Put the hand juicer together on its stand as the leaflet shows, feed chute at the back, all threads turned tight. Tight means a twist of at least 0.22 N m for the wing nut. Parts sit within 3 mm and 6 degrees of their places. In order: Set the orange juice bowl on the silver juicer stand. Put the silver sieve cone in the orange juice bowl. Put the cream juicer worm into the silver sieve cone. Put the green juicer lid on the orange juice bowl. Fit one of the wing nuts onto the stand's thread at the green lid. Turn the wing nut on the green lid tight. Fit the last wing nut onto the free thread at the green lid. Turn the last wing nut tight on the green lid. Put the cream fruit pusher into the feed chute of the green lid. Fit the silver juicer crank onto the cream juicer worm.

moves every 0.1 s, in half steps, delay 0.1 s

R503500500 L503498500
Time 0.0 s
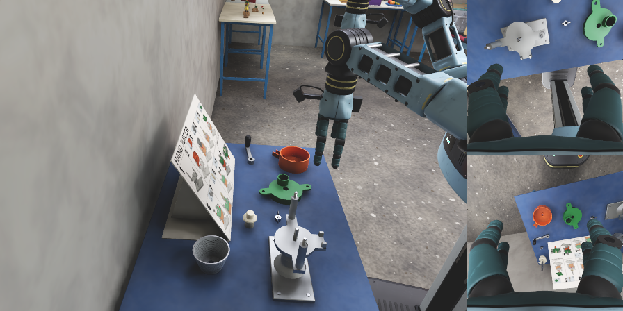C532 R589571504500600500475500403112t519434631i519566631m481566631r481434631e659538529 L555595413500600500525500597112t519566631i519434631m481434631r481566631e595554349

R500506500500506500500
R497518503500516500500e490514513
R490538510500532500500e484526524 L501500499
R483560517500548500500e478538535
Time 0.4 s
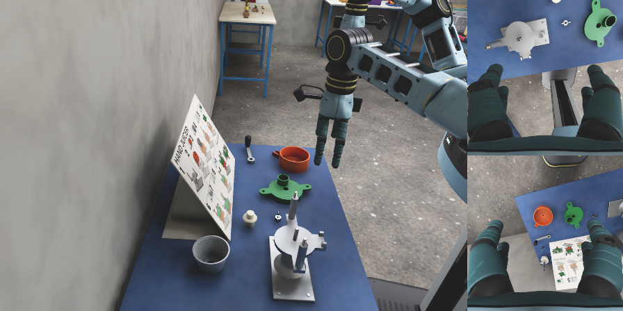C532 R588574505500600500467500406112t519434631i519566631m481566631r481434631e657539531 L555594413500600500525500597112t519566631i519434631m481434631r481566631e595554349

R475586524500568500500e475546538
R468608528500586500500e474550539
R464624529500598500500e472552535
R461632529500606500500e468554530
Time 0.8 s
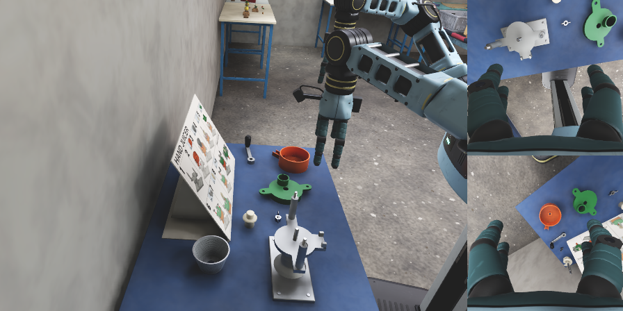C532 R583591509501600500429501430112t519434631i519566631m481566631r481434631e653547537 L555595413500600500525500597112t519566631i519434631m481434631r481566631e595554349

R460632525500610503500e467556526
R461630520500612503500e464556520
R463624516500614503500e463556516
R464620512500614500500e460550508
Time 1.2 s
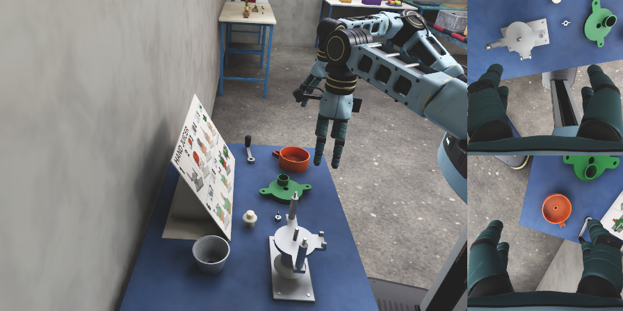C532 R576613513501600500401501488112t519434631i519566631m481566631r481434631e647557541 L555595413500600500525500597112t519566631i519434631m481434631r481566631e595554349

R467614509501614501500e459554506
R469610505501612501500e459550501
R470604504500612503500e462548498
R473598501500612503500e463548496
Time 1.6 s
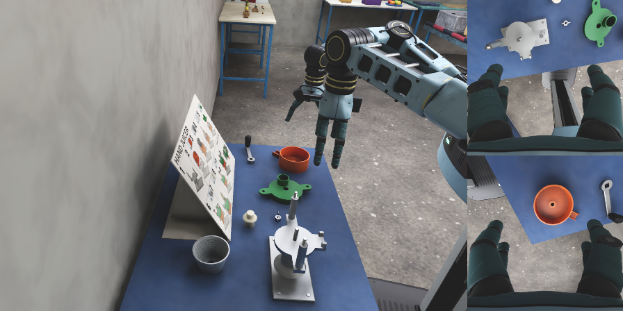C532 R571631515501600500411501545112t519434631i519566631m481566631r481434631e642563541 L555595413500600500525500597112t519566631i519434631m481434631r481566631e595554349

R477588500500610503500e466542494
R482580498501604501500
R487566498501592501500e476538495
R493554498500578503500
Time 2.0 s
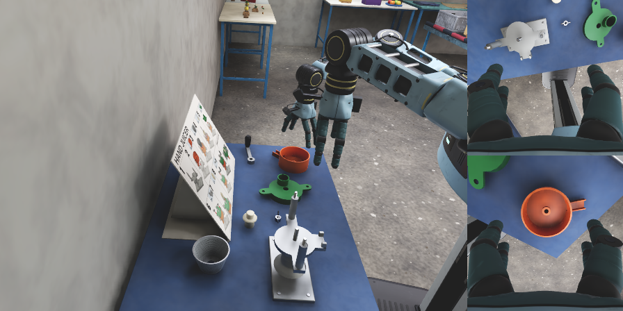C532 R566647515501600500461500592112t519434631i519566631m481566631r481434631e635572540 L555595413500600500525500597112t519566631i519434631m481434631r481566631e595554349

R497542497499558501500
R500532500499540501500
R501520499500522500500
hold
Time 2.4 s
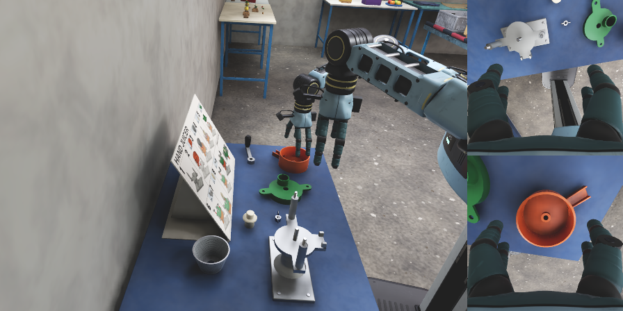C532 R566654515500600500489500599112t519434631i519566631m481566631r481434631e634575540 L555595413500600500525500597112t519566631i519434631m481434631r481566631e595554349

R501502499
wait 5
R504496499
hold
hold
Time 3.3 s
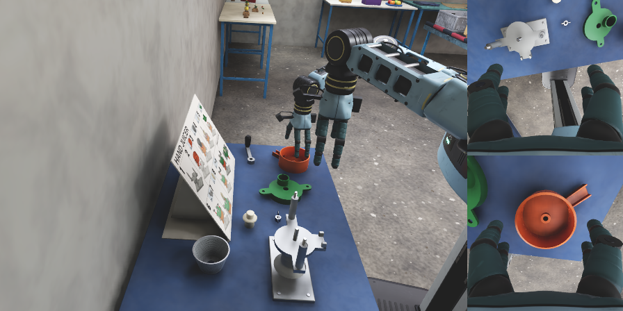C532 R566654514500600500490500599112t519434631i519566631m481566631r481434631e634575540 L555595413500600500525500597112t519566631i519434631m481434631r481566631e595554349

hold
R500502500
R500516500
R499532501
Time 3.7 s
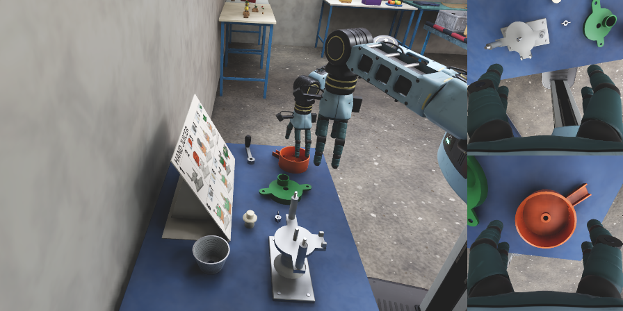C532 R566655514500600500490500599112t519434631i519566631m481566631r481434631e634576540 L555595413500600500525500597112t519566631i519434631m481434631r481566631e595554349

R499548501
R500554500
R501548499
R503536500
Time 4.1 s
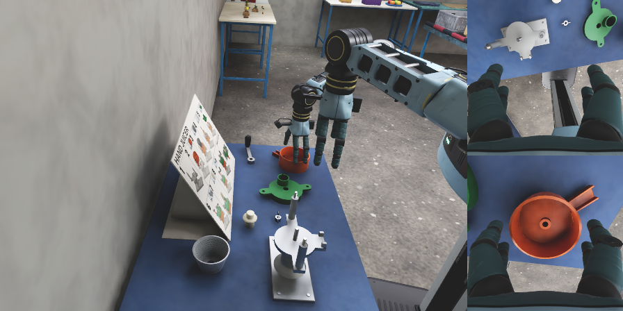C532 R565663515501600500490500599112t519434631i519566631m481566631r481434631e632580540 L555595413500600500525500597112t519566631i519434631m481434631r481566631e595554349

R503522500
hold
hold
hold
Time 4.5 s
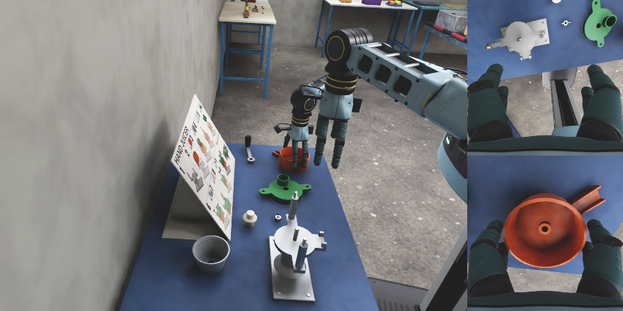C532 R565666515500600500490500599112t519434631i519566631m481566631r481434631e632581540 L555595413500600500525500597112t519566631i519434631m481434631r481566631e595554349

hold
R501496499t500511500i500489500m500489500r500511500
R501494499t500504501i500495502m500495502r500505502
R501496499t500502500i500497500m500497500r500503500
R503500500t500501501i500497501m500497501r500503501
Rt500509501i500487502m500487502r500513502e496498496
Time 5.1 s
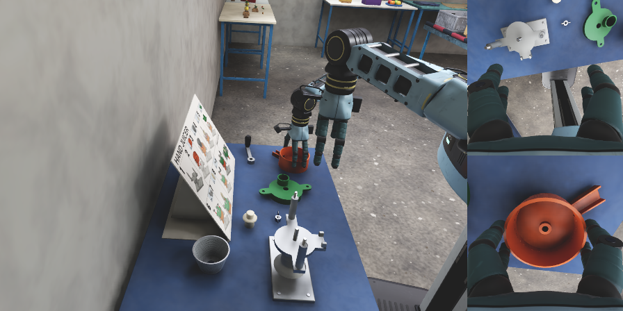C532 R565666515500600500490500599106t519439632i519561632m481561632r481438632e632581540 L555595413500600500525500597112t519566631i519434631m481434631r481566631e595554349

Rt500514502i500479503m500479503r500522503
Rt500514502i500478503m500478503r500523503
R501496499
R501484499
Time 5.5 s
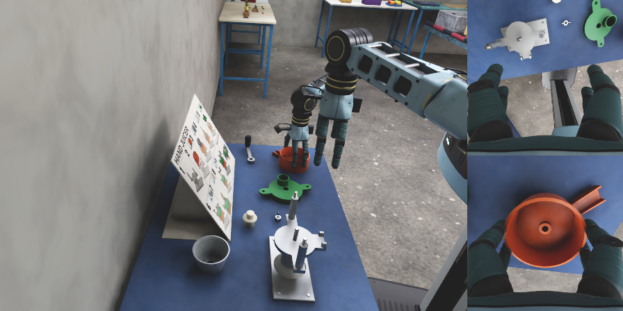C532 R565666515500600500490500599100t519442632i519559632m481559632r481441632e632580539 L555595413500600500525500597112t519566631i519434631m481434631r481566631e595554349

R503468494
R512458475500496500500
R522454448500490500500
R532454414500486500500e496466487
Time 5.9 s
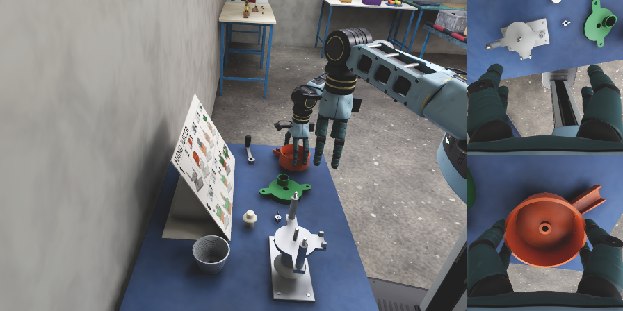C532 R566661513500600500489500599100t519442632i519559632m481559632r481441632e633578540 L555595413500600500525500597112t519566631i519434631m481434631r481566631e595554349

R539454391500482500500
R545456377500480500500
R547460372500476500500
R547462369500472500500
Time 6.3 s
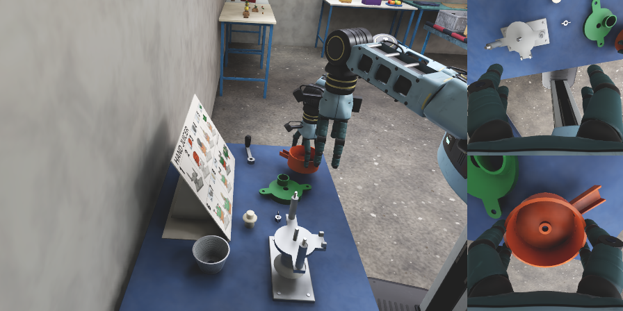C532 R572654495500600500478500598100t519442632i519559632m481559632r481441632e631572536 L555595413500600500525500597112t519566631i519434631m481434631r481566631e595554349

R545466371499464499500e466474450
R542472382499456499500
R535480397499448499500
R529486414499452499500
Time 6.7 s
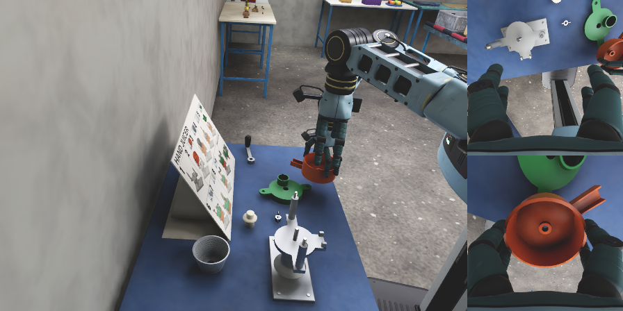C532 R579648474500600501458499591100t519442632i519559632m481559632r481441632e625568528 L555595413500600500525500597112t519566631i519434631m481434631r481566631e595554349

R526490431499460499500
R520490448499474501500
R515492464499484501500
R510494479
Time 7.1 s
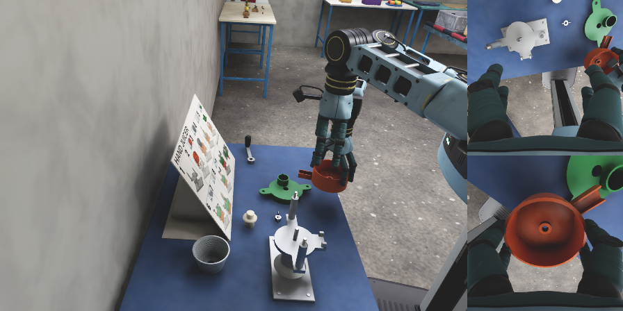C532 R583647462500600500439500579100t519442632i519559632m481559632r481441632e622567523 L555595413500600500525500597112t519566631i519434631m481434631r481566631e595554349

hold
hold
hold
hold
hold
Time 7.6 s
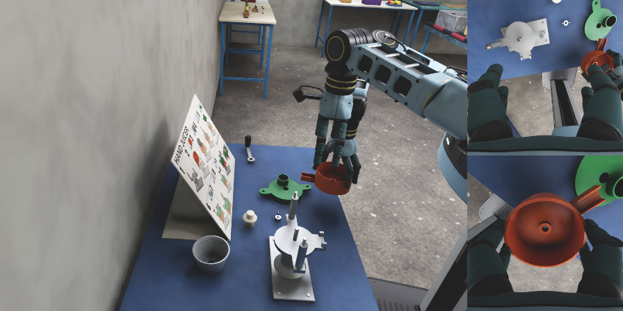C532 R584646460500600500437500578100t519442632i519559632m481559632r481441632e622567522 L555595413500600500525500597112t519566631i519434631m481434631r481566631e595554349

R503496500 L503496500
R501484501e499484496 L503484500e499486501
R501468501e499468496 L503468500e499470501
R501450501e499452499 L504450502e498454504
R503438500e500448500 L504438502e498446504
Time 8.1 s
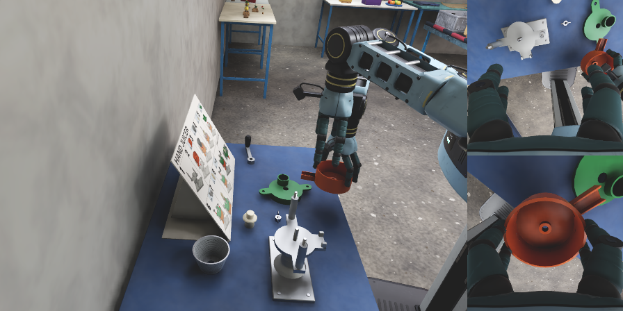C532 R584643460500600500437500578100t519442632i519559632m481559632r481441632e622563522 L555591413500600500525500597112t519566631i519434631m481434631r481566631e595550349

R503434500e500444500 L504436502e498444504
R503436500e499444499 L503438500e498444504
R503444500e499446499 L503444500e500446503
R501446499e499450499 L503444500e498448504
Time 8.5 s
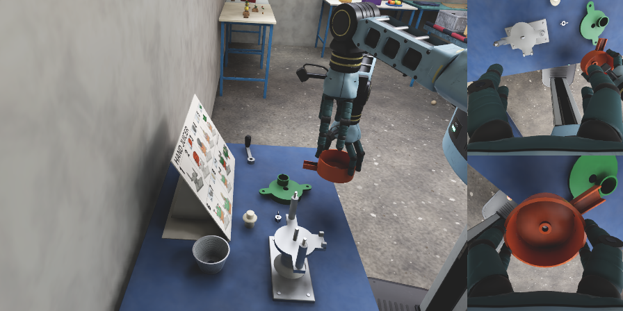C532 R584634460500600500437500578100t519442632i519559632m481559632r481441632e622555522 L555582413500600500525500597112t519566631i519434631m481434631r481566631e595542349

R503450500e499452499 L503448500e497450503
R503448500e499450499 L503446500e497450503
R503448500e499450499 L503448500e499448501
R501450501e497450497 L503452500e499448501
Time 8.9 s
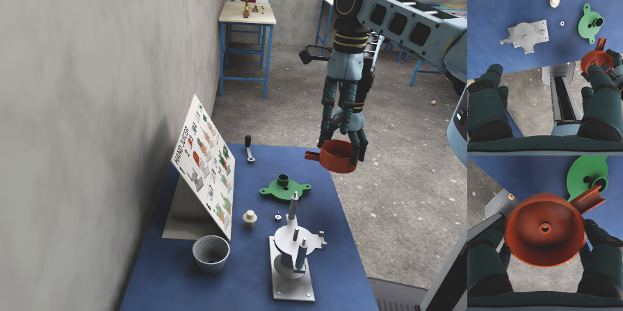C532 R584625460500600500437500578100t519442632i519559632m481559632r481441632e622546522 L555573413500600500525500597112t519566631i519434631m481434631r481566631e595533350

R501462501e494456497 L503462500e497454500
R501478501
hold
hold
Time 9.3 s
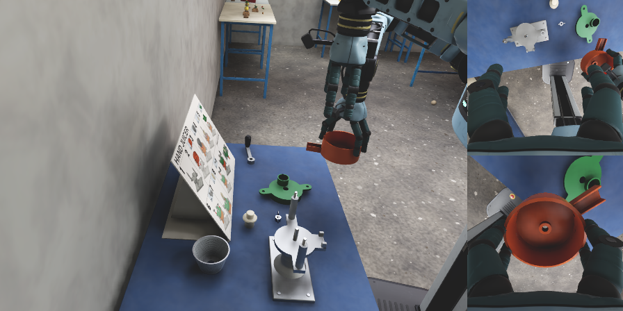C532 R584618460500600500437500578100t519442632i519559632m481559632r481441632e622538522 L555566413500600500525500597112t519566631i519434631m481434631r481566631e595525349

R503496500
hold
hold
hold
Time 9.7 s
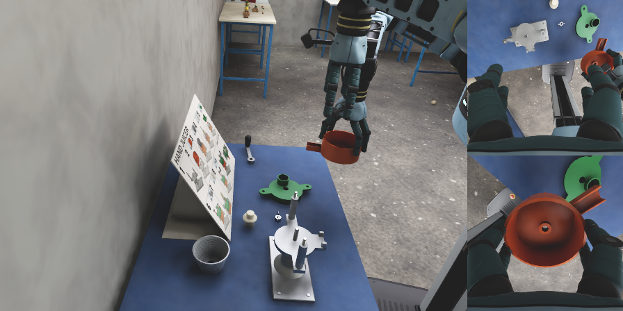C532 R584618460500600500437500578100t519442632i519559632m481559632r481441632e622538522 L555566413500600500525500597112t519566631i519434631m481434631r481566631e595525349

B505498506
B514495516
B525492528
B534489538
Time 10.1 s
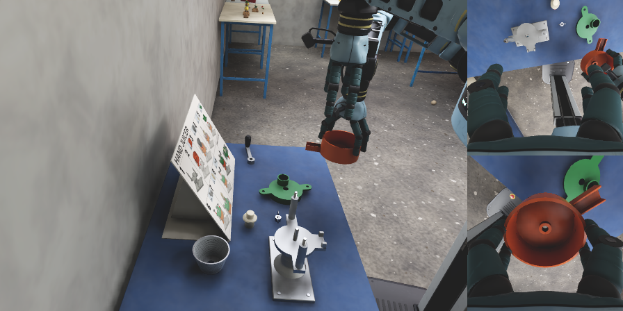C532 R581618459499600500435500576100t519442632i519559632m481559632r481441632e613538523 L554566411500600500523500597112t519566631i519434631m481434631r481566631e594525349

Rt499512502i501479503m501479503r501521503 B542486548
B549484555
B553484559
Ri501479503m501479503r501521503 B555483561
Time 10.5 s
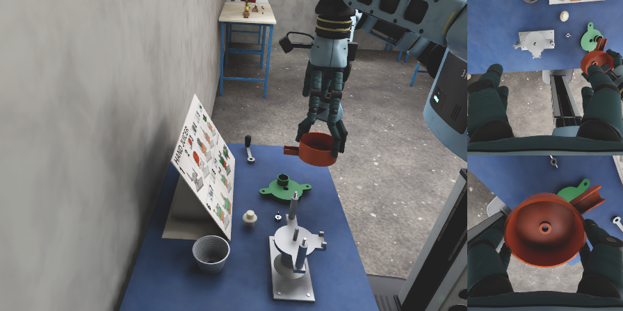C532 R560618455500600500425500566100t519442632i519559632m481559632r481441632e583538522 L540566404500600500509500600112t519566631i519434631m481434631r481566631e589525347

Ri501479503m501479503r501521503 B554483562
Ri501479503m501479503r501521503 L504498499 B552484560
Ri501479503m501479503r501521503 B548486554
Ri501479503m501479503r501521503 B542487547
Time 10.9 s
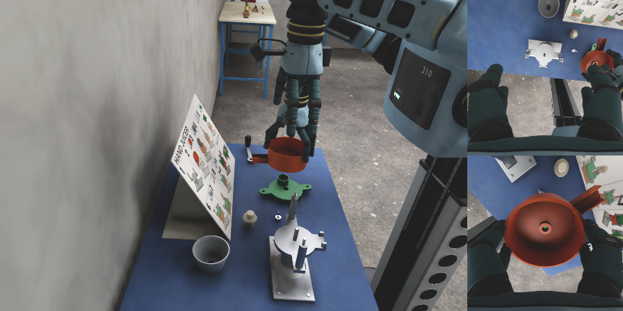C532 R537618446500600500414500552100t519442632i519559632m481559632r481441632e549538516 L526566391500600500491500600112t519566631i519434631m481434631r481566631e585525344

Ri501479503m501479503r501521503 B533489538
Ri501479503m501479503r501521503 B523492527
Ri501479503m501479503r501521503 B513495515
Ri501479503m501479503r501521503
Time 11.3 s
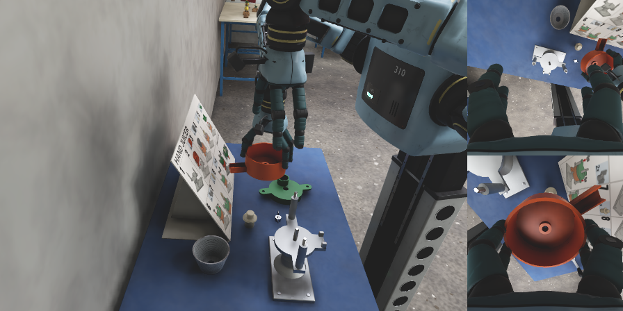C532 R525618438500600500410500544100t519442632i519559632m481559632r481441632e534538511 L519566384501600500482500598112t519566631i519434631m481434631r481566631e583525343

Ri501479503m501479503r501521503
Ri501479503m501479503r501521503
Rt499513502i501479503m501479503r501521503
Ri501479503m501479503r501521503
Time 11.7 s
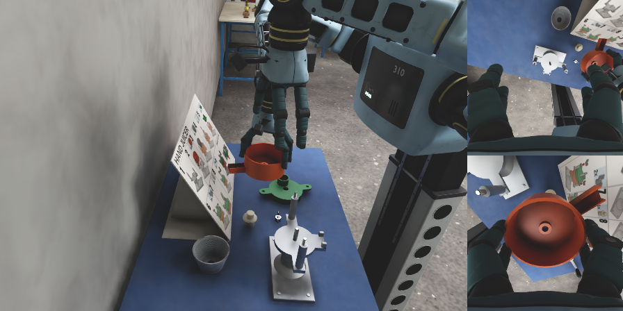C532 R525618438500600500410500543100t519442632i519559632m481559632r481441632e532538510 L520566383500600500481500598112t519566631i519434631m481434631r481566631e583525343

Ri501480503m501479503r501521503
Ri501480503m501479503r501521503
Ri501479503m501479503r501521503
Ri501479503m501479503r501521503
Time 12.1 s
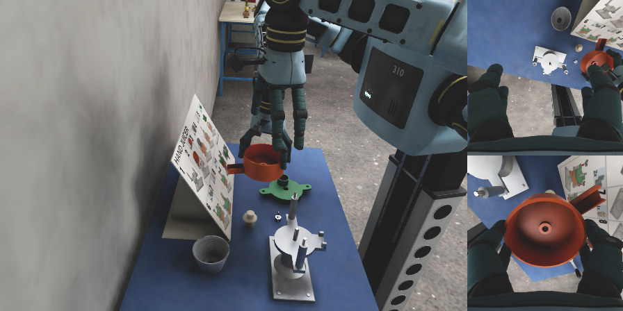C532 R524618438500600500410500543100t519442632i519559632m481559632r481441632e532538510 L519566383500600500481500598112t519566631i519434631m481434631r481566631e583525343

Ri501480503m501479503r501521503
Ri501480503m501479503r501521503
Ri501479503m501479503r501521503
Ri501479503m501479503r501521503 L500500503t500495500i500505500m500505500r500495500
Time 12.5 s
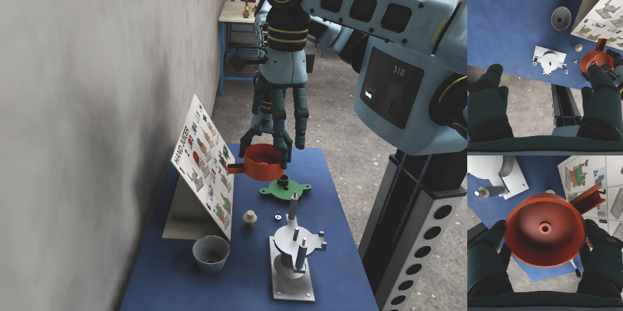C532 R525618438500600500410500543100t519442632i519559632m481559632r481441632e532538510 L519566383500600500481500598112t519566631i519434631m481434631r481566631e583525343

R504498499500490500500i501480503m501479503r501521503 L486504503
R506496492500476500500i501480503m501479503r501521503 L467512501t500495500i500505500m500505500r500495500
R510492479500454500500i501480503m501479503r501521503 L443524502t500496500i500504500m500504500r500495500
R513488468500436500500i501479503m501479503r501521503 L431536503t500489502i500516503m500516503r500484503
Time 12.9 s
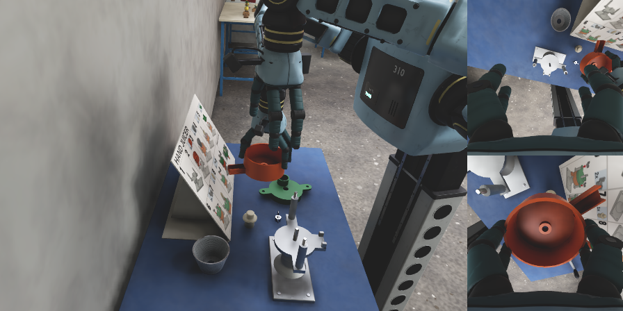C532 R525618437500600500406500535100t519442632i519559632m481559632r481441632e532539509 L516567383500600500481500598105t519560631i519439631m481439631r481561631e579526345

R519482457499418501500i501479503m501479503r501521503 L436538503t500498500i500502500m500502500r500498500
R524480450499406501500i501480503m501479503r501521503e498504458 L455534502t500488501i500519502m500519502r500482502
R525476445499396501500i501480503m501479503r501521503 L476522501t500504499i500495498m500495498r500505498
R525474448500392500500i501480503m501479503r501521503
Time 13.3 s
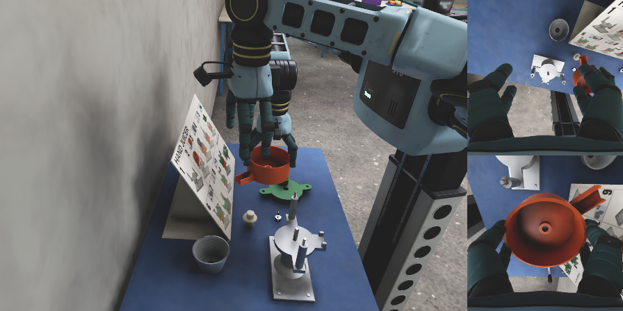C532 R527616431500600500400500495100t519442632i519559632m481559632r481441632e531540505 L506573383501600500481500598089t519553632i519448633m481448633r481552633e574528349

R524474452500392500500i501480503m501480503r501521503 L501502501r500510498
R521476455500392500500i501479503m501480503r501521503e499514459
R519480457499392501500i501480503m501479503r501521503e502510459
R519484457500392500500i501480503m501479503r501521503e504510458
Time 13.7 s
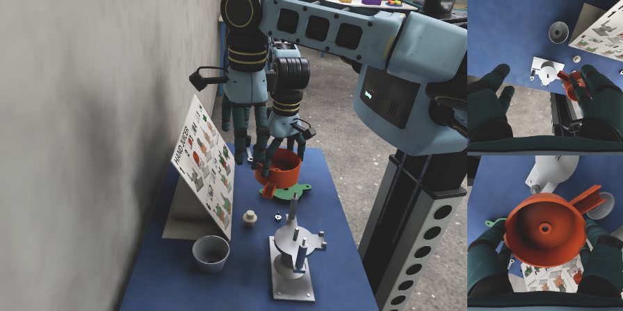C532 R531611421500600500428500431100t519442632i519559632m481559632r481441632e531542495 L504574383500600500481500598099t519558631i519443631m481443631r481557631e573529349

R519488454500392500500i501480503m501480503r501521503e504514455
R522492451500392500500i501480503m501480503r501521503e505516453
R524500447499392501500i501480503m501480503r501521503e507520449
R525506443499392501500i501480503m501479503r501521503e510526444
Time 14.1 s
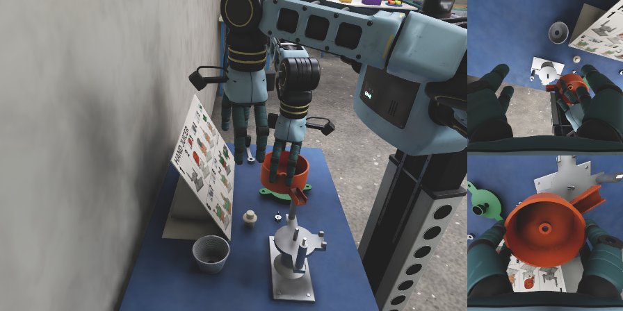C532 R534609414500600500476500403100t519442632i519559632m481559632r481441632e532543489 L504574383500600500481500598099t519558631i519443631m481443631r481558631e573529349

R527514438499392501500i501480503m501480503r501521503e514526439
R528522434500394500500i501480503m501480503r501521503e518534433
R528528437500400500500i501480503m501480503r501521503e521532435
R524534444499410501500i501480503m501480503r501521503e521532441
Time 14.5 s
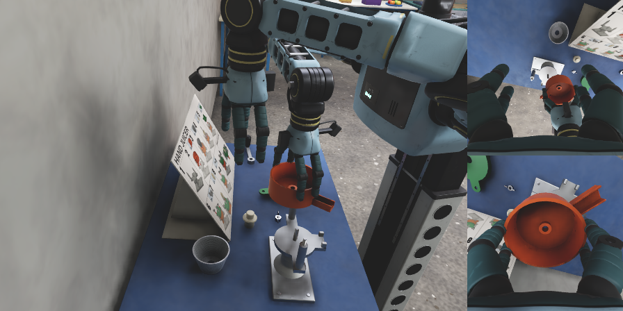C532 R539612402500600501546500411100t519442632i519559632m481559632r481441632e535549476 L504574383500600500481500598099t519558631i519443631m481443631r481558631e573529349

R518542461497430500500i501480503m501480503r501521503
R510554479497452500500i501480503m501480503r501521503
R506558494499474501500i501480503m501480503r501521503
R503558500i501480503m501480503r501521503
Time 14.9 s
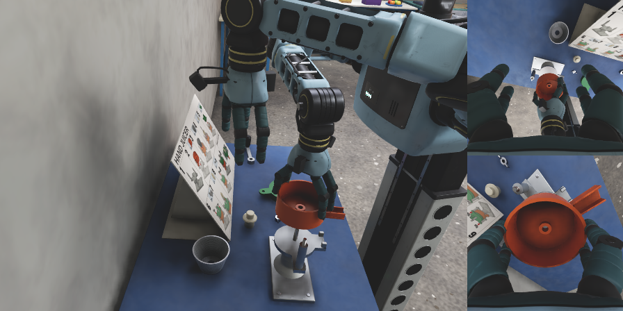C532 R541620395501600500577500436100t519442632i519559632m481559632r481441632e537555470 L504574383500600500481500598099t519558631i519443631m481443631r481558631e573529349

R503550503i501480503m501480503r501521503
R501540501i501480503m501480503r501521503
R503526503i501480503m501480503r501521503
Ri501480503m501480503r501521503
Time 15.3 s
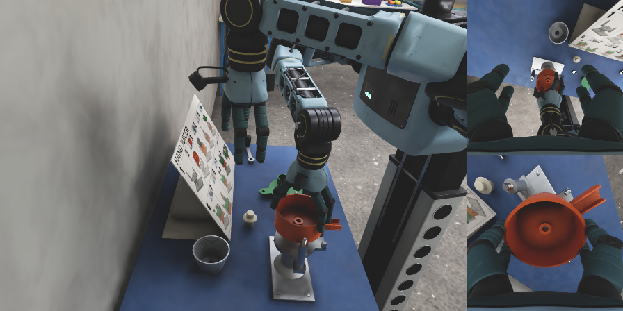C532 R542629394500600500578500438100t519442632i519559632m481559632r481441632e537559469 L504574383500600500481500598099t519558631i519443631m481443631r481558631e573529349

Ri501480503m501480503r501521503
Ri501480503m501480503r501521503
Ri501480503m501480503r501521503
Ri501480503m501480503r501521503
Ri501480503m501480503r501521503
Ri501480503m501480503r501521503 L503498503
R501498504i501480503m501480503r501521503 L504496504
Ri501480503m501480503r501521503
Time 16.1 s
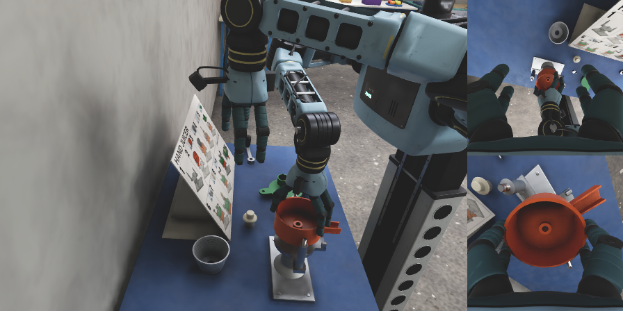C532 R542630394500600500578500438100t519442632i519559632m481559632r481441632e537559470 L504574383500600500481500598099t519558631i519443631m481443631r481558631e573529349

Ri501480503m501480503r501521503
Ri501480503m501480503r501521503
Ri501480503m501480503r501521503
Ri501480503m501480503r501521503
Ri501480503m501480503r501521503
R501502501i501480503m501480503r501521503
R501506501i501480503m501480503r501521503
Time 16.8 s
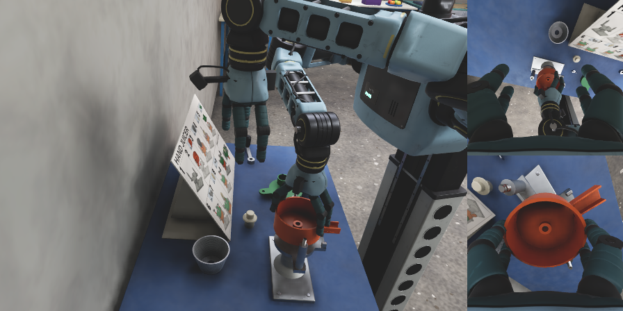C532 R542630395500600500578500438100t519442632i519559632m481559632r481441632e537559470 L505574383500600500481500598099t519558631i519443631m481443631r481558631e573529349

R501510501i501480503m501480503r501521503
R503510503i501480503m501480503r501521503
R503510503i501480503m501480503r501521503
R501510504i501480503m501480503r501521503
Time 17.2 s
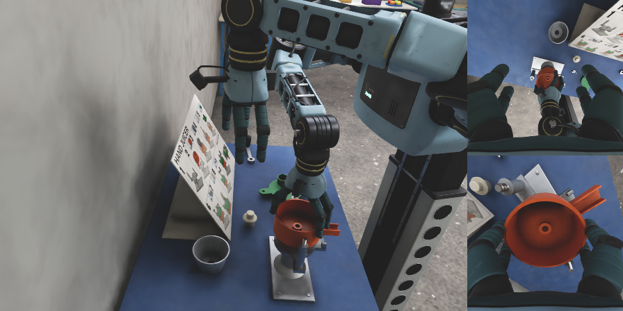C532 R542632395500600500578500438100t519442632i519559632m481559632r481441632e537560469 L505574383500600500481500598099t519558631i519443631m481443631r481558631e573529349

R501512504i501480503m501480503r501521503
R501512501
R501512501
R501512501
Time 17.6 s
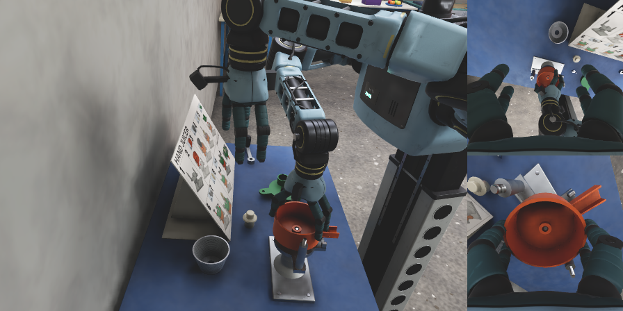C532 R542634395500600500578500438100t519442632i519559632m481559632r481441632e537562469 L505574383500600500481500598099t519558631i519443631m481443631r481558631e573529349

R503512503
R503512503e501500499
R503512503
R500510503
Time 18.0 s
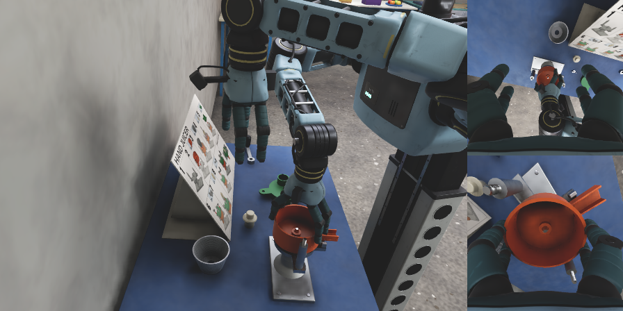C532 R542636395500600500578500438100t519442632i519559632m481559632r481441632e537562469 L505574383500600500481500598099t519558631i519443631m481443631r481558631e573529349

R501510501
R501510501
R503512503
R503510503
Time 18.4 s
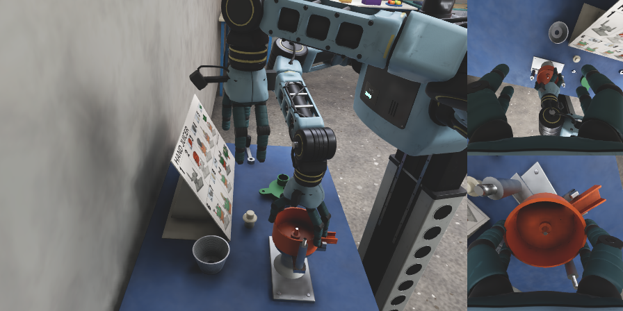C532 R542639395500600500578500438100t519442632i519559632m481559632r481441632e538563468 L505574383500600500481500598099t519558631i519443631m481443631r481558631e573529349

hold
hold
hold
Rt499510502i501484503m501484503r501516503 L501514507500494500500
R500500503t500504501i500494501m500494501r500506501 L497534511500486500500
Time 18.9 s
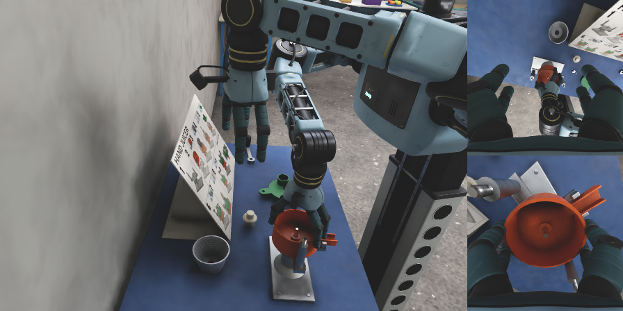C532 R542640395500600500578500438100t519442632i519559632m481559632r481441632e538564468 L505574383500600500481500598099t519558631i519443631m481443631r481558631e573529349

Rt500499500i500501500m500501500r500499500 L488568517500476500500
R500496503t500497500i500503500m500503500r500497500 L483594519499468501500e477526508
R501482501t500495501i500503501m500503501r500496501 L478622524499460501500e470534512
R501464504 L477638525499454501500e466542516
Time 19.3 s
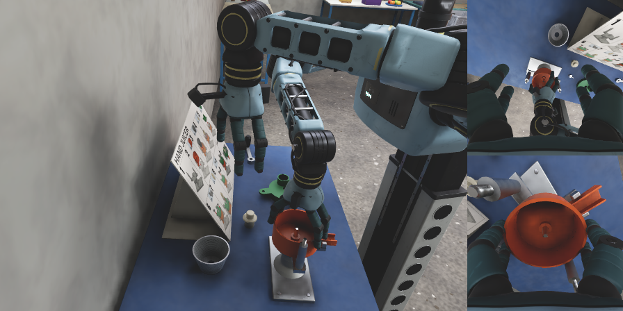C532 R542640395500600500578500438107t519439632i519562632m481562632r481438632e538563468 L502586385500600500467500594099t519558631i519443631m481442631r481558631e569533350

R500448514t500497500r500499500 L475650526500452500500e460550522
R495438530i500502499m500501499r500499499 L474654528501454501500e456560526
R487440562t500498499m500502499r500498499 L474654531501460501500
R480444594i500502499 L474652531500466503500
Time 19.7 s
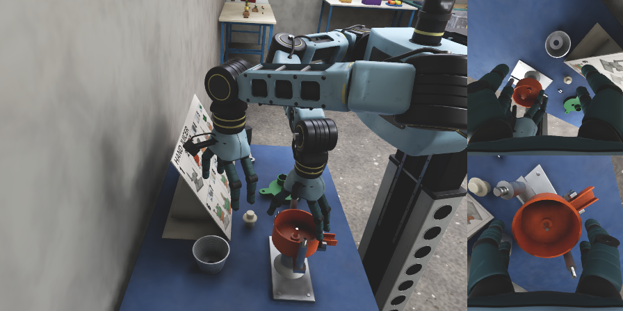C532 R541632396499600500578500438112t519436632i519563632m481563632r481436632e536560471 L498608389501600500445501584099t519558631i519442631m481442631r481558631e564539353

R472450624 L475650532500472503500
R467456639e467464634 L475644532500478503500
R466460646i500501500m500501500e479468642 L480626528500486503500
R464464648501502499500e493468643 L485606522500492503500
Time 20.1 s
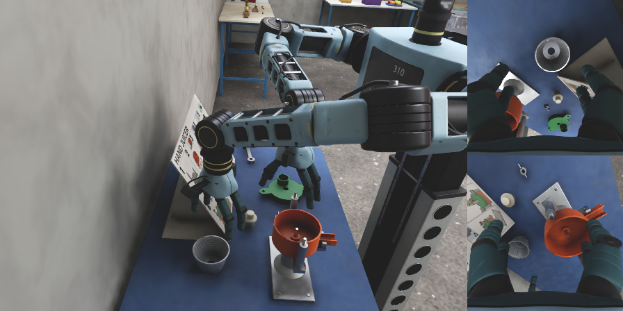C532 R536623417499600499578500438112t519434631i519565631m481565631r481434631e529551495 L493637395501600500430501572099t519558631i519442631m481442631r481558631e555556362

R466466649503506497500 L491578514
R464468648503510497500 L497554508
R463472649501514499500 L498528504
R461474648503516500500
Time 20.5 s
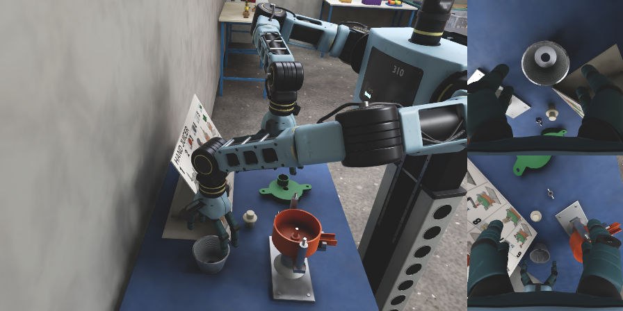C532 R529617442500600499576499435112t519434631i519566631m481566631r481434631e531548521 L491650397500600500429500570099t519558631i519442631m481442631r481558631e554563367

R460478649503516500500e555500636 L501502501
R459480648504518499500e564504624
R457482646503520500500e572508616
R456482648503522500500e577516604
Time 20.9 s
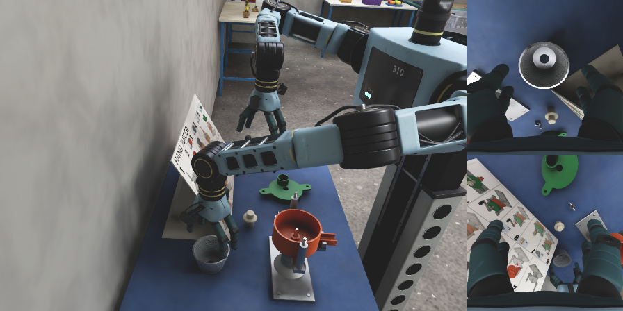C532 R523614464500600499570499429112t519434631i519566631m481566631r481434631e538549539 L491651397500600500429500570099t519558631i519442631m481442631r481558631e554563367

R454484646503522500500
R453488648501524499500
R450492647503526500500
R449494646503528500500
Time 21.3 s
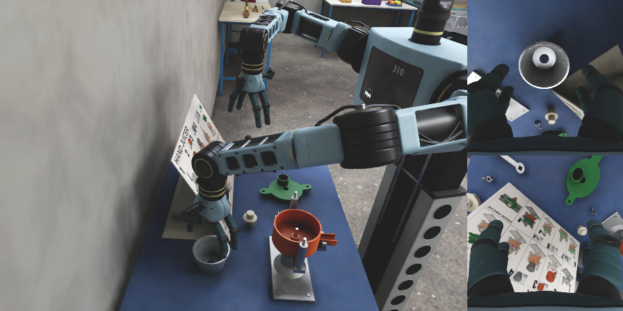C532 R514611492500600498559499419112t519434631i519566631m481566631r481434631e556553559 L491651397500600500429500570099t519558631i519442631m481442631r481558631e554563367

R445496644503530500500
R442500642503532500500
R439506642503534500500
R433512639503536500500
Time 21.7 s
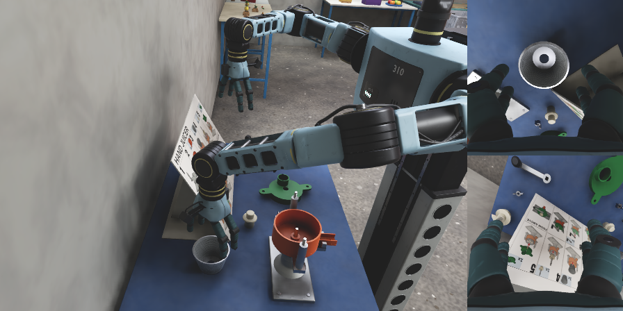C532 R504610516500600498544499410112t519434631i519566631m481566631r481434631e565557565 L491651397500600500429500570099t519558631i519442631m481442631r481558631e554563367

R426518634503540500500
R419526627503544500500e479496487
R411540610503550500500e455492474
R405552588504554502500e436492459
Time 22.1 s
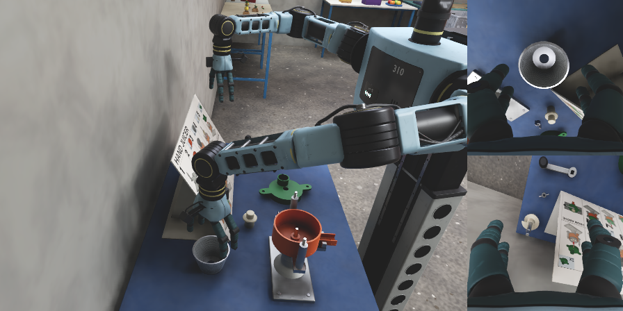C532 R491614538501600498522498403112t519434631i519566631m481566631r481434631e562557564 L491651397500600500429500570099t519558631i519442631m481442631r481558631e554563367

R403566552504552502500
R409574515503546503500
R425572483503530503500
R444566465
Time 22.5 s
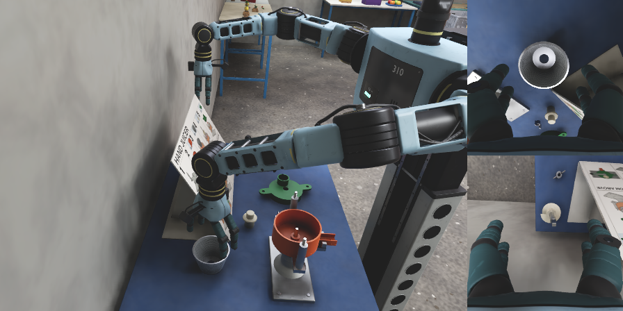C532 R477623547502600499496499400112t519434631i519566631m481566631r481434631e552558557 L491651397500600500429500570099t519558631i519442631m481442631r481558631e554563367

R467552468
R484540477
R495524489 L504498499
hold
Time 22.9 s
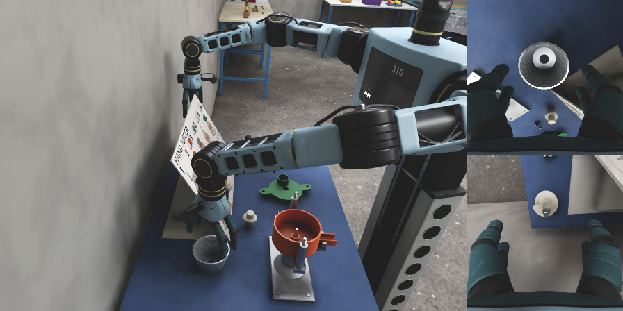C532 R469634542501600499489499401112t519434631i519566631m481566631r481434631e544562549 L491651397500600500429500570099t519558631i519442631m481442631r481558631e554563367

hold
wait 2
R504498499
hold
L504500496
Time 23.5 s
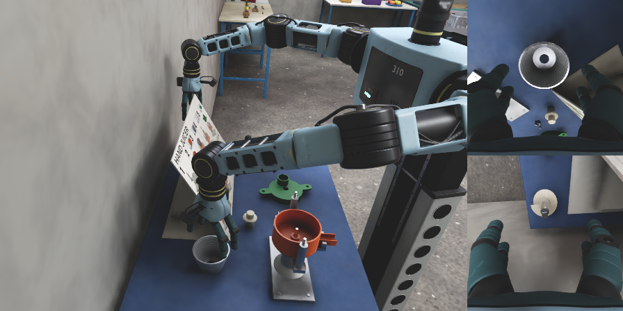C532 R469635542500600500490500401112t519434631i519566631m481566631r481434631e544562549 L491651397500600500429500570099t519558631i519442631m481442631r481558631e554563367

hold
hold
L503498497
hold
hold
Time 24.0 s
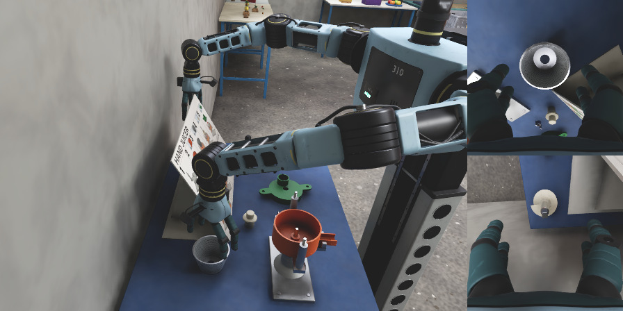C532 R469635542500600500490500401112t519434631i519566631m481566631r481434631e544562549 L491651397500600500429500570099t519558631i519442631m481442631r481558631e554563366

Rt500512500i500488500m500488500r500512500 L502512496
L502528496
Rt500510499i500490499m500490499r500511499 L502542496
Rt500510499i500491499m500491499r500510499 L501544499
Rt500511499i500490499m500490499r500511499 L503540497
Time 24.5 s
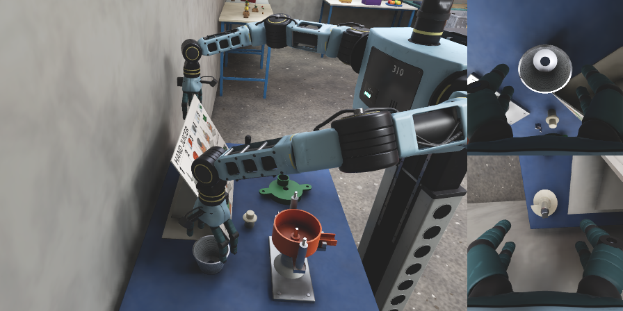C532 R469635542500600500490500401091t519447631i519554631m481554632r481447631e544562549 L491656396500600500429500570099t519558631i519442631m481442631r481558631e553567368

Rt500512500i500489500m500489500r500512500 L504530499
Rt500513500i500488500m500488500r500512500 L504518499
Rt500513500i500488500m500488500r500513500
Rt500512500i500488500m500488500r500512500
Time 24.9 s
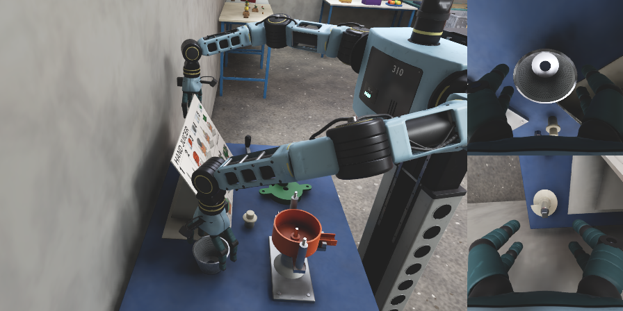C532 R469635542500600500490500401063t519462631i519542631m481541631r481460631e544562549 L491661396500600500429500570099t519558631i519442631m481442631r481558631e553570369

Rt500512500i500488500m500488500r500512500
Rt500505500i500488500m500488500r500511500
R503500497t500505500i500494500m500495500r500505500
R506508497500494500500t500503500i500495500m500495500r500505500
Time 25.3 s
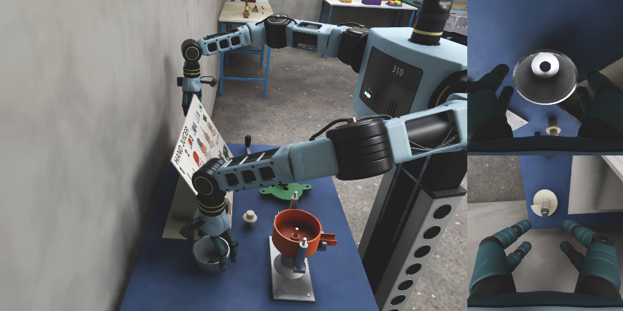C532 R469635542500600500490500401040t519474631i519530631m481529631r481472631e544562549 L491662396500600500429500570099t519558631i519442631m481442631r481558631e553570369

R507520496500488500500i500497499m500496499r500503499
R509534497t500506499i500490498m500489498r500510498
R506542497t500502499i500496499m500496499r500504499
R504540499t500499500i500500501m500500501r500499500
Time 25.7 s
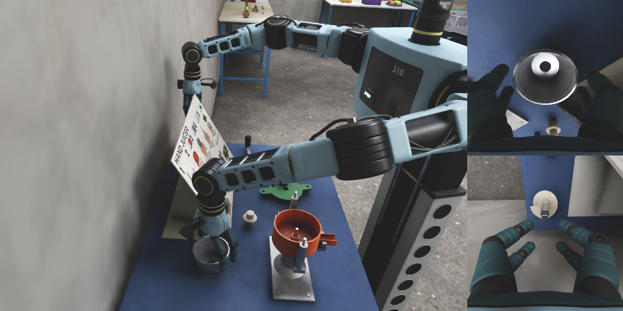C532 R469638541500600500494500400030t519478631i519524631m481523631r481478630e544563548 L491661396500600500429500570099t519558631i519442631m481442631r481558631e553570369

R503532497i500502501m500503501r500497501
R503518497r500497501
hold
hold
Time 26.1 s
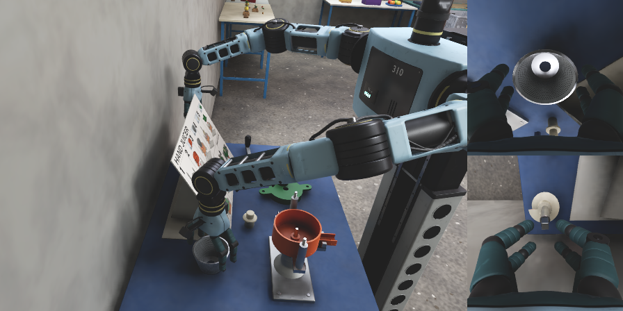C532 R469645541500600499495500400029t519477631i519522631m481523631r481477631e543566547 L491662396500600500429500570099t519558631i519442631m481442631r481558631e553570369

hold
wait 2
R504498496
hold
R504496496
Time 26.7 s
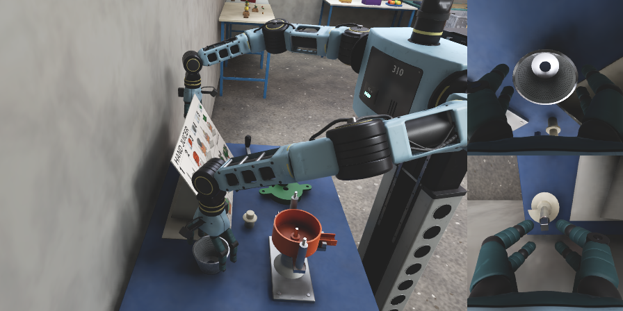C532 R469645541500600500495500400029t519477631i519522631m481523631r481477631e543566547 L491662396500600500429500570099t519558631i519442631m481442631r481558631e553570369

hold
hold
hold
L501496499t500495500i500506500m500506500r500495500
Lt500489500i500512500m500512500r500489500
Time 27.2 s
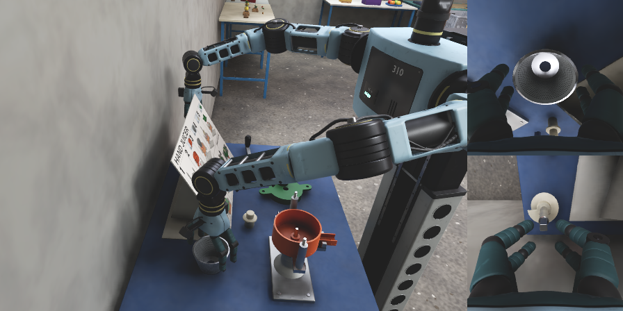C532 R470644541500600500495500400029t519477631i519522631m481523631r481477631e543566547 L491661396500600500429500570097t519557631i519443631m481443631r481557631e553570369

Lt500489500i500512500m500512500r500489500
L504500499t500499500i500502500m500502500r500498500
Lt500498500i500506501m500507501r500495501
Lt500493501i500511501m500512501r500490501
Lt500491501i500513501m500514501r500487501
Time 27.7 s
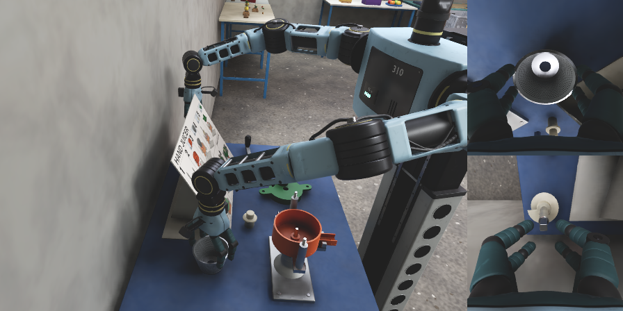C532 R470644541500600500495500400029t519477631i519522631m481523631r481477631e543566547 L491661396500600500429500570081t519550631i519453631m481452631r481549632e553570369

L501496499
L501484499i500511500
L504466499500498500500t500493500
L521442496500490500500
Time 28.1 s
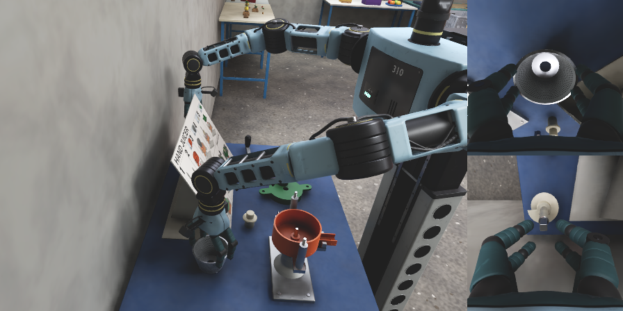C532 R470644541500600500495500400029t519477631i519522631m481523631r481477631e543566547 L491660396500600500429500570079t519549632i519454632m481453632r481548632e553570369

Re494502494 L541420494500482500500e512428455
L560400490500474500500e524408441
L572384489500470500500
L578374492501464499500
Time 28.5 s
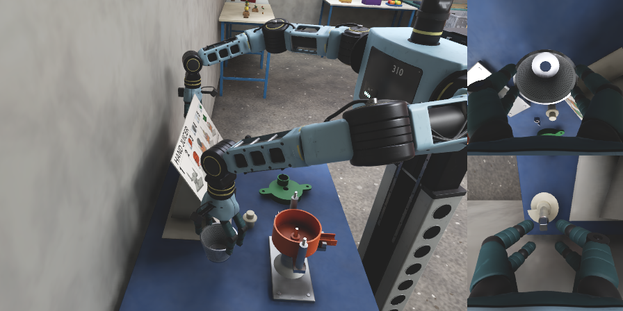C532 R470644541500600499495500400029t519477631i519522631m481523631r481477631e543566547 L497647396499600500422500562078t519549631i519454632m481453632r481548632e556559362

L584370495500460497500
L591376496500454497500
L600386498500452497500
L617412498500450497500
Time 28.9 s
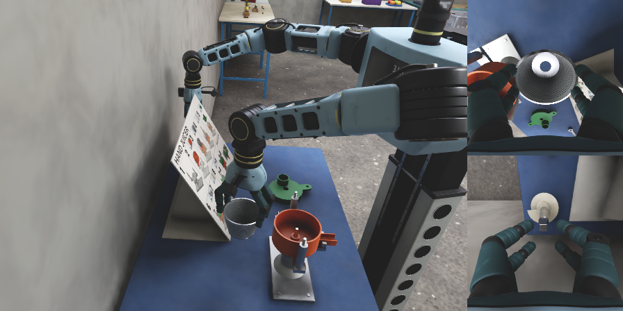C532 R470644541500600499495499400029t519477631i519522631m481523631r481477631e543566547 L513623395499600500408499538078t519549631i519454632m481453632r481548632e568539349

L630438497500452497500e573462444
L632470496500458497500e568482446
L620496496500466497500e556498452
L593522496500476497500e535516464
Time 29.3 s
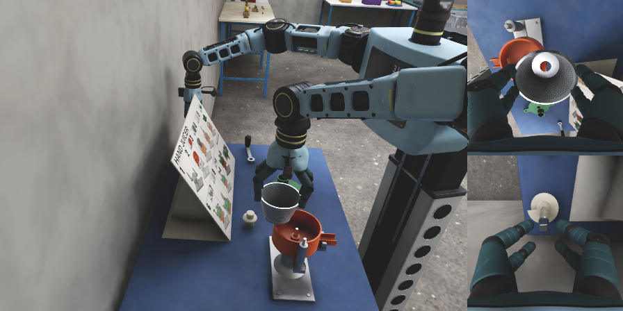C532 R470644541500600499495499400029t519477631i519522631m481523631r481477631e543566547 L534616395499600500401499514078t519549631i519454632m481453632r481548632e580533339

L565542499500484497500e513532473
L537554498e496538484
L517556498500496497500e486540491
L507550499e485538493
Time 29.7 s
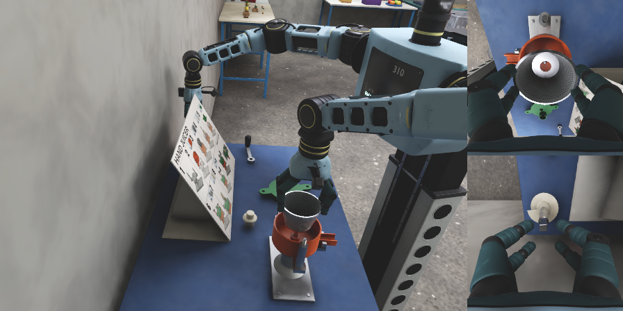C532 R470644541500600500495500400029t519477631i519522631m481523631r481477631e543566547 L542624395500600500400500507078t519549631i519454632m481453632r481548632e581539336

L504538499e487534495
L503524500
hold
hold
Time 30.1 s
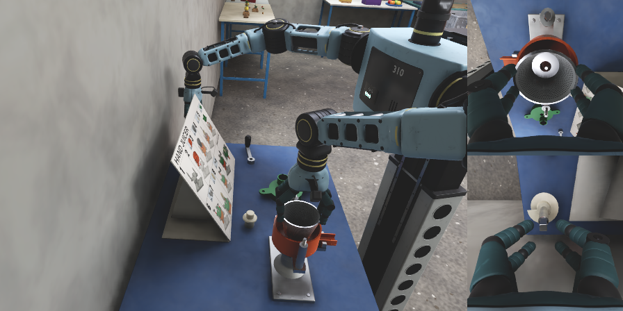C532 R470644541500600500495500400029t519477631i519522631m481523631r481477631e543566547 L542629395500600500400500506078t519549631i519454632m481453632r481548632e579543335

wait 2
L501498499
L500500497
L500504497
L500508497
L501512499
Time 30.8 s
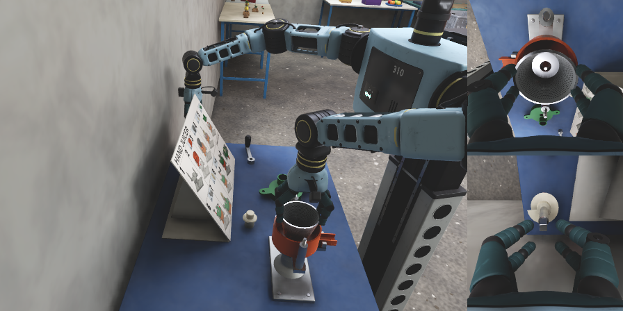C532 R470644541500600500495500400029t519477631i519522631m481523631r481477631e543566547 L542630394500600500400500506078t519549631i519454632m481453632r481548632e579544335

L501512499
L503512500
L503512500
L503512500
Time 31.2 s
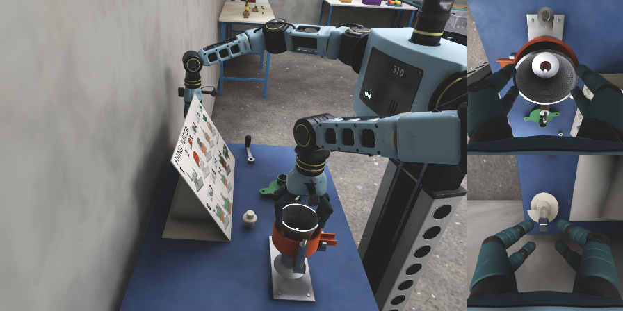C532 R470644541500600500495500400029t519477631i519522631m481523631r481477631e543566547 L542632394500600500400500506078t519549631i519454632m481453632r481548632e578544336

L503512497
L503508497
hold
hold
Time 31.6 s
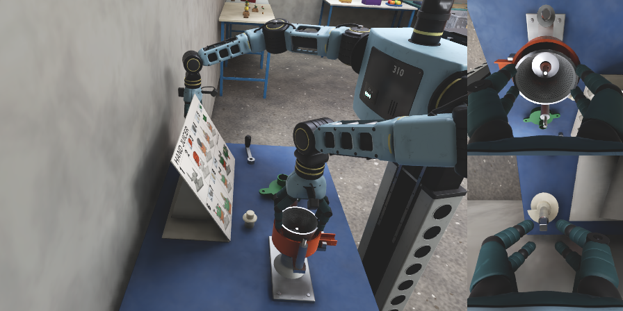C532 R470644541500600500495500400029t519477631i519522631m481523631r481477631e543566547 L542634394500600500400500506078t519549631i519454632m481453632r481548632e578545336

L503500500
hold
Rt500505500i500494500m500494500r500506500 Lt500494500i500508500m500509500r500491500
Rt500511500i500488500m500488500r500512500 L501502499t500498500i500503500m500503500r500497500
Rt500511500 L501504499t500501500i500499500m500499500r500501500
Rt500503499i500494498m500494498r500506498 L501502499t500503500i500497500m500497500r500503500
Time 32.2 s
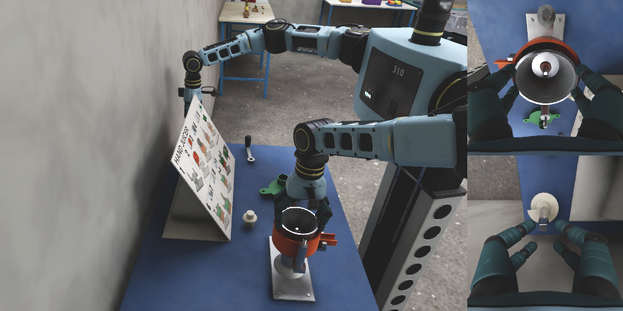C532 R470644541500600500495500400015t519484631i519516631m481516631r481484631e543566547 L542634394500600500400500506080t519549631i519453631m481452631r481548632e578545336

Rt500503500i500497500m500496500r500504500 L503496500t500505500i500495500m500495500r500505500
Rt500505498i500492497m500492497r500507497 L501482499t500517500i500481500m500482500r500517500
Rt500511496i500484493m500484493r500515494 L500466497t500515500i500483500m500484500r500515500
Rt500515493i500477488m500479489r500521489 L486452488i500488499r500511499
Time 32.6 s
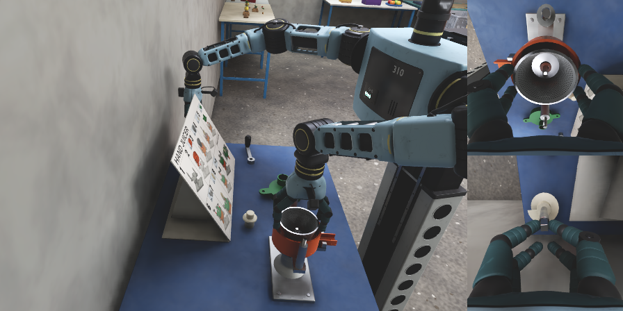C532 R470644541500600500495500400006t519488630i519510630m481508630r481492629e543566547 L542633394500600500400500506104t519561632i519442632m481441632r481559632e579545335

R504494499r500517491 L469444477
R504480499 L440442458
R507462502e504478507 L416446442
R527440510 L403464427
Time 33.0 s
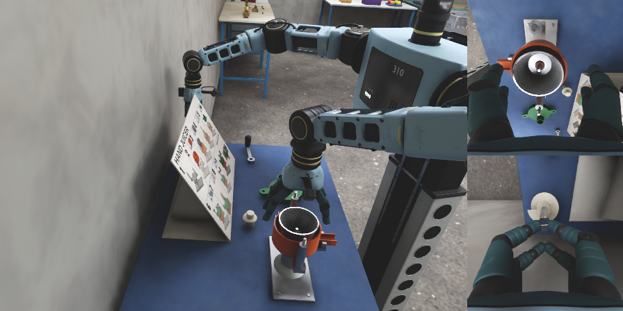C532 R470643541500600500495500400004t519489630i519509630m481505628r481494628e543565548 L535624390500600500400500506112t519567631i519434631m481434631r481566631e581543334

R553422518 L397486421
R582404513 L406518419e474516514
R598392495 L420542422
R601388464 L436552431
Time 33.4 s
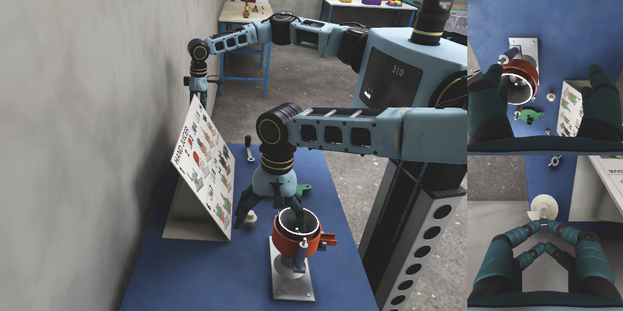C532 R478630543499600500495500400004t519489630i519509630m481505628r481494628e555559559 L518622377501600500400501506112t519567631i519434631m481434631r481566631e578545336

R596390436 L452552441
R587398411 L466542455
R579406394 L478530468
R572416384 L488518481
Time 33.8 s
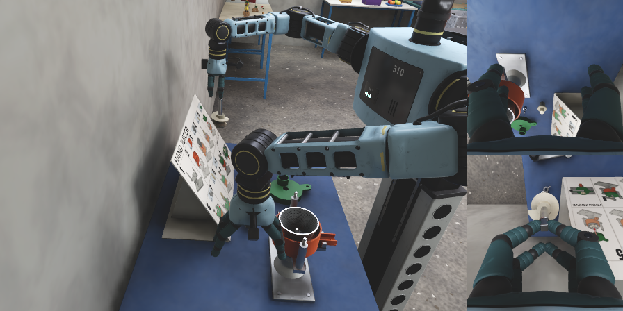C532 R494612532499600500495500400004t519489630i519509630m481505628r481494628e565557565 L509630368501600500400501506112t519567631i519434631m481434631r481566631e574549338

R566424376
R562434368e467464477
R558440361
R554448357
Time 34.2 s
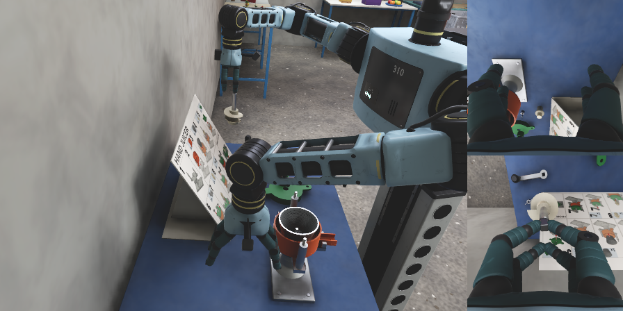C532 R504600512499600500495500400004t519489630i519509630m481505628r481494628e560552562 L508632366500600500400500506112t519567631i519434631m481434631r481566631e574550338

R553452353
R550460350
R549464348e430450418 L503498500
R546470348e431450405
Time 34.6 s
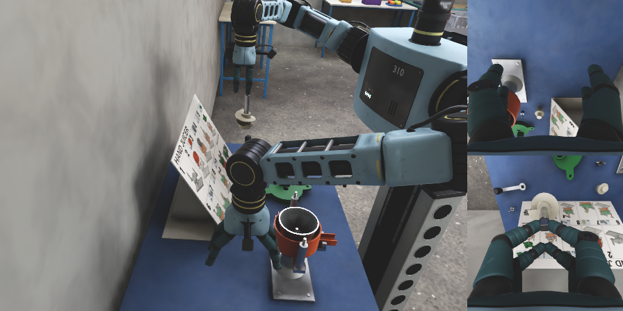C532 R513592487499600501495501400004t519489630i519509630m481505628r481494628e549545551 L508632366500600500400500506112t519567631i519434631m481434631r481566631e574550338

R546474348e436450393
R546482345e440458383
R546486345e448464373
R544492344e455470366
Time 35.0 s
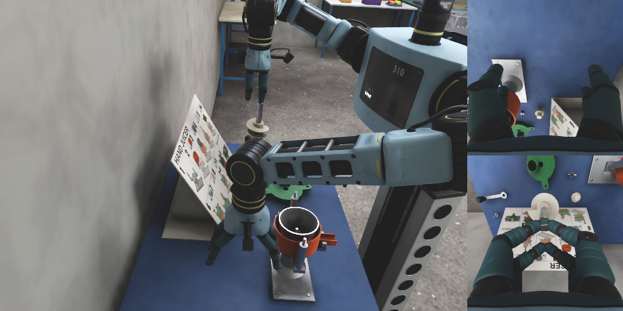C532 R519589465500600501495501400004t519489630i519509630m481505628r481494628e541538538 L508632366500600500400500506112t519567631i519434631m481434631r481566631e574550338

R542496344e465478359
R542502344e475486355
R543508345e486494353
R543516345e498502350
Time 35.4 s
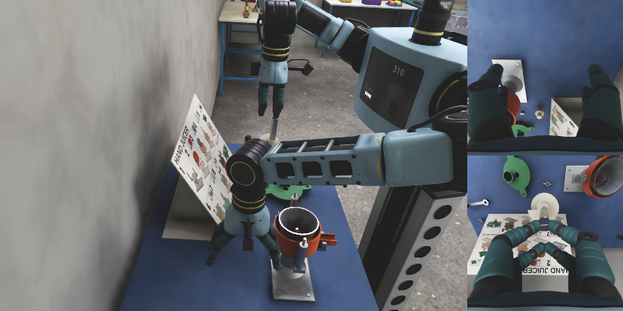C532 R526588435500600501495501400004t519489630i519509630m481505628r481494628e534533508 L508632366500600500400500506112t519567631i519434631m481434631r481566631e574550338

R544522347e509512350
R543530351e519522355
R541538361e527530363
R535546383e529534383
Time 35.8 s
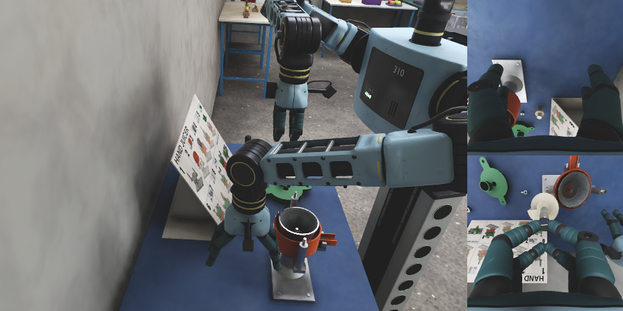C532 R533592410500600501495501400004t519489630i519509630m481505628r481494628e537535483 L508632366500600500400500506112t519567631i519434631m481434631r481566631e574550338

R529552412
R518558447
R510560476
R506552494
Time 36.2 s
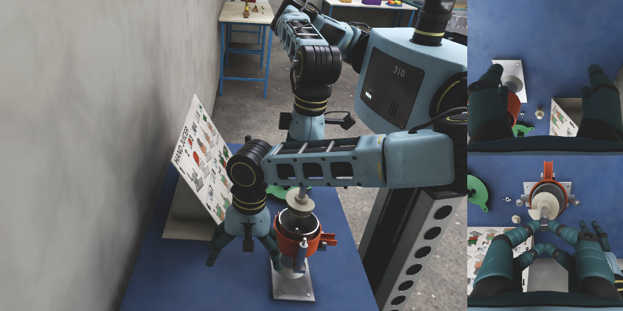C532 R537601395500600501495501400004t519489630i519509630m481505628r481494628e540541471 L508632366500600500400500506112t519567631i519434631m481434631r481566631e574550338

R504542502
R504524502
hold
hold
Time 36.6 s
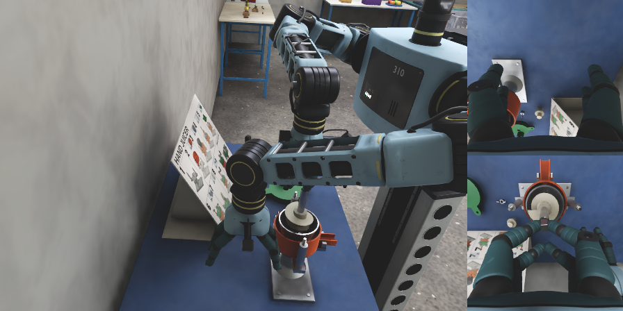C532 R537608395500600500495500400004t519489630i519509630m481505628r481494628e539544471 L508632366500600500400500506112t519567631i519434631m481434631r481566631e574550338

hold
hold
hold
hold
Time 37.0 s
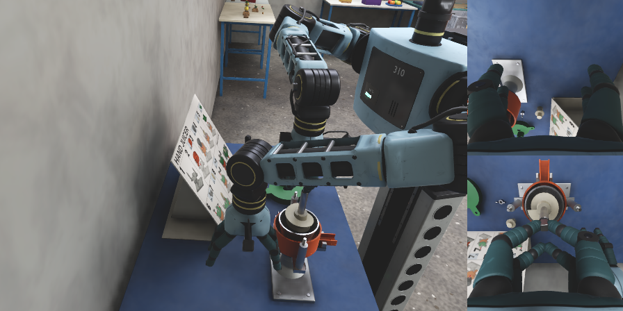C532 R537608394500600500495500400004t519489630i519509630m481505628r481494628e539544471 L508632366500600500400500506112t519567631i519434631m481434631r481566631e574550338

R501500504 L501498504
R501500507500502500500 L501498507
hold
hold
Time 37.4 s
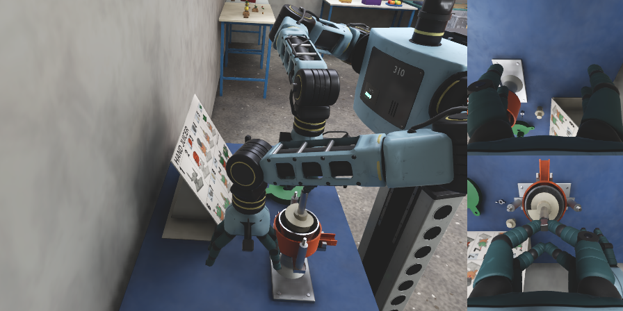C532 R537609395500600500495500400004t519489630i519509630m481505628r481494628e539544471 L508632366500600500400500506112t519567631i519434631m481434631r481566631e574550338

hold
hold
R501498501
R500498500500498500500
R500500497
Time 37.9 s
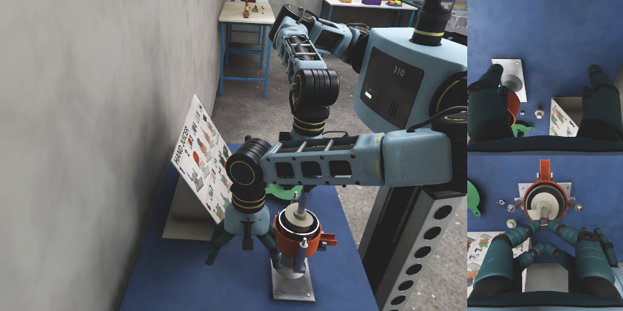C532 R537609395500600500494500400004t519489630i519509630m481505628r481494628e539544471 L508632366500600500400500506112t519567631i519434631m481434631r481566631e574550338

R501504499
R503508500
R501510501
R501512504
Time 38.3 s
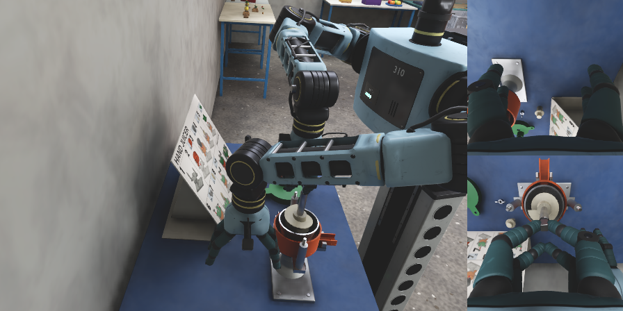C532 R537610394500600500495500400004t519489630i519509630m481505628r481494628e539545470 L508632366500600500400500506112t519567631i519434631m481434631r481566631e574550338

R501512504
R501512504
R501512501
R501512501
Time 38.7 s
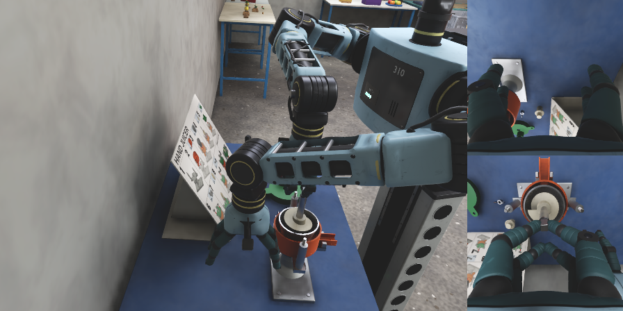C532 R537612394500600500495500400004t519489630i519509630m481505628r481494628e539546471 L508632366500600500400500506112t519567631i519434631m481434631r481566631e574550338

R503512503
R503510503e502502496
hold
hold
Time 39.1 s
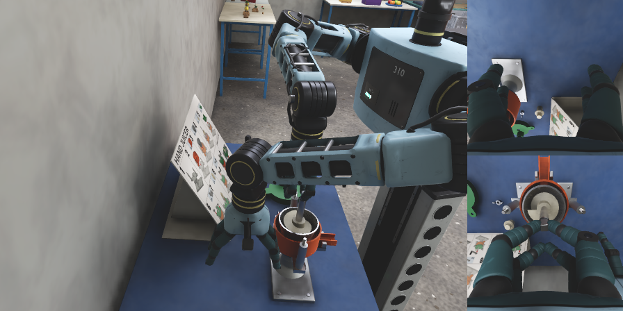C532 R537615394500600500495500400004t519489630i519509630m481505628r481494628e539546470 L508632366500600500400500506112t519567631i519434631m481434631r481566631e574550338

hold
R501500504t500512495i500481490m500486492r500514492
R501502504t500505498i500492496m500494497r500506497
R501500504t500499500i500501500m500501500r500499500
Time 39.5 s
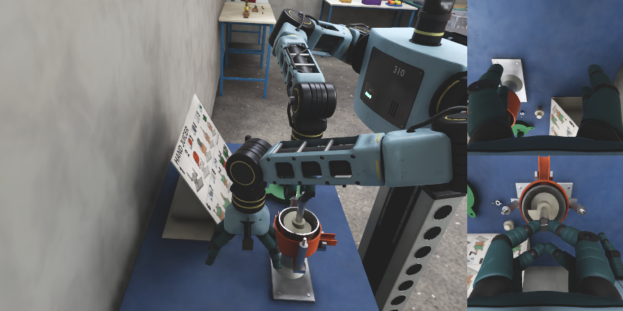C532 R537615394500600500495500400004t519489630i519509630m481505628r481494628e539546470 L508632366500600500400500506112t519567631i519434631m481434631r481566631e574550338

R501494501t500497500i500503500m500503500r500497500
R501480501t500495500i500504500m500504500r500496500
R501464504t500493500i500508500m500509501r500491501
R495456524500506500500t500494501m500510502r500490502
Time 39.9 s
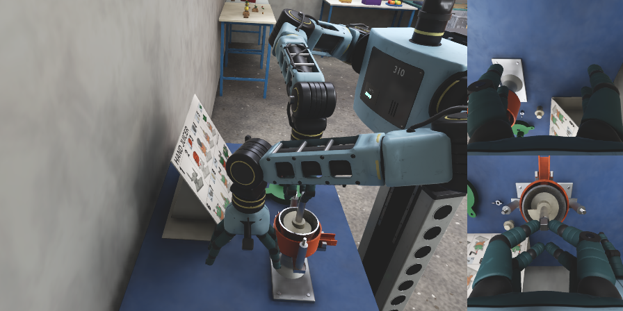C532 R537613394500600500495500400012t519484630i519513630m481509629r481491629e539545470 L508632366500600500400500506112t519567631i519434631m481434631r481566631e574550338

R489458549500514497500t500497501i500506501m500509502 L501498504
R480466586499520496500r500495502e471470580 L502496517500506500500
R471474617500524494500r500497501e466470610 L501494535500512500500
R466482641500524494500e469474632 L497492564500520500500
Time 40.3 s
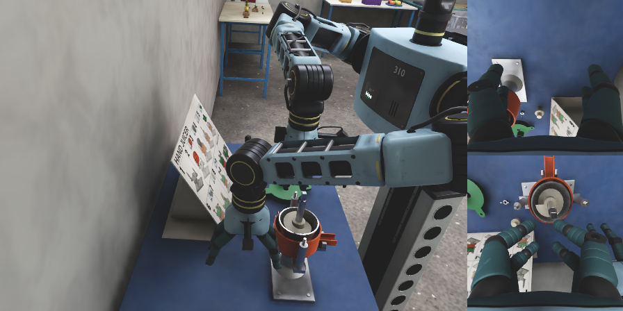C532 R534607403501600499487499401023t519480631i519519631m481518631r481482631e535540483 L508632367500600500400500508112t519567631i519434631m481434631r481566631e573550339

R466490652500524494500m500501500e476486642 L495488590500528500500
R468498655500524494500r500499500e487494645 L493488617500534500500
R468504655500524494500e500500647 L496488634500540500500
R470510656500524494500m500501500e512506646 L502494647501546501500
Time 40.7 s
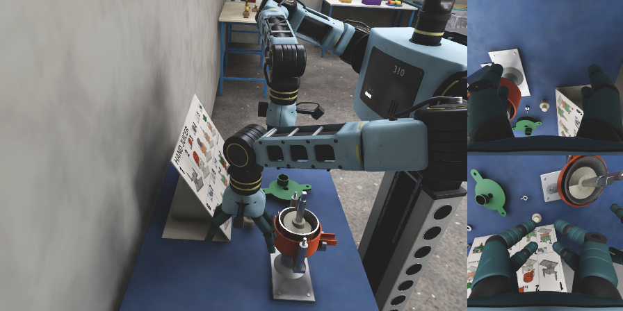C532 R528605428504600498473499404024t519480631i519520631m481519631r481481631e532538508 L507630383500600500403501524112t519567631i519434631m481434631r481566631e566549346

R471514655500524494500e524514643 L512500649501548501500
R474518655502524496500e535520641 L525510648501550501500
R475522654502524496500e545528634 L539520642500548500500
R477528652500526494500e555534627 L555530636500546500500
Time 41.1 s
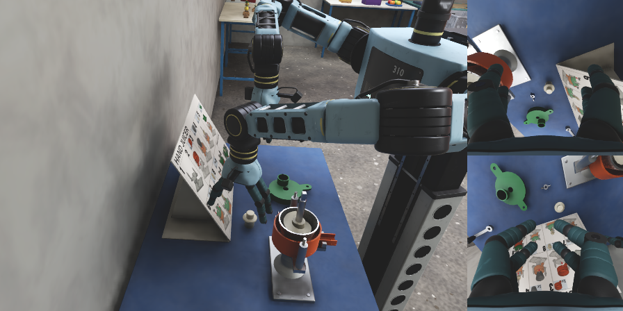C532 R523607454506600496460499408024t519480631i519520631m481520631r481480631e537541533 L509631408500600499414500551112t519567631i519434631m481434631r481566631e558549359

R476534651500526494500e565540620 L567536627501542499500
R477540649500526494500e573544610 L577542620503536500500
R477544649500526497500e578548599 L582544615503530500500
R478548648500528497500 L585544612501524501500
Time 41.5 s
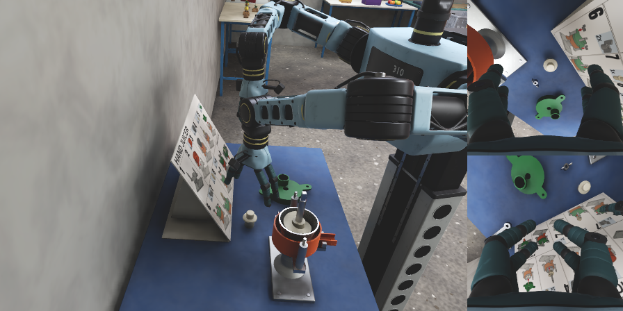C532 R519612476508599494448499415024t519480631i519520631m481520631r481480631e546546549 L518636428500600499427501568112t519567631i519434631m481434631r481566631e554551368

R478552645499528496500 L590546611500520500500
R479558642499528496500 L591546609500514500500
R479564640499530496500 L590546608
R477572638499532496500 L585544604503502500500
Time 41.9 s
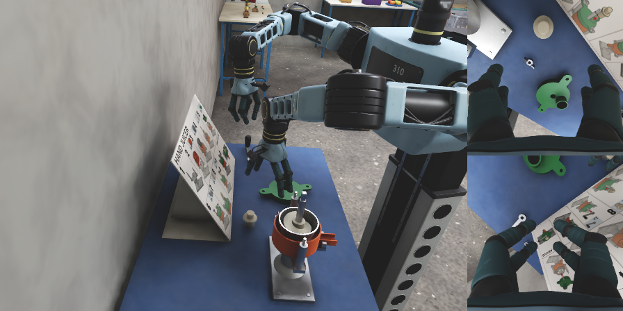C532 R514622504509599490433499425024t519480631i519520631m481520631r481480631e563557565 L534645450500600499437501578112t519567631i519434631m481434631r481566631e550556386

R476578634499532496500 L583544598
R472588627499534496500e525520512 L572540586e505550575
R468596617499534496500e507518504 L559536571e510562557
R461604598497534497500e480514491 L539532546e508562531
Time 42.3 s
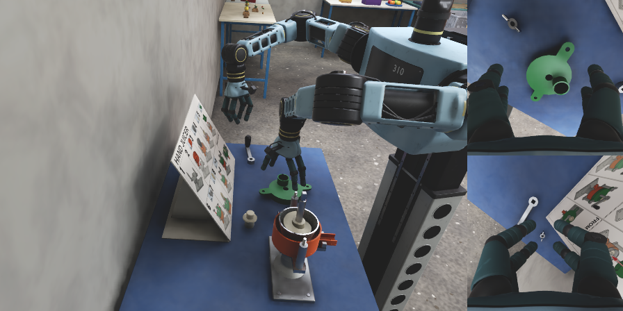C532 R510636526511598486420500440024t519480631i519520631m481520631r481480631e569561568 L547653466500600499437501578112t519567631i519434631m481434631r481566631e551564400

R456608575499530499500 L522528526e507550516
R459604544 L510518510
R467592518
R483572500
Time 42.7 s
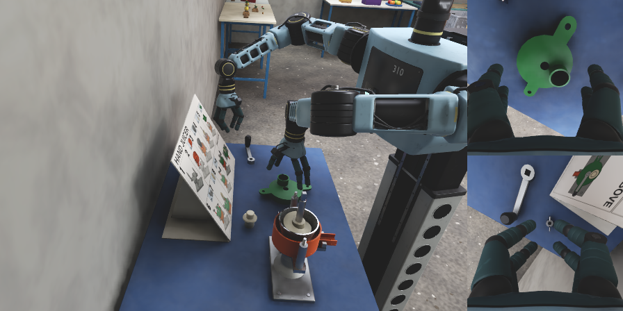C532 R502654538510598482412501452024t519480631i519520631m481520631r481480631e562564564 L551657471500600500437500578112t519567631i519434631m481434631r481566631e552570402

R494552494
R502530496
hold
hold
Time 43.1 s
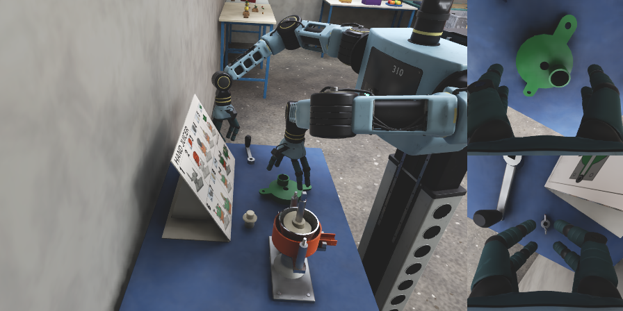C532 R501662537510598483412500453024t519480631i519520631m481520631r481480631e558566561 L551657471500600500437500578112t519567631i519434631m481434631r481566631e552570402

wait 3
R503498497
R503496494 L503500494
hold
hold
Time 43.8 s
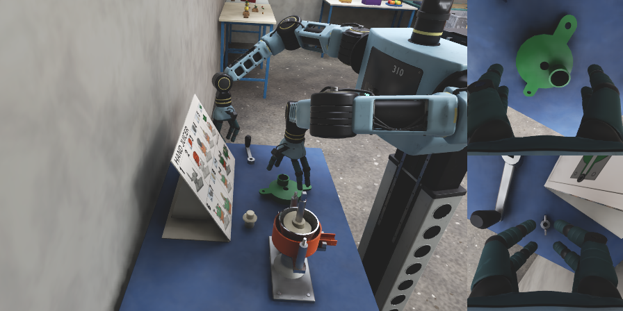C532 R501663537509598483412500453024t519480631i519520631m481520631r481480631e558566561 L551657471500600500437500578112t519567631i519434631m481434631r481566631e552570402

hold
hold
R503512497500502500500t500501500i500498500m500499500r500502500 L501518499e504526499
R506526494t500505498i500492497m500493498r500508497e490514493 L500538497e509548497
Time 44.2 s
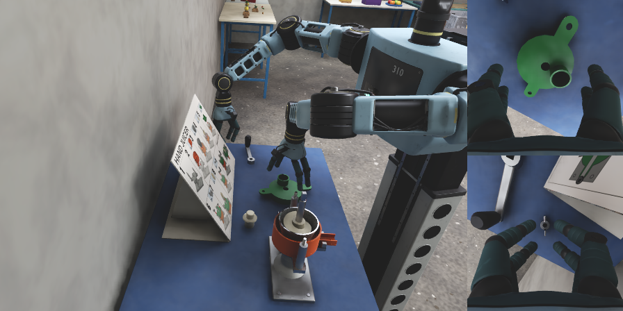C532 R501662537509598483412500453024t519480631i519520631m481520631r481480631e558566561 L551657471500600500437500578112t519567631i519434631m481434631r481566631e552570401

R506540492t500503500i500497500m500497500r500503500 L502556496e513566499
R506542492t500505499i500493498m500493498r500507498 L502562496e516566499
R506536492t500500501i500501501m500500501r500499501 L503556497e516558502
R504528493t500504499i500493498m500493498r500507498 L504544499e514546503
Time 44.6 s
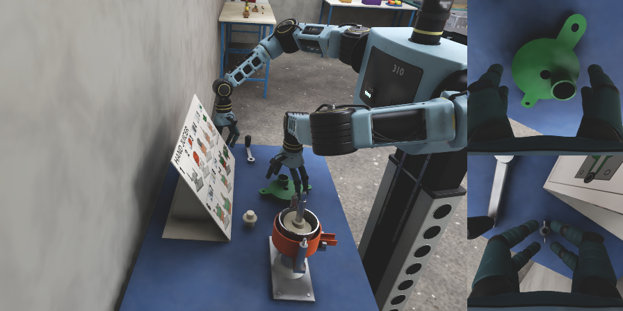C532 R501670536509598483412500453013t519485630i519514630m481514630r481486630e556569559 L551668471500600500437501578112t519567631i519434631m481434631r481566631e554582401

R504516496t500498500i500503501m500502501r500497501 L503524500e510528502
Rt500498500 L501510499
hold
Rt500499501m500502501
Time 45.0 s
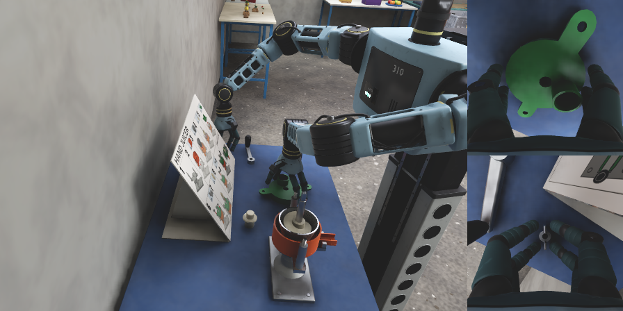C532 R502672535509598483411500454016t519483630i519516631m481516630r481484631e555570559 L551671471500600500437500578112t519567631i519434631m481434631r481566631e555585401

hold
Lt500493500i500506500m500506500r500494500
L501496499t500493501i500504501m500505501r500496501
Lt500494502i500509503m500509503r500491503
Lt500498499i500504499m500503499r500496499
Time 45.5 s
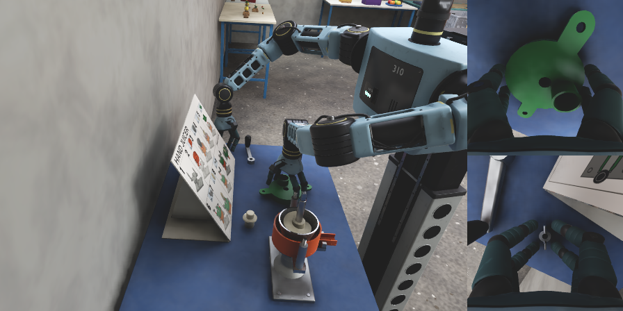C532 R502672535509598483411500454017t519483631i519516631m481516631r481484631e555570559 L551671471500600500437500578106t519561632i519439632m481438632r481561632e555585401

L501500499t500502499i500498499m500498499r500501499
Lt500496501i500506502m500506502r500494502
Lt500490503i500515504m500516504r500485504
L504500499t500486503i500522504m500522504r500478504
L504498499
L503484497
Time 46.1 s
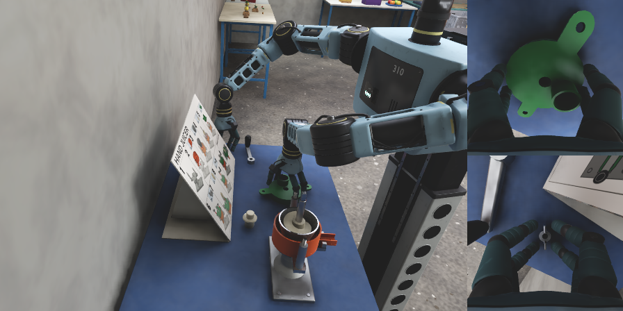C532 R502672535509598483411500454017t519483631i519516631m481516631r481484631e555570559 L551671471500600500437500578102t519559632i519441632m481440633r481559633e555585401

L502466493500496500500
L498440472500488500500
L495420449500478500500
L492400422500470500500
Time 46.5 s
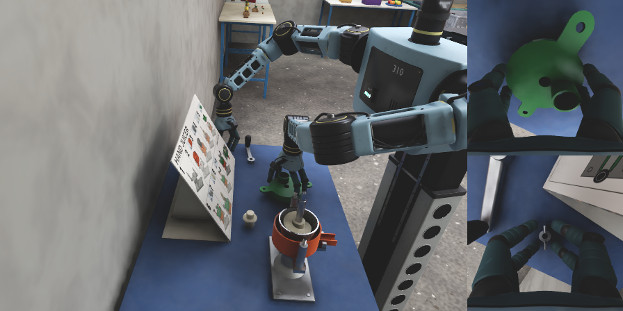C532 R502672535509598483411500454017t519483631i519516631m481516631r481484631e555570559 L551665468500600500434500575102t519559632i519441632m481440633r481559633e553580395

L489388408500464500500
L489378399500460500500
L487374399499458499500
L487370402499454499500
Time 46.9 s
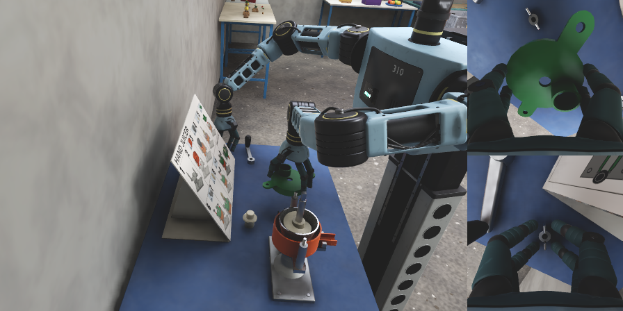C532 R502672535509598483411500454017t519483631i519516631m481516631r481484631e555570559 L549646453499600501420499560102t519559632i519441632m481440633r481559633e551569377

L487368405499452499500
L487368405499444499500
L487370402499438499500
L488378395499432499500
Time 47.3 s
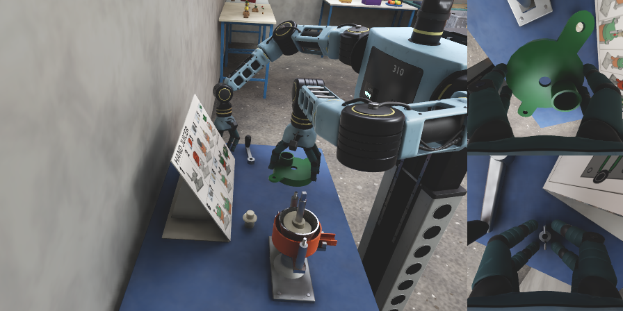C532 R502672535509598483411500454017t519483631i519516631m481516631r481484631e555570559 L546624437499600501406499534102t519559632i519441632m481440633r481559633e557558359

L487388385499428499500
L489410372499428499500
L490432365499430499500e586474404
L493456368499440499500e588488413
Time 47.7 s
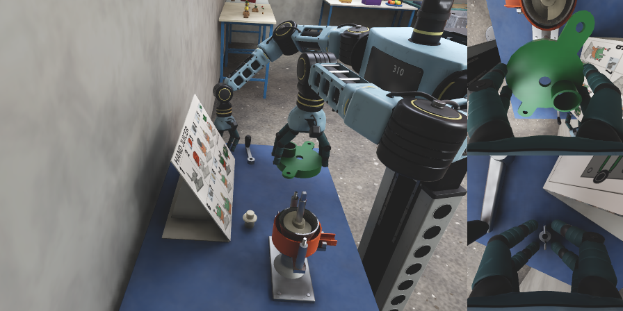C532 R502672535509598483411500454017t519483631i519516631m481516631r481484631e555570559 L543606418499600501400499493102t519559632i519441632m481440633r481559633e569552342

L496476380499452499500e581496431
L496492404499462499500
L497504428499470499500
L500516456497480500500
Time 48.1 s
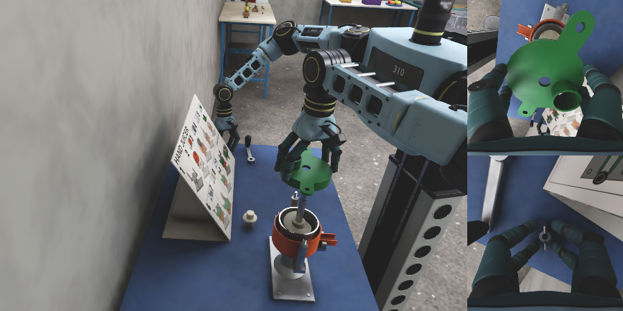C532 R502672535509598483411500454017t519483631i519516631m481516631r481484631e555570559 L542602399500600501406500465102t519559632i519441632m481440633r481559633e582552331

L500522477497488500500
L502518493
L503510497
hold
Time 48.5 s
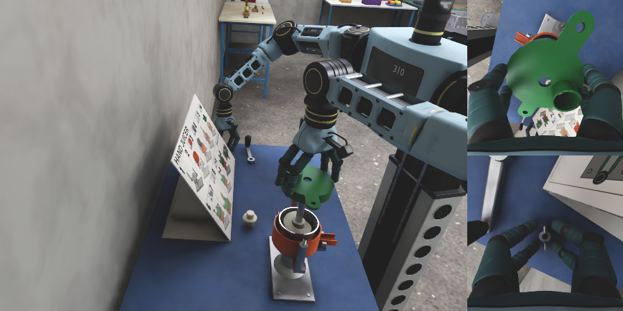C532 R502672535509598483411500454017t519483631i519516631m481516631r481484631e555570559 L542605395500600500409500459102t519559632i519441632m481440633r481559633e583553330

hold
hold
L500506497
L499516499
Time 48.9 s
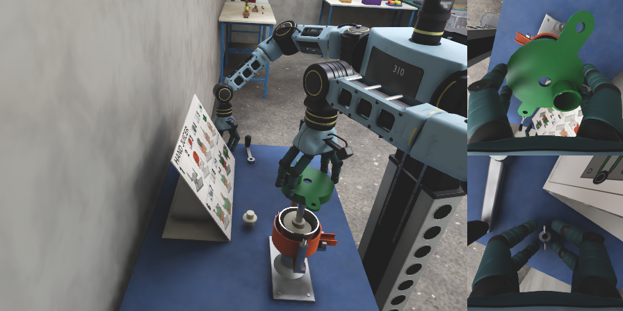C532 R502672535509598483411500454017t519483631i519516631m481516631r481484631e555570559 L542605395500600500409500459102t519559632i519441632m481440633r481559633e583553330

L499524499
L501528499
L501538499
L503550497
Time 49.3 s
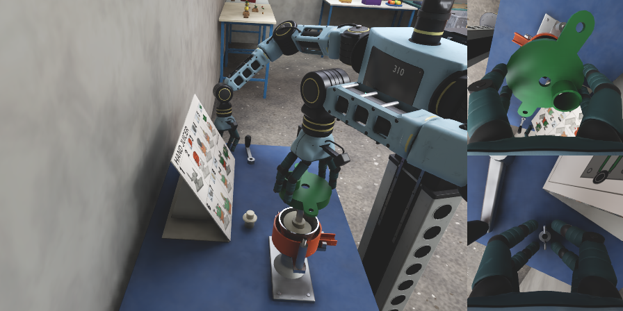C532 R502672535509598483411500454017t519483631i519516631m481516631r481484631e555570559 L542610395500600500409500459102t519559632i519441632m481440633r481559633e583555330

L503562497
L503566497
L501560499
L503546500
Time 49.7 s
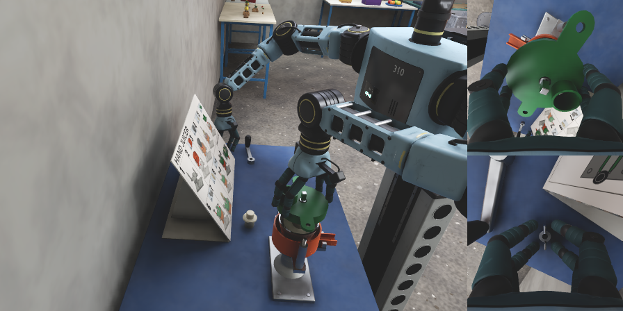C532 R502672535509598483411500454017t519483631i519516631m481516631r481484631e555570559 L541620394500600500409500459102t519559632i519441632m481440633r481559633e583559330

L503528500
hold
hold
hold
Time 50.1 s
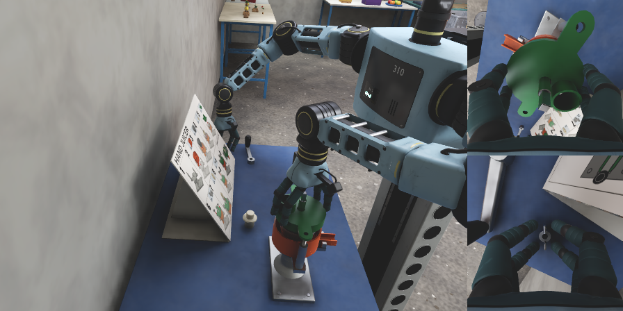C532 R502672535509598483411500454017t519483631i519516631m481516631r481484631e555570559 L542625394500600500409500459102t519559632i519441632m481440633r481559633e582561330

Lt498488502i501520503m501520503r501480503
L503502500i501520503m501520503r501480503
L504504499i501520503m501520503r501480503
L504508499i501520503m501520503r501480503
L503510500i501520503m501520503r501481503
L503512500i501520503m501520503r501481503
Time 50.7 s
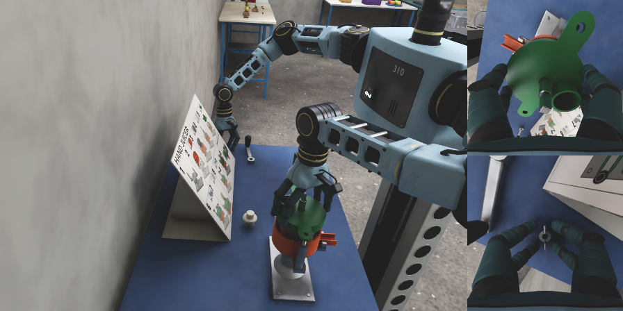C532 R502672535509598483411500454017t519483631i519516631m481516631r481484631e555570559 L542626394500600500409500459102t519559632i519441632m481440633r481559633e582562330

L501514499i501520503m501520503r501481503
L503514497
L503514497
L503512497
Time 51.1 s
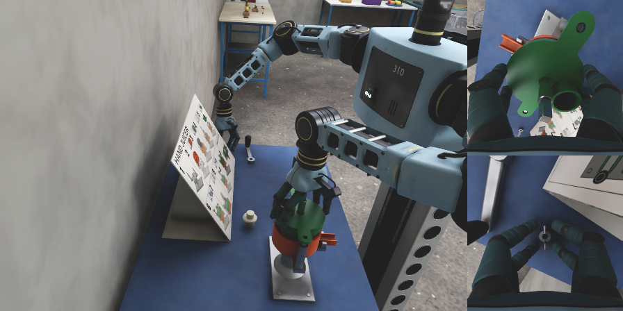C532 R502672535509598483411500454017t519483631i519516631m481516631r481484631e555570559 L542628394500600500409500459102t519559632i519441632m481440633r481559633e582563330

L502512496
L503512497e497500503
L503512497e497500503
Le497498503
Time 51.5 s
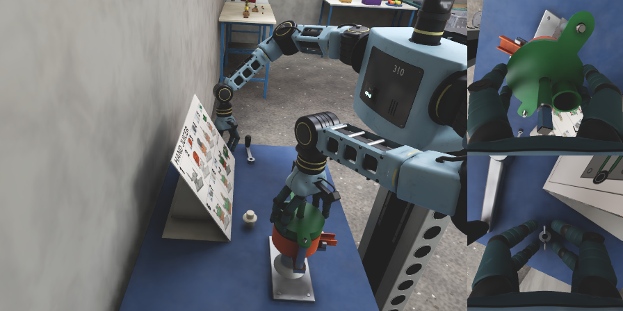C532 R502672535509598483411500454017t519483631i519516631m481516631r481484631e555570559 L542631394500600500409500459102t518559632i519441632m481440633r481559633e582563330

hold
L501500499
hold
hold
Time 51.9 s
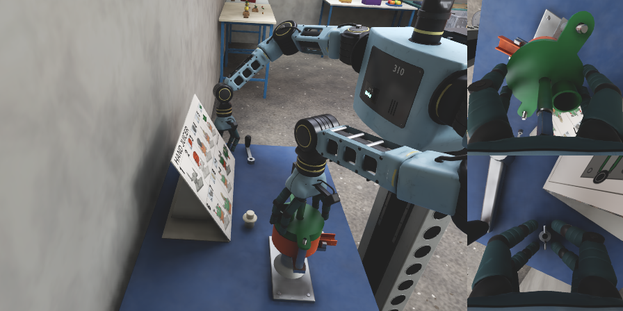C532 R502672535509598483411500454017t519483631i519516631m481516631r481484631e555570559 L542631394500600500409500459102t518559632i519441632m481440632r481559633e582563330

L501502499t500494501i500510502m500510502r500490502
L501504499t500499500i500500501m500499500r500501500
L504502499t500502500i500498500m500498500r500502500
L504496499t500503500i500498500r500503500
L504480499m500500501
L501462499
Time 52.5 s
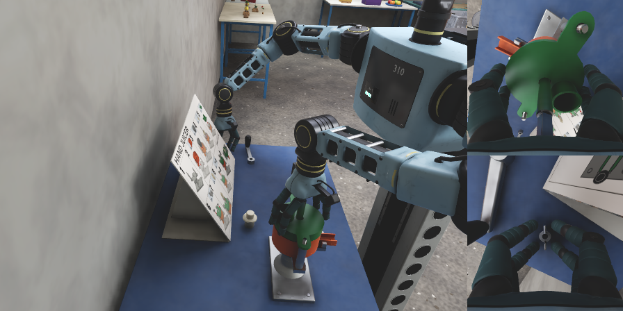C532 R502672535509598483411500454017t519483631i519516631m481516631r481484631e555570559 L542631394500600500409500459108t519562632i519438632m481437632r481562632e582563330

L501444501
L498436510499504499500t500502500i500498500m500498499r500501500
L494442537497510497500t500503500r500502500
L487458570494518497500i500497499m500497499r500502499
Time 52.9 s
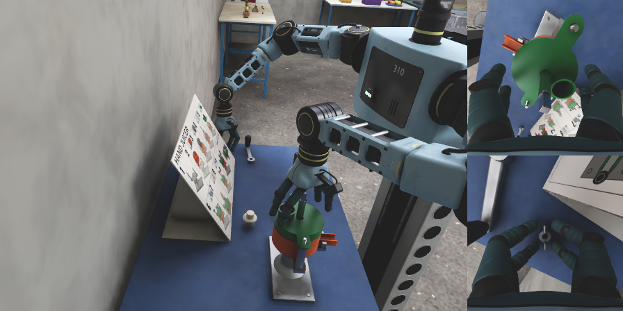C532 R502672535509598483411500454017t519483631i519516631m481516631r481484631e555570559 L542622395500600499408500460111t519564632i519437632m481437632r481563632e581559331

L485488606490528496500r500502499e402484583
L486516627489534497500
L494552633486540497500t500501500
L503582625487540498500
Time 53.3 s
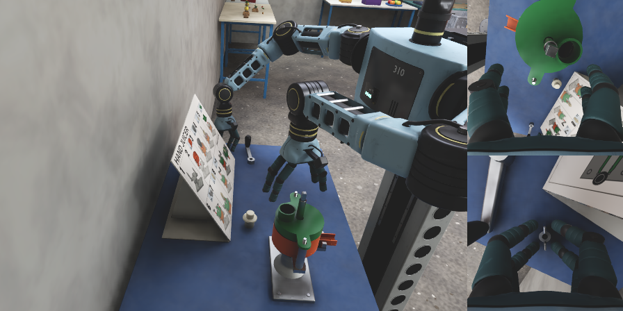C532 R502672535509598483411500454017t519483631i519516631m481516631r481484631e555570559 L539620409502600494404500472112t519565632i519435631m481434632r481565631e568558342

L513606609487540498500
L518620597489536500500
L515624585490532501500
L514622575491528503500
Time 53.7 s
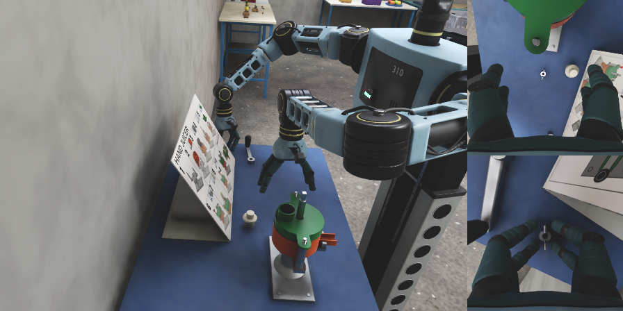C532 R502672535509598483411500454017t519483631i519516631m481516631r481484631e555570559 L540638431502599484400501497112t519566632i519434631m481434632r481566631e553567369

L509612558494522503500
L505596540497516503500
L501574518
R503498497 L503554503
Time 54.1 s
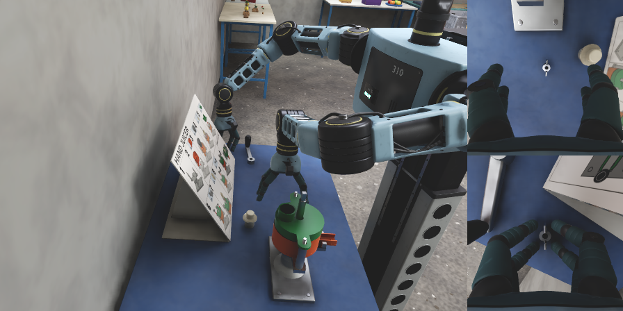C532 R502672535509598483411500454017t519483631i519516631m481516631r481484631e555570559 L541657441499598480400501509112t519566632i519434631m481434632r481566631e552576381

L502530496
hold
hold
hold
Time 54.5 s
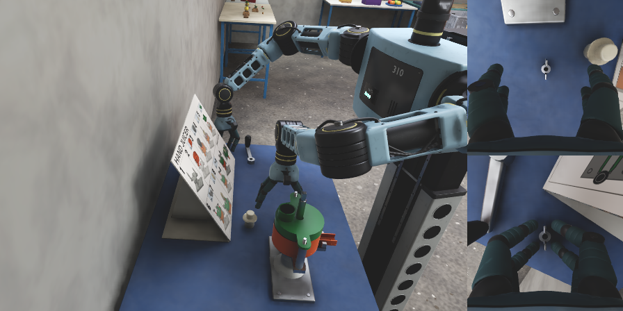C532 R502672535509598483411500454017t519483631i519516631m481516631r481484631e555570559 L541662441498598481401500510112t519566632i519434631m481434632r481566631e552578382

Lt500494500i500506500m500506500r500494500
L501496499t500488500i500512500m500512500r500488500
L501498499i500511500r500489500
L501500499t500490499i500511499m500510499r500489499
Lt500490499i500511499m500510499r500489499
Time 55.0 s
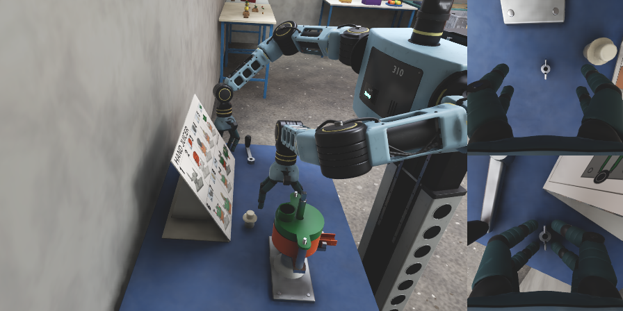C532 R502672535509598483411500454017t519483631i519516631m481516631r481484631e555570559 L541662441498598481401500510094t519555632i519445632m481445632r481555632e552578382

Lt500490500i500511500m500510500r500489500
Lt500488500i500512500m500511500r500488500
Lt500488500i500512500m500512500r500488500
Lt500489500i500512500m500511500r500488500
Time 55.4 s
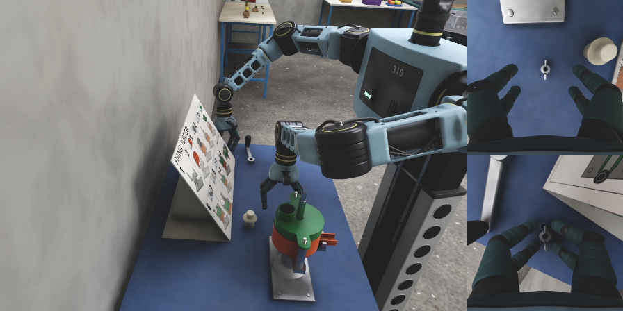C532 R502672535509598483411500454017t519483631i519516631m481516631r481484631e555570559 L541662441498598481401500510067t519541631i519458631m481457631r481542631e552578382

Lt500488500i500512500m500511500r500488500
Lt500488500i500512500m500512500r500488500
Lt500488500i500512500m500512500r500488500
Lt500488500i500512500m500513500r500488500
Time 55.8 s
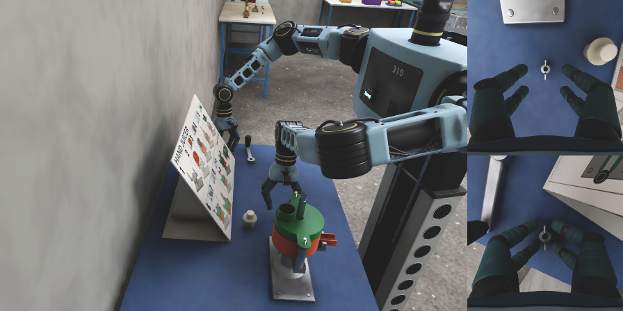C532 R502672535509598483411500454017t519483631i519516631m481516631r481484631e555570559 L541662441498598481401500510042t519528631i519470631m481468631r481530631e552578382

L503502497t500494500i500505500m500511500r500495500
L502514496t500495500i500505500m500506500r500495500
L502528493500502500500t500497499i500503499m500503499r500497499
L500540492t500493498i500510497m500508497r500490497
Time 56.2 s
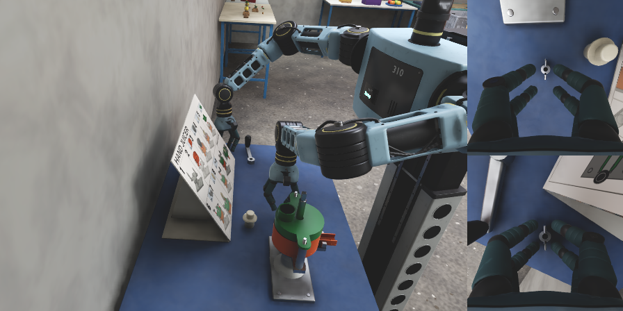C532 R502672535509598483411500454017t519483631i519516631m481516631r481484631e555570559 L541663441498598481401500510022t519518631i519480631m481481632r481520631e552579382

L502544490t500499500i500502500m500502500r500498500
L500538492t500502501
L502530493t500503501i500498501
L502518496
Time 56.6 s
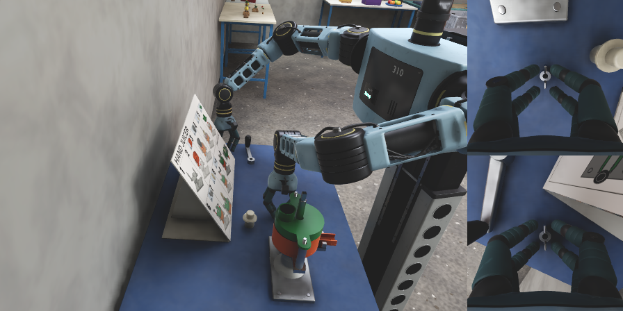C532 R502672535509598483411500454017t519483631i519516631m481516631r481484631e555570559 L540670439498598480401501511016t519516631i519484631m481484631r481516631e554583383

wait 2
L503500497
hold
Rt500505500i500496500m500495500r500504500 Lt500495500i500504500m500506500r500495500
R501496499
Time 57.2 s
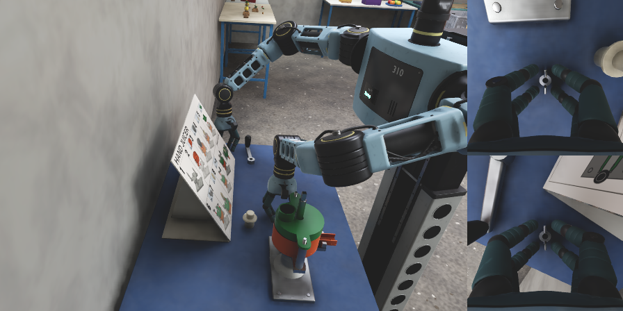C532 R502672535509598483411500454017t519483631i519516631m481516631r481484631e555570559 L540672439498598481401500511017t519516631i519484631m481484631r481517631e554583383

R501494499t500506500i500496500m500495500 Lt500495500i500504500m500506500r500495500
R501496499t500506500i500496500m500495500r500504500 Lt500494500i500504500m500506500r500495500
Rt500506500i500496500m500495500r500504500 Lt500495500i500504500m500506500r500495500
R503500497t500506499i500496500m500495500r500504500 Lt500494500i500504500m500506500r500495500
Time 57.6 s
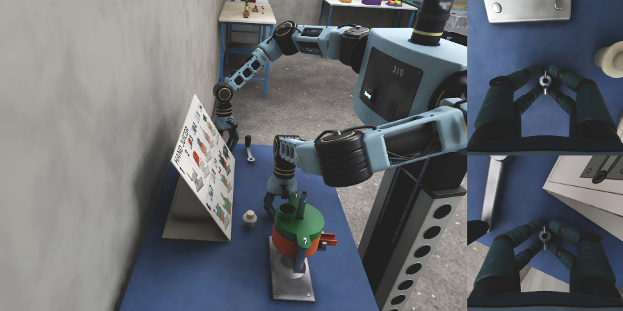C532 R502672535509598483411500454005t519491631i519511631m481510631r481488631e555570559 L540672439498598481401500511005t519509631i519489631m481491631r481510631e554583383

Ri500496500m500495500r500504500 Li500504501m500501500r500499500
Rt500501500i500499500m500499500r500501500 Lt500497498i500505498m500506497r500494497
R503500500t500506497i500492496m500492496r500507496 Lt500493496i500512494m500514493r500487494
Rt500510495i500485492m500486492r500514493 Lt500488493i500519489m500520489r500481490
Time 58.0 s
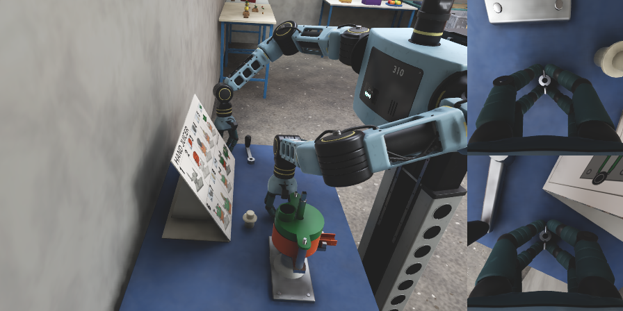C532 R502672535509598483411500454001t519493631i519511632m481508632r481490631e555570559 L540672439498598481401500511001t519507632i519490632m481492632r481509631e554583382

R503498500t500513493i500481490m500481489r500518490 L501496499m500520489r500481490
R501482501m500483491 L501482501i500517491
R503464503r500517491 L497464503
R520438506m500483491r500517492 L477440497
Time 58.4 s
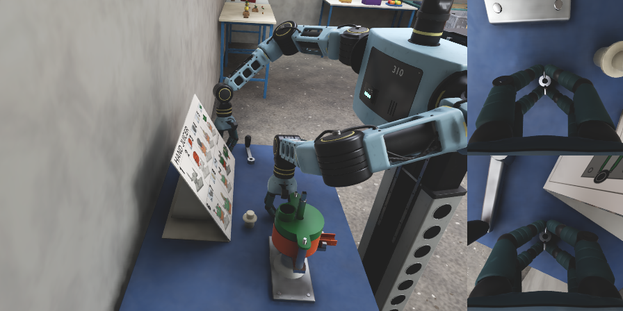C532 R502671535509598483412500453000t519495630i519509630m481506630r481492630e556569560 L540671439498598481401500511000t519506630i519491630m481493631r481508631e553582382

R541418505500498500500 L454424483
R555408488500480500500 L427414464
R563408465500458500500 L412414446
R560414429500432500500 L405418424
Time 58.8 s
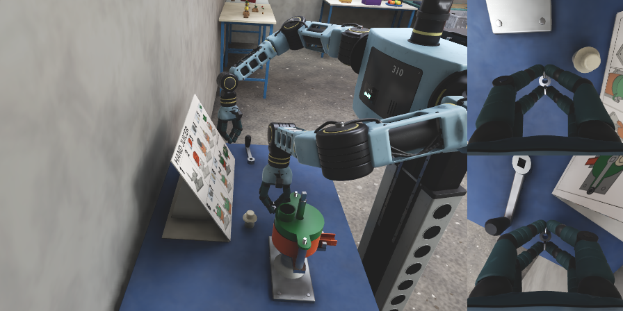C532 R508658535509598483414500449000t519495630i519509630m481506630r481492630e567565567 L532658436498598481401500511000t519506630i519491630m481493631r481508631e552575377

R554420401500414500500 L407426409
R547428378500406497500e466482488 L416436392
R543436365500406497500e440480472 L426444380
R541444358500412497500e425474456 L442452370
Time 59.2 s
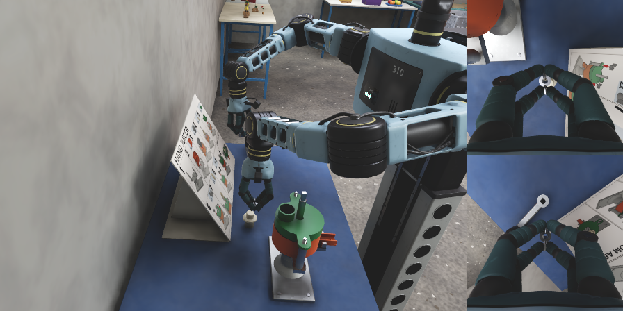C532 R516645519515598490448500415000t519495630i519509630m481506630r481492630e565563566 L516646421498598481401501511000t519506630i519491630m481494631r481508631e554567366

R539450355499416499500 L455458363
R539454352499422499500 L469462358
R537456351500426500500 L481466355
R537458351500430500500 L493468357
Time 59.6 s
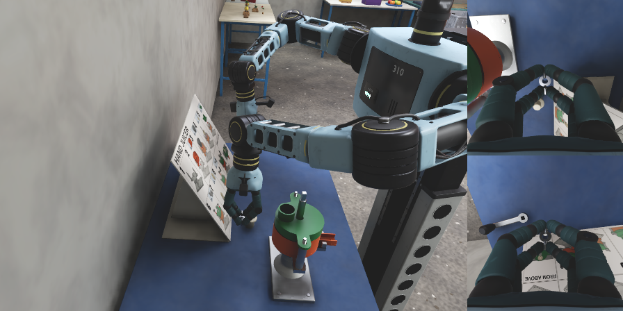C532 R522637498519598498488500401000t519495630i519509630m481506630r481492630e554560559 L508640401498598481401500511000t519506630i519491630m481494631r481508631e558564356

R537460351499432499500e408474389 L502470363e555474430
R537464351499436499500 L507472380e552476439
R537464351499438499500 L508474401
R537464351499440499500 L506480428
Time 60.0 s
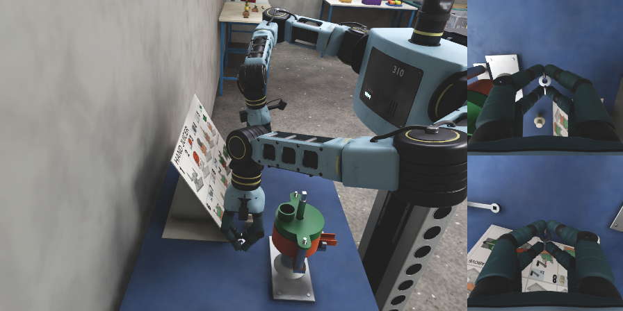C532 R527630473518598506528501404000t519495630i519509630m481506630r481492630e538556541 L507635377498598481401500511000t519506630i519491630m481494631r481508631e568560343

R539464352497442500500 L504484452
R540466351497442500500e465492348 L503490475
R541466352497444500500e481488347 L502494490
R541468355497444500500e495490347
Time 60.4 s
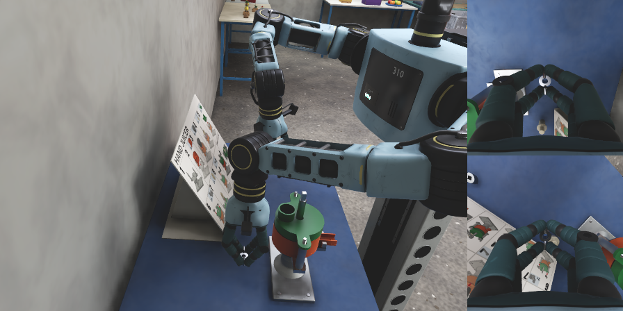C532 R533624448515598512559501420000t519495630i519509630m481506630r481492630e529554516 L508632367498598481401500511000t519506630i519491630m481494631r481508631e572558338

R541472361497446500500e509498353
R538476378497450500500e517504370
R533484396497456500500e524502389
R526494426497462500500e522506418
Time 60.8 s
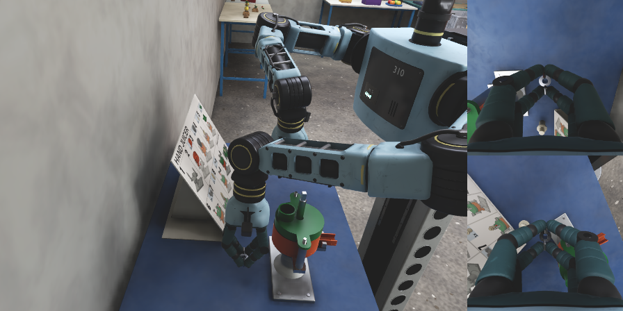C532 R540619422510598517584501445000t519495630i519509630m481506630r481492630e531552487 L508632366498598481401500511000t519506630i519491630m481494631r481508631e572558338

R518506449497470500500
R510518473
R504524490499492501500
R503520500
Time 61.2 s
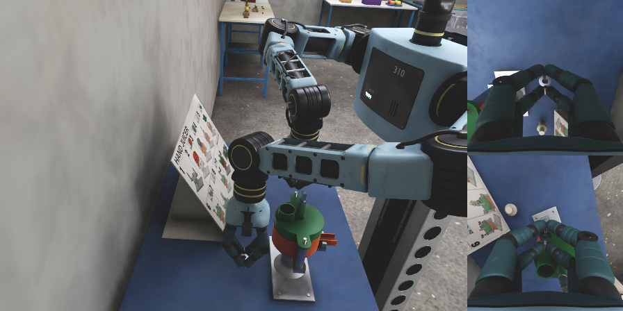C532 R543620414508598518591500460000t519495630i519509630m481506630r481492630e533554479 L508632366498598481401500511000t519506630i519491630m481494631r481508631e572558338

hold
hold
hold
hold
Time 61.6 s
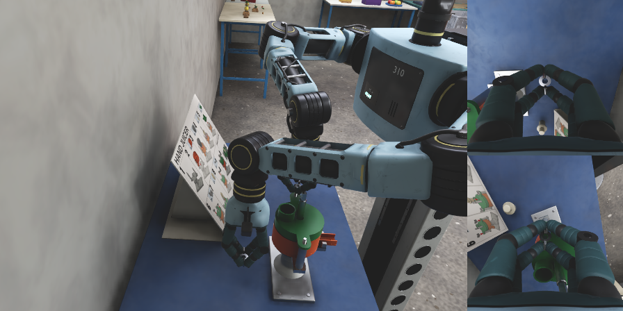C532 R543623413507598518592500460000t519495630i519509630m481506630r481492630e533555479 L508632366498598481401500511000t519506630i519491630m481494631r481508631e572558338

Rt500511495r500517491
hold
R500500506 L501498504
L501498507
hold
L501498504
hold
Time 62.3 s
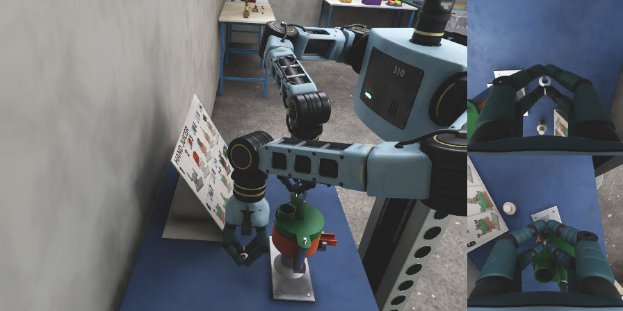C532 R543623414507598518592500460000t519494631i519509630m481506630r481492630e533555480 L508632367498598481401500511000t519506630i519491630m481494631r481508631e572558338

hold
R500492520 L517490506
R496484542 L532480511
R490478576 L556462518500504500500
R486476602e480478594 L577448523500510500500
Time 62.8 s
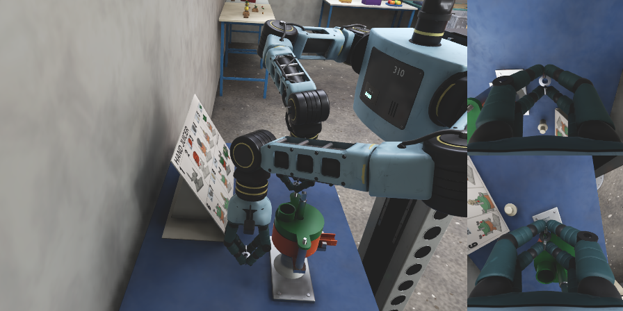C532 R542622416507598518592500460000t519494631i519509630m481506630r481492630e532554482 L510631367498598481401500511000t519506630i519491630m481494631r481508631e573557337

R486476610e484478604 L600444529500522500500
R489480604e491480600 L612448531500534500500t500490495i500518490
R493486582501500499500 L614460529500536500500
R496492559 L601472525500534500500
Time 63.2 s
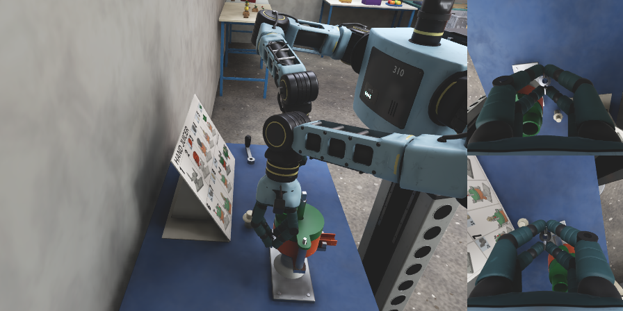C532 R540618433507598517592500460000t519494631i519509630m481506630r481492630e529551499 L524622372495598481402499522000t519506631i519491630m481494631r481508631e583554331

R496496534 L580488520499526499500
L556502515500520497500
L532516511
L515524505
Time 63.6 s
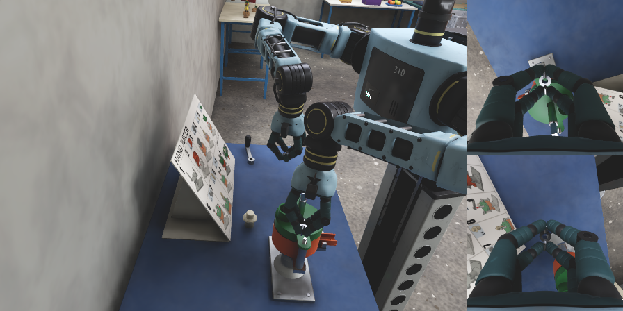C532 R539617441508598517592500460000t519494631i519509630m481506630r481492630e529550506 L540619375491598482408499539000t519506631i519492630m481494631r481508631e592554326

L506520503
hold
R503498503
hold
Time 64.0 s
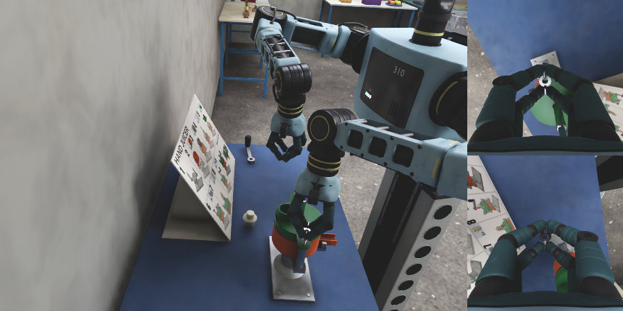C532 R539617441508598517592500460000t519494631i519509630m481506630r481492630e529550506 L541623376492598483408499540000t519506631i519492630m481494631r481508631e591555326

hold
R505498485 L502492487
R508498465 L502484470
R513500432 L503476445
R516502410 L503474425
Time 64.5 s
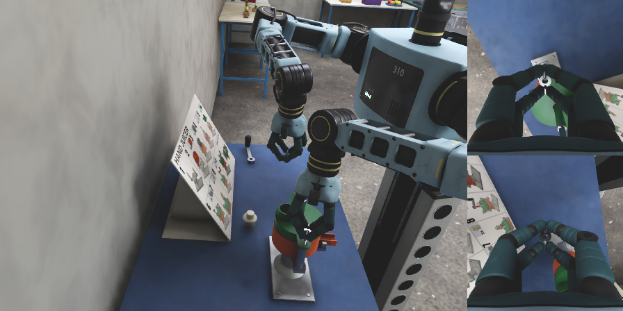C532 R539617437508598518592500460000t519494631i519509630m481506630r481492630e529550501 L541621373492598483408499540000t519506631i519492630m481494631r481508631e595555324

R518504397e514508396 L502476415
R518506400e519510399 L503480419499500499500
R516512418e520510417 L503486439
R511518442 L502490459
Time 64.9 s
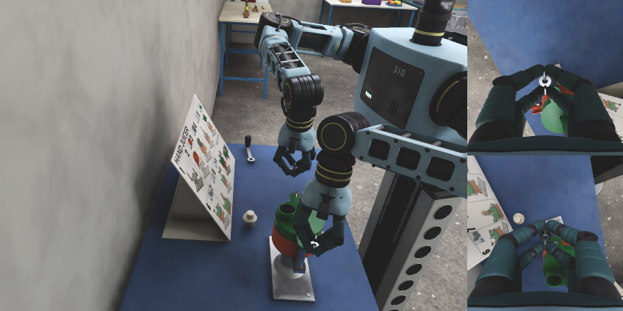C532 R542618420508598518592500460000t519494631i519509630m481506630r481492630e531552484 L541617359492598483408500540000t519506631i519492630m481494631r481508631e606557321

R506524469 L500494480
R502526487499500501500
R501520499
hold
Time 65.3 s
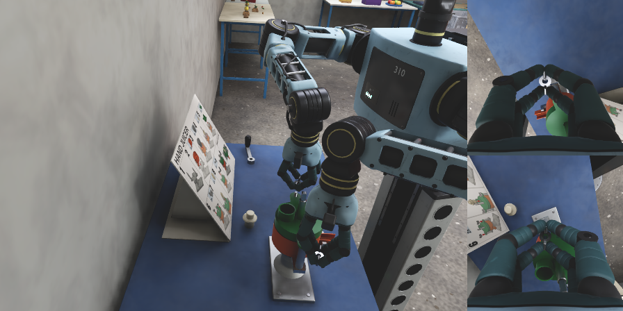C532 R543621414508598518592500460000t519494631i519509630m481506630r481492630e533554480 L541617355492598482408500540000t519506631i519492630m481494631r481508631e607557321

hold
hold
hold
R498492518 L501498516
R495484541 L502498534
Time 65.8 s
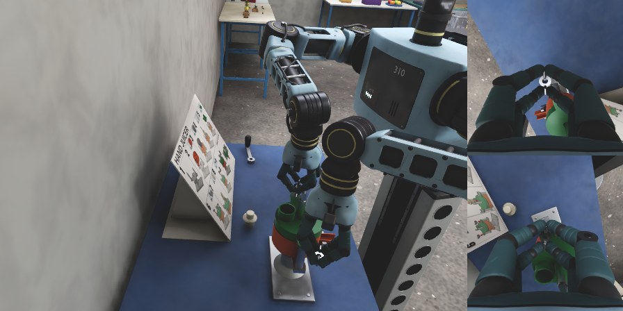C532 R543623414507598518592500460000t519494631i519509630m481506630r481492630e532555480 L541617355492598482408500540000t519506631i519492630m481494631r481508631e607557321

R490478573 L502500559
R486476602e480476594 L501502579499500501500
R486476610 L501504588
R488478606 L501506585
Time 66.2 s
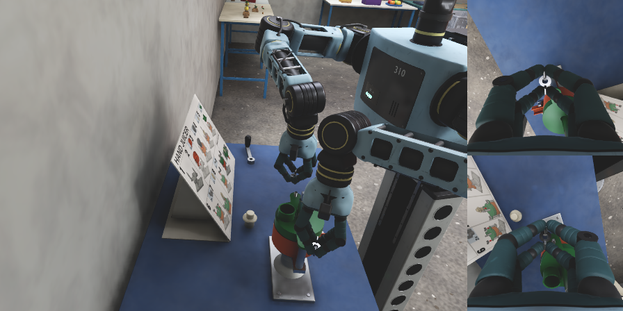C532 R541619426507598517592500460000t519494631i519509630m481506630r481492630e529551495 L541617364492598482408500540000t519506631i519492630m481494631r481508631e599555323

R493486582 L504512568501502501500e450488520
R494490558 L503518547
R498496532 L504524524
L503524511
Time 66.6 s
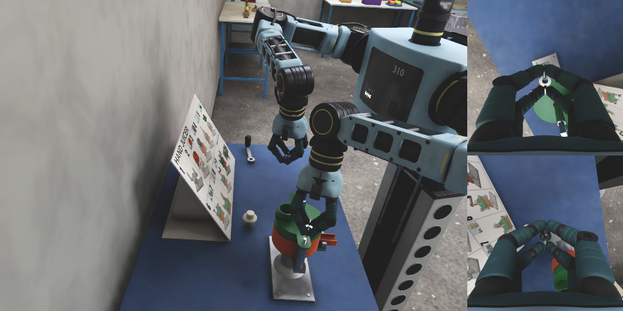C532 R539617439507598517592500460000t519494631i519509630m481506630r481492630e529550504 L541619375491598482408499540000t519506631i519492630m481494631r481508631e593554325

L501518504
hold
Ri500481490
R503498503
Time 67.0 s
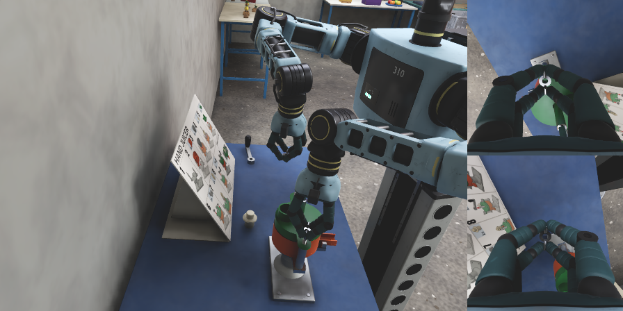C532 R539617441507598518592500460000t519494631i519509630m481506630r481492630e529550506 L541623376491598482409499540000t519506631i519492630m481494631r481508631e591555326

hold
R503498500 L501496499
R505498485 L502492487
R508498465e499500465 L502484470
R511500434e503498434 L503478445
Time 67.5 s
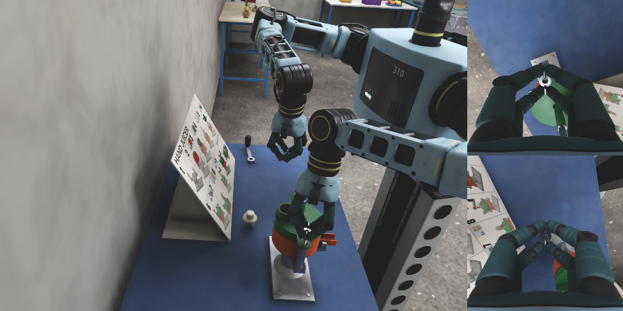C532 R539617439507598518592500460000t519494631i519509630m481506630r481492630e529550505 L541622375491598482409499540000t519506631i519492630m481494631r481508631e592555326

R516502410 L503474425
R518504397 L503476417499498499500
R518506400 L502478421
R513512418 L501486438
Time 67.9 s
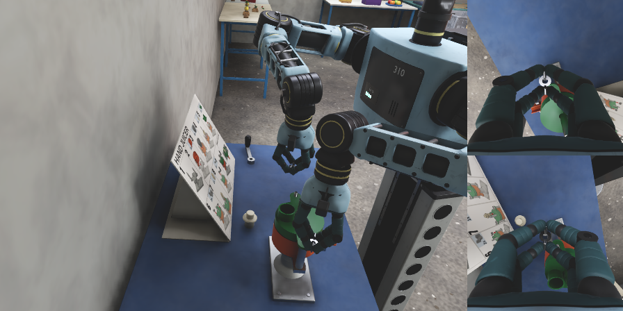C532 R542618422508598519592500460000t519494631i519509630m481506630r481492630e530551487 L541618360492598482408500540000t519506631i519492630m481494631r481508631e604556322

R510518444 L501490458
R506524469 L502494479
R503526489
R501520499
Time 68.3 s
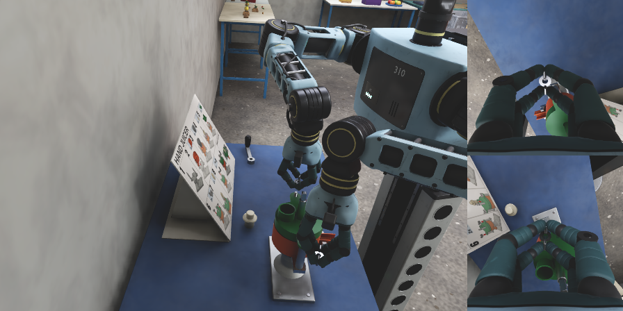C532 R543621414508598518592500460000t519494631i519509630m481506630r481492630e533555480 L541617354492598482408500540000t519506631i519492630m481494631r481508631e608557321

hold
hold
hold
R500492520e495490515 L502500517
R496484540e489482538 L502500534
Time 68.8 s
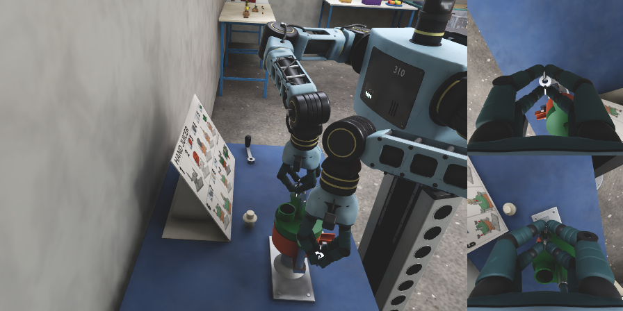C532 R543623414507598518592500460000t519494631i519509630m481506630r481492630e532555480 L541617354492598482408500540000t519506631i519492630m481494631r481508631e607557321

R491476575e481478570 L502500559i500517491r500481489
R486474602e480478594 L501502579
R485476611e484480604 L501504588
R488480606e491482597 L502506586
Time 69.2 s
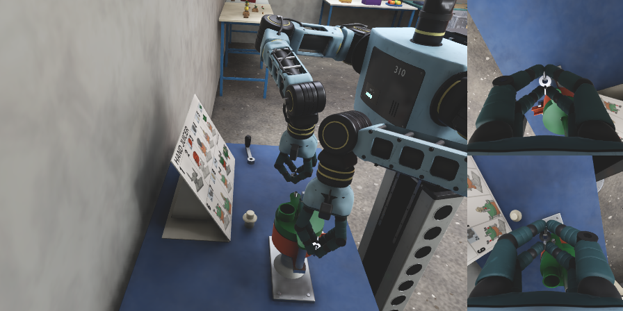C532 R541620424507598517592500460000t519494631i519509630m481506630r481492630e530552490 L541617362492598482408500540000t519506631i519492630m481493631r481508630e602555322

R493486582 L501512568501502501500
R496492559501500499500 L503518547
L502524526
R500498514 L503524511
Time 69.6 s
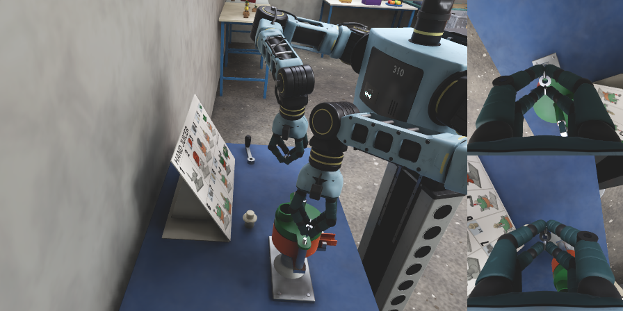C532 R539617440507598517592500460000t519494631i519509630m481506630r481492630e529550506 L541619375491598482408500540000t519506631i519492630m481493631r481508630e592555326

L501518504
hold
hold
R503500503
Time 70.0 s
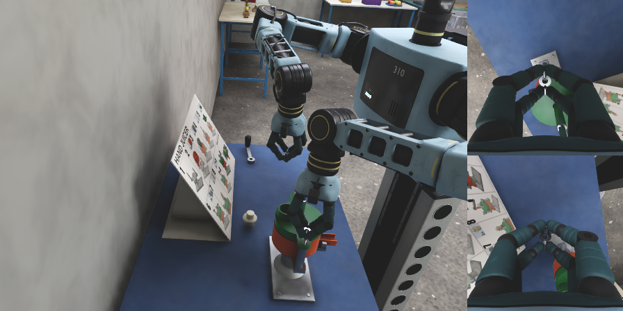C532 R539617440508598517592500460000t519494631i519509630m481506630r481492630e529550506 L541623376491598482409499540000t519506631i519492630m481493631r481508630e591555326

hold
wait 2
R503498486 L502492487
R508496465 L502484470
R511498434 L503476445
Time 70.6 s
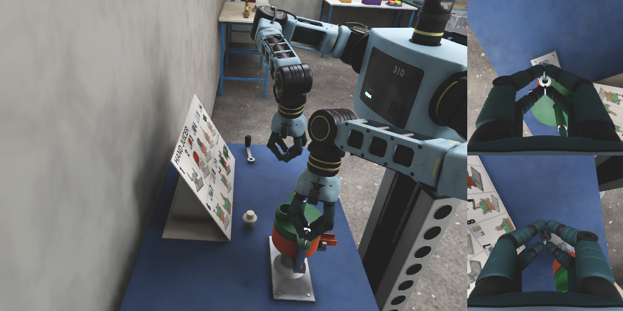C532 R539617438508598518592500460000t519494631i519509630m481506630r481492630e529550504 L541622374491598482409499540000t519506631i519492630m481493631r481508630e593555325

R516500410 L503474422
R518504397e514508396 L502476415
R518506400 L503480419497498500500
R513512418 L503486439
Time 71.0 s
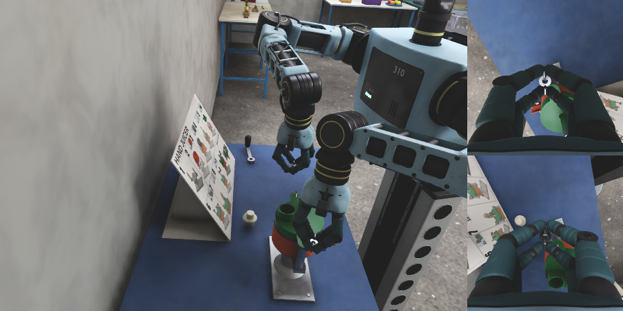C532 R542617422508598518592500460000t519494631i519509630m481506630r481492630e530551488 L541618360491598482408499540000t519506631i519492630m481493631r481508630e604556322

R511518442499500501500 L502490459
R506524469t500510496 L500494480499500499500
R503526489
R501520499
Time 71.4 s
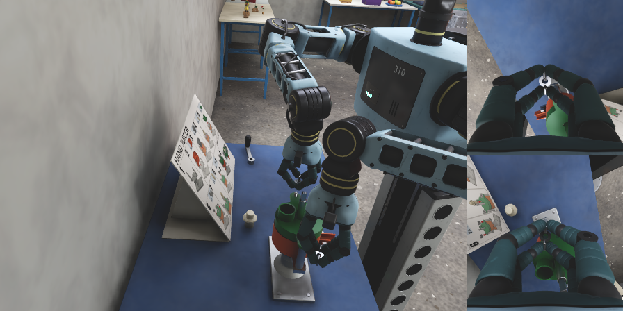C532 R543621414508598518592500460000t519494631i519509630m481506630r481492630e533554480 L541617355492598482408500540000t519506631i519492630m481493631r481508630e607557321

L501498501
hold
hold
hold
R498492518 L502498517
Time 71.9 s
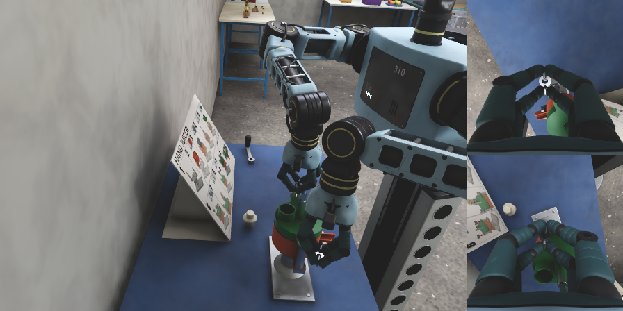C532 R543623414508598518592500460000t519494631i519509630m481506630r481492630e533555480 L541617354492598481408500540000t519506631i519492630m481493631r481508630e607557321

R495484541 L502498534
R490478573e481480570 L502500559
R486474602e481474593 L501502579499500501500e445482514
R486476610e484478604 L502504589
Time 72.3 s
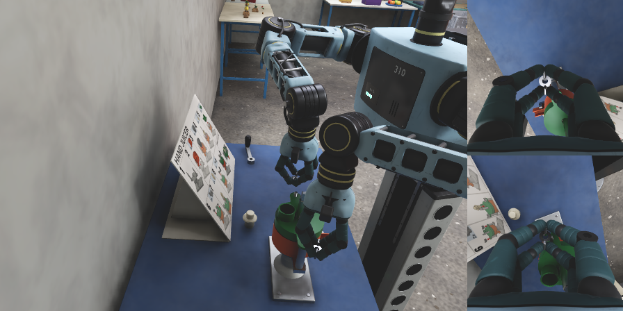C532 R542620421507598517592500460000t519494631i519509630m481506630r481492630e531553485 L541617360492598481408500540000t519506631i519492630m481493631r481508630e604556321

R488480606e491482597 L502506586t500490496m500520488r500481490
R493486582 L501512568501500501500
R496492559 L502520545
R499496534 L501524524
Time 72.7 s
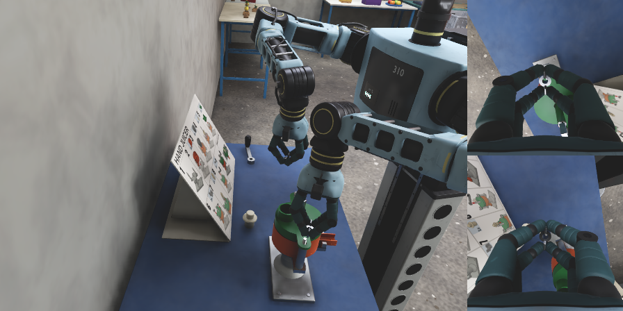C532 R539617439507598517592500460000t519494631i519509630m481506630r481492630e529549504 L541619375491598481408500540000t519506631i519492630m481494631r481508630e592554326

L503524511
L503518503
L503508503
hold
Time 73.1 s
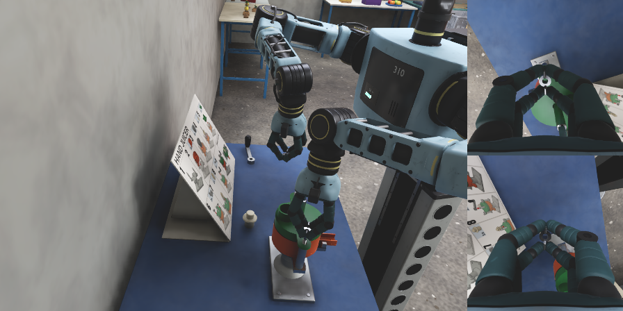C532 R539617441508598518592500460000t519494631i519509630m481506630r481492630e529549506 L541623376491598481408499540000t519506631i519492630m481494631r481508630e591555326

Rt500511494
L501498501
R501498499 L501498499
R505498485 L502492487
R508498465 L502484470
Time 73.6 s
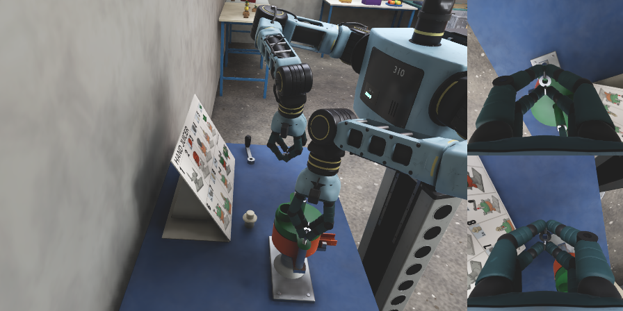C532 R539617440508598518592500460000t519494631i519509630m481506630r481492630e529549505 L541622376491598481408499540000t519506631i519492630m481494631r481508630e591555326

R513500435 L503478445
R516500410e508506410 L503474425
R518504397e514508398 L503476417
R516506399e519512399 L503480419499500499500
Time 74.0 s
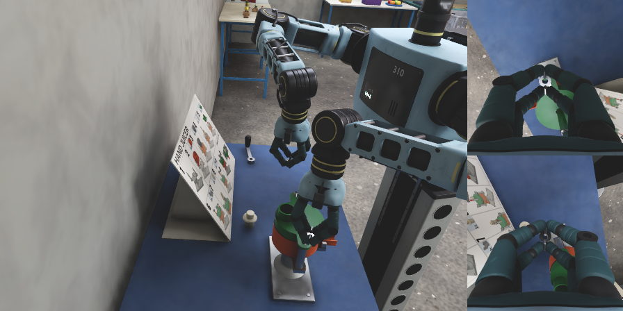C532 R541617429508598518592500460000t519494631i519509630m481506630r481492630e530550492 L541619366491598482408499540000t519506631i519492630m481494631r481508630e601556322

R513512418e520512417 L501486438
R510518444499498501500e517516440 L501490458
R505524470 L500494480
R503526489
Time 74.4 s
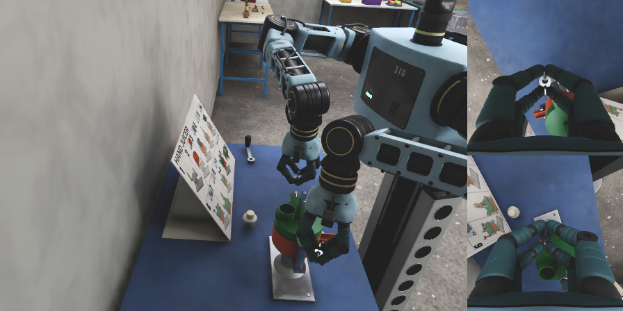C532 R543619415508598519592500460000t519494631i519509630m481506630r481492630e533553480 L541617355492598482408500540000t519506631i519492630m481494631r481508630e607557321

R501520499
L501498501
hold
hold
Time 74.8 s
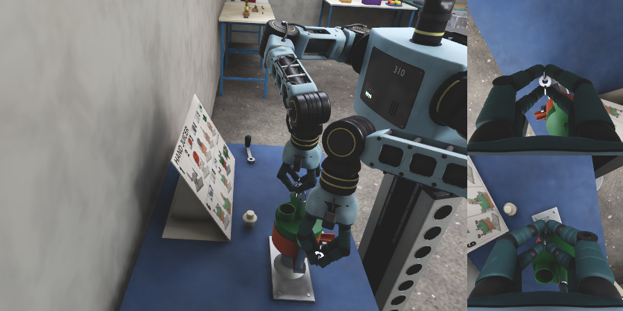C532 R543623414507598518592501461000t519494631i519509630m481506630r481492630e533554479 L541617355492598481408500540000t519506631i519492630m481494631r481508630e607557321

R503498503
R503496506 L501498504
R500492520 L501498518
R496486540 L502498534
R489478572 L502500559
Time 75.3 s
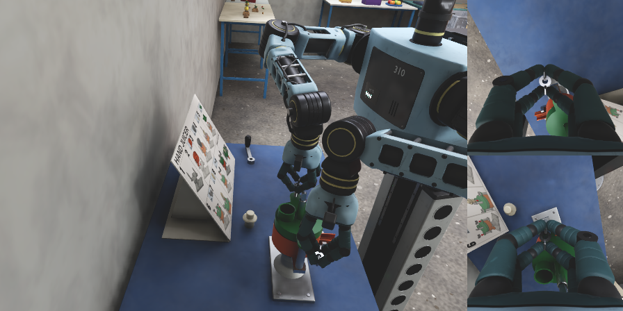C532 R543622416507598518592501461000t519494631i519509630m481506630r481492630e532554482 L541617355492598481408500540000t519506631i519492630m481494631r481508630e606556321

R485474600e480478594 L501502579
R485476611e484476604 L501504588
R489482604500502497500e491480597 L502508586501500501500
R493486582 L503512567
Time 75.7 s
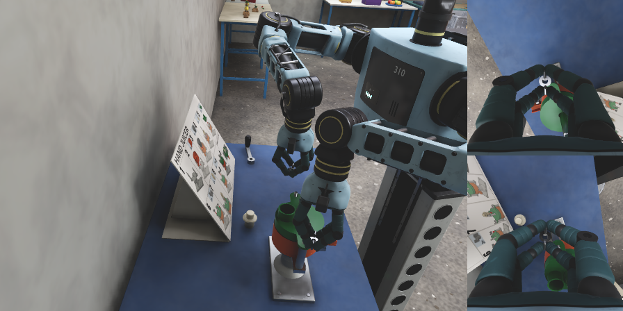C532 R540619429507598518592501461000t519494631i519509630m481506630r481492630e529551494 L541617366492598481408500540000t519506631i519492630m481494631r481508630e599555323

R496492556 L503520547
R498494532 L504524524
L503524511e487502504
L503516503e494500503
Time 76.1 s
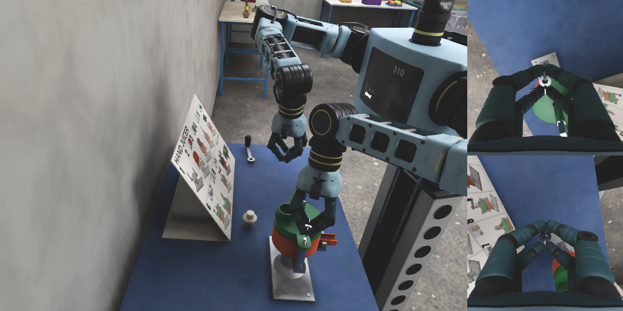C532 R539617440508598517592499460000t519494631i519509630m481506630r481492630e529549506 L541621376491598481408499540000t519506631i519492630m481494631r481508630e591555326

L501508501e497494503
Le499498501
Lt500489495m500519490
hold
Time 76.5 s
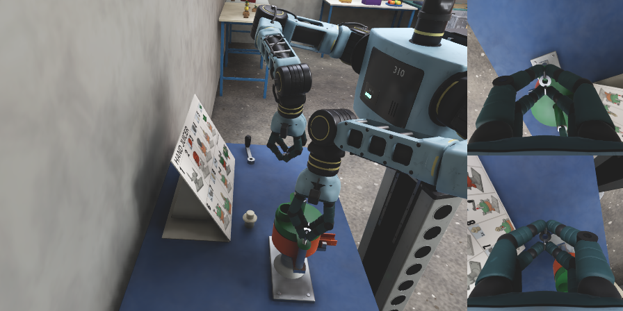C532 R539617441508598518592500460000t519494631i519509630m481506630r481492630e529549506 L541623376491598482408499540000t519506631i519492630m481494631r481508630e591554326

hold
R505500485 L502492487
R508498465 L502484470
R511498434 L503476445
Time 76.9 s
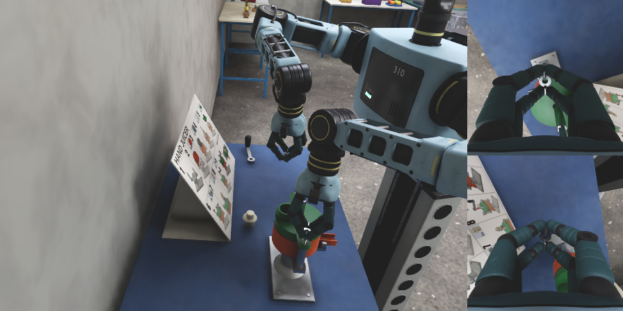C532 R539617439508598518592499460000t519494631i519509630m481506630r481492630e529549503 L541622375491598482408499540000t519506631i519492630m481493631r481508630e593555325

R516500410500500503500 L504474424
R518504397t499510496i501481490m501483491r501518491e514510398 L503476417
R518508400e519512399 L502480421497500500500
R514512420e520510417 L501486438
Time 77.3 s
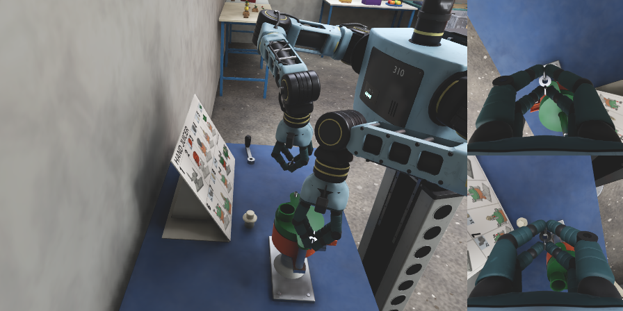C532 R541617424508598519592500460000t518494631i519509630m481506630r481492630e531551487 L541618362491598482408499540000t519506631i519492630m481493631r481508630e604556322

R510518444499498501500 L501490458
R506524469 L499494479
R505526487
R501520499
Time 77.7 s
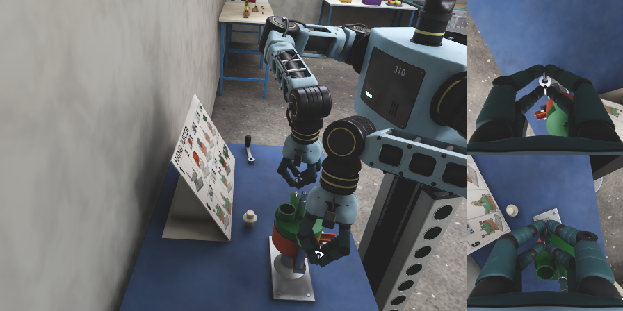C532 R543621414507598519592501460000t518494631i519508630m481506630r481492630e533553479 L541617355491598481408500540000t519506631i519492630m481493631r481508630e607556321

hold
hold
hold
R500492520 L502498517
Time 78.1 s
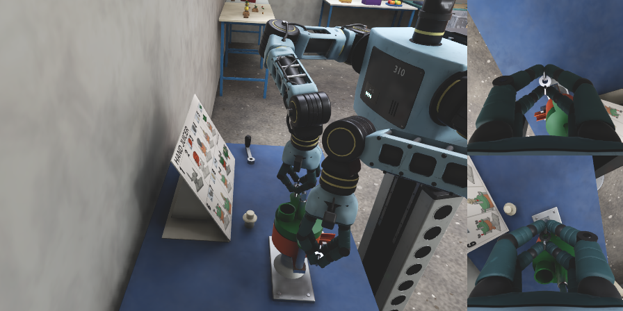C532 R543623414507598518592501461000t518494631i519508630m481506630r481492630e533554479 L541617355491598481408500540000t519506631i519492630m481493631r481508630e607556321

R496484540 L502498534
R491478575 L502500559
R486474602e480478594 L501502579
R485476611e484476604 L501504588
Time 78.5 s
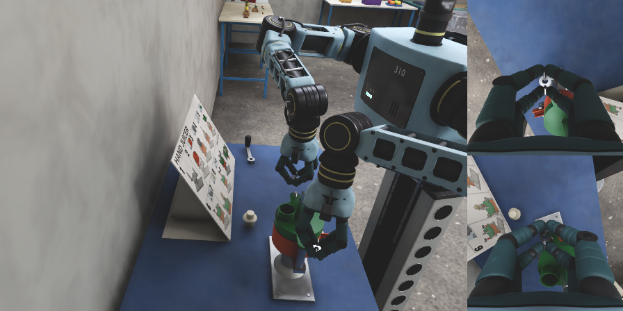C532 R541620424507598518592501460000t518494631i519508630m481506630r481492630e530552489 L541617362491598480408500540000t519506631i519492630m481493631r481508630e602555322

R486480604500500497500e491480597 L504508585
R493486582t500511495i500482490 L503514567
R496492556 L503520547
R498496532 L502524526
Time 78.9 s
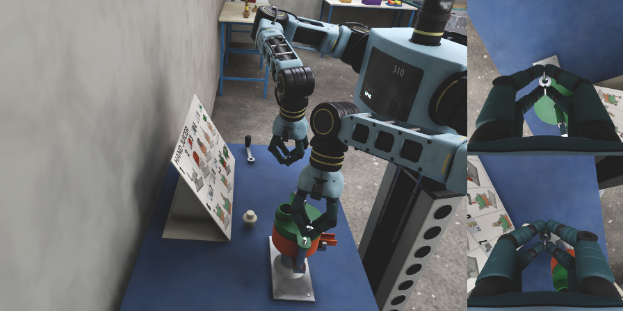C532 R539617439508598517592500460000t518494631i519508630m481506630r481492630e529549504 L541619374491598480408500540000t519506631i519492630m481493631r481508630e592554326

L503524511
L503516503
L503508500501500501500
hold
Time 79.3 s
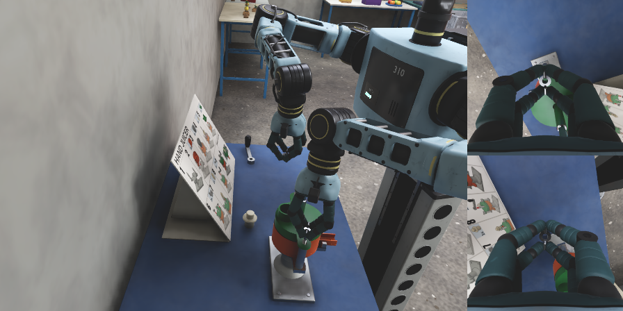C532 R539617441508598518592500460000t518494631i519508630m481506630r481492630e529549506 L541622376491598481408500540000t519506631i519492630m481493631r481508630e591555326

hold
hold
R506498486 L502492490
R508498465 L502484473r500482491
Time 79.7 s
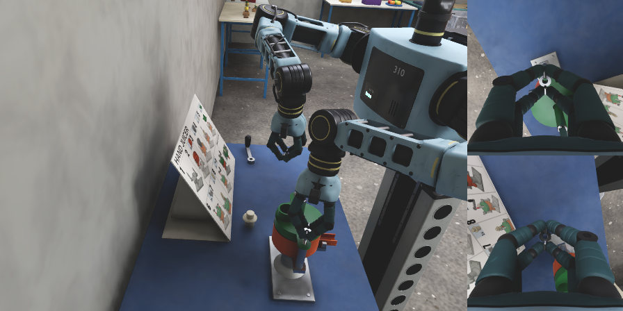C532 R539617440508598518592500460000t518494631i519508630m481506630r481492630e529549506 L541623375491598481408499540000t519506631i519492630m481493631r481508630e591555326

R511498434 L503476445e546496484
R516500410 L503474422e561500480
R518504397500500503500 L503476414e567502480
R519508399 L503480419499500499500
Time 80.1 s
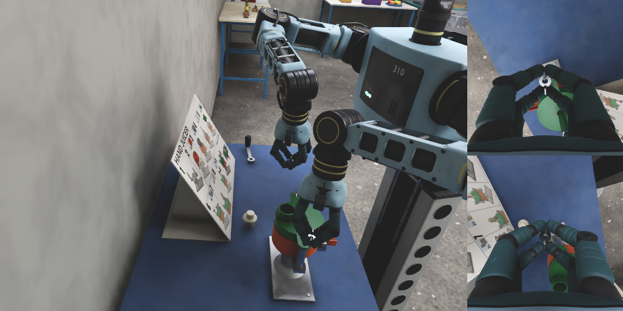C532 R541617427508598519592500461000t518494631i519508630m481506630r481492630e530550492 L541619364491598481408499540000t519506631i519492630m481494631r481508631e601555322

R516512418 L501484438
R511516442 L499490459
R505522470 L499494479
R503526489
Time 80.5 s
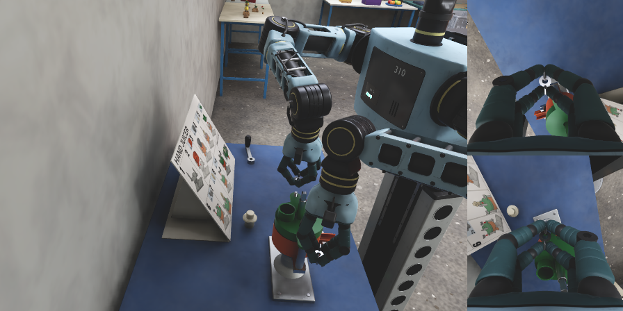C532 R543620415507598519592501461000t518494631i519508630m481506630r481492630e533553480 L541617355492598481408500540000t519506631i519492630m481494631r481508631e607556321

R501520499
hold
hold
hold
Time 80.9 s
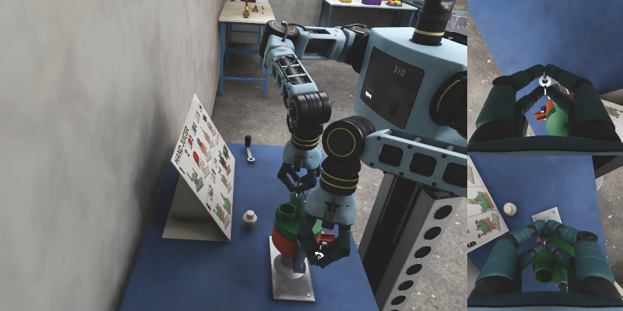C532 R543623414507598518592501461000t518494631i519508630m481506630r481492630e533554479 L541617354492598481408500540000t519506631i519492630m481494631r481508631e607556321

hold
R498492521 L502498517
R495486541e489484535 L502498534
R488478575e481478570 L502500559
R486476602e481472593 L500502581
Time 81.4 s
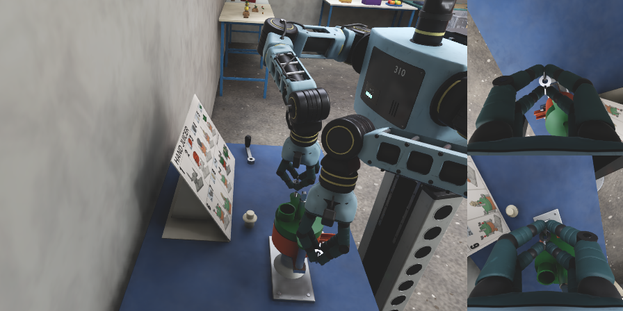C532 R542621419507598518592501461000t518494631i519508630m481506630r481492630e531552485 L541617359492598481408500540000t519506631i519492630m481494631r481508631e604556322

R486476610 L502504589
R489480604500502497500 L502506586501500501500
R493486582 L503512567
R494492558 L502518545
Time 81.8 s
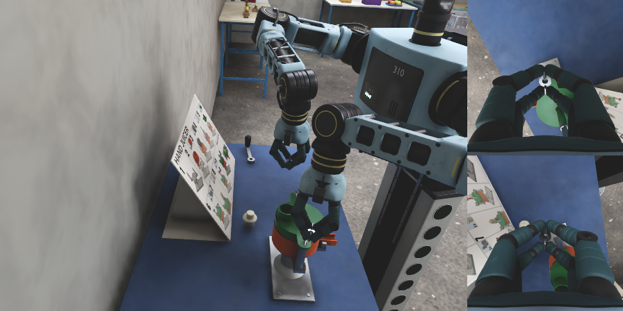C532 R540618437508598517592500460000t518494631i519508630m481506630r481492630e529549502 L541618373491598481408500540000t519506631i519492630m481494631r481508631e594554325

R498496532 L502524526
L503524511
L503518503
L501508501
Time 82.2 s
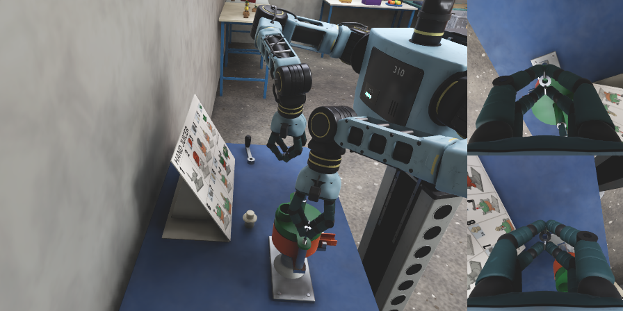C532 R539617441508598518592500460000t518494631i519508630m481506630r481492630e529549506 L541622376491598481408500540000t519506631i519492630m481494631r481508631e591555326

hold
hold
Rt501512494i500482491
R503498500 L503498500
R505498485 L502492487
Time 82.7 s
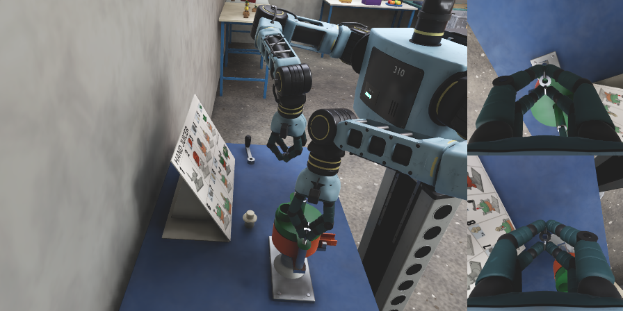C532 R539617441508598518592500460000t519494631i519509630m481506630r481492630e529549506 L541623376491598481408499540000t519506631i519492630m481494631r481508631e591555326

R506496466 L503484472
R511498437 L503476445
R516500410501498501500e509504408 L502474424e560498479
R518504397e515506394 L502476415
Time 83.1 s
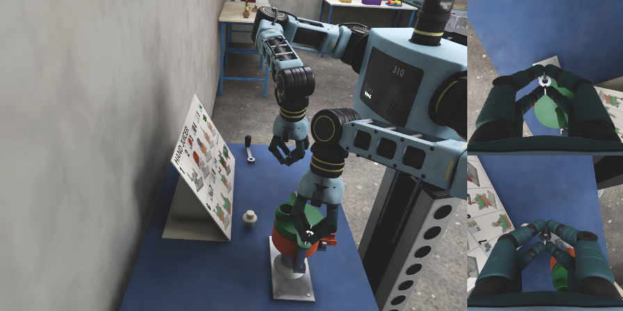C532 R540617432508598518592500460000t519494631i519509630m481506630r481492630e529550496 L541619368491598481408499540000t519506631i519492630m481494631r481508631e598555323

R519506399e521508397 L502480421499500499500
R516512418499500501500 L503486439
R511518442 L501490458
R505524470 L502494479
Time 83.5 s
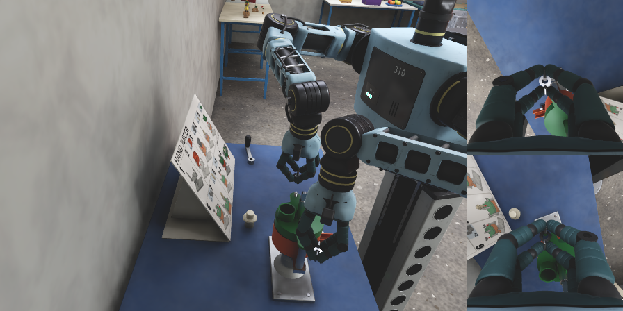C532 R543619416508598519592501460000t519494631i519509630m481506630r481492630e532552481 L541617356492598481408500540000t519506631i519492630m481494631r481508631e607556321

R503526489
R501520499
hold
R501502501499500501500
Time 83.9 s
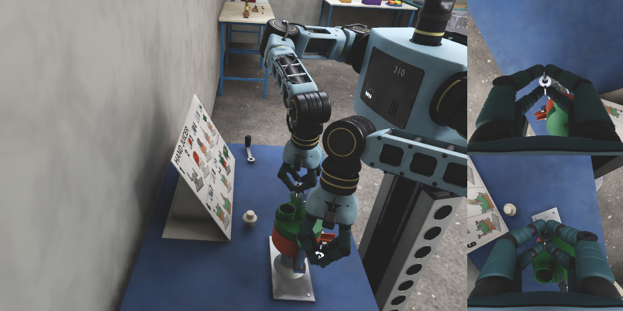C532 R543623414507598519592501460000t519494631i519509630m481506630r481492630e533554479 L541617355492598481408500540000t519506631i519492630m481494631r481508631e608556321

hold
hold
R500492520 L500498517
R496484542 L501498533
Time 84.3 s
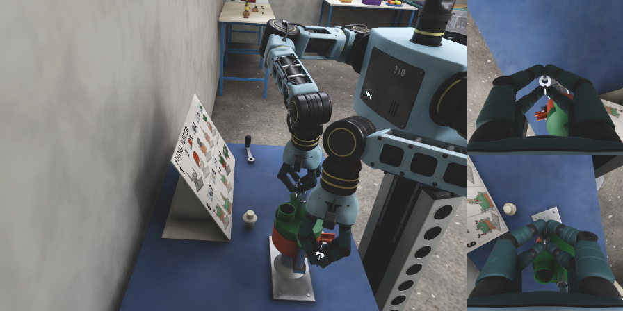C532 R543622414507598518592501460000t519494631i519509630m481506630r481492630e533554480 L541617355492598481408500540000t519506631i519492630m481494631r481508631e607556321

R490478576 L502500559499500501500
R486474602e480476594 L501502579
R486478610e484476604 L502504589
R488482603500500497500e491480597 L502506586
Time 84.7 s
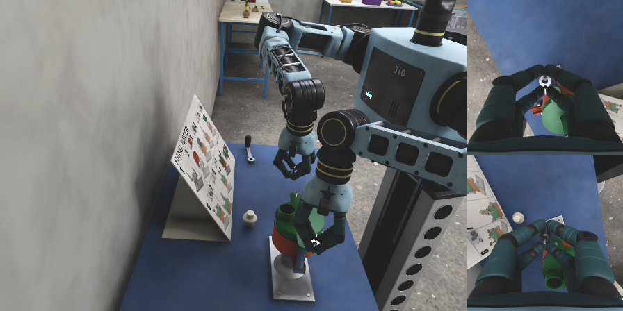C532 R541619429507598517592501460000t519494631i519509630m481506630r481492630e529550494 L541617366491598480408500540000t519506631i519492630m481494631r481508631e599554323

R491488580 L503512567
R494492558 L502520545
R498496532 L502524526
L503524511
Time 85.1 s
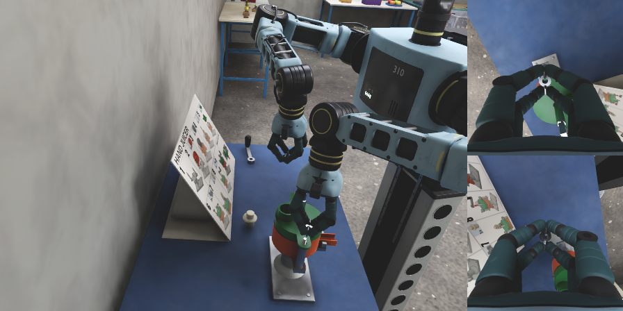C532 R539617440508598517592500460000t519494631i519509630m481506630r481492630e529549505 L541620375491598480408500540000t519506631i519492630m481494631r481508631e591554326

L501516504
L501508501501500501500
hold
hold
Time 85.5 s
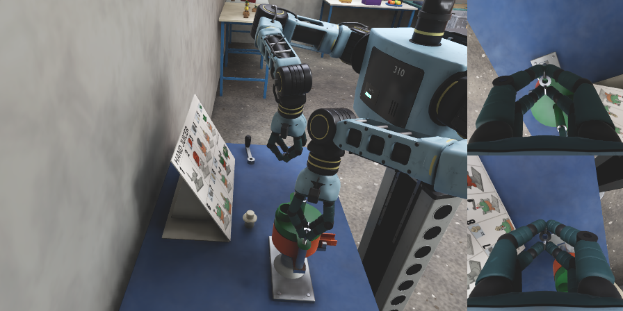C532 R539617440508598518592500460000t519494631i519509630m481506630r481492630e529549506 L541622376491598481408499540000t519506631i519492630m481494631r481508631e591555326

hold
R505498487 L502492487
R506496466 L502484470
R511498434 L503476445t500488494
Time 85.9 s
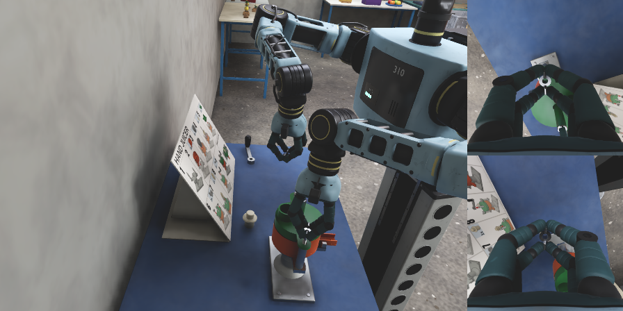C532 R539617439508598518592500460000t519494631i519509630m481506630r481492630e529549505 L541622375491598481408499540000t519506631i519492630m481494631r481508631e591555326

R516500410 L502474424
R518504397500500503500e514510398 L502476415
R518506400e521508397 L502480418499500499500
R516512418 L501484438
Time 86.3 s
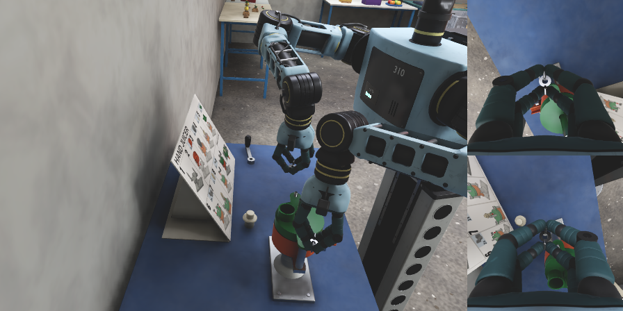C532 R542617422507598519592501460000t519494631i519509630m481506630r481492630e531550487 L541618360491598481408499540000t519506631i519492630m481494631r481508631e604556322

R511518442 L502490459
R506524469 L500494480
R503526489
R501520499
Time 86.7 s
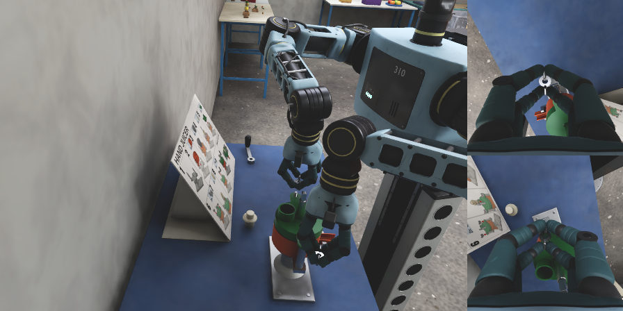C532 R543621414507598519592501460000t519494631i519509630m481506630r481492630e533552480 L541617355491598481408500540000t519506631i519492630m481494631r481508631e607557321

hold
Rt499511495
hold
R503498503
R503498506 L501498504
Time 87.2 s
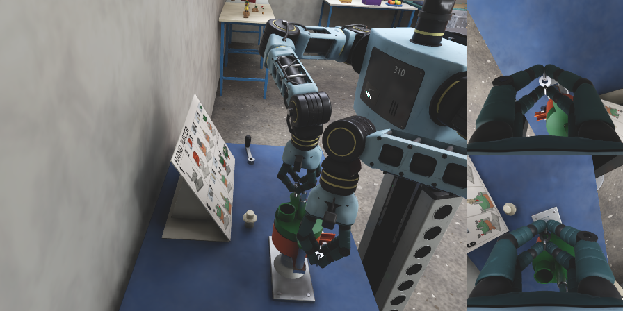C532 R543623414507598518592501460000t518494631i519509630m481506630r481492630e533554479 L541617354491598481408500540000t519506631i519492630m481494631r481508631e607557321

R500492520 L501498516
R495484541 L501498533
R490478573e483480566 L502500559e460484508
R485476600e480476592 L502502581e447480514
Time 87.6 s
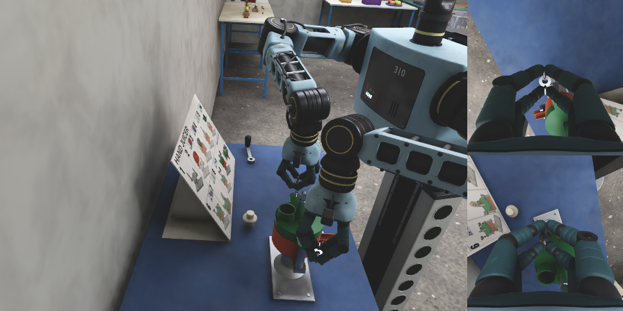C532 R542621419507598518592501460000t518494631i519509630m481506630r481492630e531552485 L541617359491598481408500540000t519506631i519492630m481494631r481508631e604556322

R486478610e484478601 L502504589
R486480604500500497500e489486599 L502506586501500501500
R493486582e496490576 L503514567
R494492558 L503520547
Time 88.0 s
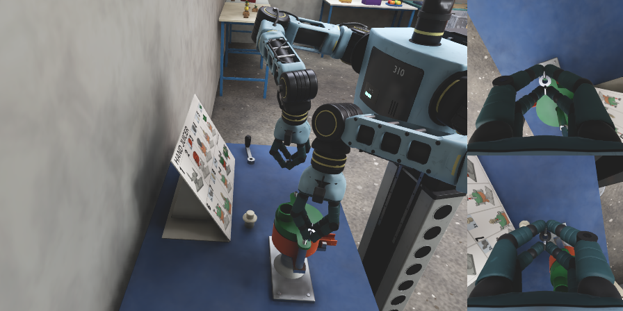C532 R539617437507598517592500460000t518494631i519509630m481506630r481492630e529549502 L541618373491598480408500540000t519506631i519492630m481494631r481508631e594553325

R499496531 L504524524
L503524511
L503516503
L501508501
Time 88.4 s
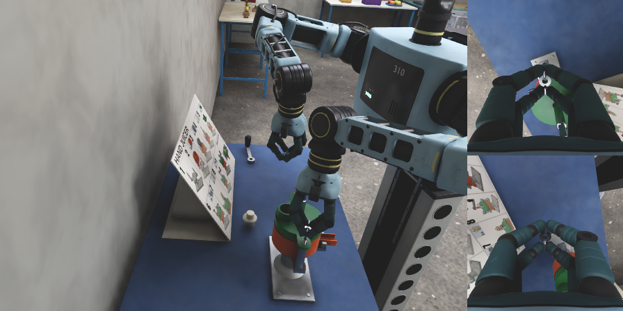C532 R539617440508598518592500460000t518494631i519509630m481506630r481492630e529548506 L541622376491598481408499540000t519506631i519492630m481494631r481508631e591554326

hold
hold
hold
R505498487 L502492487
R506498466 L502484470
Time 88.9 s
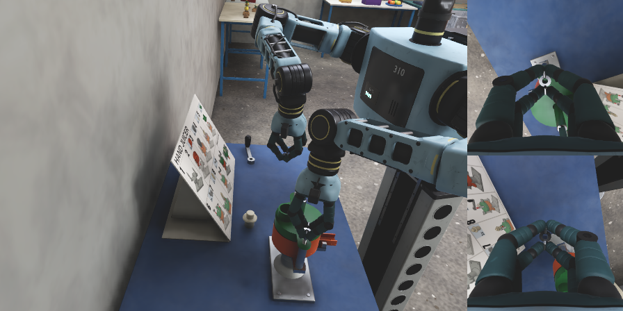C532 R539617440508598518592500460000t518494631i519509630m481506630r481492630e529548505 L541622375491598481408499540000t519506631i519492630m481494631r481508631e591554326

R511498434 L503476445
R516500410501500501500 L504474424
R518504397e515508397 L502476415
R518508400 L502480418497500500500
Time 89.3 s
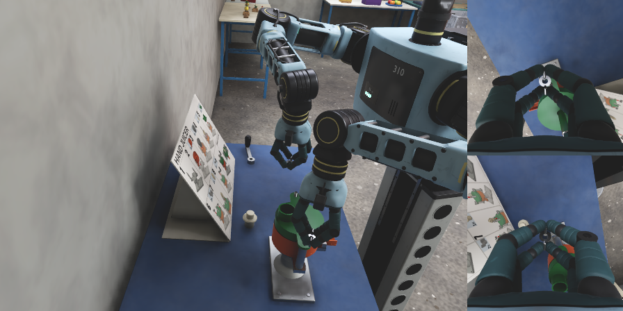C532 R541617429508598519592500460000t518494631i519509630m481506630r481492630e529549496 L541619366491598481408499540000t519506631i519492630m481494631r481508631e598555323

R516512418 L501486438
R511516442 L501490458
R506522469 L500494480
R503526489
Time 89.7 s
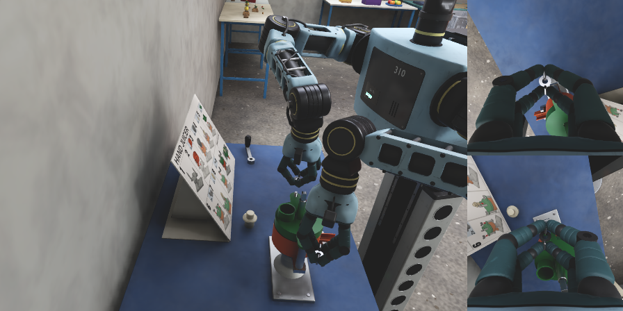C532 R543620415508598519592501460000t518494631i519509630m481506630r481492630e533552480 L541617355491598481408500540000t519506631i519492630m481494631r481508631e607557321

R503522500499500501500
hold
hold
hold
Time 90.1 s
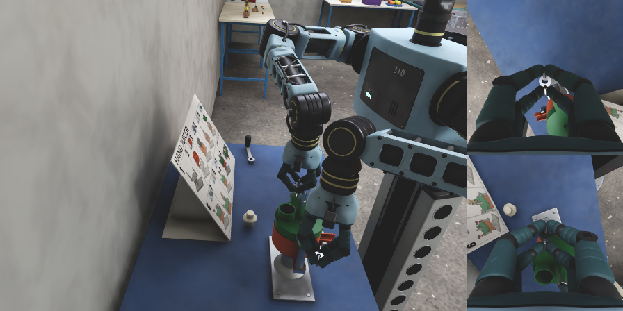C532 R543623414507598519592501460000t518494631i519509630m481506630r481492630e533554479 L541617354491598480408500540000t519506631i519492630m481494631r481508631e608557321

hold
R498492518 L501498516
R495484541 L501498533
R488476575e481476570 L500500561
R485474600e480474594 L500502581
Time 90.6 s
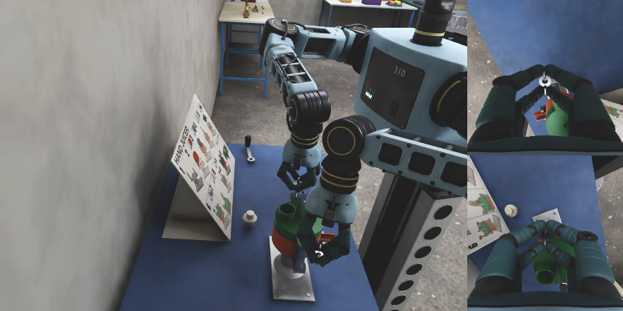C532 R542621418507598519592501460000t518494631i519509630m481506630r481492630e531552485 L541617357491598480408500540000t519506631i519492630m481494631r481508631e604556322

R485478611499500499500e484476604 L502504589
R486482604 L504506585501500501500
R493488582 L503512567e449486522
R496492556501500499500 L503518547e461490518
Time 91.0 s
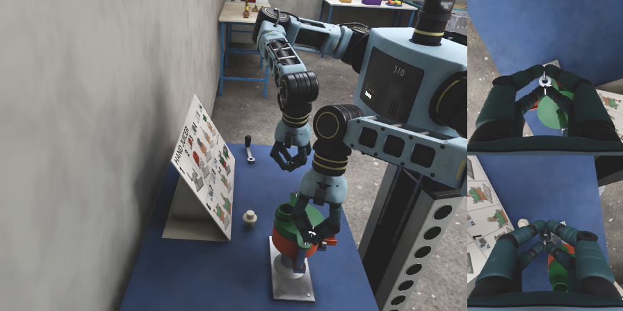C532 R540618435507598517592500460000t518494631i519509630m481506630r481492630e529549502 L541618371491597480408499540000t519506631i519492630m481494631r481508631e594554325

R499496531 L502524526e474498511
L503526511
R500498506
hold
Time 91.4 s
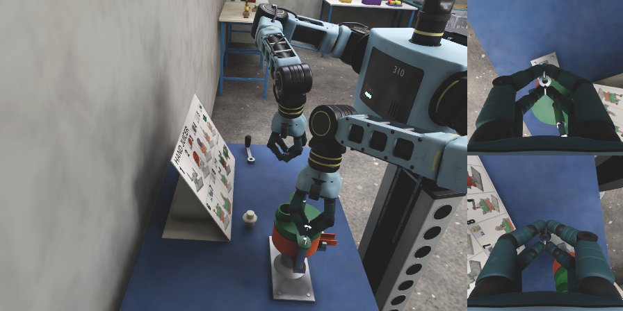C532 R539617440508598518592500460000t518494631i519509630m481506630r481492630e529548506 L541622376491598480408499540000t519506631i519492630m481494631r481508631e591554326

hold
L503500503
hold
R503498500 L503498500
R505498485 L502492487
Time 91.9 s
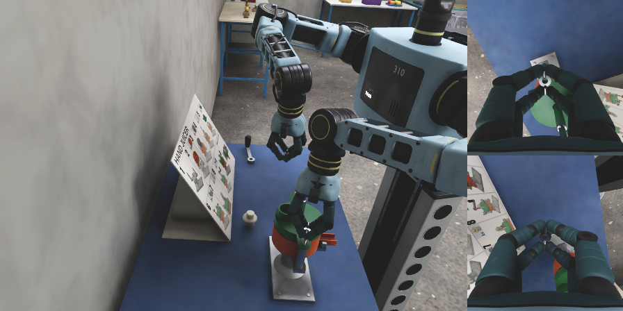C532 R539617441508598518592500460000t518494631i519509630m481506630r481492630e529548506 L541623376490598481408499540000t519506631i519492630m481494631r481508631e591554326

R508498465 L503484472
R513498435 L503478445
R516500410501500501500 L503474425
R518502397e515508397 L502474415
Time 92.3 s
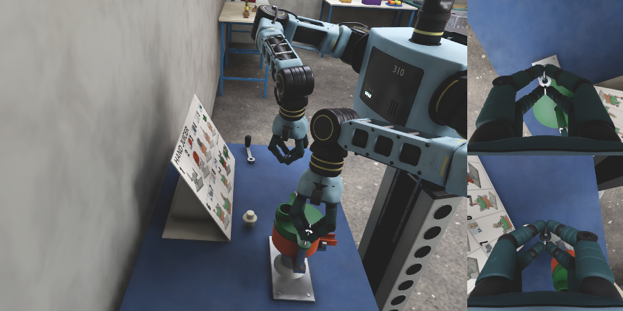C532 R540617434508598518592500460000t518494631i519509630m481506630r481492630e529549496 L541620370490598481408499540000t519506631i519492630m481494631r481508631e598555323

R518506400e521510400 L502480418499500499500
R516512418499500501500e520512420 L501486438
R511518442 L501490458
R506524469 L500494480
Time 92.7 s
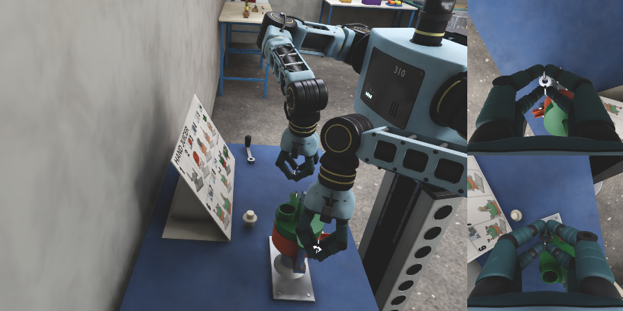C532 R543618417508598520592501460000t518494631i519509630m481506630r481492630e532551481 L541617356491598481408499540000t519506631i519492630m481494631r481508631e607556321

R503526489
R503520500
L501498501
hold
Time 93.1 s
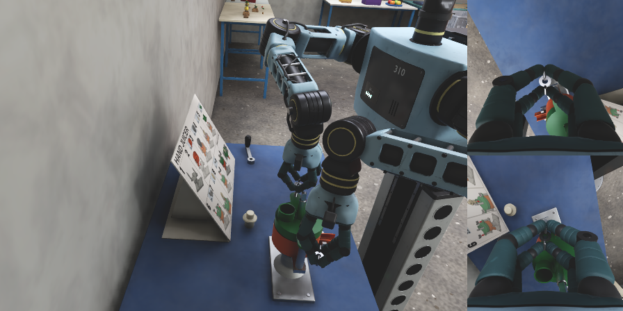C532 R543622414508598519592501460000t518494631i519509630m481506630r481492630e533553479 L541617355491598480408500540000t519506631i519492630m481494631r481508631e607556321

hold
hold
R498492518 L502498517
R495486541 L502498534
R488478575 L502500559
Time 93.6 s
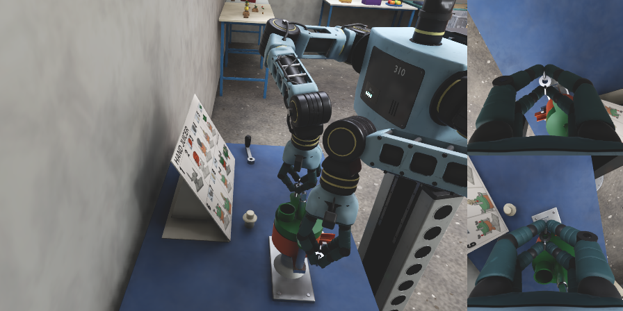C532 R543622415507598519592501460000t518494631i519509630m481506630r481492630e532553482 L541617355491598480408500540000t519506631i519492630m481494631r481508631e606556321

R485476600e480478594 L500502581
R485478611i500482490m500484492e484476604 L501504591501500501500
R488482606500500497500e491480597 L502506586
R493486582 L503512567
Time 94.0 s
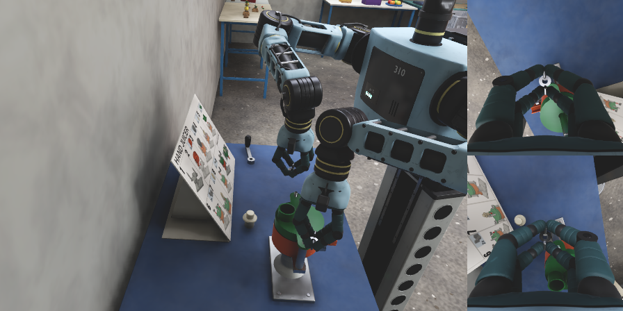C532 R540618431507598518592501460000t518494631i519509630m481506631r481492630e529549498 L540617368491598480408500540000t519506631i519492630m481494631r481508631e596554324

R496490556 L505520545
R499496531 L504524524
L503524511
L501518504
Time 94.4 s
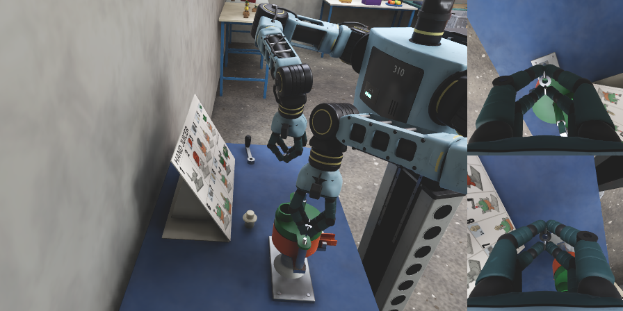C532 R539617440508598518592500460000t518494631i519509630m481507631r481492630e529548506 L541621376491598481408499540000t519506631i519492630m481494631r481508631e591554326

L501508501e496496504
hold
hold
hold
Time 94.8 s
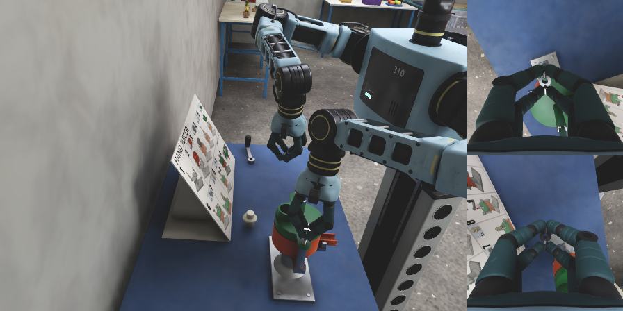C532 R539617441508598518592500460000t518494631i519509630m481507631r481492630e529549506 L541623376491598481408499540000t519506631i519492630m481494631r481508631e591554326

R503498486 L502492487
R506498466 L501484472
R511498434 L501476443
R516500410500500503500e508504410 L502474424
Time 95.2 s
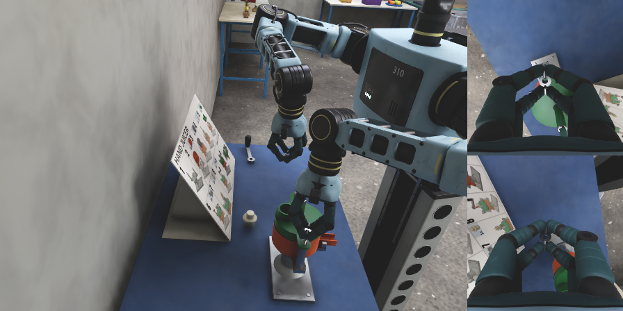C532 R539617437508598518592500460000t518494631i519509630m481507631r481492630e529549500 L541621373491598481408499540000t519506631i519492630m481494631r481508631e595554325

R518502397e515502397 L502476415499500499500
R519506399 L503480419
R516512418 L503486439
R511518442 L502490459
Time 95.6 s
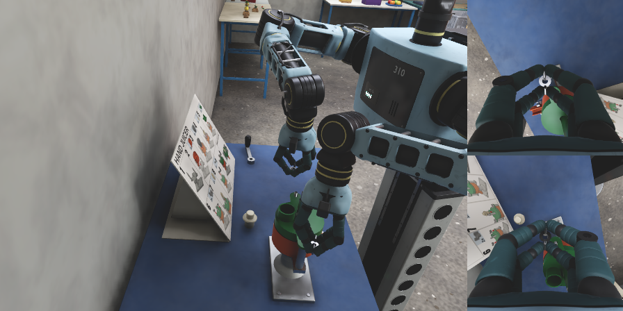C532 R542617422507598519592501460000t518494631i519509630m481507631r481492630e531549487 L541618360491598481408499540000t519506631i519492630m481494631r481508631e603555322

R506524469 L500494480
R503526489 L500496492
R501520499
hold
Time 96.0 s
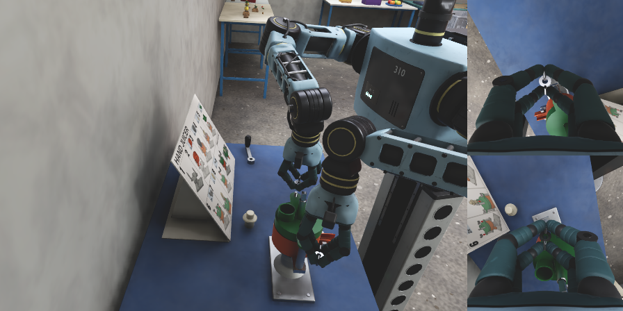C532 R543622414507598519592501460000t518494631i519509630m481507631r481492630e533553479 L541617355491598481408500540000t519506631i519492630m481494631r481508631e607556321

hold
hold
R500492520 L502498517
R495484541 L501498535
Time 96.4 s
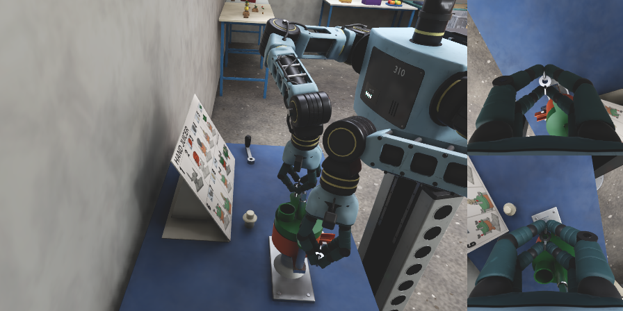C532 R543622415507598518592501460000t518494631i519509630m481507631r481492630e533553480 L541617355491598481408500540000t519506631i519492630m481494631r481508631e607556321

R488478575e482480567 L501500562
R485476600e480478594 L502502581
R485478611e484478601 L502506589
R489480604500500497500e491480597 L504508585501500501500
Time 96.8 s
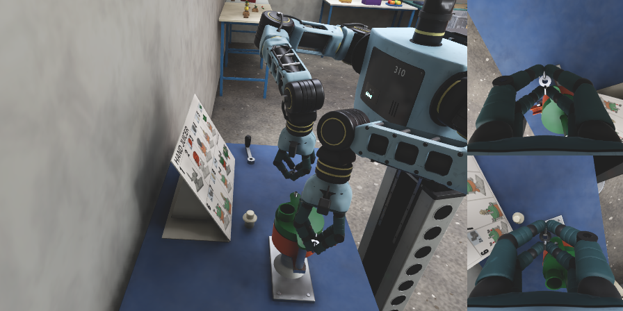C532 R541619426507598518592501460000t518494631i519509630m481507631r481492630e530551489 L541617364491598480408500540000t519506631i519492630m481494631r481508631e602555322

R493486582e496490576 L503512567
R496492556t501511494i499482490m499483491r499517491e499494554 L502518545
R498496532 L502524526
L503526511
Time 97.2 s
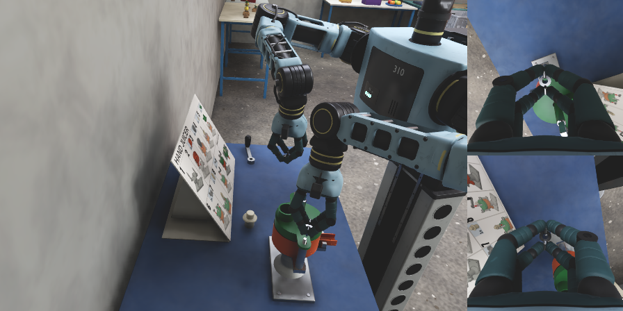C532 R539617440508598517592500460000t519494631i519509630m481506631r481492630e529548505 L541620375491598480408499540000t519506631i519492630m481494631r481508631e591553326

hold
hold
hold
hold
R506498486 L502492487
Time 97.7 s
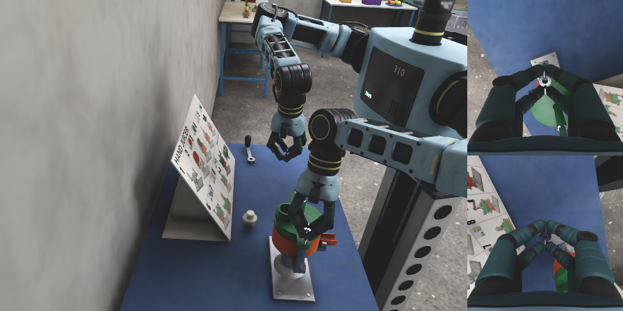C532 R539617441508598518592500460000t519494630i519509630m481506631r481492630e529548506 L541622376491598481408499540000t519506631i519492630m481494631r481508631e591554326

R508498465 L501486472
R511500434 L501478443
R516500410501500501500 L502474424
R518502397 L502474415
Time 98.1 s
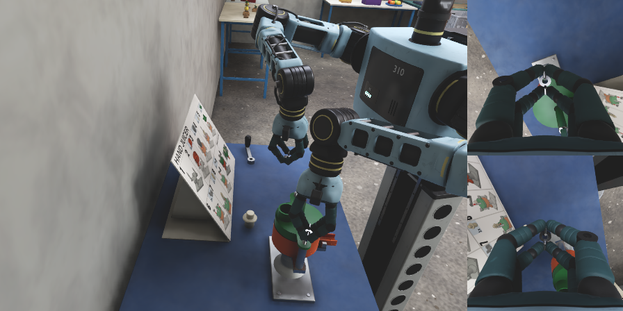C532 R540617434508598518592500460000t519494630i519509630m481506631r481492630e529549496 L541620370491598481408499540000t519506631i519492630m481494631r481508631e598555323

R519506399e521510400 L502478418499500499500
R516512418 L501486438
R511518442 L501492458
R505524470 L500494480
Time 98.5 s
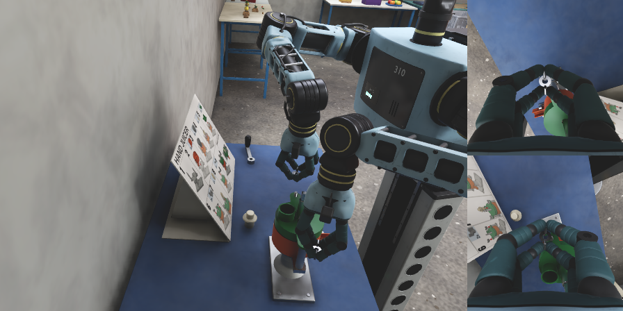C532 R543618417508598520592501460000t519494630i519509630m481506631r481492630e533551481 L541617356491598481408500540000t519506631i519492630m481494631r481508631e607556321

R503526489 L502496493
R501520499
R503510503499500501500
hold
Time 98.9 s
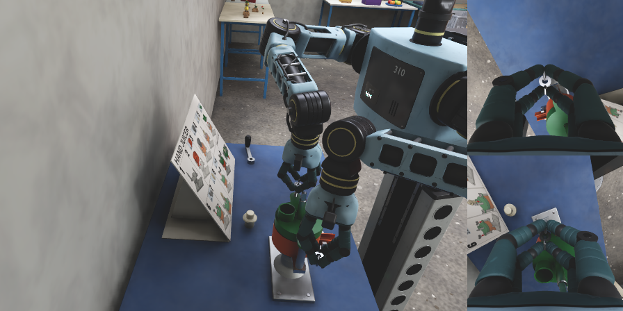C532 R543622414508598519592500460000t519494630i519509630m481506631r481492630e533553479 L541617354491598481408500540000t519506631i519492630m481494631r481508631e608557321

hold
R501498501
R501496504 L500498506
R498492518 L500498517
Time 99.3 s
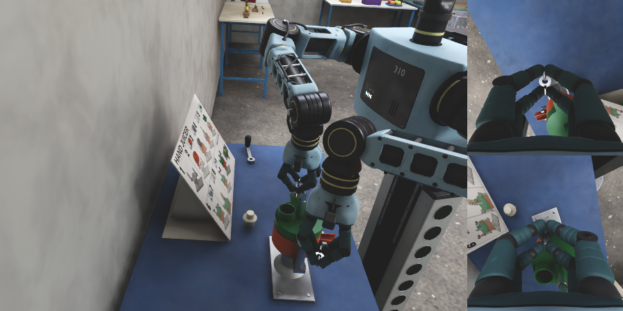C532 R543623414507598519592501460000t519494630i519509630m481506631r481492630e533553479 L541617354491598481408500540000t519506631i519492630m481494631r481508631e608557321

R495484541 L501498533
R490478573e482480567 L502500559e460484510
R487476599e480476594 L502502581
R486478610499500499500e484476604 L502504589
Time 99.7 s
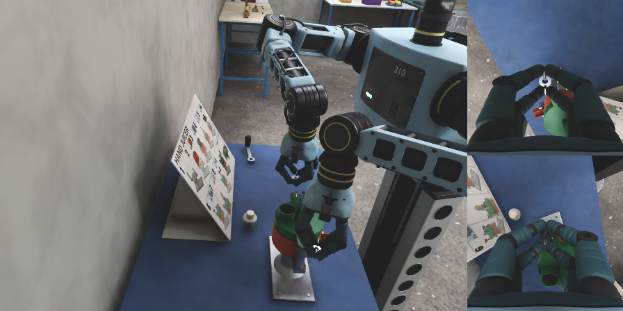C532 R541620424507598518592501460000t519494630i519509630m481506631r481492630e530550489 L541617362491598480408500540000t519506631i519492630m481494631r481508631e602554322

R486482604 L504508585501500501500
R493488582t499511496i500482491 L503514567
R494492558 L503518547
R499496531 L502522526
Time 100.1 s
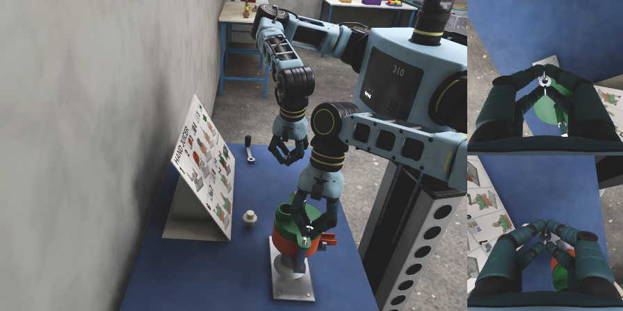C532 R539617439507598517592500460000t519494631i519509630m481506631r481492630e529548504 L541619375491598481408499540000t519506631i519492630m481494631r481508631e592553326

R500498514 L503524511
R501498504501500499500 L503518503
hold
hold
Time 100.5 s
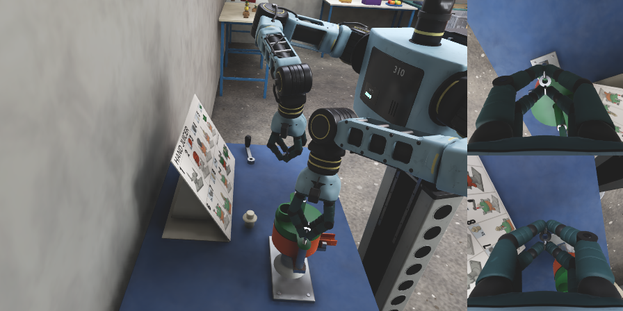C532 R539617440508598518592500460000t518494631i519509630m481506631r481492630e529548506 L541622376491598481408499540000t519506631i519492630m481494631r481508631e591554326

hold
R505498487 L503492489
R506498466 L502484473
R511500434 L503476445
R516500410501500501500e509502405 L502474424
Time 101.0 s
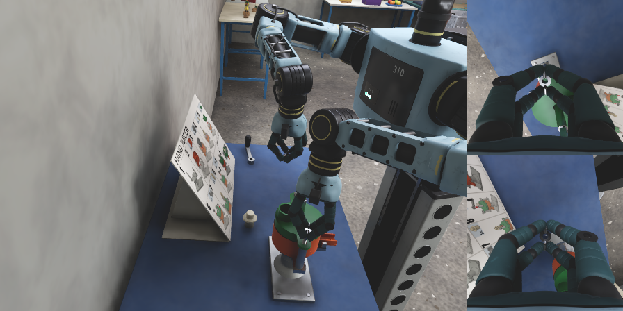C532 R539617437508598518592500460000t518494631i519509630m481506631r481492630e529549500 L541621373491598481409499540000t519506631i519492630m481494631r481508631e595554324

R518502397 L502476412t499489494i501518490m501518490r501481490
R518506400500500503500 L502480418499500499500
R516512418 L501486438
R511518442 L499490459
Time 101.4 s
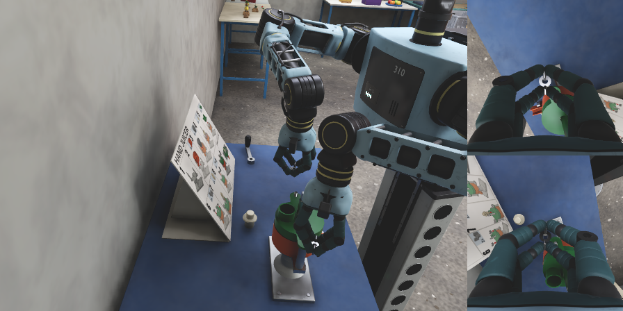C532 R542618420508598520592501460000t518494631i519509630m481506631r481492630e532550483 L541617359491598482409499540000t518506630i519492630m481493631r481508631e606556321

R506524469 L500494480
R503526489
R501520499 L503498500
hold
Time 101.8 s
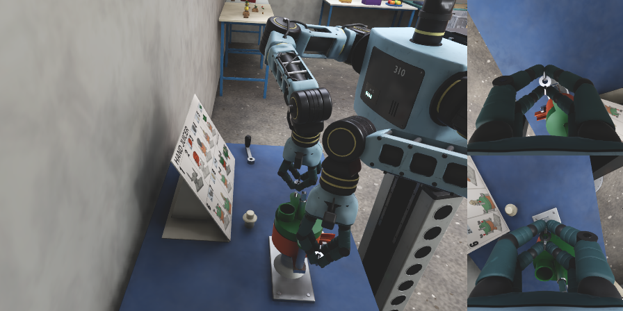C532 R543622414507598519592501460000t518494631i519509630m481506631r481492630e533553479 L541617355491598481409500540000t518506630i519492630m481493631r481508631e608556321

hold
hold
R500492520 L501498516
R495484541 L501498533
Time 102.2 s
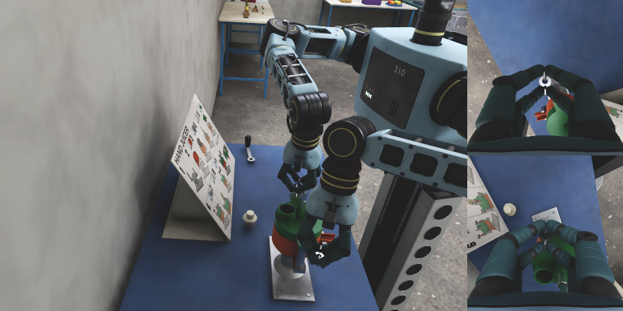C532 R543623414507598519592501460000t518494631i519509630m481506631r481492630e533553479 L541617354491598481409500540000t518506630i519492630m481493631r481508631e608556321

R488478575e481476570 L500500561
R485476600t500511494m500482490e480476594 L501502582
R485478611e484476601 L501504591
R489480604500500497500e489482599 L502506586501500501500e437482524
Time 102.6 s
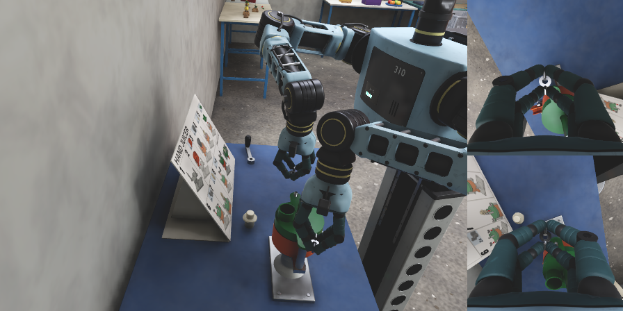C532 R541619426507598518592501460000t518494631i519509630m481506631r481492630e530550489 L541617364491598480409500540000t518506630i519492630m481493631r481508631e602555322

R493486582 L503512567
R496492556 L505518545
R498496532 L504524524
L503526511
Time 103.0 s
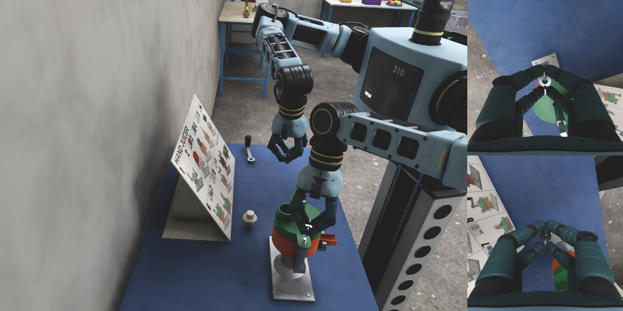C532 R539617440508598518592500460000t519494631i519509630m481506631r481492630e529548505 L541620375491598481409499540000t518506630i519492630m481493631r481508631e591553326

hold
L501508501t500489495i500517491
hold
R503500503
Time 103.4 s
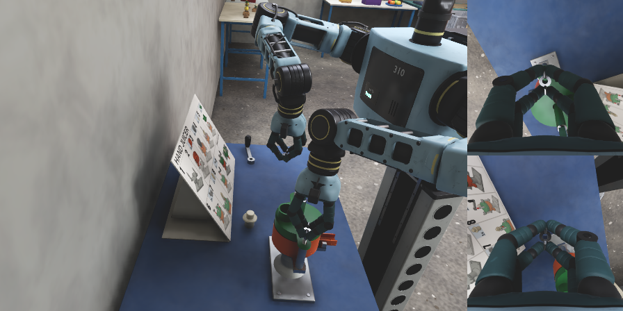C532 R539617441508598518592500460000t519494631i519509630m481506631r481492630e529548505 L541623376491598481409499540000t518506630i519492630m481493631r481508631e591554326

hold
R503500500 L503498500
R505498485 L502492487
R508498465 L502484470
R513498435 L503476445
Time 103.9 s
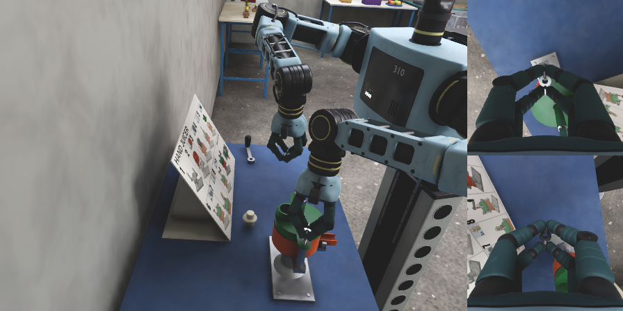C532 R539617438508598518592500460000t519494631i519509630m481506631r481492630e529548503 L541622374491598481409499540000t518506630i519492630m481493631r481508631e593554325

R516500410 L502474424
R518502397500500503500e515508397 L502476415497500500500
R518506400e521508400 L502480421
R514512420e520512420 L503484439
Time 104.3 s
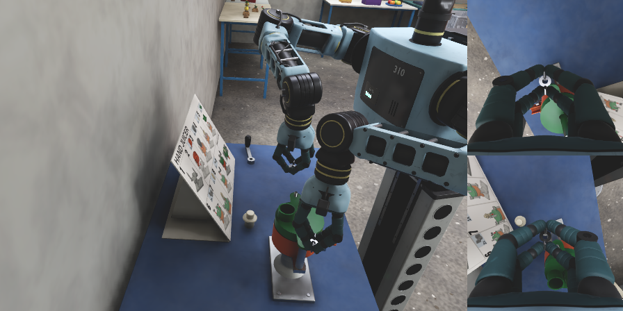C532 R542617422508598519592501460000t519494631i519509630m481506631r481492630e531549487 L541618360491598481409499540000t518506630i519492630m481493631r481508631e604555322

R511518442e517516440 L502490459499500499500
R506524469 L502494479
R503526489
R501520499
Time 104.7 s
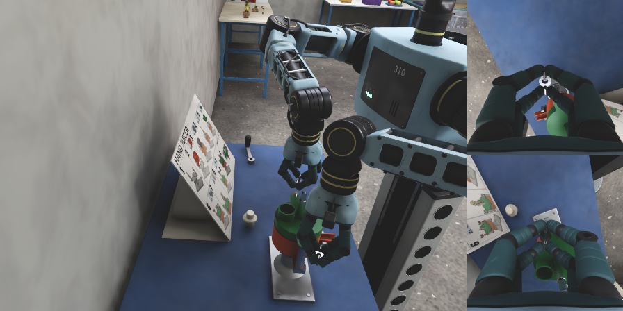C532 R543621414507598519592501460000t519494631i519509630m481506631r481492630e533552479 L541617354492598481409500540000t518506630i519492630m481493631r481508631e607556321

hold
hold
hold
R500492520 L501498516
R495484541 L499498534
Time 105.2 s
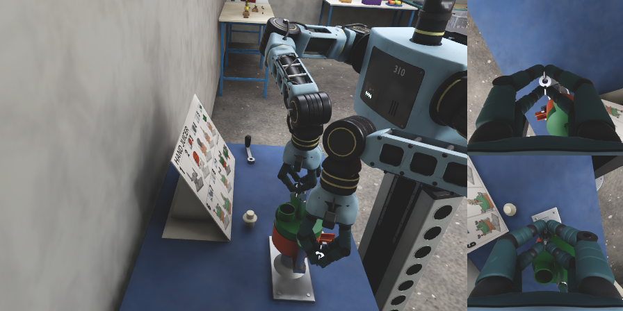C532 R543623414507598519592501460000t519494631i519509630m481506631r481492630e533553479 L541617354492598481409500540000t518506630i519492630m481493631r481508631e607556321

R488478575 L500500561
R485476600e480478594 L500502581500500503500
R485478611500500497500e484476601 L502506589e439482520
R486480604 L504508585
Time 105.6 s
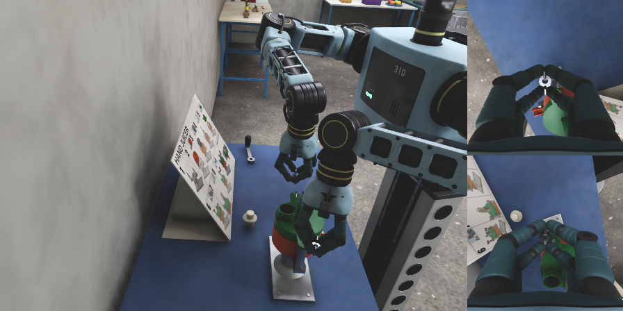C532 R541619426507598518592501460000t519494631i519509630m481506631r481492630e530549494 L540617364491598480409500540000t518506630i519492630m481493631r481508631e599554323

R493486582 L504512565
R494492558 L503518547
R498496532 L502522526
L503524511
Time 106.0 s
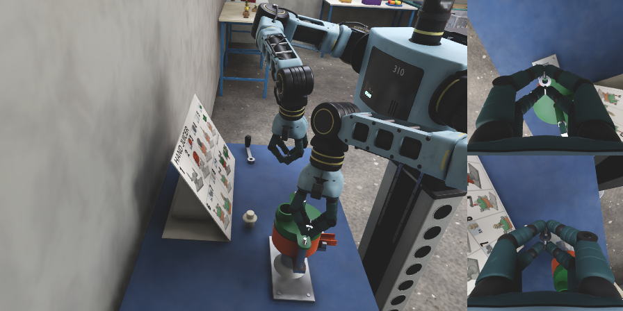C532 R539617439508598518592500460000t519494631i519509630m481506631r481492630e529548504 L541619374490598480408499540000t518506630i519492630m481493631r481508631e592553326

L503518503
hold
hold
hold
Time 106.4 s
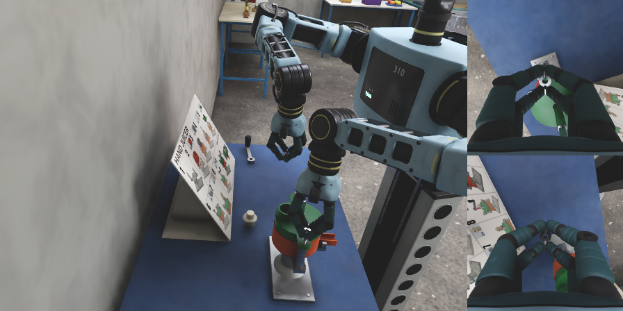C532 R539617441508598519592500460000t519494631i519509630m481506631r481492630e529548505 L541623376490598481409499540000t518506630i519492630m481493631r481508631e591554326

R506498486 L502492490
R508498465 L502484473
R511498434 L501476443
R516500410e509504408 L503474422
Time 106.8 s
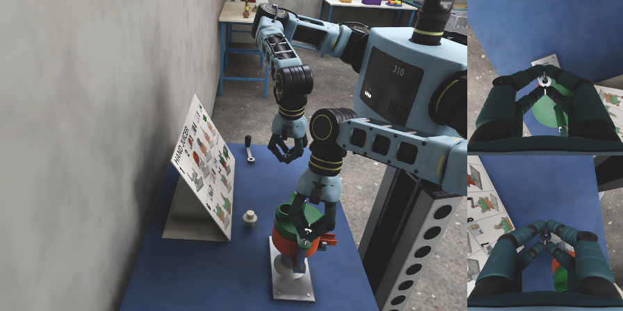C532 R540617436508598519592500460000t519494631i519509630m481506631r481492630e529548500 L541621372490598481409499540000t518506630i519492630m481493631r481508631e595554325

R518502397500500503500 L502474412
R519506399 L503480419499500499500
R516510418 L501484438
R511516442 L501490458t501490495
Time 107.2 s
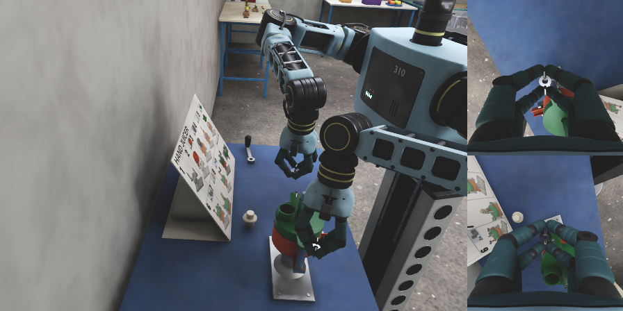C532 R542618420508598520592501460000t519494631i519509630m481506631r481492630e531549487 L541617359491598481409499540000t518506630i519492630m481493631r481508631e604555322

R505524470
R503528489 L500498494
R501520499
hold
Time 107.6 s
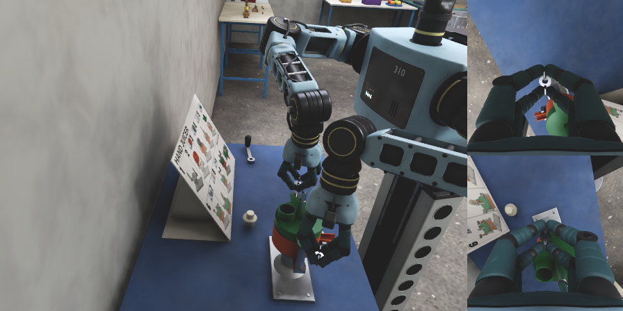C532 R543622414507598519592501460000t519494631i519509630m481506631r481492630e533553479 L541617355491598480409500540000t519506630i519492630m481494631r481508631e607556321

hold
hold
R500492520 L501498516
R495486541 L502498534
R488478575e482478567 L502500559
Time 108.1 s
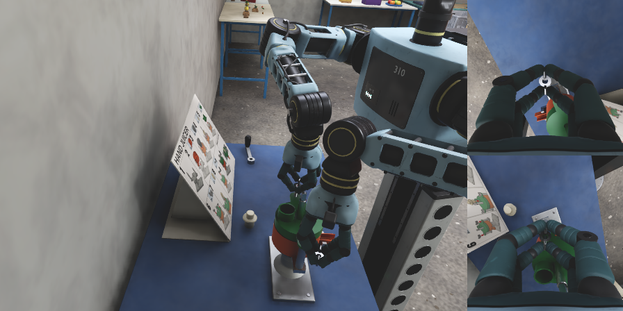C532 R543622415507598519592501460000t519494631i519509630m481506631r481492630e533553479 L541617355491598480409500540000t519506630i519492630m481494631r481508631e607556321

R485476600e481472590 L501502579
R485478611 L501504588e436478520
R489482604500500497500 L502506586501500501500
R493486582 L503512567
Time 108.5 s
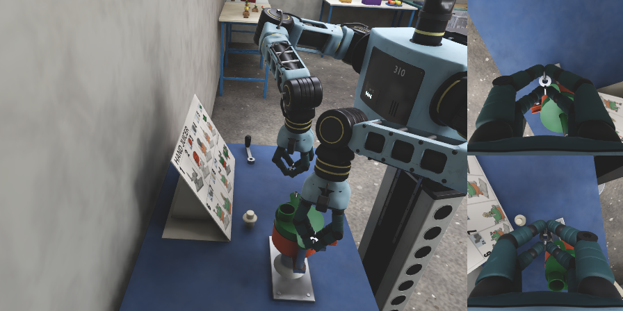C532 R540618431507598518592501460000t519494631i519509630m481506631r481492630e529548498 L541617368491598480409500541000t519506630i519492630m481494631r481508631e596553324

R494492558 L503518547
R498496532 L502524526
L503524511
L503518503
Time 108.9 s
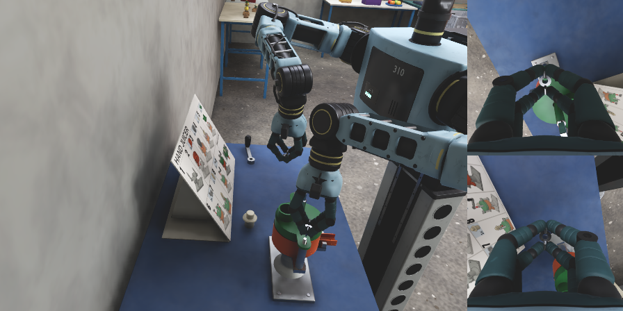C532 R539617440508598518592500460000t519494631i519509630m481506631r481492630e529547505 L541621376491598480408499540000t519506630i519492630m481494631r481508631e591553326

hold
hold
hold
R503498486 L502492490
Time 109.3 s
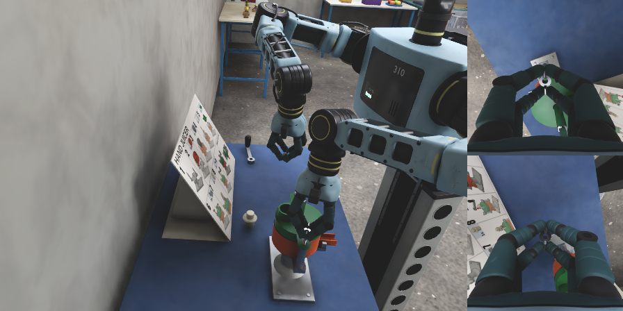C532 R539617441508598519592500460000t519494631i519509630m481506631r481492630e529547505 L541623376491598481409499540000t519506630i519492630m481494631r481508631e591554326

R508496465 L502484473
R511498434 L501476443
R516500410e509504408 L503474422
R518504397500500503500 L503476414
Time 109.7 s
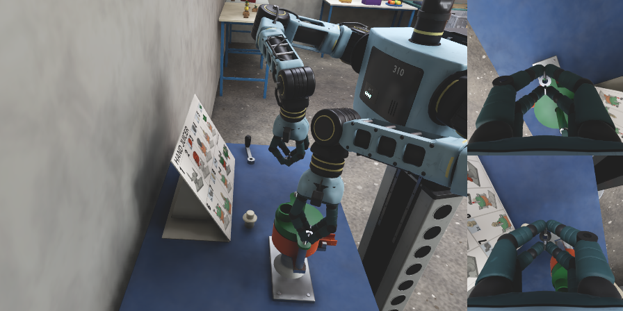C532 R540617432508598519592500460000t519494631i519509630m481506631r481492630e529548496 L541619368491598481409499541000t519506630i519492630m481494631r481508631e598554323

R519506399 L502480421499498499500
R516510418 L500484439
R511516442t501511495i499481490m499482490r499516492 L501490458
R505524470 L500494477
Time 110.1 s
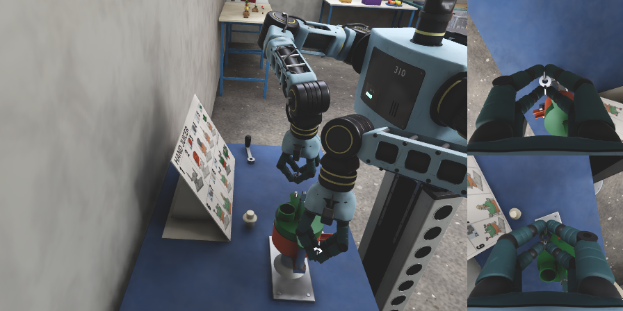C532 R543618417507598520592501460000t519494631i519509630m481506631r481492630e532550483 L541617356491598481408500540000t519506630i519492630m481494631r481508631e605556321

R503526489
R501520499
hold
hold
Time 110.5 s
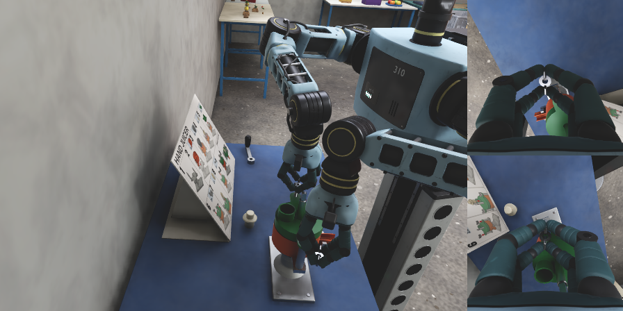C532 R543622414507598519592501460000t519494631i519509630m481506630r481492630e533553479 L541617354491598480408500540000t519506630i519492630m481494631r481508631e607556321

hold
hold
R500492520 L501498518
R495484541 L501498535
R490478573e481478570 L501500562e460484508
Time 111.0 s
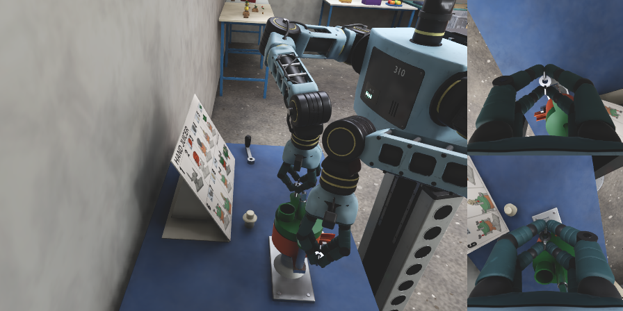C532 R543622416507598519592501460000t519494631i519509630m481506630r481492630e532552481 L541617356491598480408500540000t519506630i519492630m481494631r481508631e606556321

R485476600e481474593 L501502579e445478514
R485478611500500497500e484476604 L502504589501502501500
R488482606e489482599 L504506585
R493486582 L503512567
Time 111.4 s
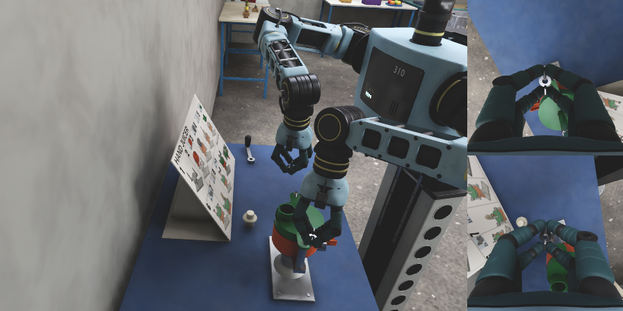C532 R540618433507598518592500460000t519494631i519509630m481506630r481492630e529548498 L541617370491598480408499540000t519506630i519492630m481494631r481508631e596553324

R496492556 L503520547
R499496531 L502524526t499490496m500519490r500480489
R500498514 L503524511
L503516503
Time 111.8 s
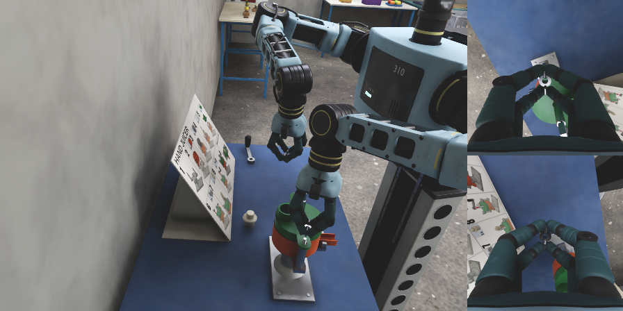C532 R539617440508598518592500461000t519494631i519509630m481506630r481492630e529547505 L541621376491598481409499540000t518507631i519492630m481494631r481508631e591552326

hold
hold
hold
R505498487 L500492489
R506498466 L501486472
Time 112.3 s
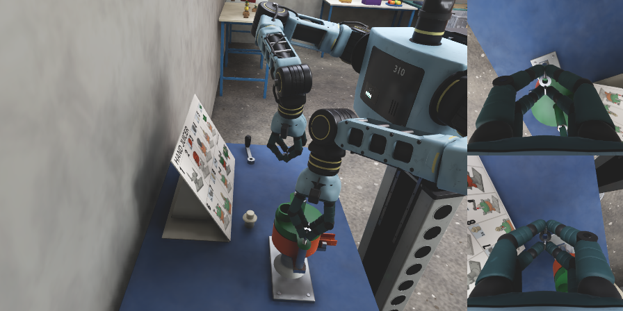C532 R539617440508598519592500460000t519494631i519509630m481506630r481492630e529547505 L541622376491598481409499540000t518507631i519492630m481494631r481508631e591553326

R511498434 L501478443
R516500410 L503474422
R519502396500500503500e516506396 L503474414
R519506399 L503478419499498499500
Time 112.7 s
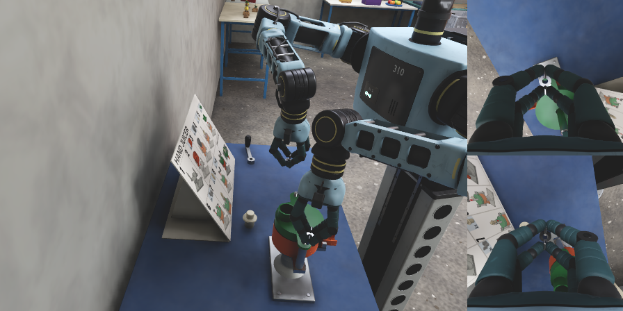C532 R541617429508598519592500460000t519494631i519509630m481506630r481492630e530549491 L541619366491598481409499541000t518507631i519492630m481494631r481508631e601554322

R516512418 L501486438
R511516442 L501492458
R505524470 L500494480497500500500
R503526489 L502496493
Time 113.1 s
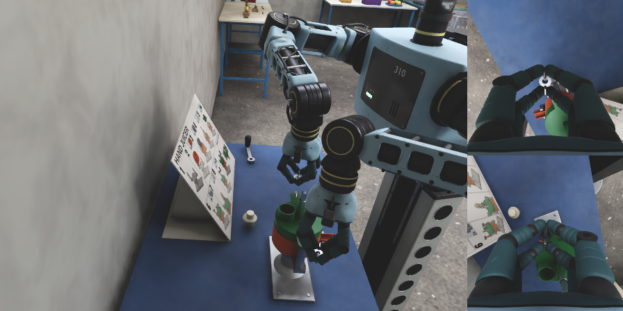C532 R543619415507598520592501460000t519494631i519509630m481506630r481492630e533551479 L541617355492598481408500540000t518507631i519492630m481494631r481508631e607556321

R501520499
hold
hold
hold
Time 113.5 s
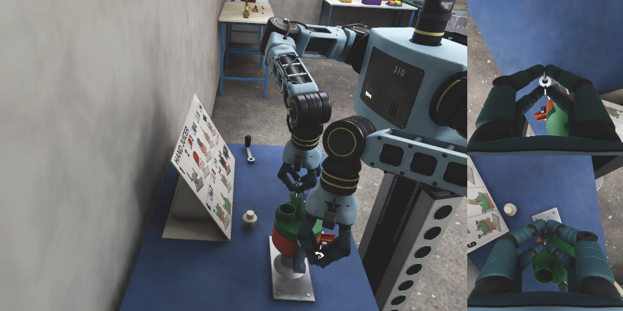C532 R543622414507598519592501460000t519494631i519509630m481506630r481492630e533553479 L541617354491598481408500540000t518507631i519492630m481494631r481508631e608556321

R500492520 L501498518
R496484542 L501498535
R491478575e481478570 L500500561
R486476602e480476594 L501502579
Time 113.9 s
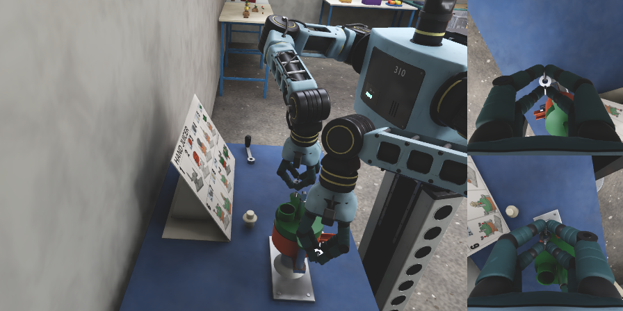C532 R542621419507598519592501461000t519494631i519509630m481506630r481492630e531551484 L541617359491598480408500540000t518507631i519492630m481494631r481508631e604555322

R485478611e484476601 L502504589
R486480604500502497500e489482599 L504508585501500501500
R490486582 L503514567
R494492558t499510495 L503520547
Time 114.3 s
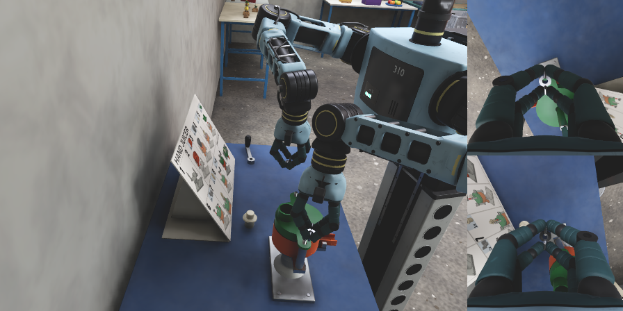C532 R540617437508598517592500460000t519494631i519509630m481506630r481492630e529547501 L541618373491598480408499540000t518507631i519492630m481494631r481508631e594553325

R498496532 L502524526
L503524511e486502505
L503516503e496500501
Le497496503
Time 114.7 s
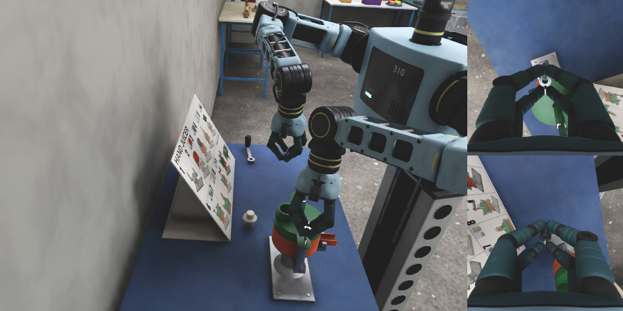C532 R539617441508598518592500460000t518494631i519509630m481506630r481492630e529547505 L541622376491598481408499540000t518507631i519492630m481494631r481508631e591553326

hold
hold
hold
R503498486 L500492489
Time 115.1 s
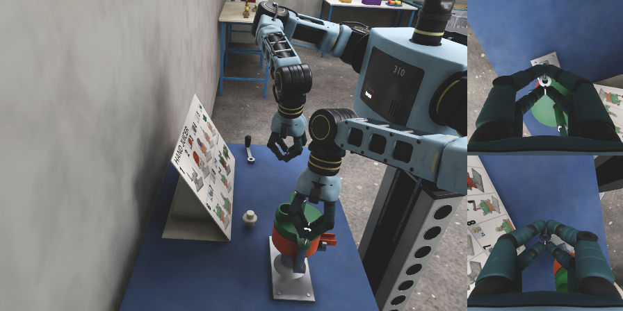C532 R539617441508598518592500460000t518494631i519509630m481506630r481492630e529547505 L541622376491598481408499540000t518507631i519492630m481494631r481508631e591553326

R506498466 L501486472
R513498435 L501478443
R516500410 L502474424
R519504396500498503500e515508397 L502474415
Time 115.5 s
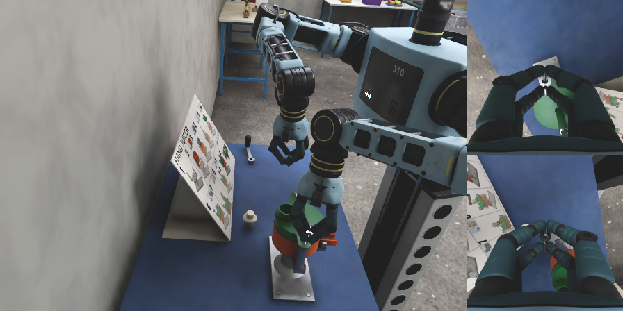C532 R540617432508598519592500460000t518494631i519509630m481506630r481492630e529548496 L541620368491598481408499540000t518507631i519492630m481494631r481508631e598554324

R519506399e521510397 L503478419499500499500
R516512418e522510416 L501486438
R511516442499500501500 L502490459
R505524470 L502494479
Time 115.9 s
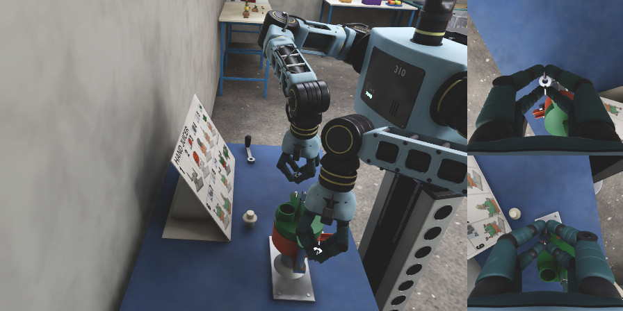C532 R543619416507598520592501461000t518494631i519509630m481506630r481492630e533550481 L541617356491598481408500540000t518507631i519492630m481494631r481508631e607555321

R503526489
R501520499
hold
hold
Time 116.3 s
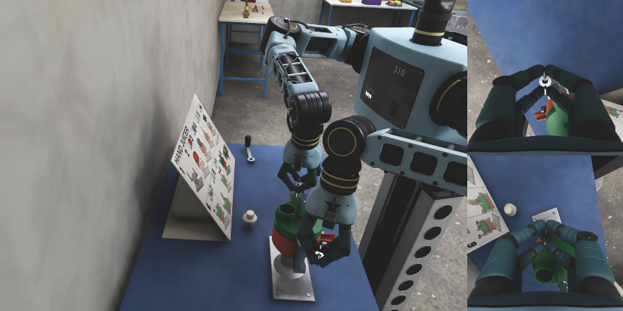C532 R543622414507598519592501460000t518494631i519509630m481506630r481492630e533552479 L541617354491598481408500540000t518507631i519492630m481494631r481508631e608556321

R503500503
hold
R501498507 L501500504
R500492520 L500498517
R496486540 L501498533
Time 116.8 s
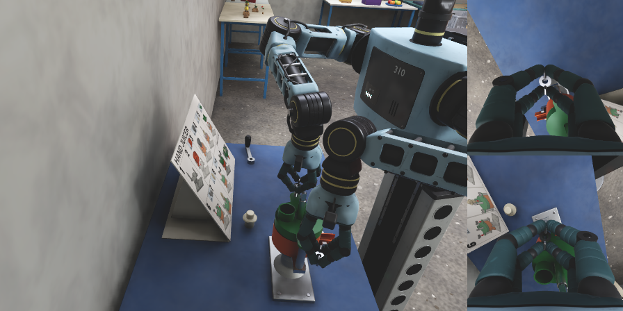C532 R543622415507598519592501461000t518494631i519509630m481506630r481492630e533552480 L541617355491598481408500540000t518507631i519492630m481494631r481508631e607556321

R489478572 L502500559
R485476600e480476592 L501502579
R483476610e484474604 L502504589
R488482606500502497500e491478597 L502506586501500501500
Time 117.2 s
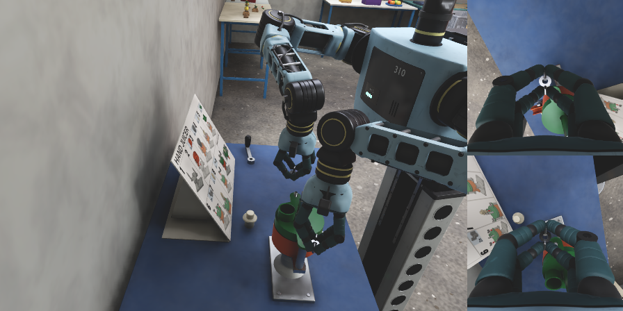C532 R541619429507598518592501460000t518494631i519509630m481506630r481492630e530548494 L541617366491598480408500540000t518507631i519492630m481494631r481508631e599554323

R493486582e496490576 L503514567
R496492556e499494554 L503520547
R498494532e499500528 L502524526
L503524511
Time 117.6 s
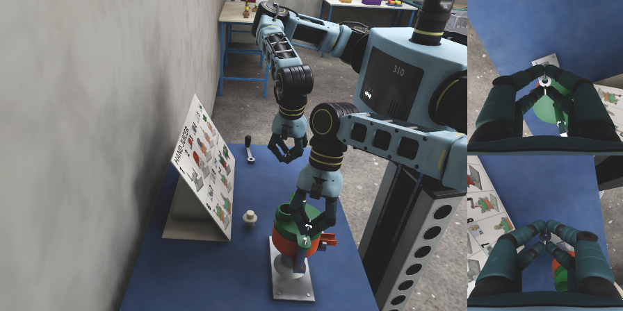C532 R539617440508598518592500460000t518494631i519509630m481506630r481492630e529547505 L541620375491598481408499540000t518507631i519492630m481494631r481508631e591553326

L503516503
R501500501
hold
hold
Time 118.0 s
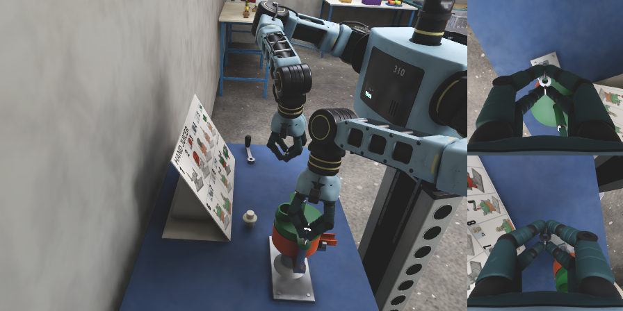C532 R539617441508598519592500460000t518494631i519509630m481506630r481492630e529547505 L541622376491598481408499540000t518507631i519492630m481494631r481508631e591554326

hold
R506498486 L500492489
R508498465 L501486472
R513498435 L501478443
R516500410 L503474422
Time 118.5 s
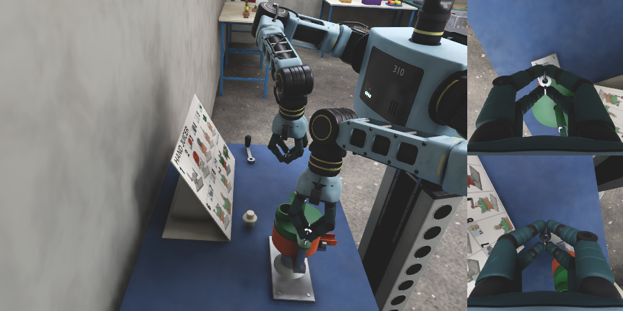C532 R540617436508598519592500460000t518494631i519509630m481506630r481492630e529547500 L541621372491598481408499540000t518507631i519492630m481494631r481508631e595554325

R518502397500498503500e515510397 L502474415
R518506400e521510400 L502478421497500500500
R514512420e522510418 L501486438
R510518444 L501490458
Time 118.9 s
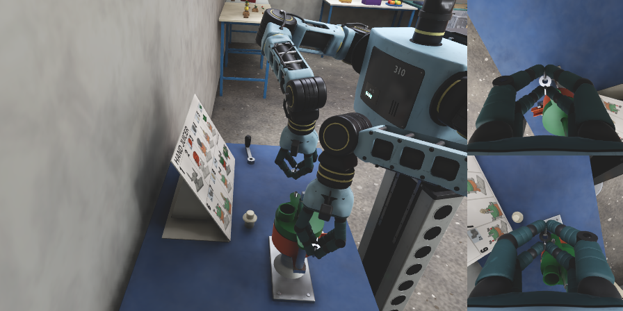C532 R542618418507598520592501461000t518494631i519509630m481506630r481492630e532549483 L541617357491598481408499540000t518507631i519492630m481494631r481508631e606556321

R506524469 L502496479499500499500
R503526489
R501520499 Lt501489495i499517491m499519490r499481489
hold
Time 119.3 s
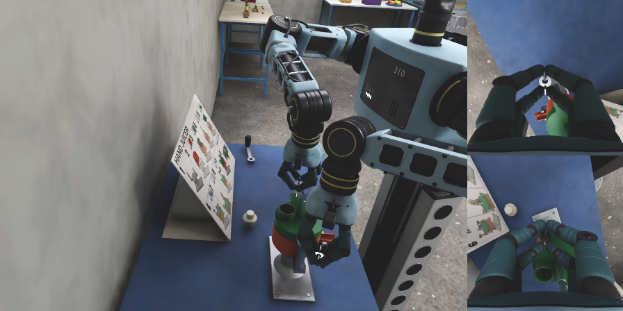C532 R543622414507598519592501460000t518494631i519509630m481506630r481492630e533552479 L541617354491598481408500540000t519506631i519492630m481494631r481508630e607556321

hold
hold
R500492520 L501498516e487486504
R495484541 L501498533e477486505
R488478575 L500498561e457482510
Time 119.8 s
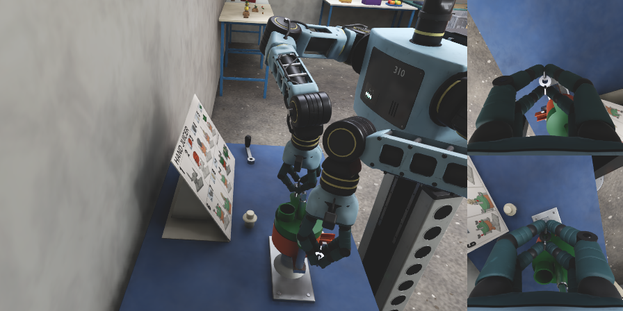C532 R543622415507598519592501461000t518494631i519509630m481506630r481492630e532551481 L541617355491598481408500540000t519506631i519492630m481493631r481508630e606555321

R485476600 L502500581e443488516
R486478610 L502504589500500503500e437482521
R488480606500502497500 L502508586e439484523
R493486582 L503514567e449492519
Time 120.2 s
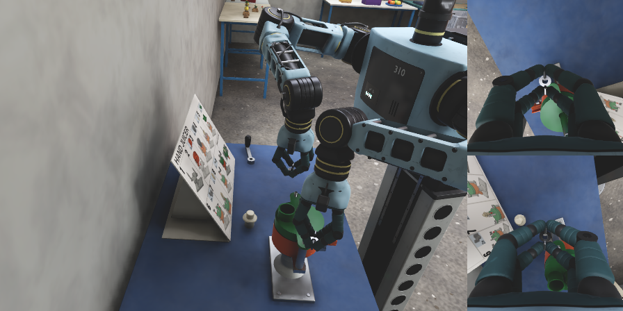C532 R540618431507598518592501461000t518494631i519509630m481506630r481492630e529548498 L541617368491598480408500540000t519506631i519492630m481493631r481508630e596552324

R494490558 L503518547e460498516
R498496532 L502522526
L503526511
hold
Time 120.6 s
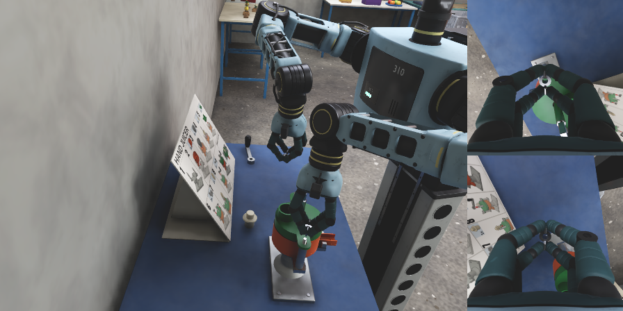C532 R539617440508598518592500460000t518494631i519509630m481506630r481492630e529547505 L541621376490598480408499540000t519506631i519492630m481493631r481508630e591552327

hold
hold
hold
R505498487 L502492487
R508498465 L502486470
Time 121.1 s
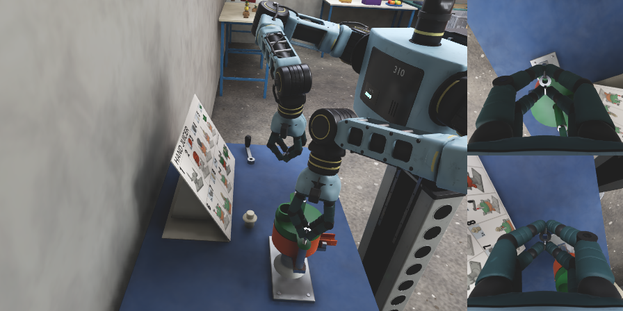C532 R539617441508598518592500460000t518494631i519509630m481506630r481492630e529547505 L541622376490598481408499540000t519506631i519492630m481493631r481508630e591553326

R511498434 L501478443
R516500410501500501500 L503474422
R518502397e515508397 L502474415
R519506399e521510400 L503478419499500499500
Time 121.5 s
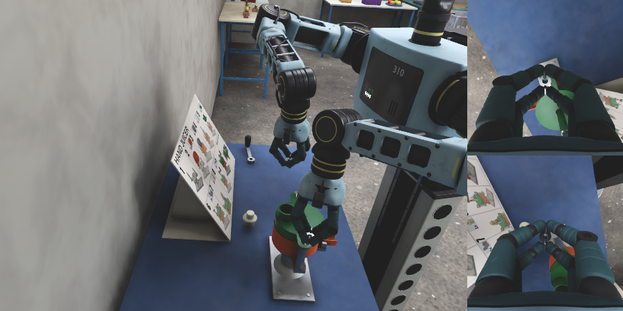C532 R541617429508598519592500460000t518494631i519509630m481506630r481492630e530548491 L541619366490598481408499540000t519506631i519492630m481493631r481508630e601554322

R516512418e520514420 L501486438
R511518442e517516442 L501492458
R506524469497498503500 L502496479
R503526489 L502496493
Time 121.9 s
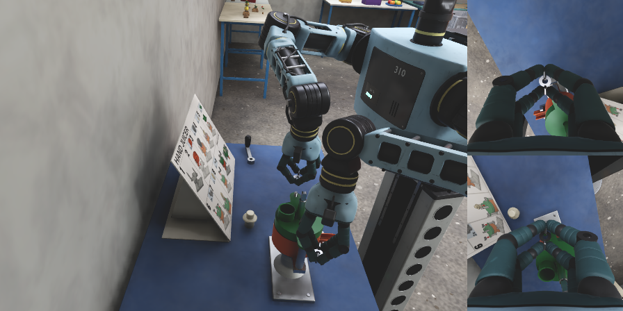C532 R543619415508598520592501460000t518494631i519509630m481506630r481492630e533551479 L541617355491598481408499540000t519506631i519492630m481493631r481508630e607556321

R503520500
hold
hold
hold
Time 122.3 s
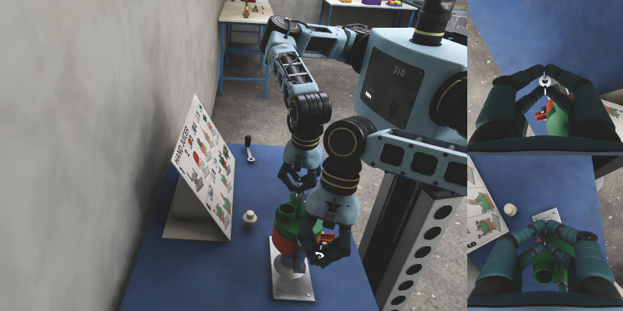C532 R543623414507598519592501461000t518494631i519509630m481506630r481492630e533552479 L541617354491598480408500540000t519506631i519492630m481493631r481508630e608556321

R498492518 L501498516
R495484541 L501498533
R488478575 L500500561
R485476600e480476594 L501502582
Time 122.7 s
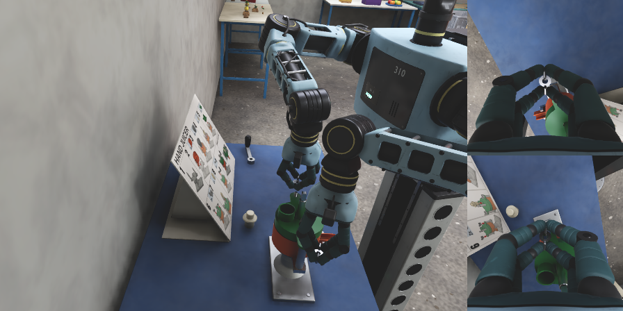C532 R542621419507598519592501461000t518494631i519509630m481506630r481492630e532550484 L541617358491598480408499540000t519506631i519492630m481493631r481508630e605555322

R485478611500502497500e484476601 L502506589
R488480606 L504508585501500501500
R493486582 L503512567
R496492556 L503518547
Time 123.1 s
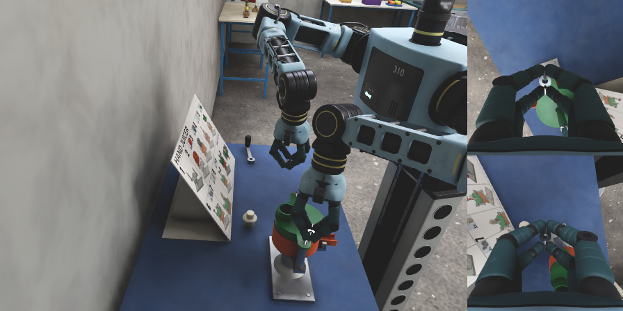C532 R539617437508598518592500460000t518494631i519509630m481506630r481492630e529547501 L541618373490598480408499540000t519506631i519492630m481493631r481508630e594553325

R498496532501500499500 L502524526
L503524511e486502505
L501518504e493498504
hold
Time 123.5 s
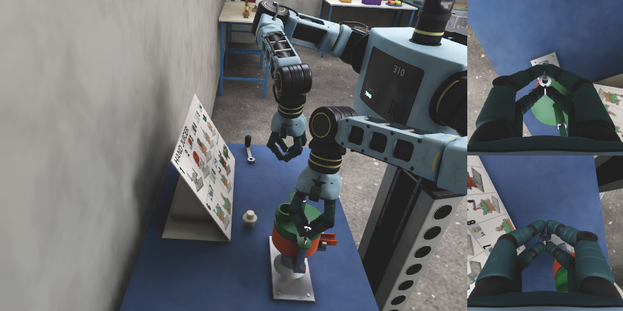C532 R539617441508598518592500460000t518494631i519509630m481506630r481492630e529546505 L541622376490598481408499540000t519506631i519492630m481493631r481508630e591553326

hold
L503498503
hold
R501500499 L503498500
R505498485 L502492487
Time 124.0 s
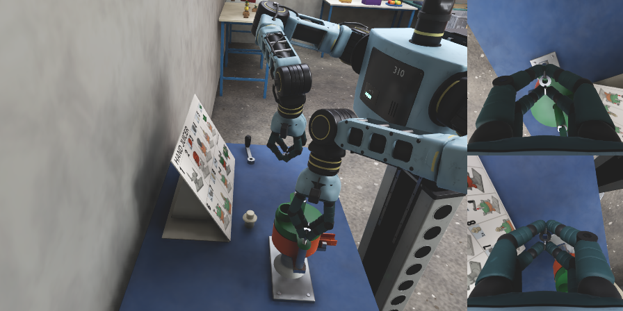C532 R539617441508598518592500460000t518494631i519509630m481506630r481492630e529547505 L541623376490598481408499540000t519506631i519492630m481493631r481508630e591553326

R508498465 L502484470
R513498435 L503476445
R516500410500500503500e508506410 L502474424
R518502397e515506397 L502476415499500499500
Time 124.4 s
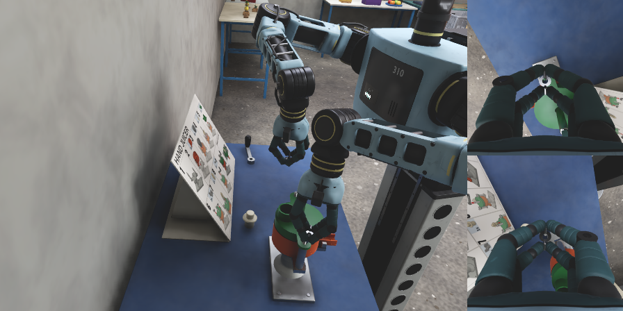C532 R540617431508598519592500460000t518494631i519509630m481506630r481492630e530548496 L541619368490598481408499540000t519506631i519492630m481493631r481508630e598554324

R518506400e521508400 L502480421
R514512420 L501486438
R513518444 L502490459499500499500
R508524470 L502494479
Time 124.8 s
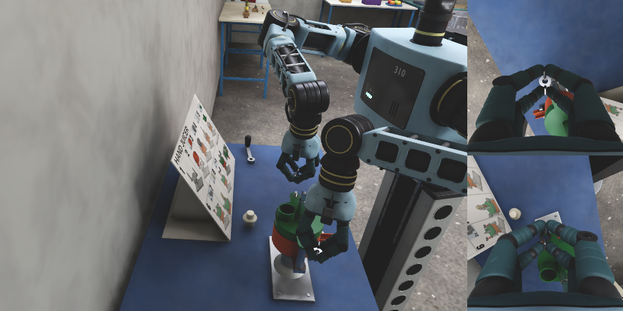C532 R543619416508598519592501460000t518494631i519509630m481506630r481492630e533550481 L541617356491598481408500540000t519506631i519492630m481493631r481508630e607555321

R503526489 L502496493
R501520499
hold
hold
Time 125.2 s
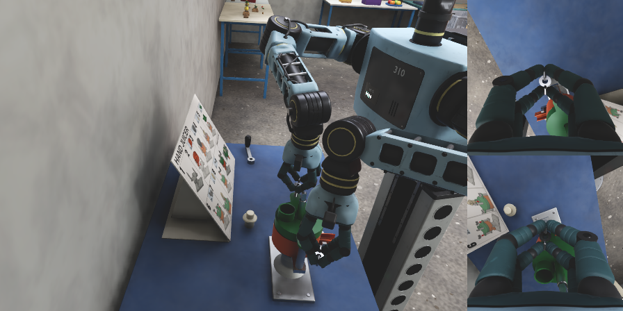C532 R543623414507598519592501460000t518494631i519509630m481506630r481492630e533552479 L541617355491598480408500540000t519506631i519492630m481493631r481508630e607555321

hold
hold
R500492520 L502498517
R495484541 L502498534
R488478575 L502500559
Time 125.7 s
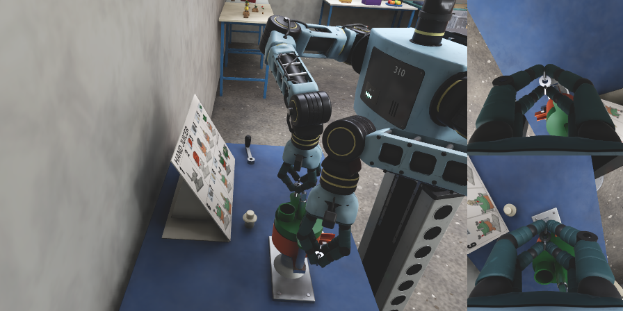C532 R543622416507598519592501460000t518494631i519509630m481506630r481492630e532551481 L541617356491598480408500540000t519506631i519492630m481493631r481508630e606555321

R485476600e481472590 L501502579
R485478611 L501504588501500501500
R488480606500500497500 L502508586
R493486582 L503514567
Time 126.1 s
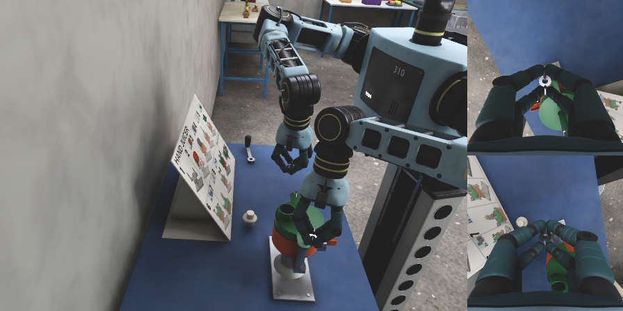C532 R540618433507598518592500460000t518494631i519509630m481506630r481492630e529547498 L541618370491598480408500540000t519506631i519492630m481493631r481508630e596553324

R494492558 L503520547
R498496532 L502524526
L503524511
L503516503t499489495r500481490
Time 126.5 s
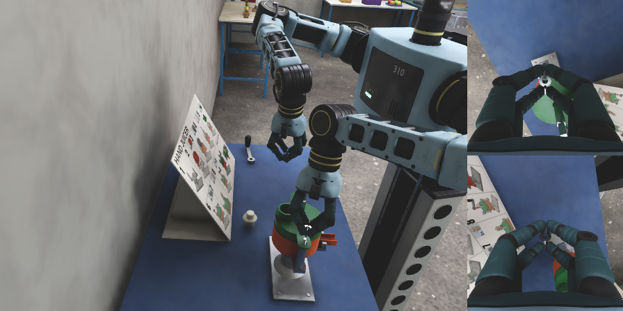C532 R539617441508598518592500460000t518494631i519509630m481506630r481492630e529547505 L541621376491598481408499540000t519506631i519492630m481493631r481508630e591553326

hold
hold
hold
R505498485 L502492490
R508498465 L501486472
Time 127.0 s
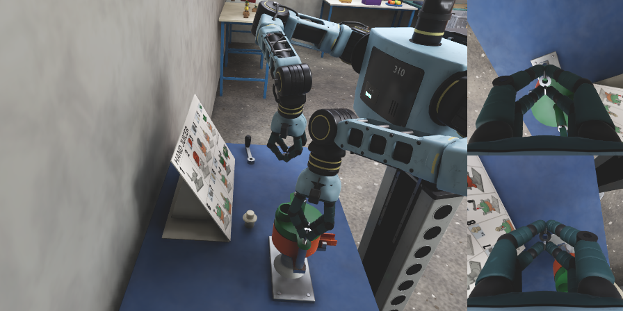C532 R539617441508598518592500460000t518494631i519509630m481506630r481492630e529547505 L541622376491598481408499540000t518506631i519492630m481493631r481508630e591553326

R511498434501500501500 L501478443
R516500410e509504408 L502474421e564502477
R518502397e516504396 L503474414
R519506399 L503478419
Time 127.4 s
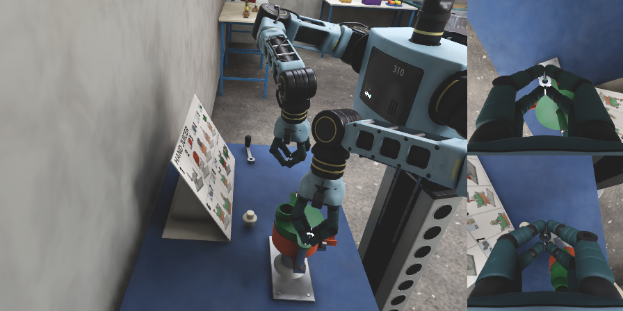C532 R541617429508598519592500460000t518494631i519509630m481506630r481492630e530547491 L541619366491598481408499540000t518506631i519492630m481493631r481508630e601554322

R514512420499500501500 L503484439497500500500
R510518444 L501490460
R505524470 L499494479
R503526489
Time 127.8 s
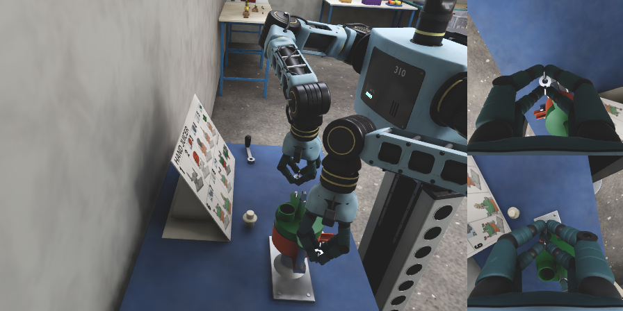C532 R543619415508598520592501460000t518494631i519509630m481506630r481492630e533550479 L541617355491598481408499540000t518506631i519492630m481493631r481508630e607556321

R503520500
hold
hold
L503500503
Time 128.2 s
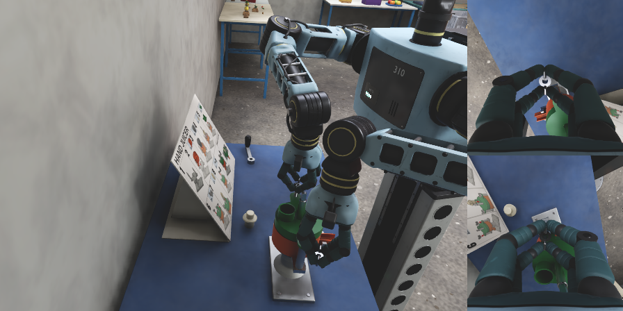C532 R543623414507598519592501460000t518494631i519509630m481506630r481492630e533552479 L541617354491598480408500540000t518506631i519492630m481493631r481508630e608556321

hold
R501498501
hold
R500496511 L501498510
R498490527 L501498524
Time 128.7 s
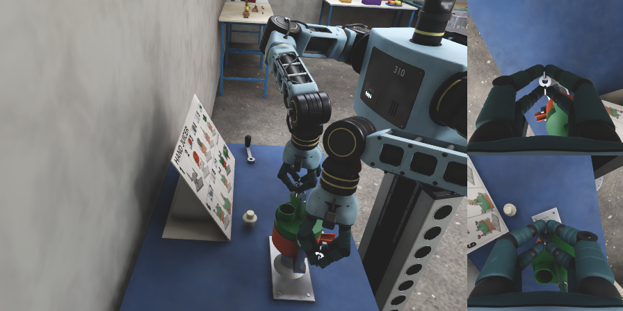C532 R543622415507598519592501460000t518494631i519509630m481506630r481492630e533552479 L541617355491598480408500540000t518506631i519492630m481493631r481508630e607556321

R493482556 L502498545
R487476587e480478583 L501500571
R485476609t501510496i499482490m499482490r499516492e481476599 L502502586
R486480610500500497500i499482490m499482490r499516492e486478602 L502506589501500501500
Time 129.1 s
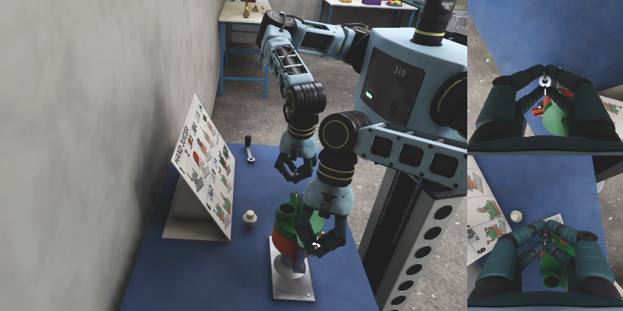C532 R541619426507598518592501460000t519494631i519509630m481506630r481492630e530548491 L541617364491598480408500540000t518506631i519492630m481493631r481508630e600554323

R489484593i499482490m499482490r499516492e492486588 L504510576
R493490571t500511495i499482490m499482490r499517492e497492566 L504516557
R496494545i499482490m499482490r499517492e501494541 L503522535
Ri499482491m499482490r499517492 L502526517
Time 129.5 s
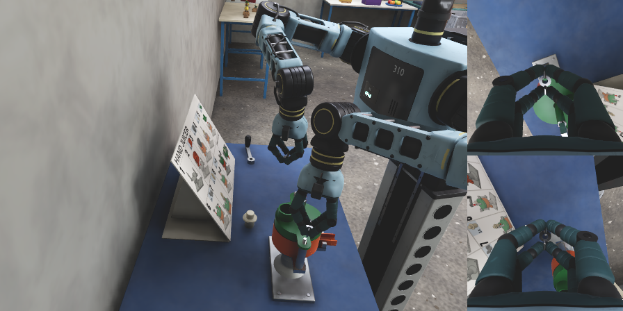C532 R539617439508598518592500460000t519494631i519508630m481506630r481492630e529547502 L541619374490598480408499540000t518506631i519492630m481493631r481508630e593552325

Ri499482490m499482490r499517491 L501522507
hold
hold
hold
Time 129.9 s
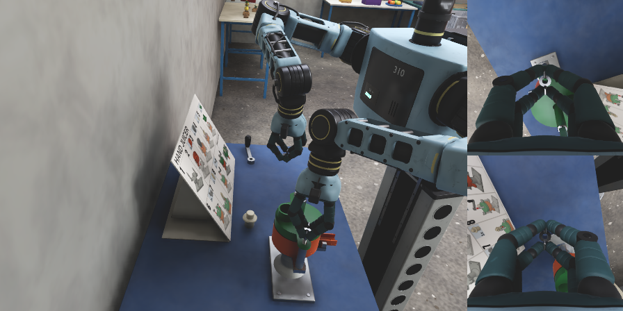C532 R539617440508598519592500460000t519494631i519508630m481506630r481492630e529546505 L541623376490598481408499540000t518506631i519492630m481493631r481508630e591553326

hold
R505498487 L502492487
R509498466 L502484470e527492491
R513498435 L501476443
R516500410500500503500 L502474424
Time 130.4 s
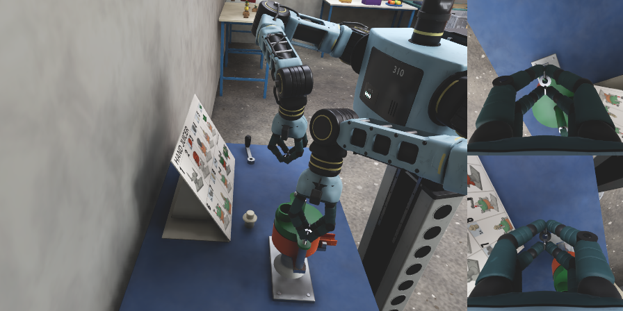C532 R540617436508598519592500460000t519494631i519508630m481506630r481492630e530547500 L541621372490598481408499540000t518506631i519492630m481493631r481508630e595553325

R518502397e514510398 L502476415499500499500
R519506399e521508397 L503480419
R516510418e520512417 L501484438
R511518442 L502490459
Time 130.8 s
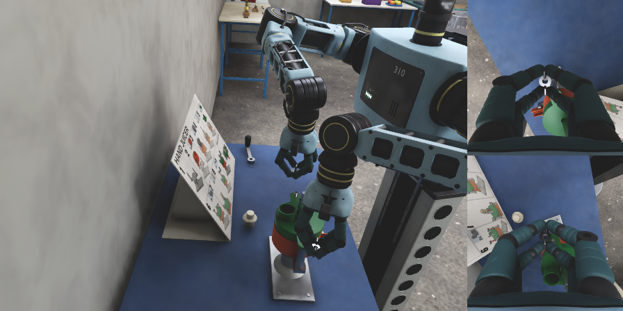C532 R543618418508598520592501460000t519494631i519508630m481506630r481492630e532548483 L541617357491598481408499540000t518506631i519492630m481493631r481508630e606554321

R505524470 L502494479
R503526489
R501520499
hold
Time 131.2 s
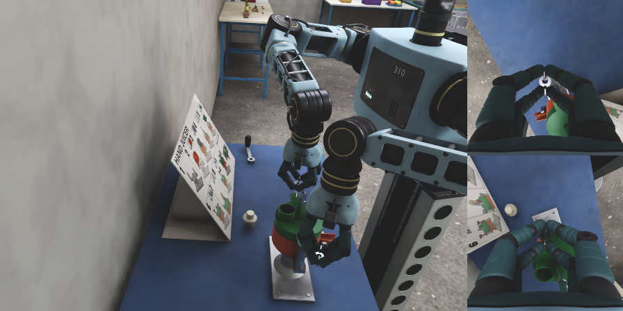C532 R543622414507598519592501460000t519494631i519508630m481506630r481492630e533551479 L541617354491598480408500540000t518506631i519492630m481493631r481508630e608555321

Lr500482491
hold
hold
R498492521 L500498517
R495484541 L499498534
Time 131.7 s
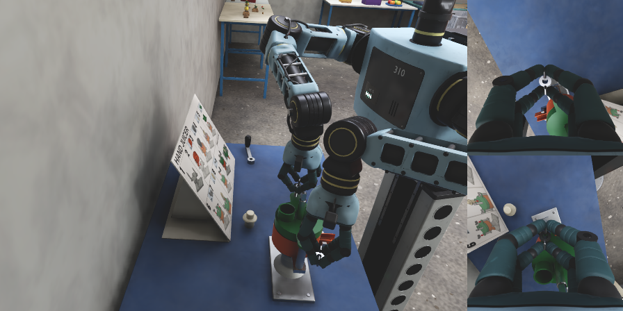C532 R543622415507598519592501460000t519494631i519508630m481506630r481492630e533551479 L541617355491598480408500540000t518506631i519492630m481494631r481508631e607555321

R488478575 L500500561
R485476600e481472590 L502502581
R485478611 L502504589
R486480604 L504508585501500501500
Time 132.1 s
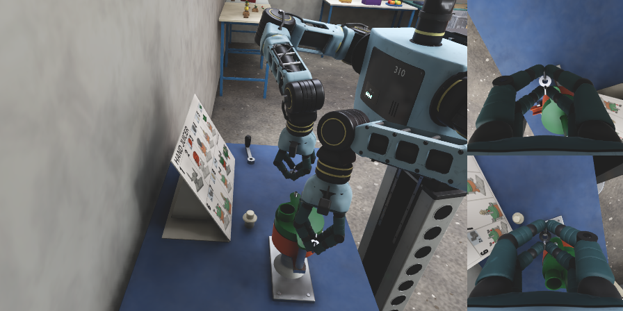C532 R541619429507598518592501460000t519494631i519508630m481506630r481492630e530547494 L541617366491598480408500540000t518506631i519492630m481494631r481508631e599553323

R493486582500500497500 L503514567
R496492556 L503520547
R499496531 L502522526
R500498514 L503524511
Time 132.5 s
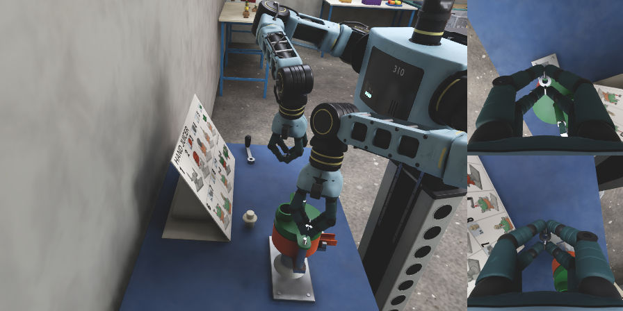C532 R539617440508598518592500460000t519494631i519508630m481506630r481492630e529546505 L541620375490598480408499540000t518506631i519492630m481494631r481508631e591552326

hold
L501508501
hold
L503500503
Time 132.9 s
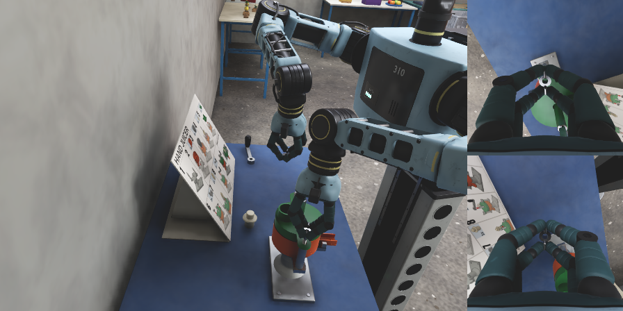C532 R539617441508598518592500460000t519494631i519508630m481506630r481492630e529546505 L541623376490598481408499540000t518506631i519492630m481494631r481508631e591553326

hold
R503500500 L503498500
R505498487 L502492487
R508498468 L502484470
R513498435i499483491 L503478445
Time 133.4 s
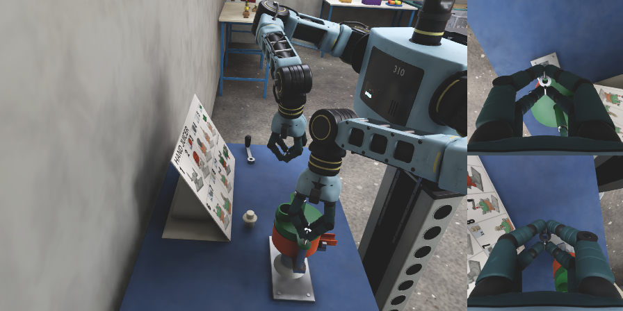C532 R539617439508598518592500460000t519494631i519508630m481506630r481492630e529546503 L541622374490598481408499540000t518506631i519492630m481494631r481508631e593553326

R516500410501500501500e509506405 L502474424
R518502397e515510394 L502474415
R519506399500500503500e521512400 L500478419499500499500
R516512418e520514420 L501484438
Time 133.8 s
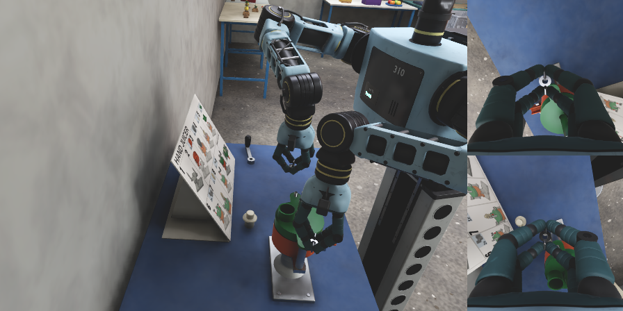C532 R541617425508598520592500460000t519494631i519508630m481506630r481492630e530547491 L541618362490598481408499540000t518506631i519492630m481494631r481508631e601554322

R511518442 L499490459
R505524470 L502496479
R503526489 L502498493
R501520499
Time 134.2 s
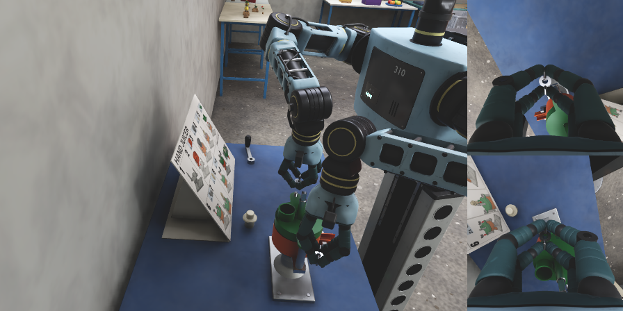C532 R543621414507598519592501460000t519494631i519508630m481506630r481492630e533551479 L541617354491598481408500540000t518506631i519492630m481494631r481508631e608556321

hold
hold
hold
R500492520 L502498517
R495484541 L502498534
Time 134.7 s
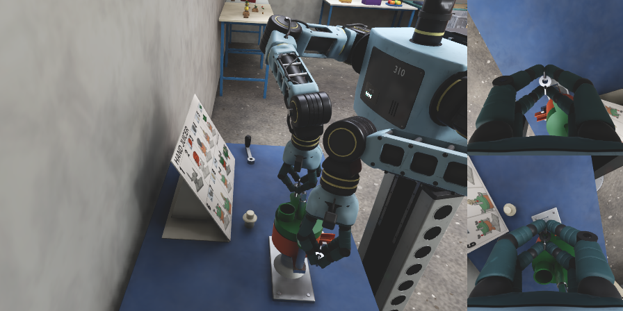C532 R543623414507598519592501460000t519494631i519508630m481506630r481492630e533551479 L541617354491598480408500540000t518506631i519492630m481494631r481508631e608556321

R488478575 L500500561
R485476600e480474592 L500502581e443478516
R485478611e484476601 L502504589
R486482604500500497500e491478597 L504506585501500501500
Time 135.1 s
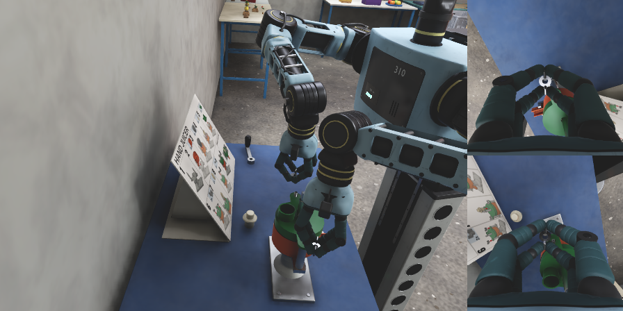C532 R541619426507598518592501460000t519494631i519508630m481506630r481492630e530547493 L541617364491598480408500540000t518506631i519492630m481494631r481508631e599553323

R493488582 L503512567
R494492558 L503518547
R498496532 L502524526
L503524511
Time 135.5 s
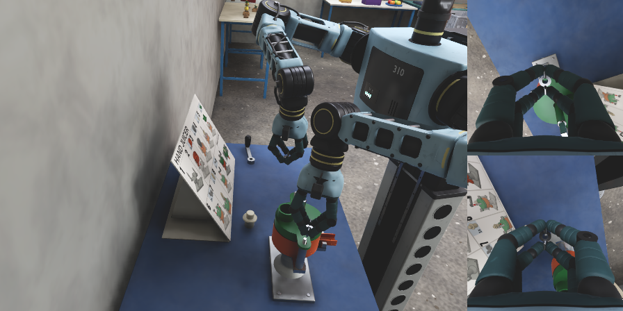C532 R539617440508598518592500460000t519494631i519508630m481506630r481492630e529546505 L541620375490598480408499540000t518506631i519492630m481494631r481508631e591552326

L503518503
hold
hold
Lt501489494i499516491m499519489r499482490
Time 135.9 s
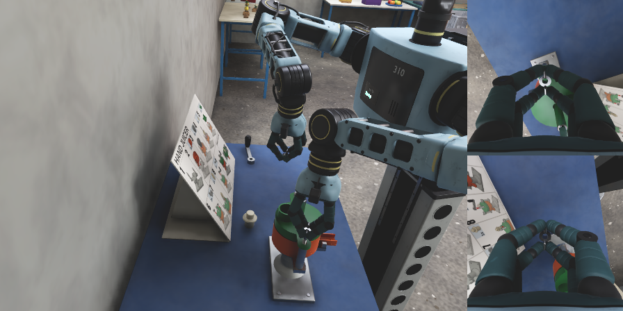C532 R539617441508598518592500461000t519494631i519508630m481506630r481492630e529546505 L541623376490598481408499540000t518506631i519492630m481494631r481508631e591553326

hold
R503498500 L500498500
R505498485 L500492489
R506498466 L501486472
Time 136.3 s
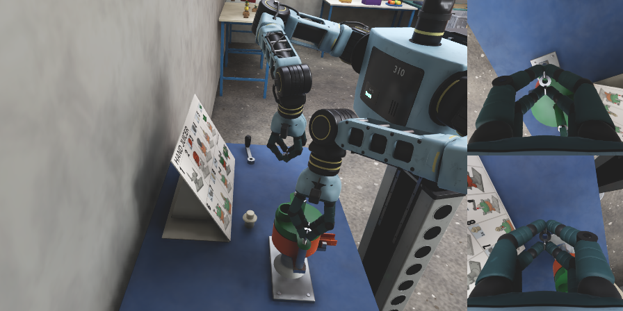C532 R539617440508598518592500460000t519494631i519508630m481506630r481492630e529546504 L541622375490598481408499540000t519506630i519491630m481494631r481508630e591553326

R513498435 L503478445
R516500410t500512494 L502474424
R521502397500500503500e515510397 L502474415
R519506399e521510400 L503478419499500499500
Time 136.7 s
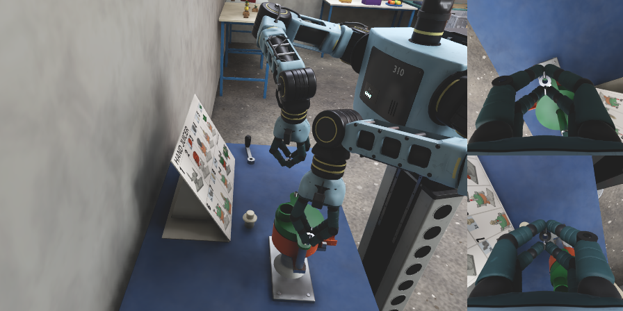C532 R541617429508598519592500460000t519494631i519509630m481506630r481492630e530548491 L541619366490598481409499540000t519506630i519491630m481494631r481508630e601554322

R514512420 L501484438
R510518444 L502490459
R505524470 L500496480
R503526489
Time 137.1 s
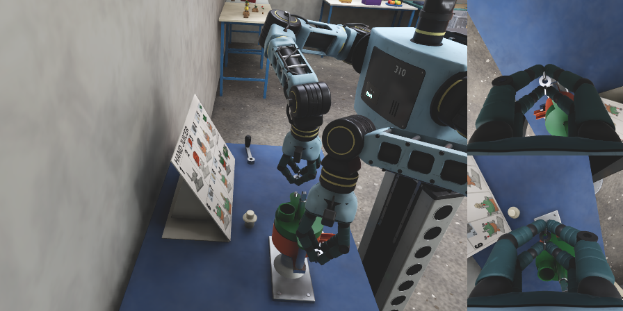C532 R543619415507598519592501460000t519494631i519509630m481506630r481492630e533550479 L541617355491598481409499540000t519506630i519491630m481494631r481508630e607555321

hold
R504510502
hold
hold
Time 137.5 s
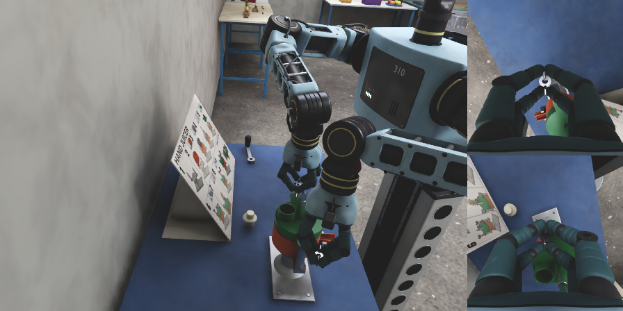C532 R543622414507598519592501460000t519494631i519509630m481506630r481492630e533551479 L541617355491598481409500540000t519506630i519491630m481494631r481508630e608556321

hold
R497492520 L501498516
R493484539 L501498533
R488478575e483476566 L502498559
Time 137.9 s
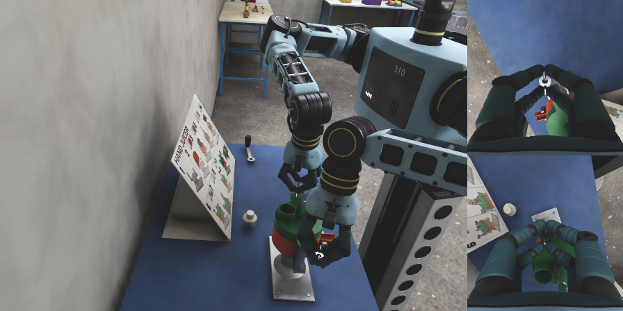C532 R543622415507598519592501461000t519494631i519509630m481506630r481492630e533551481 L541617355491598481409500540000t519506630i519491630m481494631r481508630e606555321

R485476600 L501502579e442482517
R485478611500502497500 L502504589e434478521
R486480604 L502508586e436478523
R493488582 L503512567501500501500
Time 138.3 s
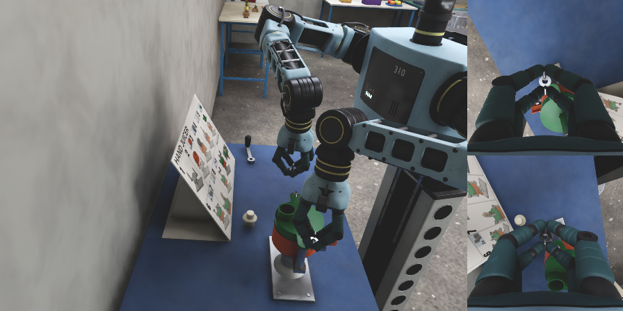C532 R540618431507598518592500460000t519494631i519509630m481506630r481492630e530546498 L541617368491598480409500540000t519506630i519491630m481494631r481508630e596552324

R496492556501500499500 L503518547
R499496531 L504524524
R500498514 L503524511
L503518503t500490495r500481490
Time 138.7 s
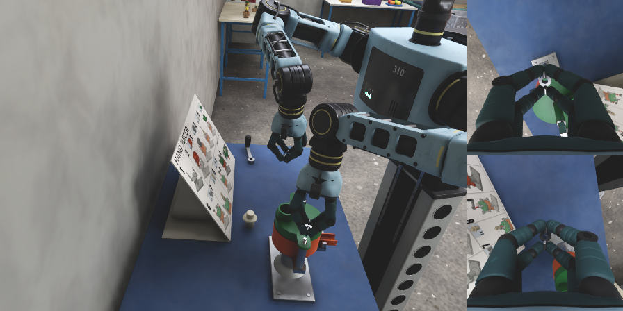C532 R539617440508598518592500460000t519494631i519509630m481506630r481492630e530545505 L541621376491598481408499540000t519506630i519491630m481494631r481508630e591552326

L503508503
hold
hold
R505498487 L502492487
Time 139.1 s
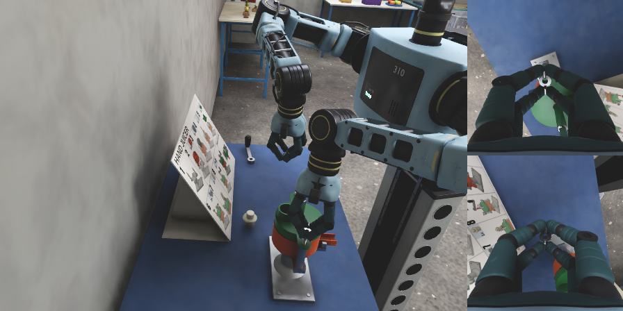C532 R539617440508598518592500460000t519494631i519509630m481506630r481492630e530545505 L541623376491598481409499540000t519506630i519492630m481494631r481508630e591552326

R508498468 L502484470
R513498435 L501476443
R516500410501500501500 L502474424
R519502396e515510397 L502476415
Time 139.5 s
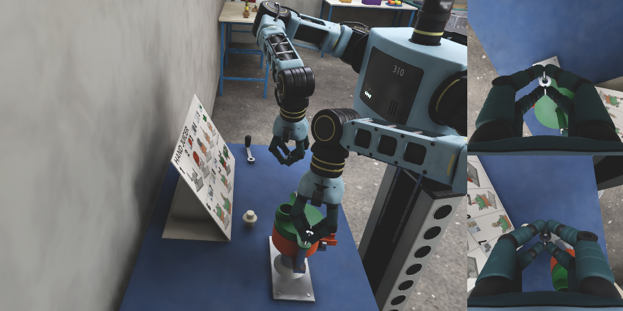C532 R540617432508598519592500460000t519494631i519509630m481506630r481492630e530547496 L541619368491598481409499541000t519506630i519492630m481494631r481508630e598553324

R519506399500500503500 L502480418499498499500
R516510418 L501486438
R511516442 L502490459
R505524470 L500494480497500500500
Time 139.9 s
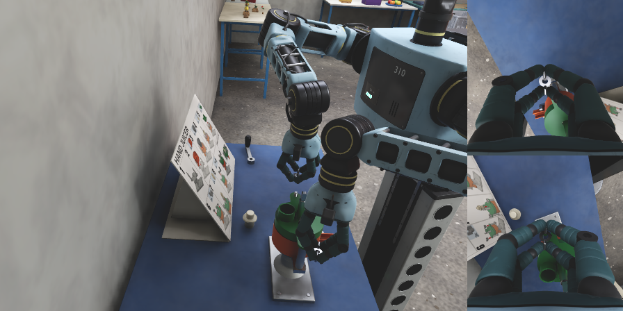C532 R543619416508598520592501460000t519494631i519509630m481506630r481492630e533549481 L541617356491598481408500540000t519506630i519492630m481494631r481508630e607555321

R503526489
R501520499
hold
hold
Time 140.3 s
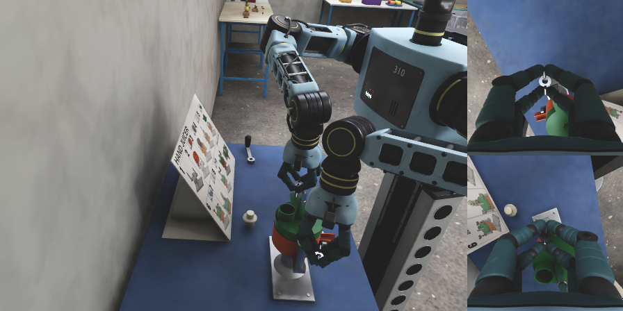C532 R543622414507598519592501460000t519494631i519509630m481506630r481492630e533551479 L541617354491598480408500540000t519506630i519492630m481494631r481508630e607556321

hold
hold
R500492520 L501498516
R495486541 L501498533
R488478575e481476570 L502500559
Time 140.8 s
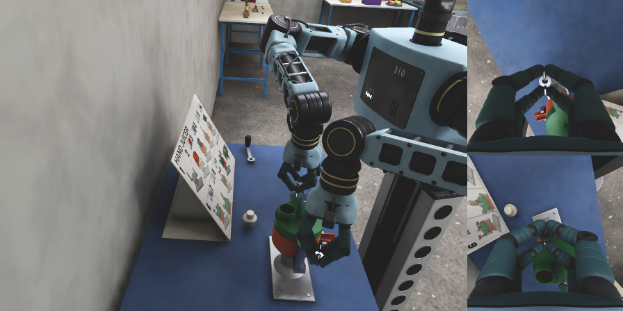C532 R543622416507598519592501460000t519494631i519509630m481506630r481492630e533551481 L541617356491598480408500540000t519506630i519492630m481494631r481508630e606555321

R485476600499500499500e481470593 L502502581
R485478611 L504504591501500501500e439478520
R488482606 L504508585e439482523
R493488582 L503512567t499490496i500517492e449484522
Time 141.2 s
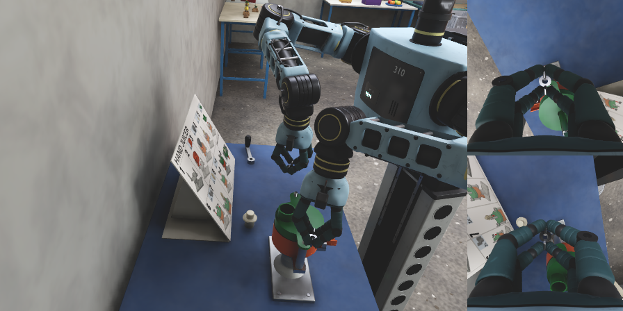C532 R540618431507598518592500460000t519494631i519509630m481506630r481492630e530547493 L541617368491598480408500540000t519506630i519492630m481494631r481508630e599553323

R494492558501500499500 L503520547
R498496532 L502524526
L503524511
L501516504
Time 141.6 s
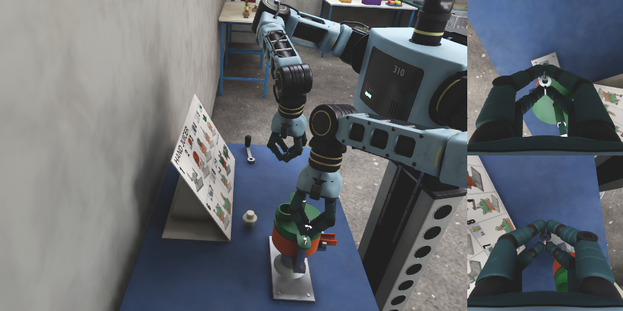C532 R539617441508598518592500460000t519494631i519509630m481506630r481492630e530545505 L541621376491598480408499540000t518506631i519492630m481494631r481508630e591551326

hold
hold
hold
R505498485 L502492487
R508498465t499511494m501482490r501518490 L502486470
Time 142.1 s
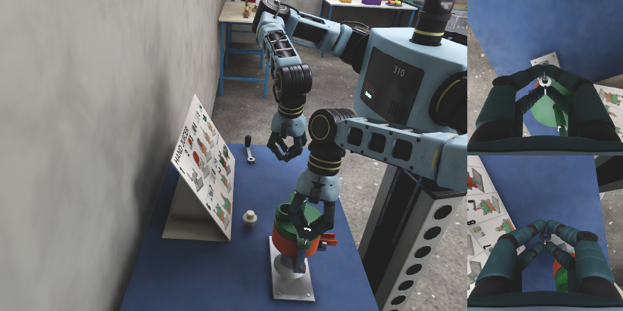C532 R539617441508598518592500460000t519494631i519509630m481506630r481492630e530545504 L541622376491598481408499540000t518506631i519492630m481494631r481508630e591552326

R513498432 L501478443
R516500410501500501500 L503474422
R518502397 L502474415
R518506400e521512400 L502478421499500499500
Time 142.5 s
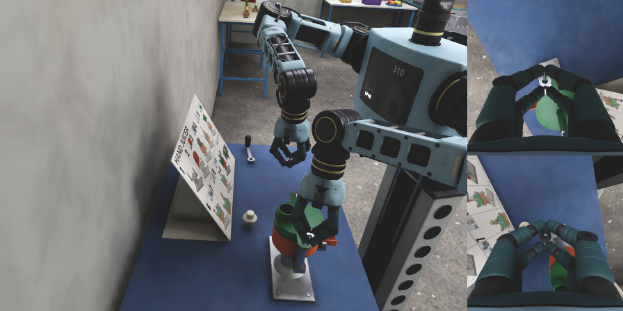C532 R541617429508598519592500460000t518494630i519509630m481506630r481492630e531547491 L541619366491598481408499540000t518506631i519492630m481494631r481508630e601554323

R514512420 L501486438
R511518442 L501490458
R506524469
R503526489 L502496493
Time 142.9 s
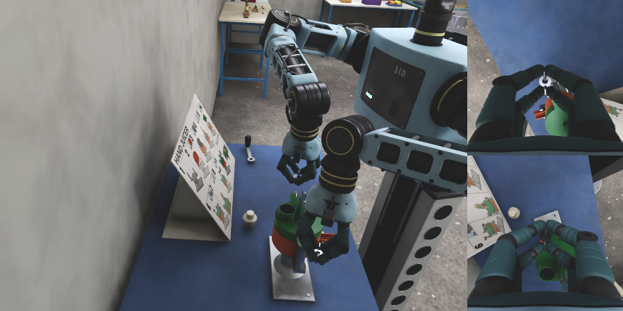C532 R543619415508598520592501460000t518494630i519509630m481506630r481492630e534550479 L541617355491598481408500540000t518506631i519492630m481494631r481508630e607555321

R501518499
hold
R503502503
hold
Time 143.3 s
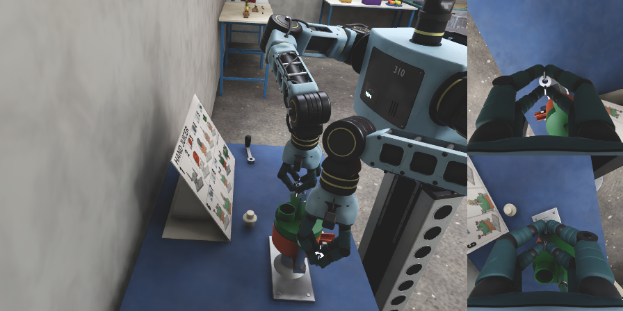C532 R543622414508598519592501460000t518494630i519509630m481506630r481492630e534551478 L541617354491598481408500540000t518506631i519492630m481494631r481508630e608555321

hold
R500492520 L501498518
R495484541 L501498535
R490478573 L502500559
R485476600e481474593 L501502579e445478514
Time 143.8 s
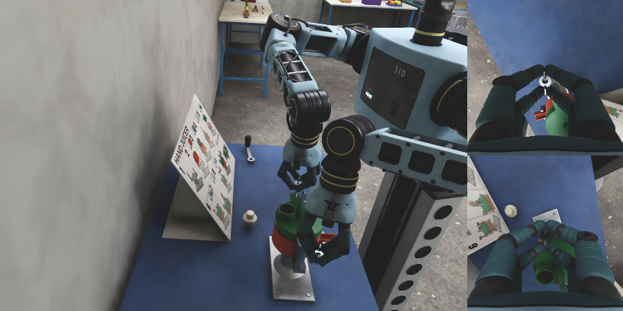C532 R543621418507598519592501460000t518494630i519509630m481506630r481492630e532549484 L541617357491598480408500540000t518506631i519492630m481494631r481508630e604554322

R485478611e484474601 L501504588
R486482604500500497500e489482599 L502508586500500503500
R491486580e496490576 L503514567
R496492556e499494554 L503520547
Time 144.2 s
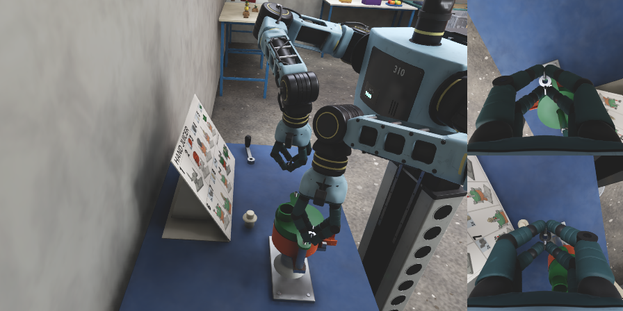C532 R540618435508598518592500460000t518494630i519509630m481506630r481492630e530546501 L541618371491598480408500540000t518506631i519492630m481494631r481508630e594551325

R498496532 L504522524
L503524511
hold
L501508501
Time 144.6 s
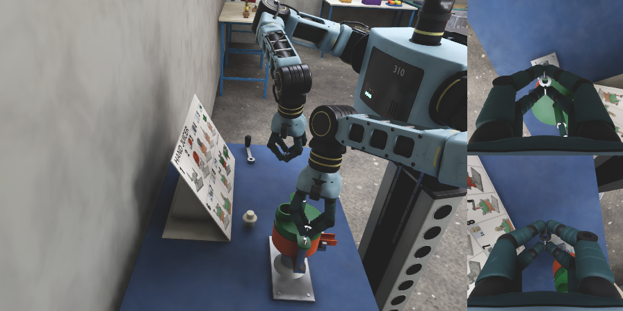C532 R539617441508598518592500460000t518494630i519509630m481506630r481492630e530545505 L541622376490598480408499540000t518506631i519492630m481494631r481508630e590552327

hold
hold
hold
R506498486 L503492489
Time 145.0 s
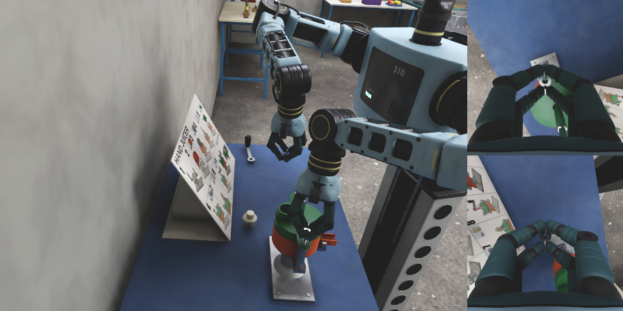C532 R539617441508598519592500460000t518494630i519509630m481506630r481492630e530545505 L541623376490598480408499540000t518506631i519492630m481494631r481508630e591552327

R508498465 L503484472
R513498435 L503476445
R516500410500500503500 L502474424
R518502397e515510397 L500476414
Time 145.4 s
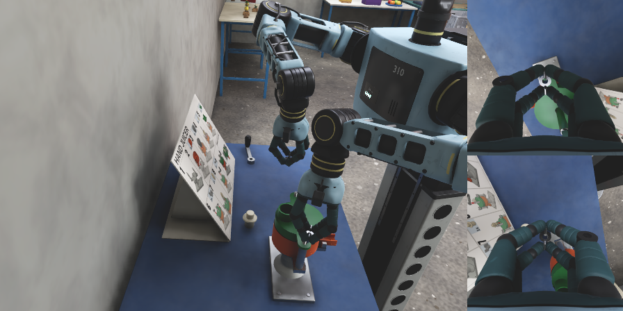C532 R540617432508598519592500460000t518494630i519509630m481506630r481492630e530546496 L541619368490598481408499540000t518506631i519492630m481494631r481508630e598553324

R519506399e521512400 L500480419499500499500
R514510420 L501486438
R511516442499500501500 L502490459
R505524470 L500494480499500499500
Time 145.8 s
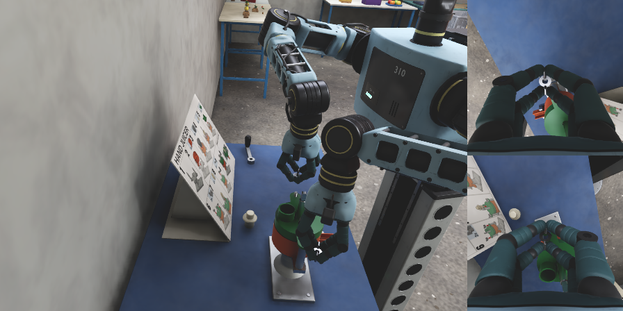C532 R543619416508598520592501460000t518494630i519509630m481506630r481492630e533549481 L541617356491598481408499540000t518506631i519492630m481494631r481508630e607555321

R503528489
R501520499t500511496i500483492
hold
hold
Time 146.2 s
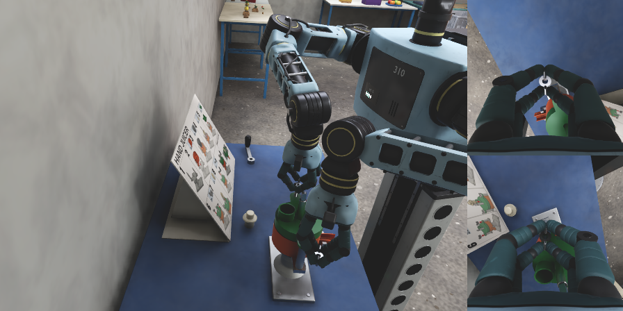C532 R543622414507598519592501460000t518494631i519509630m481506630r481492630e534551478 L541617354491598480408500540000t518506631i519492630m481494631r481508630e607555321

hold
R500492520 L502498517
R495484541 L502498534
R488478575e482478567 L502500559
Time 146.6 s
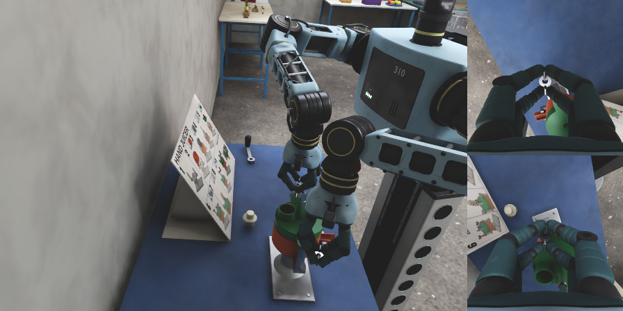C532 R543622416507598519592501460000t518494631i519509631m481506630r481492630e533550481 L541617356491598480408500540000t518506631i519492630m481494631r481508630e606555321

R485476600e481470593 L501502579500500503500
R483478610499500499500 L501504588
R486482604 L504506585
R493488582 L503512567e447488520
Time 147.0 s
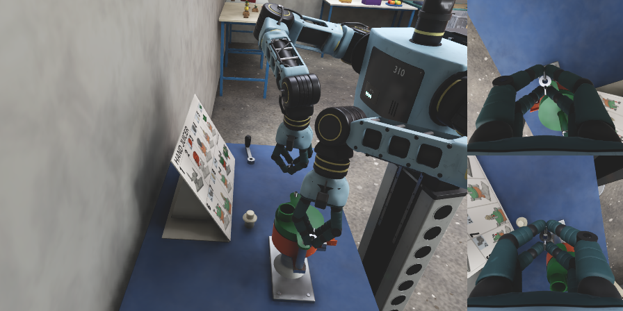C532 R540618433507598518592500460000t518494631i519509631m481506630r481492630e530546498 L541618370490597480408499540000t518506631i519492630m481494631r481508630e596552324

R494492558 L503520547e460492516
R498496532 L502524526e474496511
L503524511
L503516503
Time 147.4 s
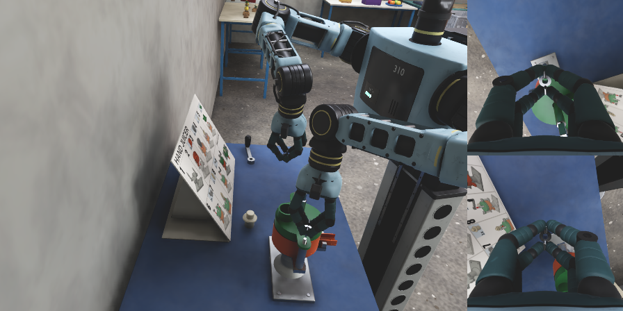C532 R539617441508598518592500460000t518494631i519509631m481506630r481492630e530545505 L541621376490598480408499540000t518506631i519492630m481494631r481508630e591551327

L501508501
hold
L503500503
hold
R503498500 L503498500
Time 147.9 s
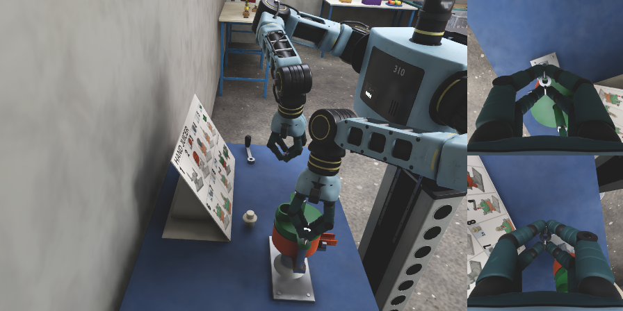C532 R539617441508598518592500460000t518494631i519509631m481506630r481492630e530545505 L541623376490598480408499540000t518506631i519492630m481494631r481508630e590552327

R506498486 L502492487
R508498465 L502484470
R513498435 L503476445
R515500411 L502474424
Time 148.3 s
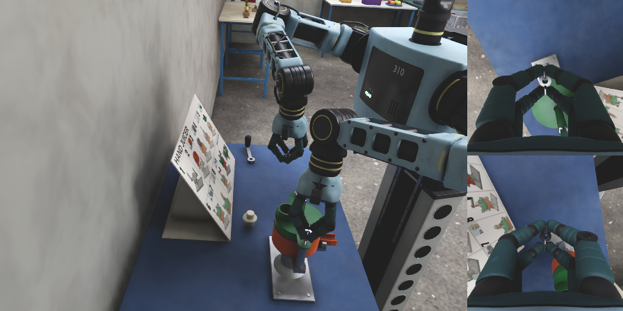C532 R540617436508598518592500460000t518494631i519509631m481506630r481492630e530546500 L541621371490598480408499540000t518506631i519492630m481494631r481508630e595552325

R519502399501500501500e515512397 L502474415
R519506399e522510399 L500480419499500499500
R516512418 L501486438
R511518442 L501490458
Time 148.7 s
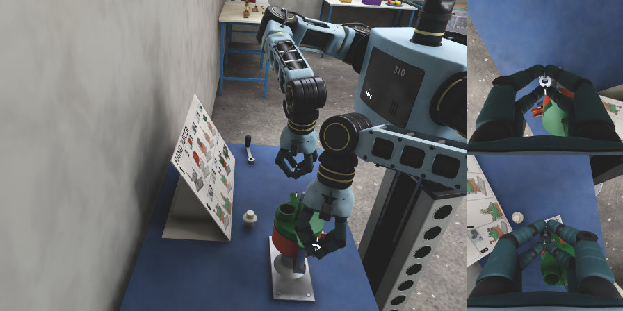C532 R543618418508598520592501460000t518494631i519509631m481506630r481492630e533548483 L541617357491598481408499540000t518506631i519492630m481494631r481508630e606555321

R505524470 L500494480499500499500
R503526489
R501520499
hold
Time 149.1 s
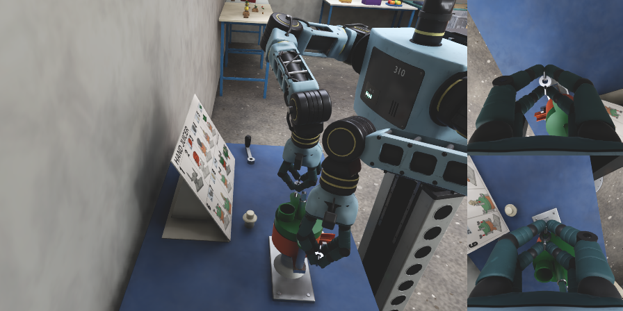C532 R543622414508598520592501460000t518494631i519509631m481506630r481492630e534550479 L541617354491598480408500540000t518506631i519492630m481494631r481508630e607555321

hold
hold
hold
R500492520 L502498517
R495484541 L502498534
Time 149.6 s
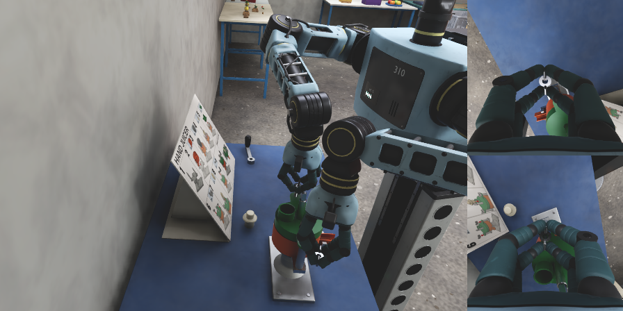C532 R543623414507598519592501460000t518494631i519509631m481506630r481492630e533551479 L541617354491598480408500540000t518506631i519492630m481494631r481508630e607555321

R488478575 L502500559
R485476600e481472593 L501502579e445478514
R485478611t500511494i500482491r500517491e484472601 L502504589501500501500
R488480603499500499500e491478597 L502506586
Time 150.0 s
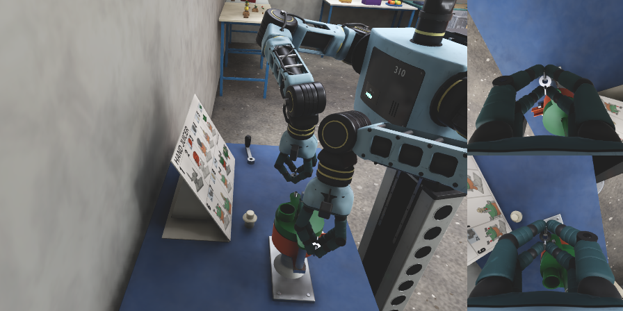C532 R541620424507598519592501460000t518494631i519509631m481506630r481492630e531548488 L541617362492598480408500540000t518506631i519492630m481494631r481508630e601553323

R493486582e495488579 L503512567
R494492558 L503518547
R498496532 L504524524t501489495i499517491m499519490r499481490
L503526511
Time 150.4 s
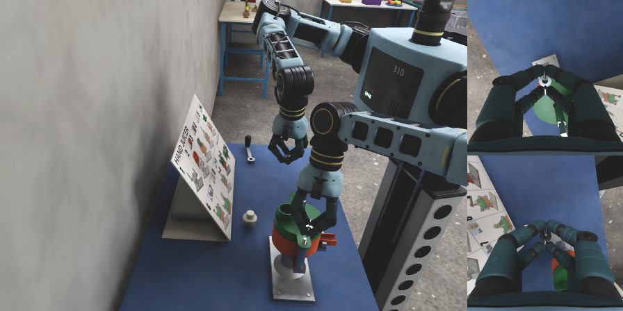C532 R539617440508598518592500460000t519494631i519509631m481506630r481492630e530545505 L541619375491598480408499540000t518506631i519492630m481494631r481508630e591551326

R501498504501500499500 L501518504
L501508501
hold
hold
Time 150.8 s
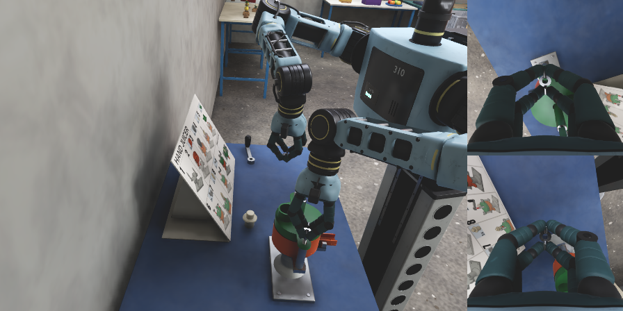C532 R539617441508598518592500460000t519494631i519509631m481506630r481492630e530545505 L541623376491598481408499540000t519506631i519492630m481494631r481508630e590552327

R505500487 L502492487
R508498465 L502484470
R511498434501500501500 L501476443
R516500410 L502474424
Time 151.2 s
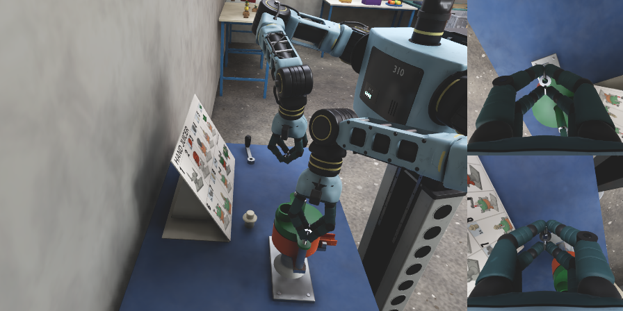C532 R540617436508598519592500460000t519494631i519509631m481506630r481492630e530546500 L541621372491598481408499540000t519506631i519492630m481494631r481508630e595552325

R519502399e515510397 L502476415
R519506399e521512400 L502480421497500500500
R514512420 L501484438
R511518442 L501490458
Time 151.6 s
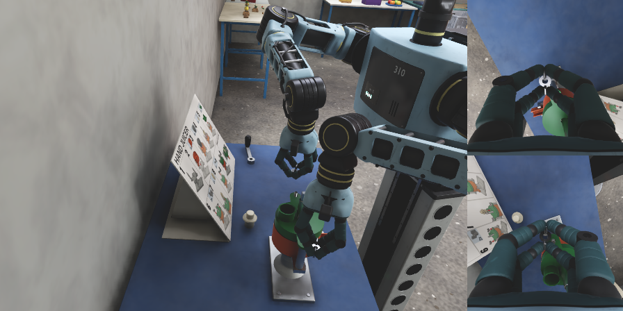C532 R543618418508598520592501460000t519494631i519509631m481506630r481492630e533548483 L541617357491598481408499540000t519506631i519492630m481494631r481508630e605554321

R506524469
R503526489 L502496493
R501520499
R501510501499500501500 L501498501
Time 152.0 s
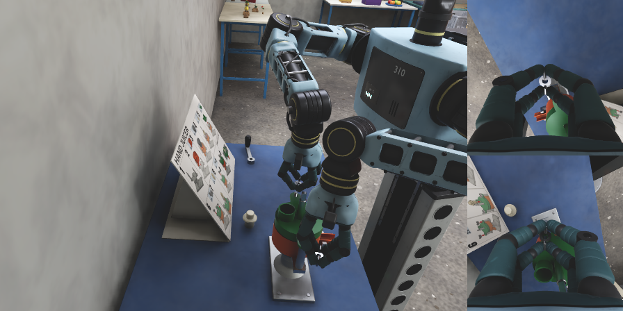C532 R543622414508598519592500460000t519494631i519509631m481506630r481492630e534550479 L541617354491598480408500540000t519506631i519492630m481494631r481508630e607555321

hold
hold
hold
R498492521 L502498517
R495484541 L502498534
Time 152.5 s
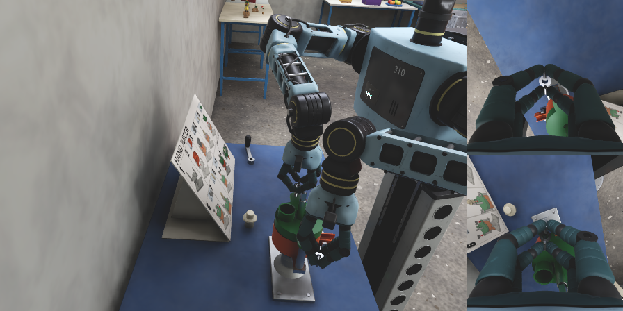C532 R543623414507598519592501460000t519494631i519509631m481506630r481492630e533551479 L541617354491598480408500540000t519506631i519492630m481494631r481508630e607555321

R490478576e481476570 L502500559
R485476600e481472593 L501502579
R485478611e485474603 L502504589501500501500e436480520
R488482603500500497500e491482597 L502506586e436482523
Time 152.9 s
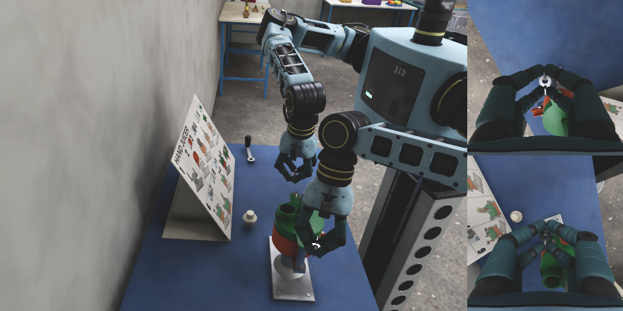C532 R541620424507598519592501460000t519494631i519509631m481506630r481492630e531547488 L541617362491598480408500540000t519506631i519492630m481494631r481508630e602553322

R493486582 L503512567e449484522
R494492558 L503520547
R498496532 L504524524
L503524511
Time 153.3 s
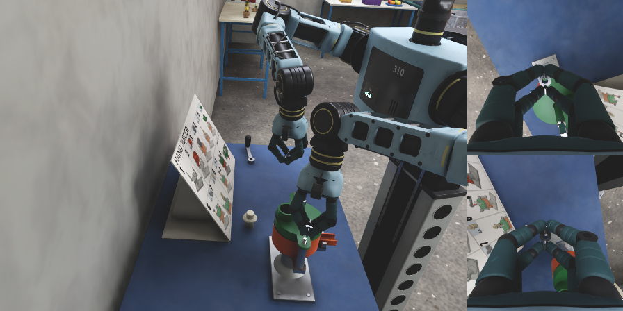C532 R539617439508598518592500460000t519494631i519509631m481506630r481492630e530545503 L541619374490598480408499540000t519506631i519492630m481494631r481508630e592551326

L501516504
L503508503
hold
hold
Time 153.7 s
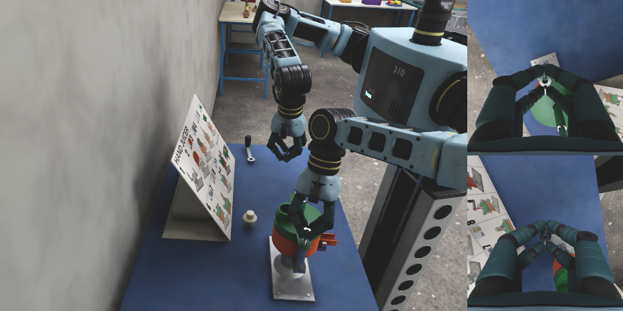C532 R539617441508598519592500460000t519494631i519509631m481506630r481492630e530545505 L541623376490598481408499540000t519506631i519492630m481494631r481508630e590551327

hold
R505498487 L502492487
R508496465 L502484470
R513498435 L501478443
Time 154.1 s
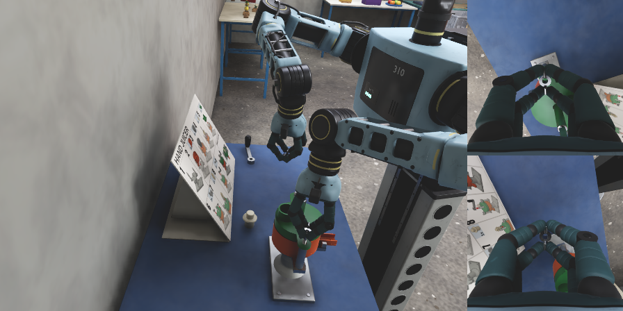C532 R539617439508598519592500460000t519494631i519509631m481506630r481492630e530545502 L541622374490598481408499540000t519506631i519492630m481494631r481508630e592552326

R516500410500500503500i499481490 L502474421
R518504397e515510397 L500476414
R519506399500500503500 L502478421499500499500
R513510418 L503484439
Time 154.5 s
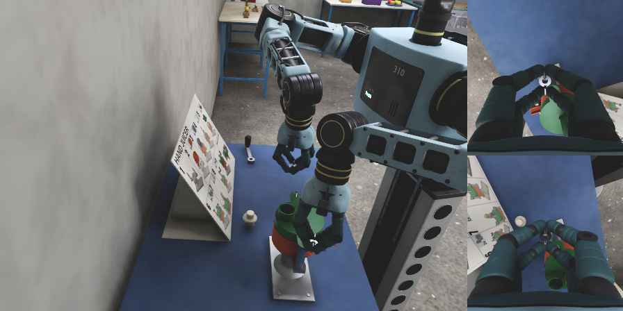C532 R541617424508598520592501460000t519494631i519509630m481506630r481492630e531546491 L541618362490598481408499540000t519506631i519492630m481494631r481508630e601553323

R511516442 L502490459
R505524470 L500494480
R503526489
R501520499 L500498500
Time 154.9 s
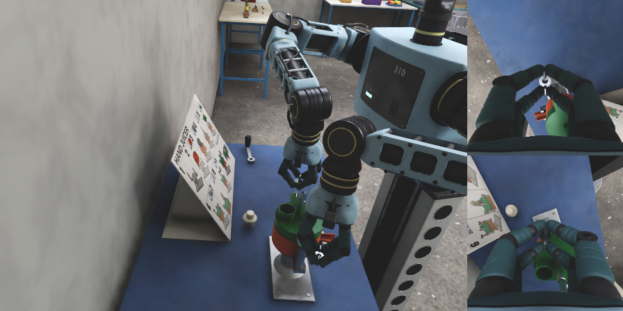C532 R543621414508598520592501460000t519494631i519509630m481506630r481492630e534550479 L541617355491598481408500540000t519506631i519492630m481494631r481508630e607555321

hold
hold
hold
L503498503
R501498507 L503498506
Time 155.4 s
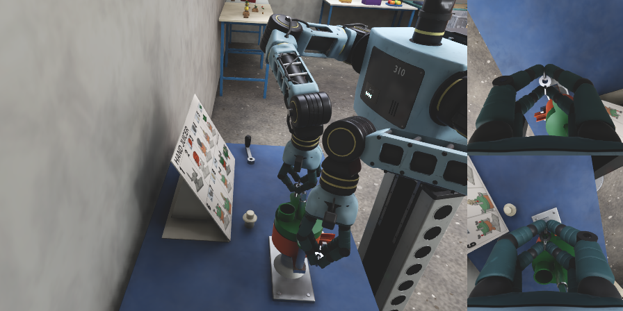C532 R543623414507598519592501460000t519494631i519509630m481506630r481492630e534551478 L541617354491598480408500540000t519506631i519492630m481494631r481508630e607555321

R498492521 L502498517
R495484541 L502498534
R489478572e483476566 L502500559
R487476599e481472590 L501502579
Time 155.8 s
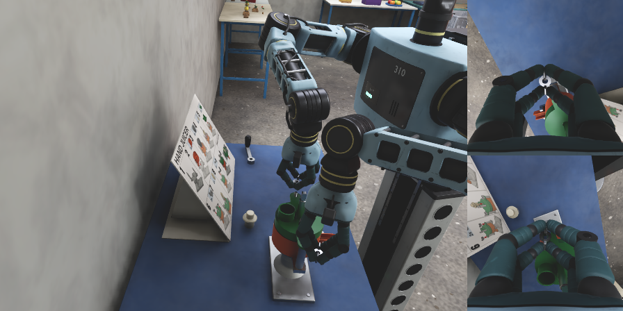C532 R542621418507598519592501460000t519494631i519509630m481506630r481492630e533550481 L541617357491598480408500540000t519506631i519492630m481494631r481508630e606555321

R485478609499500499500e485472600 L502504589501500501500
R488482603500500497500 L504508585e439482523
R491488583 L503514567e449486522
R494492558 L503520547
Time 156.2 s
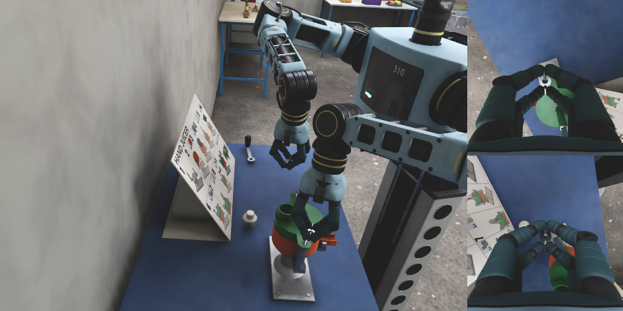C532 R540618435508598518592500460000t519494631i519509630m481506630r481492630e530545497 L541618372490598480408499540000t519506631i519492630m481494631r481508630e596552324

R498496532 L504524524
L503522511
L501516504
L501508501
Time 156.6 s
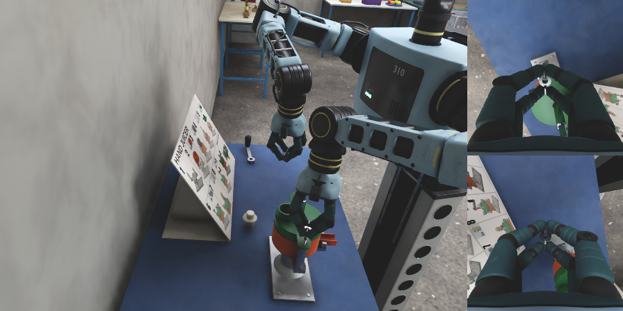C532 R539617441508598519592500460000t519494631i519509630m481506630r481492630e530544505 L541622376491598481408499540000t519506631i519492630m481494631r481508630e591551327

hold
hold
hold
R505498487 L502492487
R508498465 L502484470
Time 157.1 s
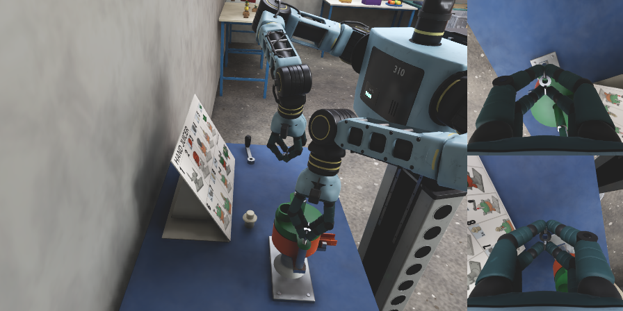C532 R539617441508598519592500460000t519494631i519509630m481506630r481492630e530544504 L541623376490598481408499540000t519506631i519492630m481494631r481508630e591552326

R513498435 L501476443
R516500410 L502474424
R518502397500500503500 L502476415499500499500
R518506400e521514400 L502480421
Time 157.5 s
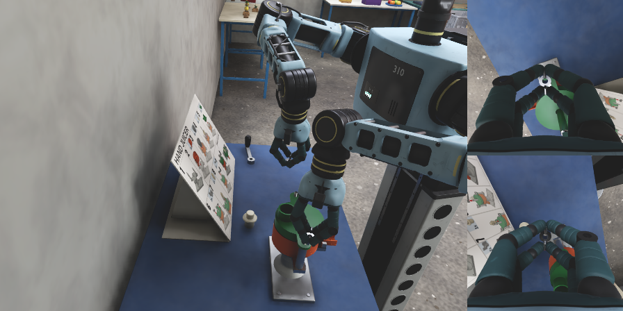C532 R540617432508598519592500460000t519494631i519509630m481506630r481492630e530546495 L541619368490598481408499540000t519506631i519492630m481494631r481508630e598553324

R516510418e522512418 L501484438
R511516442 L501490458
R506522469 L502494479
R503526489
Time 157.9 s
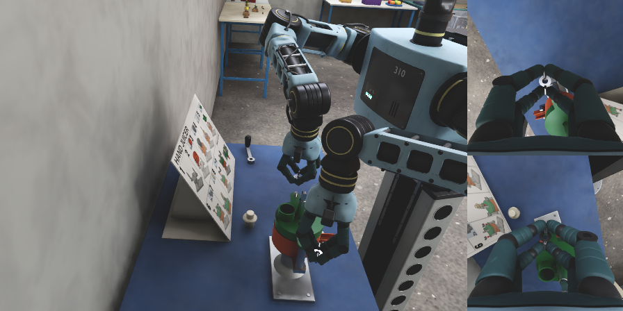C532 R543619415507598520592501460000t519494631i519509630m481506630r481492630e534549479 L541617355491598481408500540000t519506631i519492630m481494631r481508630e607555321

R501520499
hold
hold
hold
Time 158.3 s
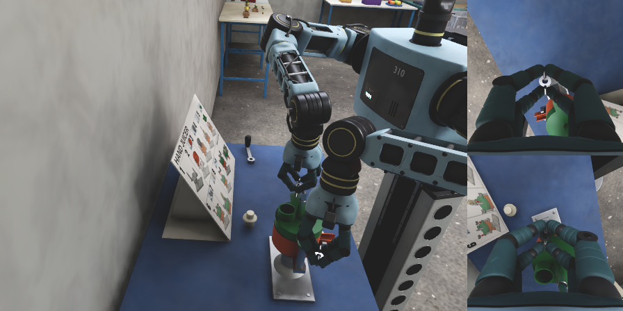C532 R543622414507598519592501460000t519494631i519509630m481506630r481492630e534550478 L541617354491598480408500540000t519506631i519492630m481494631r481508630e608555321

R500494520 L501498516t499489495i501517491m501519490r501481490
R495486541 L499498534
R488480575 L500500561e457480510
R484476601 L502502581e446474516
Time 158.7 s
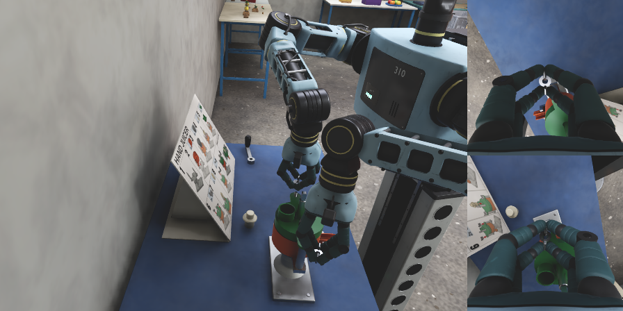C532 R543621418507598519592501460000t519494631i519509630m481506630r481492630e533550481 L541617357491598480408500540000t518506631i519492630m481494631r481508630e606555321

R485478611e484474601 L504504588
R488480606500500497500e491478597 L504506585501500501500
R493486582 L503512567
R494492558 L503520547
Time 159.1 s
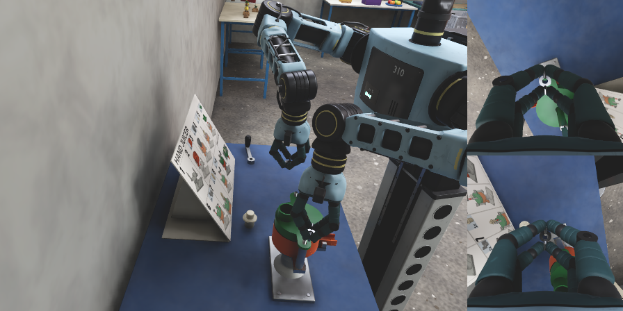C532 R540618435507598518592500460000t519494631i519509630m481506630r481492630e530545497 L541618371491598480408500540000t518506631i519492630m481494631r481508630e596550325

R498496532 L502524526
L503524511
L501516504
L501508501
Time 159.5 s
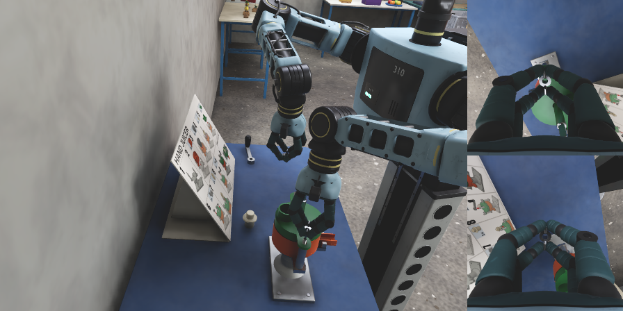C532 R539617441508598518592500460000t519494631i519509630m481506630r481492630e530544505 L541622376491598481408499540000t518506631i519492630m481494631r481508630e590551327

hold
hold
hold
R505498485 L503492489
R508498465 L502484470
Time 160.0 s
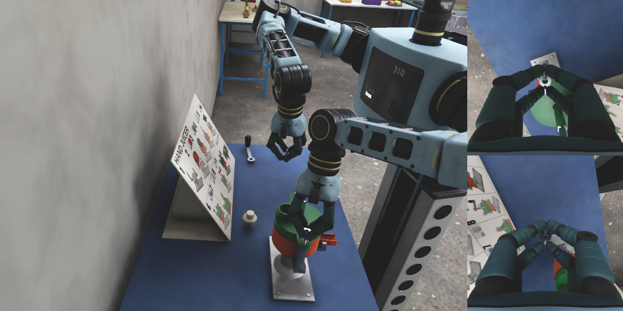C532 R539617441508598519592500460000t519494631i519509630m481506630r481492630e530544504 L541623376491598481408499540000t518506631i519492630m481494631r481508630e591551327

R514498434 L501478443
R516500410 L502474424
R518502397500500503500e515510397 L502476415
R518506400e521512400 L502478421499500499500
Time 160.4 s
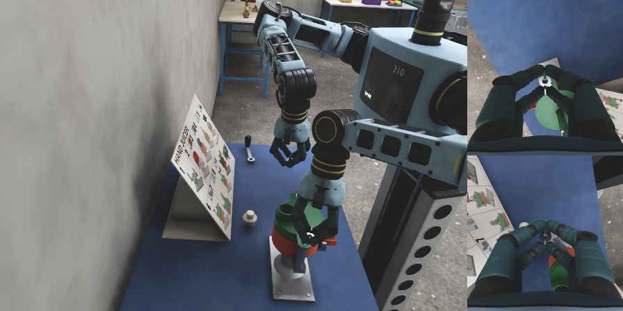C532 R540617432508598519592500460000t519494631i519509630m481506630r481492630e530546495 L541620368491598481408499540000t518506631i519492630m481494631r481508630e598552324

R516510418e522512416 L501486438
R511516442t501510495i499481489m499482490r499516491 L501490458
R506522469 L502494479497500500500
R503526489 L502496493
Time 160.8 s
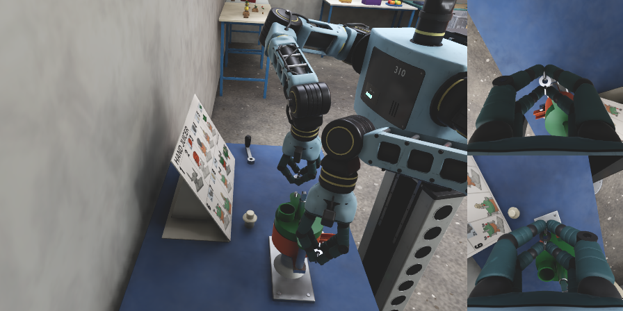C532 R543619415508598520592501460000t519494631i519509630m481506630r481492630e534549479 L541617355491598481408500540000t518506631i519492630m481494631r481508630e607554321

R501520499
Rt500511495i499482491m499483491r499517492
hold
R503500503
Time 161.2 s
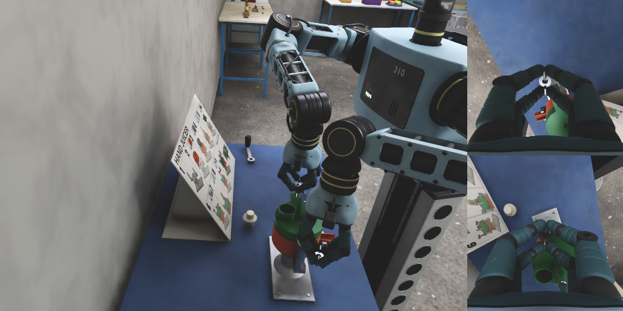C532 R543622414507598519592501460000t519494631i519508630m481506630r481492630e534550478 L541617354491598480408500540000t518506631i519492630m481494631r481508630e607555321

hold
R501498507 L501498504
R500492520 L500498517
R495486538 L501498533
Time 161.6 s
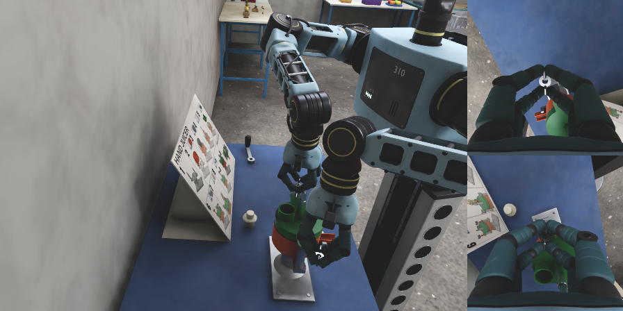C532 R543622415507598519592501460000t519494631i519508630m481506630r481492630e533550479 L541617355491598480408500540000t518506631i519492630m481494631r481508630e607554321

R489478572 L502500559
R485476600e481472590 L504502579
R485478611500500497500 L502506589501500501500
R488482606 L502508586
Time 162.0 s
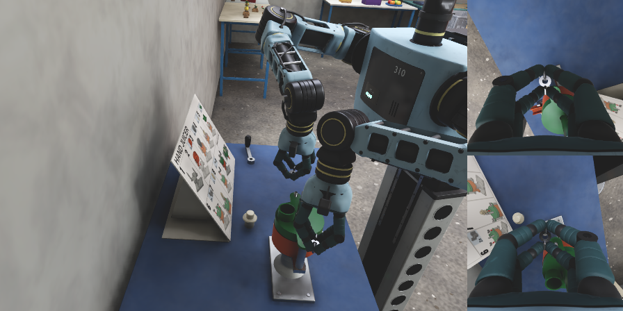C532 R541619429507598518592501460000t519494631i519508630m481506630r481492630e530546493 L541617366491598480408500540000t518506631i519492630m481494631r481508630e599552324

R493488582 L503514567
R494492558 L503518547
R498496532 L504524524
L503524511
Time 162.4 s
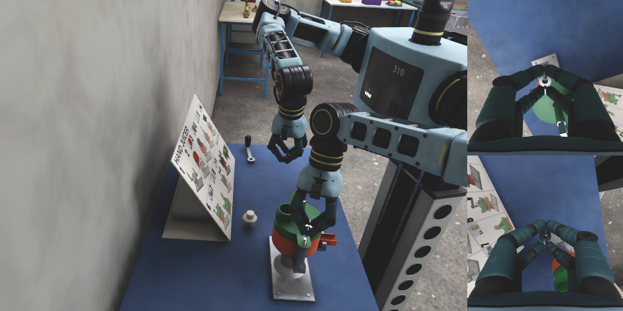C532 R539617440508598518592500460000t519494631i519508630m481506630r481492630e530545503 L541620375491598481408499540000t518506631i519492630m481494631r481508630e592551326

L501516504
hold
hold
hold
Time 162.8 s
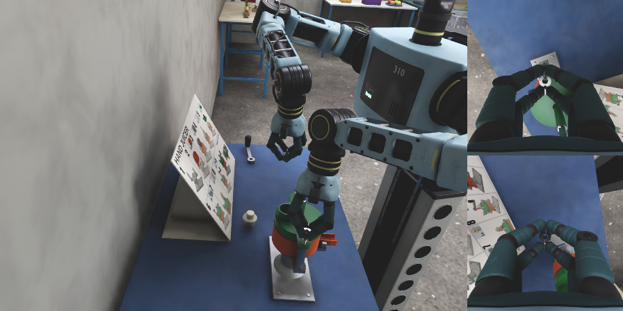C532 R539617441508598519592500460000t519494631i519508630m481506630r481492630e530545505 L541623376491598481408499540000t518506631i519492630m481494631r481508630e590552327

R505498485 L502492487
R508496465 L502486470e527492491
R513498432e504502432 L501478443e549498481
R516500410e509506411 L503474422
R518502397500500503500e515508397 L502474415
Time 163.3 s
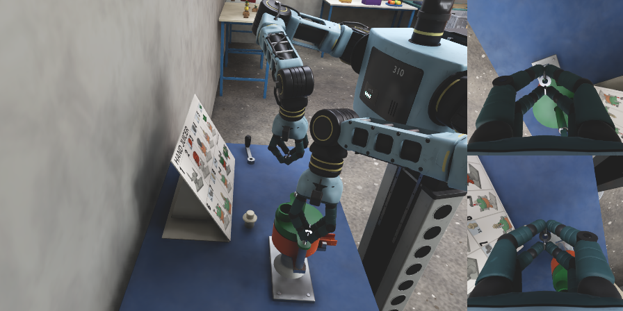C532 R540617436509598519592500460000t519494631i519508630m481506630r481492630e530545499 L541621372491598481408499540000t518506631i519492630m481494631r481508630e595551325

R518506400e521512400 L503478419499500499500
R514510420e520516420 L501484438
R511518442 L501490458
R506524469 L499496479497500500500
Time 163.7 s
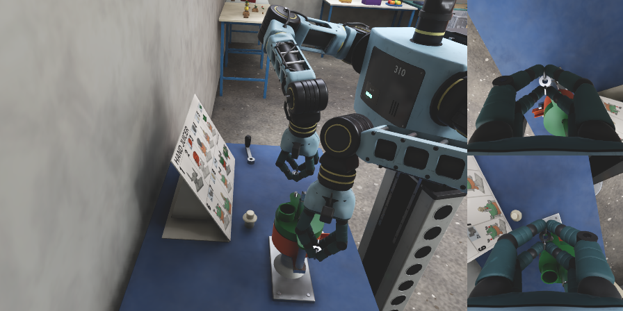C532 R543618417508598520592501460000t519494631i519508630m481506630r481492630e533548480 L541617356491598481408499540000t518506631i519492630m481494631r481508630e607554321

R503526489
R503520500 L501498501
L503498503
hold
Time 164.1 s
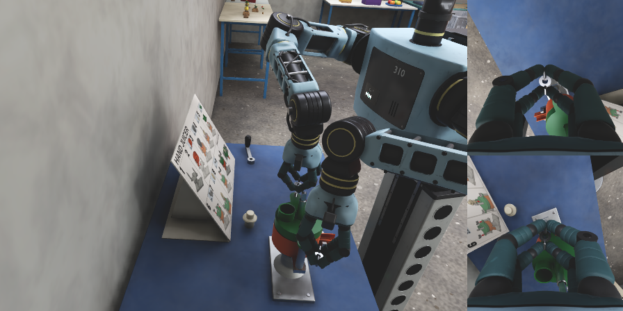C532 R543622414508598519592501460000t519494631i519508630m481506630r481492630e534550478 L541617354491598480408500540000t518506631i519492630m481494631r481508630e607554321

hold
R498492518 L502498517
R495486541 L502498534
R488478575 L500500561
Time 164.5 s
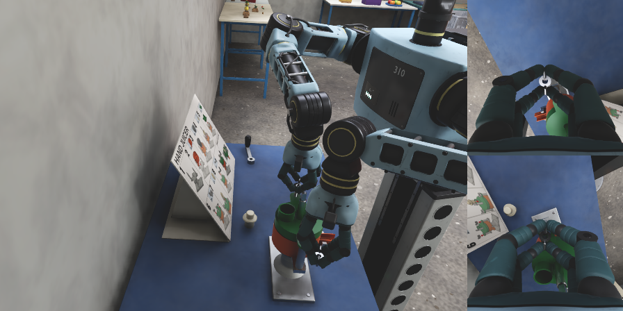C532 R543622415507598519592501460000t519494631i519508630m481506630r481492630e533549481 L541617355491598480408500540000t518506631i519492630m481494631r481508630e606554321

R484476601e481470590 L501502579
R485478611 L502504589501500501500
R488482606500500497500 L504508585
R493486582 L503514567501500501500
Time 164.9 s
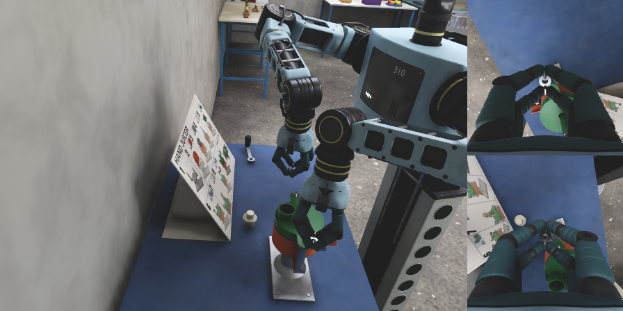C532 R540619431507598518592501460000t519494631i519508630m481506630r481492630e530545497 L541617368491598480408500540000t518506631i519492630m481494631r481508630e596551324

R494490558 L503520547
R498496532 L502522526
L503524511
L503516503
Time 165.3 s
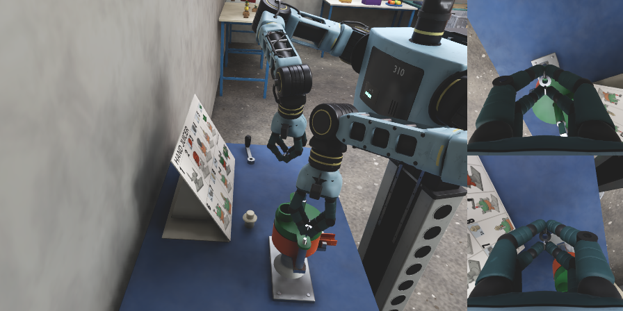C532 R539617441508598518592500460000t519494631i519508630m481506630r481492630e530544505 L541621376491598480408499540000t518506631i519492630m481494631r481508630e591551327

hold
hold
hold
R505498485 L500492489
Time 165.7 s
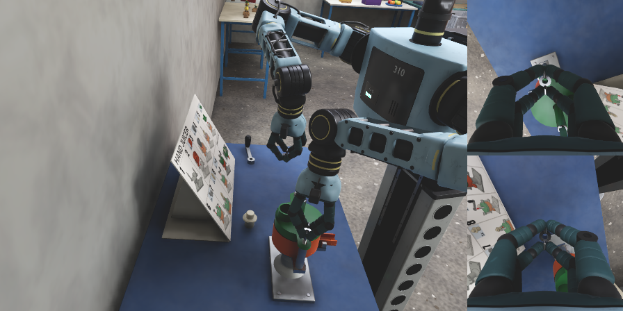C532 R539617441508598519592500460000t519494631i519508630m481506630r481492630e530544505 L541622376491598481408499540000t518506631i519492630m481494631r481508630e591552327

R508496465 L501486472
R513498432 L501478443
R516500410500500503500e509506408 L503474422
R518502397e516506399 L502474415
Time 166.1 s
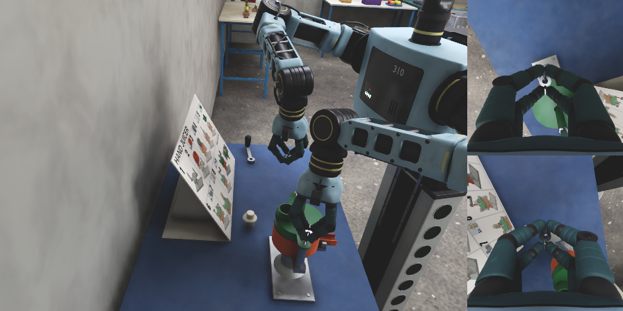C532 R540617434509598519592500460000t519494631i519508630m481506630r481492630e530546495 L541620370491598481408499540000t518506631i519492630m481494631r481508630e598553324

R518504400500500503500 L502478421499500499500
R514510420 L501486438
R511518442 L501490458
R506524469
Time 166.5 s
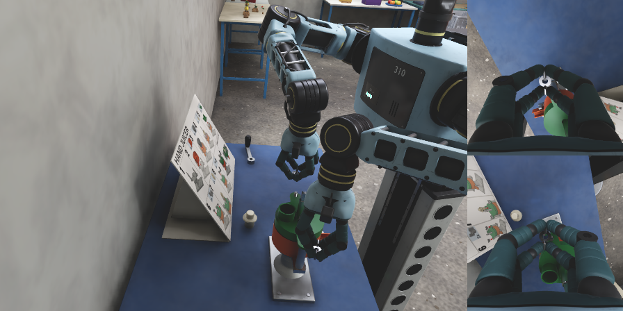C532 R543618419508598520592501460000t519494631i519508630m481506630r481492630e533547483 L541617357491598481408499540000t518506631i519492630m481494631r481508630e605555321

R505526487 L502496493
R503520500
hold
hold
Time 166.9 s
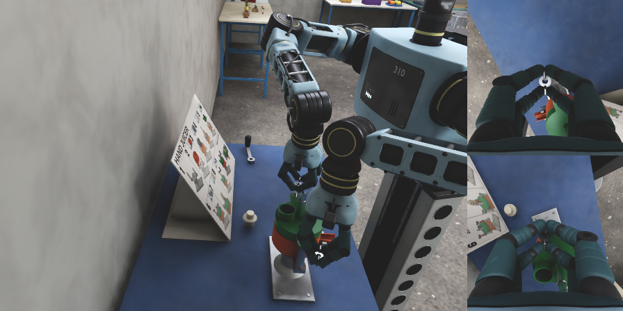C532 R543622414508598519592501460000t519494631i519508630m481506630r481492630e534550478 L541617354491598481408500540000t518506631i519492630m481494631r481508630e608555321

hold
hold
R498492518 L500498517e489486503
R495486541 L502498534e476484507
R488478575 L502500559
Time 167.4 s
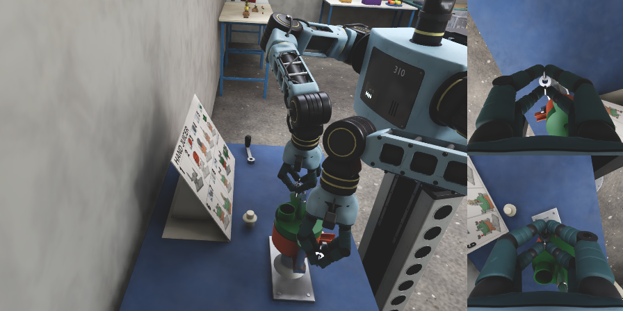C532 R543622415507598519592501460000t519494631i519508630m481506630r481492630e533549481 L541617355491598481408500540000t518506631i519492630m481494631r481508630e606554321

R485476600e481472590 L502502581
R486478610e484476601 L502506589
R488480603500500497500e491480597 L502508586501500501500
R493486582e496488576 L503512567
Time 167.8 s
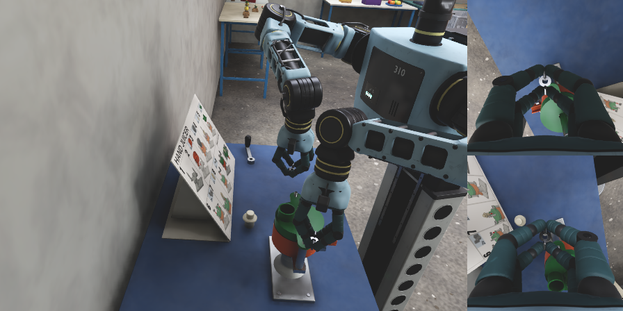C532 R540619431507598518592501460000t519494631i519508630m481506630r481492630e530545497 L541617368491598480408500540000t518506631i519492630m481494631r481508630e596551325

R494490558 L503518547501500501500
R498496532 L502524526
Rt499511495i501482491m501483491r501517491 L503524511
L503518503
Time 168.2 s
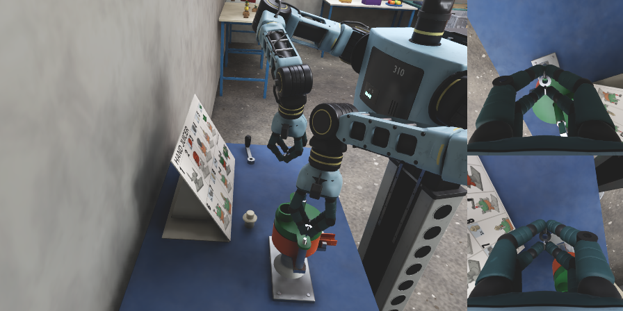C532 R539617440508598518592500460000t519494631i519508630m481506630r481492630e530544504 L541620375491598480408499540000t518506631i519492630m481494631r481508630e591550327

hold
hold
hold
R505498487 L500492489
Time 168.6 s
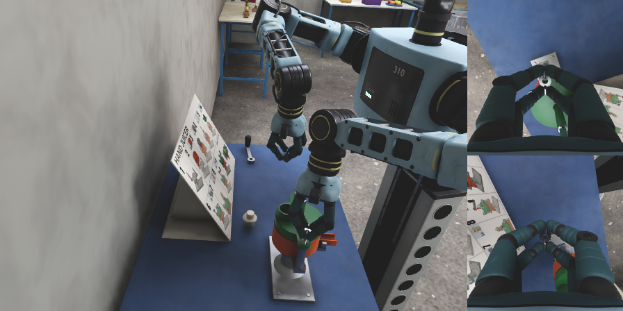C532 R539617440508598519592500460000t518494631i519509630m481506630r481492630e530544504 L541623376491598481408499540000t518506631i519492630m481494631r481508630e591551327

R508498468 L501484472
R513498435 L501476443
R516500410 L503474422
R519502396500500503500e515512397 L503476414
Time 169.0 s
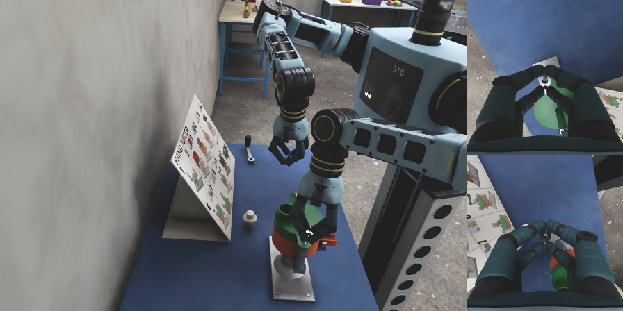C532 R540617432508598519592500460000t518494631i519509630m481506630r481492630e530545495 L541620368490598481408499540000t518506631i519492630m481494631r481508630e598552324

R519506399e521512400 L502478421499500499500
R516510418e522512416 L501484438
R511516442 L499490459
R505524470 L499496479
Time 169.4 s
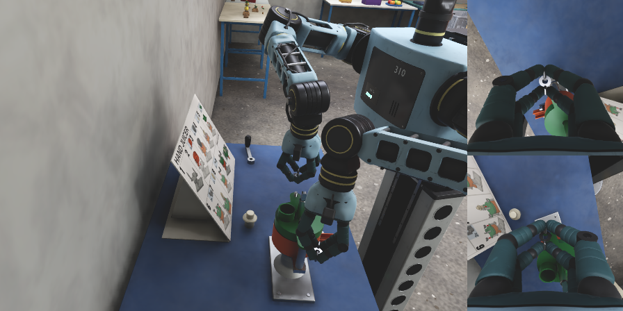C532 R543618417508598520592501460000t518494631i519509630m481506630r481492630e533547483 L541617356491598481408499540000t518506631i519492630m481494631r481508630e606554321

R503526489
R501520499
L503498503
hold
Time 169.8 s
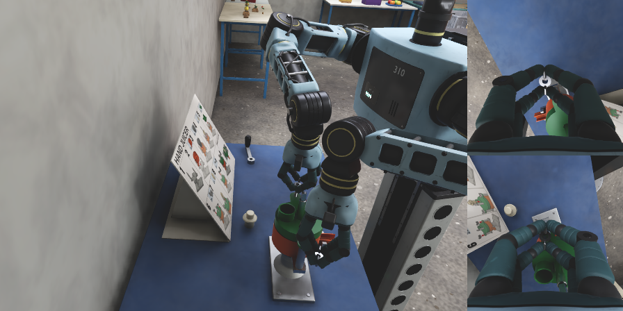C532 R543622414507598519592501460000t518494631i519509630m481506630r481492630e534550478 L541617354491598480408500540000t518506631i519492630m481494631r481508630e607555321

hold
hold
R500492520 L501498516
R495486541 L502498534
R488478575 L502500559e460478510
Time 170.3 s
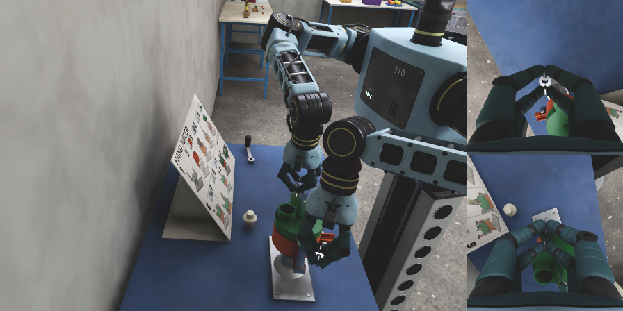C532 R543622415507598519592501460000t518494631i519509630m481506630r481492630e533549481 L541617355491598480408500540000t518506631i519492630m481494631r481508630e606554321

R485476600 L502502581e446474516
R486478610e484474601 L502504589
R488482606500500497500e491478595 L502508586501500501500
R491488583 L503512567501500501500
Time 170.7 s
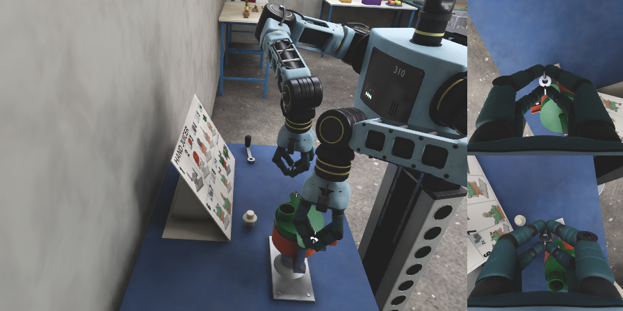C532 R540618431507598518592501460000t518494631i519509630m481506630r481492630e530545497 L541617368491598480408500540000t518506631i519492630m481494631r481508630e596550325

R494492558 L503520547
R499496531 L502524526
R500498514 L503524511
L503518503
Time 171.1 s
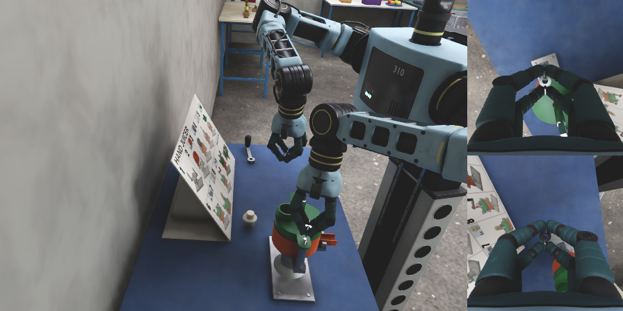C532 R539617440508598518592500460000t518494631i519509630m481506630r481492630e530544504 L541621376491598480408499540000t518506631i519492630m481494631r481508630e590550327

hold
hold
hold
R506498486 L502490487
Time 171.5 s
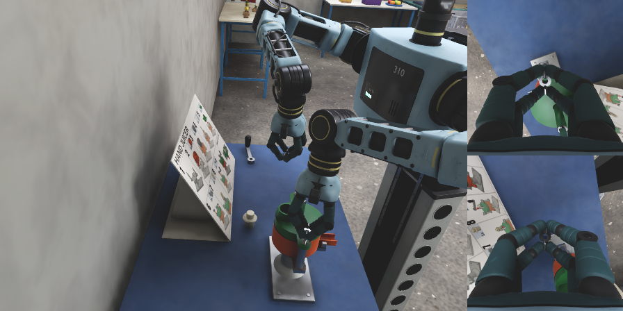C532 R539617441508598519592500460000t518494631i519509630m481506630r481492630e530544504 L541623376490598481408499540000t518506631i519492630m481494631r481508630e590550327

R508496465 L501484472
R514498434 L501476443
R516500410501500501500 L502474424
R518504397e515512397 L502474415
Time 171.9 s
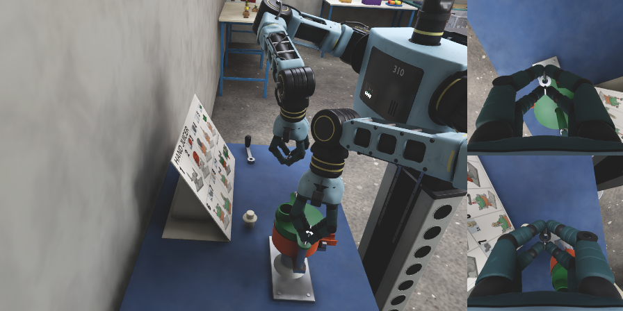C532 R540617432508598519592500460000t518494631i519509630m481506630r481492630e530545495 L541620368490598481408499540000t518506631i519492630m481494631r481508630e598552324

R518506400e521512400 L503478419499500499500
R516510418499500501500 L501486438
R511516442 L501492458
R506524469
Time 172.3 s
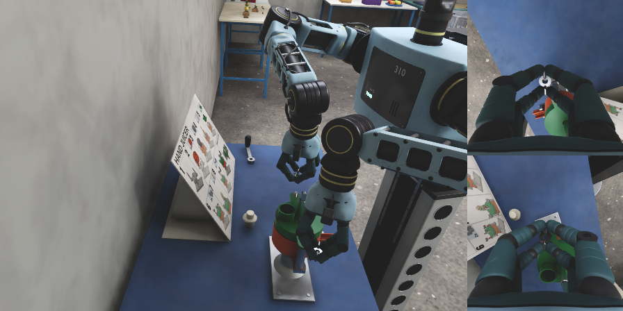C532 R543618417508598520592501460000t518494631i519509630m481506630r481492630e533547482 L541617356491598481408499540000t518506631i519492630m481494631r481508630e606553322

R503526489 L500496494
R501520499 L501498501
hold
R501502501499500501500
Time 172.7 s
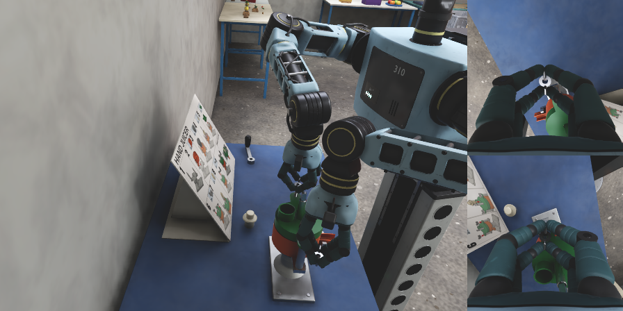C532 R543622414508598520592501460000t518494631i519509630m481506630r481492630e534550478 L541617354491598480408500540000t518506631i519492630m481494631r481508630e607554321

Lt501489495i499517491m499519489r499481490
Li499517491m499519489r499481490
R501498507 L501498504i499517491m499519490r499481490
R498492521 L501498516i499517491m499519490r499481490
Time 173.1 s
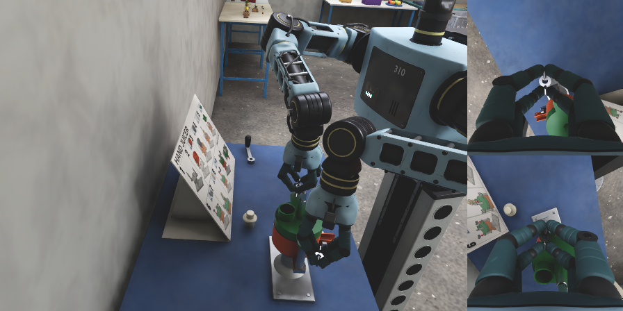C532 R543622414507598519592501460000t518494631i519509630m481506630r481492630e534550478 L541617354491598480408500540000t519506631i519492630m481494631r481508630e607554321

R495486541 L501498533
R491478572e483478566 L502500559
R487476599e481472590 L502502581
R486478610500500497500e484476601 L502504589
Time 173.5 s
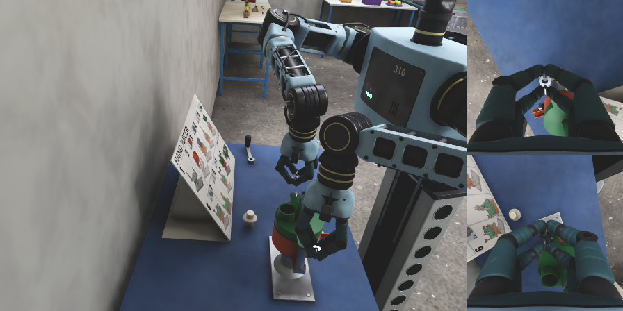C532 R542620424507598519592501460000t518494631i519509630m481506630r481492630e531547488 L541617362491598480408500540000t519506631i519492630m481494631r481508630e601552323

R486482604e489482599 L504506585501500501500
R491488583e496488576 L503512567
R494492558 L503518547
R498496532 L502524526
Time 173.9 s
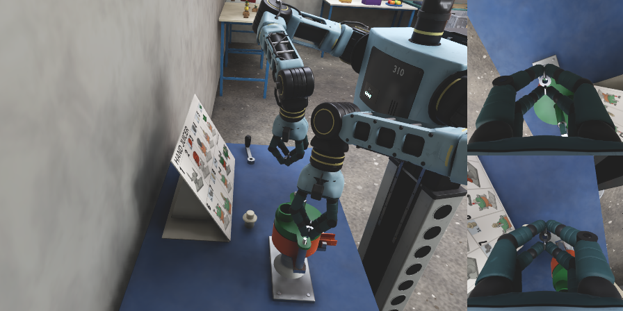C532 R539617439508598518592500460000t518494631i519509630m481506630r481492630e530544503 L541619375491598480408499540000t519506631i519492630m481494631r481508630e592550326

L503524511
L503518503
hold
hold
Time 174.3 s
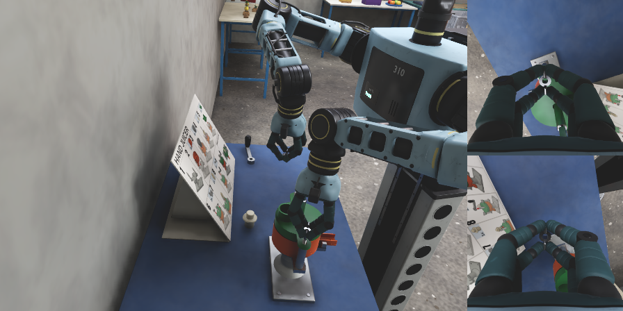C532 R539617441508598519592500460000t518494631i519509630m481506630r481492630e530544504 L541623376491598481408499540000t519506631i519492630m481494631r481508630e590551327

hold
R506498486 L502492487
R508496465 L501484472
R513498435 L501476443
R516500410 L502474424
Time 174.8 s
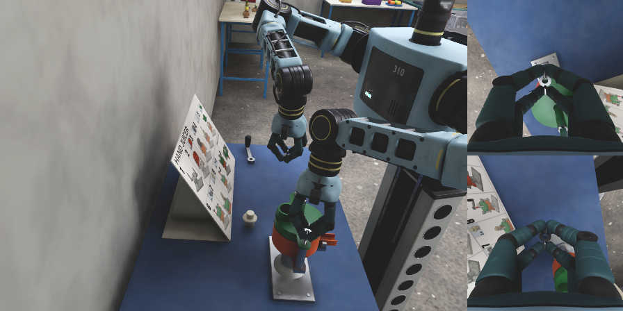C532 R539617437508598519592500460000t518494631i519509630m481506630r481492630e530544499 L541621373491598481408499540000t519506631i519492630m481494631r481508630e595552325

R519504396500500503500e515512400 L502476415
R519506399e522510399 L500480419499500499500
R516510418 L501486438
R510516444 L501490458
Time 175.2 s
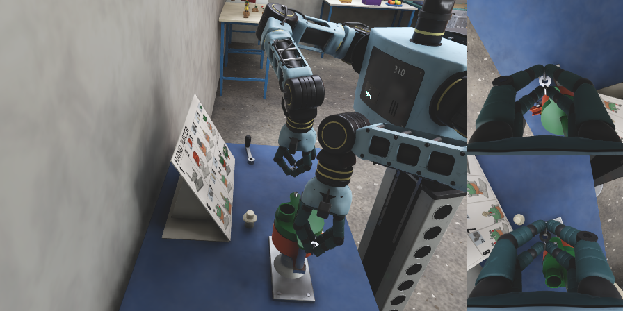C532 R542618420508598520592501460000t518494631i519509630m481506630r481492630e533546482 L541618359491598481408499540000t519506631i519492630m481494631r481508630e605554322

R505524470 L502494479
R503526489
R501520499 L501498501497500500500
hold
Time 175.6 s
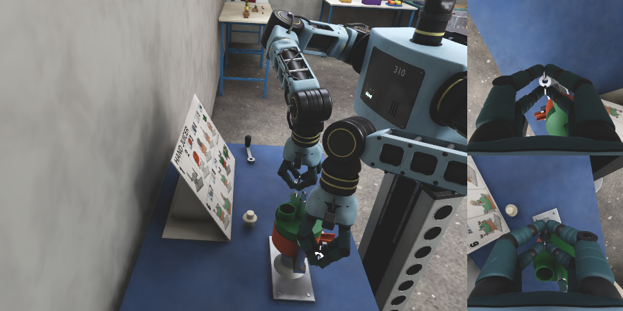C532 R543622414507598520592501460000t518494631i519509630m481506630r481492630e534549478 L541617354491598481408500540000t519506631i519492630m481494631r481508630e607555321

hold
hold
R500492520 L502498517
R495486541 L502498534
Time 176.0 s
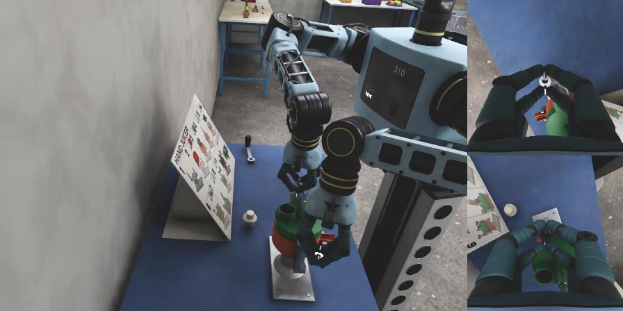C532 R543622415507598519592501460000t518494631i519509630m481506630r481492630e534549478 L541617355491598480408500540000t519506631i519492630m481494631r481508630e607555321

R490478573 L502500559e460480510
R485476600 L501502579501500501500e449474516
R485478611499500499500 L501504588
R488482606e489480599 L504506585
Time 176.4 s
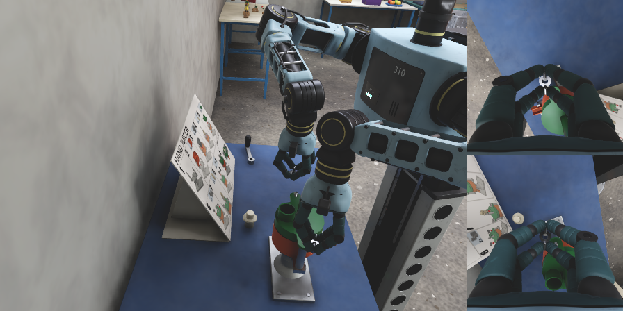C532 R541619426507598519592501460000t518494631i519509630m481506630r481492630e531547488 L540617364491598480408500540000t519506631i519492630m481494631r481508630e601552323

R493488582e496486576 L504512568
R494492558501500499500e500488552 L503520547
R498496532 L502524526
L503524511
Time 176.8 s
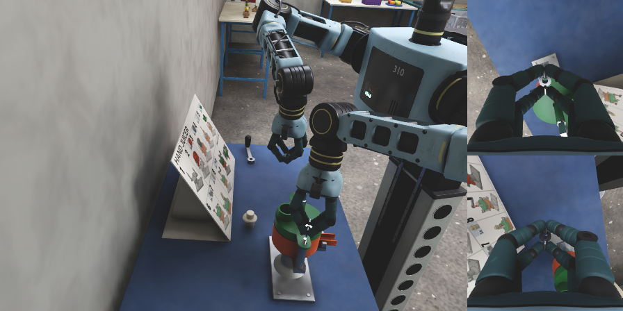C532 R539617440508598518592500460000t518494631i519509630m481506630r481492630e530543504 L541620375491598480408499540000t519506631i519492630m481494631r481508630e591549327

L503518503
hold
hold
hold
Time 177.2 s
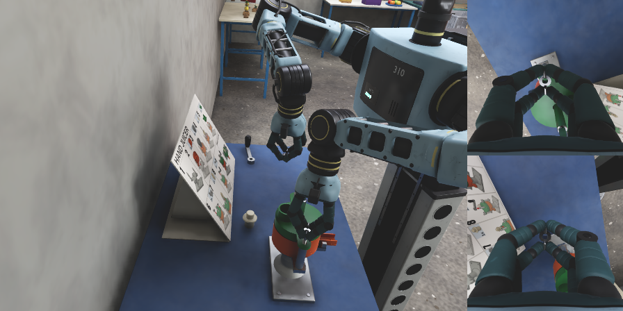C532 R539617441508598518592500460000t518494631i519509630m481506630r481492630e530543504 L541623376491598481408499540000t519506631i519492630m481494631r481508630e590550327

R506498486 L503492489
R508498465 L501484472
R513498435 L501476443
R516500410501500501500 L500474422
R518502397e515512397 L502476415
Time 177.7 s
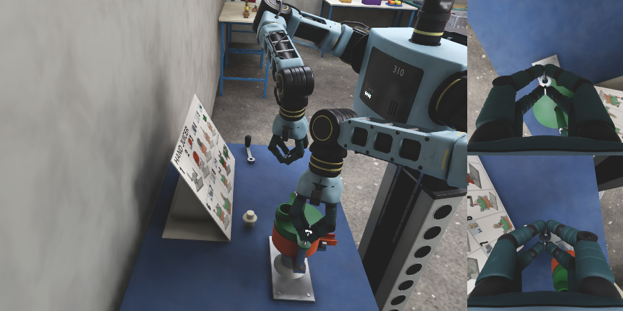C532 R540617434508598519592500460000t518494631i519509630m481506630r481492630e530545495 L541620370491598481408499540000t519506631i519492630m481494631r481508630e598552324

R519506399e521514400 L502478421499500499500
R516510418e520514420 L503484439
R511516442 L502490459
R506524469 L502494479
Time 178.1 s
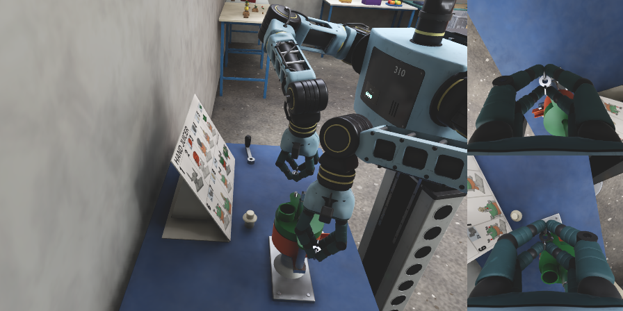C532 R542618418508598520592501460000t518494631i519509630m481506630r481492630e533546482 L541617357491598481408500540000t519506631i519492630m481494631r481508630e605553322

R503526489
R501520499 L500498500
hold
hold
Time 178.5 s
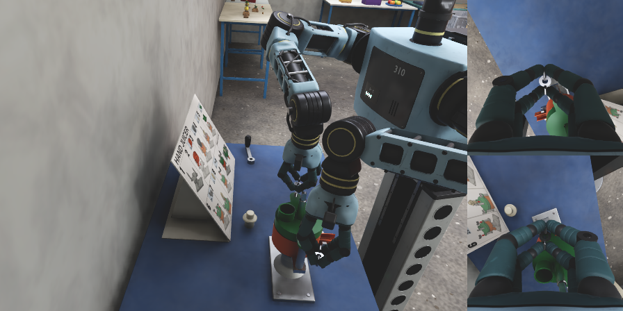C532 R543622414508598520592501460000t518494631i519509630m481506630r481492630e534549478 L541617354491598481408500540000t519506631i519492630m481494631r481508630e607554321

R503500503
hold
R503498506 L503498506
R500492520 L502498517
R493484539 L502498534
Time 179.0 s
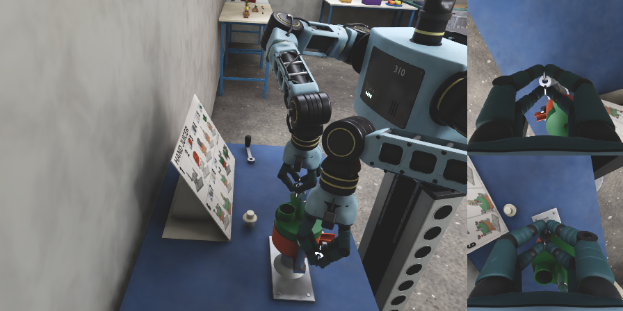C532 R543622415507598519592501460000t518494631i519509630m481506630r481492630e534549478 L541617355491598481408500540000t519506631i519492630m481494631r481508630e607554321

R489478572e483476566 L502500559
R485476600e481472590 L501502579500500503500
R485478611e484474601 L501504588
R488482606500500497500e489482599 L504508585
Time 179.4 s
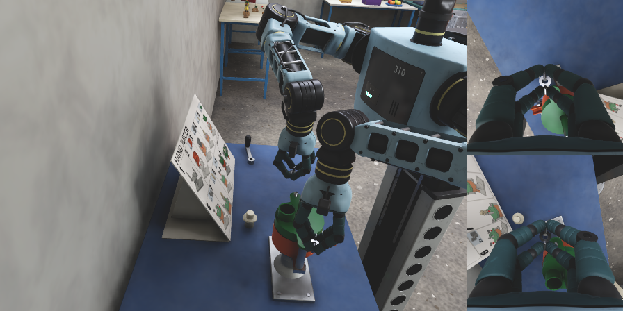C532 R541619429507598519592501460000t518494631i519509630m481506630r481492630e531545493 L541617366491598480408499540000t519506631i519492630m481494631r481508630e599551324

R493488582 L503512567
R496492556 L505520545
R498496532 L504524524
L503524511
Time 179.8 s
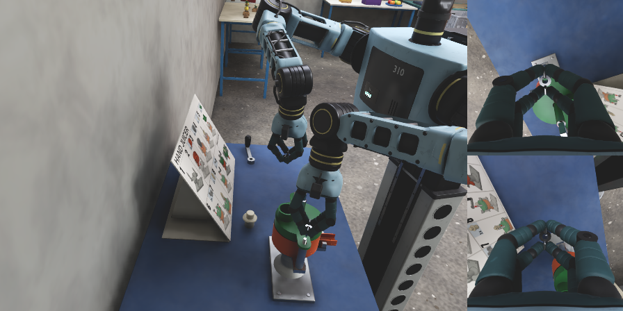C532 R539617440508598518592500460000t518494631i519509630m481506630r481492630e530543503 L541620375490598480408499540000t519506631i519492630m481494631r481508630e592550326

L501516504
hold
hold
hold
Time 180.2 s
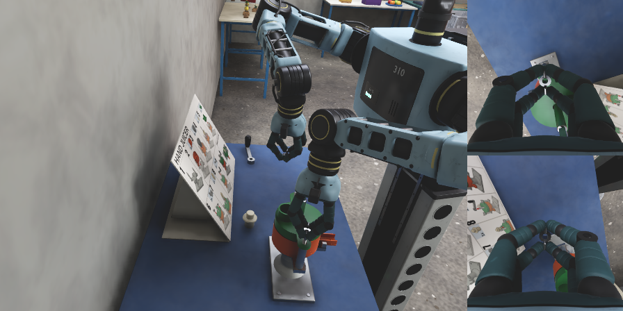C532 R539617441508598519592500460000t518494631i519509630m481506630r481492630e530543504 L541623376490598481408499540000t519506631i519492630m481494631r481508630e590551327

R505498485 L502492487
R508498465 L502486470
R511498434 L501478443
R516500410500500503500e509508411 L503474422e564504477
R519502396e516508399 L502474415
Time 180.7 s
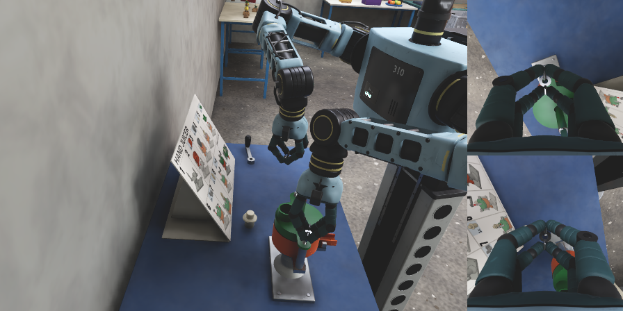C532 R540617434508598519592500460000t518494631i519509630m481506630r481492630e530545495 L541620370490598481408499540000t519506631i519492630m481494631r481508630e598552324

R519506399t501512494i499483491m499483491r499518491 L502478421499500499500
R516510418 L503486439t499489495
R511516442 L501490458
R506524469
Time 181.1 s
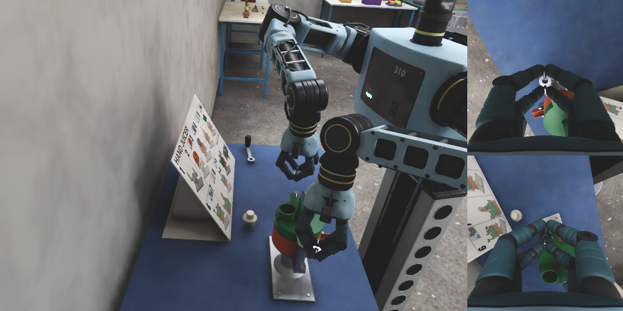C532 R543618417508598520592501460000t519494631i519509630m481506630r481492630e534547480 L541617356491598481408499540000t519506631i519492630m481494631r481508630e606554321

R503526489 L500496492
R503520500
R503510503
hold
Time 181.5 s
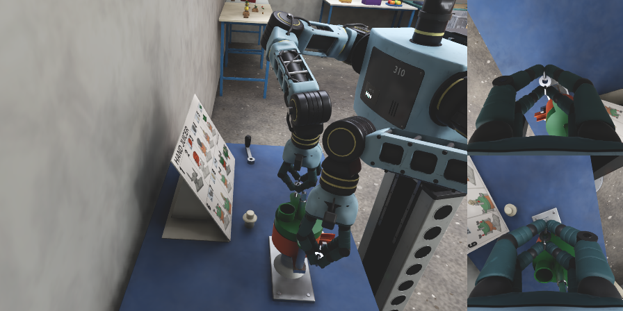C532 R543622414507598519592501460000t519494631i519509630m481506630r481492630e534549478 L541617354491598480408500540000t518506631i519492630m481494631r481508630e607554321

hold
hold
R498492518 L501498518
R495486541 L501498535
R488478575e483474566 L503500561
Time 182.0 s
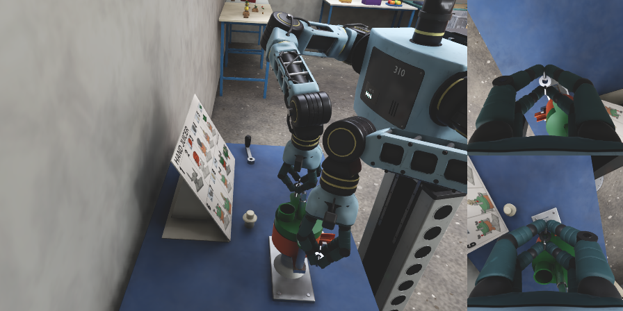C532 R543622415507598519592501460000t519494631i519509630m481506630r481492630e533549481 L541617355491598480408500540000t518506631i519492630m481494631r481508630e606553322

R485476600e481470590 L502502581
R485478611e485470600 L504504588501500501500
R488482606500500497500 L504508585
R491486583 L503514567
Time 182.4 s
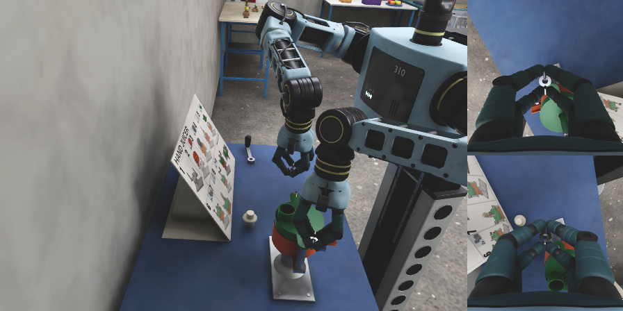C532 R540618431507598518592501460000t519494631i519509630m481506630r481492630e530544497 L541617368491598480408499540000t518506631i519492630m481494631r481508630e596550325

R494492558 L503520547
R498496532 L502522526
L503524511
L503516503
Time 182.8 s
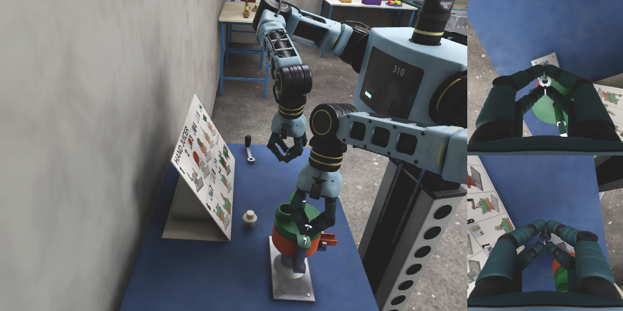C532 R539617441508598518592500460000t519494631i519509630m481506630r481492630e530543504 L541621376491598481408499540000t518506631i519492630m481494631r481508630e591550327

L501508501
hold
hold
hold
R505498485 L502492487
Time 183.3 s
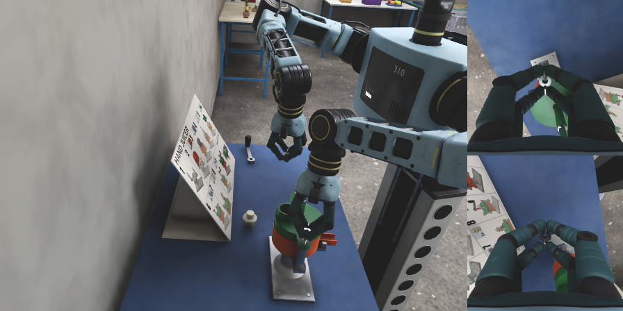C532 R539617441508598519592500460000t519494631i519509630m481506630r481492630e530543504 L541623376490598481408499540000t518506631i519492630m481494631r481508630e590551327

R508498465 L502484470
R511498434 L501478443
R516500410501500501500e509508408 L503474422
R518502397e516508396 L502476415
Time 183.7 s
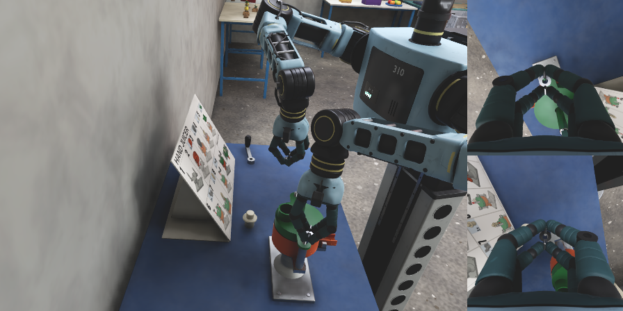C532 R540617432508598519592500460000t519494631i519509630m481506630r481492630e530544495 L541620368490598481408499540000t518506631i519492630m481494631r481508630e598552324

R519506399 L503478419499500499500
R516510418 L501486438
R511516442 L501490458
R508524470
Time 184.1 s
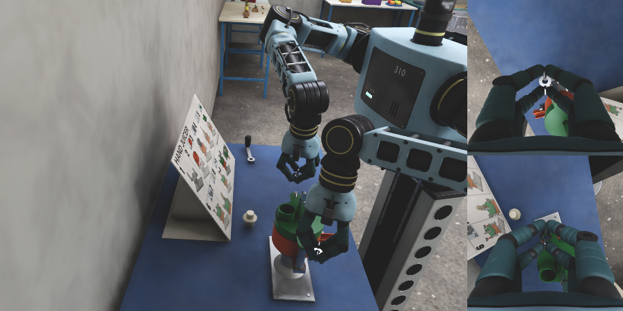C532 R543619416508598520592501460000t519494631i519509630m481506630r481492630e534547480 L541617356491598481408499540000t518506631i519492630m481494631r481508630e607554321

R503528489 L500496494
L501498501497500500500
R501510501499500501500
Rt499511495
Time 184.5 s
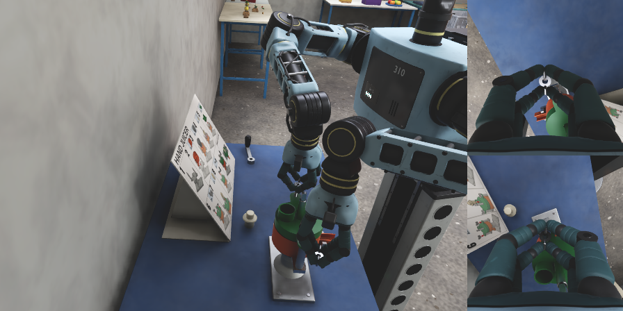C532 R543622414508598520592501460000t519494631i519509630m481506630r481492630e534549478 L541617354491598480408500540000t518506631i519492630m481494631r481508630e607554321

R503500503499500501500
hold
hold
R498492518 L502498517
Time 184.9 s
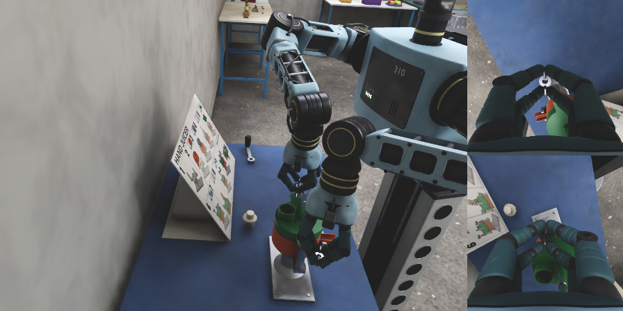C532 R543623414507598519592501460000t518494631i519509630m481506630r481492630e534549478 L541617354491598480408500540000t518506631i519492630m481494631r481508630e607554321

R495484541 L502498534
R490478573e482476567 L502500559e463480511
R486476602e481472593 L501502579501500501500e446478516
R486478610e484474601 L501504588e439472523
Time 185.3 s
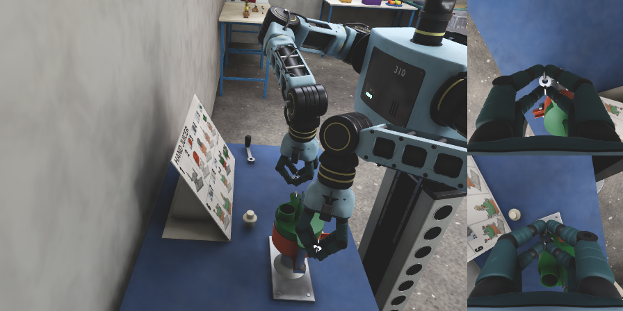C532 R541620424507598519592501460000t518494631i519509630m481506630r481492630e531546488 L541617362491598480408500540000t518506631i519492630m481494631r481508630e601552323

R486482604500500497500e489482596 L502506586e437480524
R491488580 L503512567e446490521
R494492558 L503518547e460496516
R498496532 L502524526
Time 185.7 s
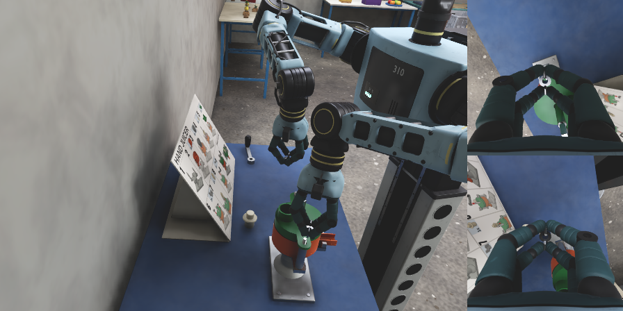C532 R539617439508598518592500460000t518494631i519509630m481506630r481492630e530543503 L541619375491598480408499540000t518506631i519492630m481494631r481508630e592549326

L503526511
L503518503
hold
hold
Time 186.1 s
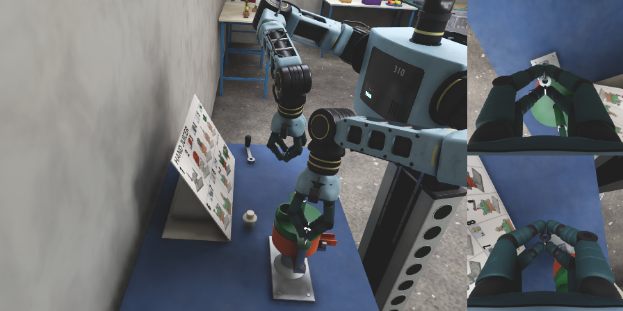C532 R539617441508598519592500460000t518494631i519509630m481506630r481492630e530543504 L541623376491598481408499540000t518506631i519492630m481494631r481508630e590550327

hold
R506498486 L503492489
R508498465 L501484472
R513498435 L501476443
R516500410501500501500 L500474422
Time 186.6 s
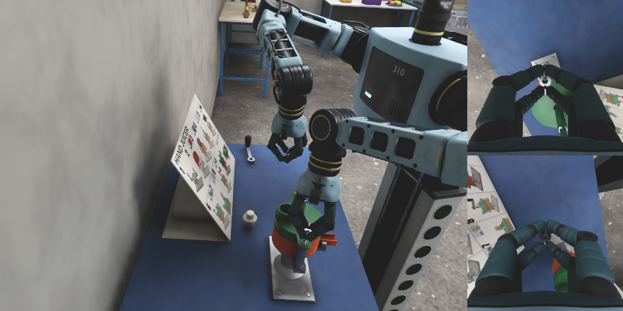C532 R540617437508598519592500460000t518494631i519509630m481506630r481492630e530544499 L541621373491598481408499540000t518506631i519492630m481494631r481508630e594551325

R518502397e516510399 L502476415
R519504399 L502478421499500499500
R514510420 L501484438
R511516442 L501490458
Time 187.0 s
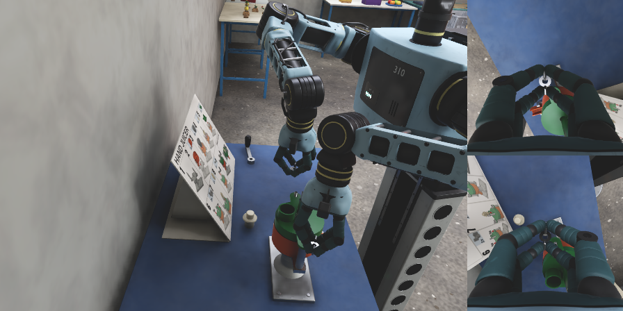C532 R542618420508598520592501460000t518494631i519509630m481506630r481492630e533546482 L541617359491598481408499540000t518506631i519492630m481494631r481508630e605554322

R505524470
R503528489 L502498493
hold
R501510501
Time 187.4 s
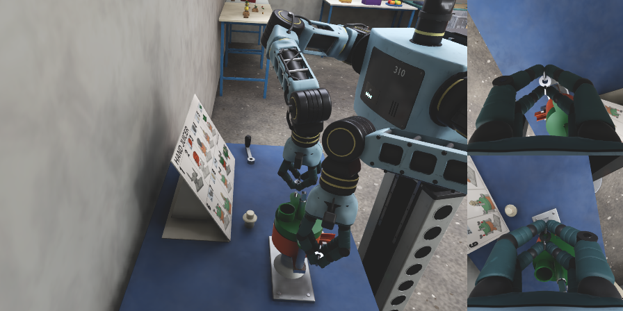C532 R543622414508598520592501460000t518494631i519509630m481506630r481492630e534549478 L541617354491598481408500540000t518506631i519492630m481494631r481508630e607554321

R501502501499500501500
hold
hold
R500492520 L501498518
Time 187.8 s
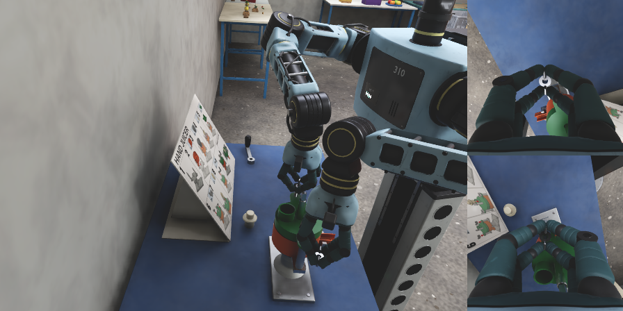C532 R543623414507598519592501460000t518494631i519509630m481506630r481492630e534549478 L541617354491598480408500540000t518506631i519492630m481494631r481508630e607554321

R495484541 L501498535
R491478575e483476569 L500500561e459478509
R486476602e480474592 L501502579500500503500
R485478611499500499500e484472601 L502504586
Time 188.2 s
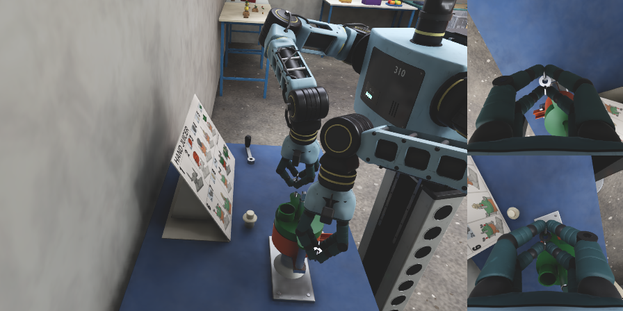C532 R542620422507598519592501460000t518494631i519509630m481506630r481492630e532546488 L541617360491598480408500540000t518506631i519492630m481494631r481508630e601552323

R486482604 L504506585
R491488580 L503512567
R494492558 L503518547
R498496532 L504524524
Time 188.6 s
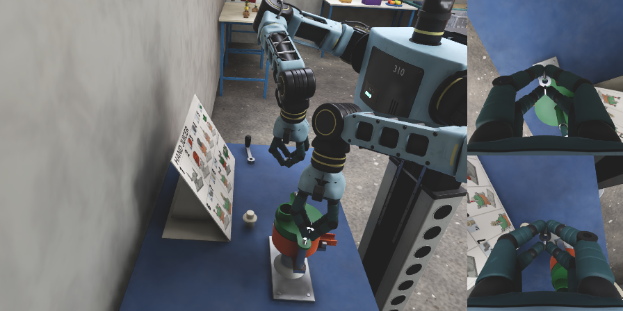C532 R539617438508598518592500460000t518494631i519509630m481506630r481492630e530543503 L541619374490597480408499540000t518506631i519492630m481494631r481508630e592549326

L503524511
L501518504
hold
hold
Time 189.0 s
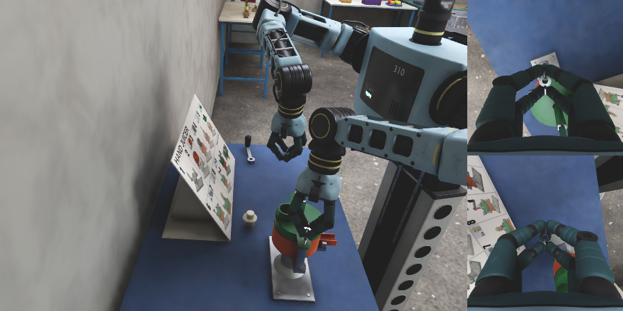C532 R539617441508598518592500460000t518494631i519509630m481506630r481492630e530543504 L541623376490598480408499540000t518506631i519492630m481494631r481508630e590550327

hold
R505498487 L503492489
R506498466 L503484472
R511498434 L503476442
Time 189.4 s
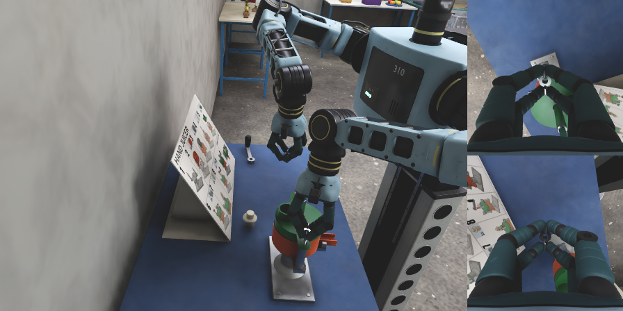C532 R539617439508598519592500460000t518494631i519509630m481506630r481492630e530543502 L541622374490598481408499540000t518506631i519492630m481494631r481508630e592550326

R516500410501500501500e509508408 L503474422
R521502397e516510396 L502476415
R519504399e521516400 L502480421499500499500
R516510418e520518420 L501486438
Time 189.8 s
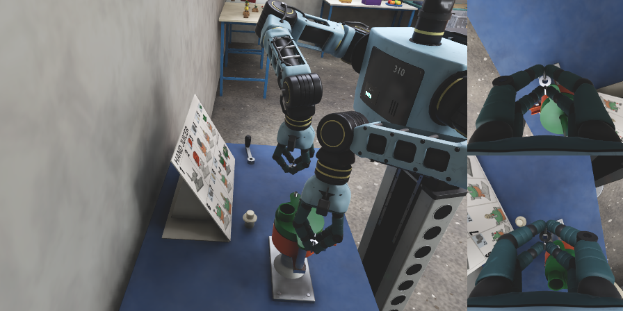C532 R542617422508598520592501460000t518494631i519509630m481506630r481492630e532545486 L541618360490598481408499540000t518506631i519492630m481494631r481508630e604553322

R511516442 L499490459
R506524469 L499494479
R503528489
R501520499
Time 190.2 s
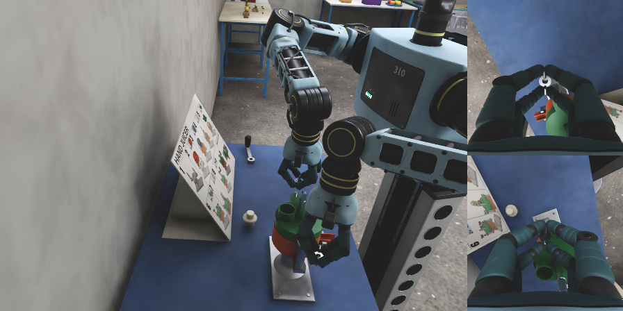C532 R543621414508598520592501460000t518494631i519509630m481506630r481492630e534548478 L541617354491598481408500540000t518506631i519492630m481494631r481508630e607554321

L503498503
R503502503
hold
hold
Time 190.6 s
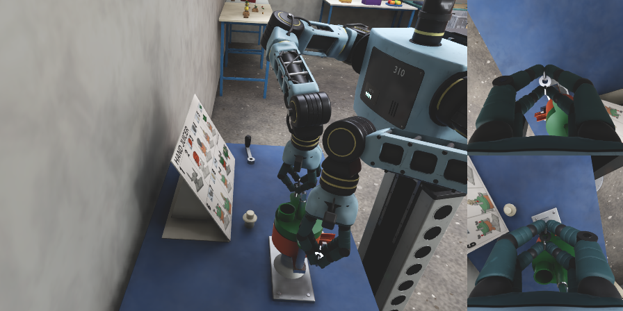C532 R543623414507598519592501460000t518494631i519509630m481506630r481492630e534549478 L541617354491598480408500540000t518506631i519492630m481494631r481508630e607554321

R498492518 L501498516
R495484541 L501498533
R488478575 L502500559
R485476600e481472593 L502502581e443476516
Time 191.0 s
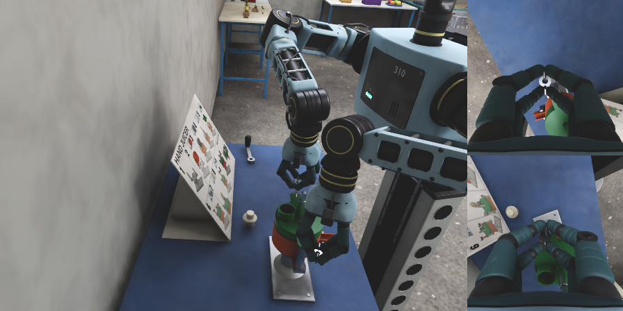C532 R542621419507598519592501460000t518494631i519509630m481506630r481492630e532547484 L541617358491598480408500540000t518506631i519492630m481494631r481508630e604553322

R485478611e484472601 L502504589e436474523
R486482604500500497500e491476597 L504508585501500501500e437476524
R493486582 L503514567
R496492556 L503520547
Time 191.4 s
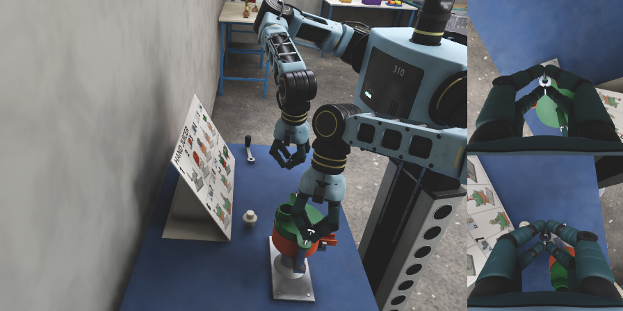C532 R539618437508598518592500460000t518494631i519509630m481506630r481492630e530543500 L541618373490598480408499540000t518506631i519492630m481494631r481508630e594549326

R499496531 L502524526
R500498514 L503524511
L503516503
hold
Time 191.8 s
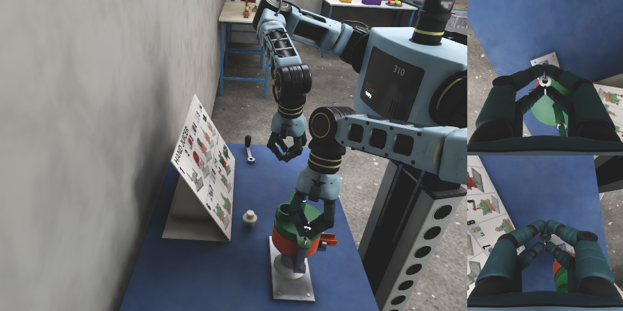C532 R539617441508598519592500460000t518494631i519509630m481506630r481492630e530543504 L541622376490598481408499540000t518506631i519492630m481494631r481508630e590550327

hold
hold
R506498486 L500492489
R508498465 L501484472
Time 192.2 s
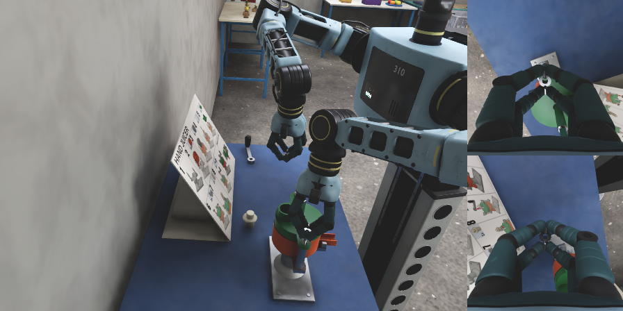C532 R539617440508598519592500460000t518494631i519509630m481506630r481492630e530543504 L541622375490598481409499540000t518506631i519492630m481494631r481508630e591550327

R511498434 L501478443
R516500410500500503500 L502474424
R519502399e516510399 L502476415499500499500
R519506399 L502478421
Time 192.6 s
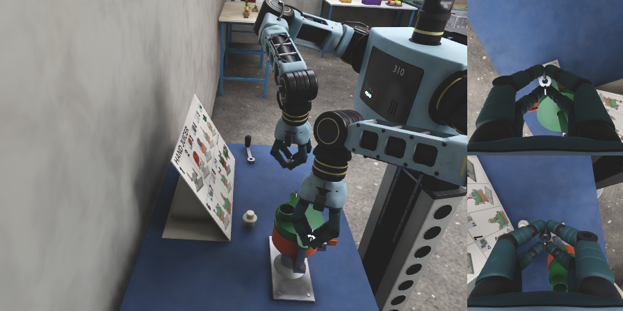C532 R541617429508598519592500460000t518494631i519509630m481506630r481492630e531544495 L541619366490598481408499540000t518506631i519492630m481494631r481508630e598551324

R514512420 L501486438
R511516442 L501490458
R506524469
R503526489 L502496493
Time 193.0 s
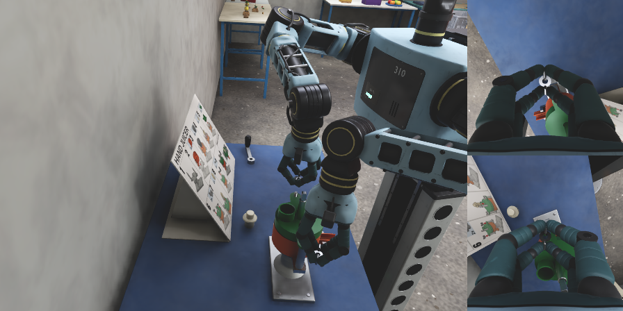C532 R543620415508598520592501460000t518494631i519509630m481506630r481492630e534548479 L541617355491598481408500540000t518506631i519492630m481494631r481508630e607554321

R501520499
hold
hold
hold
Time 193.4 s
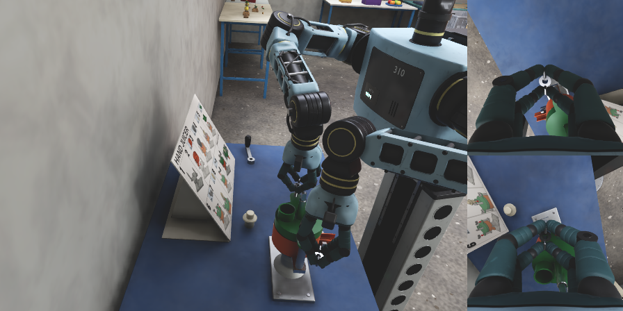C532 R543622414507598519592501460000t518494631i519509630m481506630r481492630e534549478 L541617354491598480408500540000t518506631i519492630m481494631r481508630e607554321

R500492520 L502498517t501489495i499517491m499519490r499482491
R495486541 L501498535
R488478575e483474566 L500500561e456478512
R485476600e481470590 L501502579e444474517
R485476611e485472600 L502504586e437474521
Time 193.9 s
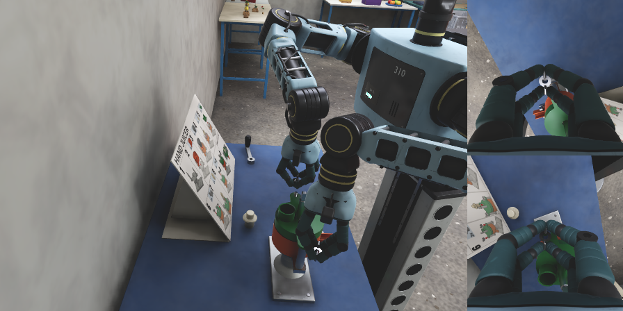C532 R542620422507598519592501460000t518494631i519509630m481506630r481492630e532545488 L541617360491598480408500540000t519506631i519492630m481494631r481508631e601551323

R488482606500500497500e491480597 L504508585501500501500e437480524
R491488583 L504514568
R494492558 L503518547
R498496532 L502524526
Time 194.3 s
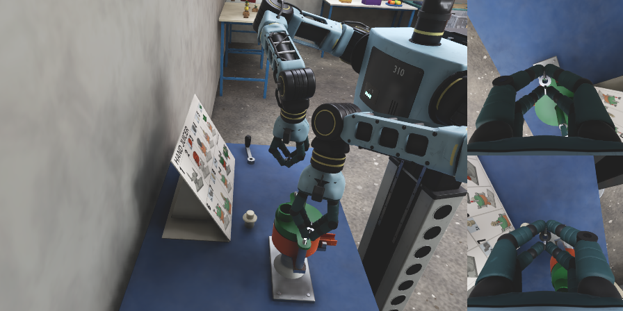C532 R539617438508598518592500460000t518494631i519509630m481506630r481492630e530543503 L541619374490598480408499540000t519506631i519492630m481494631r481508631e592549326

L503524511
L501518504
hold
hold
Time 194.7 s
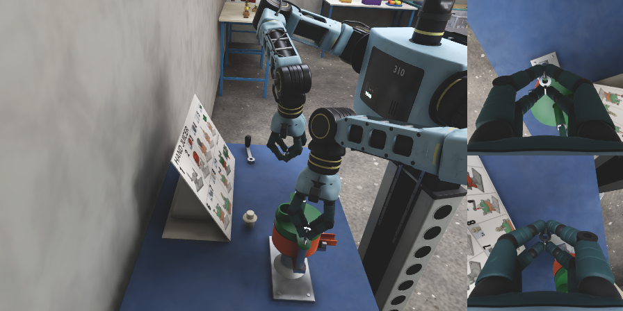C532 R539617441508598519592500460000t518494631i519509630m481506630r481492630e530542504 L541623376491598481408499540000t519506631i519492630m481494631r481508631e590550327

hold
R505498485 L503492489
R508498465t501511495i499483492m499483491r499518490 L502484470
R513498432 L503476442
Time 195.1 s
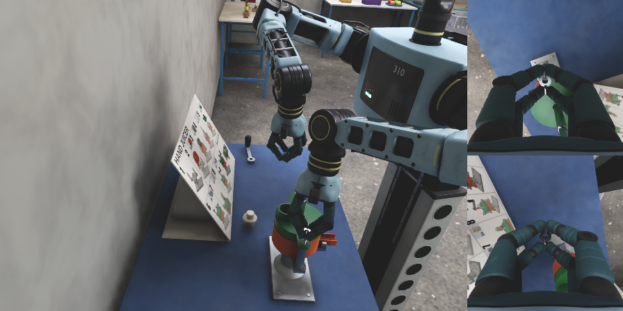C532 R539617439508598519592500460000t519494631i519509630m481506630r481492630e530543502 L541622374490598481408499540000t519506631i519492630m481494631r481508631e592550326

R516500410501500501500 L502474421
R518502397e515514397 L502474415
R518506400500500503500e522510401 L502478421499500499500
R516510418 L501484438
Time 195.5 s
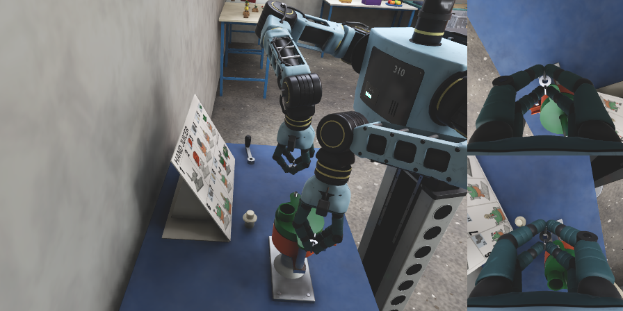C532 R542617422508598520592501460000t519494631i519509630m481506630r481492630e532545486 L541618360491598481408499540000t519506631i519492630m481494631r481508631e604553322

R511516442 L499490459
R506522469 L500496480
R503526489 L502498493
R503520500
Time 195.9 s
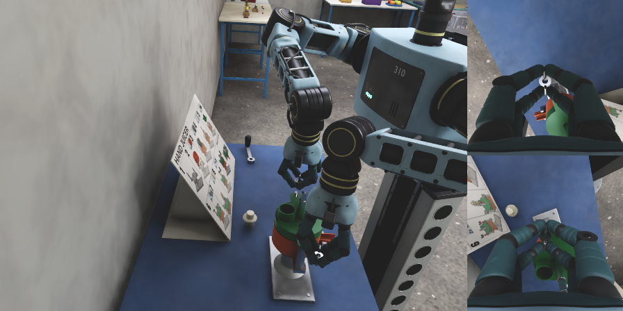C532 R543621414508598520592501460000t519494631i519509630m481506630r481492630e534548478 L541617354491598481408500540000t519506631i519492630m481494631r481508631e607554321

hold
hold
hold
R498494518 L501498518
R493486539 L501498535
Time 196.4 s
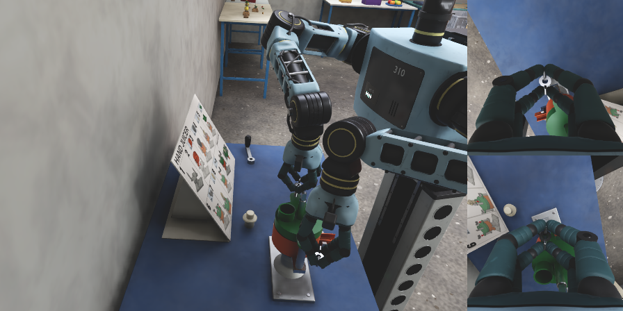C532 R543622414507598519592501460000t519494631i519509630m481506630r481492630e534548478 L541617354491598481408500540000t519506631i519492630m481494631r481508631e608554321

R488478575 L500500561
R485476600e481472593 L501502579e443478516
R485478611499500499500e484472601 L504504588e437474521
R488482606 L504506585501500501500e439474526
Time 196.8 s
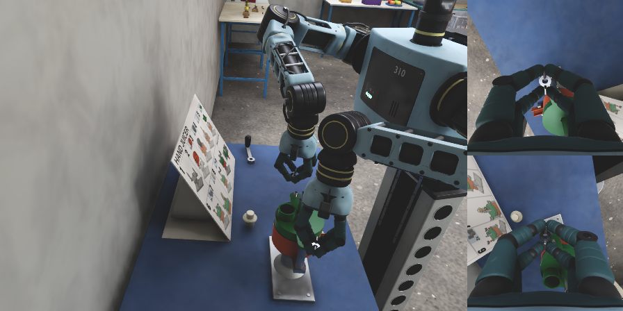C532 R541619426507598519592501460000t519494631i519509630m481506630r481492630e531544493 L540617364491598480408500540000t519506631i519492630m481494631r481508631e599551324

R493488582 L503512567501500501500
R496492556 L502518545
R499496531 L504524524
R500498514 L503526511
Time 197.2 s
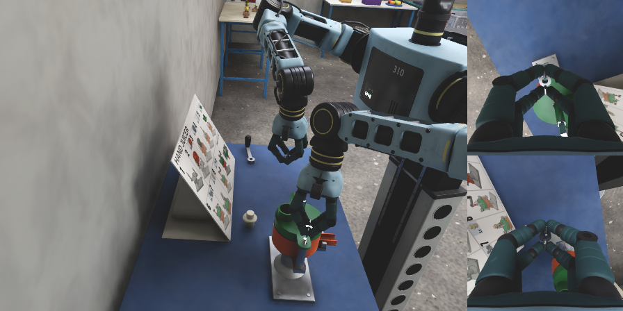C532 R539617439508598518592500460000t519494631i519509630m481506630r481492630e530543503 L541619374491598480408499540000t519506631i519492630m481494631r481508631e592548327

hold
R501498501501500499500 L501508501
hold
R503498503
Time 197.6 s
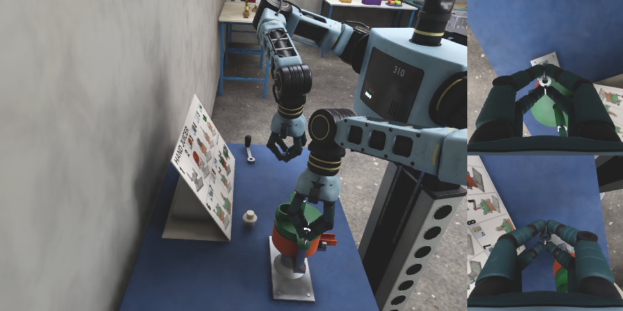C532 R539617441508598519592500460000t519494631i519509630m481506630r481492630e530543504 L541623376491598481409499540000t519506631i519492630m481494631r481508631e590549327

hold
R503500500 L503498500
R505498485 L503492489
R508498465 L502484473
R513498435 L501478446
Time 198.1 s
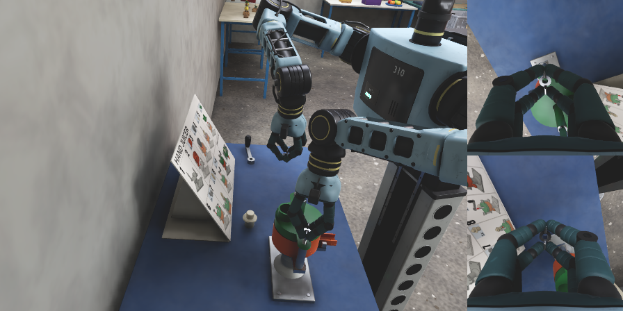C532 R539617439508598519592500460000t519494631i519509630m481506630r481492630e530543502 L541622375491598481409499540000t519506631i519492630m481494631r481508631e592550326

R515500411500500503500e509508411 L502474424
R518502397e516508399 L500474414
R518504400 L502478418499500499500
R516510418 L501484438
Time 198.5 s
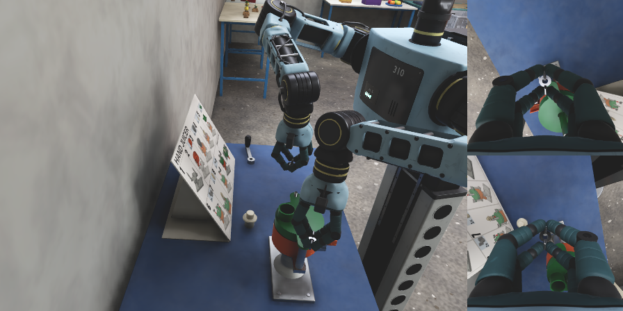C532 R541617424508598520592501460000t519494631i519509630m481506630r481492630e532544486 L541618362490598481409499540000t519506631i519492630m481494631r481508631e604552322

R511518442 L502492459
R506524469 L500494480
R503528489t499511495i500482491
R503520500
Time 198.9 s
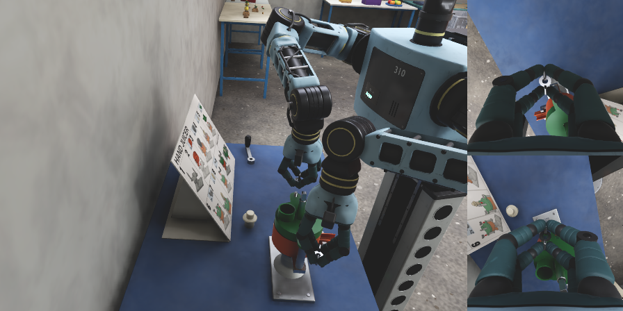C532 R543620415508598520592501460000t519494631i519509630m481506630r481492630e534547479 L541617355491598481409500540000t519506631i519492630m481494631r481508631e607554321

hold
hold
hold
R498492518 L501500516
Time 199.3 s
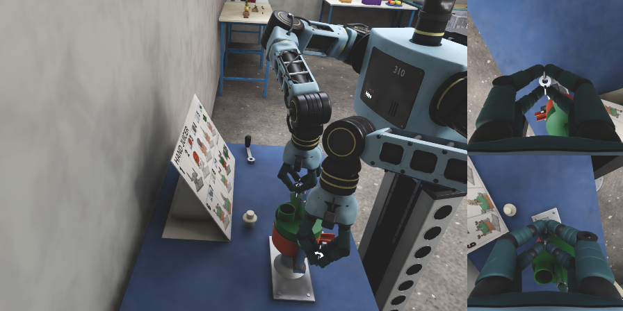C532 R543623414507598519592501460000t518494631i519509630m481506630r481492630e534549478 L541617355491598481409500540000t519506631i519492630m481494631r481508631e607554321

R495486541 L501500533
R488478575e483474566 L502500559
R485476600e481470590 L502502581
R485476609e485472600 L502504589500500503500
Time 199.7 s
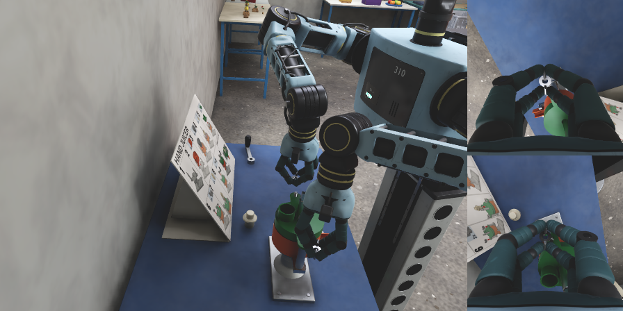C532 R541620424507598519592501460000t518494631i519509630m481506630r481492630e532545488 L541617362491598480409500540000t519506631i519492630m481494631r481508631e602551323

R486482604500500497500e491478595 L504508585
R491488583e496488576 L503512567
R494492558 L503518547
R498496532 L502524526t499489495r501481490
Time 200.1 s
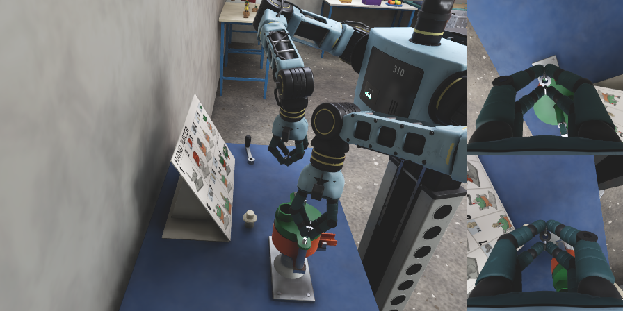C532 R539617439508598518592500460000t518494631i519509630m481506630r481492630e530542502 L541619374490598480409499540000t519506631i519492630m481494631r481508631e592549326

L503524511
L503518503
hold
hold
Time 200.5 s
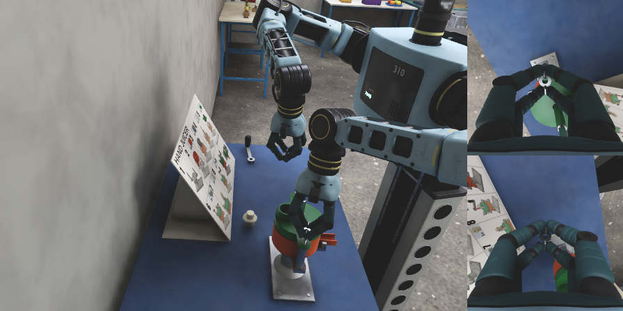C532 R539617441508598519592500460000t518494631i519509630m481506630r481492630e530542504 L541623376490598481409499540000t518506631i519492630m481494631r481508631e590550327

hold
R506498486 L500492489
R509496466 L501484472
R514498434 L501476443e547502483
R516500410501500501500 L503474422e564506477
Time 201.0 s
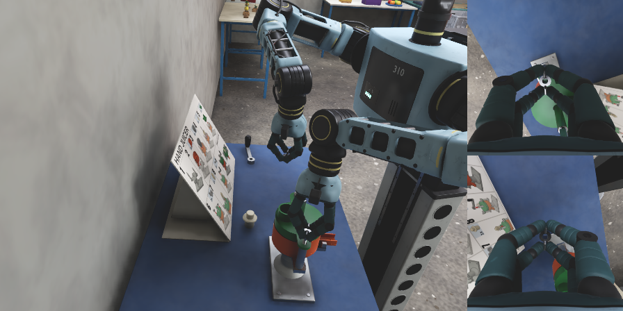C532 R540617437508598519592500460000t518494631i519509630m481506630r481492630e530543499 L540621373490598481409499540000t518506631i519492630m481494631r481508631e595550325

R518504397 L502476415499500499500
R518506400500500503500 L502480421
R516510418 L501484438
R511516442e518512441 L501490458499498499500
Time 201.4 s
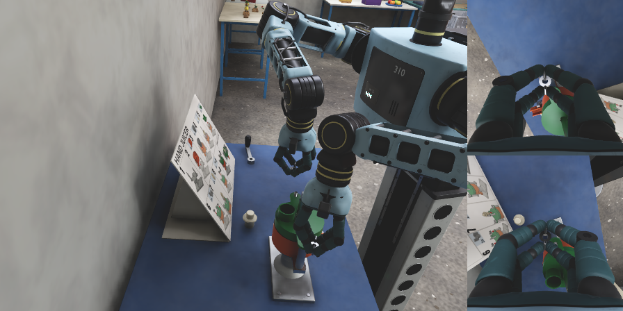C532 R542618420508598520592501460000t518494631i519509630m481506630r481492630e533546482 L541618359491598481409499540000t518506631i519492630m481494631r481508631e605553322

R506522469e512510463 L502494479
R503526489 L502496493
R501520499
hold
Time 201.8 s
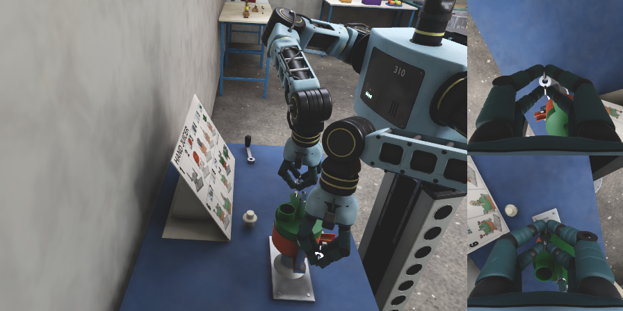C532 R543621414508598520592501460000t518494631i519509630m481506630r481492630e535547478 L541617354491598481408500540000t518506631i519492630m481494631r481508631e607553321

hold
hold
hold
R500492520 L502498517
R495486541 L502498534
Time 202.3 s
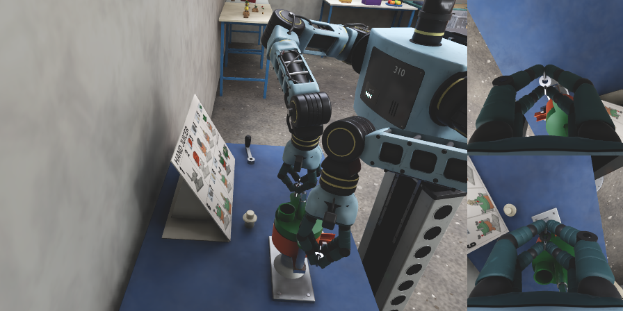C532 R543622414507598519592501460000t518494631i519509630m481506630r481492630e534548478 L541617354491598480408500540000t518506631i519492630m481494631r481508631e607553321

R488478575 L500500561
R485476600 L501502579501502501500
R483478610e484474601 L502506589
R488482603500500497500e491476597 L504508585
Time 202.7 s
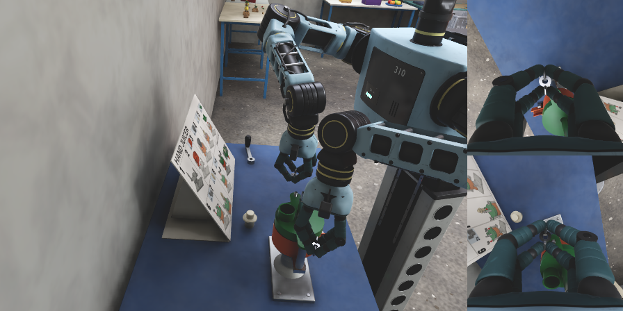C532 R541620424507598519592501460000t518494631i519509630m481506630r481492630e532545488 L541617362491598480408500540000t518506631i519492630m481494631r481508631e601551323

R493488582 L503514567
R496492556 L503518547
R498496532 L502524526e473496512
L503524511
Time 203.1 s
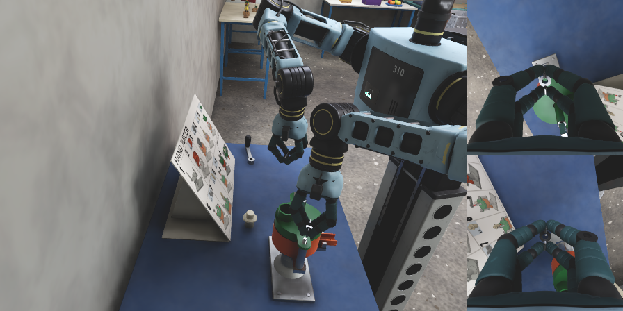C532 R539617440508598518592500460000t518494631i519509630m481506630r481492630e530542503 L541620375491598481408499540000t518506631i519492630m481494631r481508631e591549327

L503518503
hold
hold
hold
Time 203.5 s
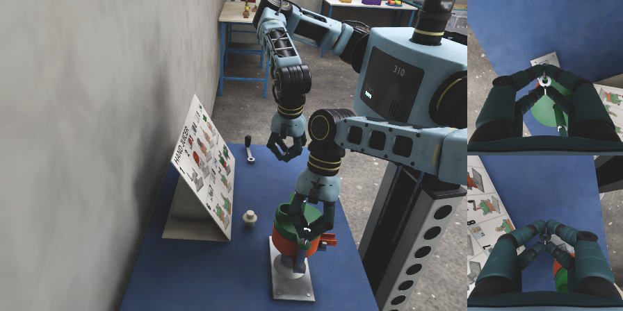C532 R539617441508598519592500460000t518494631i519509630m481506630r481492630e530542504 L541623376491598481409499540000t518506631i519492630m481494631r481508631e590549327

R505498487 L502492490
R506496466 L501484472
R513498435 L501476443
R518500408500500503500 L500474422499500501500
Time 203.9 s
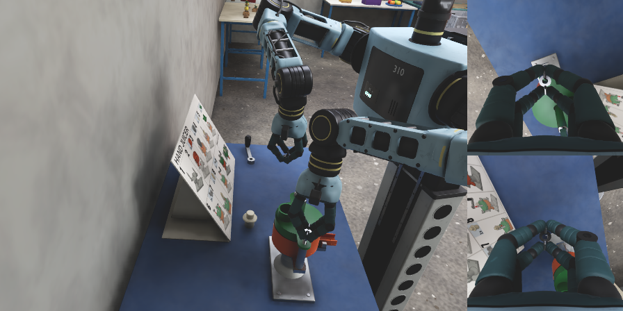C532 R540617436509598519592500460000t518494631i519509630m481506630r481492630e530543499 L541621372491598481409499540000t518506631i519492630m481494631r481508631e595550325

R519504396e515514397 L502474415
R519506399e521516400 L502480421499500499500
R516510418e520516420 L503484439
R511516442 L502490459
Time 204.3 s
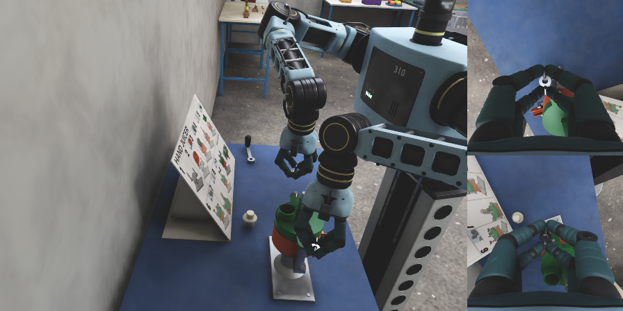C532 R543618419508598520592501460000t518494631i519509630m481506630r481492630e533545482 L541617357491598481409499541000t518506631i519492630m481494631r481508631e605553322

R506522469 L500494477
R503526489
R501520499
R501510501
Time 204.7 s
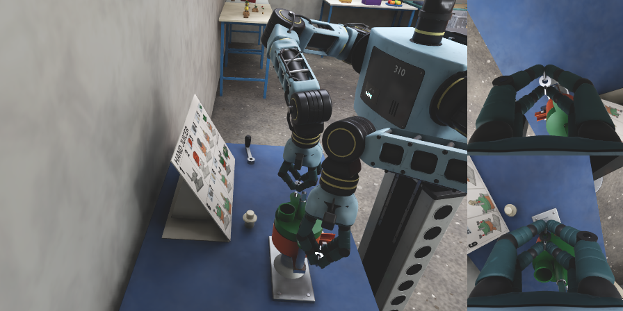C532 R543622414508598519592501460000t518494631i519509630m481506630r481492630e534548478 L541617354491598481409500540000t518506631i519492630m481494631r481508631e607553321

Rt500511495i500482490r500517491
hold
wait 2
R500502503
R500504503
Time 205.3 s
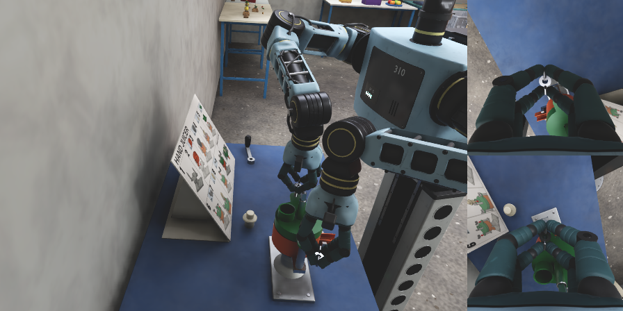C532 R543622414507598519592501460000t519494631i519508630m481506630r481492630e534548478 L541617354491598481409500540000t518506631i519492630m481494631r481508631e607553321

R500508503
R501510501
R501510501
R501510501
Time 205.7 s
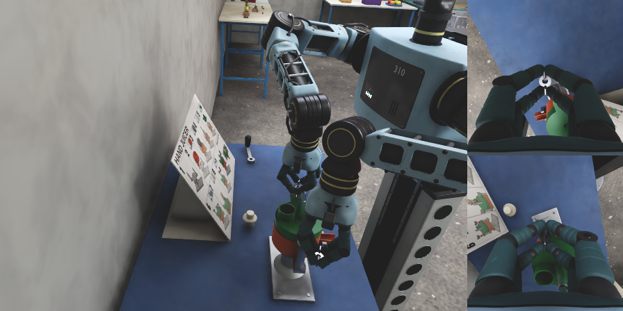C532 R543624414507598519592501460000t519494631i519508630m481506630r481492630e534549477 L541617354491598481409500540000t518506631i519492630m481494631r481508631e607553321

R501510501
R503510503
hold
hold
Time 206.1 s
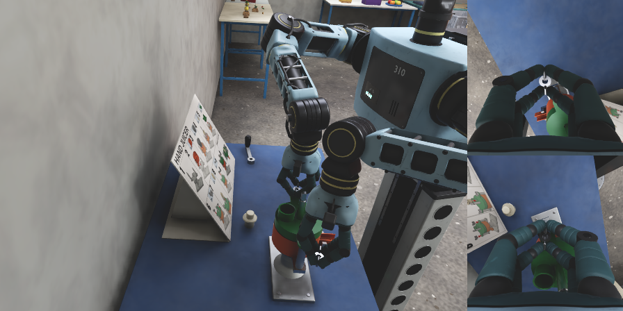C532 R543626414507598519592501460000t519494631i519508630m481506630r481492630e534550477 L541617354491598481409500540000t518506631i519492630m481494631r481508631e607553321

hold
hold
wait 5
R501498504500518500500
R501498504500538500500
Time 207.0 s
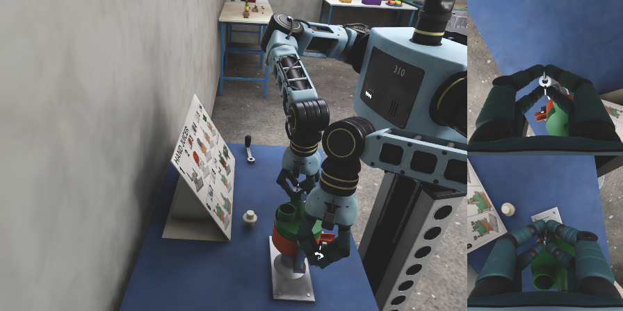C532 R543626414507598519592501460000t518494631i519508630m481506630r481492630e534550477 L541617354491598481409500540000t518506631i519492630m481494631r481508631e607553321

R501498504500566500500
R501498504500588500500e494496517
R503498506500610500500
R501498507500624500500
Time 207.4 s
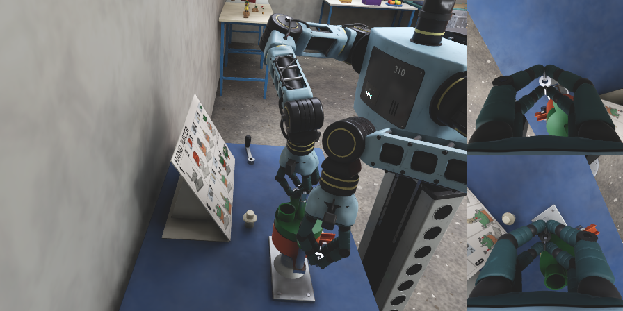C532 R543626414513598516575501434000t518494631i519508630m481506630r481492630e533551479 L541617354491598481409500540000t518506631i519492630m481494631r481508631e607553321

R501498507499632499500e489484541
R503498506499634499500
R503498506499634499500
R503498506500626497500e499468534
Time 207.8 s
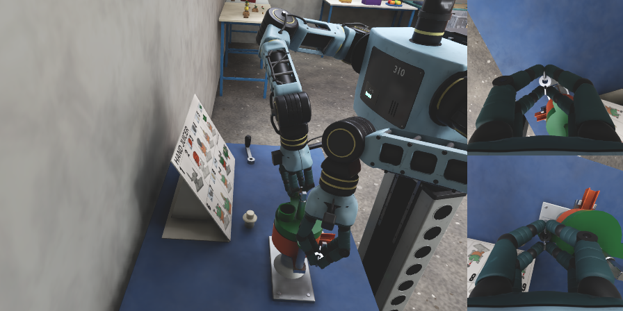C532 R543626414520598501500500400000t518494631i519508630m481506630r481492630e531547488 L541617354491598481409500540000t518506631i519492630m481494631r481508631e607554321

R504498504500590497500
R504498504501548499500
R503498503500516500500
hold
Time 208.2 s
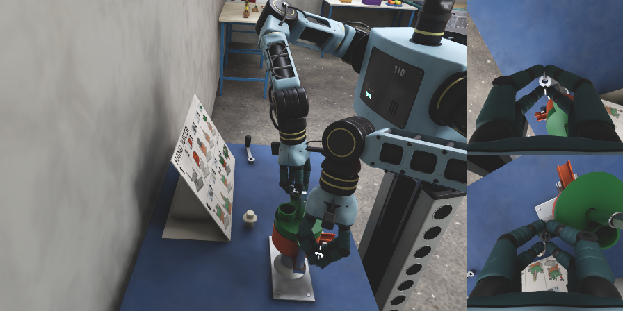C532 R543626414519598491453501412000t518494631i519508630m481507631r481492630e532543490 L541617354491598481409500540000t518506631i519492630m481494631r481508631e607554321

hold
R503484503500492500500t500509496i499487494m499487494r499513494
R503472503500478500500t500503499i500495498m500495498r500504498
R506470503501446504500t500499500i500501500m500501500r500499500
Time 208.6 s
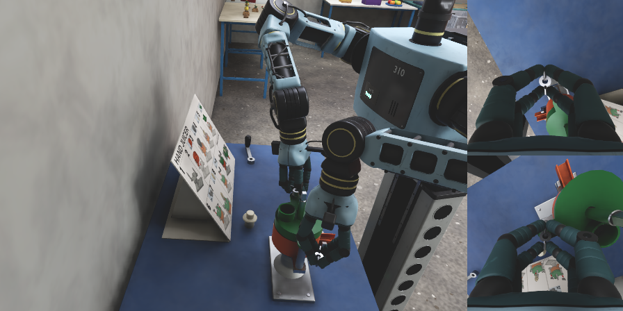C532 R543625414519598492456501410000t518494631i519509631m481507631r481491630e532543490 L540617354491598481409500540000t518506631i519492630m481494631r481508631e607554321

R508476503501412510500t500497500i500503500m500503500r500497500
R511490503500388514500t500493500i500506500m500505499r500496499e505510468
R511498503500378514500t500482500i500517500m500517500r500484500e506506469
R510498504497376514500t500481500i500516500m500518500r500481500e506502478
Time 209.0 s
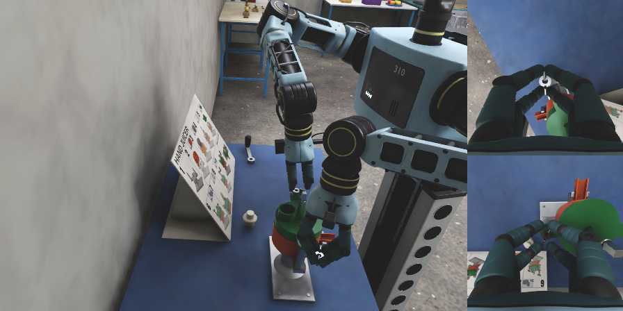C532 R544622415514599502512500401013t518486631i519515630m481513631r481485630e532544487 L541617354491598481409500540000t518506631i519492630m481494631r481508631e607553321

R511498506495376513500r500485501e503504486
R513498507491376511500i500507500m500508500r500494500e500504497
R513498507490376510500e497504506
R511498506489376508500e496506510
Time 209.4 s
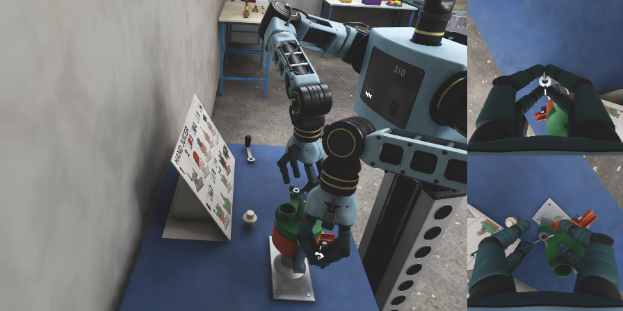C532 R545622415506600505569500428039t519472631i519527631m481527631r481472631e533544485 L541617354491598481409500540000t518506631i519492630m481494631r481508631e607553321

R510500507487380507500e494508514
R504510510490400504500
R501518516494428503500
R502518520499478501500
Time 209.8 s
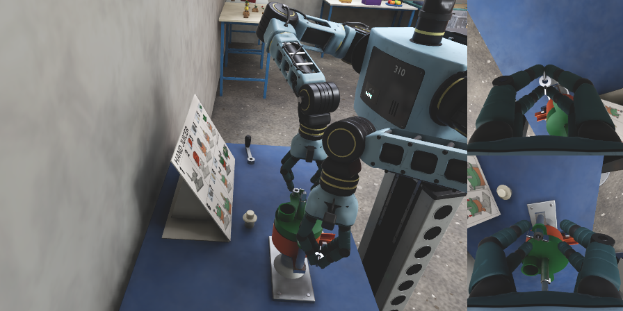C532 R546623416500600500600500490040t519472631i519528631m481528631r481472631e531546488 L541617354491598481409500540000t518506631i519492630m481494631r481508631e607553321

R508512523500524500500
R518506522500556500500
R527502516500568500500e503488500
R535500508500572500500r500500501e506486489
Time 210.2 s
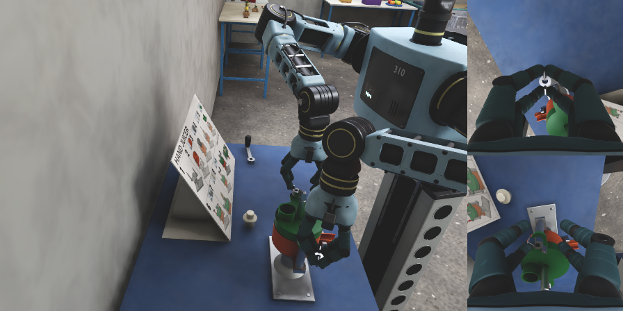C532 R548625419500600500595500470040t519472631i519528631m481528631r481471631e531546490 L541617354491598481409500540000t518506631i519492630m481494631r481508631e607553321

R540498495500572500500e509486478
R540498481501570499500r500503500e512490463
R535500467500570497500
R524500455499570499500r500505499
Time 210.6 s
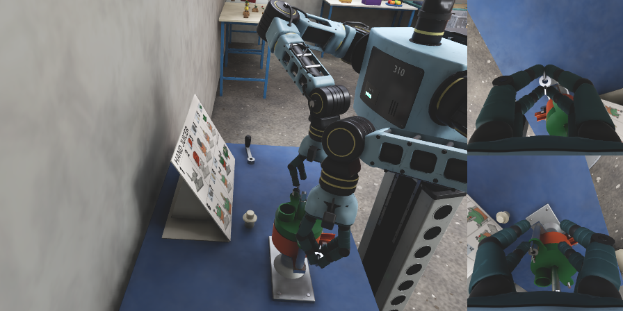C532 R554625417500600500575500433040t519472631i519528631m481528631r481468632e533544485 L541617354491598481409500540000t518506631i519492630m481494631r481508631e607553321

R514496454499562499500r500506499
R506486472500522500500r500507499
R501476499500476500500
R485476525499428501500r500507499e491494531
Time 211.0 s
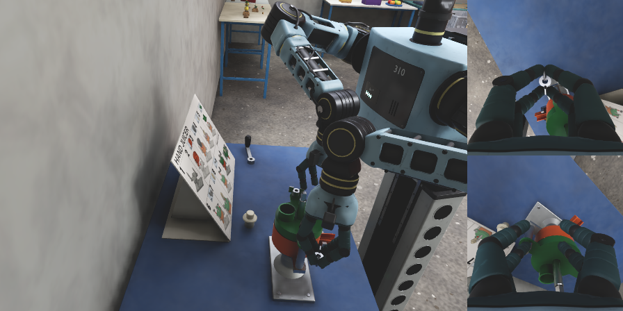C532 R556624411500600501560500420040t519472631i519528631m481528631r481471631e534544480 L541617354491598481409500540000t518506631i519492630m481494631r481508631e607553321

R469482538499398501500r500506499e485500545
R454494530499382501500r500501500e483512543
R450502517500382500500r500497500e487522527
R459514512500402500500
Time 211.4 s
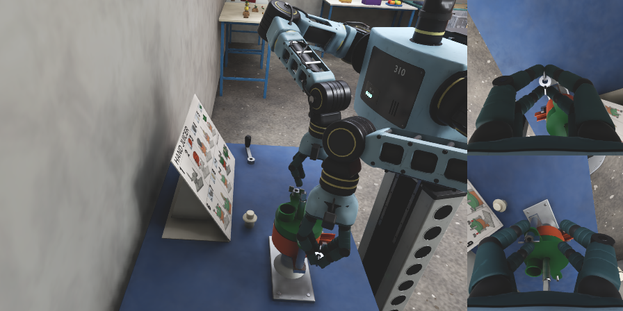C532 R549622416500600500596500471040t519472631i519528631m481528631r481475631e532545487 L541617355491598481409500540000t518506631i519492630m481494631r481508631e607553321

R476522512500430500500
R494522520500480500500
R507514524501526501500
R516504523501556501500
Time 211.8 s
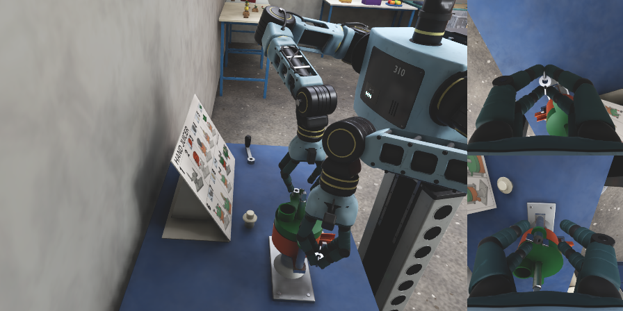C532 R546625418501600500600499493040t519472631i519528631m481528631r481472631e531548490 L541617354491598481409500540000t518506631i519492630m481494631r481508631e607553321

R526500519500568500500e503484503
R535500508500572500500
R540500498500572500500r500501500
R541500483500572500500r500502500
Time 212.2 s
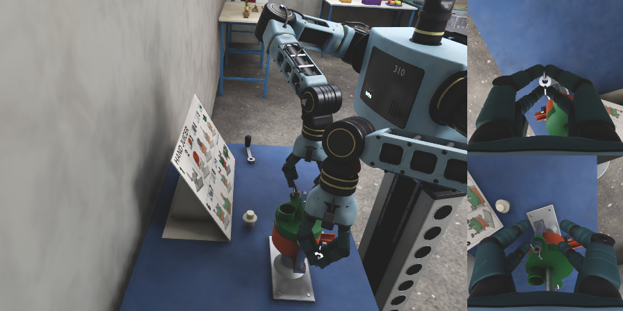C532 R550625420500600500591500459040t519472631i519528631m481528631r481470631e531546490 L540617354491598481409500540000t518506631i519492630m481494631r481508631e607553321

R536498468500572500500r500503500
R526498455500572500500r500505500e515498452
R515496452499564499500e518498449
R506486472499524499500r500507499
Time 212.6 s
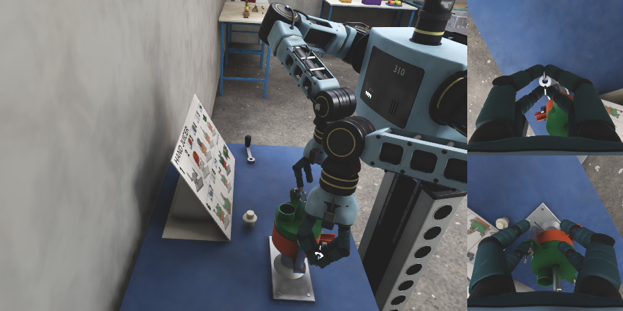C532 R555625413500600500562500422040t519472631i519528631m481528631r481468632e534545482 L541617354491598481409500540000t518506631i519492630m481494631r481508631e607553321

R500476500497476500500
R487476524499430501500r500508499
R470482535499402501500
R456494529500388500500r500501500e485514536
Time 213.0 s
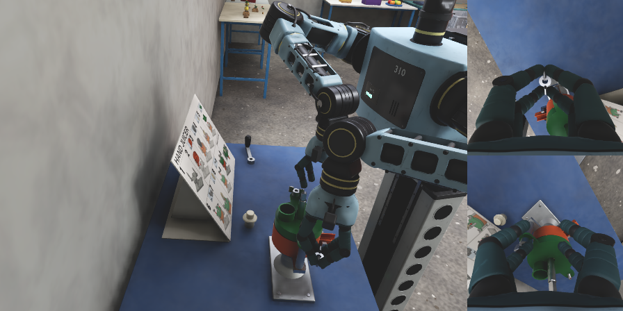C532 R554622414500600499581500441040t519472631i519528631m481528631r481475631e533545485 L541617354491598481409500540000t518506631i519492630m481494631r481508631e607553321

R447504517500388500500r500497500e488520525
R460514510501404501500e491520517
R476522512501430501500e493520513
R494520520501480501500e495508513
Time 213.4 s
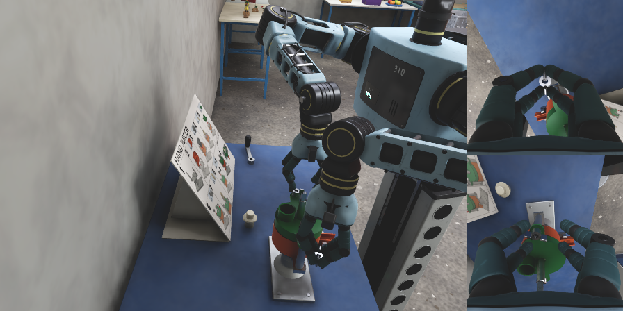C532 R546624416500600500600500495040t519472631i519528631m481528631r481473631e531548489 L541617354491598481409500540000t518506631i519492630m481494631r481508631e607554321

R505514523500526500500
R516506523500558500500
R526502519500568500500
R537500509500572500500
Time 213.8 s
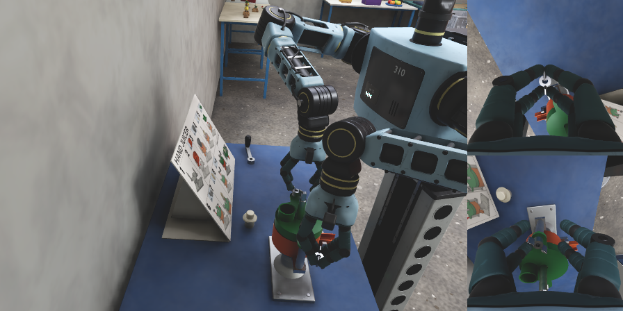C532 R548626419500600500596500474040t519472631i519528631m481528631r481471631e530548491 L541617354491598481409500540000t518506631i519492630m481494631r481508631e607554321

R541498497500572500500e508488479
R541498483500572500500r500502500e512488463
R536498468500572500500r500503500
R526500455500570500500r500504500
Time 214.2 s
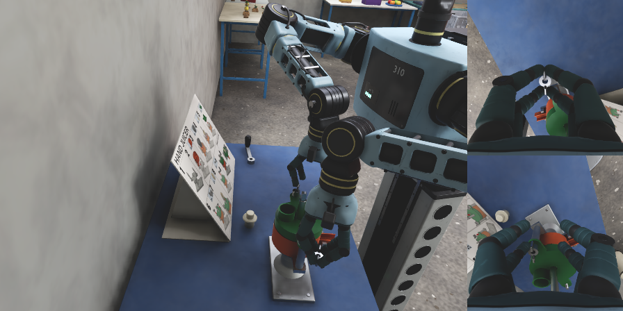C532 R554625417500600500577500436040t519472631i519528631m481528631r481469631e532545486 L541617354491598481409500540000t518506631i519492630m481494631r481508631e607554321

R515496452499562499500r500505499
R506486472499524499500r500506499
R503476497499484499500r500507499
R501478510499468501500r500507499
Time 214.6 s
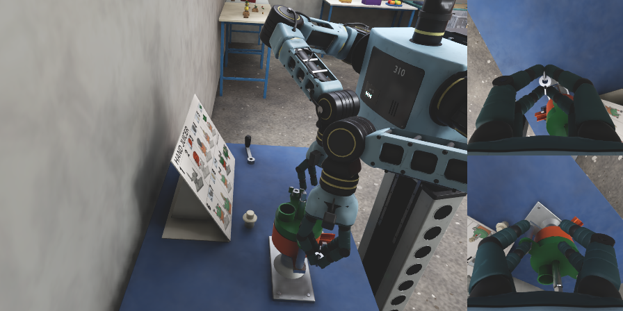C532 R556624411500600500562500422040t519472631i519528631m481528631r481470631e534546481 L541617354491598481409500540000t518506631i519492630m481494631r481508631e607554321

R500486511499476501500r500506499
Rr500501500
Rr500498500
hold
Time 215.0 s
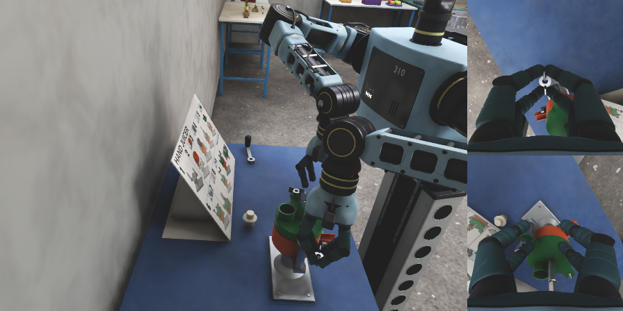C532 R555622412500600500570500428040t519472631i519528631m481528631r481474631e533545483 L541617354491598481409500540000t518506631i519492630m481494631r481508631e607554321

R500500503500494500500 Lt501489495i499517491m499519490r499481490
R490500507500466500500e498500504 Li499517491m499519490r499481490
R480500511500434500500e494508511 Li499517491m499519490r499481490
R471500514500408500500e491510520 Li499517491m499519490r499481490
R467500515500400500500e491512520 Li499517491m499519490r499481490
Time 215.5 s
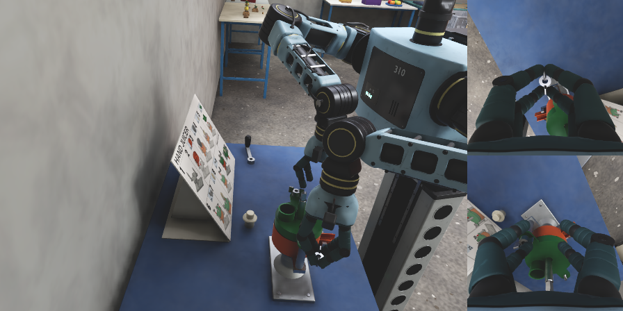C532 R554622413500600500581500441040t519472631i519528631m481528631r481473631e533546484 L541617354491598481409500540000t519506631i519492630m481494631r481508631e607553321

R466500516500396500500
R467502515499398501500
R473510515499410501500
R480520517499432501500
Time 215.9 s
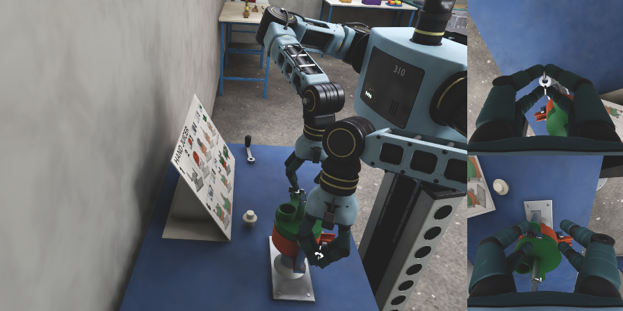C532 R547623415501600500600499504040t519472631i519528631m481528631r481473631e531549489 L541617354491598481409500540000t519506631i519492630m481494631r481508631e607553321

R490520521501482501500
R498514524501530501500e498494513
R511504526500564500500
R521500524500576500500
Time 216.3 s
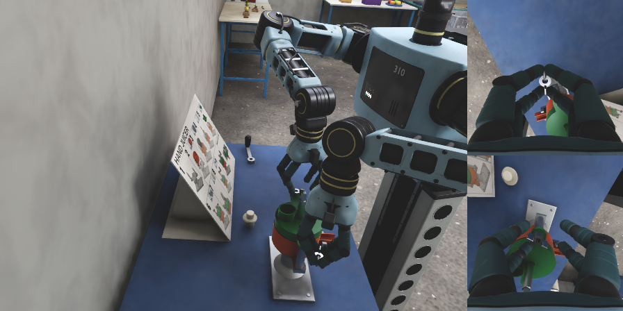C532 R545626418500600500599500512040t519472631i519528631m481528631r481473631e530549491 L541617354491598481409500540000t519506631i519492630m481494631r481508631e607553321

R535498516500578500500r500499500
R542500507500580500500
R547500488500578500500r500502500
R544498471500578500500e512494455
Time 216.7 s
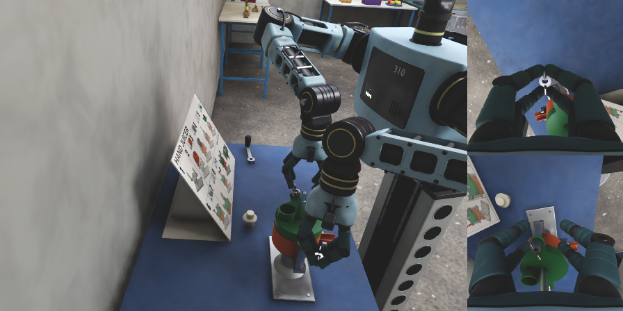C532 R549626420500600500596500472040t519472631i519528631m481528631r481469631e530548491 L541617354491598481409500540000t519506631i519492630m481494631r481508631e607553321

R535498453501578499500r500505500e515494447
R522496448499570499500
R511486468499528499500r500507500
R500476497497478500500r500508499
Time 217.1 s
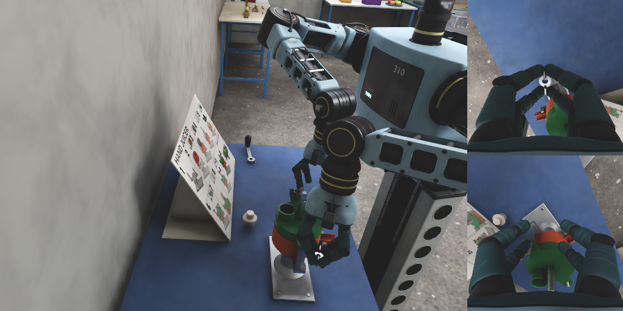C532 R556626413500600500571500430040t519472631i519528631m481528631r481467632e533547482 L541617354491598481409500540000t519506631i519492630m481494631r481508631e607553321

R483474519499446501500r500508499
R465482528499434501500r500507499
R453494520500418500500r500502500e489508529
R447504512500404500500r500498500e491514522
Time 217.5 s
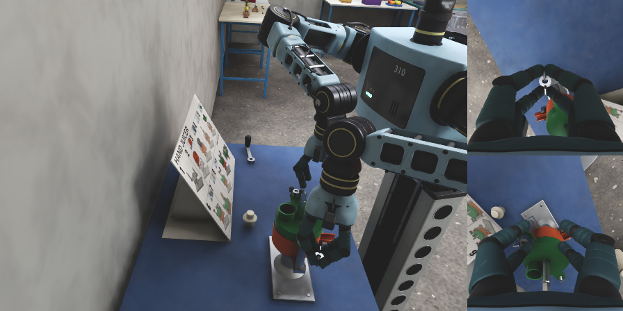C532 R552622415500600499588500452040t519472631i519528631m481528631r481476631e531547487 L541617354491598481409500540000t519506631i519492630m481494631r481508631e607553321

R459516509500410500500r500496500
R476524512501432501500
R494520520501480501500
R507512524499524501500
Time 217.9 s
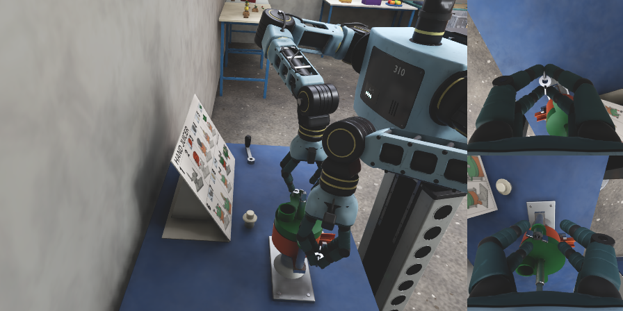C532 R546624416501600500600499495040t519472631i519528631m481528631r481473631e530550489 L541617354491598481409500540000t519506631i519492630m481494631r481508631e607553321

R516504523499556501500
R526502519500570500500e501488504
R535500508501572499500e504486490
R541500497501572499500
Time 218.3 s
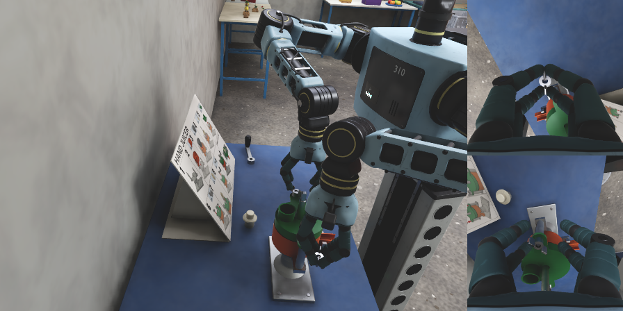C532 R547626419500600499597500474040t519472631i519528631m481528631r481471631e530550491 L541617354491598481409500540000t519506631i519492630m481494631r481508631e607553321

R543498481500572500500r500502500
R537498470500572500500r500503500
R526498455500572500500r500505500
R515496452499562499500
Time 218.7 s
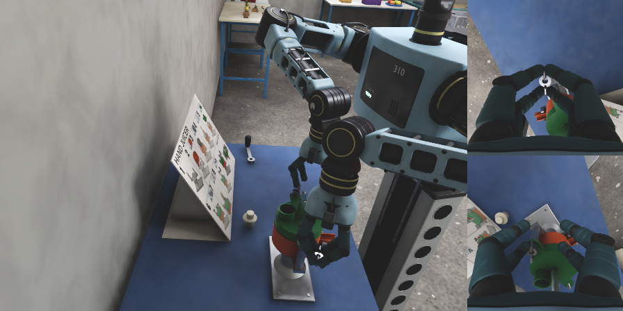C532 R554626416500600500573500432040t519472631i519528631m481528631r481468632e532548484 L541617354491598481409500540000t519506631i519492630m481494631r481508631e607553321

R508486470499524499500r500507499e510496473
R500476500497476500500r500508499e501490504
R484476524499430501500e492490530
R470482535499402501500r500507499e486500544
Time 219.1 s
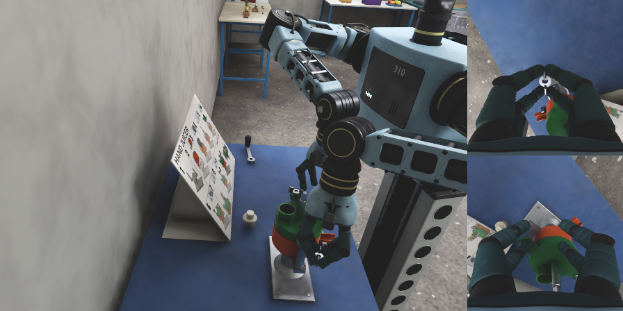C532 R556624411500600500563500422040t519472631i519528631m481528631r481470632e533548481 L541617354491598481409500540000t519506631i519492630m481494631r481508631e607554321

R454494527500388500500r500501499e486510538
R449504516500386500500r500498500
R459514512500404500500r500497500
R476522515501430501500
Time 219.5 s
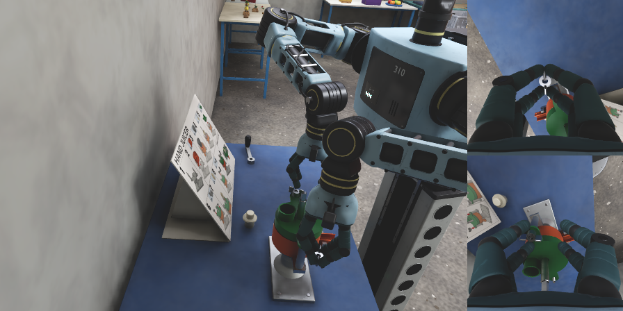C532 R548623415501600500598499479040t519472631i519528631m481528631r481474631e531550488 L541617354491598481409500540000t519506631i519492630m481494631r481508631e607554321

R492520521500480503500r500498500
R505514523500526503500
R518504522500558500500e500490508
R527500516500568500500
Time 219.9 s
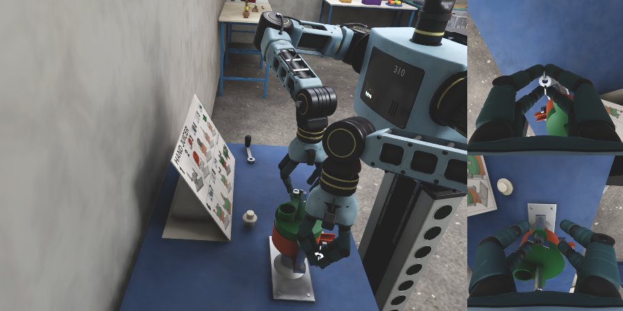C532 R546626418500600500599500489040t519472631i519528631m481528631r481472631e530551491 L541617354491598481409500540000t519506631i519492630m481494631r481508631e607554321

R535500508500572500500
R541500499500572500500
R541500483500572500500r500502500
R536498468499572499500r500503500
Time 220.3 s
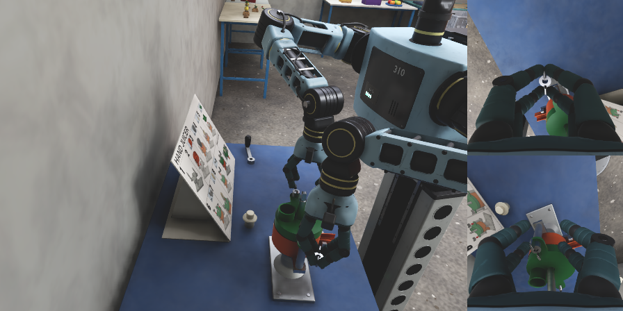C532 R550626419500600500589500454040t519472631i519528631m481528631r481469631e530549490 L540617354491598481409500540000t519506631i519492630m481494631r481508631e607553321

R526498455499570499500r500504500e515498449
R515496452499564499500r500506500
R506486472500524500500
R503476497500482500500r500508499
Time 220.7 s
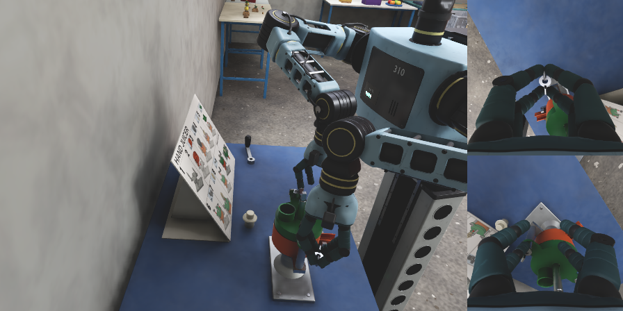C532 R555626412500600500559500420040t519472631i519528631m481528631r481468632e533549481 L541617354491598481409500540000t519506631i519492630m481494631r481508631e607553321

R501478510500468500500r500508499
R500486511500476500500r500507499
R500496506r500501500
Rr500497500
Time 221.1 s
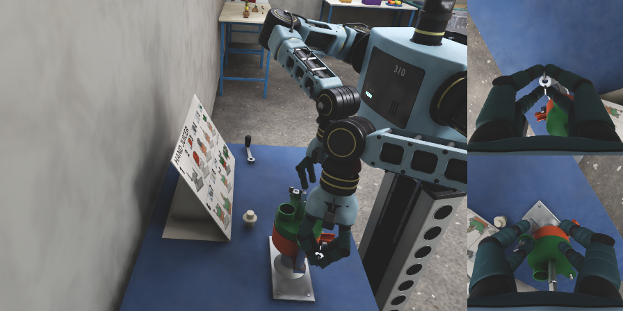C532 R555623412500600500569500428040t519472631i519528631m481528631r481476631e533548483 L541617354491598481409500540000t519506631i519492630m481494631r481508631e607553321

hold
R500498506499494501500
R487496515499468501500
R471494525500434500500
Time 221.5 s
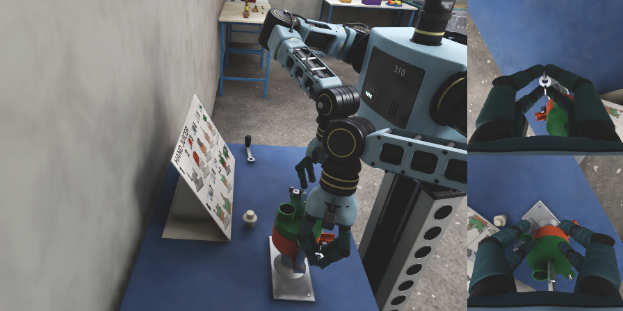C532 R555623412500600500571500430040t519472631i519528631m481528631r481473631e532548483 L541617354491598481409500540000t519506631i519492630m481494631r481508631e607553321

R457498525500406500500e489510529
R452504516500392500500e491512525
R460514510500404500500e493516518
R476522512500428500500e494516514
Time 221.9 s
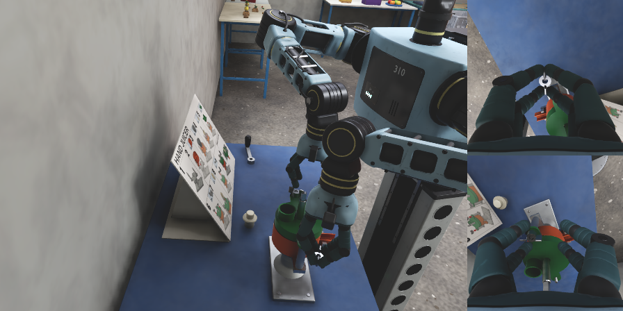C532 R548623415500600500597500475040t519472631i519528631m481528631r481472631e530550488 L541617354491598481409500540000t519506631i519492630m481494631r481508631e607553321

R494522520500480500500
R505514523499526501500
R516504523499558501500
R525500518500570500500 Lt499490495
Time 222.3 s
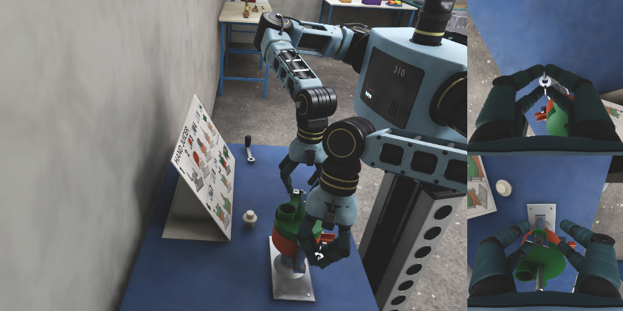C532 R546626418500600500599500485040t519472631i519528631m481528631r481472631e530551491 L541617354491598481409500540000t519506631i519492630m481494631r481508631e607554321

R535500508500574500500
R543500495501574499500e508490473
R541498480500574500500
R536498465501572499500r500503500
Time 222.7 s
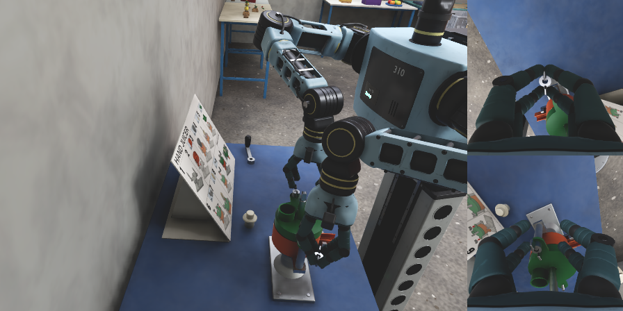C532 R552626418500600500584500445040t519472631i519528631m481528631r481469631e531550488 L540617354491598481409500540000t518506631i519492630m481494631r481508631e607553321

R525498454500572500500
R514496451499564499500r500505499
R505486470499524499500r500507499
R502476496497482500500r500508499
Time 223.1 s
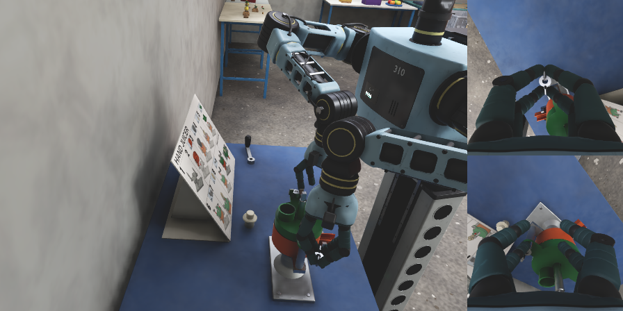C532 R555626411500600500556500417040t519472631i519528631m481528631r481468632e533550481 L541617354491598481409500540000t518506631i519492630m481494631r481508631e607553321

R501478510499468501500r500508499
R500486511
Rr500501500
Rr500497500
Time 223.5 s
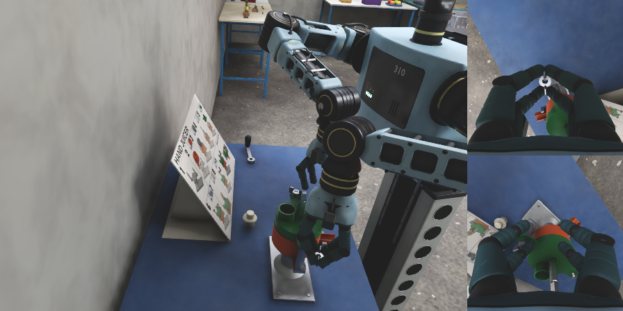C532 R555623411500600500565500424040t519472631i519528631m481528631r481475631e532549482 L541617354491598481409500540000t518506631i519492630m481494631r481508631e607553321

R501500501500498500500
hold
hold
R486496503500494500500
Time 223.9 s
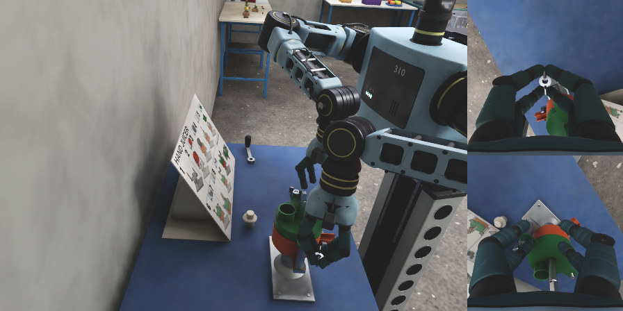C532 R555623411500600500566500425040t519472631i519528631m481528631r481472631e532549482 L541617354491598481409500540000t518506631i519492630m481494631r481508631e607553321

R470494501500490500500e498498507
R458496499500486500500e497500508
R455504499500486500500
R467516501
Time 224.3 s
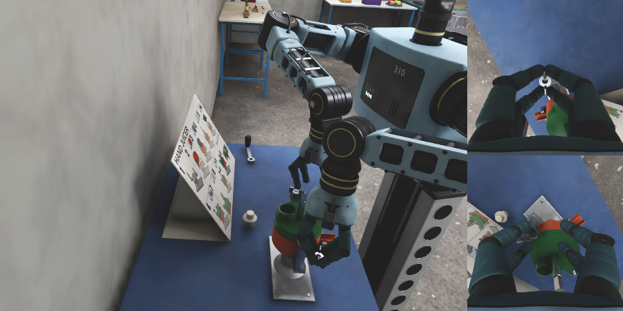C532 R549623411500600500571500430040t519472631i519528631m481528631r481472631e532550483 L541617354491598481409500540000t518506631i519492630m481494631r481508631e607553321

R483526505500498500500
R497522514499518501500
R504514521499538501500
R511504523499552501500
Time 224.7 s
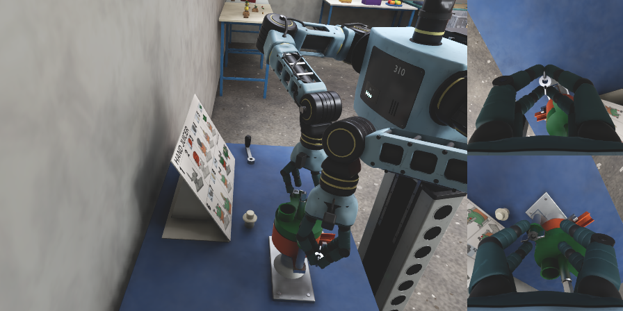C532 R547626412500600500566500425040t519472631i519528631m481528631r481473631e531551485 L541617354491598481409500540000t518506631i519492630m481494631r481508631e607553321

R521502519500558500500e500492506
R528500509500560500500r500498501e504488493
R534498495501558499500e507490482
R533498477501546499500e511498468
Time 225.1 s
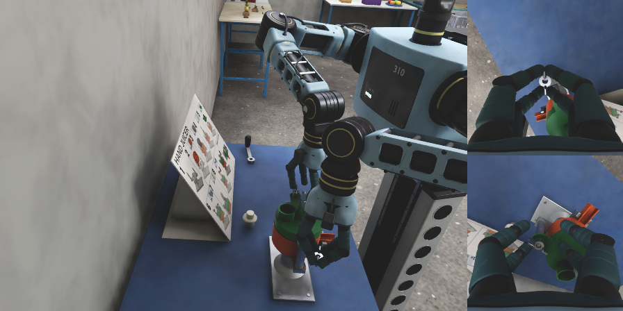C532 R549627414500600500541500409040t519472631i519528631m481528631r481471631e531550486 L540617354491598481409500540000t518506631i519492630m481494631r481508631e607553321

R526498461500532500500e514504459
R517498454499522499500r500506499e515508455
R507498452497516500500r500508499
R499498459499512499500r500512498
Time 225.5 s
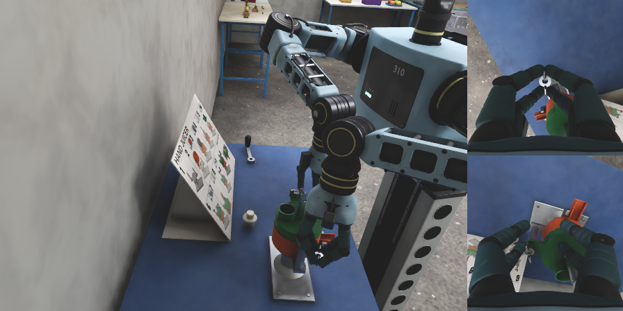C532 R553626408500600501522501402040t519472631i519528631m481528631r481461632e533550480 L541617355491598481409500540000t518506631i519492630m481494631r481508631e607554321

R496500467499508501500r500519498
R496500476r500525498
Rr500531497
R497498486497498500500r500536496
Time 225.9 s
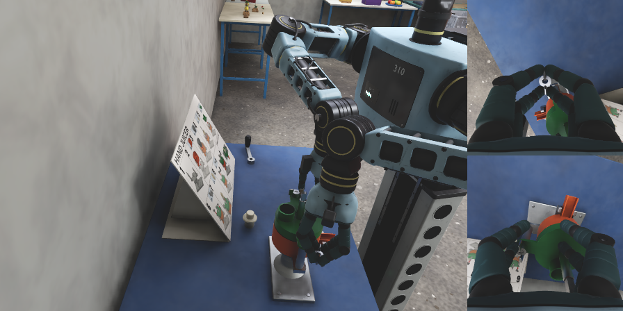C532 R553627405500600501515501401040t519472631i519528631m481528631r481451631e535551475 L541616355491598480409500541000t518506631i519492630m481494631r481508631e607553321

Rr500540494
Rr500543493
Rr500546491
Rr500548489
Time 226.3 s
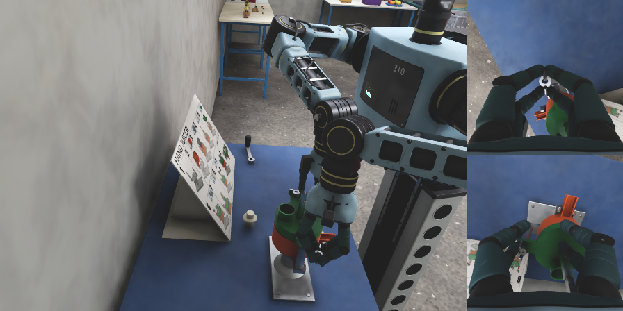C532 R553626405500600501514501401040t519472631i519528631m481528631r481454632e535551475 L541616355491598480409500540000t518506631i519492630m481494631r481508631e607553321

Rr500550487
Rr500552485
Rr500553483
Rr500553482
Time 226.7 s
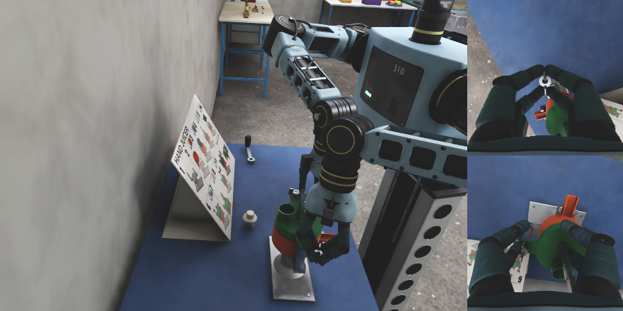C532 R553626405500600501514501401040t519472631i519528631m481528631r481458632e535551475 L541616356491598480409500540000t518506631i519492630m481494631r481508631e607553321

R498500480497496500500
R496500479497498500500
R495500477497500500500
R495498477497500500500
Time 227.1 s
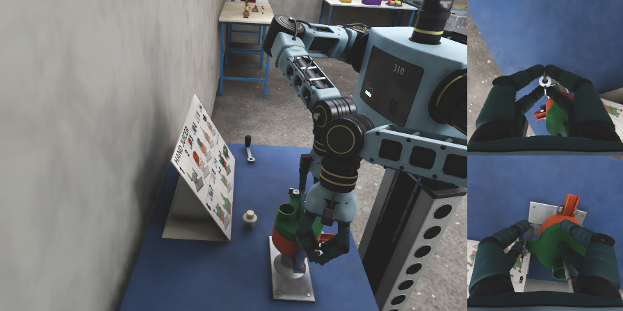C532 R552627405500600501512501401040t519472631i519528631m481528631r481459632e535551475 L541616356491598480409500540000t518506631i519492630m481494631r481508631e607553321

hold
hold
hold
R501500504
R505496526 L502502496
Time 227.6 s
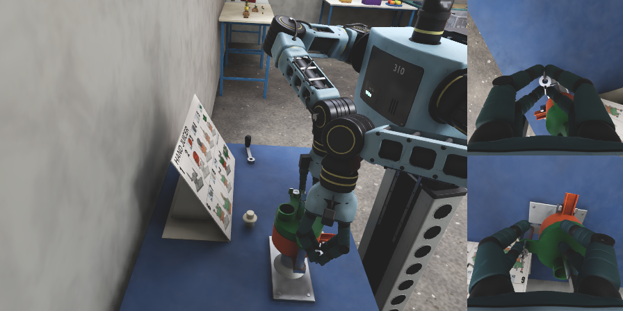C532 R552626405501600501510501400040t519472631i519528631m481528631r481459632e535551476 L541616356491598480409500540000t518506631i519492630m481494631r481508631e607553321

R505482528 L501502507
R504464516499496501500r500542483 L504500527
R501452521499506501500 L506500552
R493452539499518501500r500529485e493464545 L507502574501500501500
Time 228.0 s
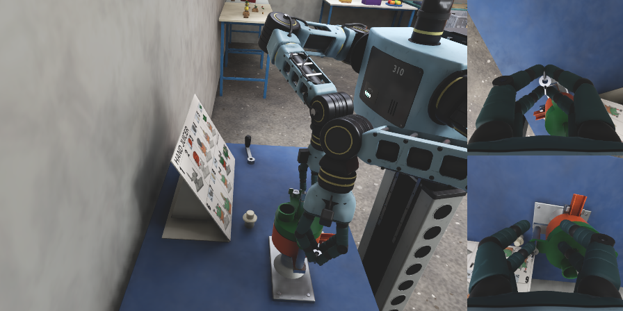C532 R552625410501600500510500401040t519472631i519528631m481528631r481480630e533549481 L540617357492598481409500540000t518506631i519492630m481494631r481508631e606553321

R484462582500532500500r500494502 L504506585
R475470615500544500500r500472512 L501508588
R469480641500554500500r500469512 L501512574
R467494651501564499500r500478507e500482644 L502518551
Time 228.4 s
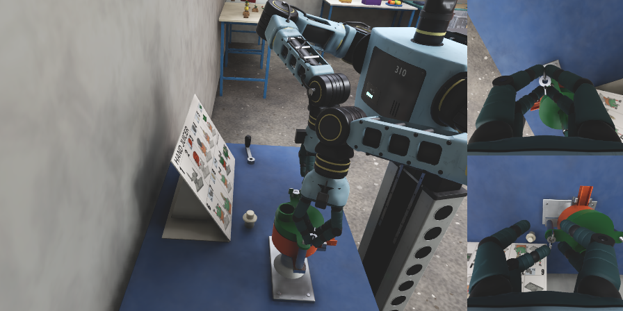C532 R549617423500600499491499400040t519472631i519528631m481528631r481489627e530542499 L541618371491598481408500540000t518506631i519492630m481494631r481508631e594549326

R467514648501576499500e511492645 L504522527501500501500
R467534642501584499500r500494501e521502638 L504524510
R467554637503586500500 L503518503
R466566635503580500500
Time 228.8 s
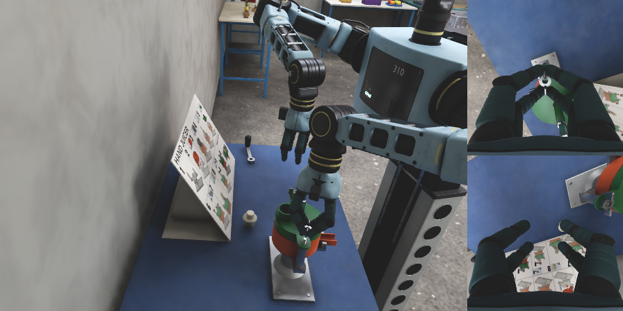C532 R543620448500600499449499414040t519472631i519528631m481528631r481473631e533542523 L541622376491598481409499540000t518506631i519492630m481494631r481508631e591550327

R466572635501570499500
R467572637501562499500
R470568637501554499500
R472564638503548500500e585568621
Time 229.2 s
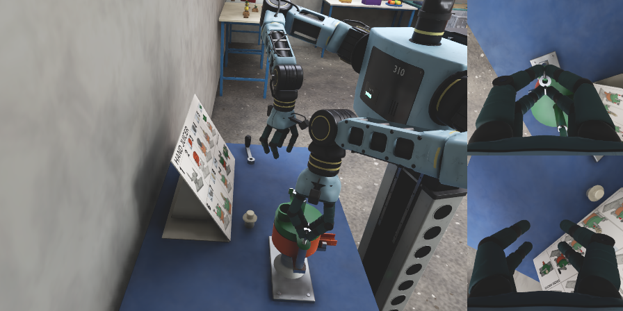C532 R538630467500600499421499439040t519472631i519528631m481528631r481472631e539548540 L541623376491598481409499540000t518506631i519492630m481494631r481508631e591550327

R471560641503542500500e602576615
R470558645503538500500e612570603
R469556646504534502500
R469552646504532502500
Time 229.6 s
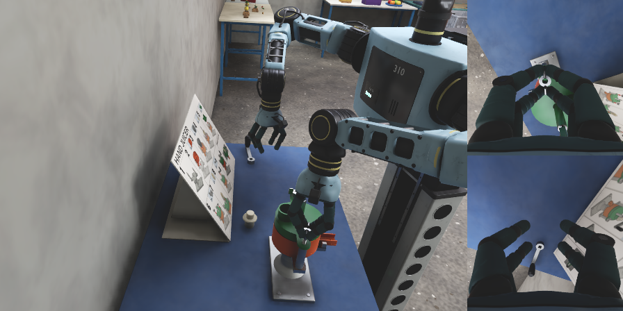C532 R532641491501600498408500461040t519472631i519528631m481528631r481472631e555559559 L541623376491598481409499540000t518506631i519492630m481494631r481508631e591550327

R471548641503530503500
R474546635501528501500
R478540618501526501500
R482534597503522500500
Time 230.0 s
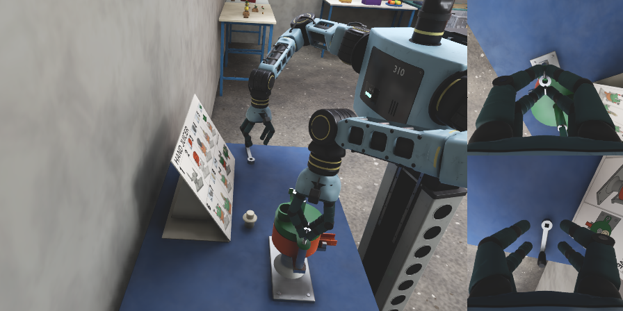C532 R527650517500600498402500481040t519472631i519528631m481528631r481472631e575565570 L541623376491598481409499540000t518506631i519492630m481494631r481508631e591551327

R487530565503518500500
R494526537503512500500
R498516516
hold
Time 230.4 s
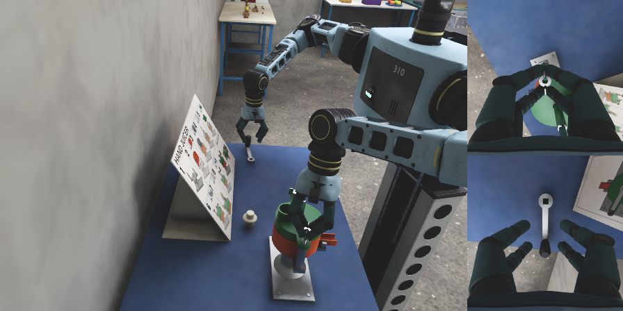C532 R524655527500600499400500490040t519472631i519528631m481528631r481472631e578565570 L541623376491598481409499540000t518506631i519492630m481494631r481508631e591551327

hold
R503500500
hold
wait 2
R501498499
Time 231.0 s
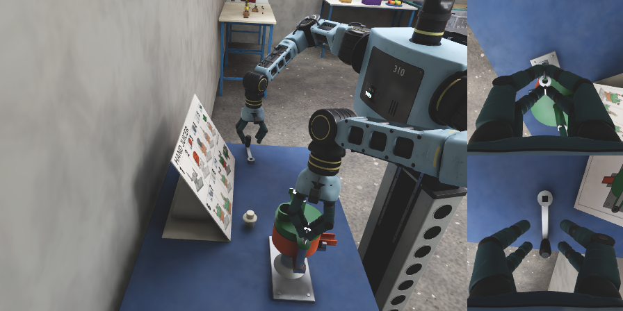C532 R524656528500600500400500491040t519472631i519528631m481528631r481472631e577565570 L541623376491598481409499540000t518506631i519492630m481494631r481508631e591551327

R502498496 L503500497
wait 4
L501500499
L500504497
L500506497t501490495i499517491m499518490r499480489
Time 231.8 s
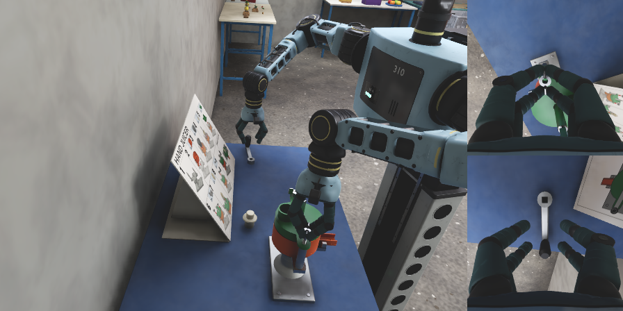C532 R524656528500600500400500491040t519472631i519528631m481528631r481472631e577565570 L541623376491598481409499540000t518506631i519492630m481494631r481508631e591551327

L501510499
L501510499
L501512499
L501510499e496498501
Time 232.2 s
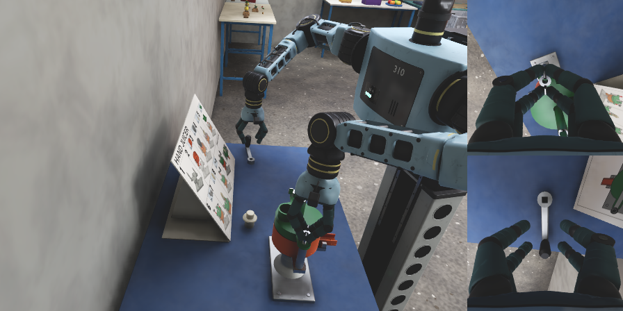C532 R524656528500600500400500491040t519472631i519528631m481528631r481472631e577565570 L541625375491598481409499540000t519506630i519492630m481494631r481508630e591551327

L503512500e496498501
L503508500e496498501
L503506500e497498503
Le497498503
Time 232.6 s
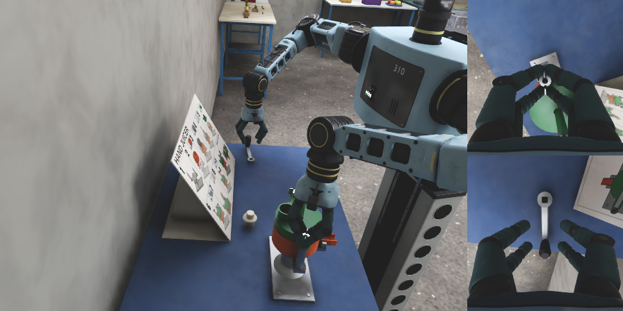C532 R524656528500600500400500491040t519472631i519528631m481528631r481472631e577565570 L541626375491598481409499540000t519506631i519492630m481494631r481508630e590551327

hold
hold
hold
L501500499499518501500
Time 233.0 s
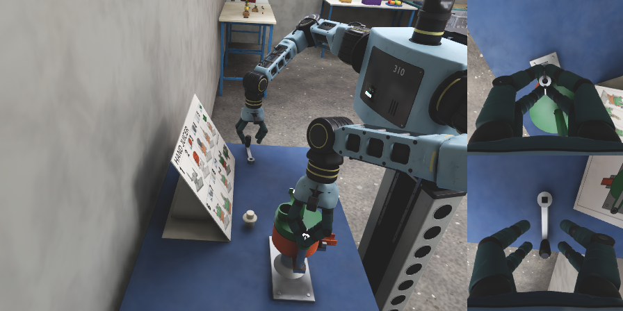C532 R524656528500600500400500491040t519472631i519528631m481528631r481472631e577565570 L541626375491598481409499540000t519506630i519492630m481494631r481508630e590551327

L504500499499538501500
L504500499499566501500
L504502499500588500500
L504502496500610500500
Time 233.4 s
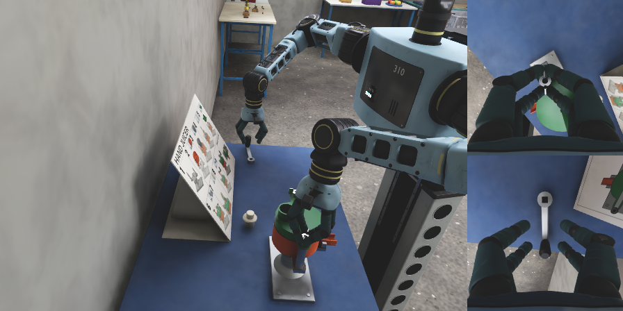C532 R524656528500600500400500491040t519472631i519528631m481528631r481472631e577565570 L541627375485598485426499567000t519506630i519492630m481494631r481508630e594552325

L504500496500624500500e558512480
L504500496500630503500
L503500497500634503500
L503500497501634501500
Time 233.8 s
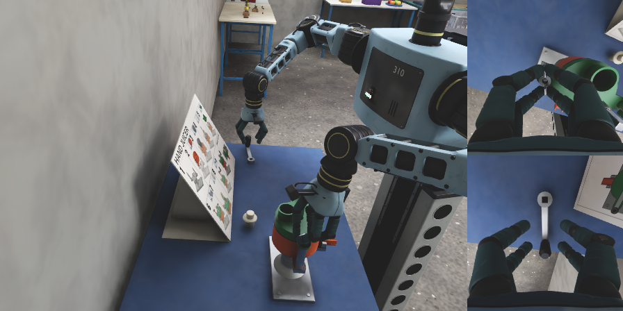C532 R524656528500600500400500491040t519472631i519528631m481528631r481472631e577566570 L541627375479598497481499598000t519506630i519492630m481494631r481508630e601554323

L502500496500628500500e533508491
L501500499499590501500
L501500499500548503500
hold
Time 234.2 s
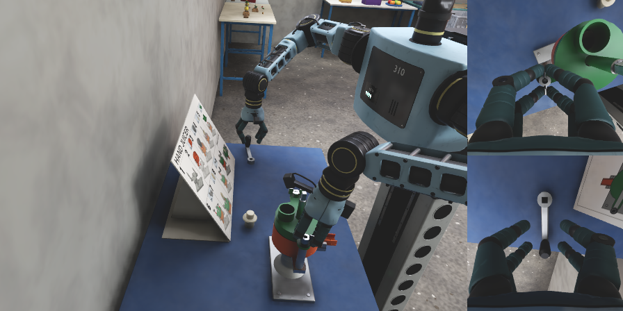C532 R524656528500600500400500491040t519472631i519528631m481528631r481472631e577565570 L541627375482598511547499588000t519506630i519492630m481493631r481508630e608556321

L503500500
hold
L503498500t499493497i500514493m500514493r500485492
L503486500500492500500t500497499i500505498m500505498r500495498
L503474500500480500500t500501500i500499500m500499500r500501500
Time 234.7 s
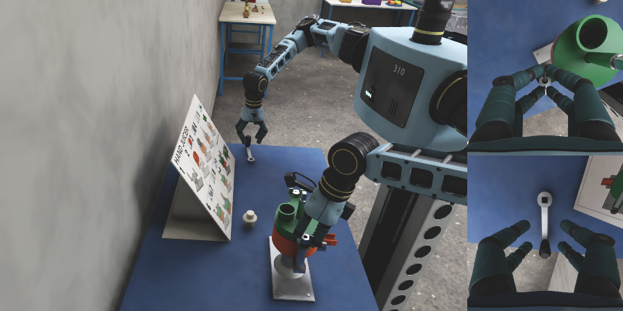C532 R524656528500600500400500491040t519472631i519528631m481528631r481472631e577565570 L541626375482598511547498588000t519507631i519491630m481493631r481508630e608556321

L500472500499444496500t500503500i500497500m500497500r500503500
L497478500497408491500t500504499i500495500m500496499r500505500
L494492500497382486500t500517500i500483501m500483499r500517500e445472514
L492498500499372484500t500518500i500484500m500478498r500517500e442468517
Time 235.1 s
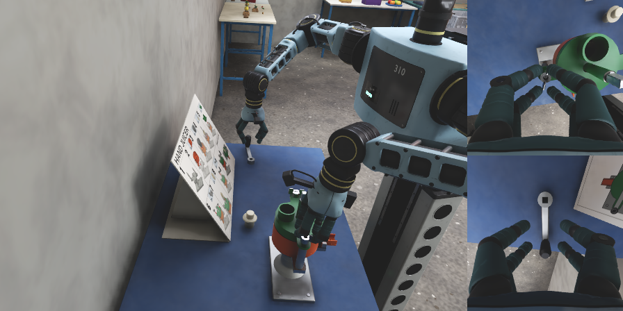C532 R524656528500600500400500491040t519472631i519528631m481528631r481472631e577565570 L540623375483599503505498600013t519514631i519485631m481485631r481515631e604554322

L492498500502370484500i500487500m500482499r500513500
L493496498505368487500m500493500
L494496497507368487500m500500501r500503500
L493496496509368489500
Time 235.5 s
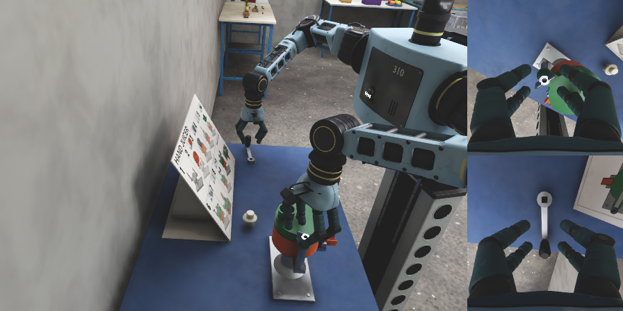C532 R524656528500600500400500491040t519472631i519528631m481528631r481472631e577566570 L539622374493600495434499575039t519527631i519473631m481470631r481527631e596550325

L493498496511370492500m500502500e483492508
L493500496513374493500
L500510492509394497500m500501500
L505518487504426499500
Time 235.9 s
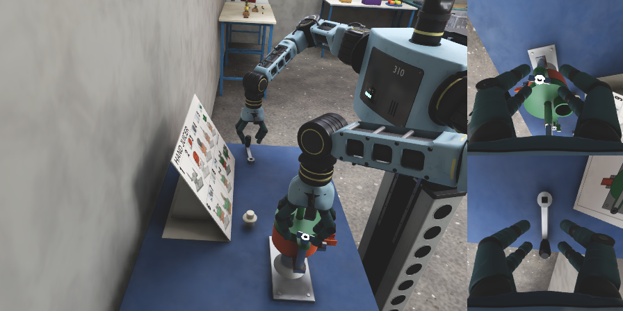C532 R524656528500600500400500491040t519472631i519528631m481528631r481472631e577566570 L538623374500600500401500511039t519528631i519472631m481472631r481528631e595550325

L505520482501478499500
L499512479500526500500
L489506480500558500500
L479500484499570501500
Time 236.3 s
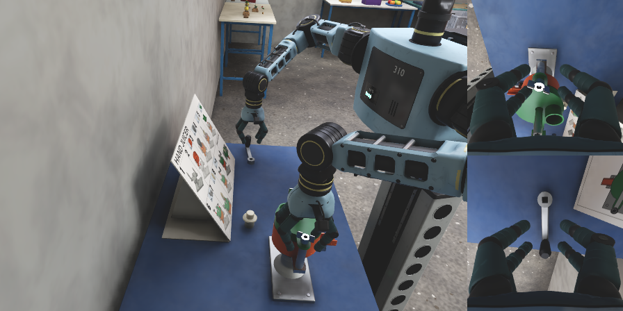C532 R524656528500600500400500491040t519472631i519528631m481528631r481472631e577566570 L537625371500600500401500512039t519528631i519472631m481472631r481528631e596552325

L469500494500574500500
L463500502501574501500e467490515
L461500518501574501500
L465498533500572503500
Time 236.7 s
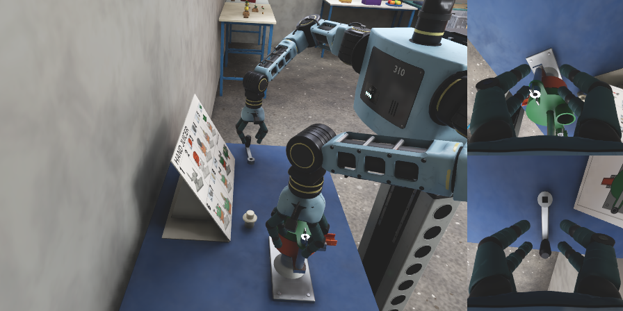C532 R524656528500600500400500491040t519472631i519528631m481528631r481472631e577565570 L533625370501600501412500548039t519528631i519472631m481469632r481528631e593551326

L476498548500572503500m500504499
L488496551500564503500m500506499
L496486531500524500500m500507499
L504476504500476500500m500508498
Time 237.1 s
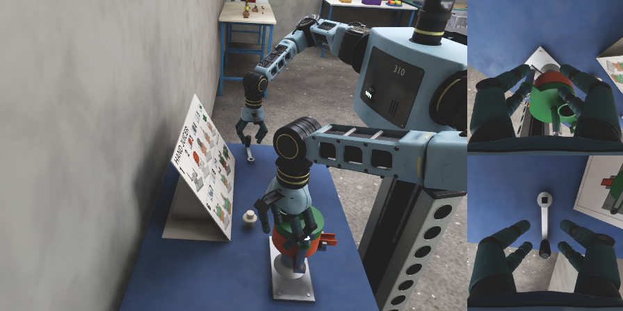C532 R524656528500600500400500491040t519472631i519528631m481528631r481472631e577565570 L528625378500600500439500579039t519528631i519472631m481468632r481528631e585550330

L519474479500434500500m500509498
L537482470500408500500
L551494476500394500500m500503500e547500477
L555504486500390500500m500498501e544500480
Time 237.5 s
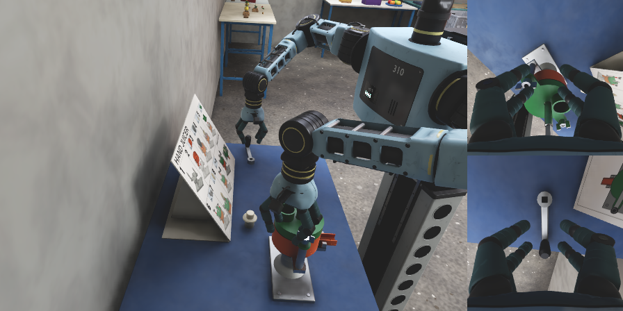C532 R524656528500600500400500491040t519472631i519528631m481528631r481472631e577565570 L533622374500600500410500545039t519528631i519472631m481476630r481528631e591550327

L544516491500404500500m500497501
L527524488501430499500
L510522482501480499500m500498500
L499514479501526499500
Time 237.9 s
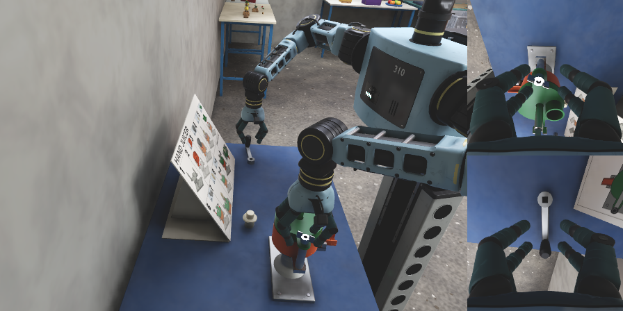C532 R524656528500600500400500491040t519472631i519528631m481528631r481472631e577565570 L538625372500600501400500502039t519528631i519472631m481473631r481528631e596551325

L486504480500558500500
L478500485499570501500
L468500495499572501500
L463500505499572501500e461492518
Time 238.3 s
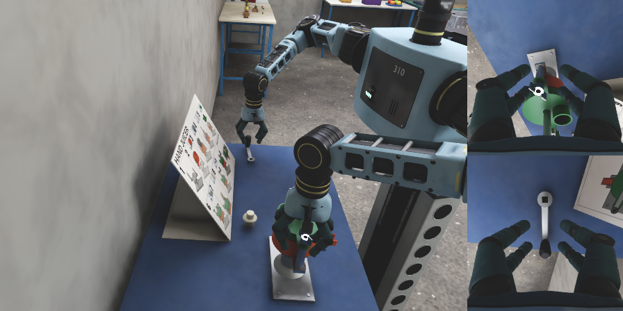C532 R524656528500600500400500491040t519472631i519528631m481528631r481472631e577565570 L536625370500600501405500532039t519528631i519472631m481471631r481528631e595552325

L463500519500570500500e454490522
L467498535500572500500m500503500e456486523
L479498548501572501500
L490496551500564503500m500505500
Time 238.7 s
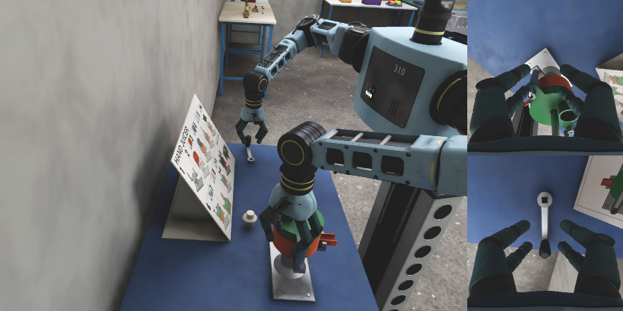C532 R524656527500600500400500491040t519472631i519528631m481528631r481472631e577565570 L529626374501600500431500572039t519528631i519472631m481468631r481528631e587550329

L499486531501524501500m500507500
L504476504500476500500
L517474478500430500500m500509499
L533482468500402500500
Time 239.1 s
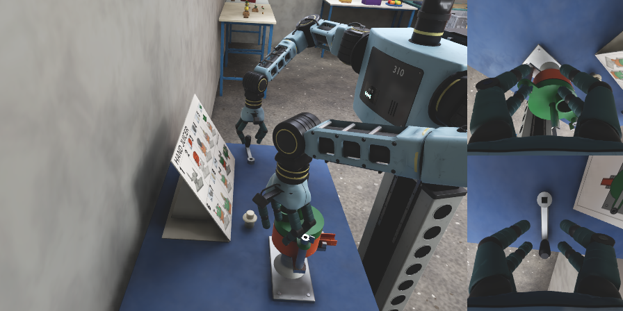C532 R524656528500600500400500491040t519472631i519528631m481528631r481472631e577565570 L529623377500600500430500571039t519528631i519472631m481472632r481528631e586549329

L549494473500388500500e549498476
L555504486500386500500m500500499
L545516490500402500500m500497500
L529524489500430497500m500496500
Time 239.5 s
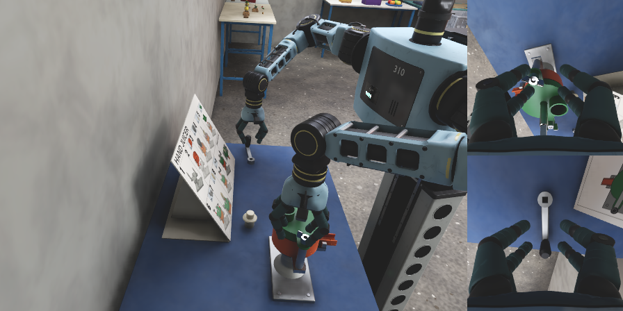C532 R524656528500600500400500491040t519472631i519528631m481528631r481472631e577565570 L537623374499600500401499515039t519528631i519472631m481475631r481528631e594549326

L510520482500480497500
L499514479501526499500
L486504480500556500500
L478500485499568501500
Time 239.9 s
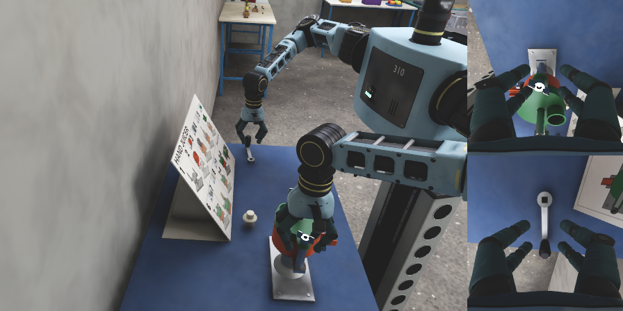C532 R524656528500600500400500491040t519472631i519528631m481528631r481472631e577565570 L538626371500600501401500512039t519528631i519472631m481472631r481528631e596551325

L469498496499572501500
L463500505500572500500e467488515
L463500519500572500500m500502500
L467500532501572501500
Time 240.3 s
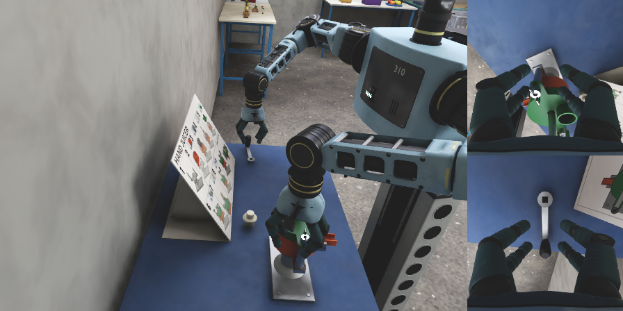C532 R524656528500600500400500491040t519472631i519528631m481528631r481472631e577565570 L531626371501600500417501556039t519528631i519472631m481469631r481528631e590550327

L478498546500572503500m500504500
L490496551501562501500m500505499
L499486531501524501500m500507499
L501476507500482500500
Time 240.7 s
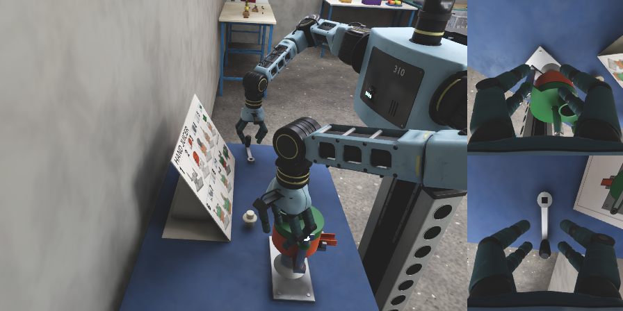C532 R524656527500600500400500491040t519472631i519528631m481528631r481472631e577565570 L528625378500600500442500581039t519528631i519472631m481468631r481528631e585549330

L504478493500468500500m500508499
L504486493500476500500m500507499
Lm500502500
hold
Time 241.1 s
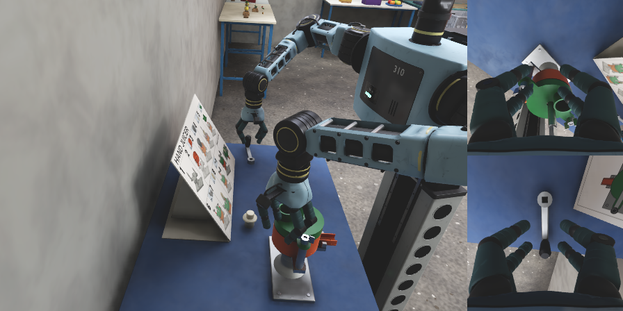C532 R524656528500600500400500491040t519472631i519528631m481528631r481472631e577565570 L528623377500600500431500572039t519528631i519472631m481474631r481528631e586549330

Lm500499500
L506498497500492500500
L517496483500460500500m500498500
L532494472500422500500e537496481
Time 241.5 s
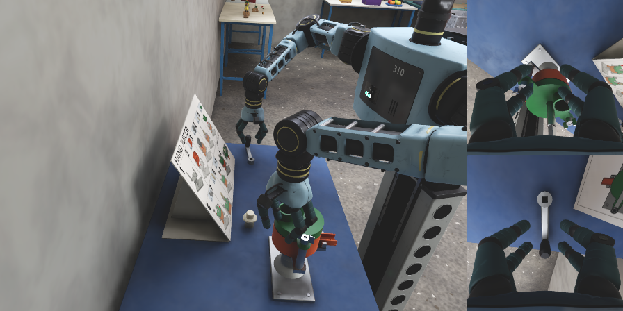C532 R524656528500600500400500491040t519472631i519528631m481528631r481472631e577565570 L529622377500600500426500568039t519528631i519472631m481473631r481528631e587549329

L547496474500394500500
L554504487500386500500
L544514491500402500500
L529524489499430499500
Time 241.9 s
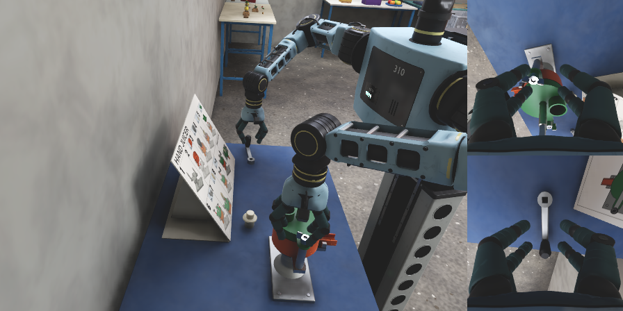C532 R524656528500600500400500491040t519472631i519528631m481528631r481472631e577565570 L537623373499600501401499512039t519528631i519472631m481472631r481528631e594549325

L510522482499480499500
L499514479500526500500
L488506481500558500500
L478500485500570500500e489492505
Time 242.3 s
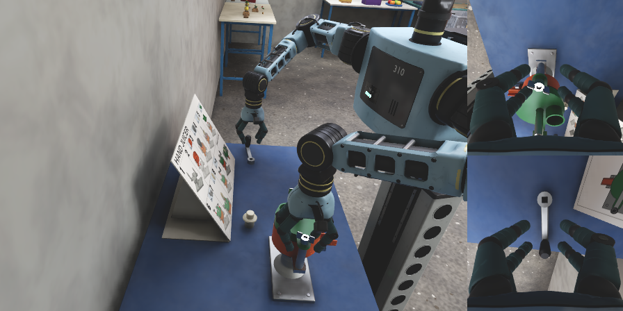C532 R524656528500600500400500491040t519472631i519528631m481528631r481472631e577565570 L538626371500600500400500509039t519528631i519472631m481472631r481528631e596551325

L469500494500572500500
L462498503500572500500
L463498519500572500500
L465498533501572501500
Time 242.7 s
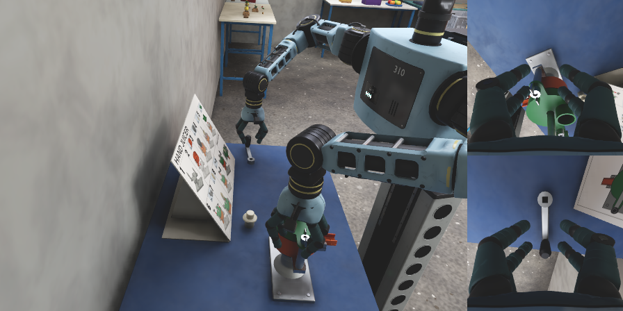C532 R524656528500600500400500491040t519472631i519528631m481528631r481472631e577566570 L531626371501600500416500554039t519528631i519472631m481469631r481528631e591550327

L478500546501572501500m500504500
L488498551500564503500
L498486530499524501500m500506499
L504476504500476500500m500508499
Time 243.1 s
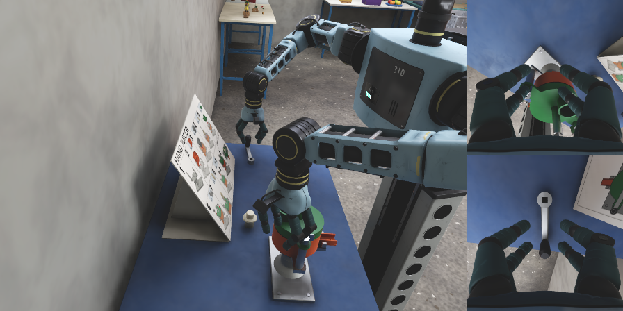C532 R524656527500600500400500491040t519472631i519528631m481528631r481472631e577566570 L528625378500600500440500580039t519528631i519472631m481467632r481528631e584549330

L519474479500432500500m500509499e526492486
L535482470501406501500e543494478
L551494476500392500500e549496476
L555504486500388500500m500499500
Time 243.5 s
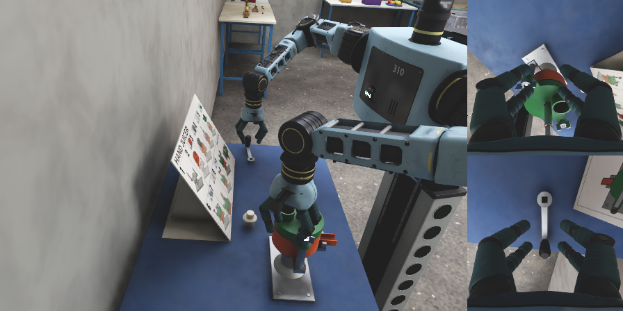C532 R524656528500600500400500491040t519472631i519528631m481528631r481472631e577565570 L532622374500600500411499545039t519528631i519472631m481475631r481528631e591548327

L544516491501404499500m500497500
L527522488501430499500
L510522482500480500500
L499514479499526499500
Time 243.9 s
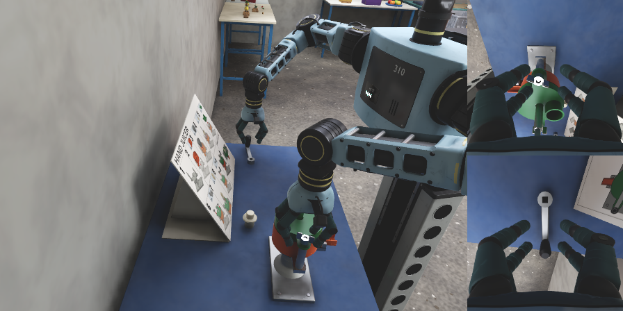C532 R524656528500600500400500491040t519472631i519528631m481528631r481472631e577565570 L538625372500600501400500502039t519528631i519472631m481473631r481528631e595550325

L488506481499558499500m500499500
L478500485500570500500
L469500494500572500500e473494512
L463500505501572501500e466490516
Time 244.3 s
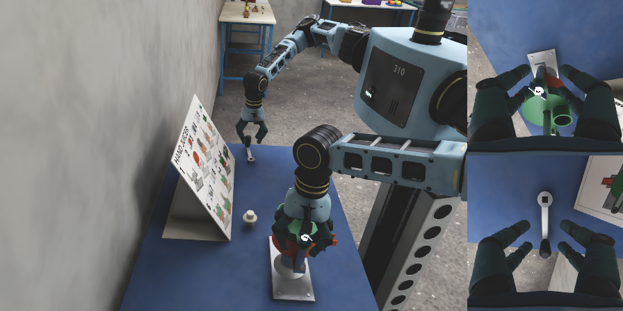C532 R524656528500600500400500491040t519472631i519528631m481528631r481472631e577565570 L535626370501600500407500537039t519528631i519472631m481470631r481528631e594551325

L463500519500570503500e457488522
L467498535500570503500
L478498546499570501500m500504500
L489496549500564500500
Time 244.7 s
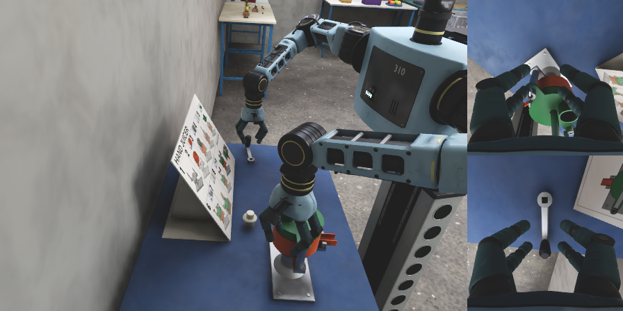C532 R524656527500600500400500491040t519472631i519528631m481528631r481472631e577565570 L529626374500600500430500572039t519528631i519472631m481467631r481528631e587549329

L498486530500524500500m500507499
L504476504501476501500m500508499
L519474479501430501500m500509499
L536482468500404500500m500508499e543496478
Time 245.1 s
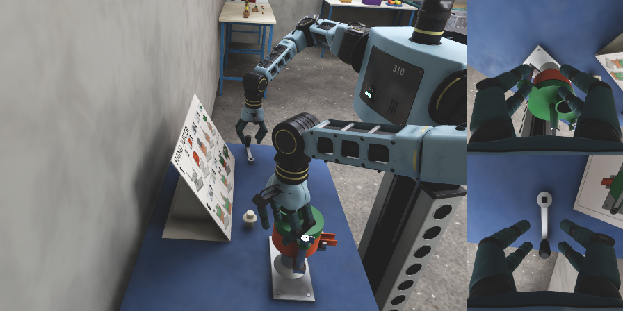C532 R524656528500600500400500491040t519472631i519528631m481528631r481472631e577565570 L528624377500600500434500575039t519528631i519472631m481471631r481528631e585548330

L550494474500388500500e547500477
L555504486500386500500m500499500e544500480
L544516491500404500500m500497500
L527522488501430499500m500496500
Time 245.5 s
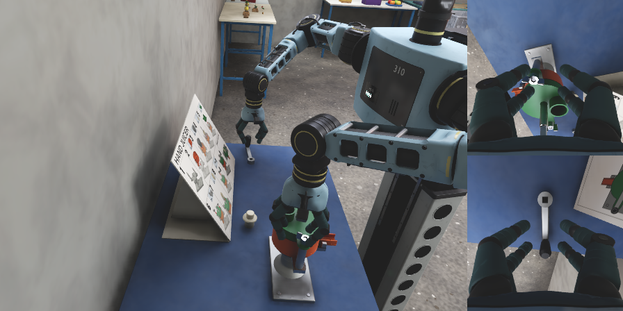C532 R524656528500600500400500491040t519472631i519528631m481528631r481472631e577565570 L537623374499600500401499515039t519528631i519472631m481475631r481528631e594548326

L510522482500480497500
L499514479500526497500
L486506480500558500500
L478500485500568500500
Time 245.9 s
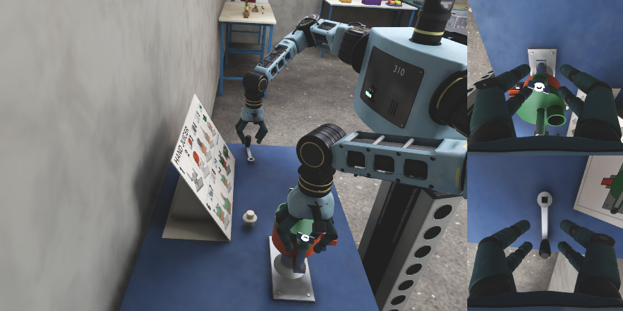C532 R524656528500600500400500491040t519472631i519528631m481528631r481472631e577565570 L537626371500600501401500517039t519528631i519472631m481472631r481528631e595550325

L469500494499572501500
L463500505499572501500
L463500519500572503500m500502500e457492522
L467500535501572501500e454488524
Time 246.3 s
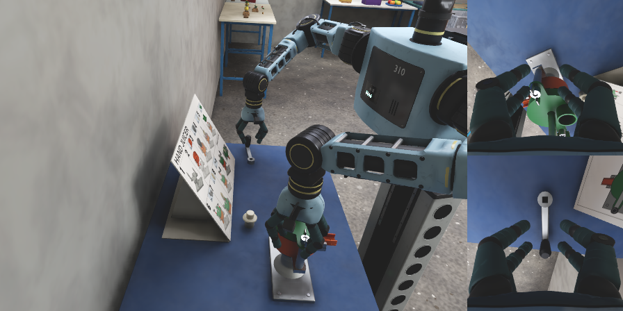C532 R524656528500600500400500491040t519472631i519528631m481528631r481472631e577565570 L531626371500600500417500556039t519528631i519472631m481469631r481528631e590550327

L478498546501570501500m500504500
L489496549501562501500m500505500
L498486530500524503500m500506499
L504476504500476500500m500508499
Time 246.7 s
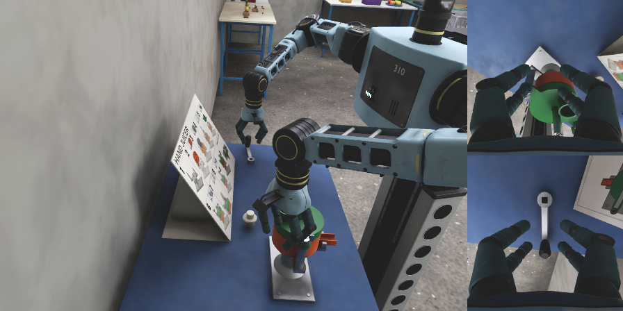C532 R524656528500600500400500491040t519472631i519528631m481528631r481472631e577565570 L528626378500600500441500581039t519528631i519472631m481468632r481528631e584548330

L519474479500426500500
L535482467500396500500m500508499
L552494473500382500500m500504499e547502477
L557504484500384500500m500499500e544502480
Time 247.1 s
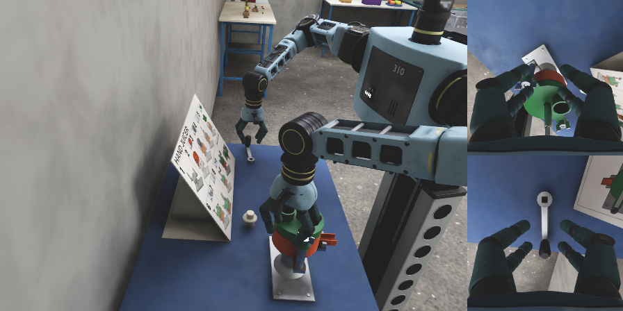C532 R524656528500600500400500491040t519472631i519528631m481528631r481472631e577565570 L531622375500600500414500551039t519528631i519472631m481475631r481528631e588548328

L545514490501404499500m500497500
L529522489501432499500
L510520482500480497500m500498500
L499514479499524499500
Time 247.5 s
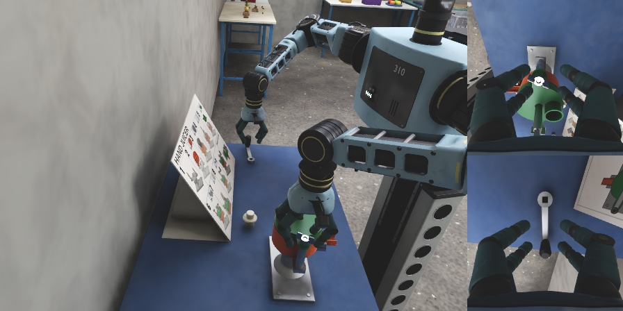C532 R524656528500600500400500491040t519472631i519528631m481528631r481472631e577565570 L538625372500600501400500499039t519528631i519472631m481473631r481528631e595550325

L486506480500556500500
L478502485499568501500
L469500494500570500500
L465500503500570500500e466490516
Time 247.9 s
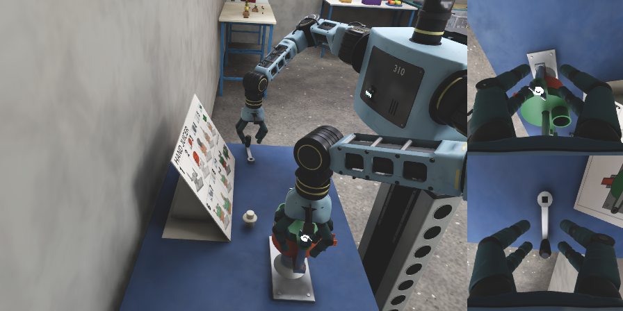C532 R524656528500600500400500491040t519472631i519528631m481528631r481472631e577565570 L535626370500600500406500534039t519528631i519472631m481471631r481528631e594550325

L461500518500570500500m500501500
L465500530500570503500
L476498545500570503500m500503500
L488496548500562503500m500505500
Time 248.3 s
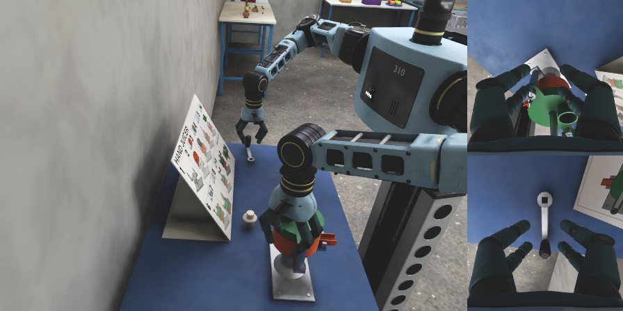C532 R524656528500600500400500491040t519472631i519528631m481528631r481472631e577565570 L529626374500600500427500569039t519528631i519472631m481468631r481528631e587549329

L498486530501524501500m500506500
L501476507501482501500m500508499
L503476494500468500500m500509499
L504484493m500508499
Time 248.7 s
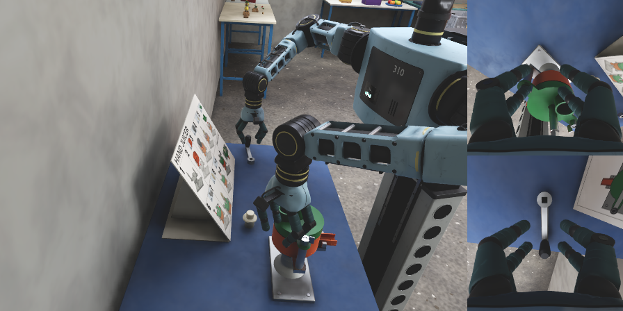C532 R524656528500600500400500491040t519472631i519528631m481528631r481472631e577565570 L528623377500600500430500572039t519528631i519472631m481472631r481528631e586548330

Lm500503499
Lm500499500
Lm500497500
L504500499500492500500
L519498493500456500500e511496495
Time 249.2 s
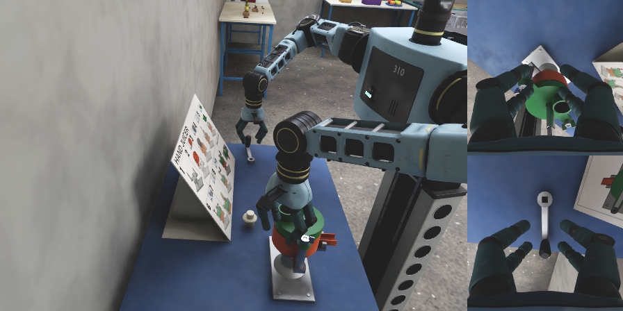C532 R524656528500600500400500491040t519472631i519528631m481528631r481472631e577565570 L528623376500600500428500569039t519528631i519472631m481474631r481528631e586548330

L534496489500416500500e526496486
L546500487500386500500e537496481
L548506487500382500500e537502481
L537518489500414500500
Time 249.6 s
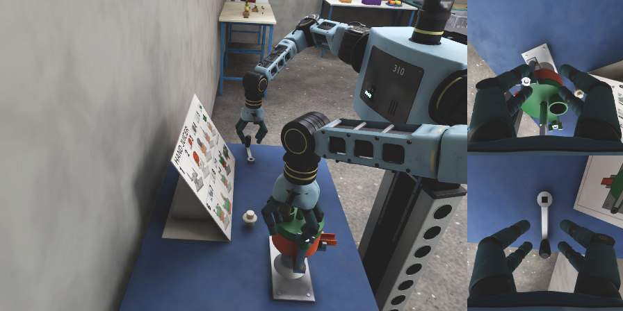C532 R524656528500600500400500491040t519472631i519528631m481528631r481472631e577565570 L533623375500600500404500528039t519528631i519472631m481473631r481528631e591547327

L523524492500456500500
L512524489500502500500
L506514483500530500500
L500506480500546500500
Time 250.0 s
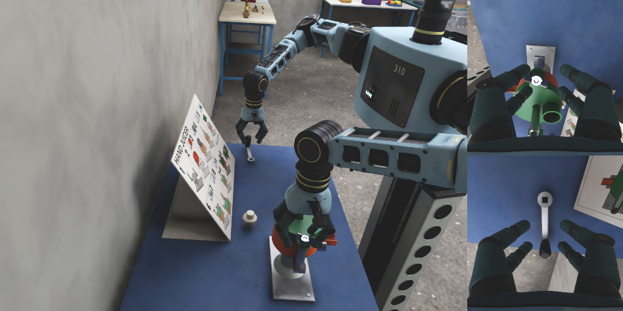C532 R524656528500600500400500491040t519472631i519528631m481528631r481472631e577565570 L537626373500600500400500504039t519528631i519472631m481473631r481528631e594549326

L493500479500550500500
L485500481500552500500
L475500485500552500500m500499500
L468500495500552500500
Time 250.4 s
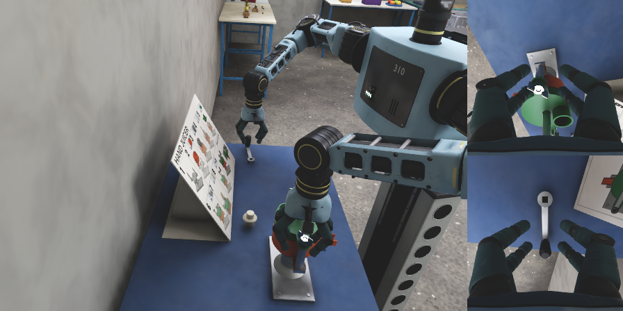C532 R524656528500600500400500491040t519472631i519528631m481528631r481472631e577565570 L536627370500600500406500533039t519528631i519472631m481472631r481528631e594550326

L466500508500550500500m500501500e463492519
L467498523500540500500e460488522
L472498535500530503500m500503500e457490525
L482498542500522503500m500505500e463494522
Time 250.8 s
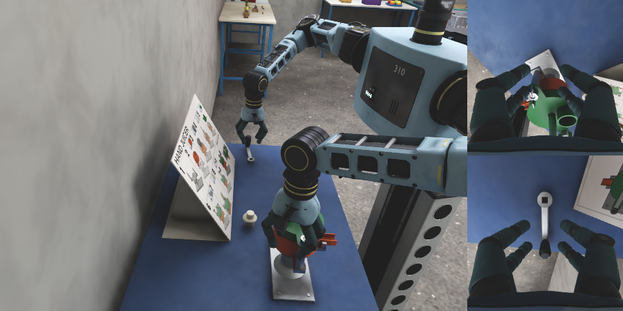C532 R524656527500600500400500491040t519472631i519528631m481528631r481472631e577565570 L530627372501600500418501557039t519528631i519472631m481468631r481528631e587549329

L491498542501518501500e468494519
L498500541501512501500m500512499
L502500537501506501500m500517498
L505500531501502501500m500522498
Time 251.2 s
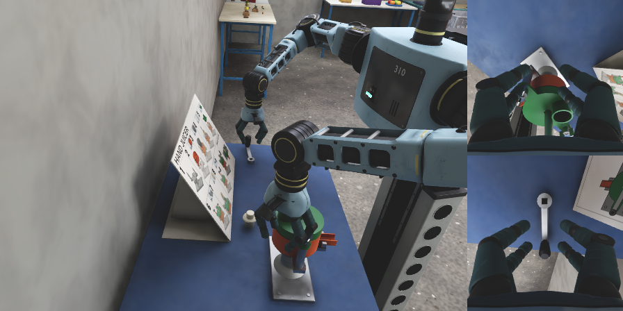C532 R524656527500600500400500491040t519472631i519528631m481528631r481472631e577565570 L527627376500600500425500567039t519528631i519472631m481457632r481528631e583547331

Lm500527497
Lm500531496
Lm500534495
Lm500536494
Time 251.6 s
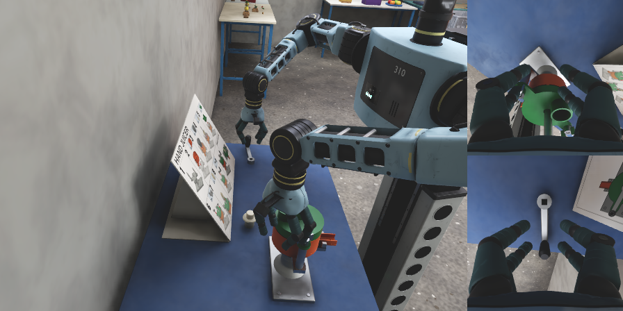C532 R524656527500600500400500491040t519472631i519528631m481528631r481472631e577565570 L527627377500600500428500569039t519528631i519472631m481455632r481528631e583547331

Lm500539493
Lm500541491
Lm500543490
Lm500545488
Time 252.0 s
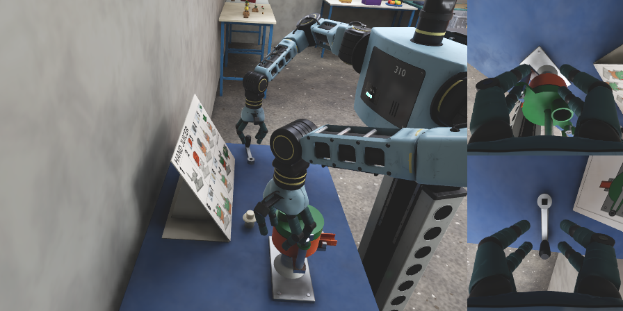C532 R524656527500600500400500491040t519472631i519528631m481528631r481472631e577565570 L527627377500600499428500570039t519528631i519472631m481458632r481528631e583547332

Lm500547487
L505500526503494500500m500548486
L505500528503504500500m500549484
L504500533501514501500m500550483
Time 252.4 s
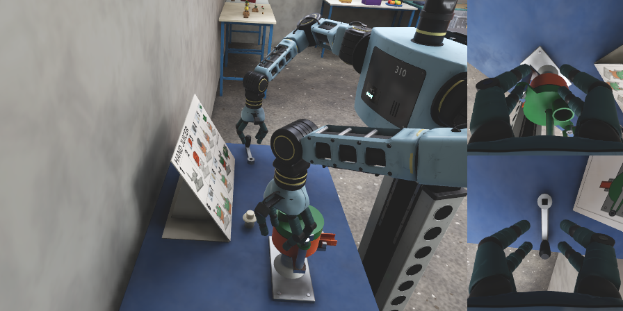C532 R524656527500600500400500491040t519472631i519528631m481528631r481472631e577565570 L528627377500600499429501570039t519528631i519472631m481460632r481528631e583547332

L503498535501518501500
L504498533503514503500
L502498528504506502500
hold
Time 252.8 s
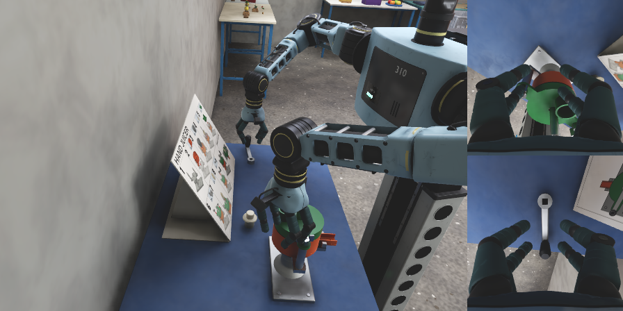C532 R524656527500600500400500491040t519472631i519528631m481528631r481472631e577565570 L528627378500600499440501580039t519528631i519472631m481461632r481528631e582547332

hold
hold
R501516510t500503500i500497500m500497500r500503500 L506500494t500499500i500502500m500524496r500498500
R503532514t500510498i500486497m500485497r500515497 L509496472t500493499i500511498m500517497r500489498
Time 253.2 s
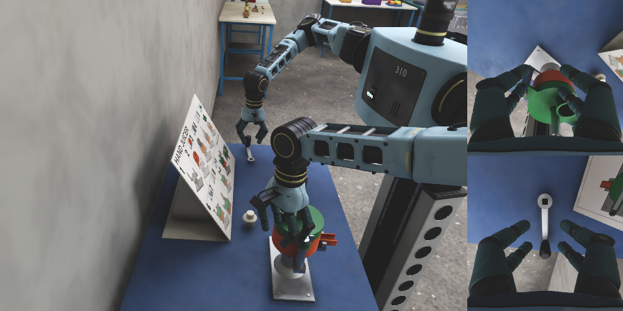C532 R524656527500600500400500491039t519472631i519528631m481527631r481472631e577565570 L528627378500600500442501581039t519527631i519472631m481461632r481528631e582548332

R503554514t500502500i500497500m500498500r500503500 L508482468t500487497i500520495m500522496r500480495
R501566507t500512497i500482495m500482495r500518495 L505464482t500503500i500496500m500509499r500504500
R501568499t500497501i500504501m500505501r500495501e462514484 L497456514i500490502r500510502
R501560499i500506502 L489458546t500509502m500499501e470472526
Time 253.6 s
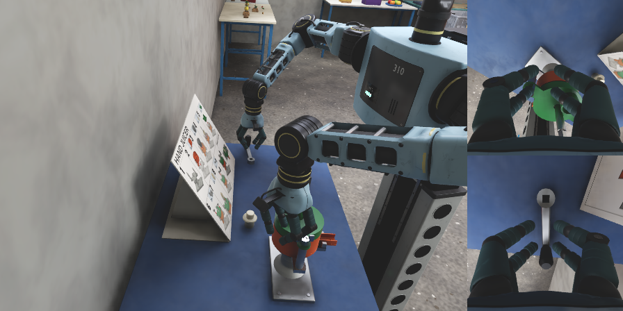C532 R524666529500600500400500491018t519482629i519515628m481515629r481485629e572566569 L528622376500600500439500580032t519525630i519477630m481475630r481523630e587548329

R501546499 L477464586m500497501
R501534501 L468472617500498500500m500497500
L462486639500496500500
R501508501 L461506645500494500500m500498500
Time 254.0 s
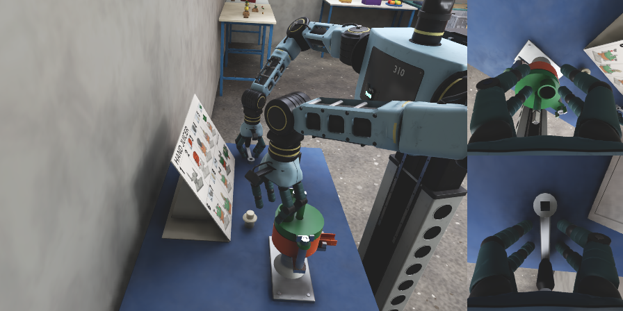C532 R524673529500600500400500491033t519475631i519525631m481524631r481476631e569568567 L524617390500600500439500579041t519529631i519472631m481472631r481528631e579543336

L466532641501492501500
L474560632501492501500e419522603
L489588619501490501500
L502606606501490501500
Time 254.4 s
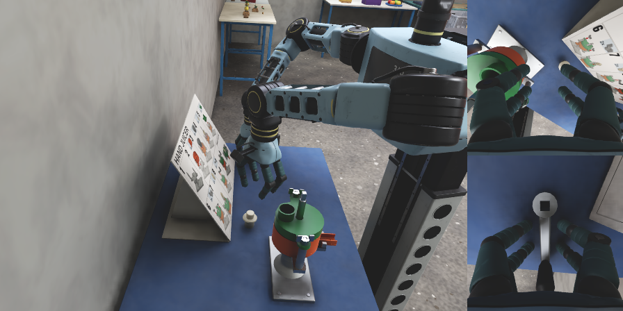C532 R524674529500600500400500491033t519475631i519525631m481524631r481475631e568568567 L518625416501600499435501576041t519529631i519472631m481471631r481529631e560546357

L514616592501490501500
L521614582503490503500
Ri500501500 L522602573503492503500
L520586558503494503500
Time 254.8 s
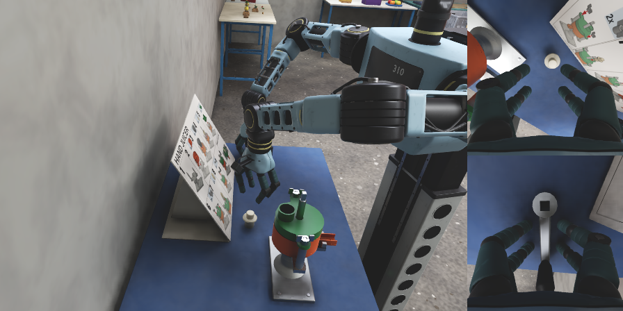C532 R524674529500600500400500491033t519475631i519525631m481524631r481475631e568568567 L520644431501600500431501572041t519529631i519472631m481471631r481529631e553556371

L515564539501496501500
Ri500501500 L509548519
Rr500499501 L506526506501498501500
L504512502
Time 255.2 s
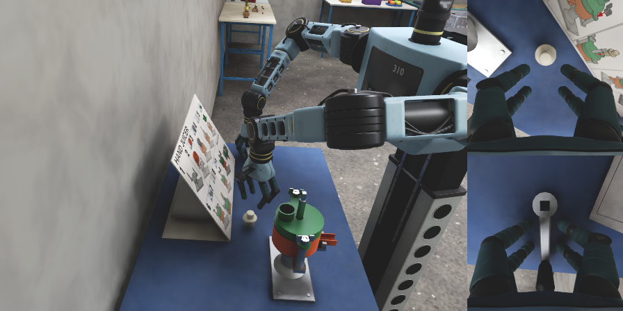C532 R524674529500600500400500491034t519475631i519525631m481524631r481475631e568568567 L522654437501600500429500571041t519529631i519472631m481471631r481529631e551562376

hold
hold
hold
L499514496
L497528494
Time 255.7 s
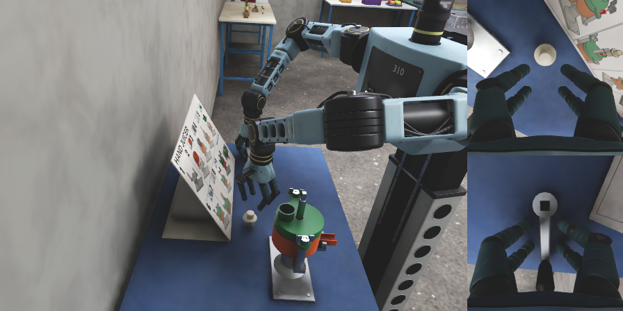C532 R524673529500600500400500491034t519475631i519525631m481524631r481475631e568568567 L522655437500600500429500571041t519529631i519472631m481471631r481529631e551562376

Rr500499500 L497542494
L500546497
L501542499
L503532500
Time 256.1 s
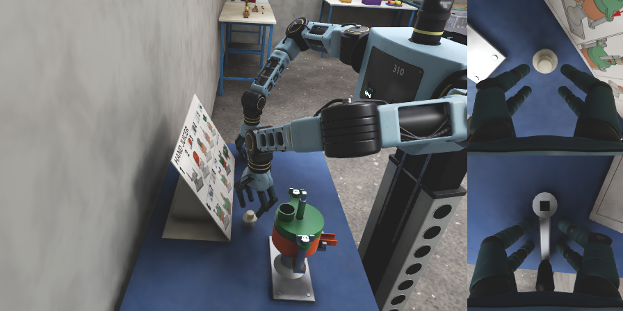C532 R524674529500600500400500491034t519475631i519525631m481524631r481475631e568568567 L521662436500600500429500571041t519529631i519472631m481471631r481529631e551567378

L503520497
hold
hold
hold
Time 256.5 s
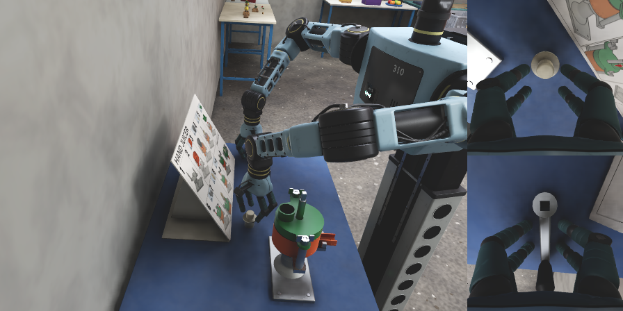C532 R524674529500600500400500491034t519475631i519525631m481524631r481475631e568568567 L521665436500600500429500571041t519529631i519472631m481471631r481529631e551568378

Rr500498500
Lt500494500i500506500m500506500r500494500
L501496499t500488500i500512500m500512500r500488500
Lt500488500i500512500m500512500r500488500
Ri500499500 Lt500498499i500503499m500503499r500497499
L501500499t500495498i500509497m500508497r500491497
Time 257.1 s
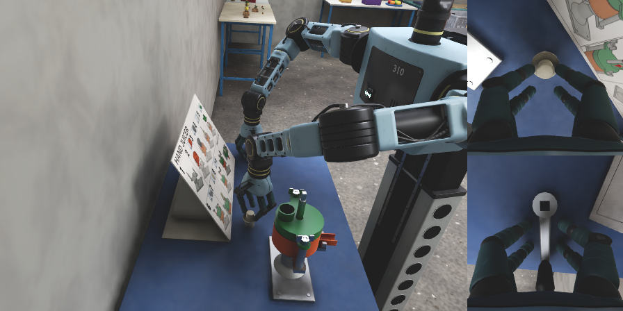C532 R524674529500600500400500491034t519475631i519525631m481524631r481475631e568568567 L521665436500600500429500571021t519518631i519481631m481481631r481518631e551568378

Lt500491497i500514495m500513496r500487495
Lt500489497i500517494m500515495r500484494
Rr500499501 L503500500r500489496
L503496500t500490497i500516494
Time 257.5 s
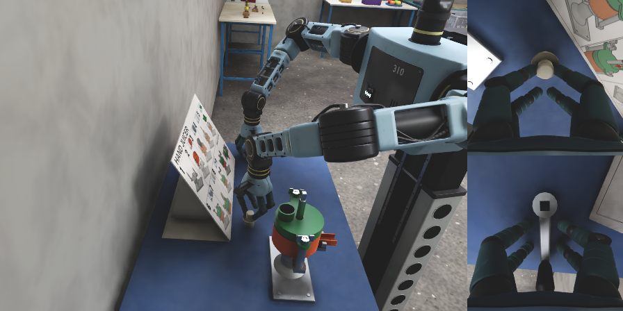C532 R524674529500600500400500491034t519475631i519525631m481524631r481474631e568568567 L521665436500600500429500571018t519517630i519483630m481493627r481506627e551568378

Rr500500501 L503484500500498500500
L503466497500494500500
L503444492500478500500e499462487
Re496500498 L503424486500456500500e503446477
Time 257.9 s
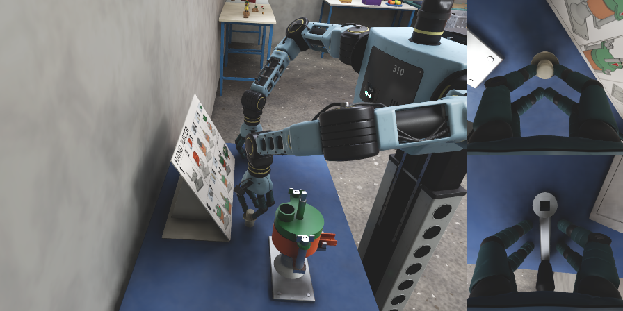C532 R524673529500600500400500491033t519475631i519525631m481524631r481475631e568568567 L521662436500600500428500569018t519517631i519483630m481493627r481506627e551565377

L502400479500432500500
L502380473500414500500
Rr500499500 L502362468499400499500
L504352463500392497500
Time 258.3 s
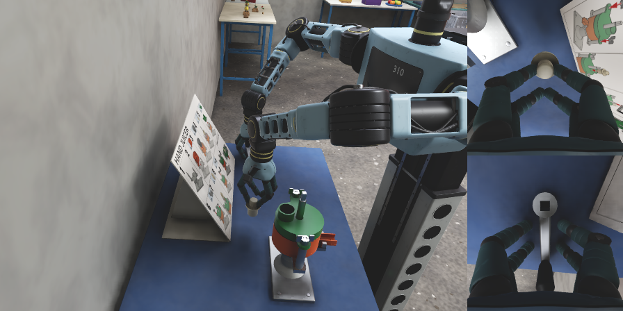C532 R524673529500600500400500491033t519475631i519525631m481524631r481475632e568568567 L521645433499600500407499536018t519517631i519483630m481493627r481506627e553553370

L508352453500388497500
L511358442501388499500
L516372427499388499500e555420439
L520388411499390499500e564430433
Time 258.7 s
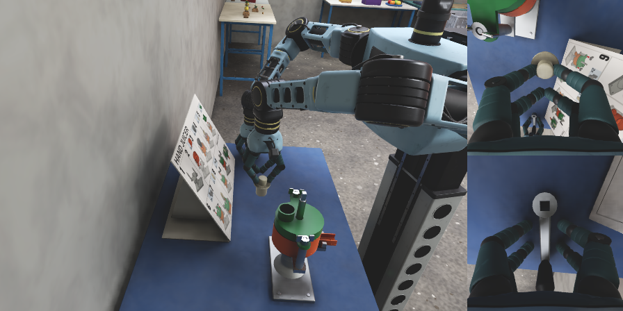C532 R524673529500600500400500491033t519475631i519525631m481524631r481475631e568568567 L522623426499600501402499480018t519517631i519483630m481493627r481506627e558542363

L523414397500396497500e569446428
L526440392500404497500
L525468396500418497500
Rr500500499 L523490409499432499500
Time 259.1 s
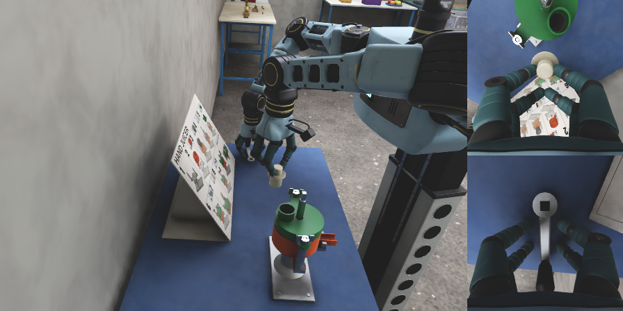C532 R524673529500600500400500491033t519475631i519525631m481524631r481475631e568568567 L526606408499600501437500422018t519517631i519483630m481493627r481506627e573531347

L518512435499450499500
L512526461499464499500
Rr500500501 L507534482499480499500
L504534493
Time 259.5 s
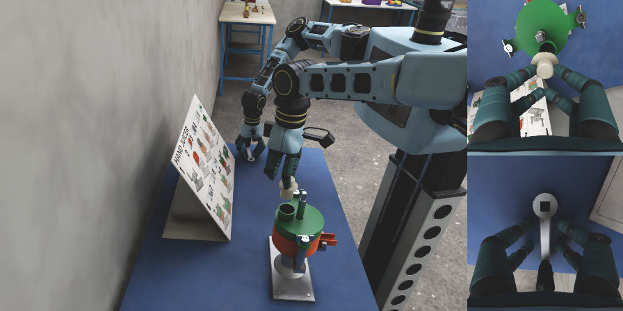C532 R524674529500600500400500491033t519475631i519525631m481524631r481475630e568568567 L529608398500600501462500407018t519517631i519483630m481493627r481506627e578532342

Ri500501500 L503524497
hold
hold
hold
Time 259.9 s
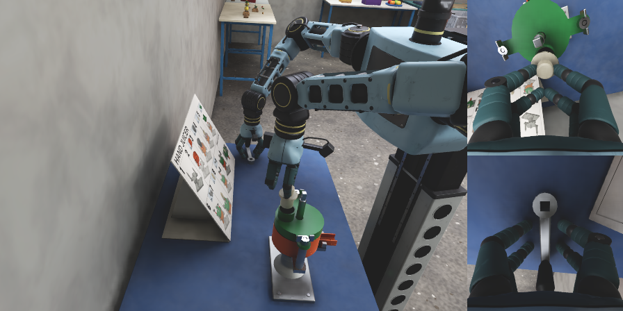C532 R524673529500600500400500491034t519475631i519525631m481524631r481475631e568568567 L529612397500600500464500407018t519517631i519483630m481493627r481506627e577533342

hold
L503498497
Rr500500499 L507500496
L507504496
L506508497
L501512499
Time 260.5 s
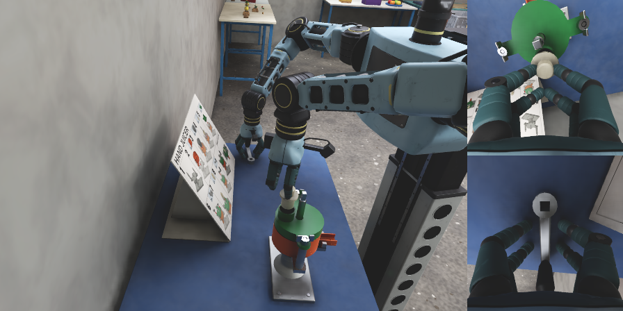C532 R524674529500600500400500491034t519475631i519525631m481524631r481475631e568568567 L529612397500600500464500407018t519517631i519483630m481493627r481506627e577533342

L501514499
L501514499
L503514500
L503512500
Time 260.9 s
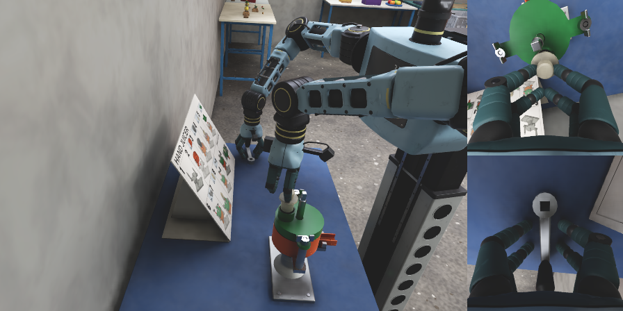C532 R524674529500600500400500491034t519475631i519525631m481524631r481475630e568568567 L529615397500600500464500407018t519517631i519483630m481493627r481506627e576534342

L503514500
Rt500499500 L503514497
L503514497
L503512500
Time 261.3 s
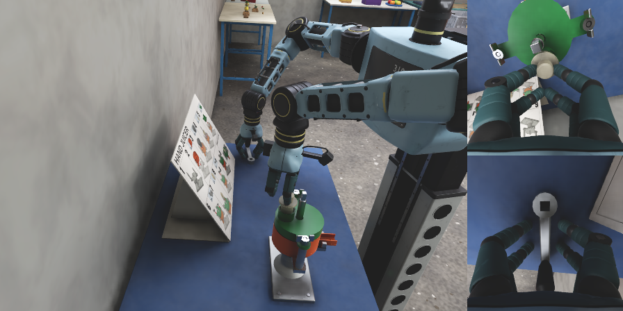C532 R524674529500600500400500491034t519475631i519525631m481524631r481475630e568568567 L529617397500600500464500407018t519517631i519483630m481493627r481506627e576535342

L503512500
L503514500
L503514500
L503514500
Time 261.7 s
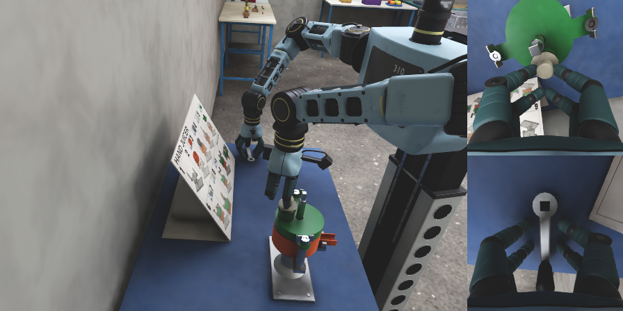C532 R524674529500600500400500491035t519475631i519525631m481525631r481475630e568568567 L529620397500600500464500407018t519517631i519483630m481493627r481506627e575536342

L503512500
hold
hold
hold
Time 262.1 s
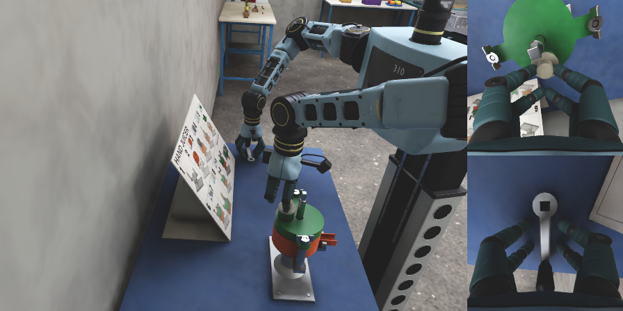C532 R524674529500600500400500491035t519475631i519525631m481524631r481475630e568568567 L529621397500600500464500407018t519517631i519483630m481493627r481506627e574537342

Rt500501500
L501500499
Rt500506500i500494500m500495500r500505500 Lt500492497i500512496m500503499r500497499
Rt500512500i500488500m500489500r500511500 L501502499t500497499i500504499m500501500r500499500
Rt500512500i500488500m500489500r500510501 L503504500t500501500i500499500m500499500r500501500
Rt500505500i500490500m500490500r500511501 L503502500t500503500i500497500m500497500r500503500
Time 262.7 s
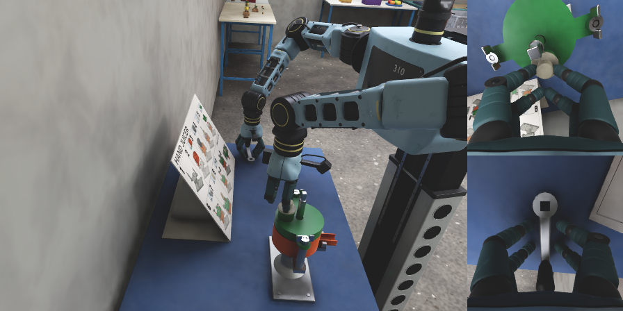C532 R524673529500600500400500491020t518483631i519519631m481518631r481481631e568568567 L529622397500600500464500407019t519517631i519482631m481492627r481506627e574537342

Rt500505500i500495500m500496500r500504500 L501496499t500505500i500495500m500495500r500505500
Rt500501500i500498500m500499500r500501500 L501482499t500517500i500483500m500481503r500521503
Rt500509496i500489495m500489495r500511495 L499466496t500514500i500487500m500480503r500522503
Rt500515492i500478489m500479489r500522489 L489460483t500509500i500491500m500482503r500519503
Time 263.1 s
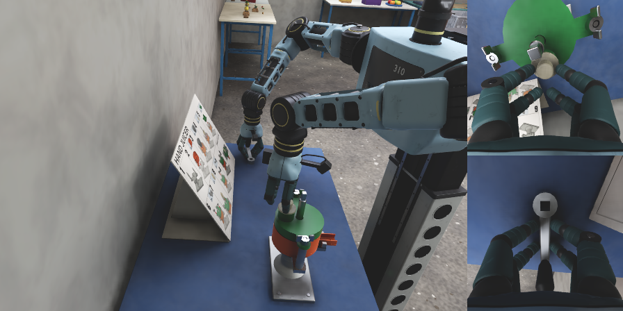C532 R524673529500600500400500491013t518486632i519515632m481515631r481485632e568568567 L529621397500600500464500407032t519524631i519476631m481486628r481513628e574537342

R503498500t500519490i500471484m500472485r500528485 L475460463
R504484499 L453468434m500494501r500506501
R504468493r500526486 L438478410e513508485
R506450466t500517492 L432494397e506514489
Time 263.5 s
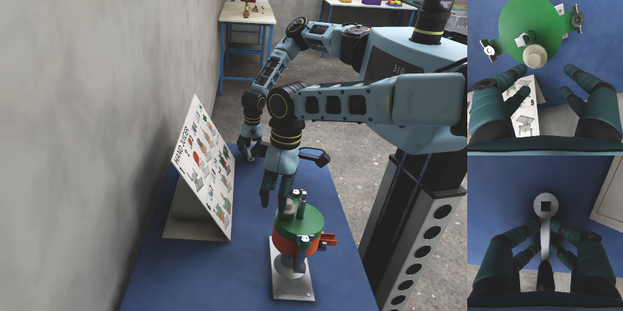C532 R524672529500600500400500491010t519488630i519514631m481513630r481487630e569567567 L524614390500600500464500407050t519533631i519467631m481468631r481532631e578536339

R510438438 L433508395
R515428406 L441516407
R519422384 L451518420
R521416375 L463514441
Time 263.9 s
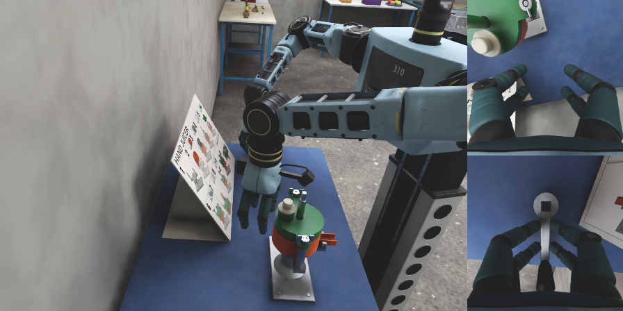C532 R526662518500600500400500491010t519488630i519514631m481513630r481487630e568566567 L513615373501600501464501407050t519533631i519467631m481467631r481533631e577540338

R523412376 L474510458
R522408379
R522404382 L496500490
R522402382
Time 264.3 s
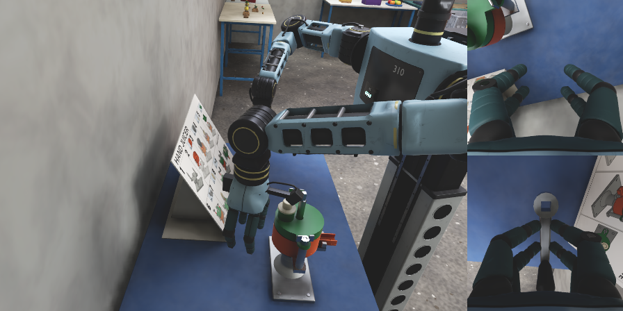C532 R529649499500600500400500491010t519488630i519514631m481513630r481487630e561565563 L508617367501600500464501407050t519533631i519467631m481467631r481533631e577541338

R521400383499502499500
R520402382499506499500e417462419
R520408379499510499500e417458405 L503500500
R520416373500512500500e419460392
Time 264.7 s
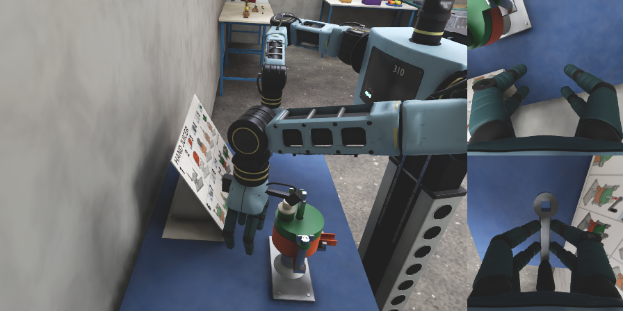C532 R532630477500600500400500493010t519488630i519514631m481513630r481487630e544559548 L508617366500600500464500407050t519533631i519467631m481467631r481533631e576541338

R521426366500514500500e425464375
R521434360499514499500e435470366
R521442358499512499500e448470362
R522448355497510500500e462472356
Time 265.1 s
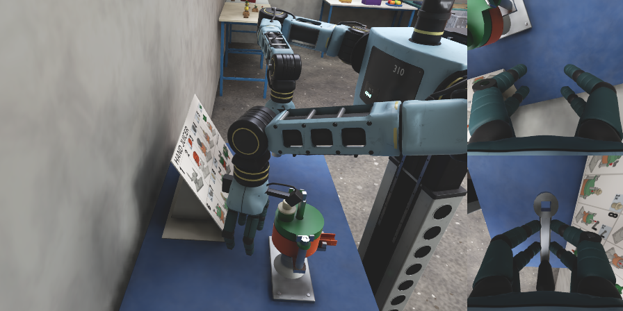C532 R536618454500600501400500501010t519488630i519514631m481513630r481487630e532553526 L508617366500600500464500407050t519533631i519467631m481467631r481533631e577541338

R522452355497508500500
R522456355497506500500
R522460355
R520468367
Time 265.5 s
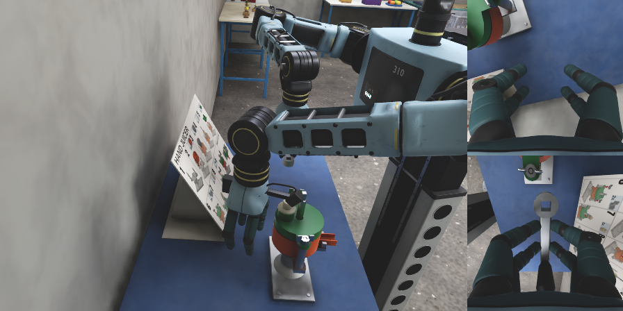C532 R539610429500600501400500506010t519488630i519514631m481513630r481487630e529549501 L508617366500600500464500407050t519533631i519467631m481467631r481533631e577541338

R517474382
R515484406
R510492429e520496431
R505508456
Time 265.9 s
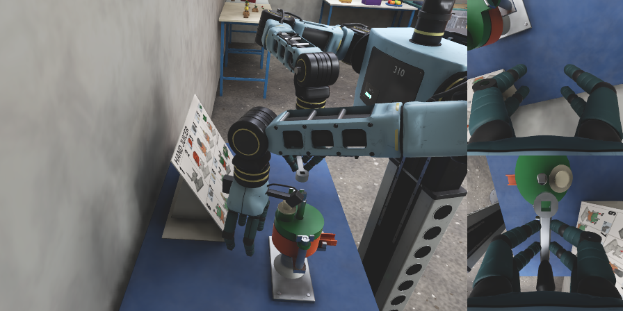C532 R542606409501600501400501506010t519488630i519514631m481513630r481487630e532549484 L508617366500600500464500407050t519533631i519467631m481467631r481533631e577541338

R502518479
R500518494
hold
hold
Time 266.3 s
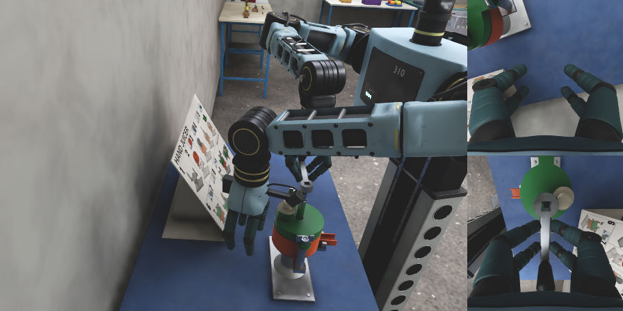C532 R543608405500600500400500506010t519488630i519514631m481513630r481487630e533549481 L508617366500600500464500407050t519533631i519467631m481467631r481533631e577541338

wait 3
R501498504 L501498504
R500498506
hold
R501498504 L501498504
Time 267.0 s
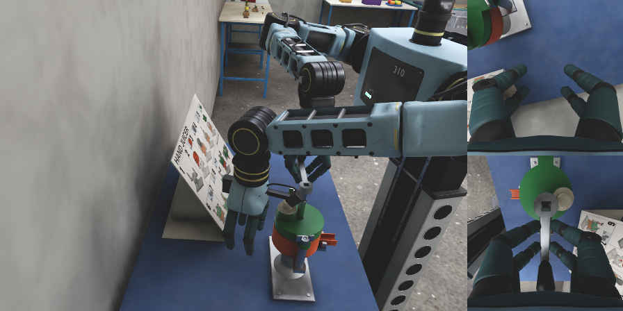C532 R542608405500600500400500506010t519488630i519514631m481513630r481487630e533549481 L508617366500600500464500407050t519533631i519467631m481467631r481533631e577541338

hold
hold
Rt500516493i500471483m500473485 L503498503
hold
hold
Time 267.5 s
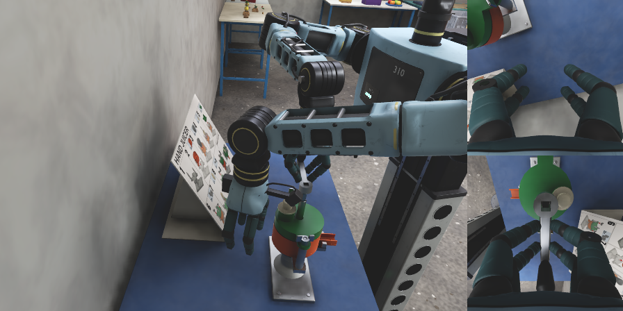C532 R542608405500600500400500506010t519487630i519513631m481513630r481487630e533549481 L508617366500600500464500407050t519533631i519467631m481467631r481533631e576541338

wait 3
R501498504
R501498507500496500500
R500500508
R500506508500496500500
R500510506
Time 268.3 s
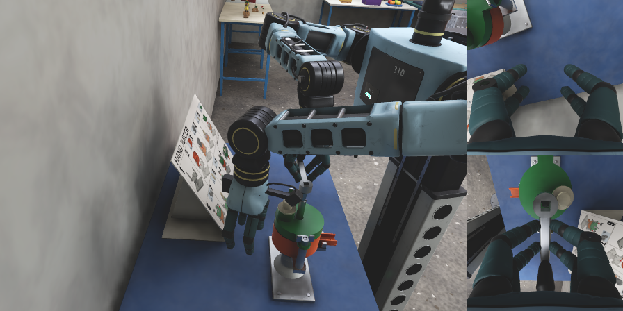C532 R542608406500600500400500504010t519487630i519513631m481513630r481487630e532550482 L508617366500600500464500407050t519533631i519467631m481467631r481533631e577541338

R503512503
R501512501
R503512503
R501514501
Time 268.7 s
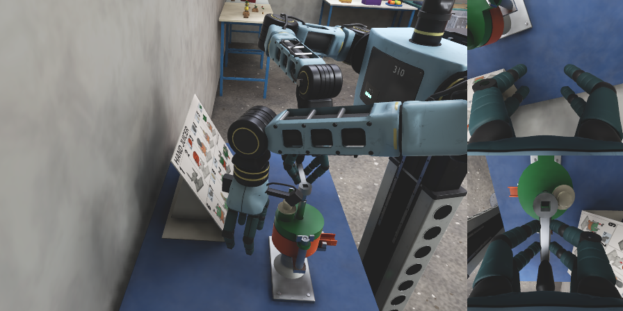C532 R542611406500600500400500504010t519487630i519513631m481513630r481487630e532551482 L508617366500600500464500407050t519533631i519467631m481467631r481533631e577541338

R501514501
R501514501
R501512501
R501512501
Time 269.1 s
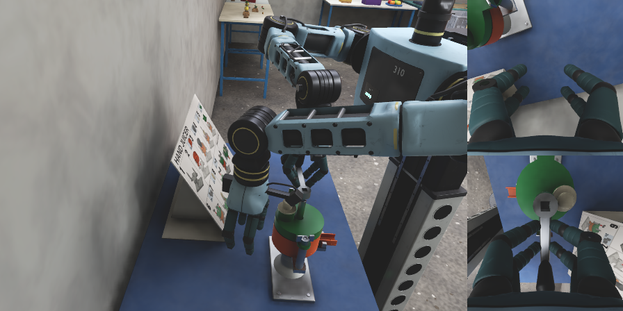C532 R542613406500600500400500504010t519487630i519513631m481513630r481487630e532552482 L508617366500600500464500407050t519533631i519467631m481467631r481533631e577541338

R501512501
R501510501
hold
hold
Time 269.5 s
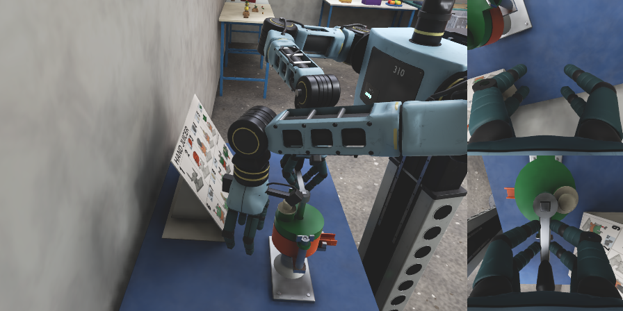C532 R542615406501600500400501504010t519487630i519513631m481513630r481487630e532553482 L508617366500600500464500407050t519533631i519467631m481467631r481533631e577541338

hold
R503500503t500513495i500477488m500478489r500521490
R503502503t500505498i500491496m500491496r500508496
Rt500499500i500501500m500501500r500499500
R501496504t500497500i500503500m500503500r500497500
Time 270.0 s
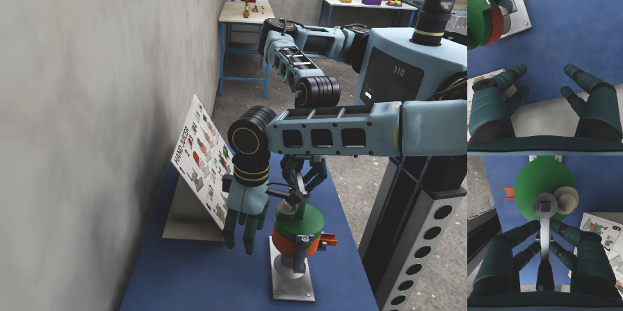C532 R542616406500600500400500504011t519487631i519514631m481513631r481486631e532553482 L508617366500600500464500407050t519533631i519467631m481467631r481533631e576541338

R501478504t500496500i500505500m500505500r500496500
R501456501t500484500i500516500m500516500r500484500
R501428501t500482500i500517500m500517500r500483500
R501402501t500487500i500513500r500487500e508454500
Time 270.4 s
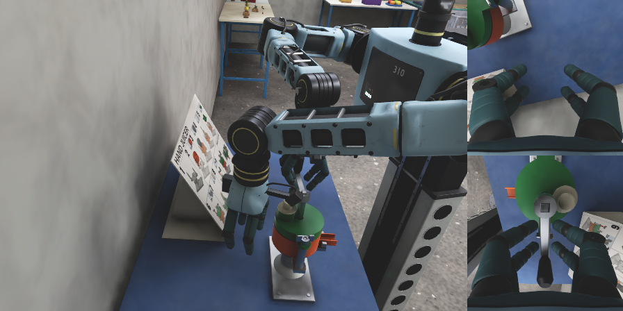C532 R542612406500600500400500504032t519476631i519524631m481523631r481477631e532551482 L508617366500600500464500407050t519533631i519467631m481467631r481533631e576541338

R503378503e513442499
R503362503501500501500
R506368503
R506384503
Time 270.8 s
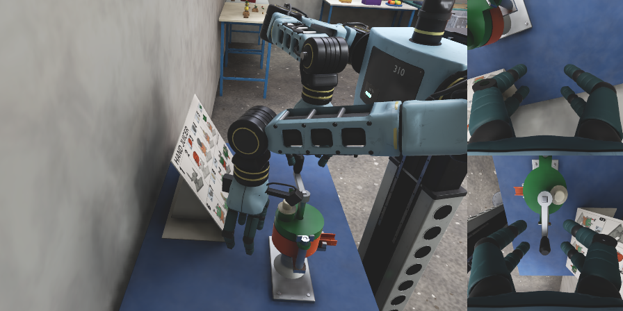C532 R542594406500600500400500504049t519467631i519533631m481533631r481468631e534543482 L508617366500600500464500407050t519533631i519467631m481467631r481533631e576541338

R503412503
R501438501
R500466503
R503486503
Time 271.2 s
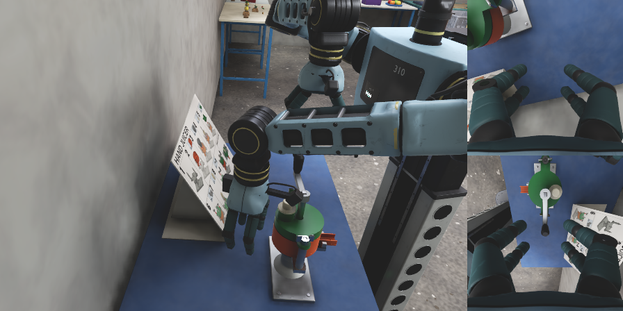C532 R542576406500600500400500504049t519467631i519533631m481533631r481467631e537536481 L508617366500600500464500407050t519533631i519467631m481467631r481533631e576541338

hold
hold
hold
hold
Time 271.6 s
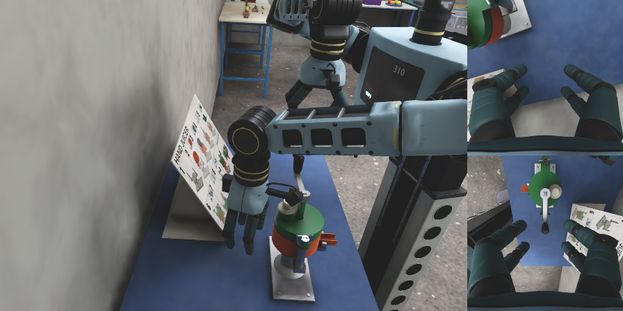C532 R542576406500600500400500504049t519467631i519533631m481533631r481467631e537536481 L508617366500600500464500407050t519533631i519467631m481467631r481533631e576541338

hold
hold
hold
hold
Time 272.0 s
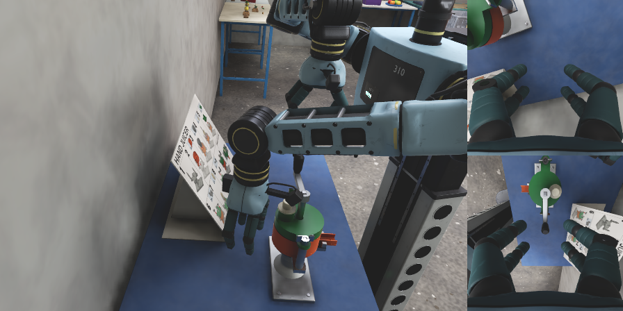C532 R542576406500600500400500504049t519467631i519533631m481533631r481467631e537536481 L508617366500600500464500407050t519533631i519467631m481467631r481533631e576541338

hold
hold
hold
hold
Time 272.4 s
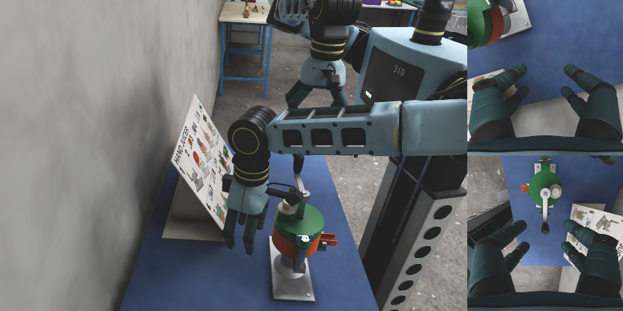C532 R542576406500600500400500504049t519467631i519533631m481533631r481467631e537536481 L508617366500600500464500407050t519533631i519467631m481467631r481533631e576541338

done
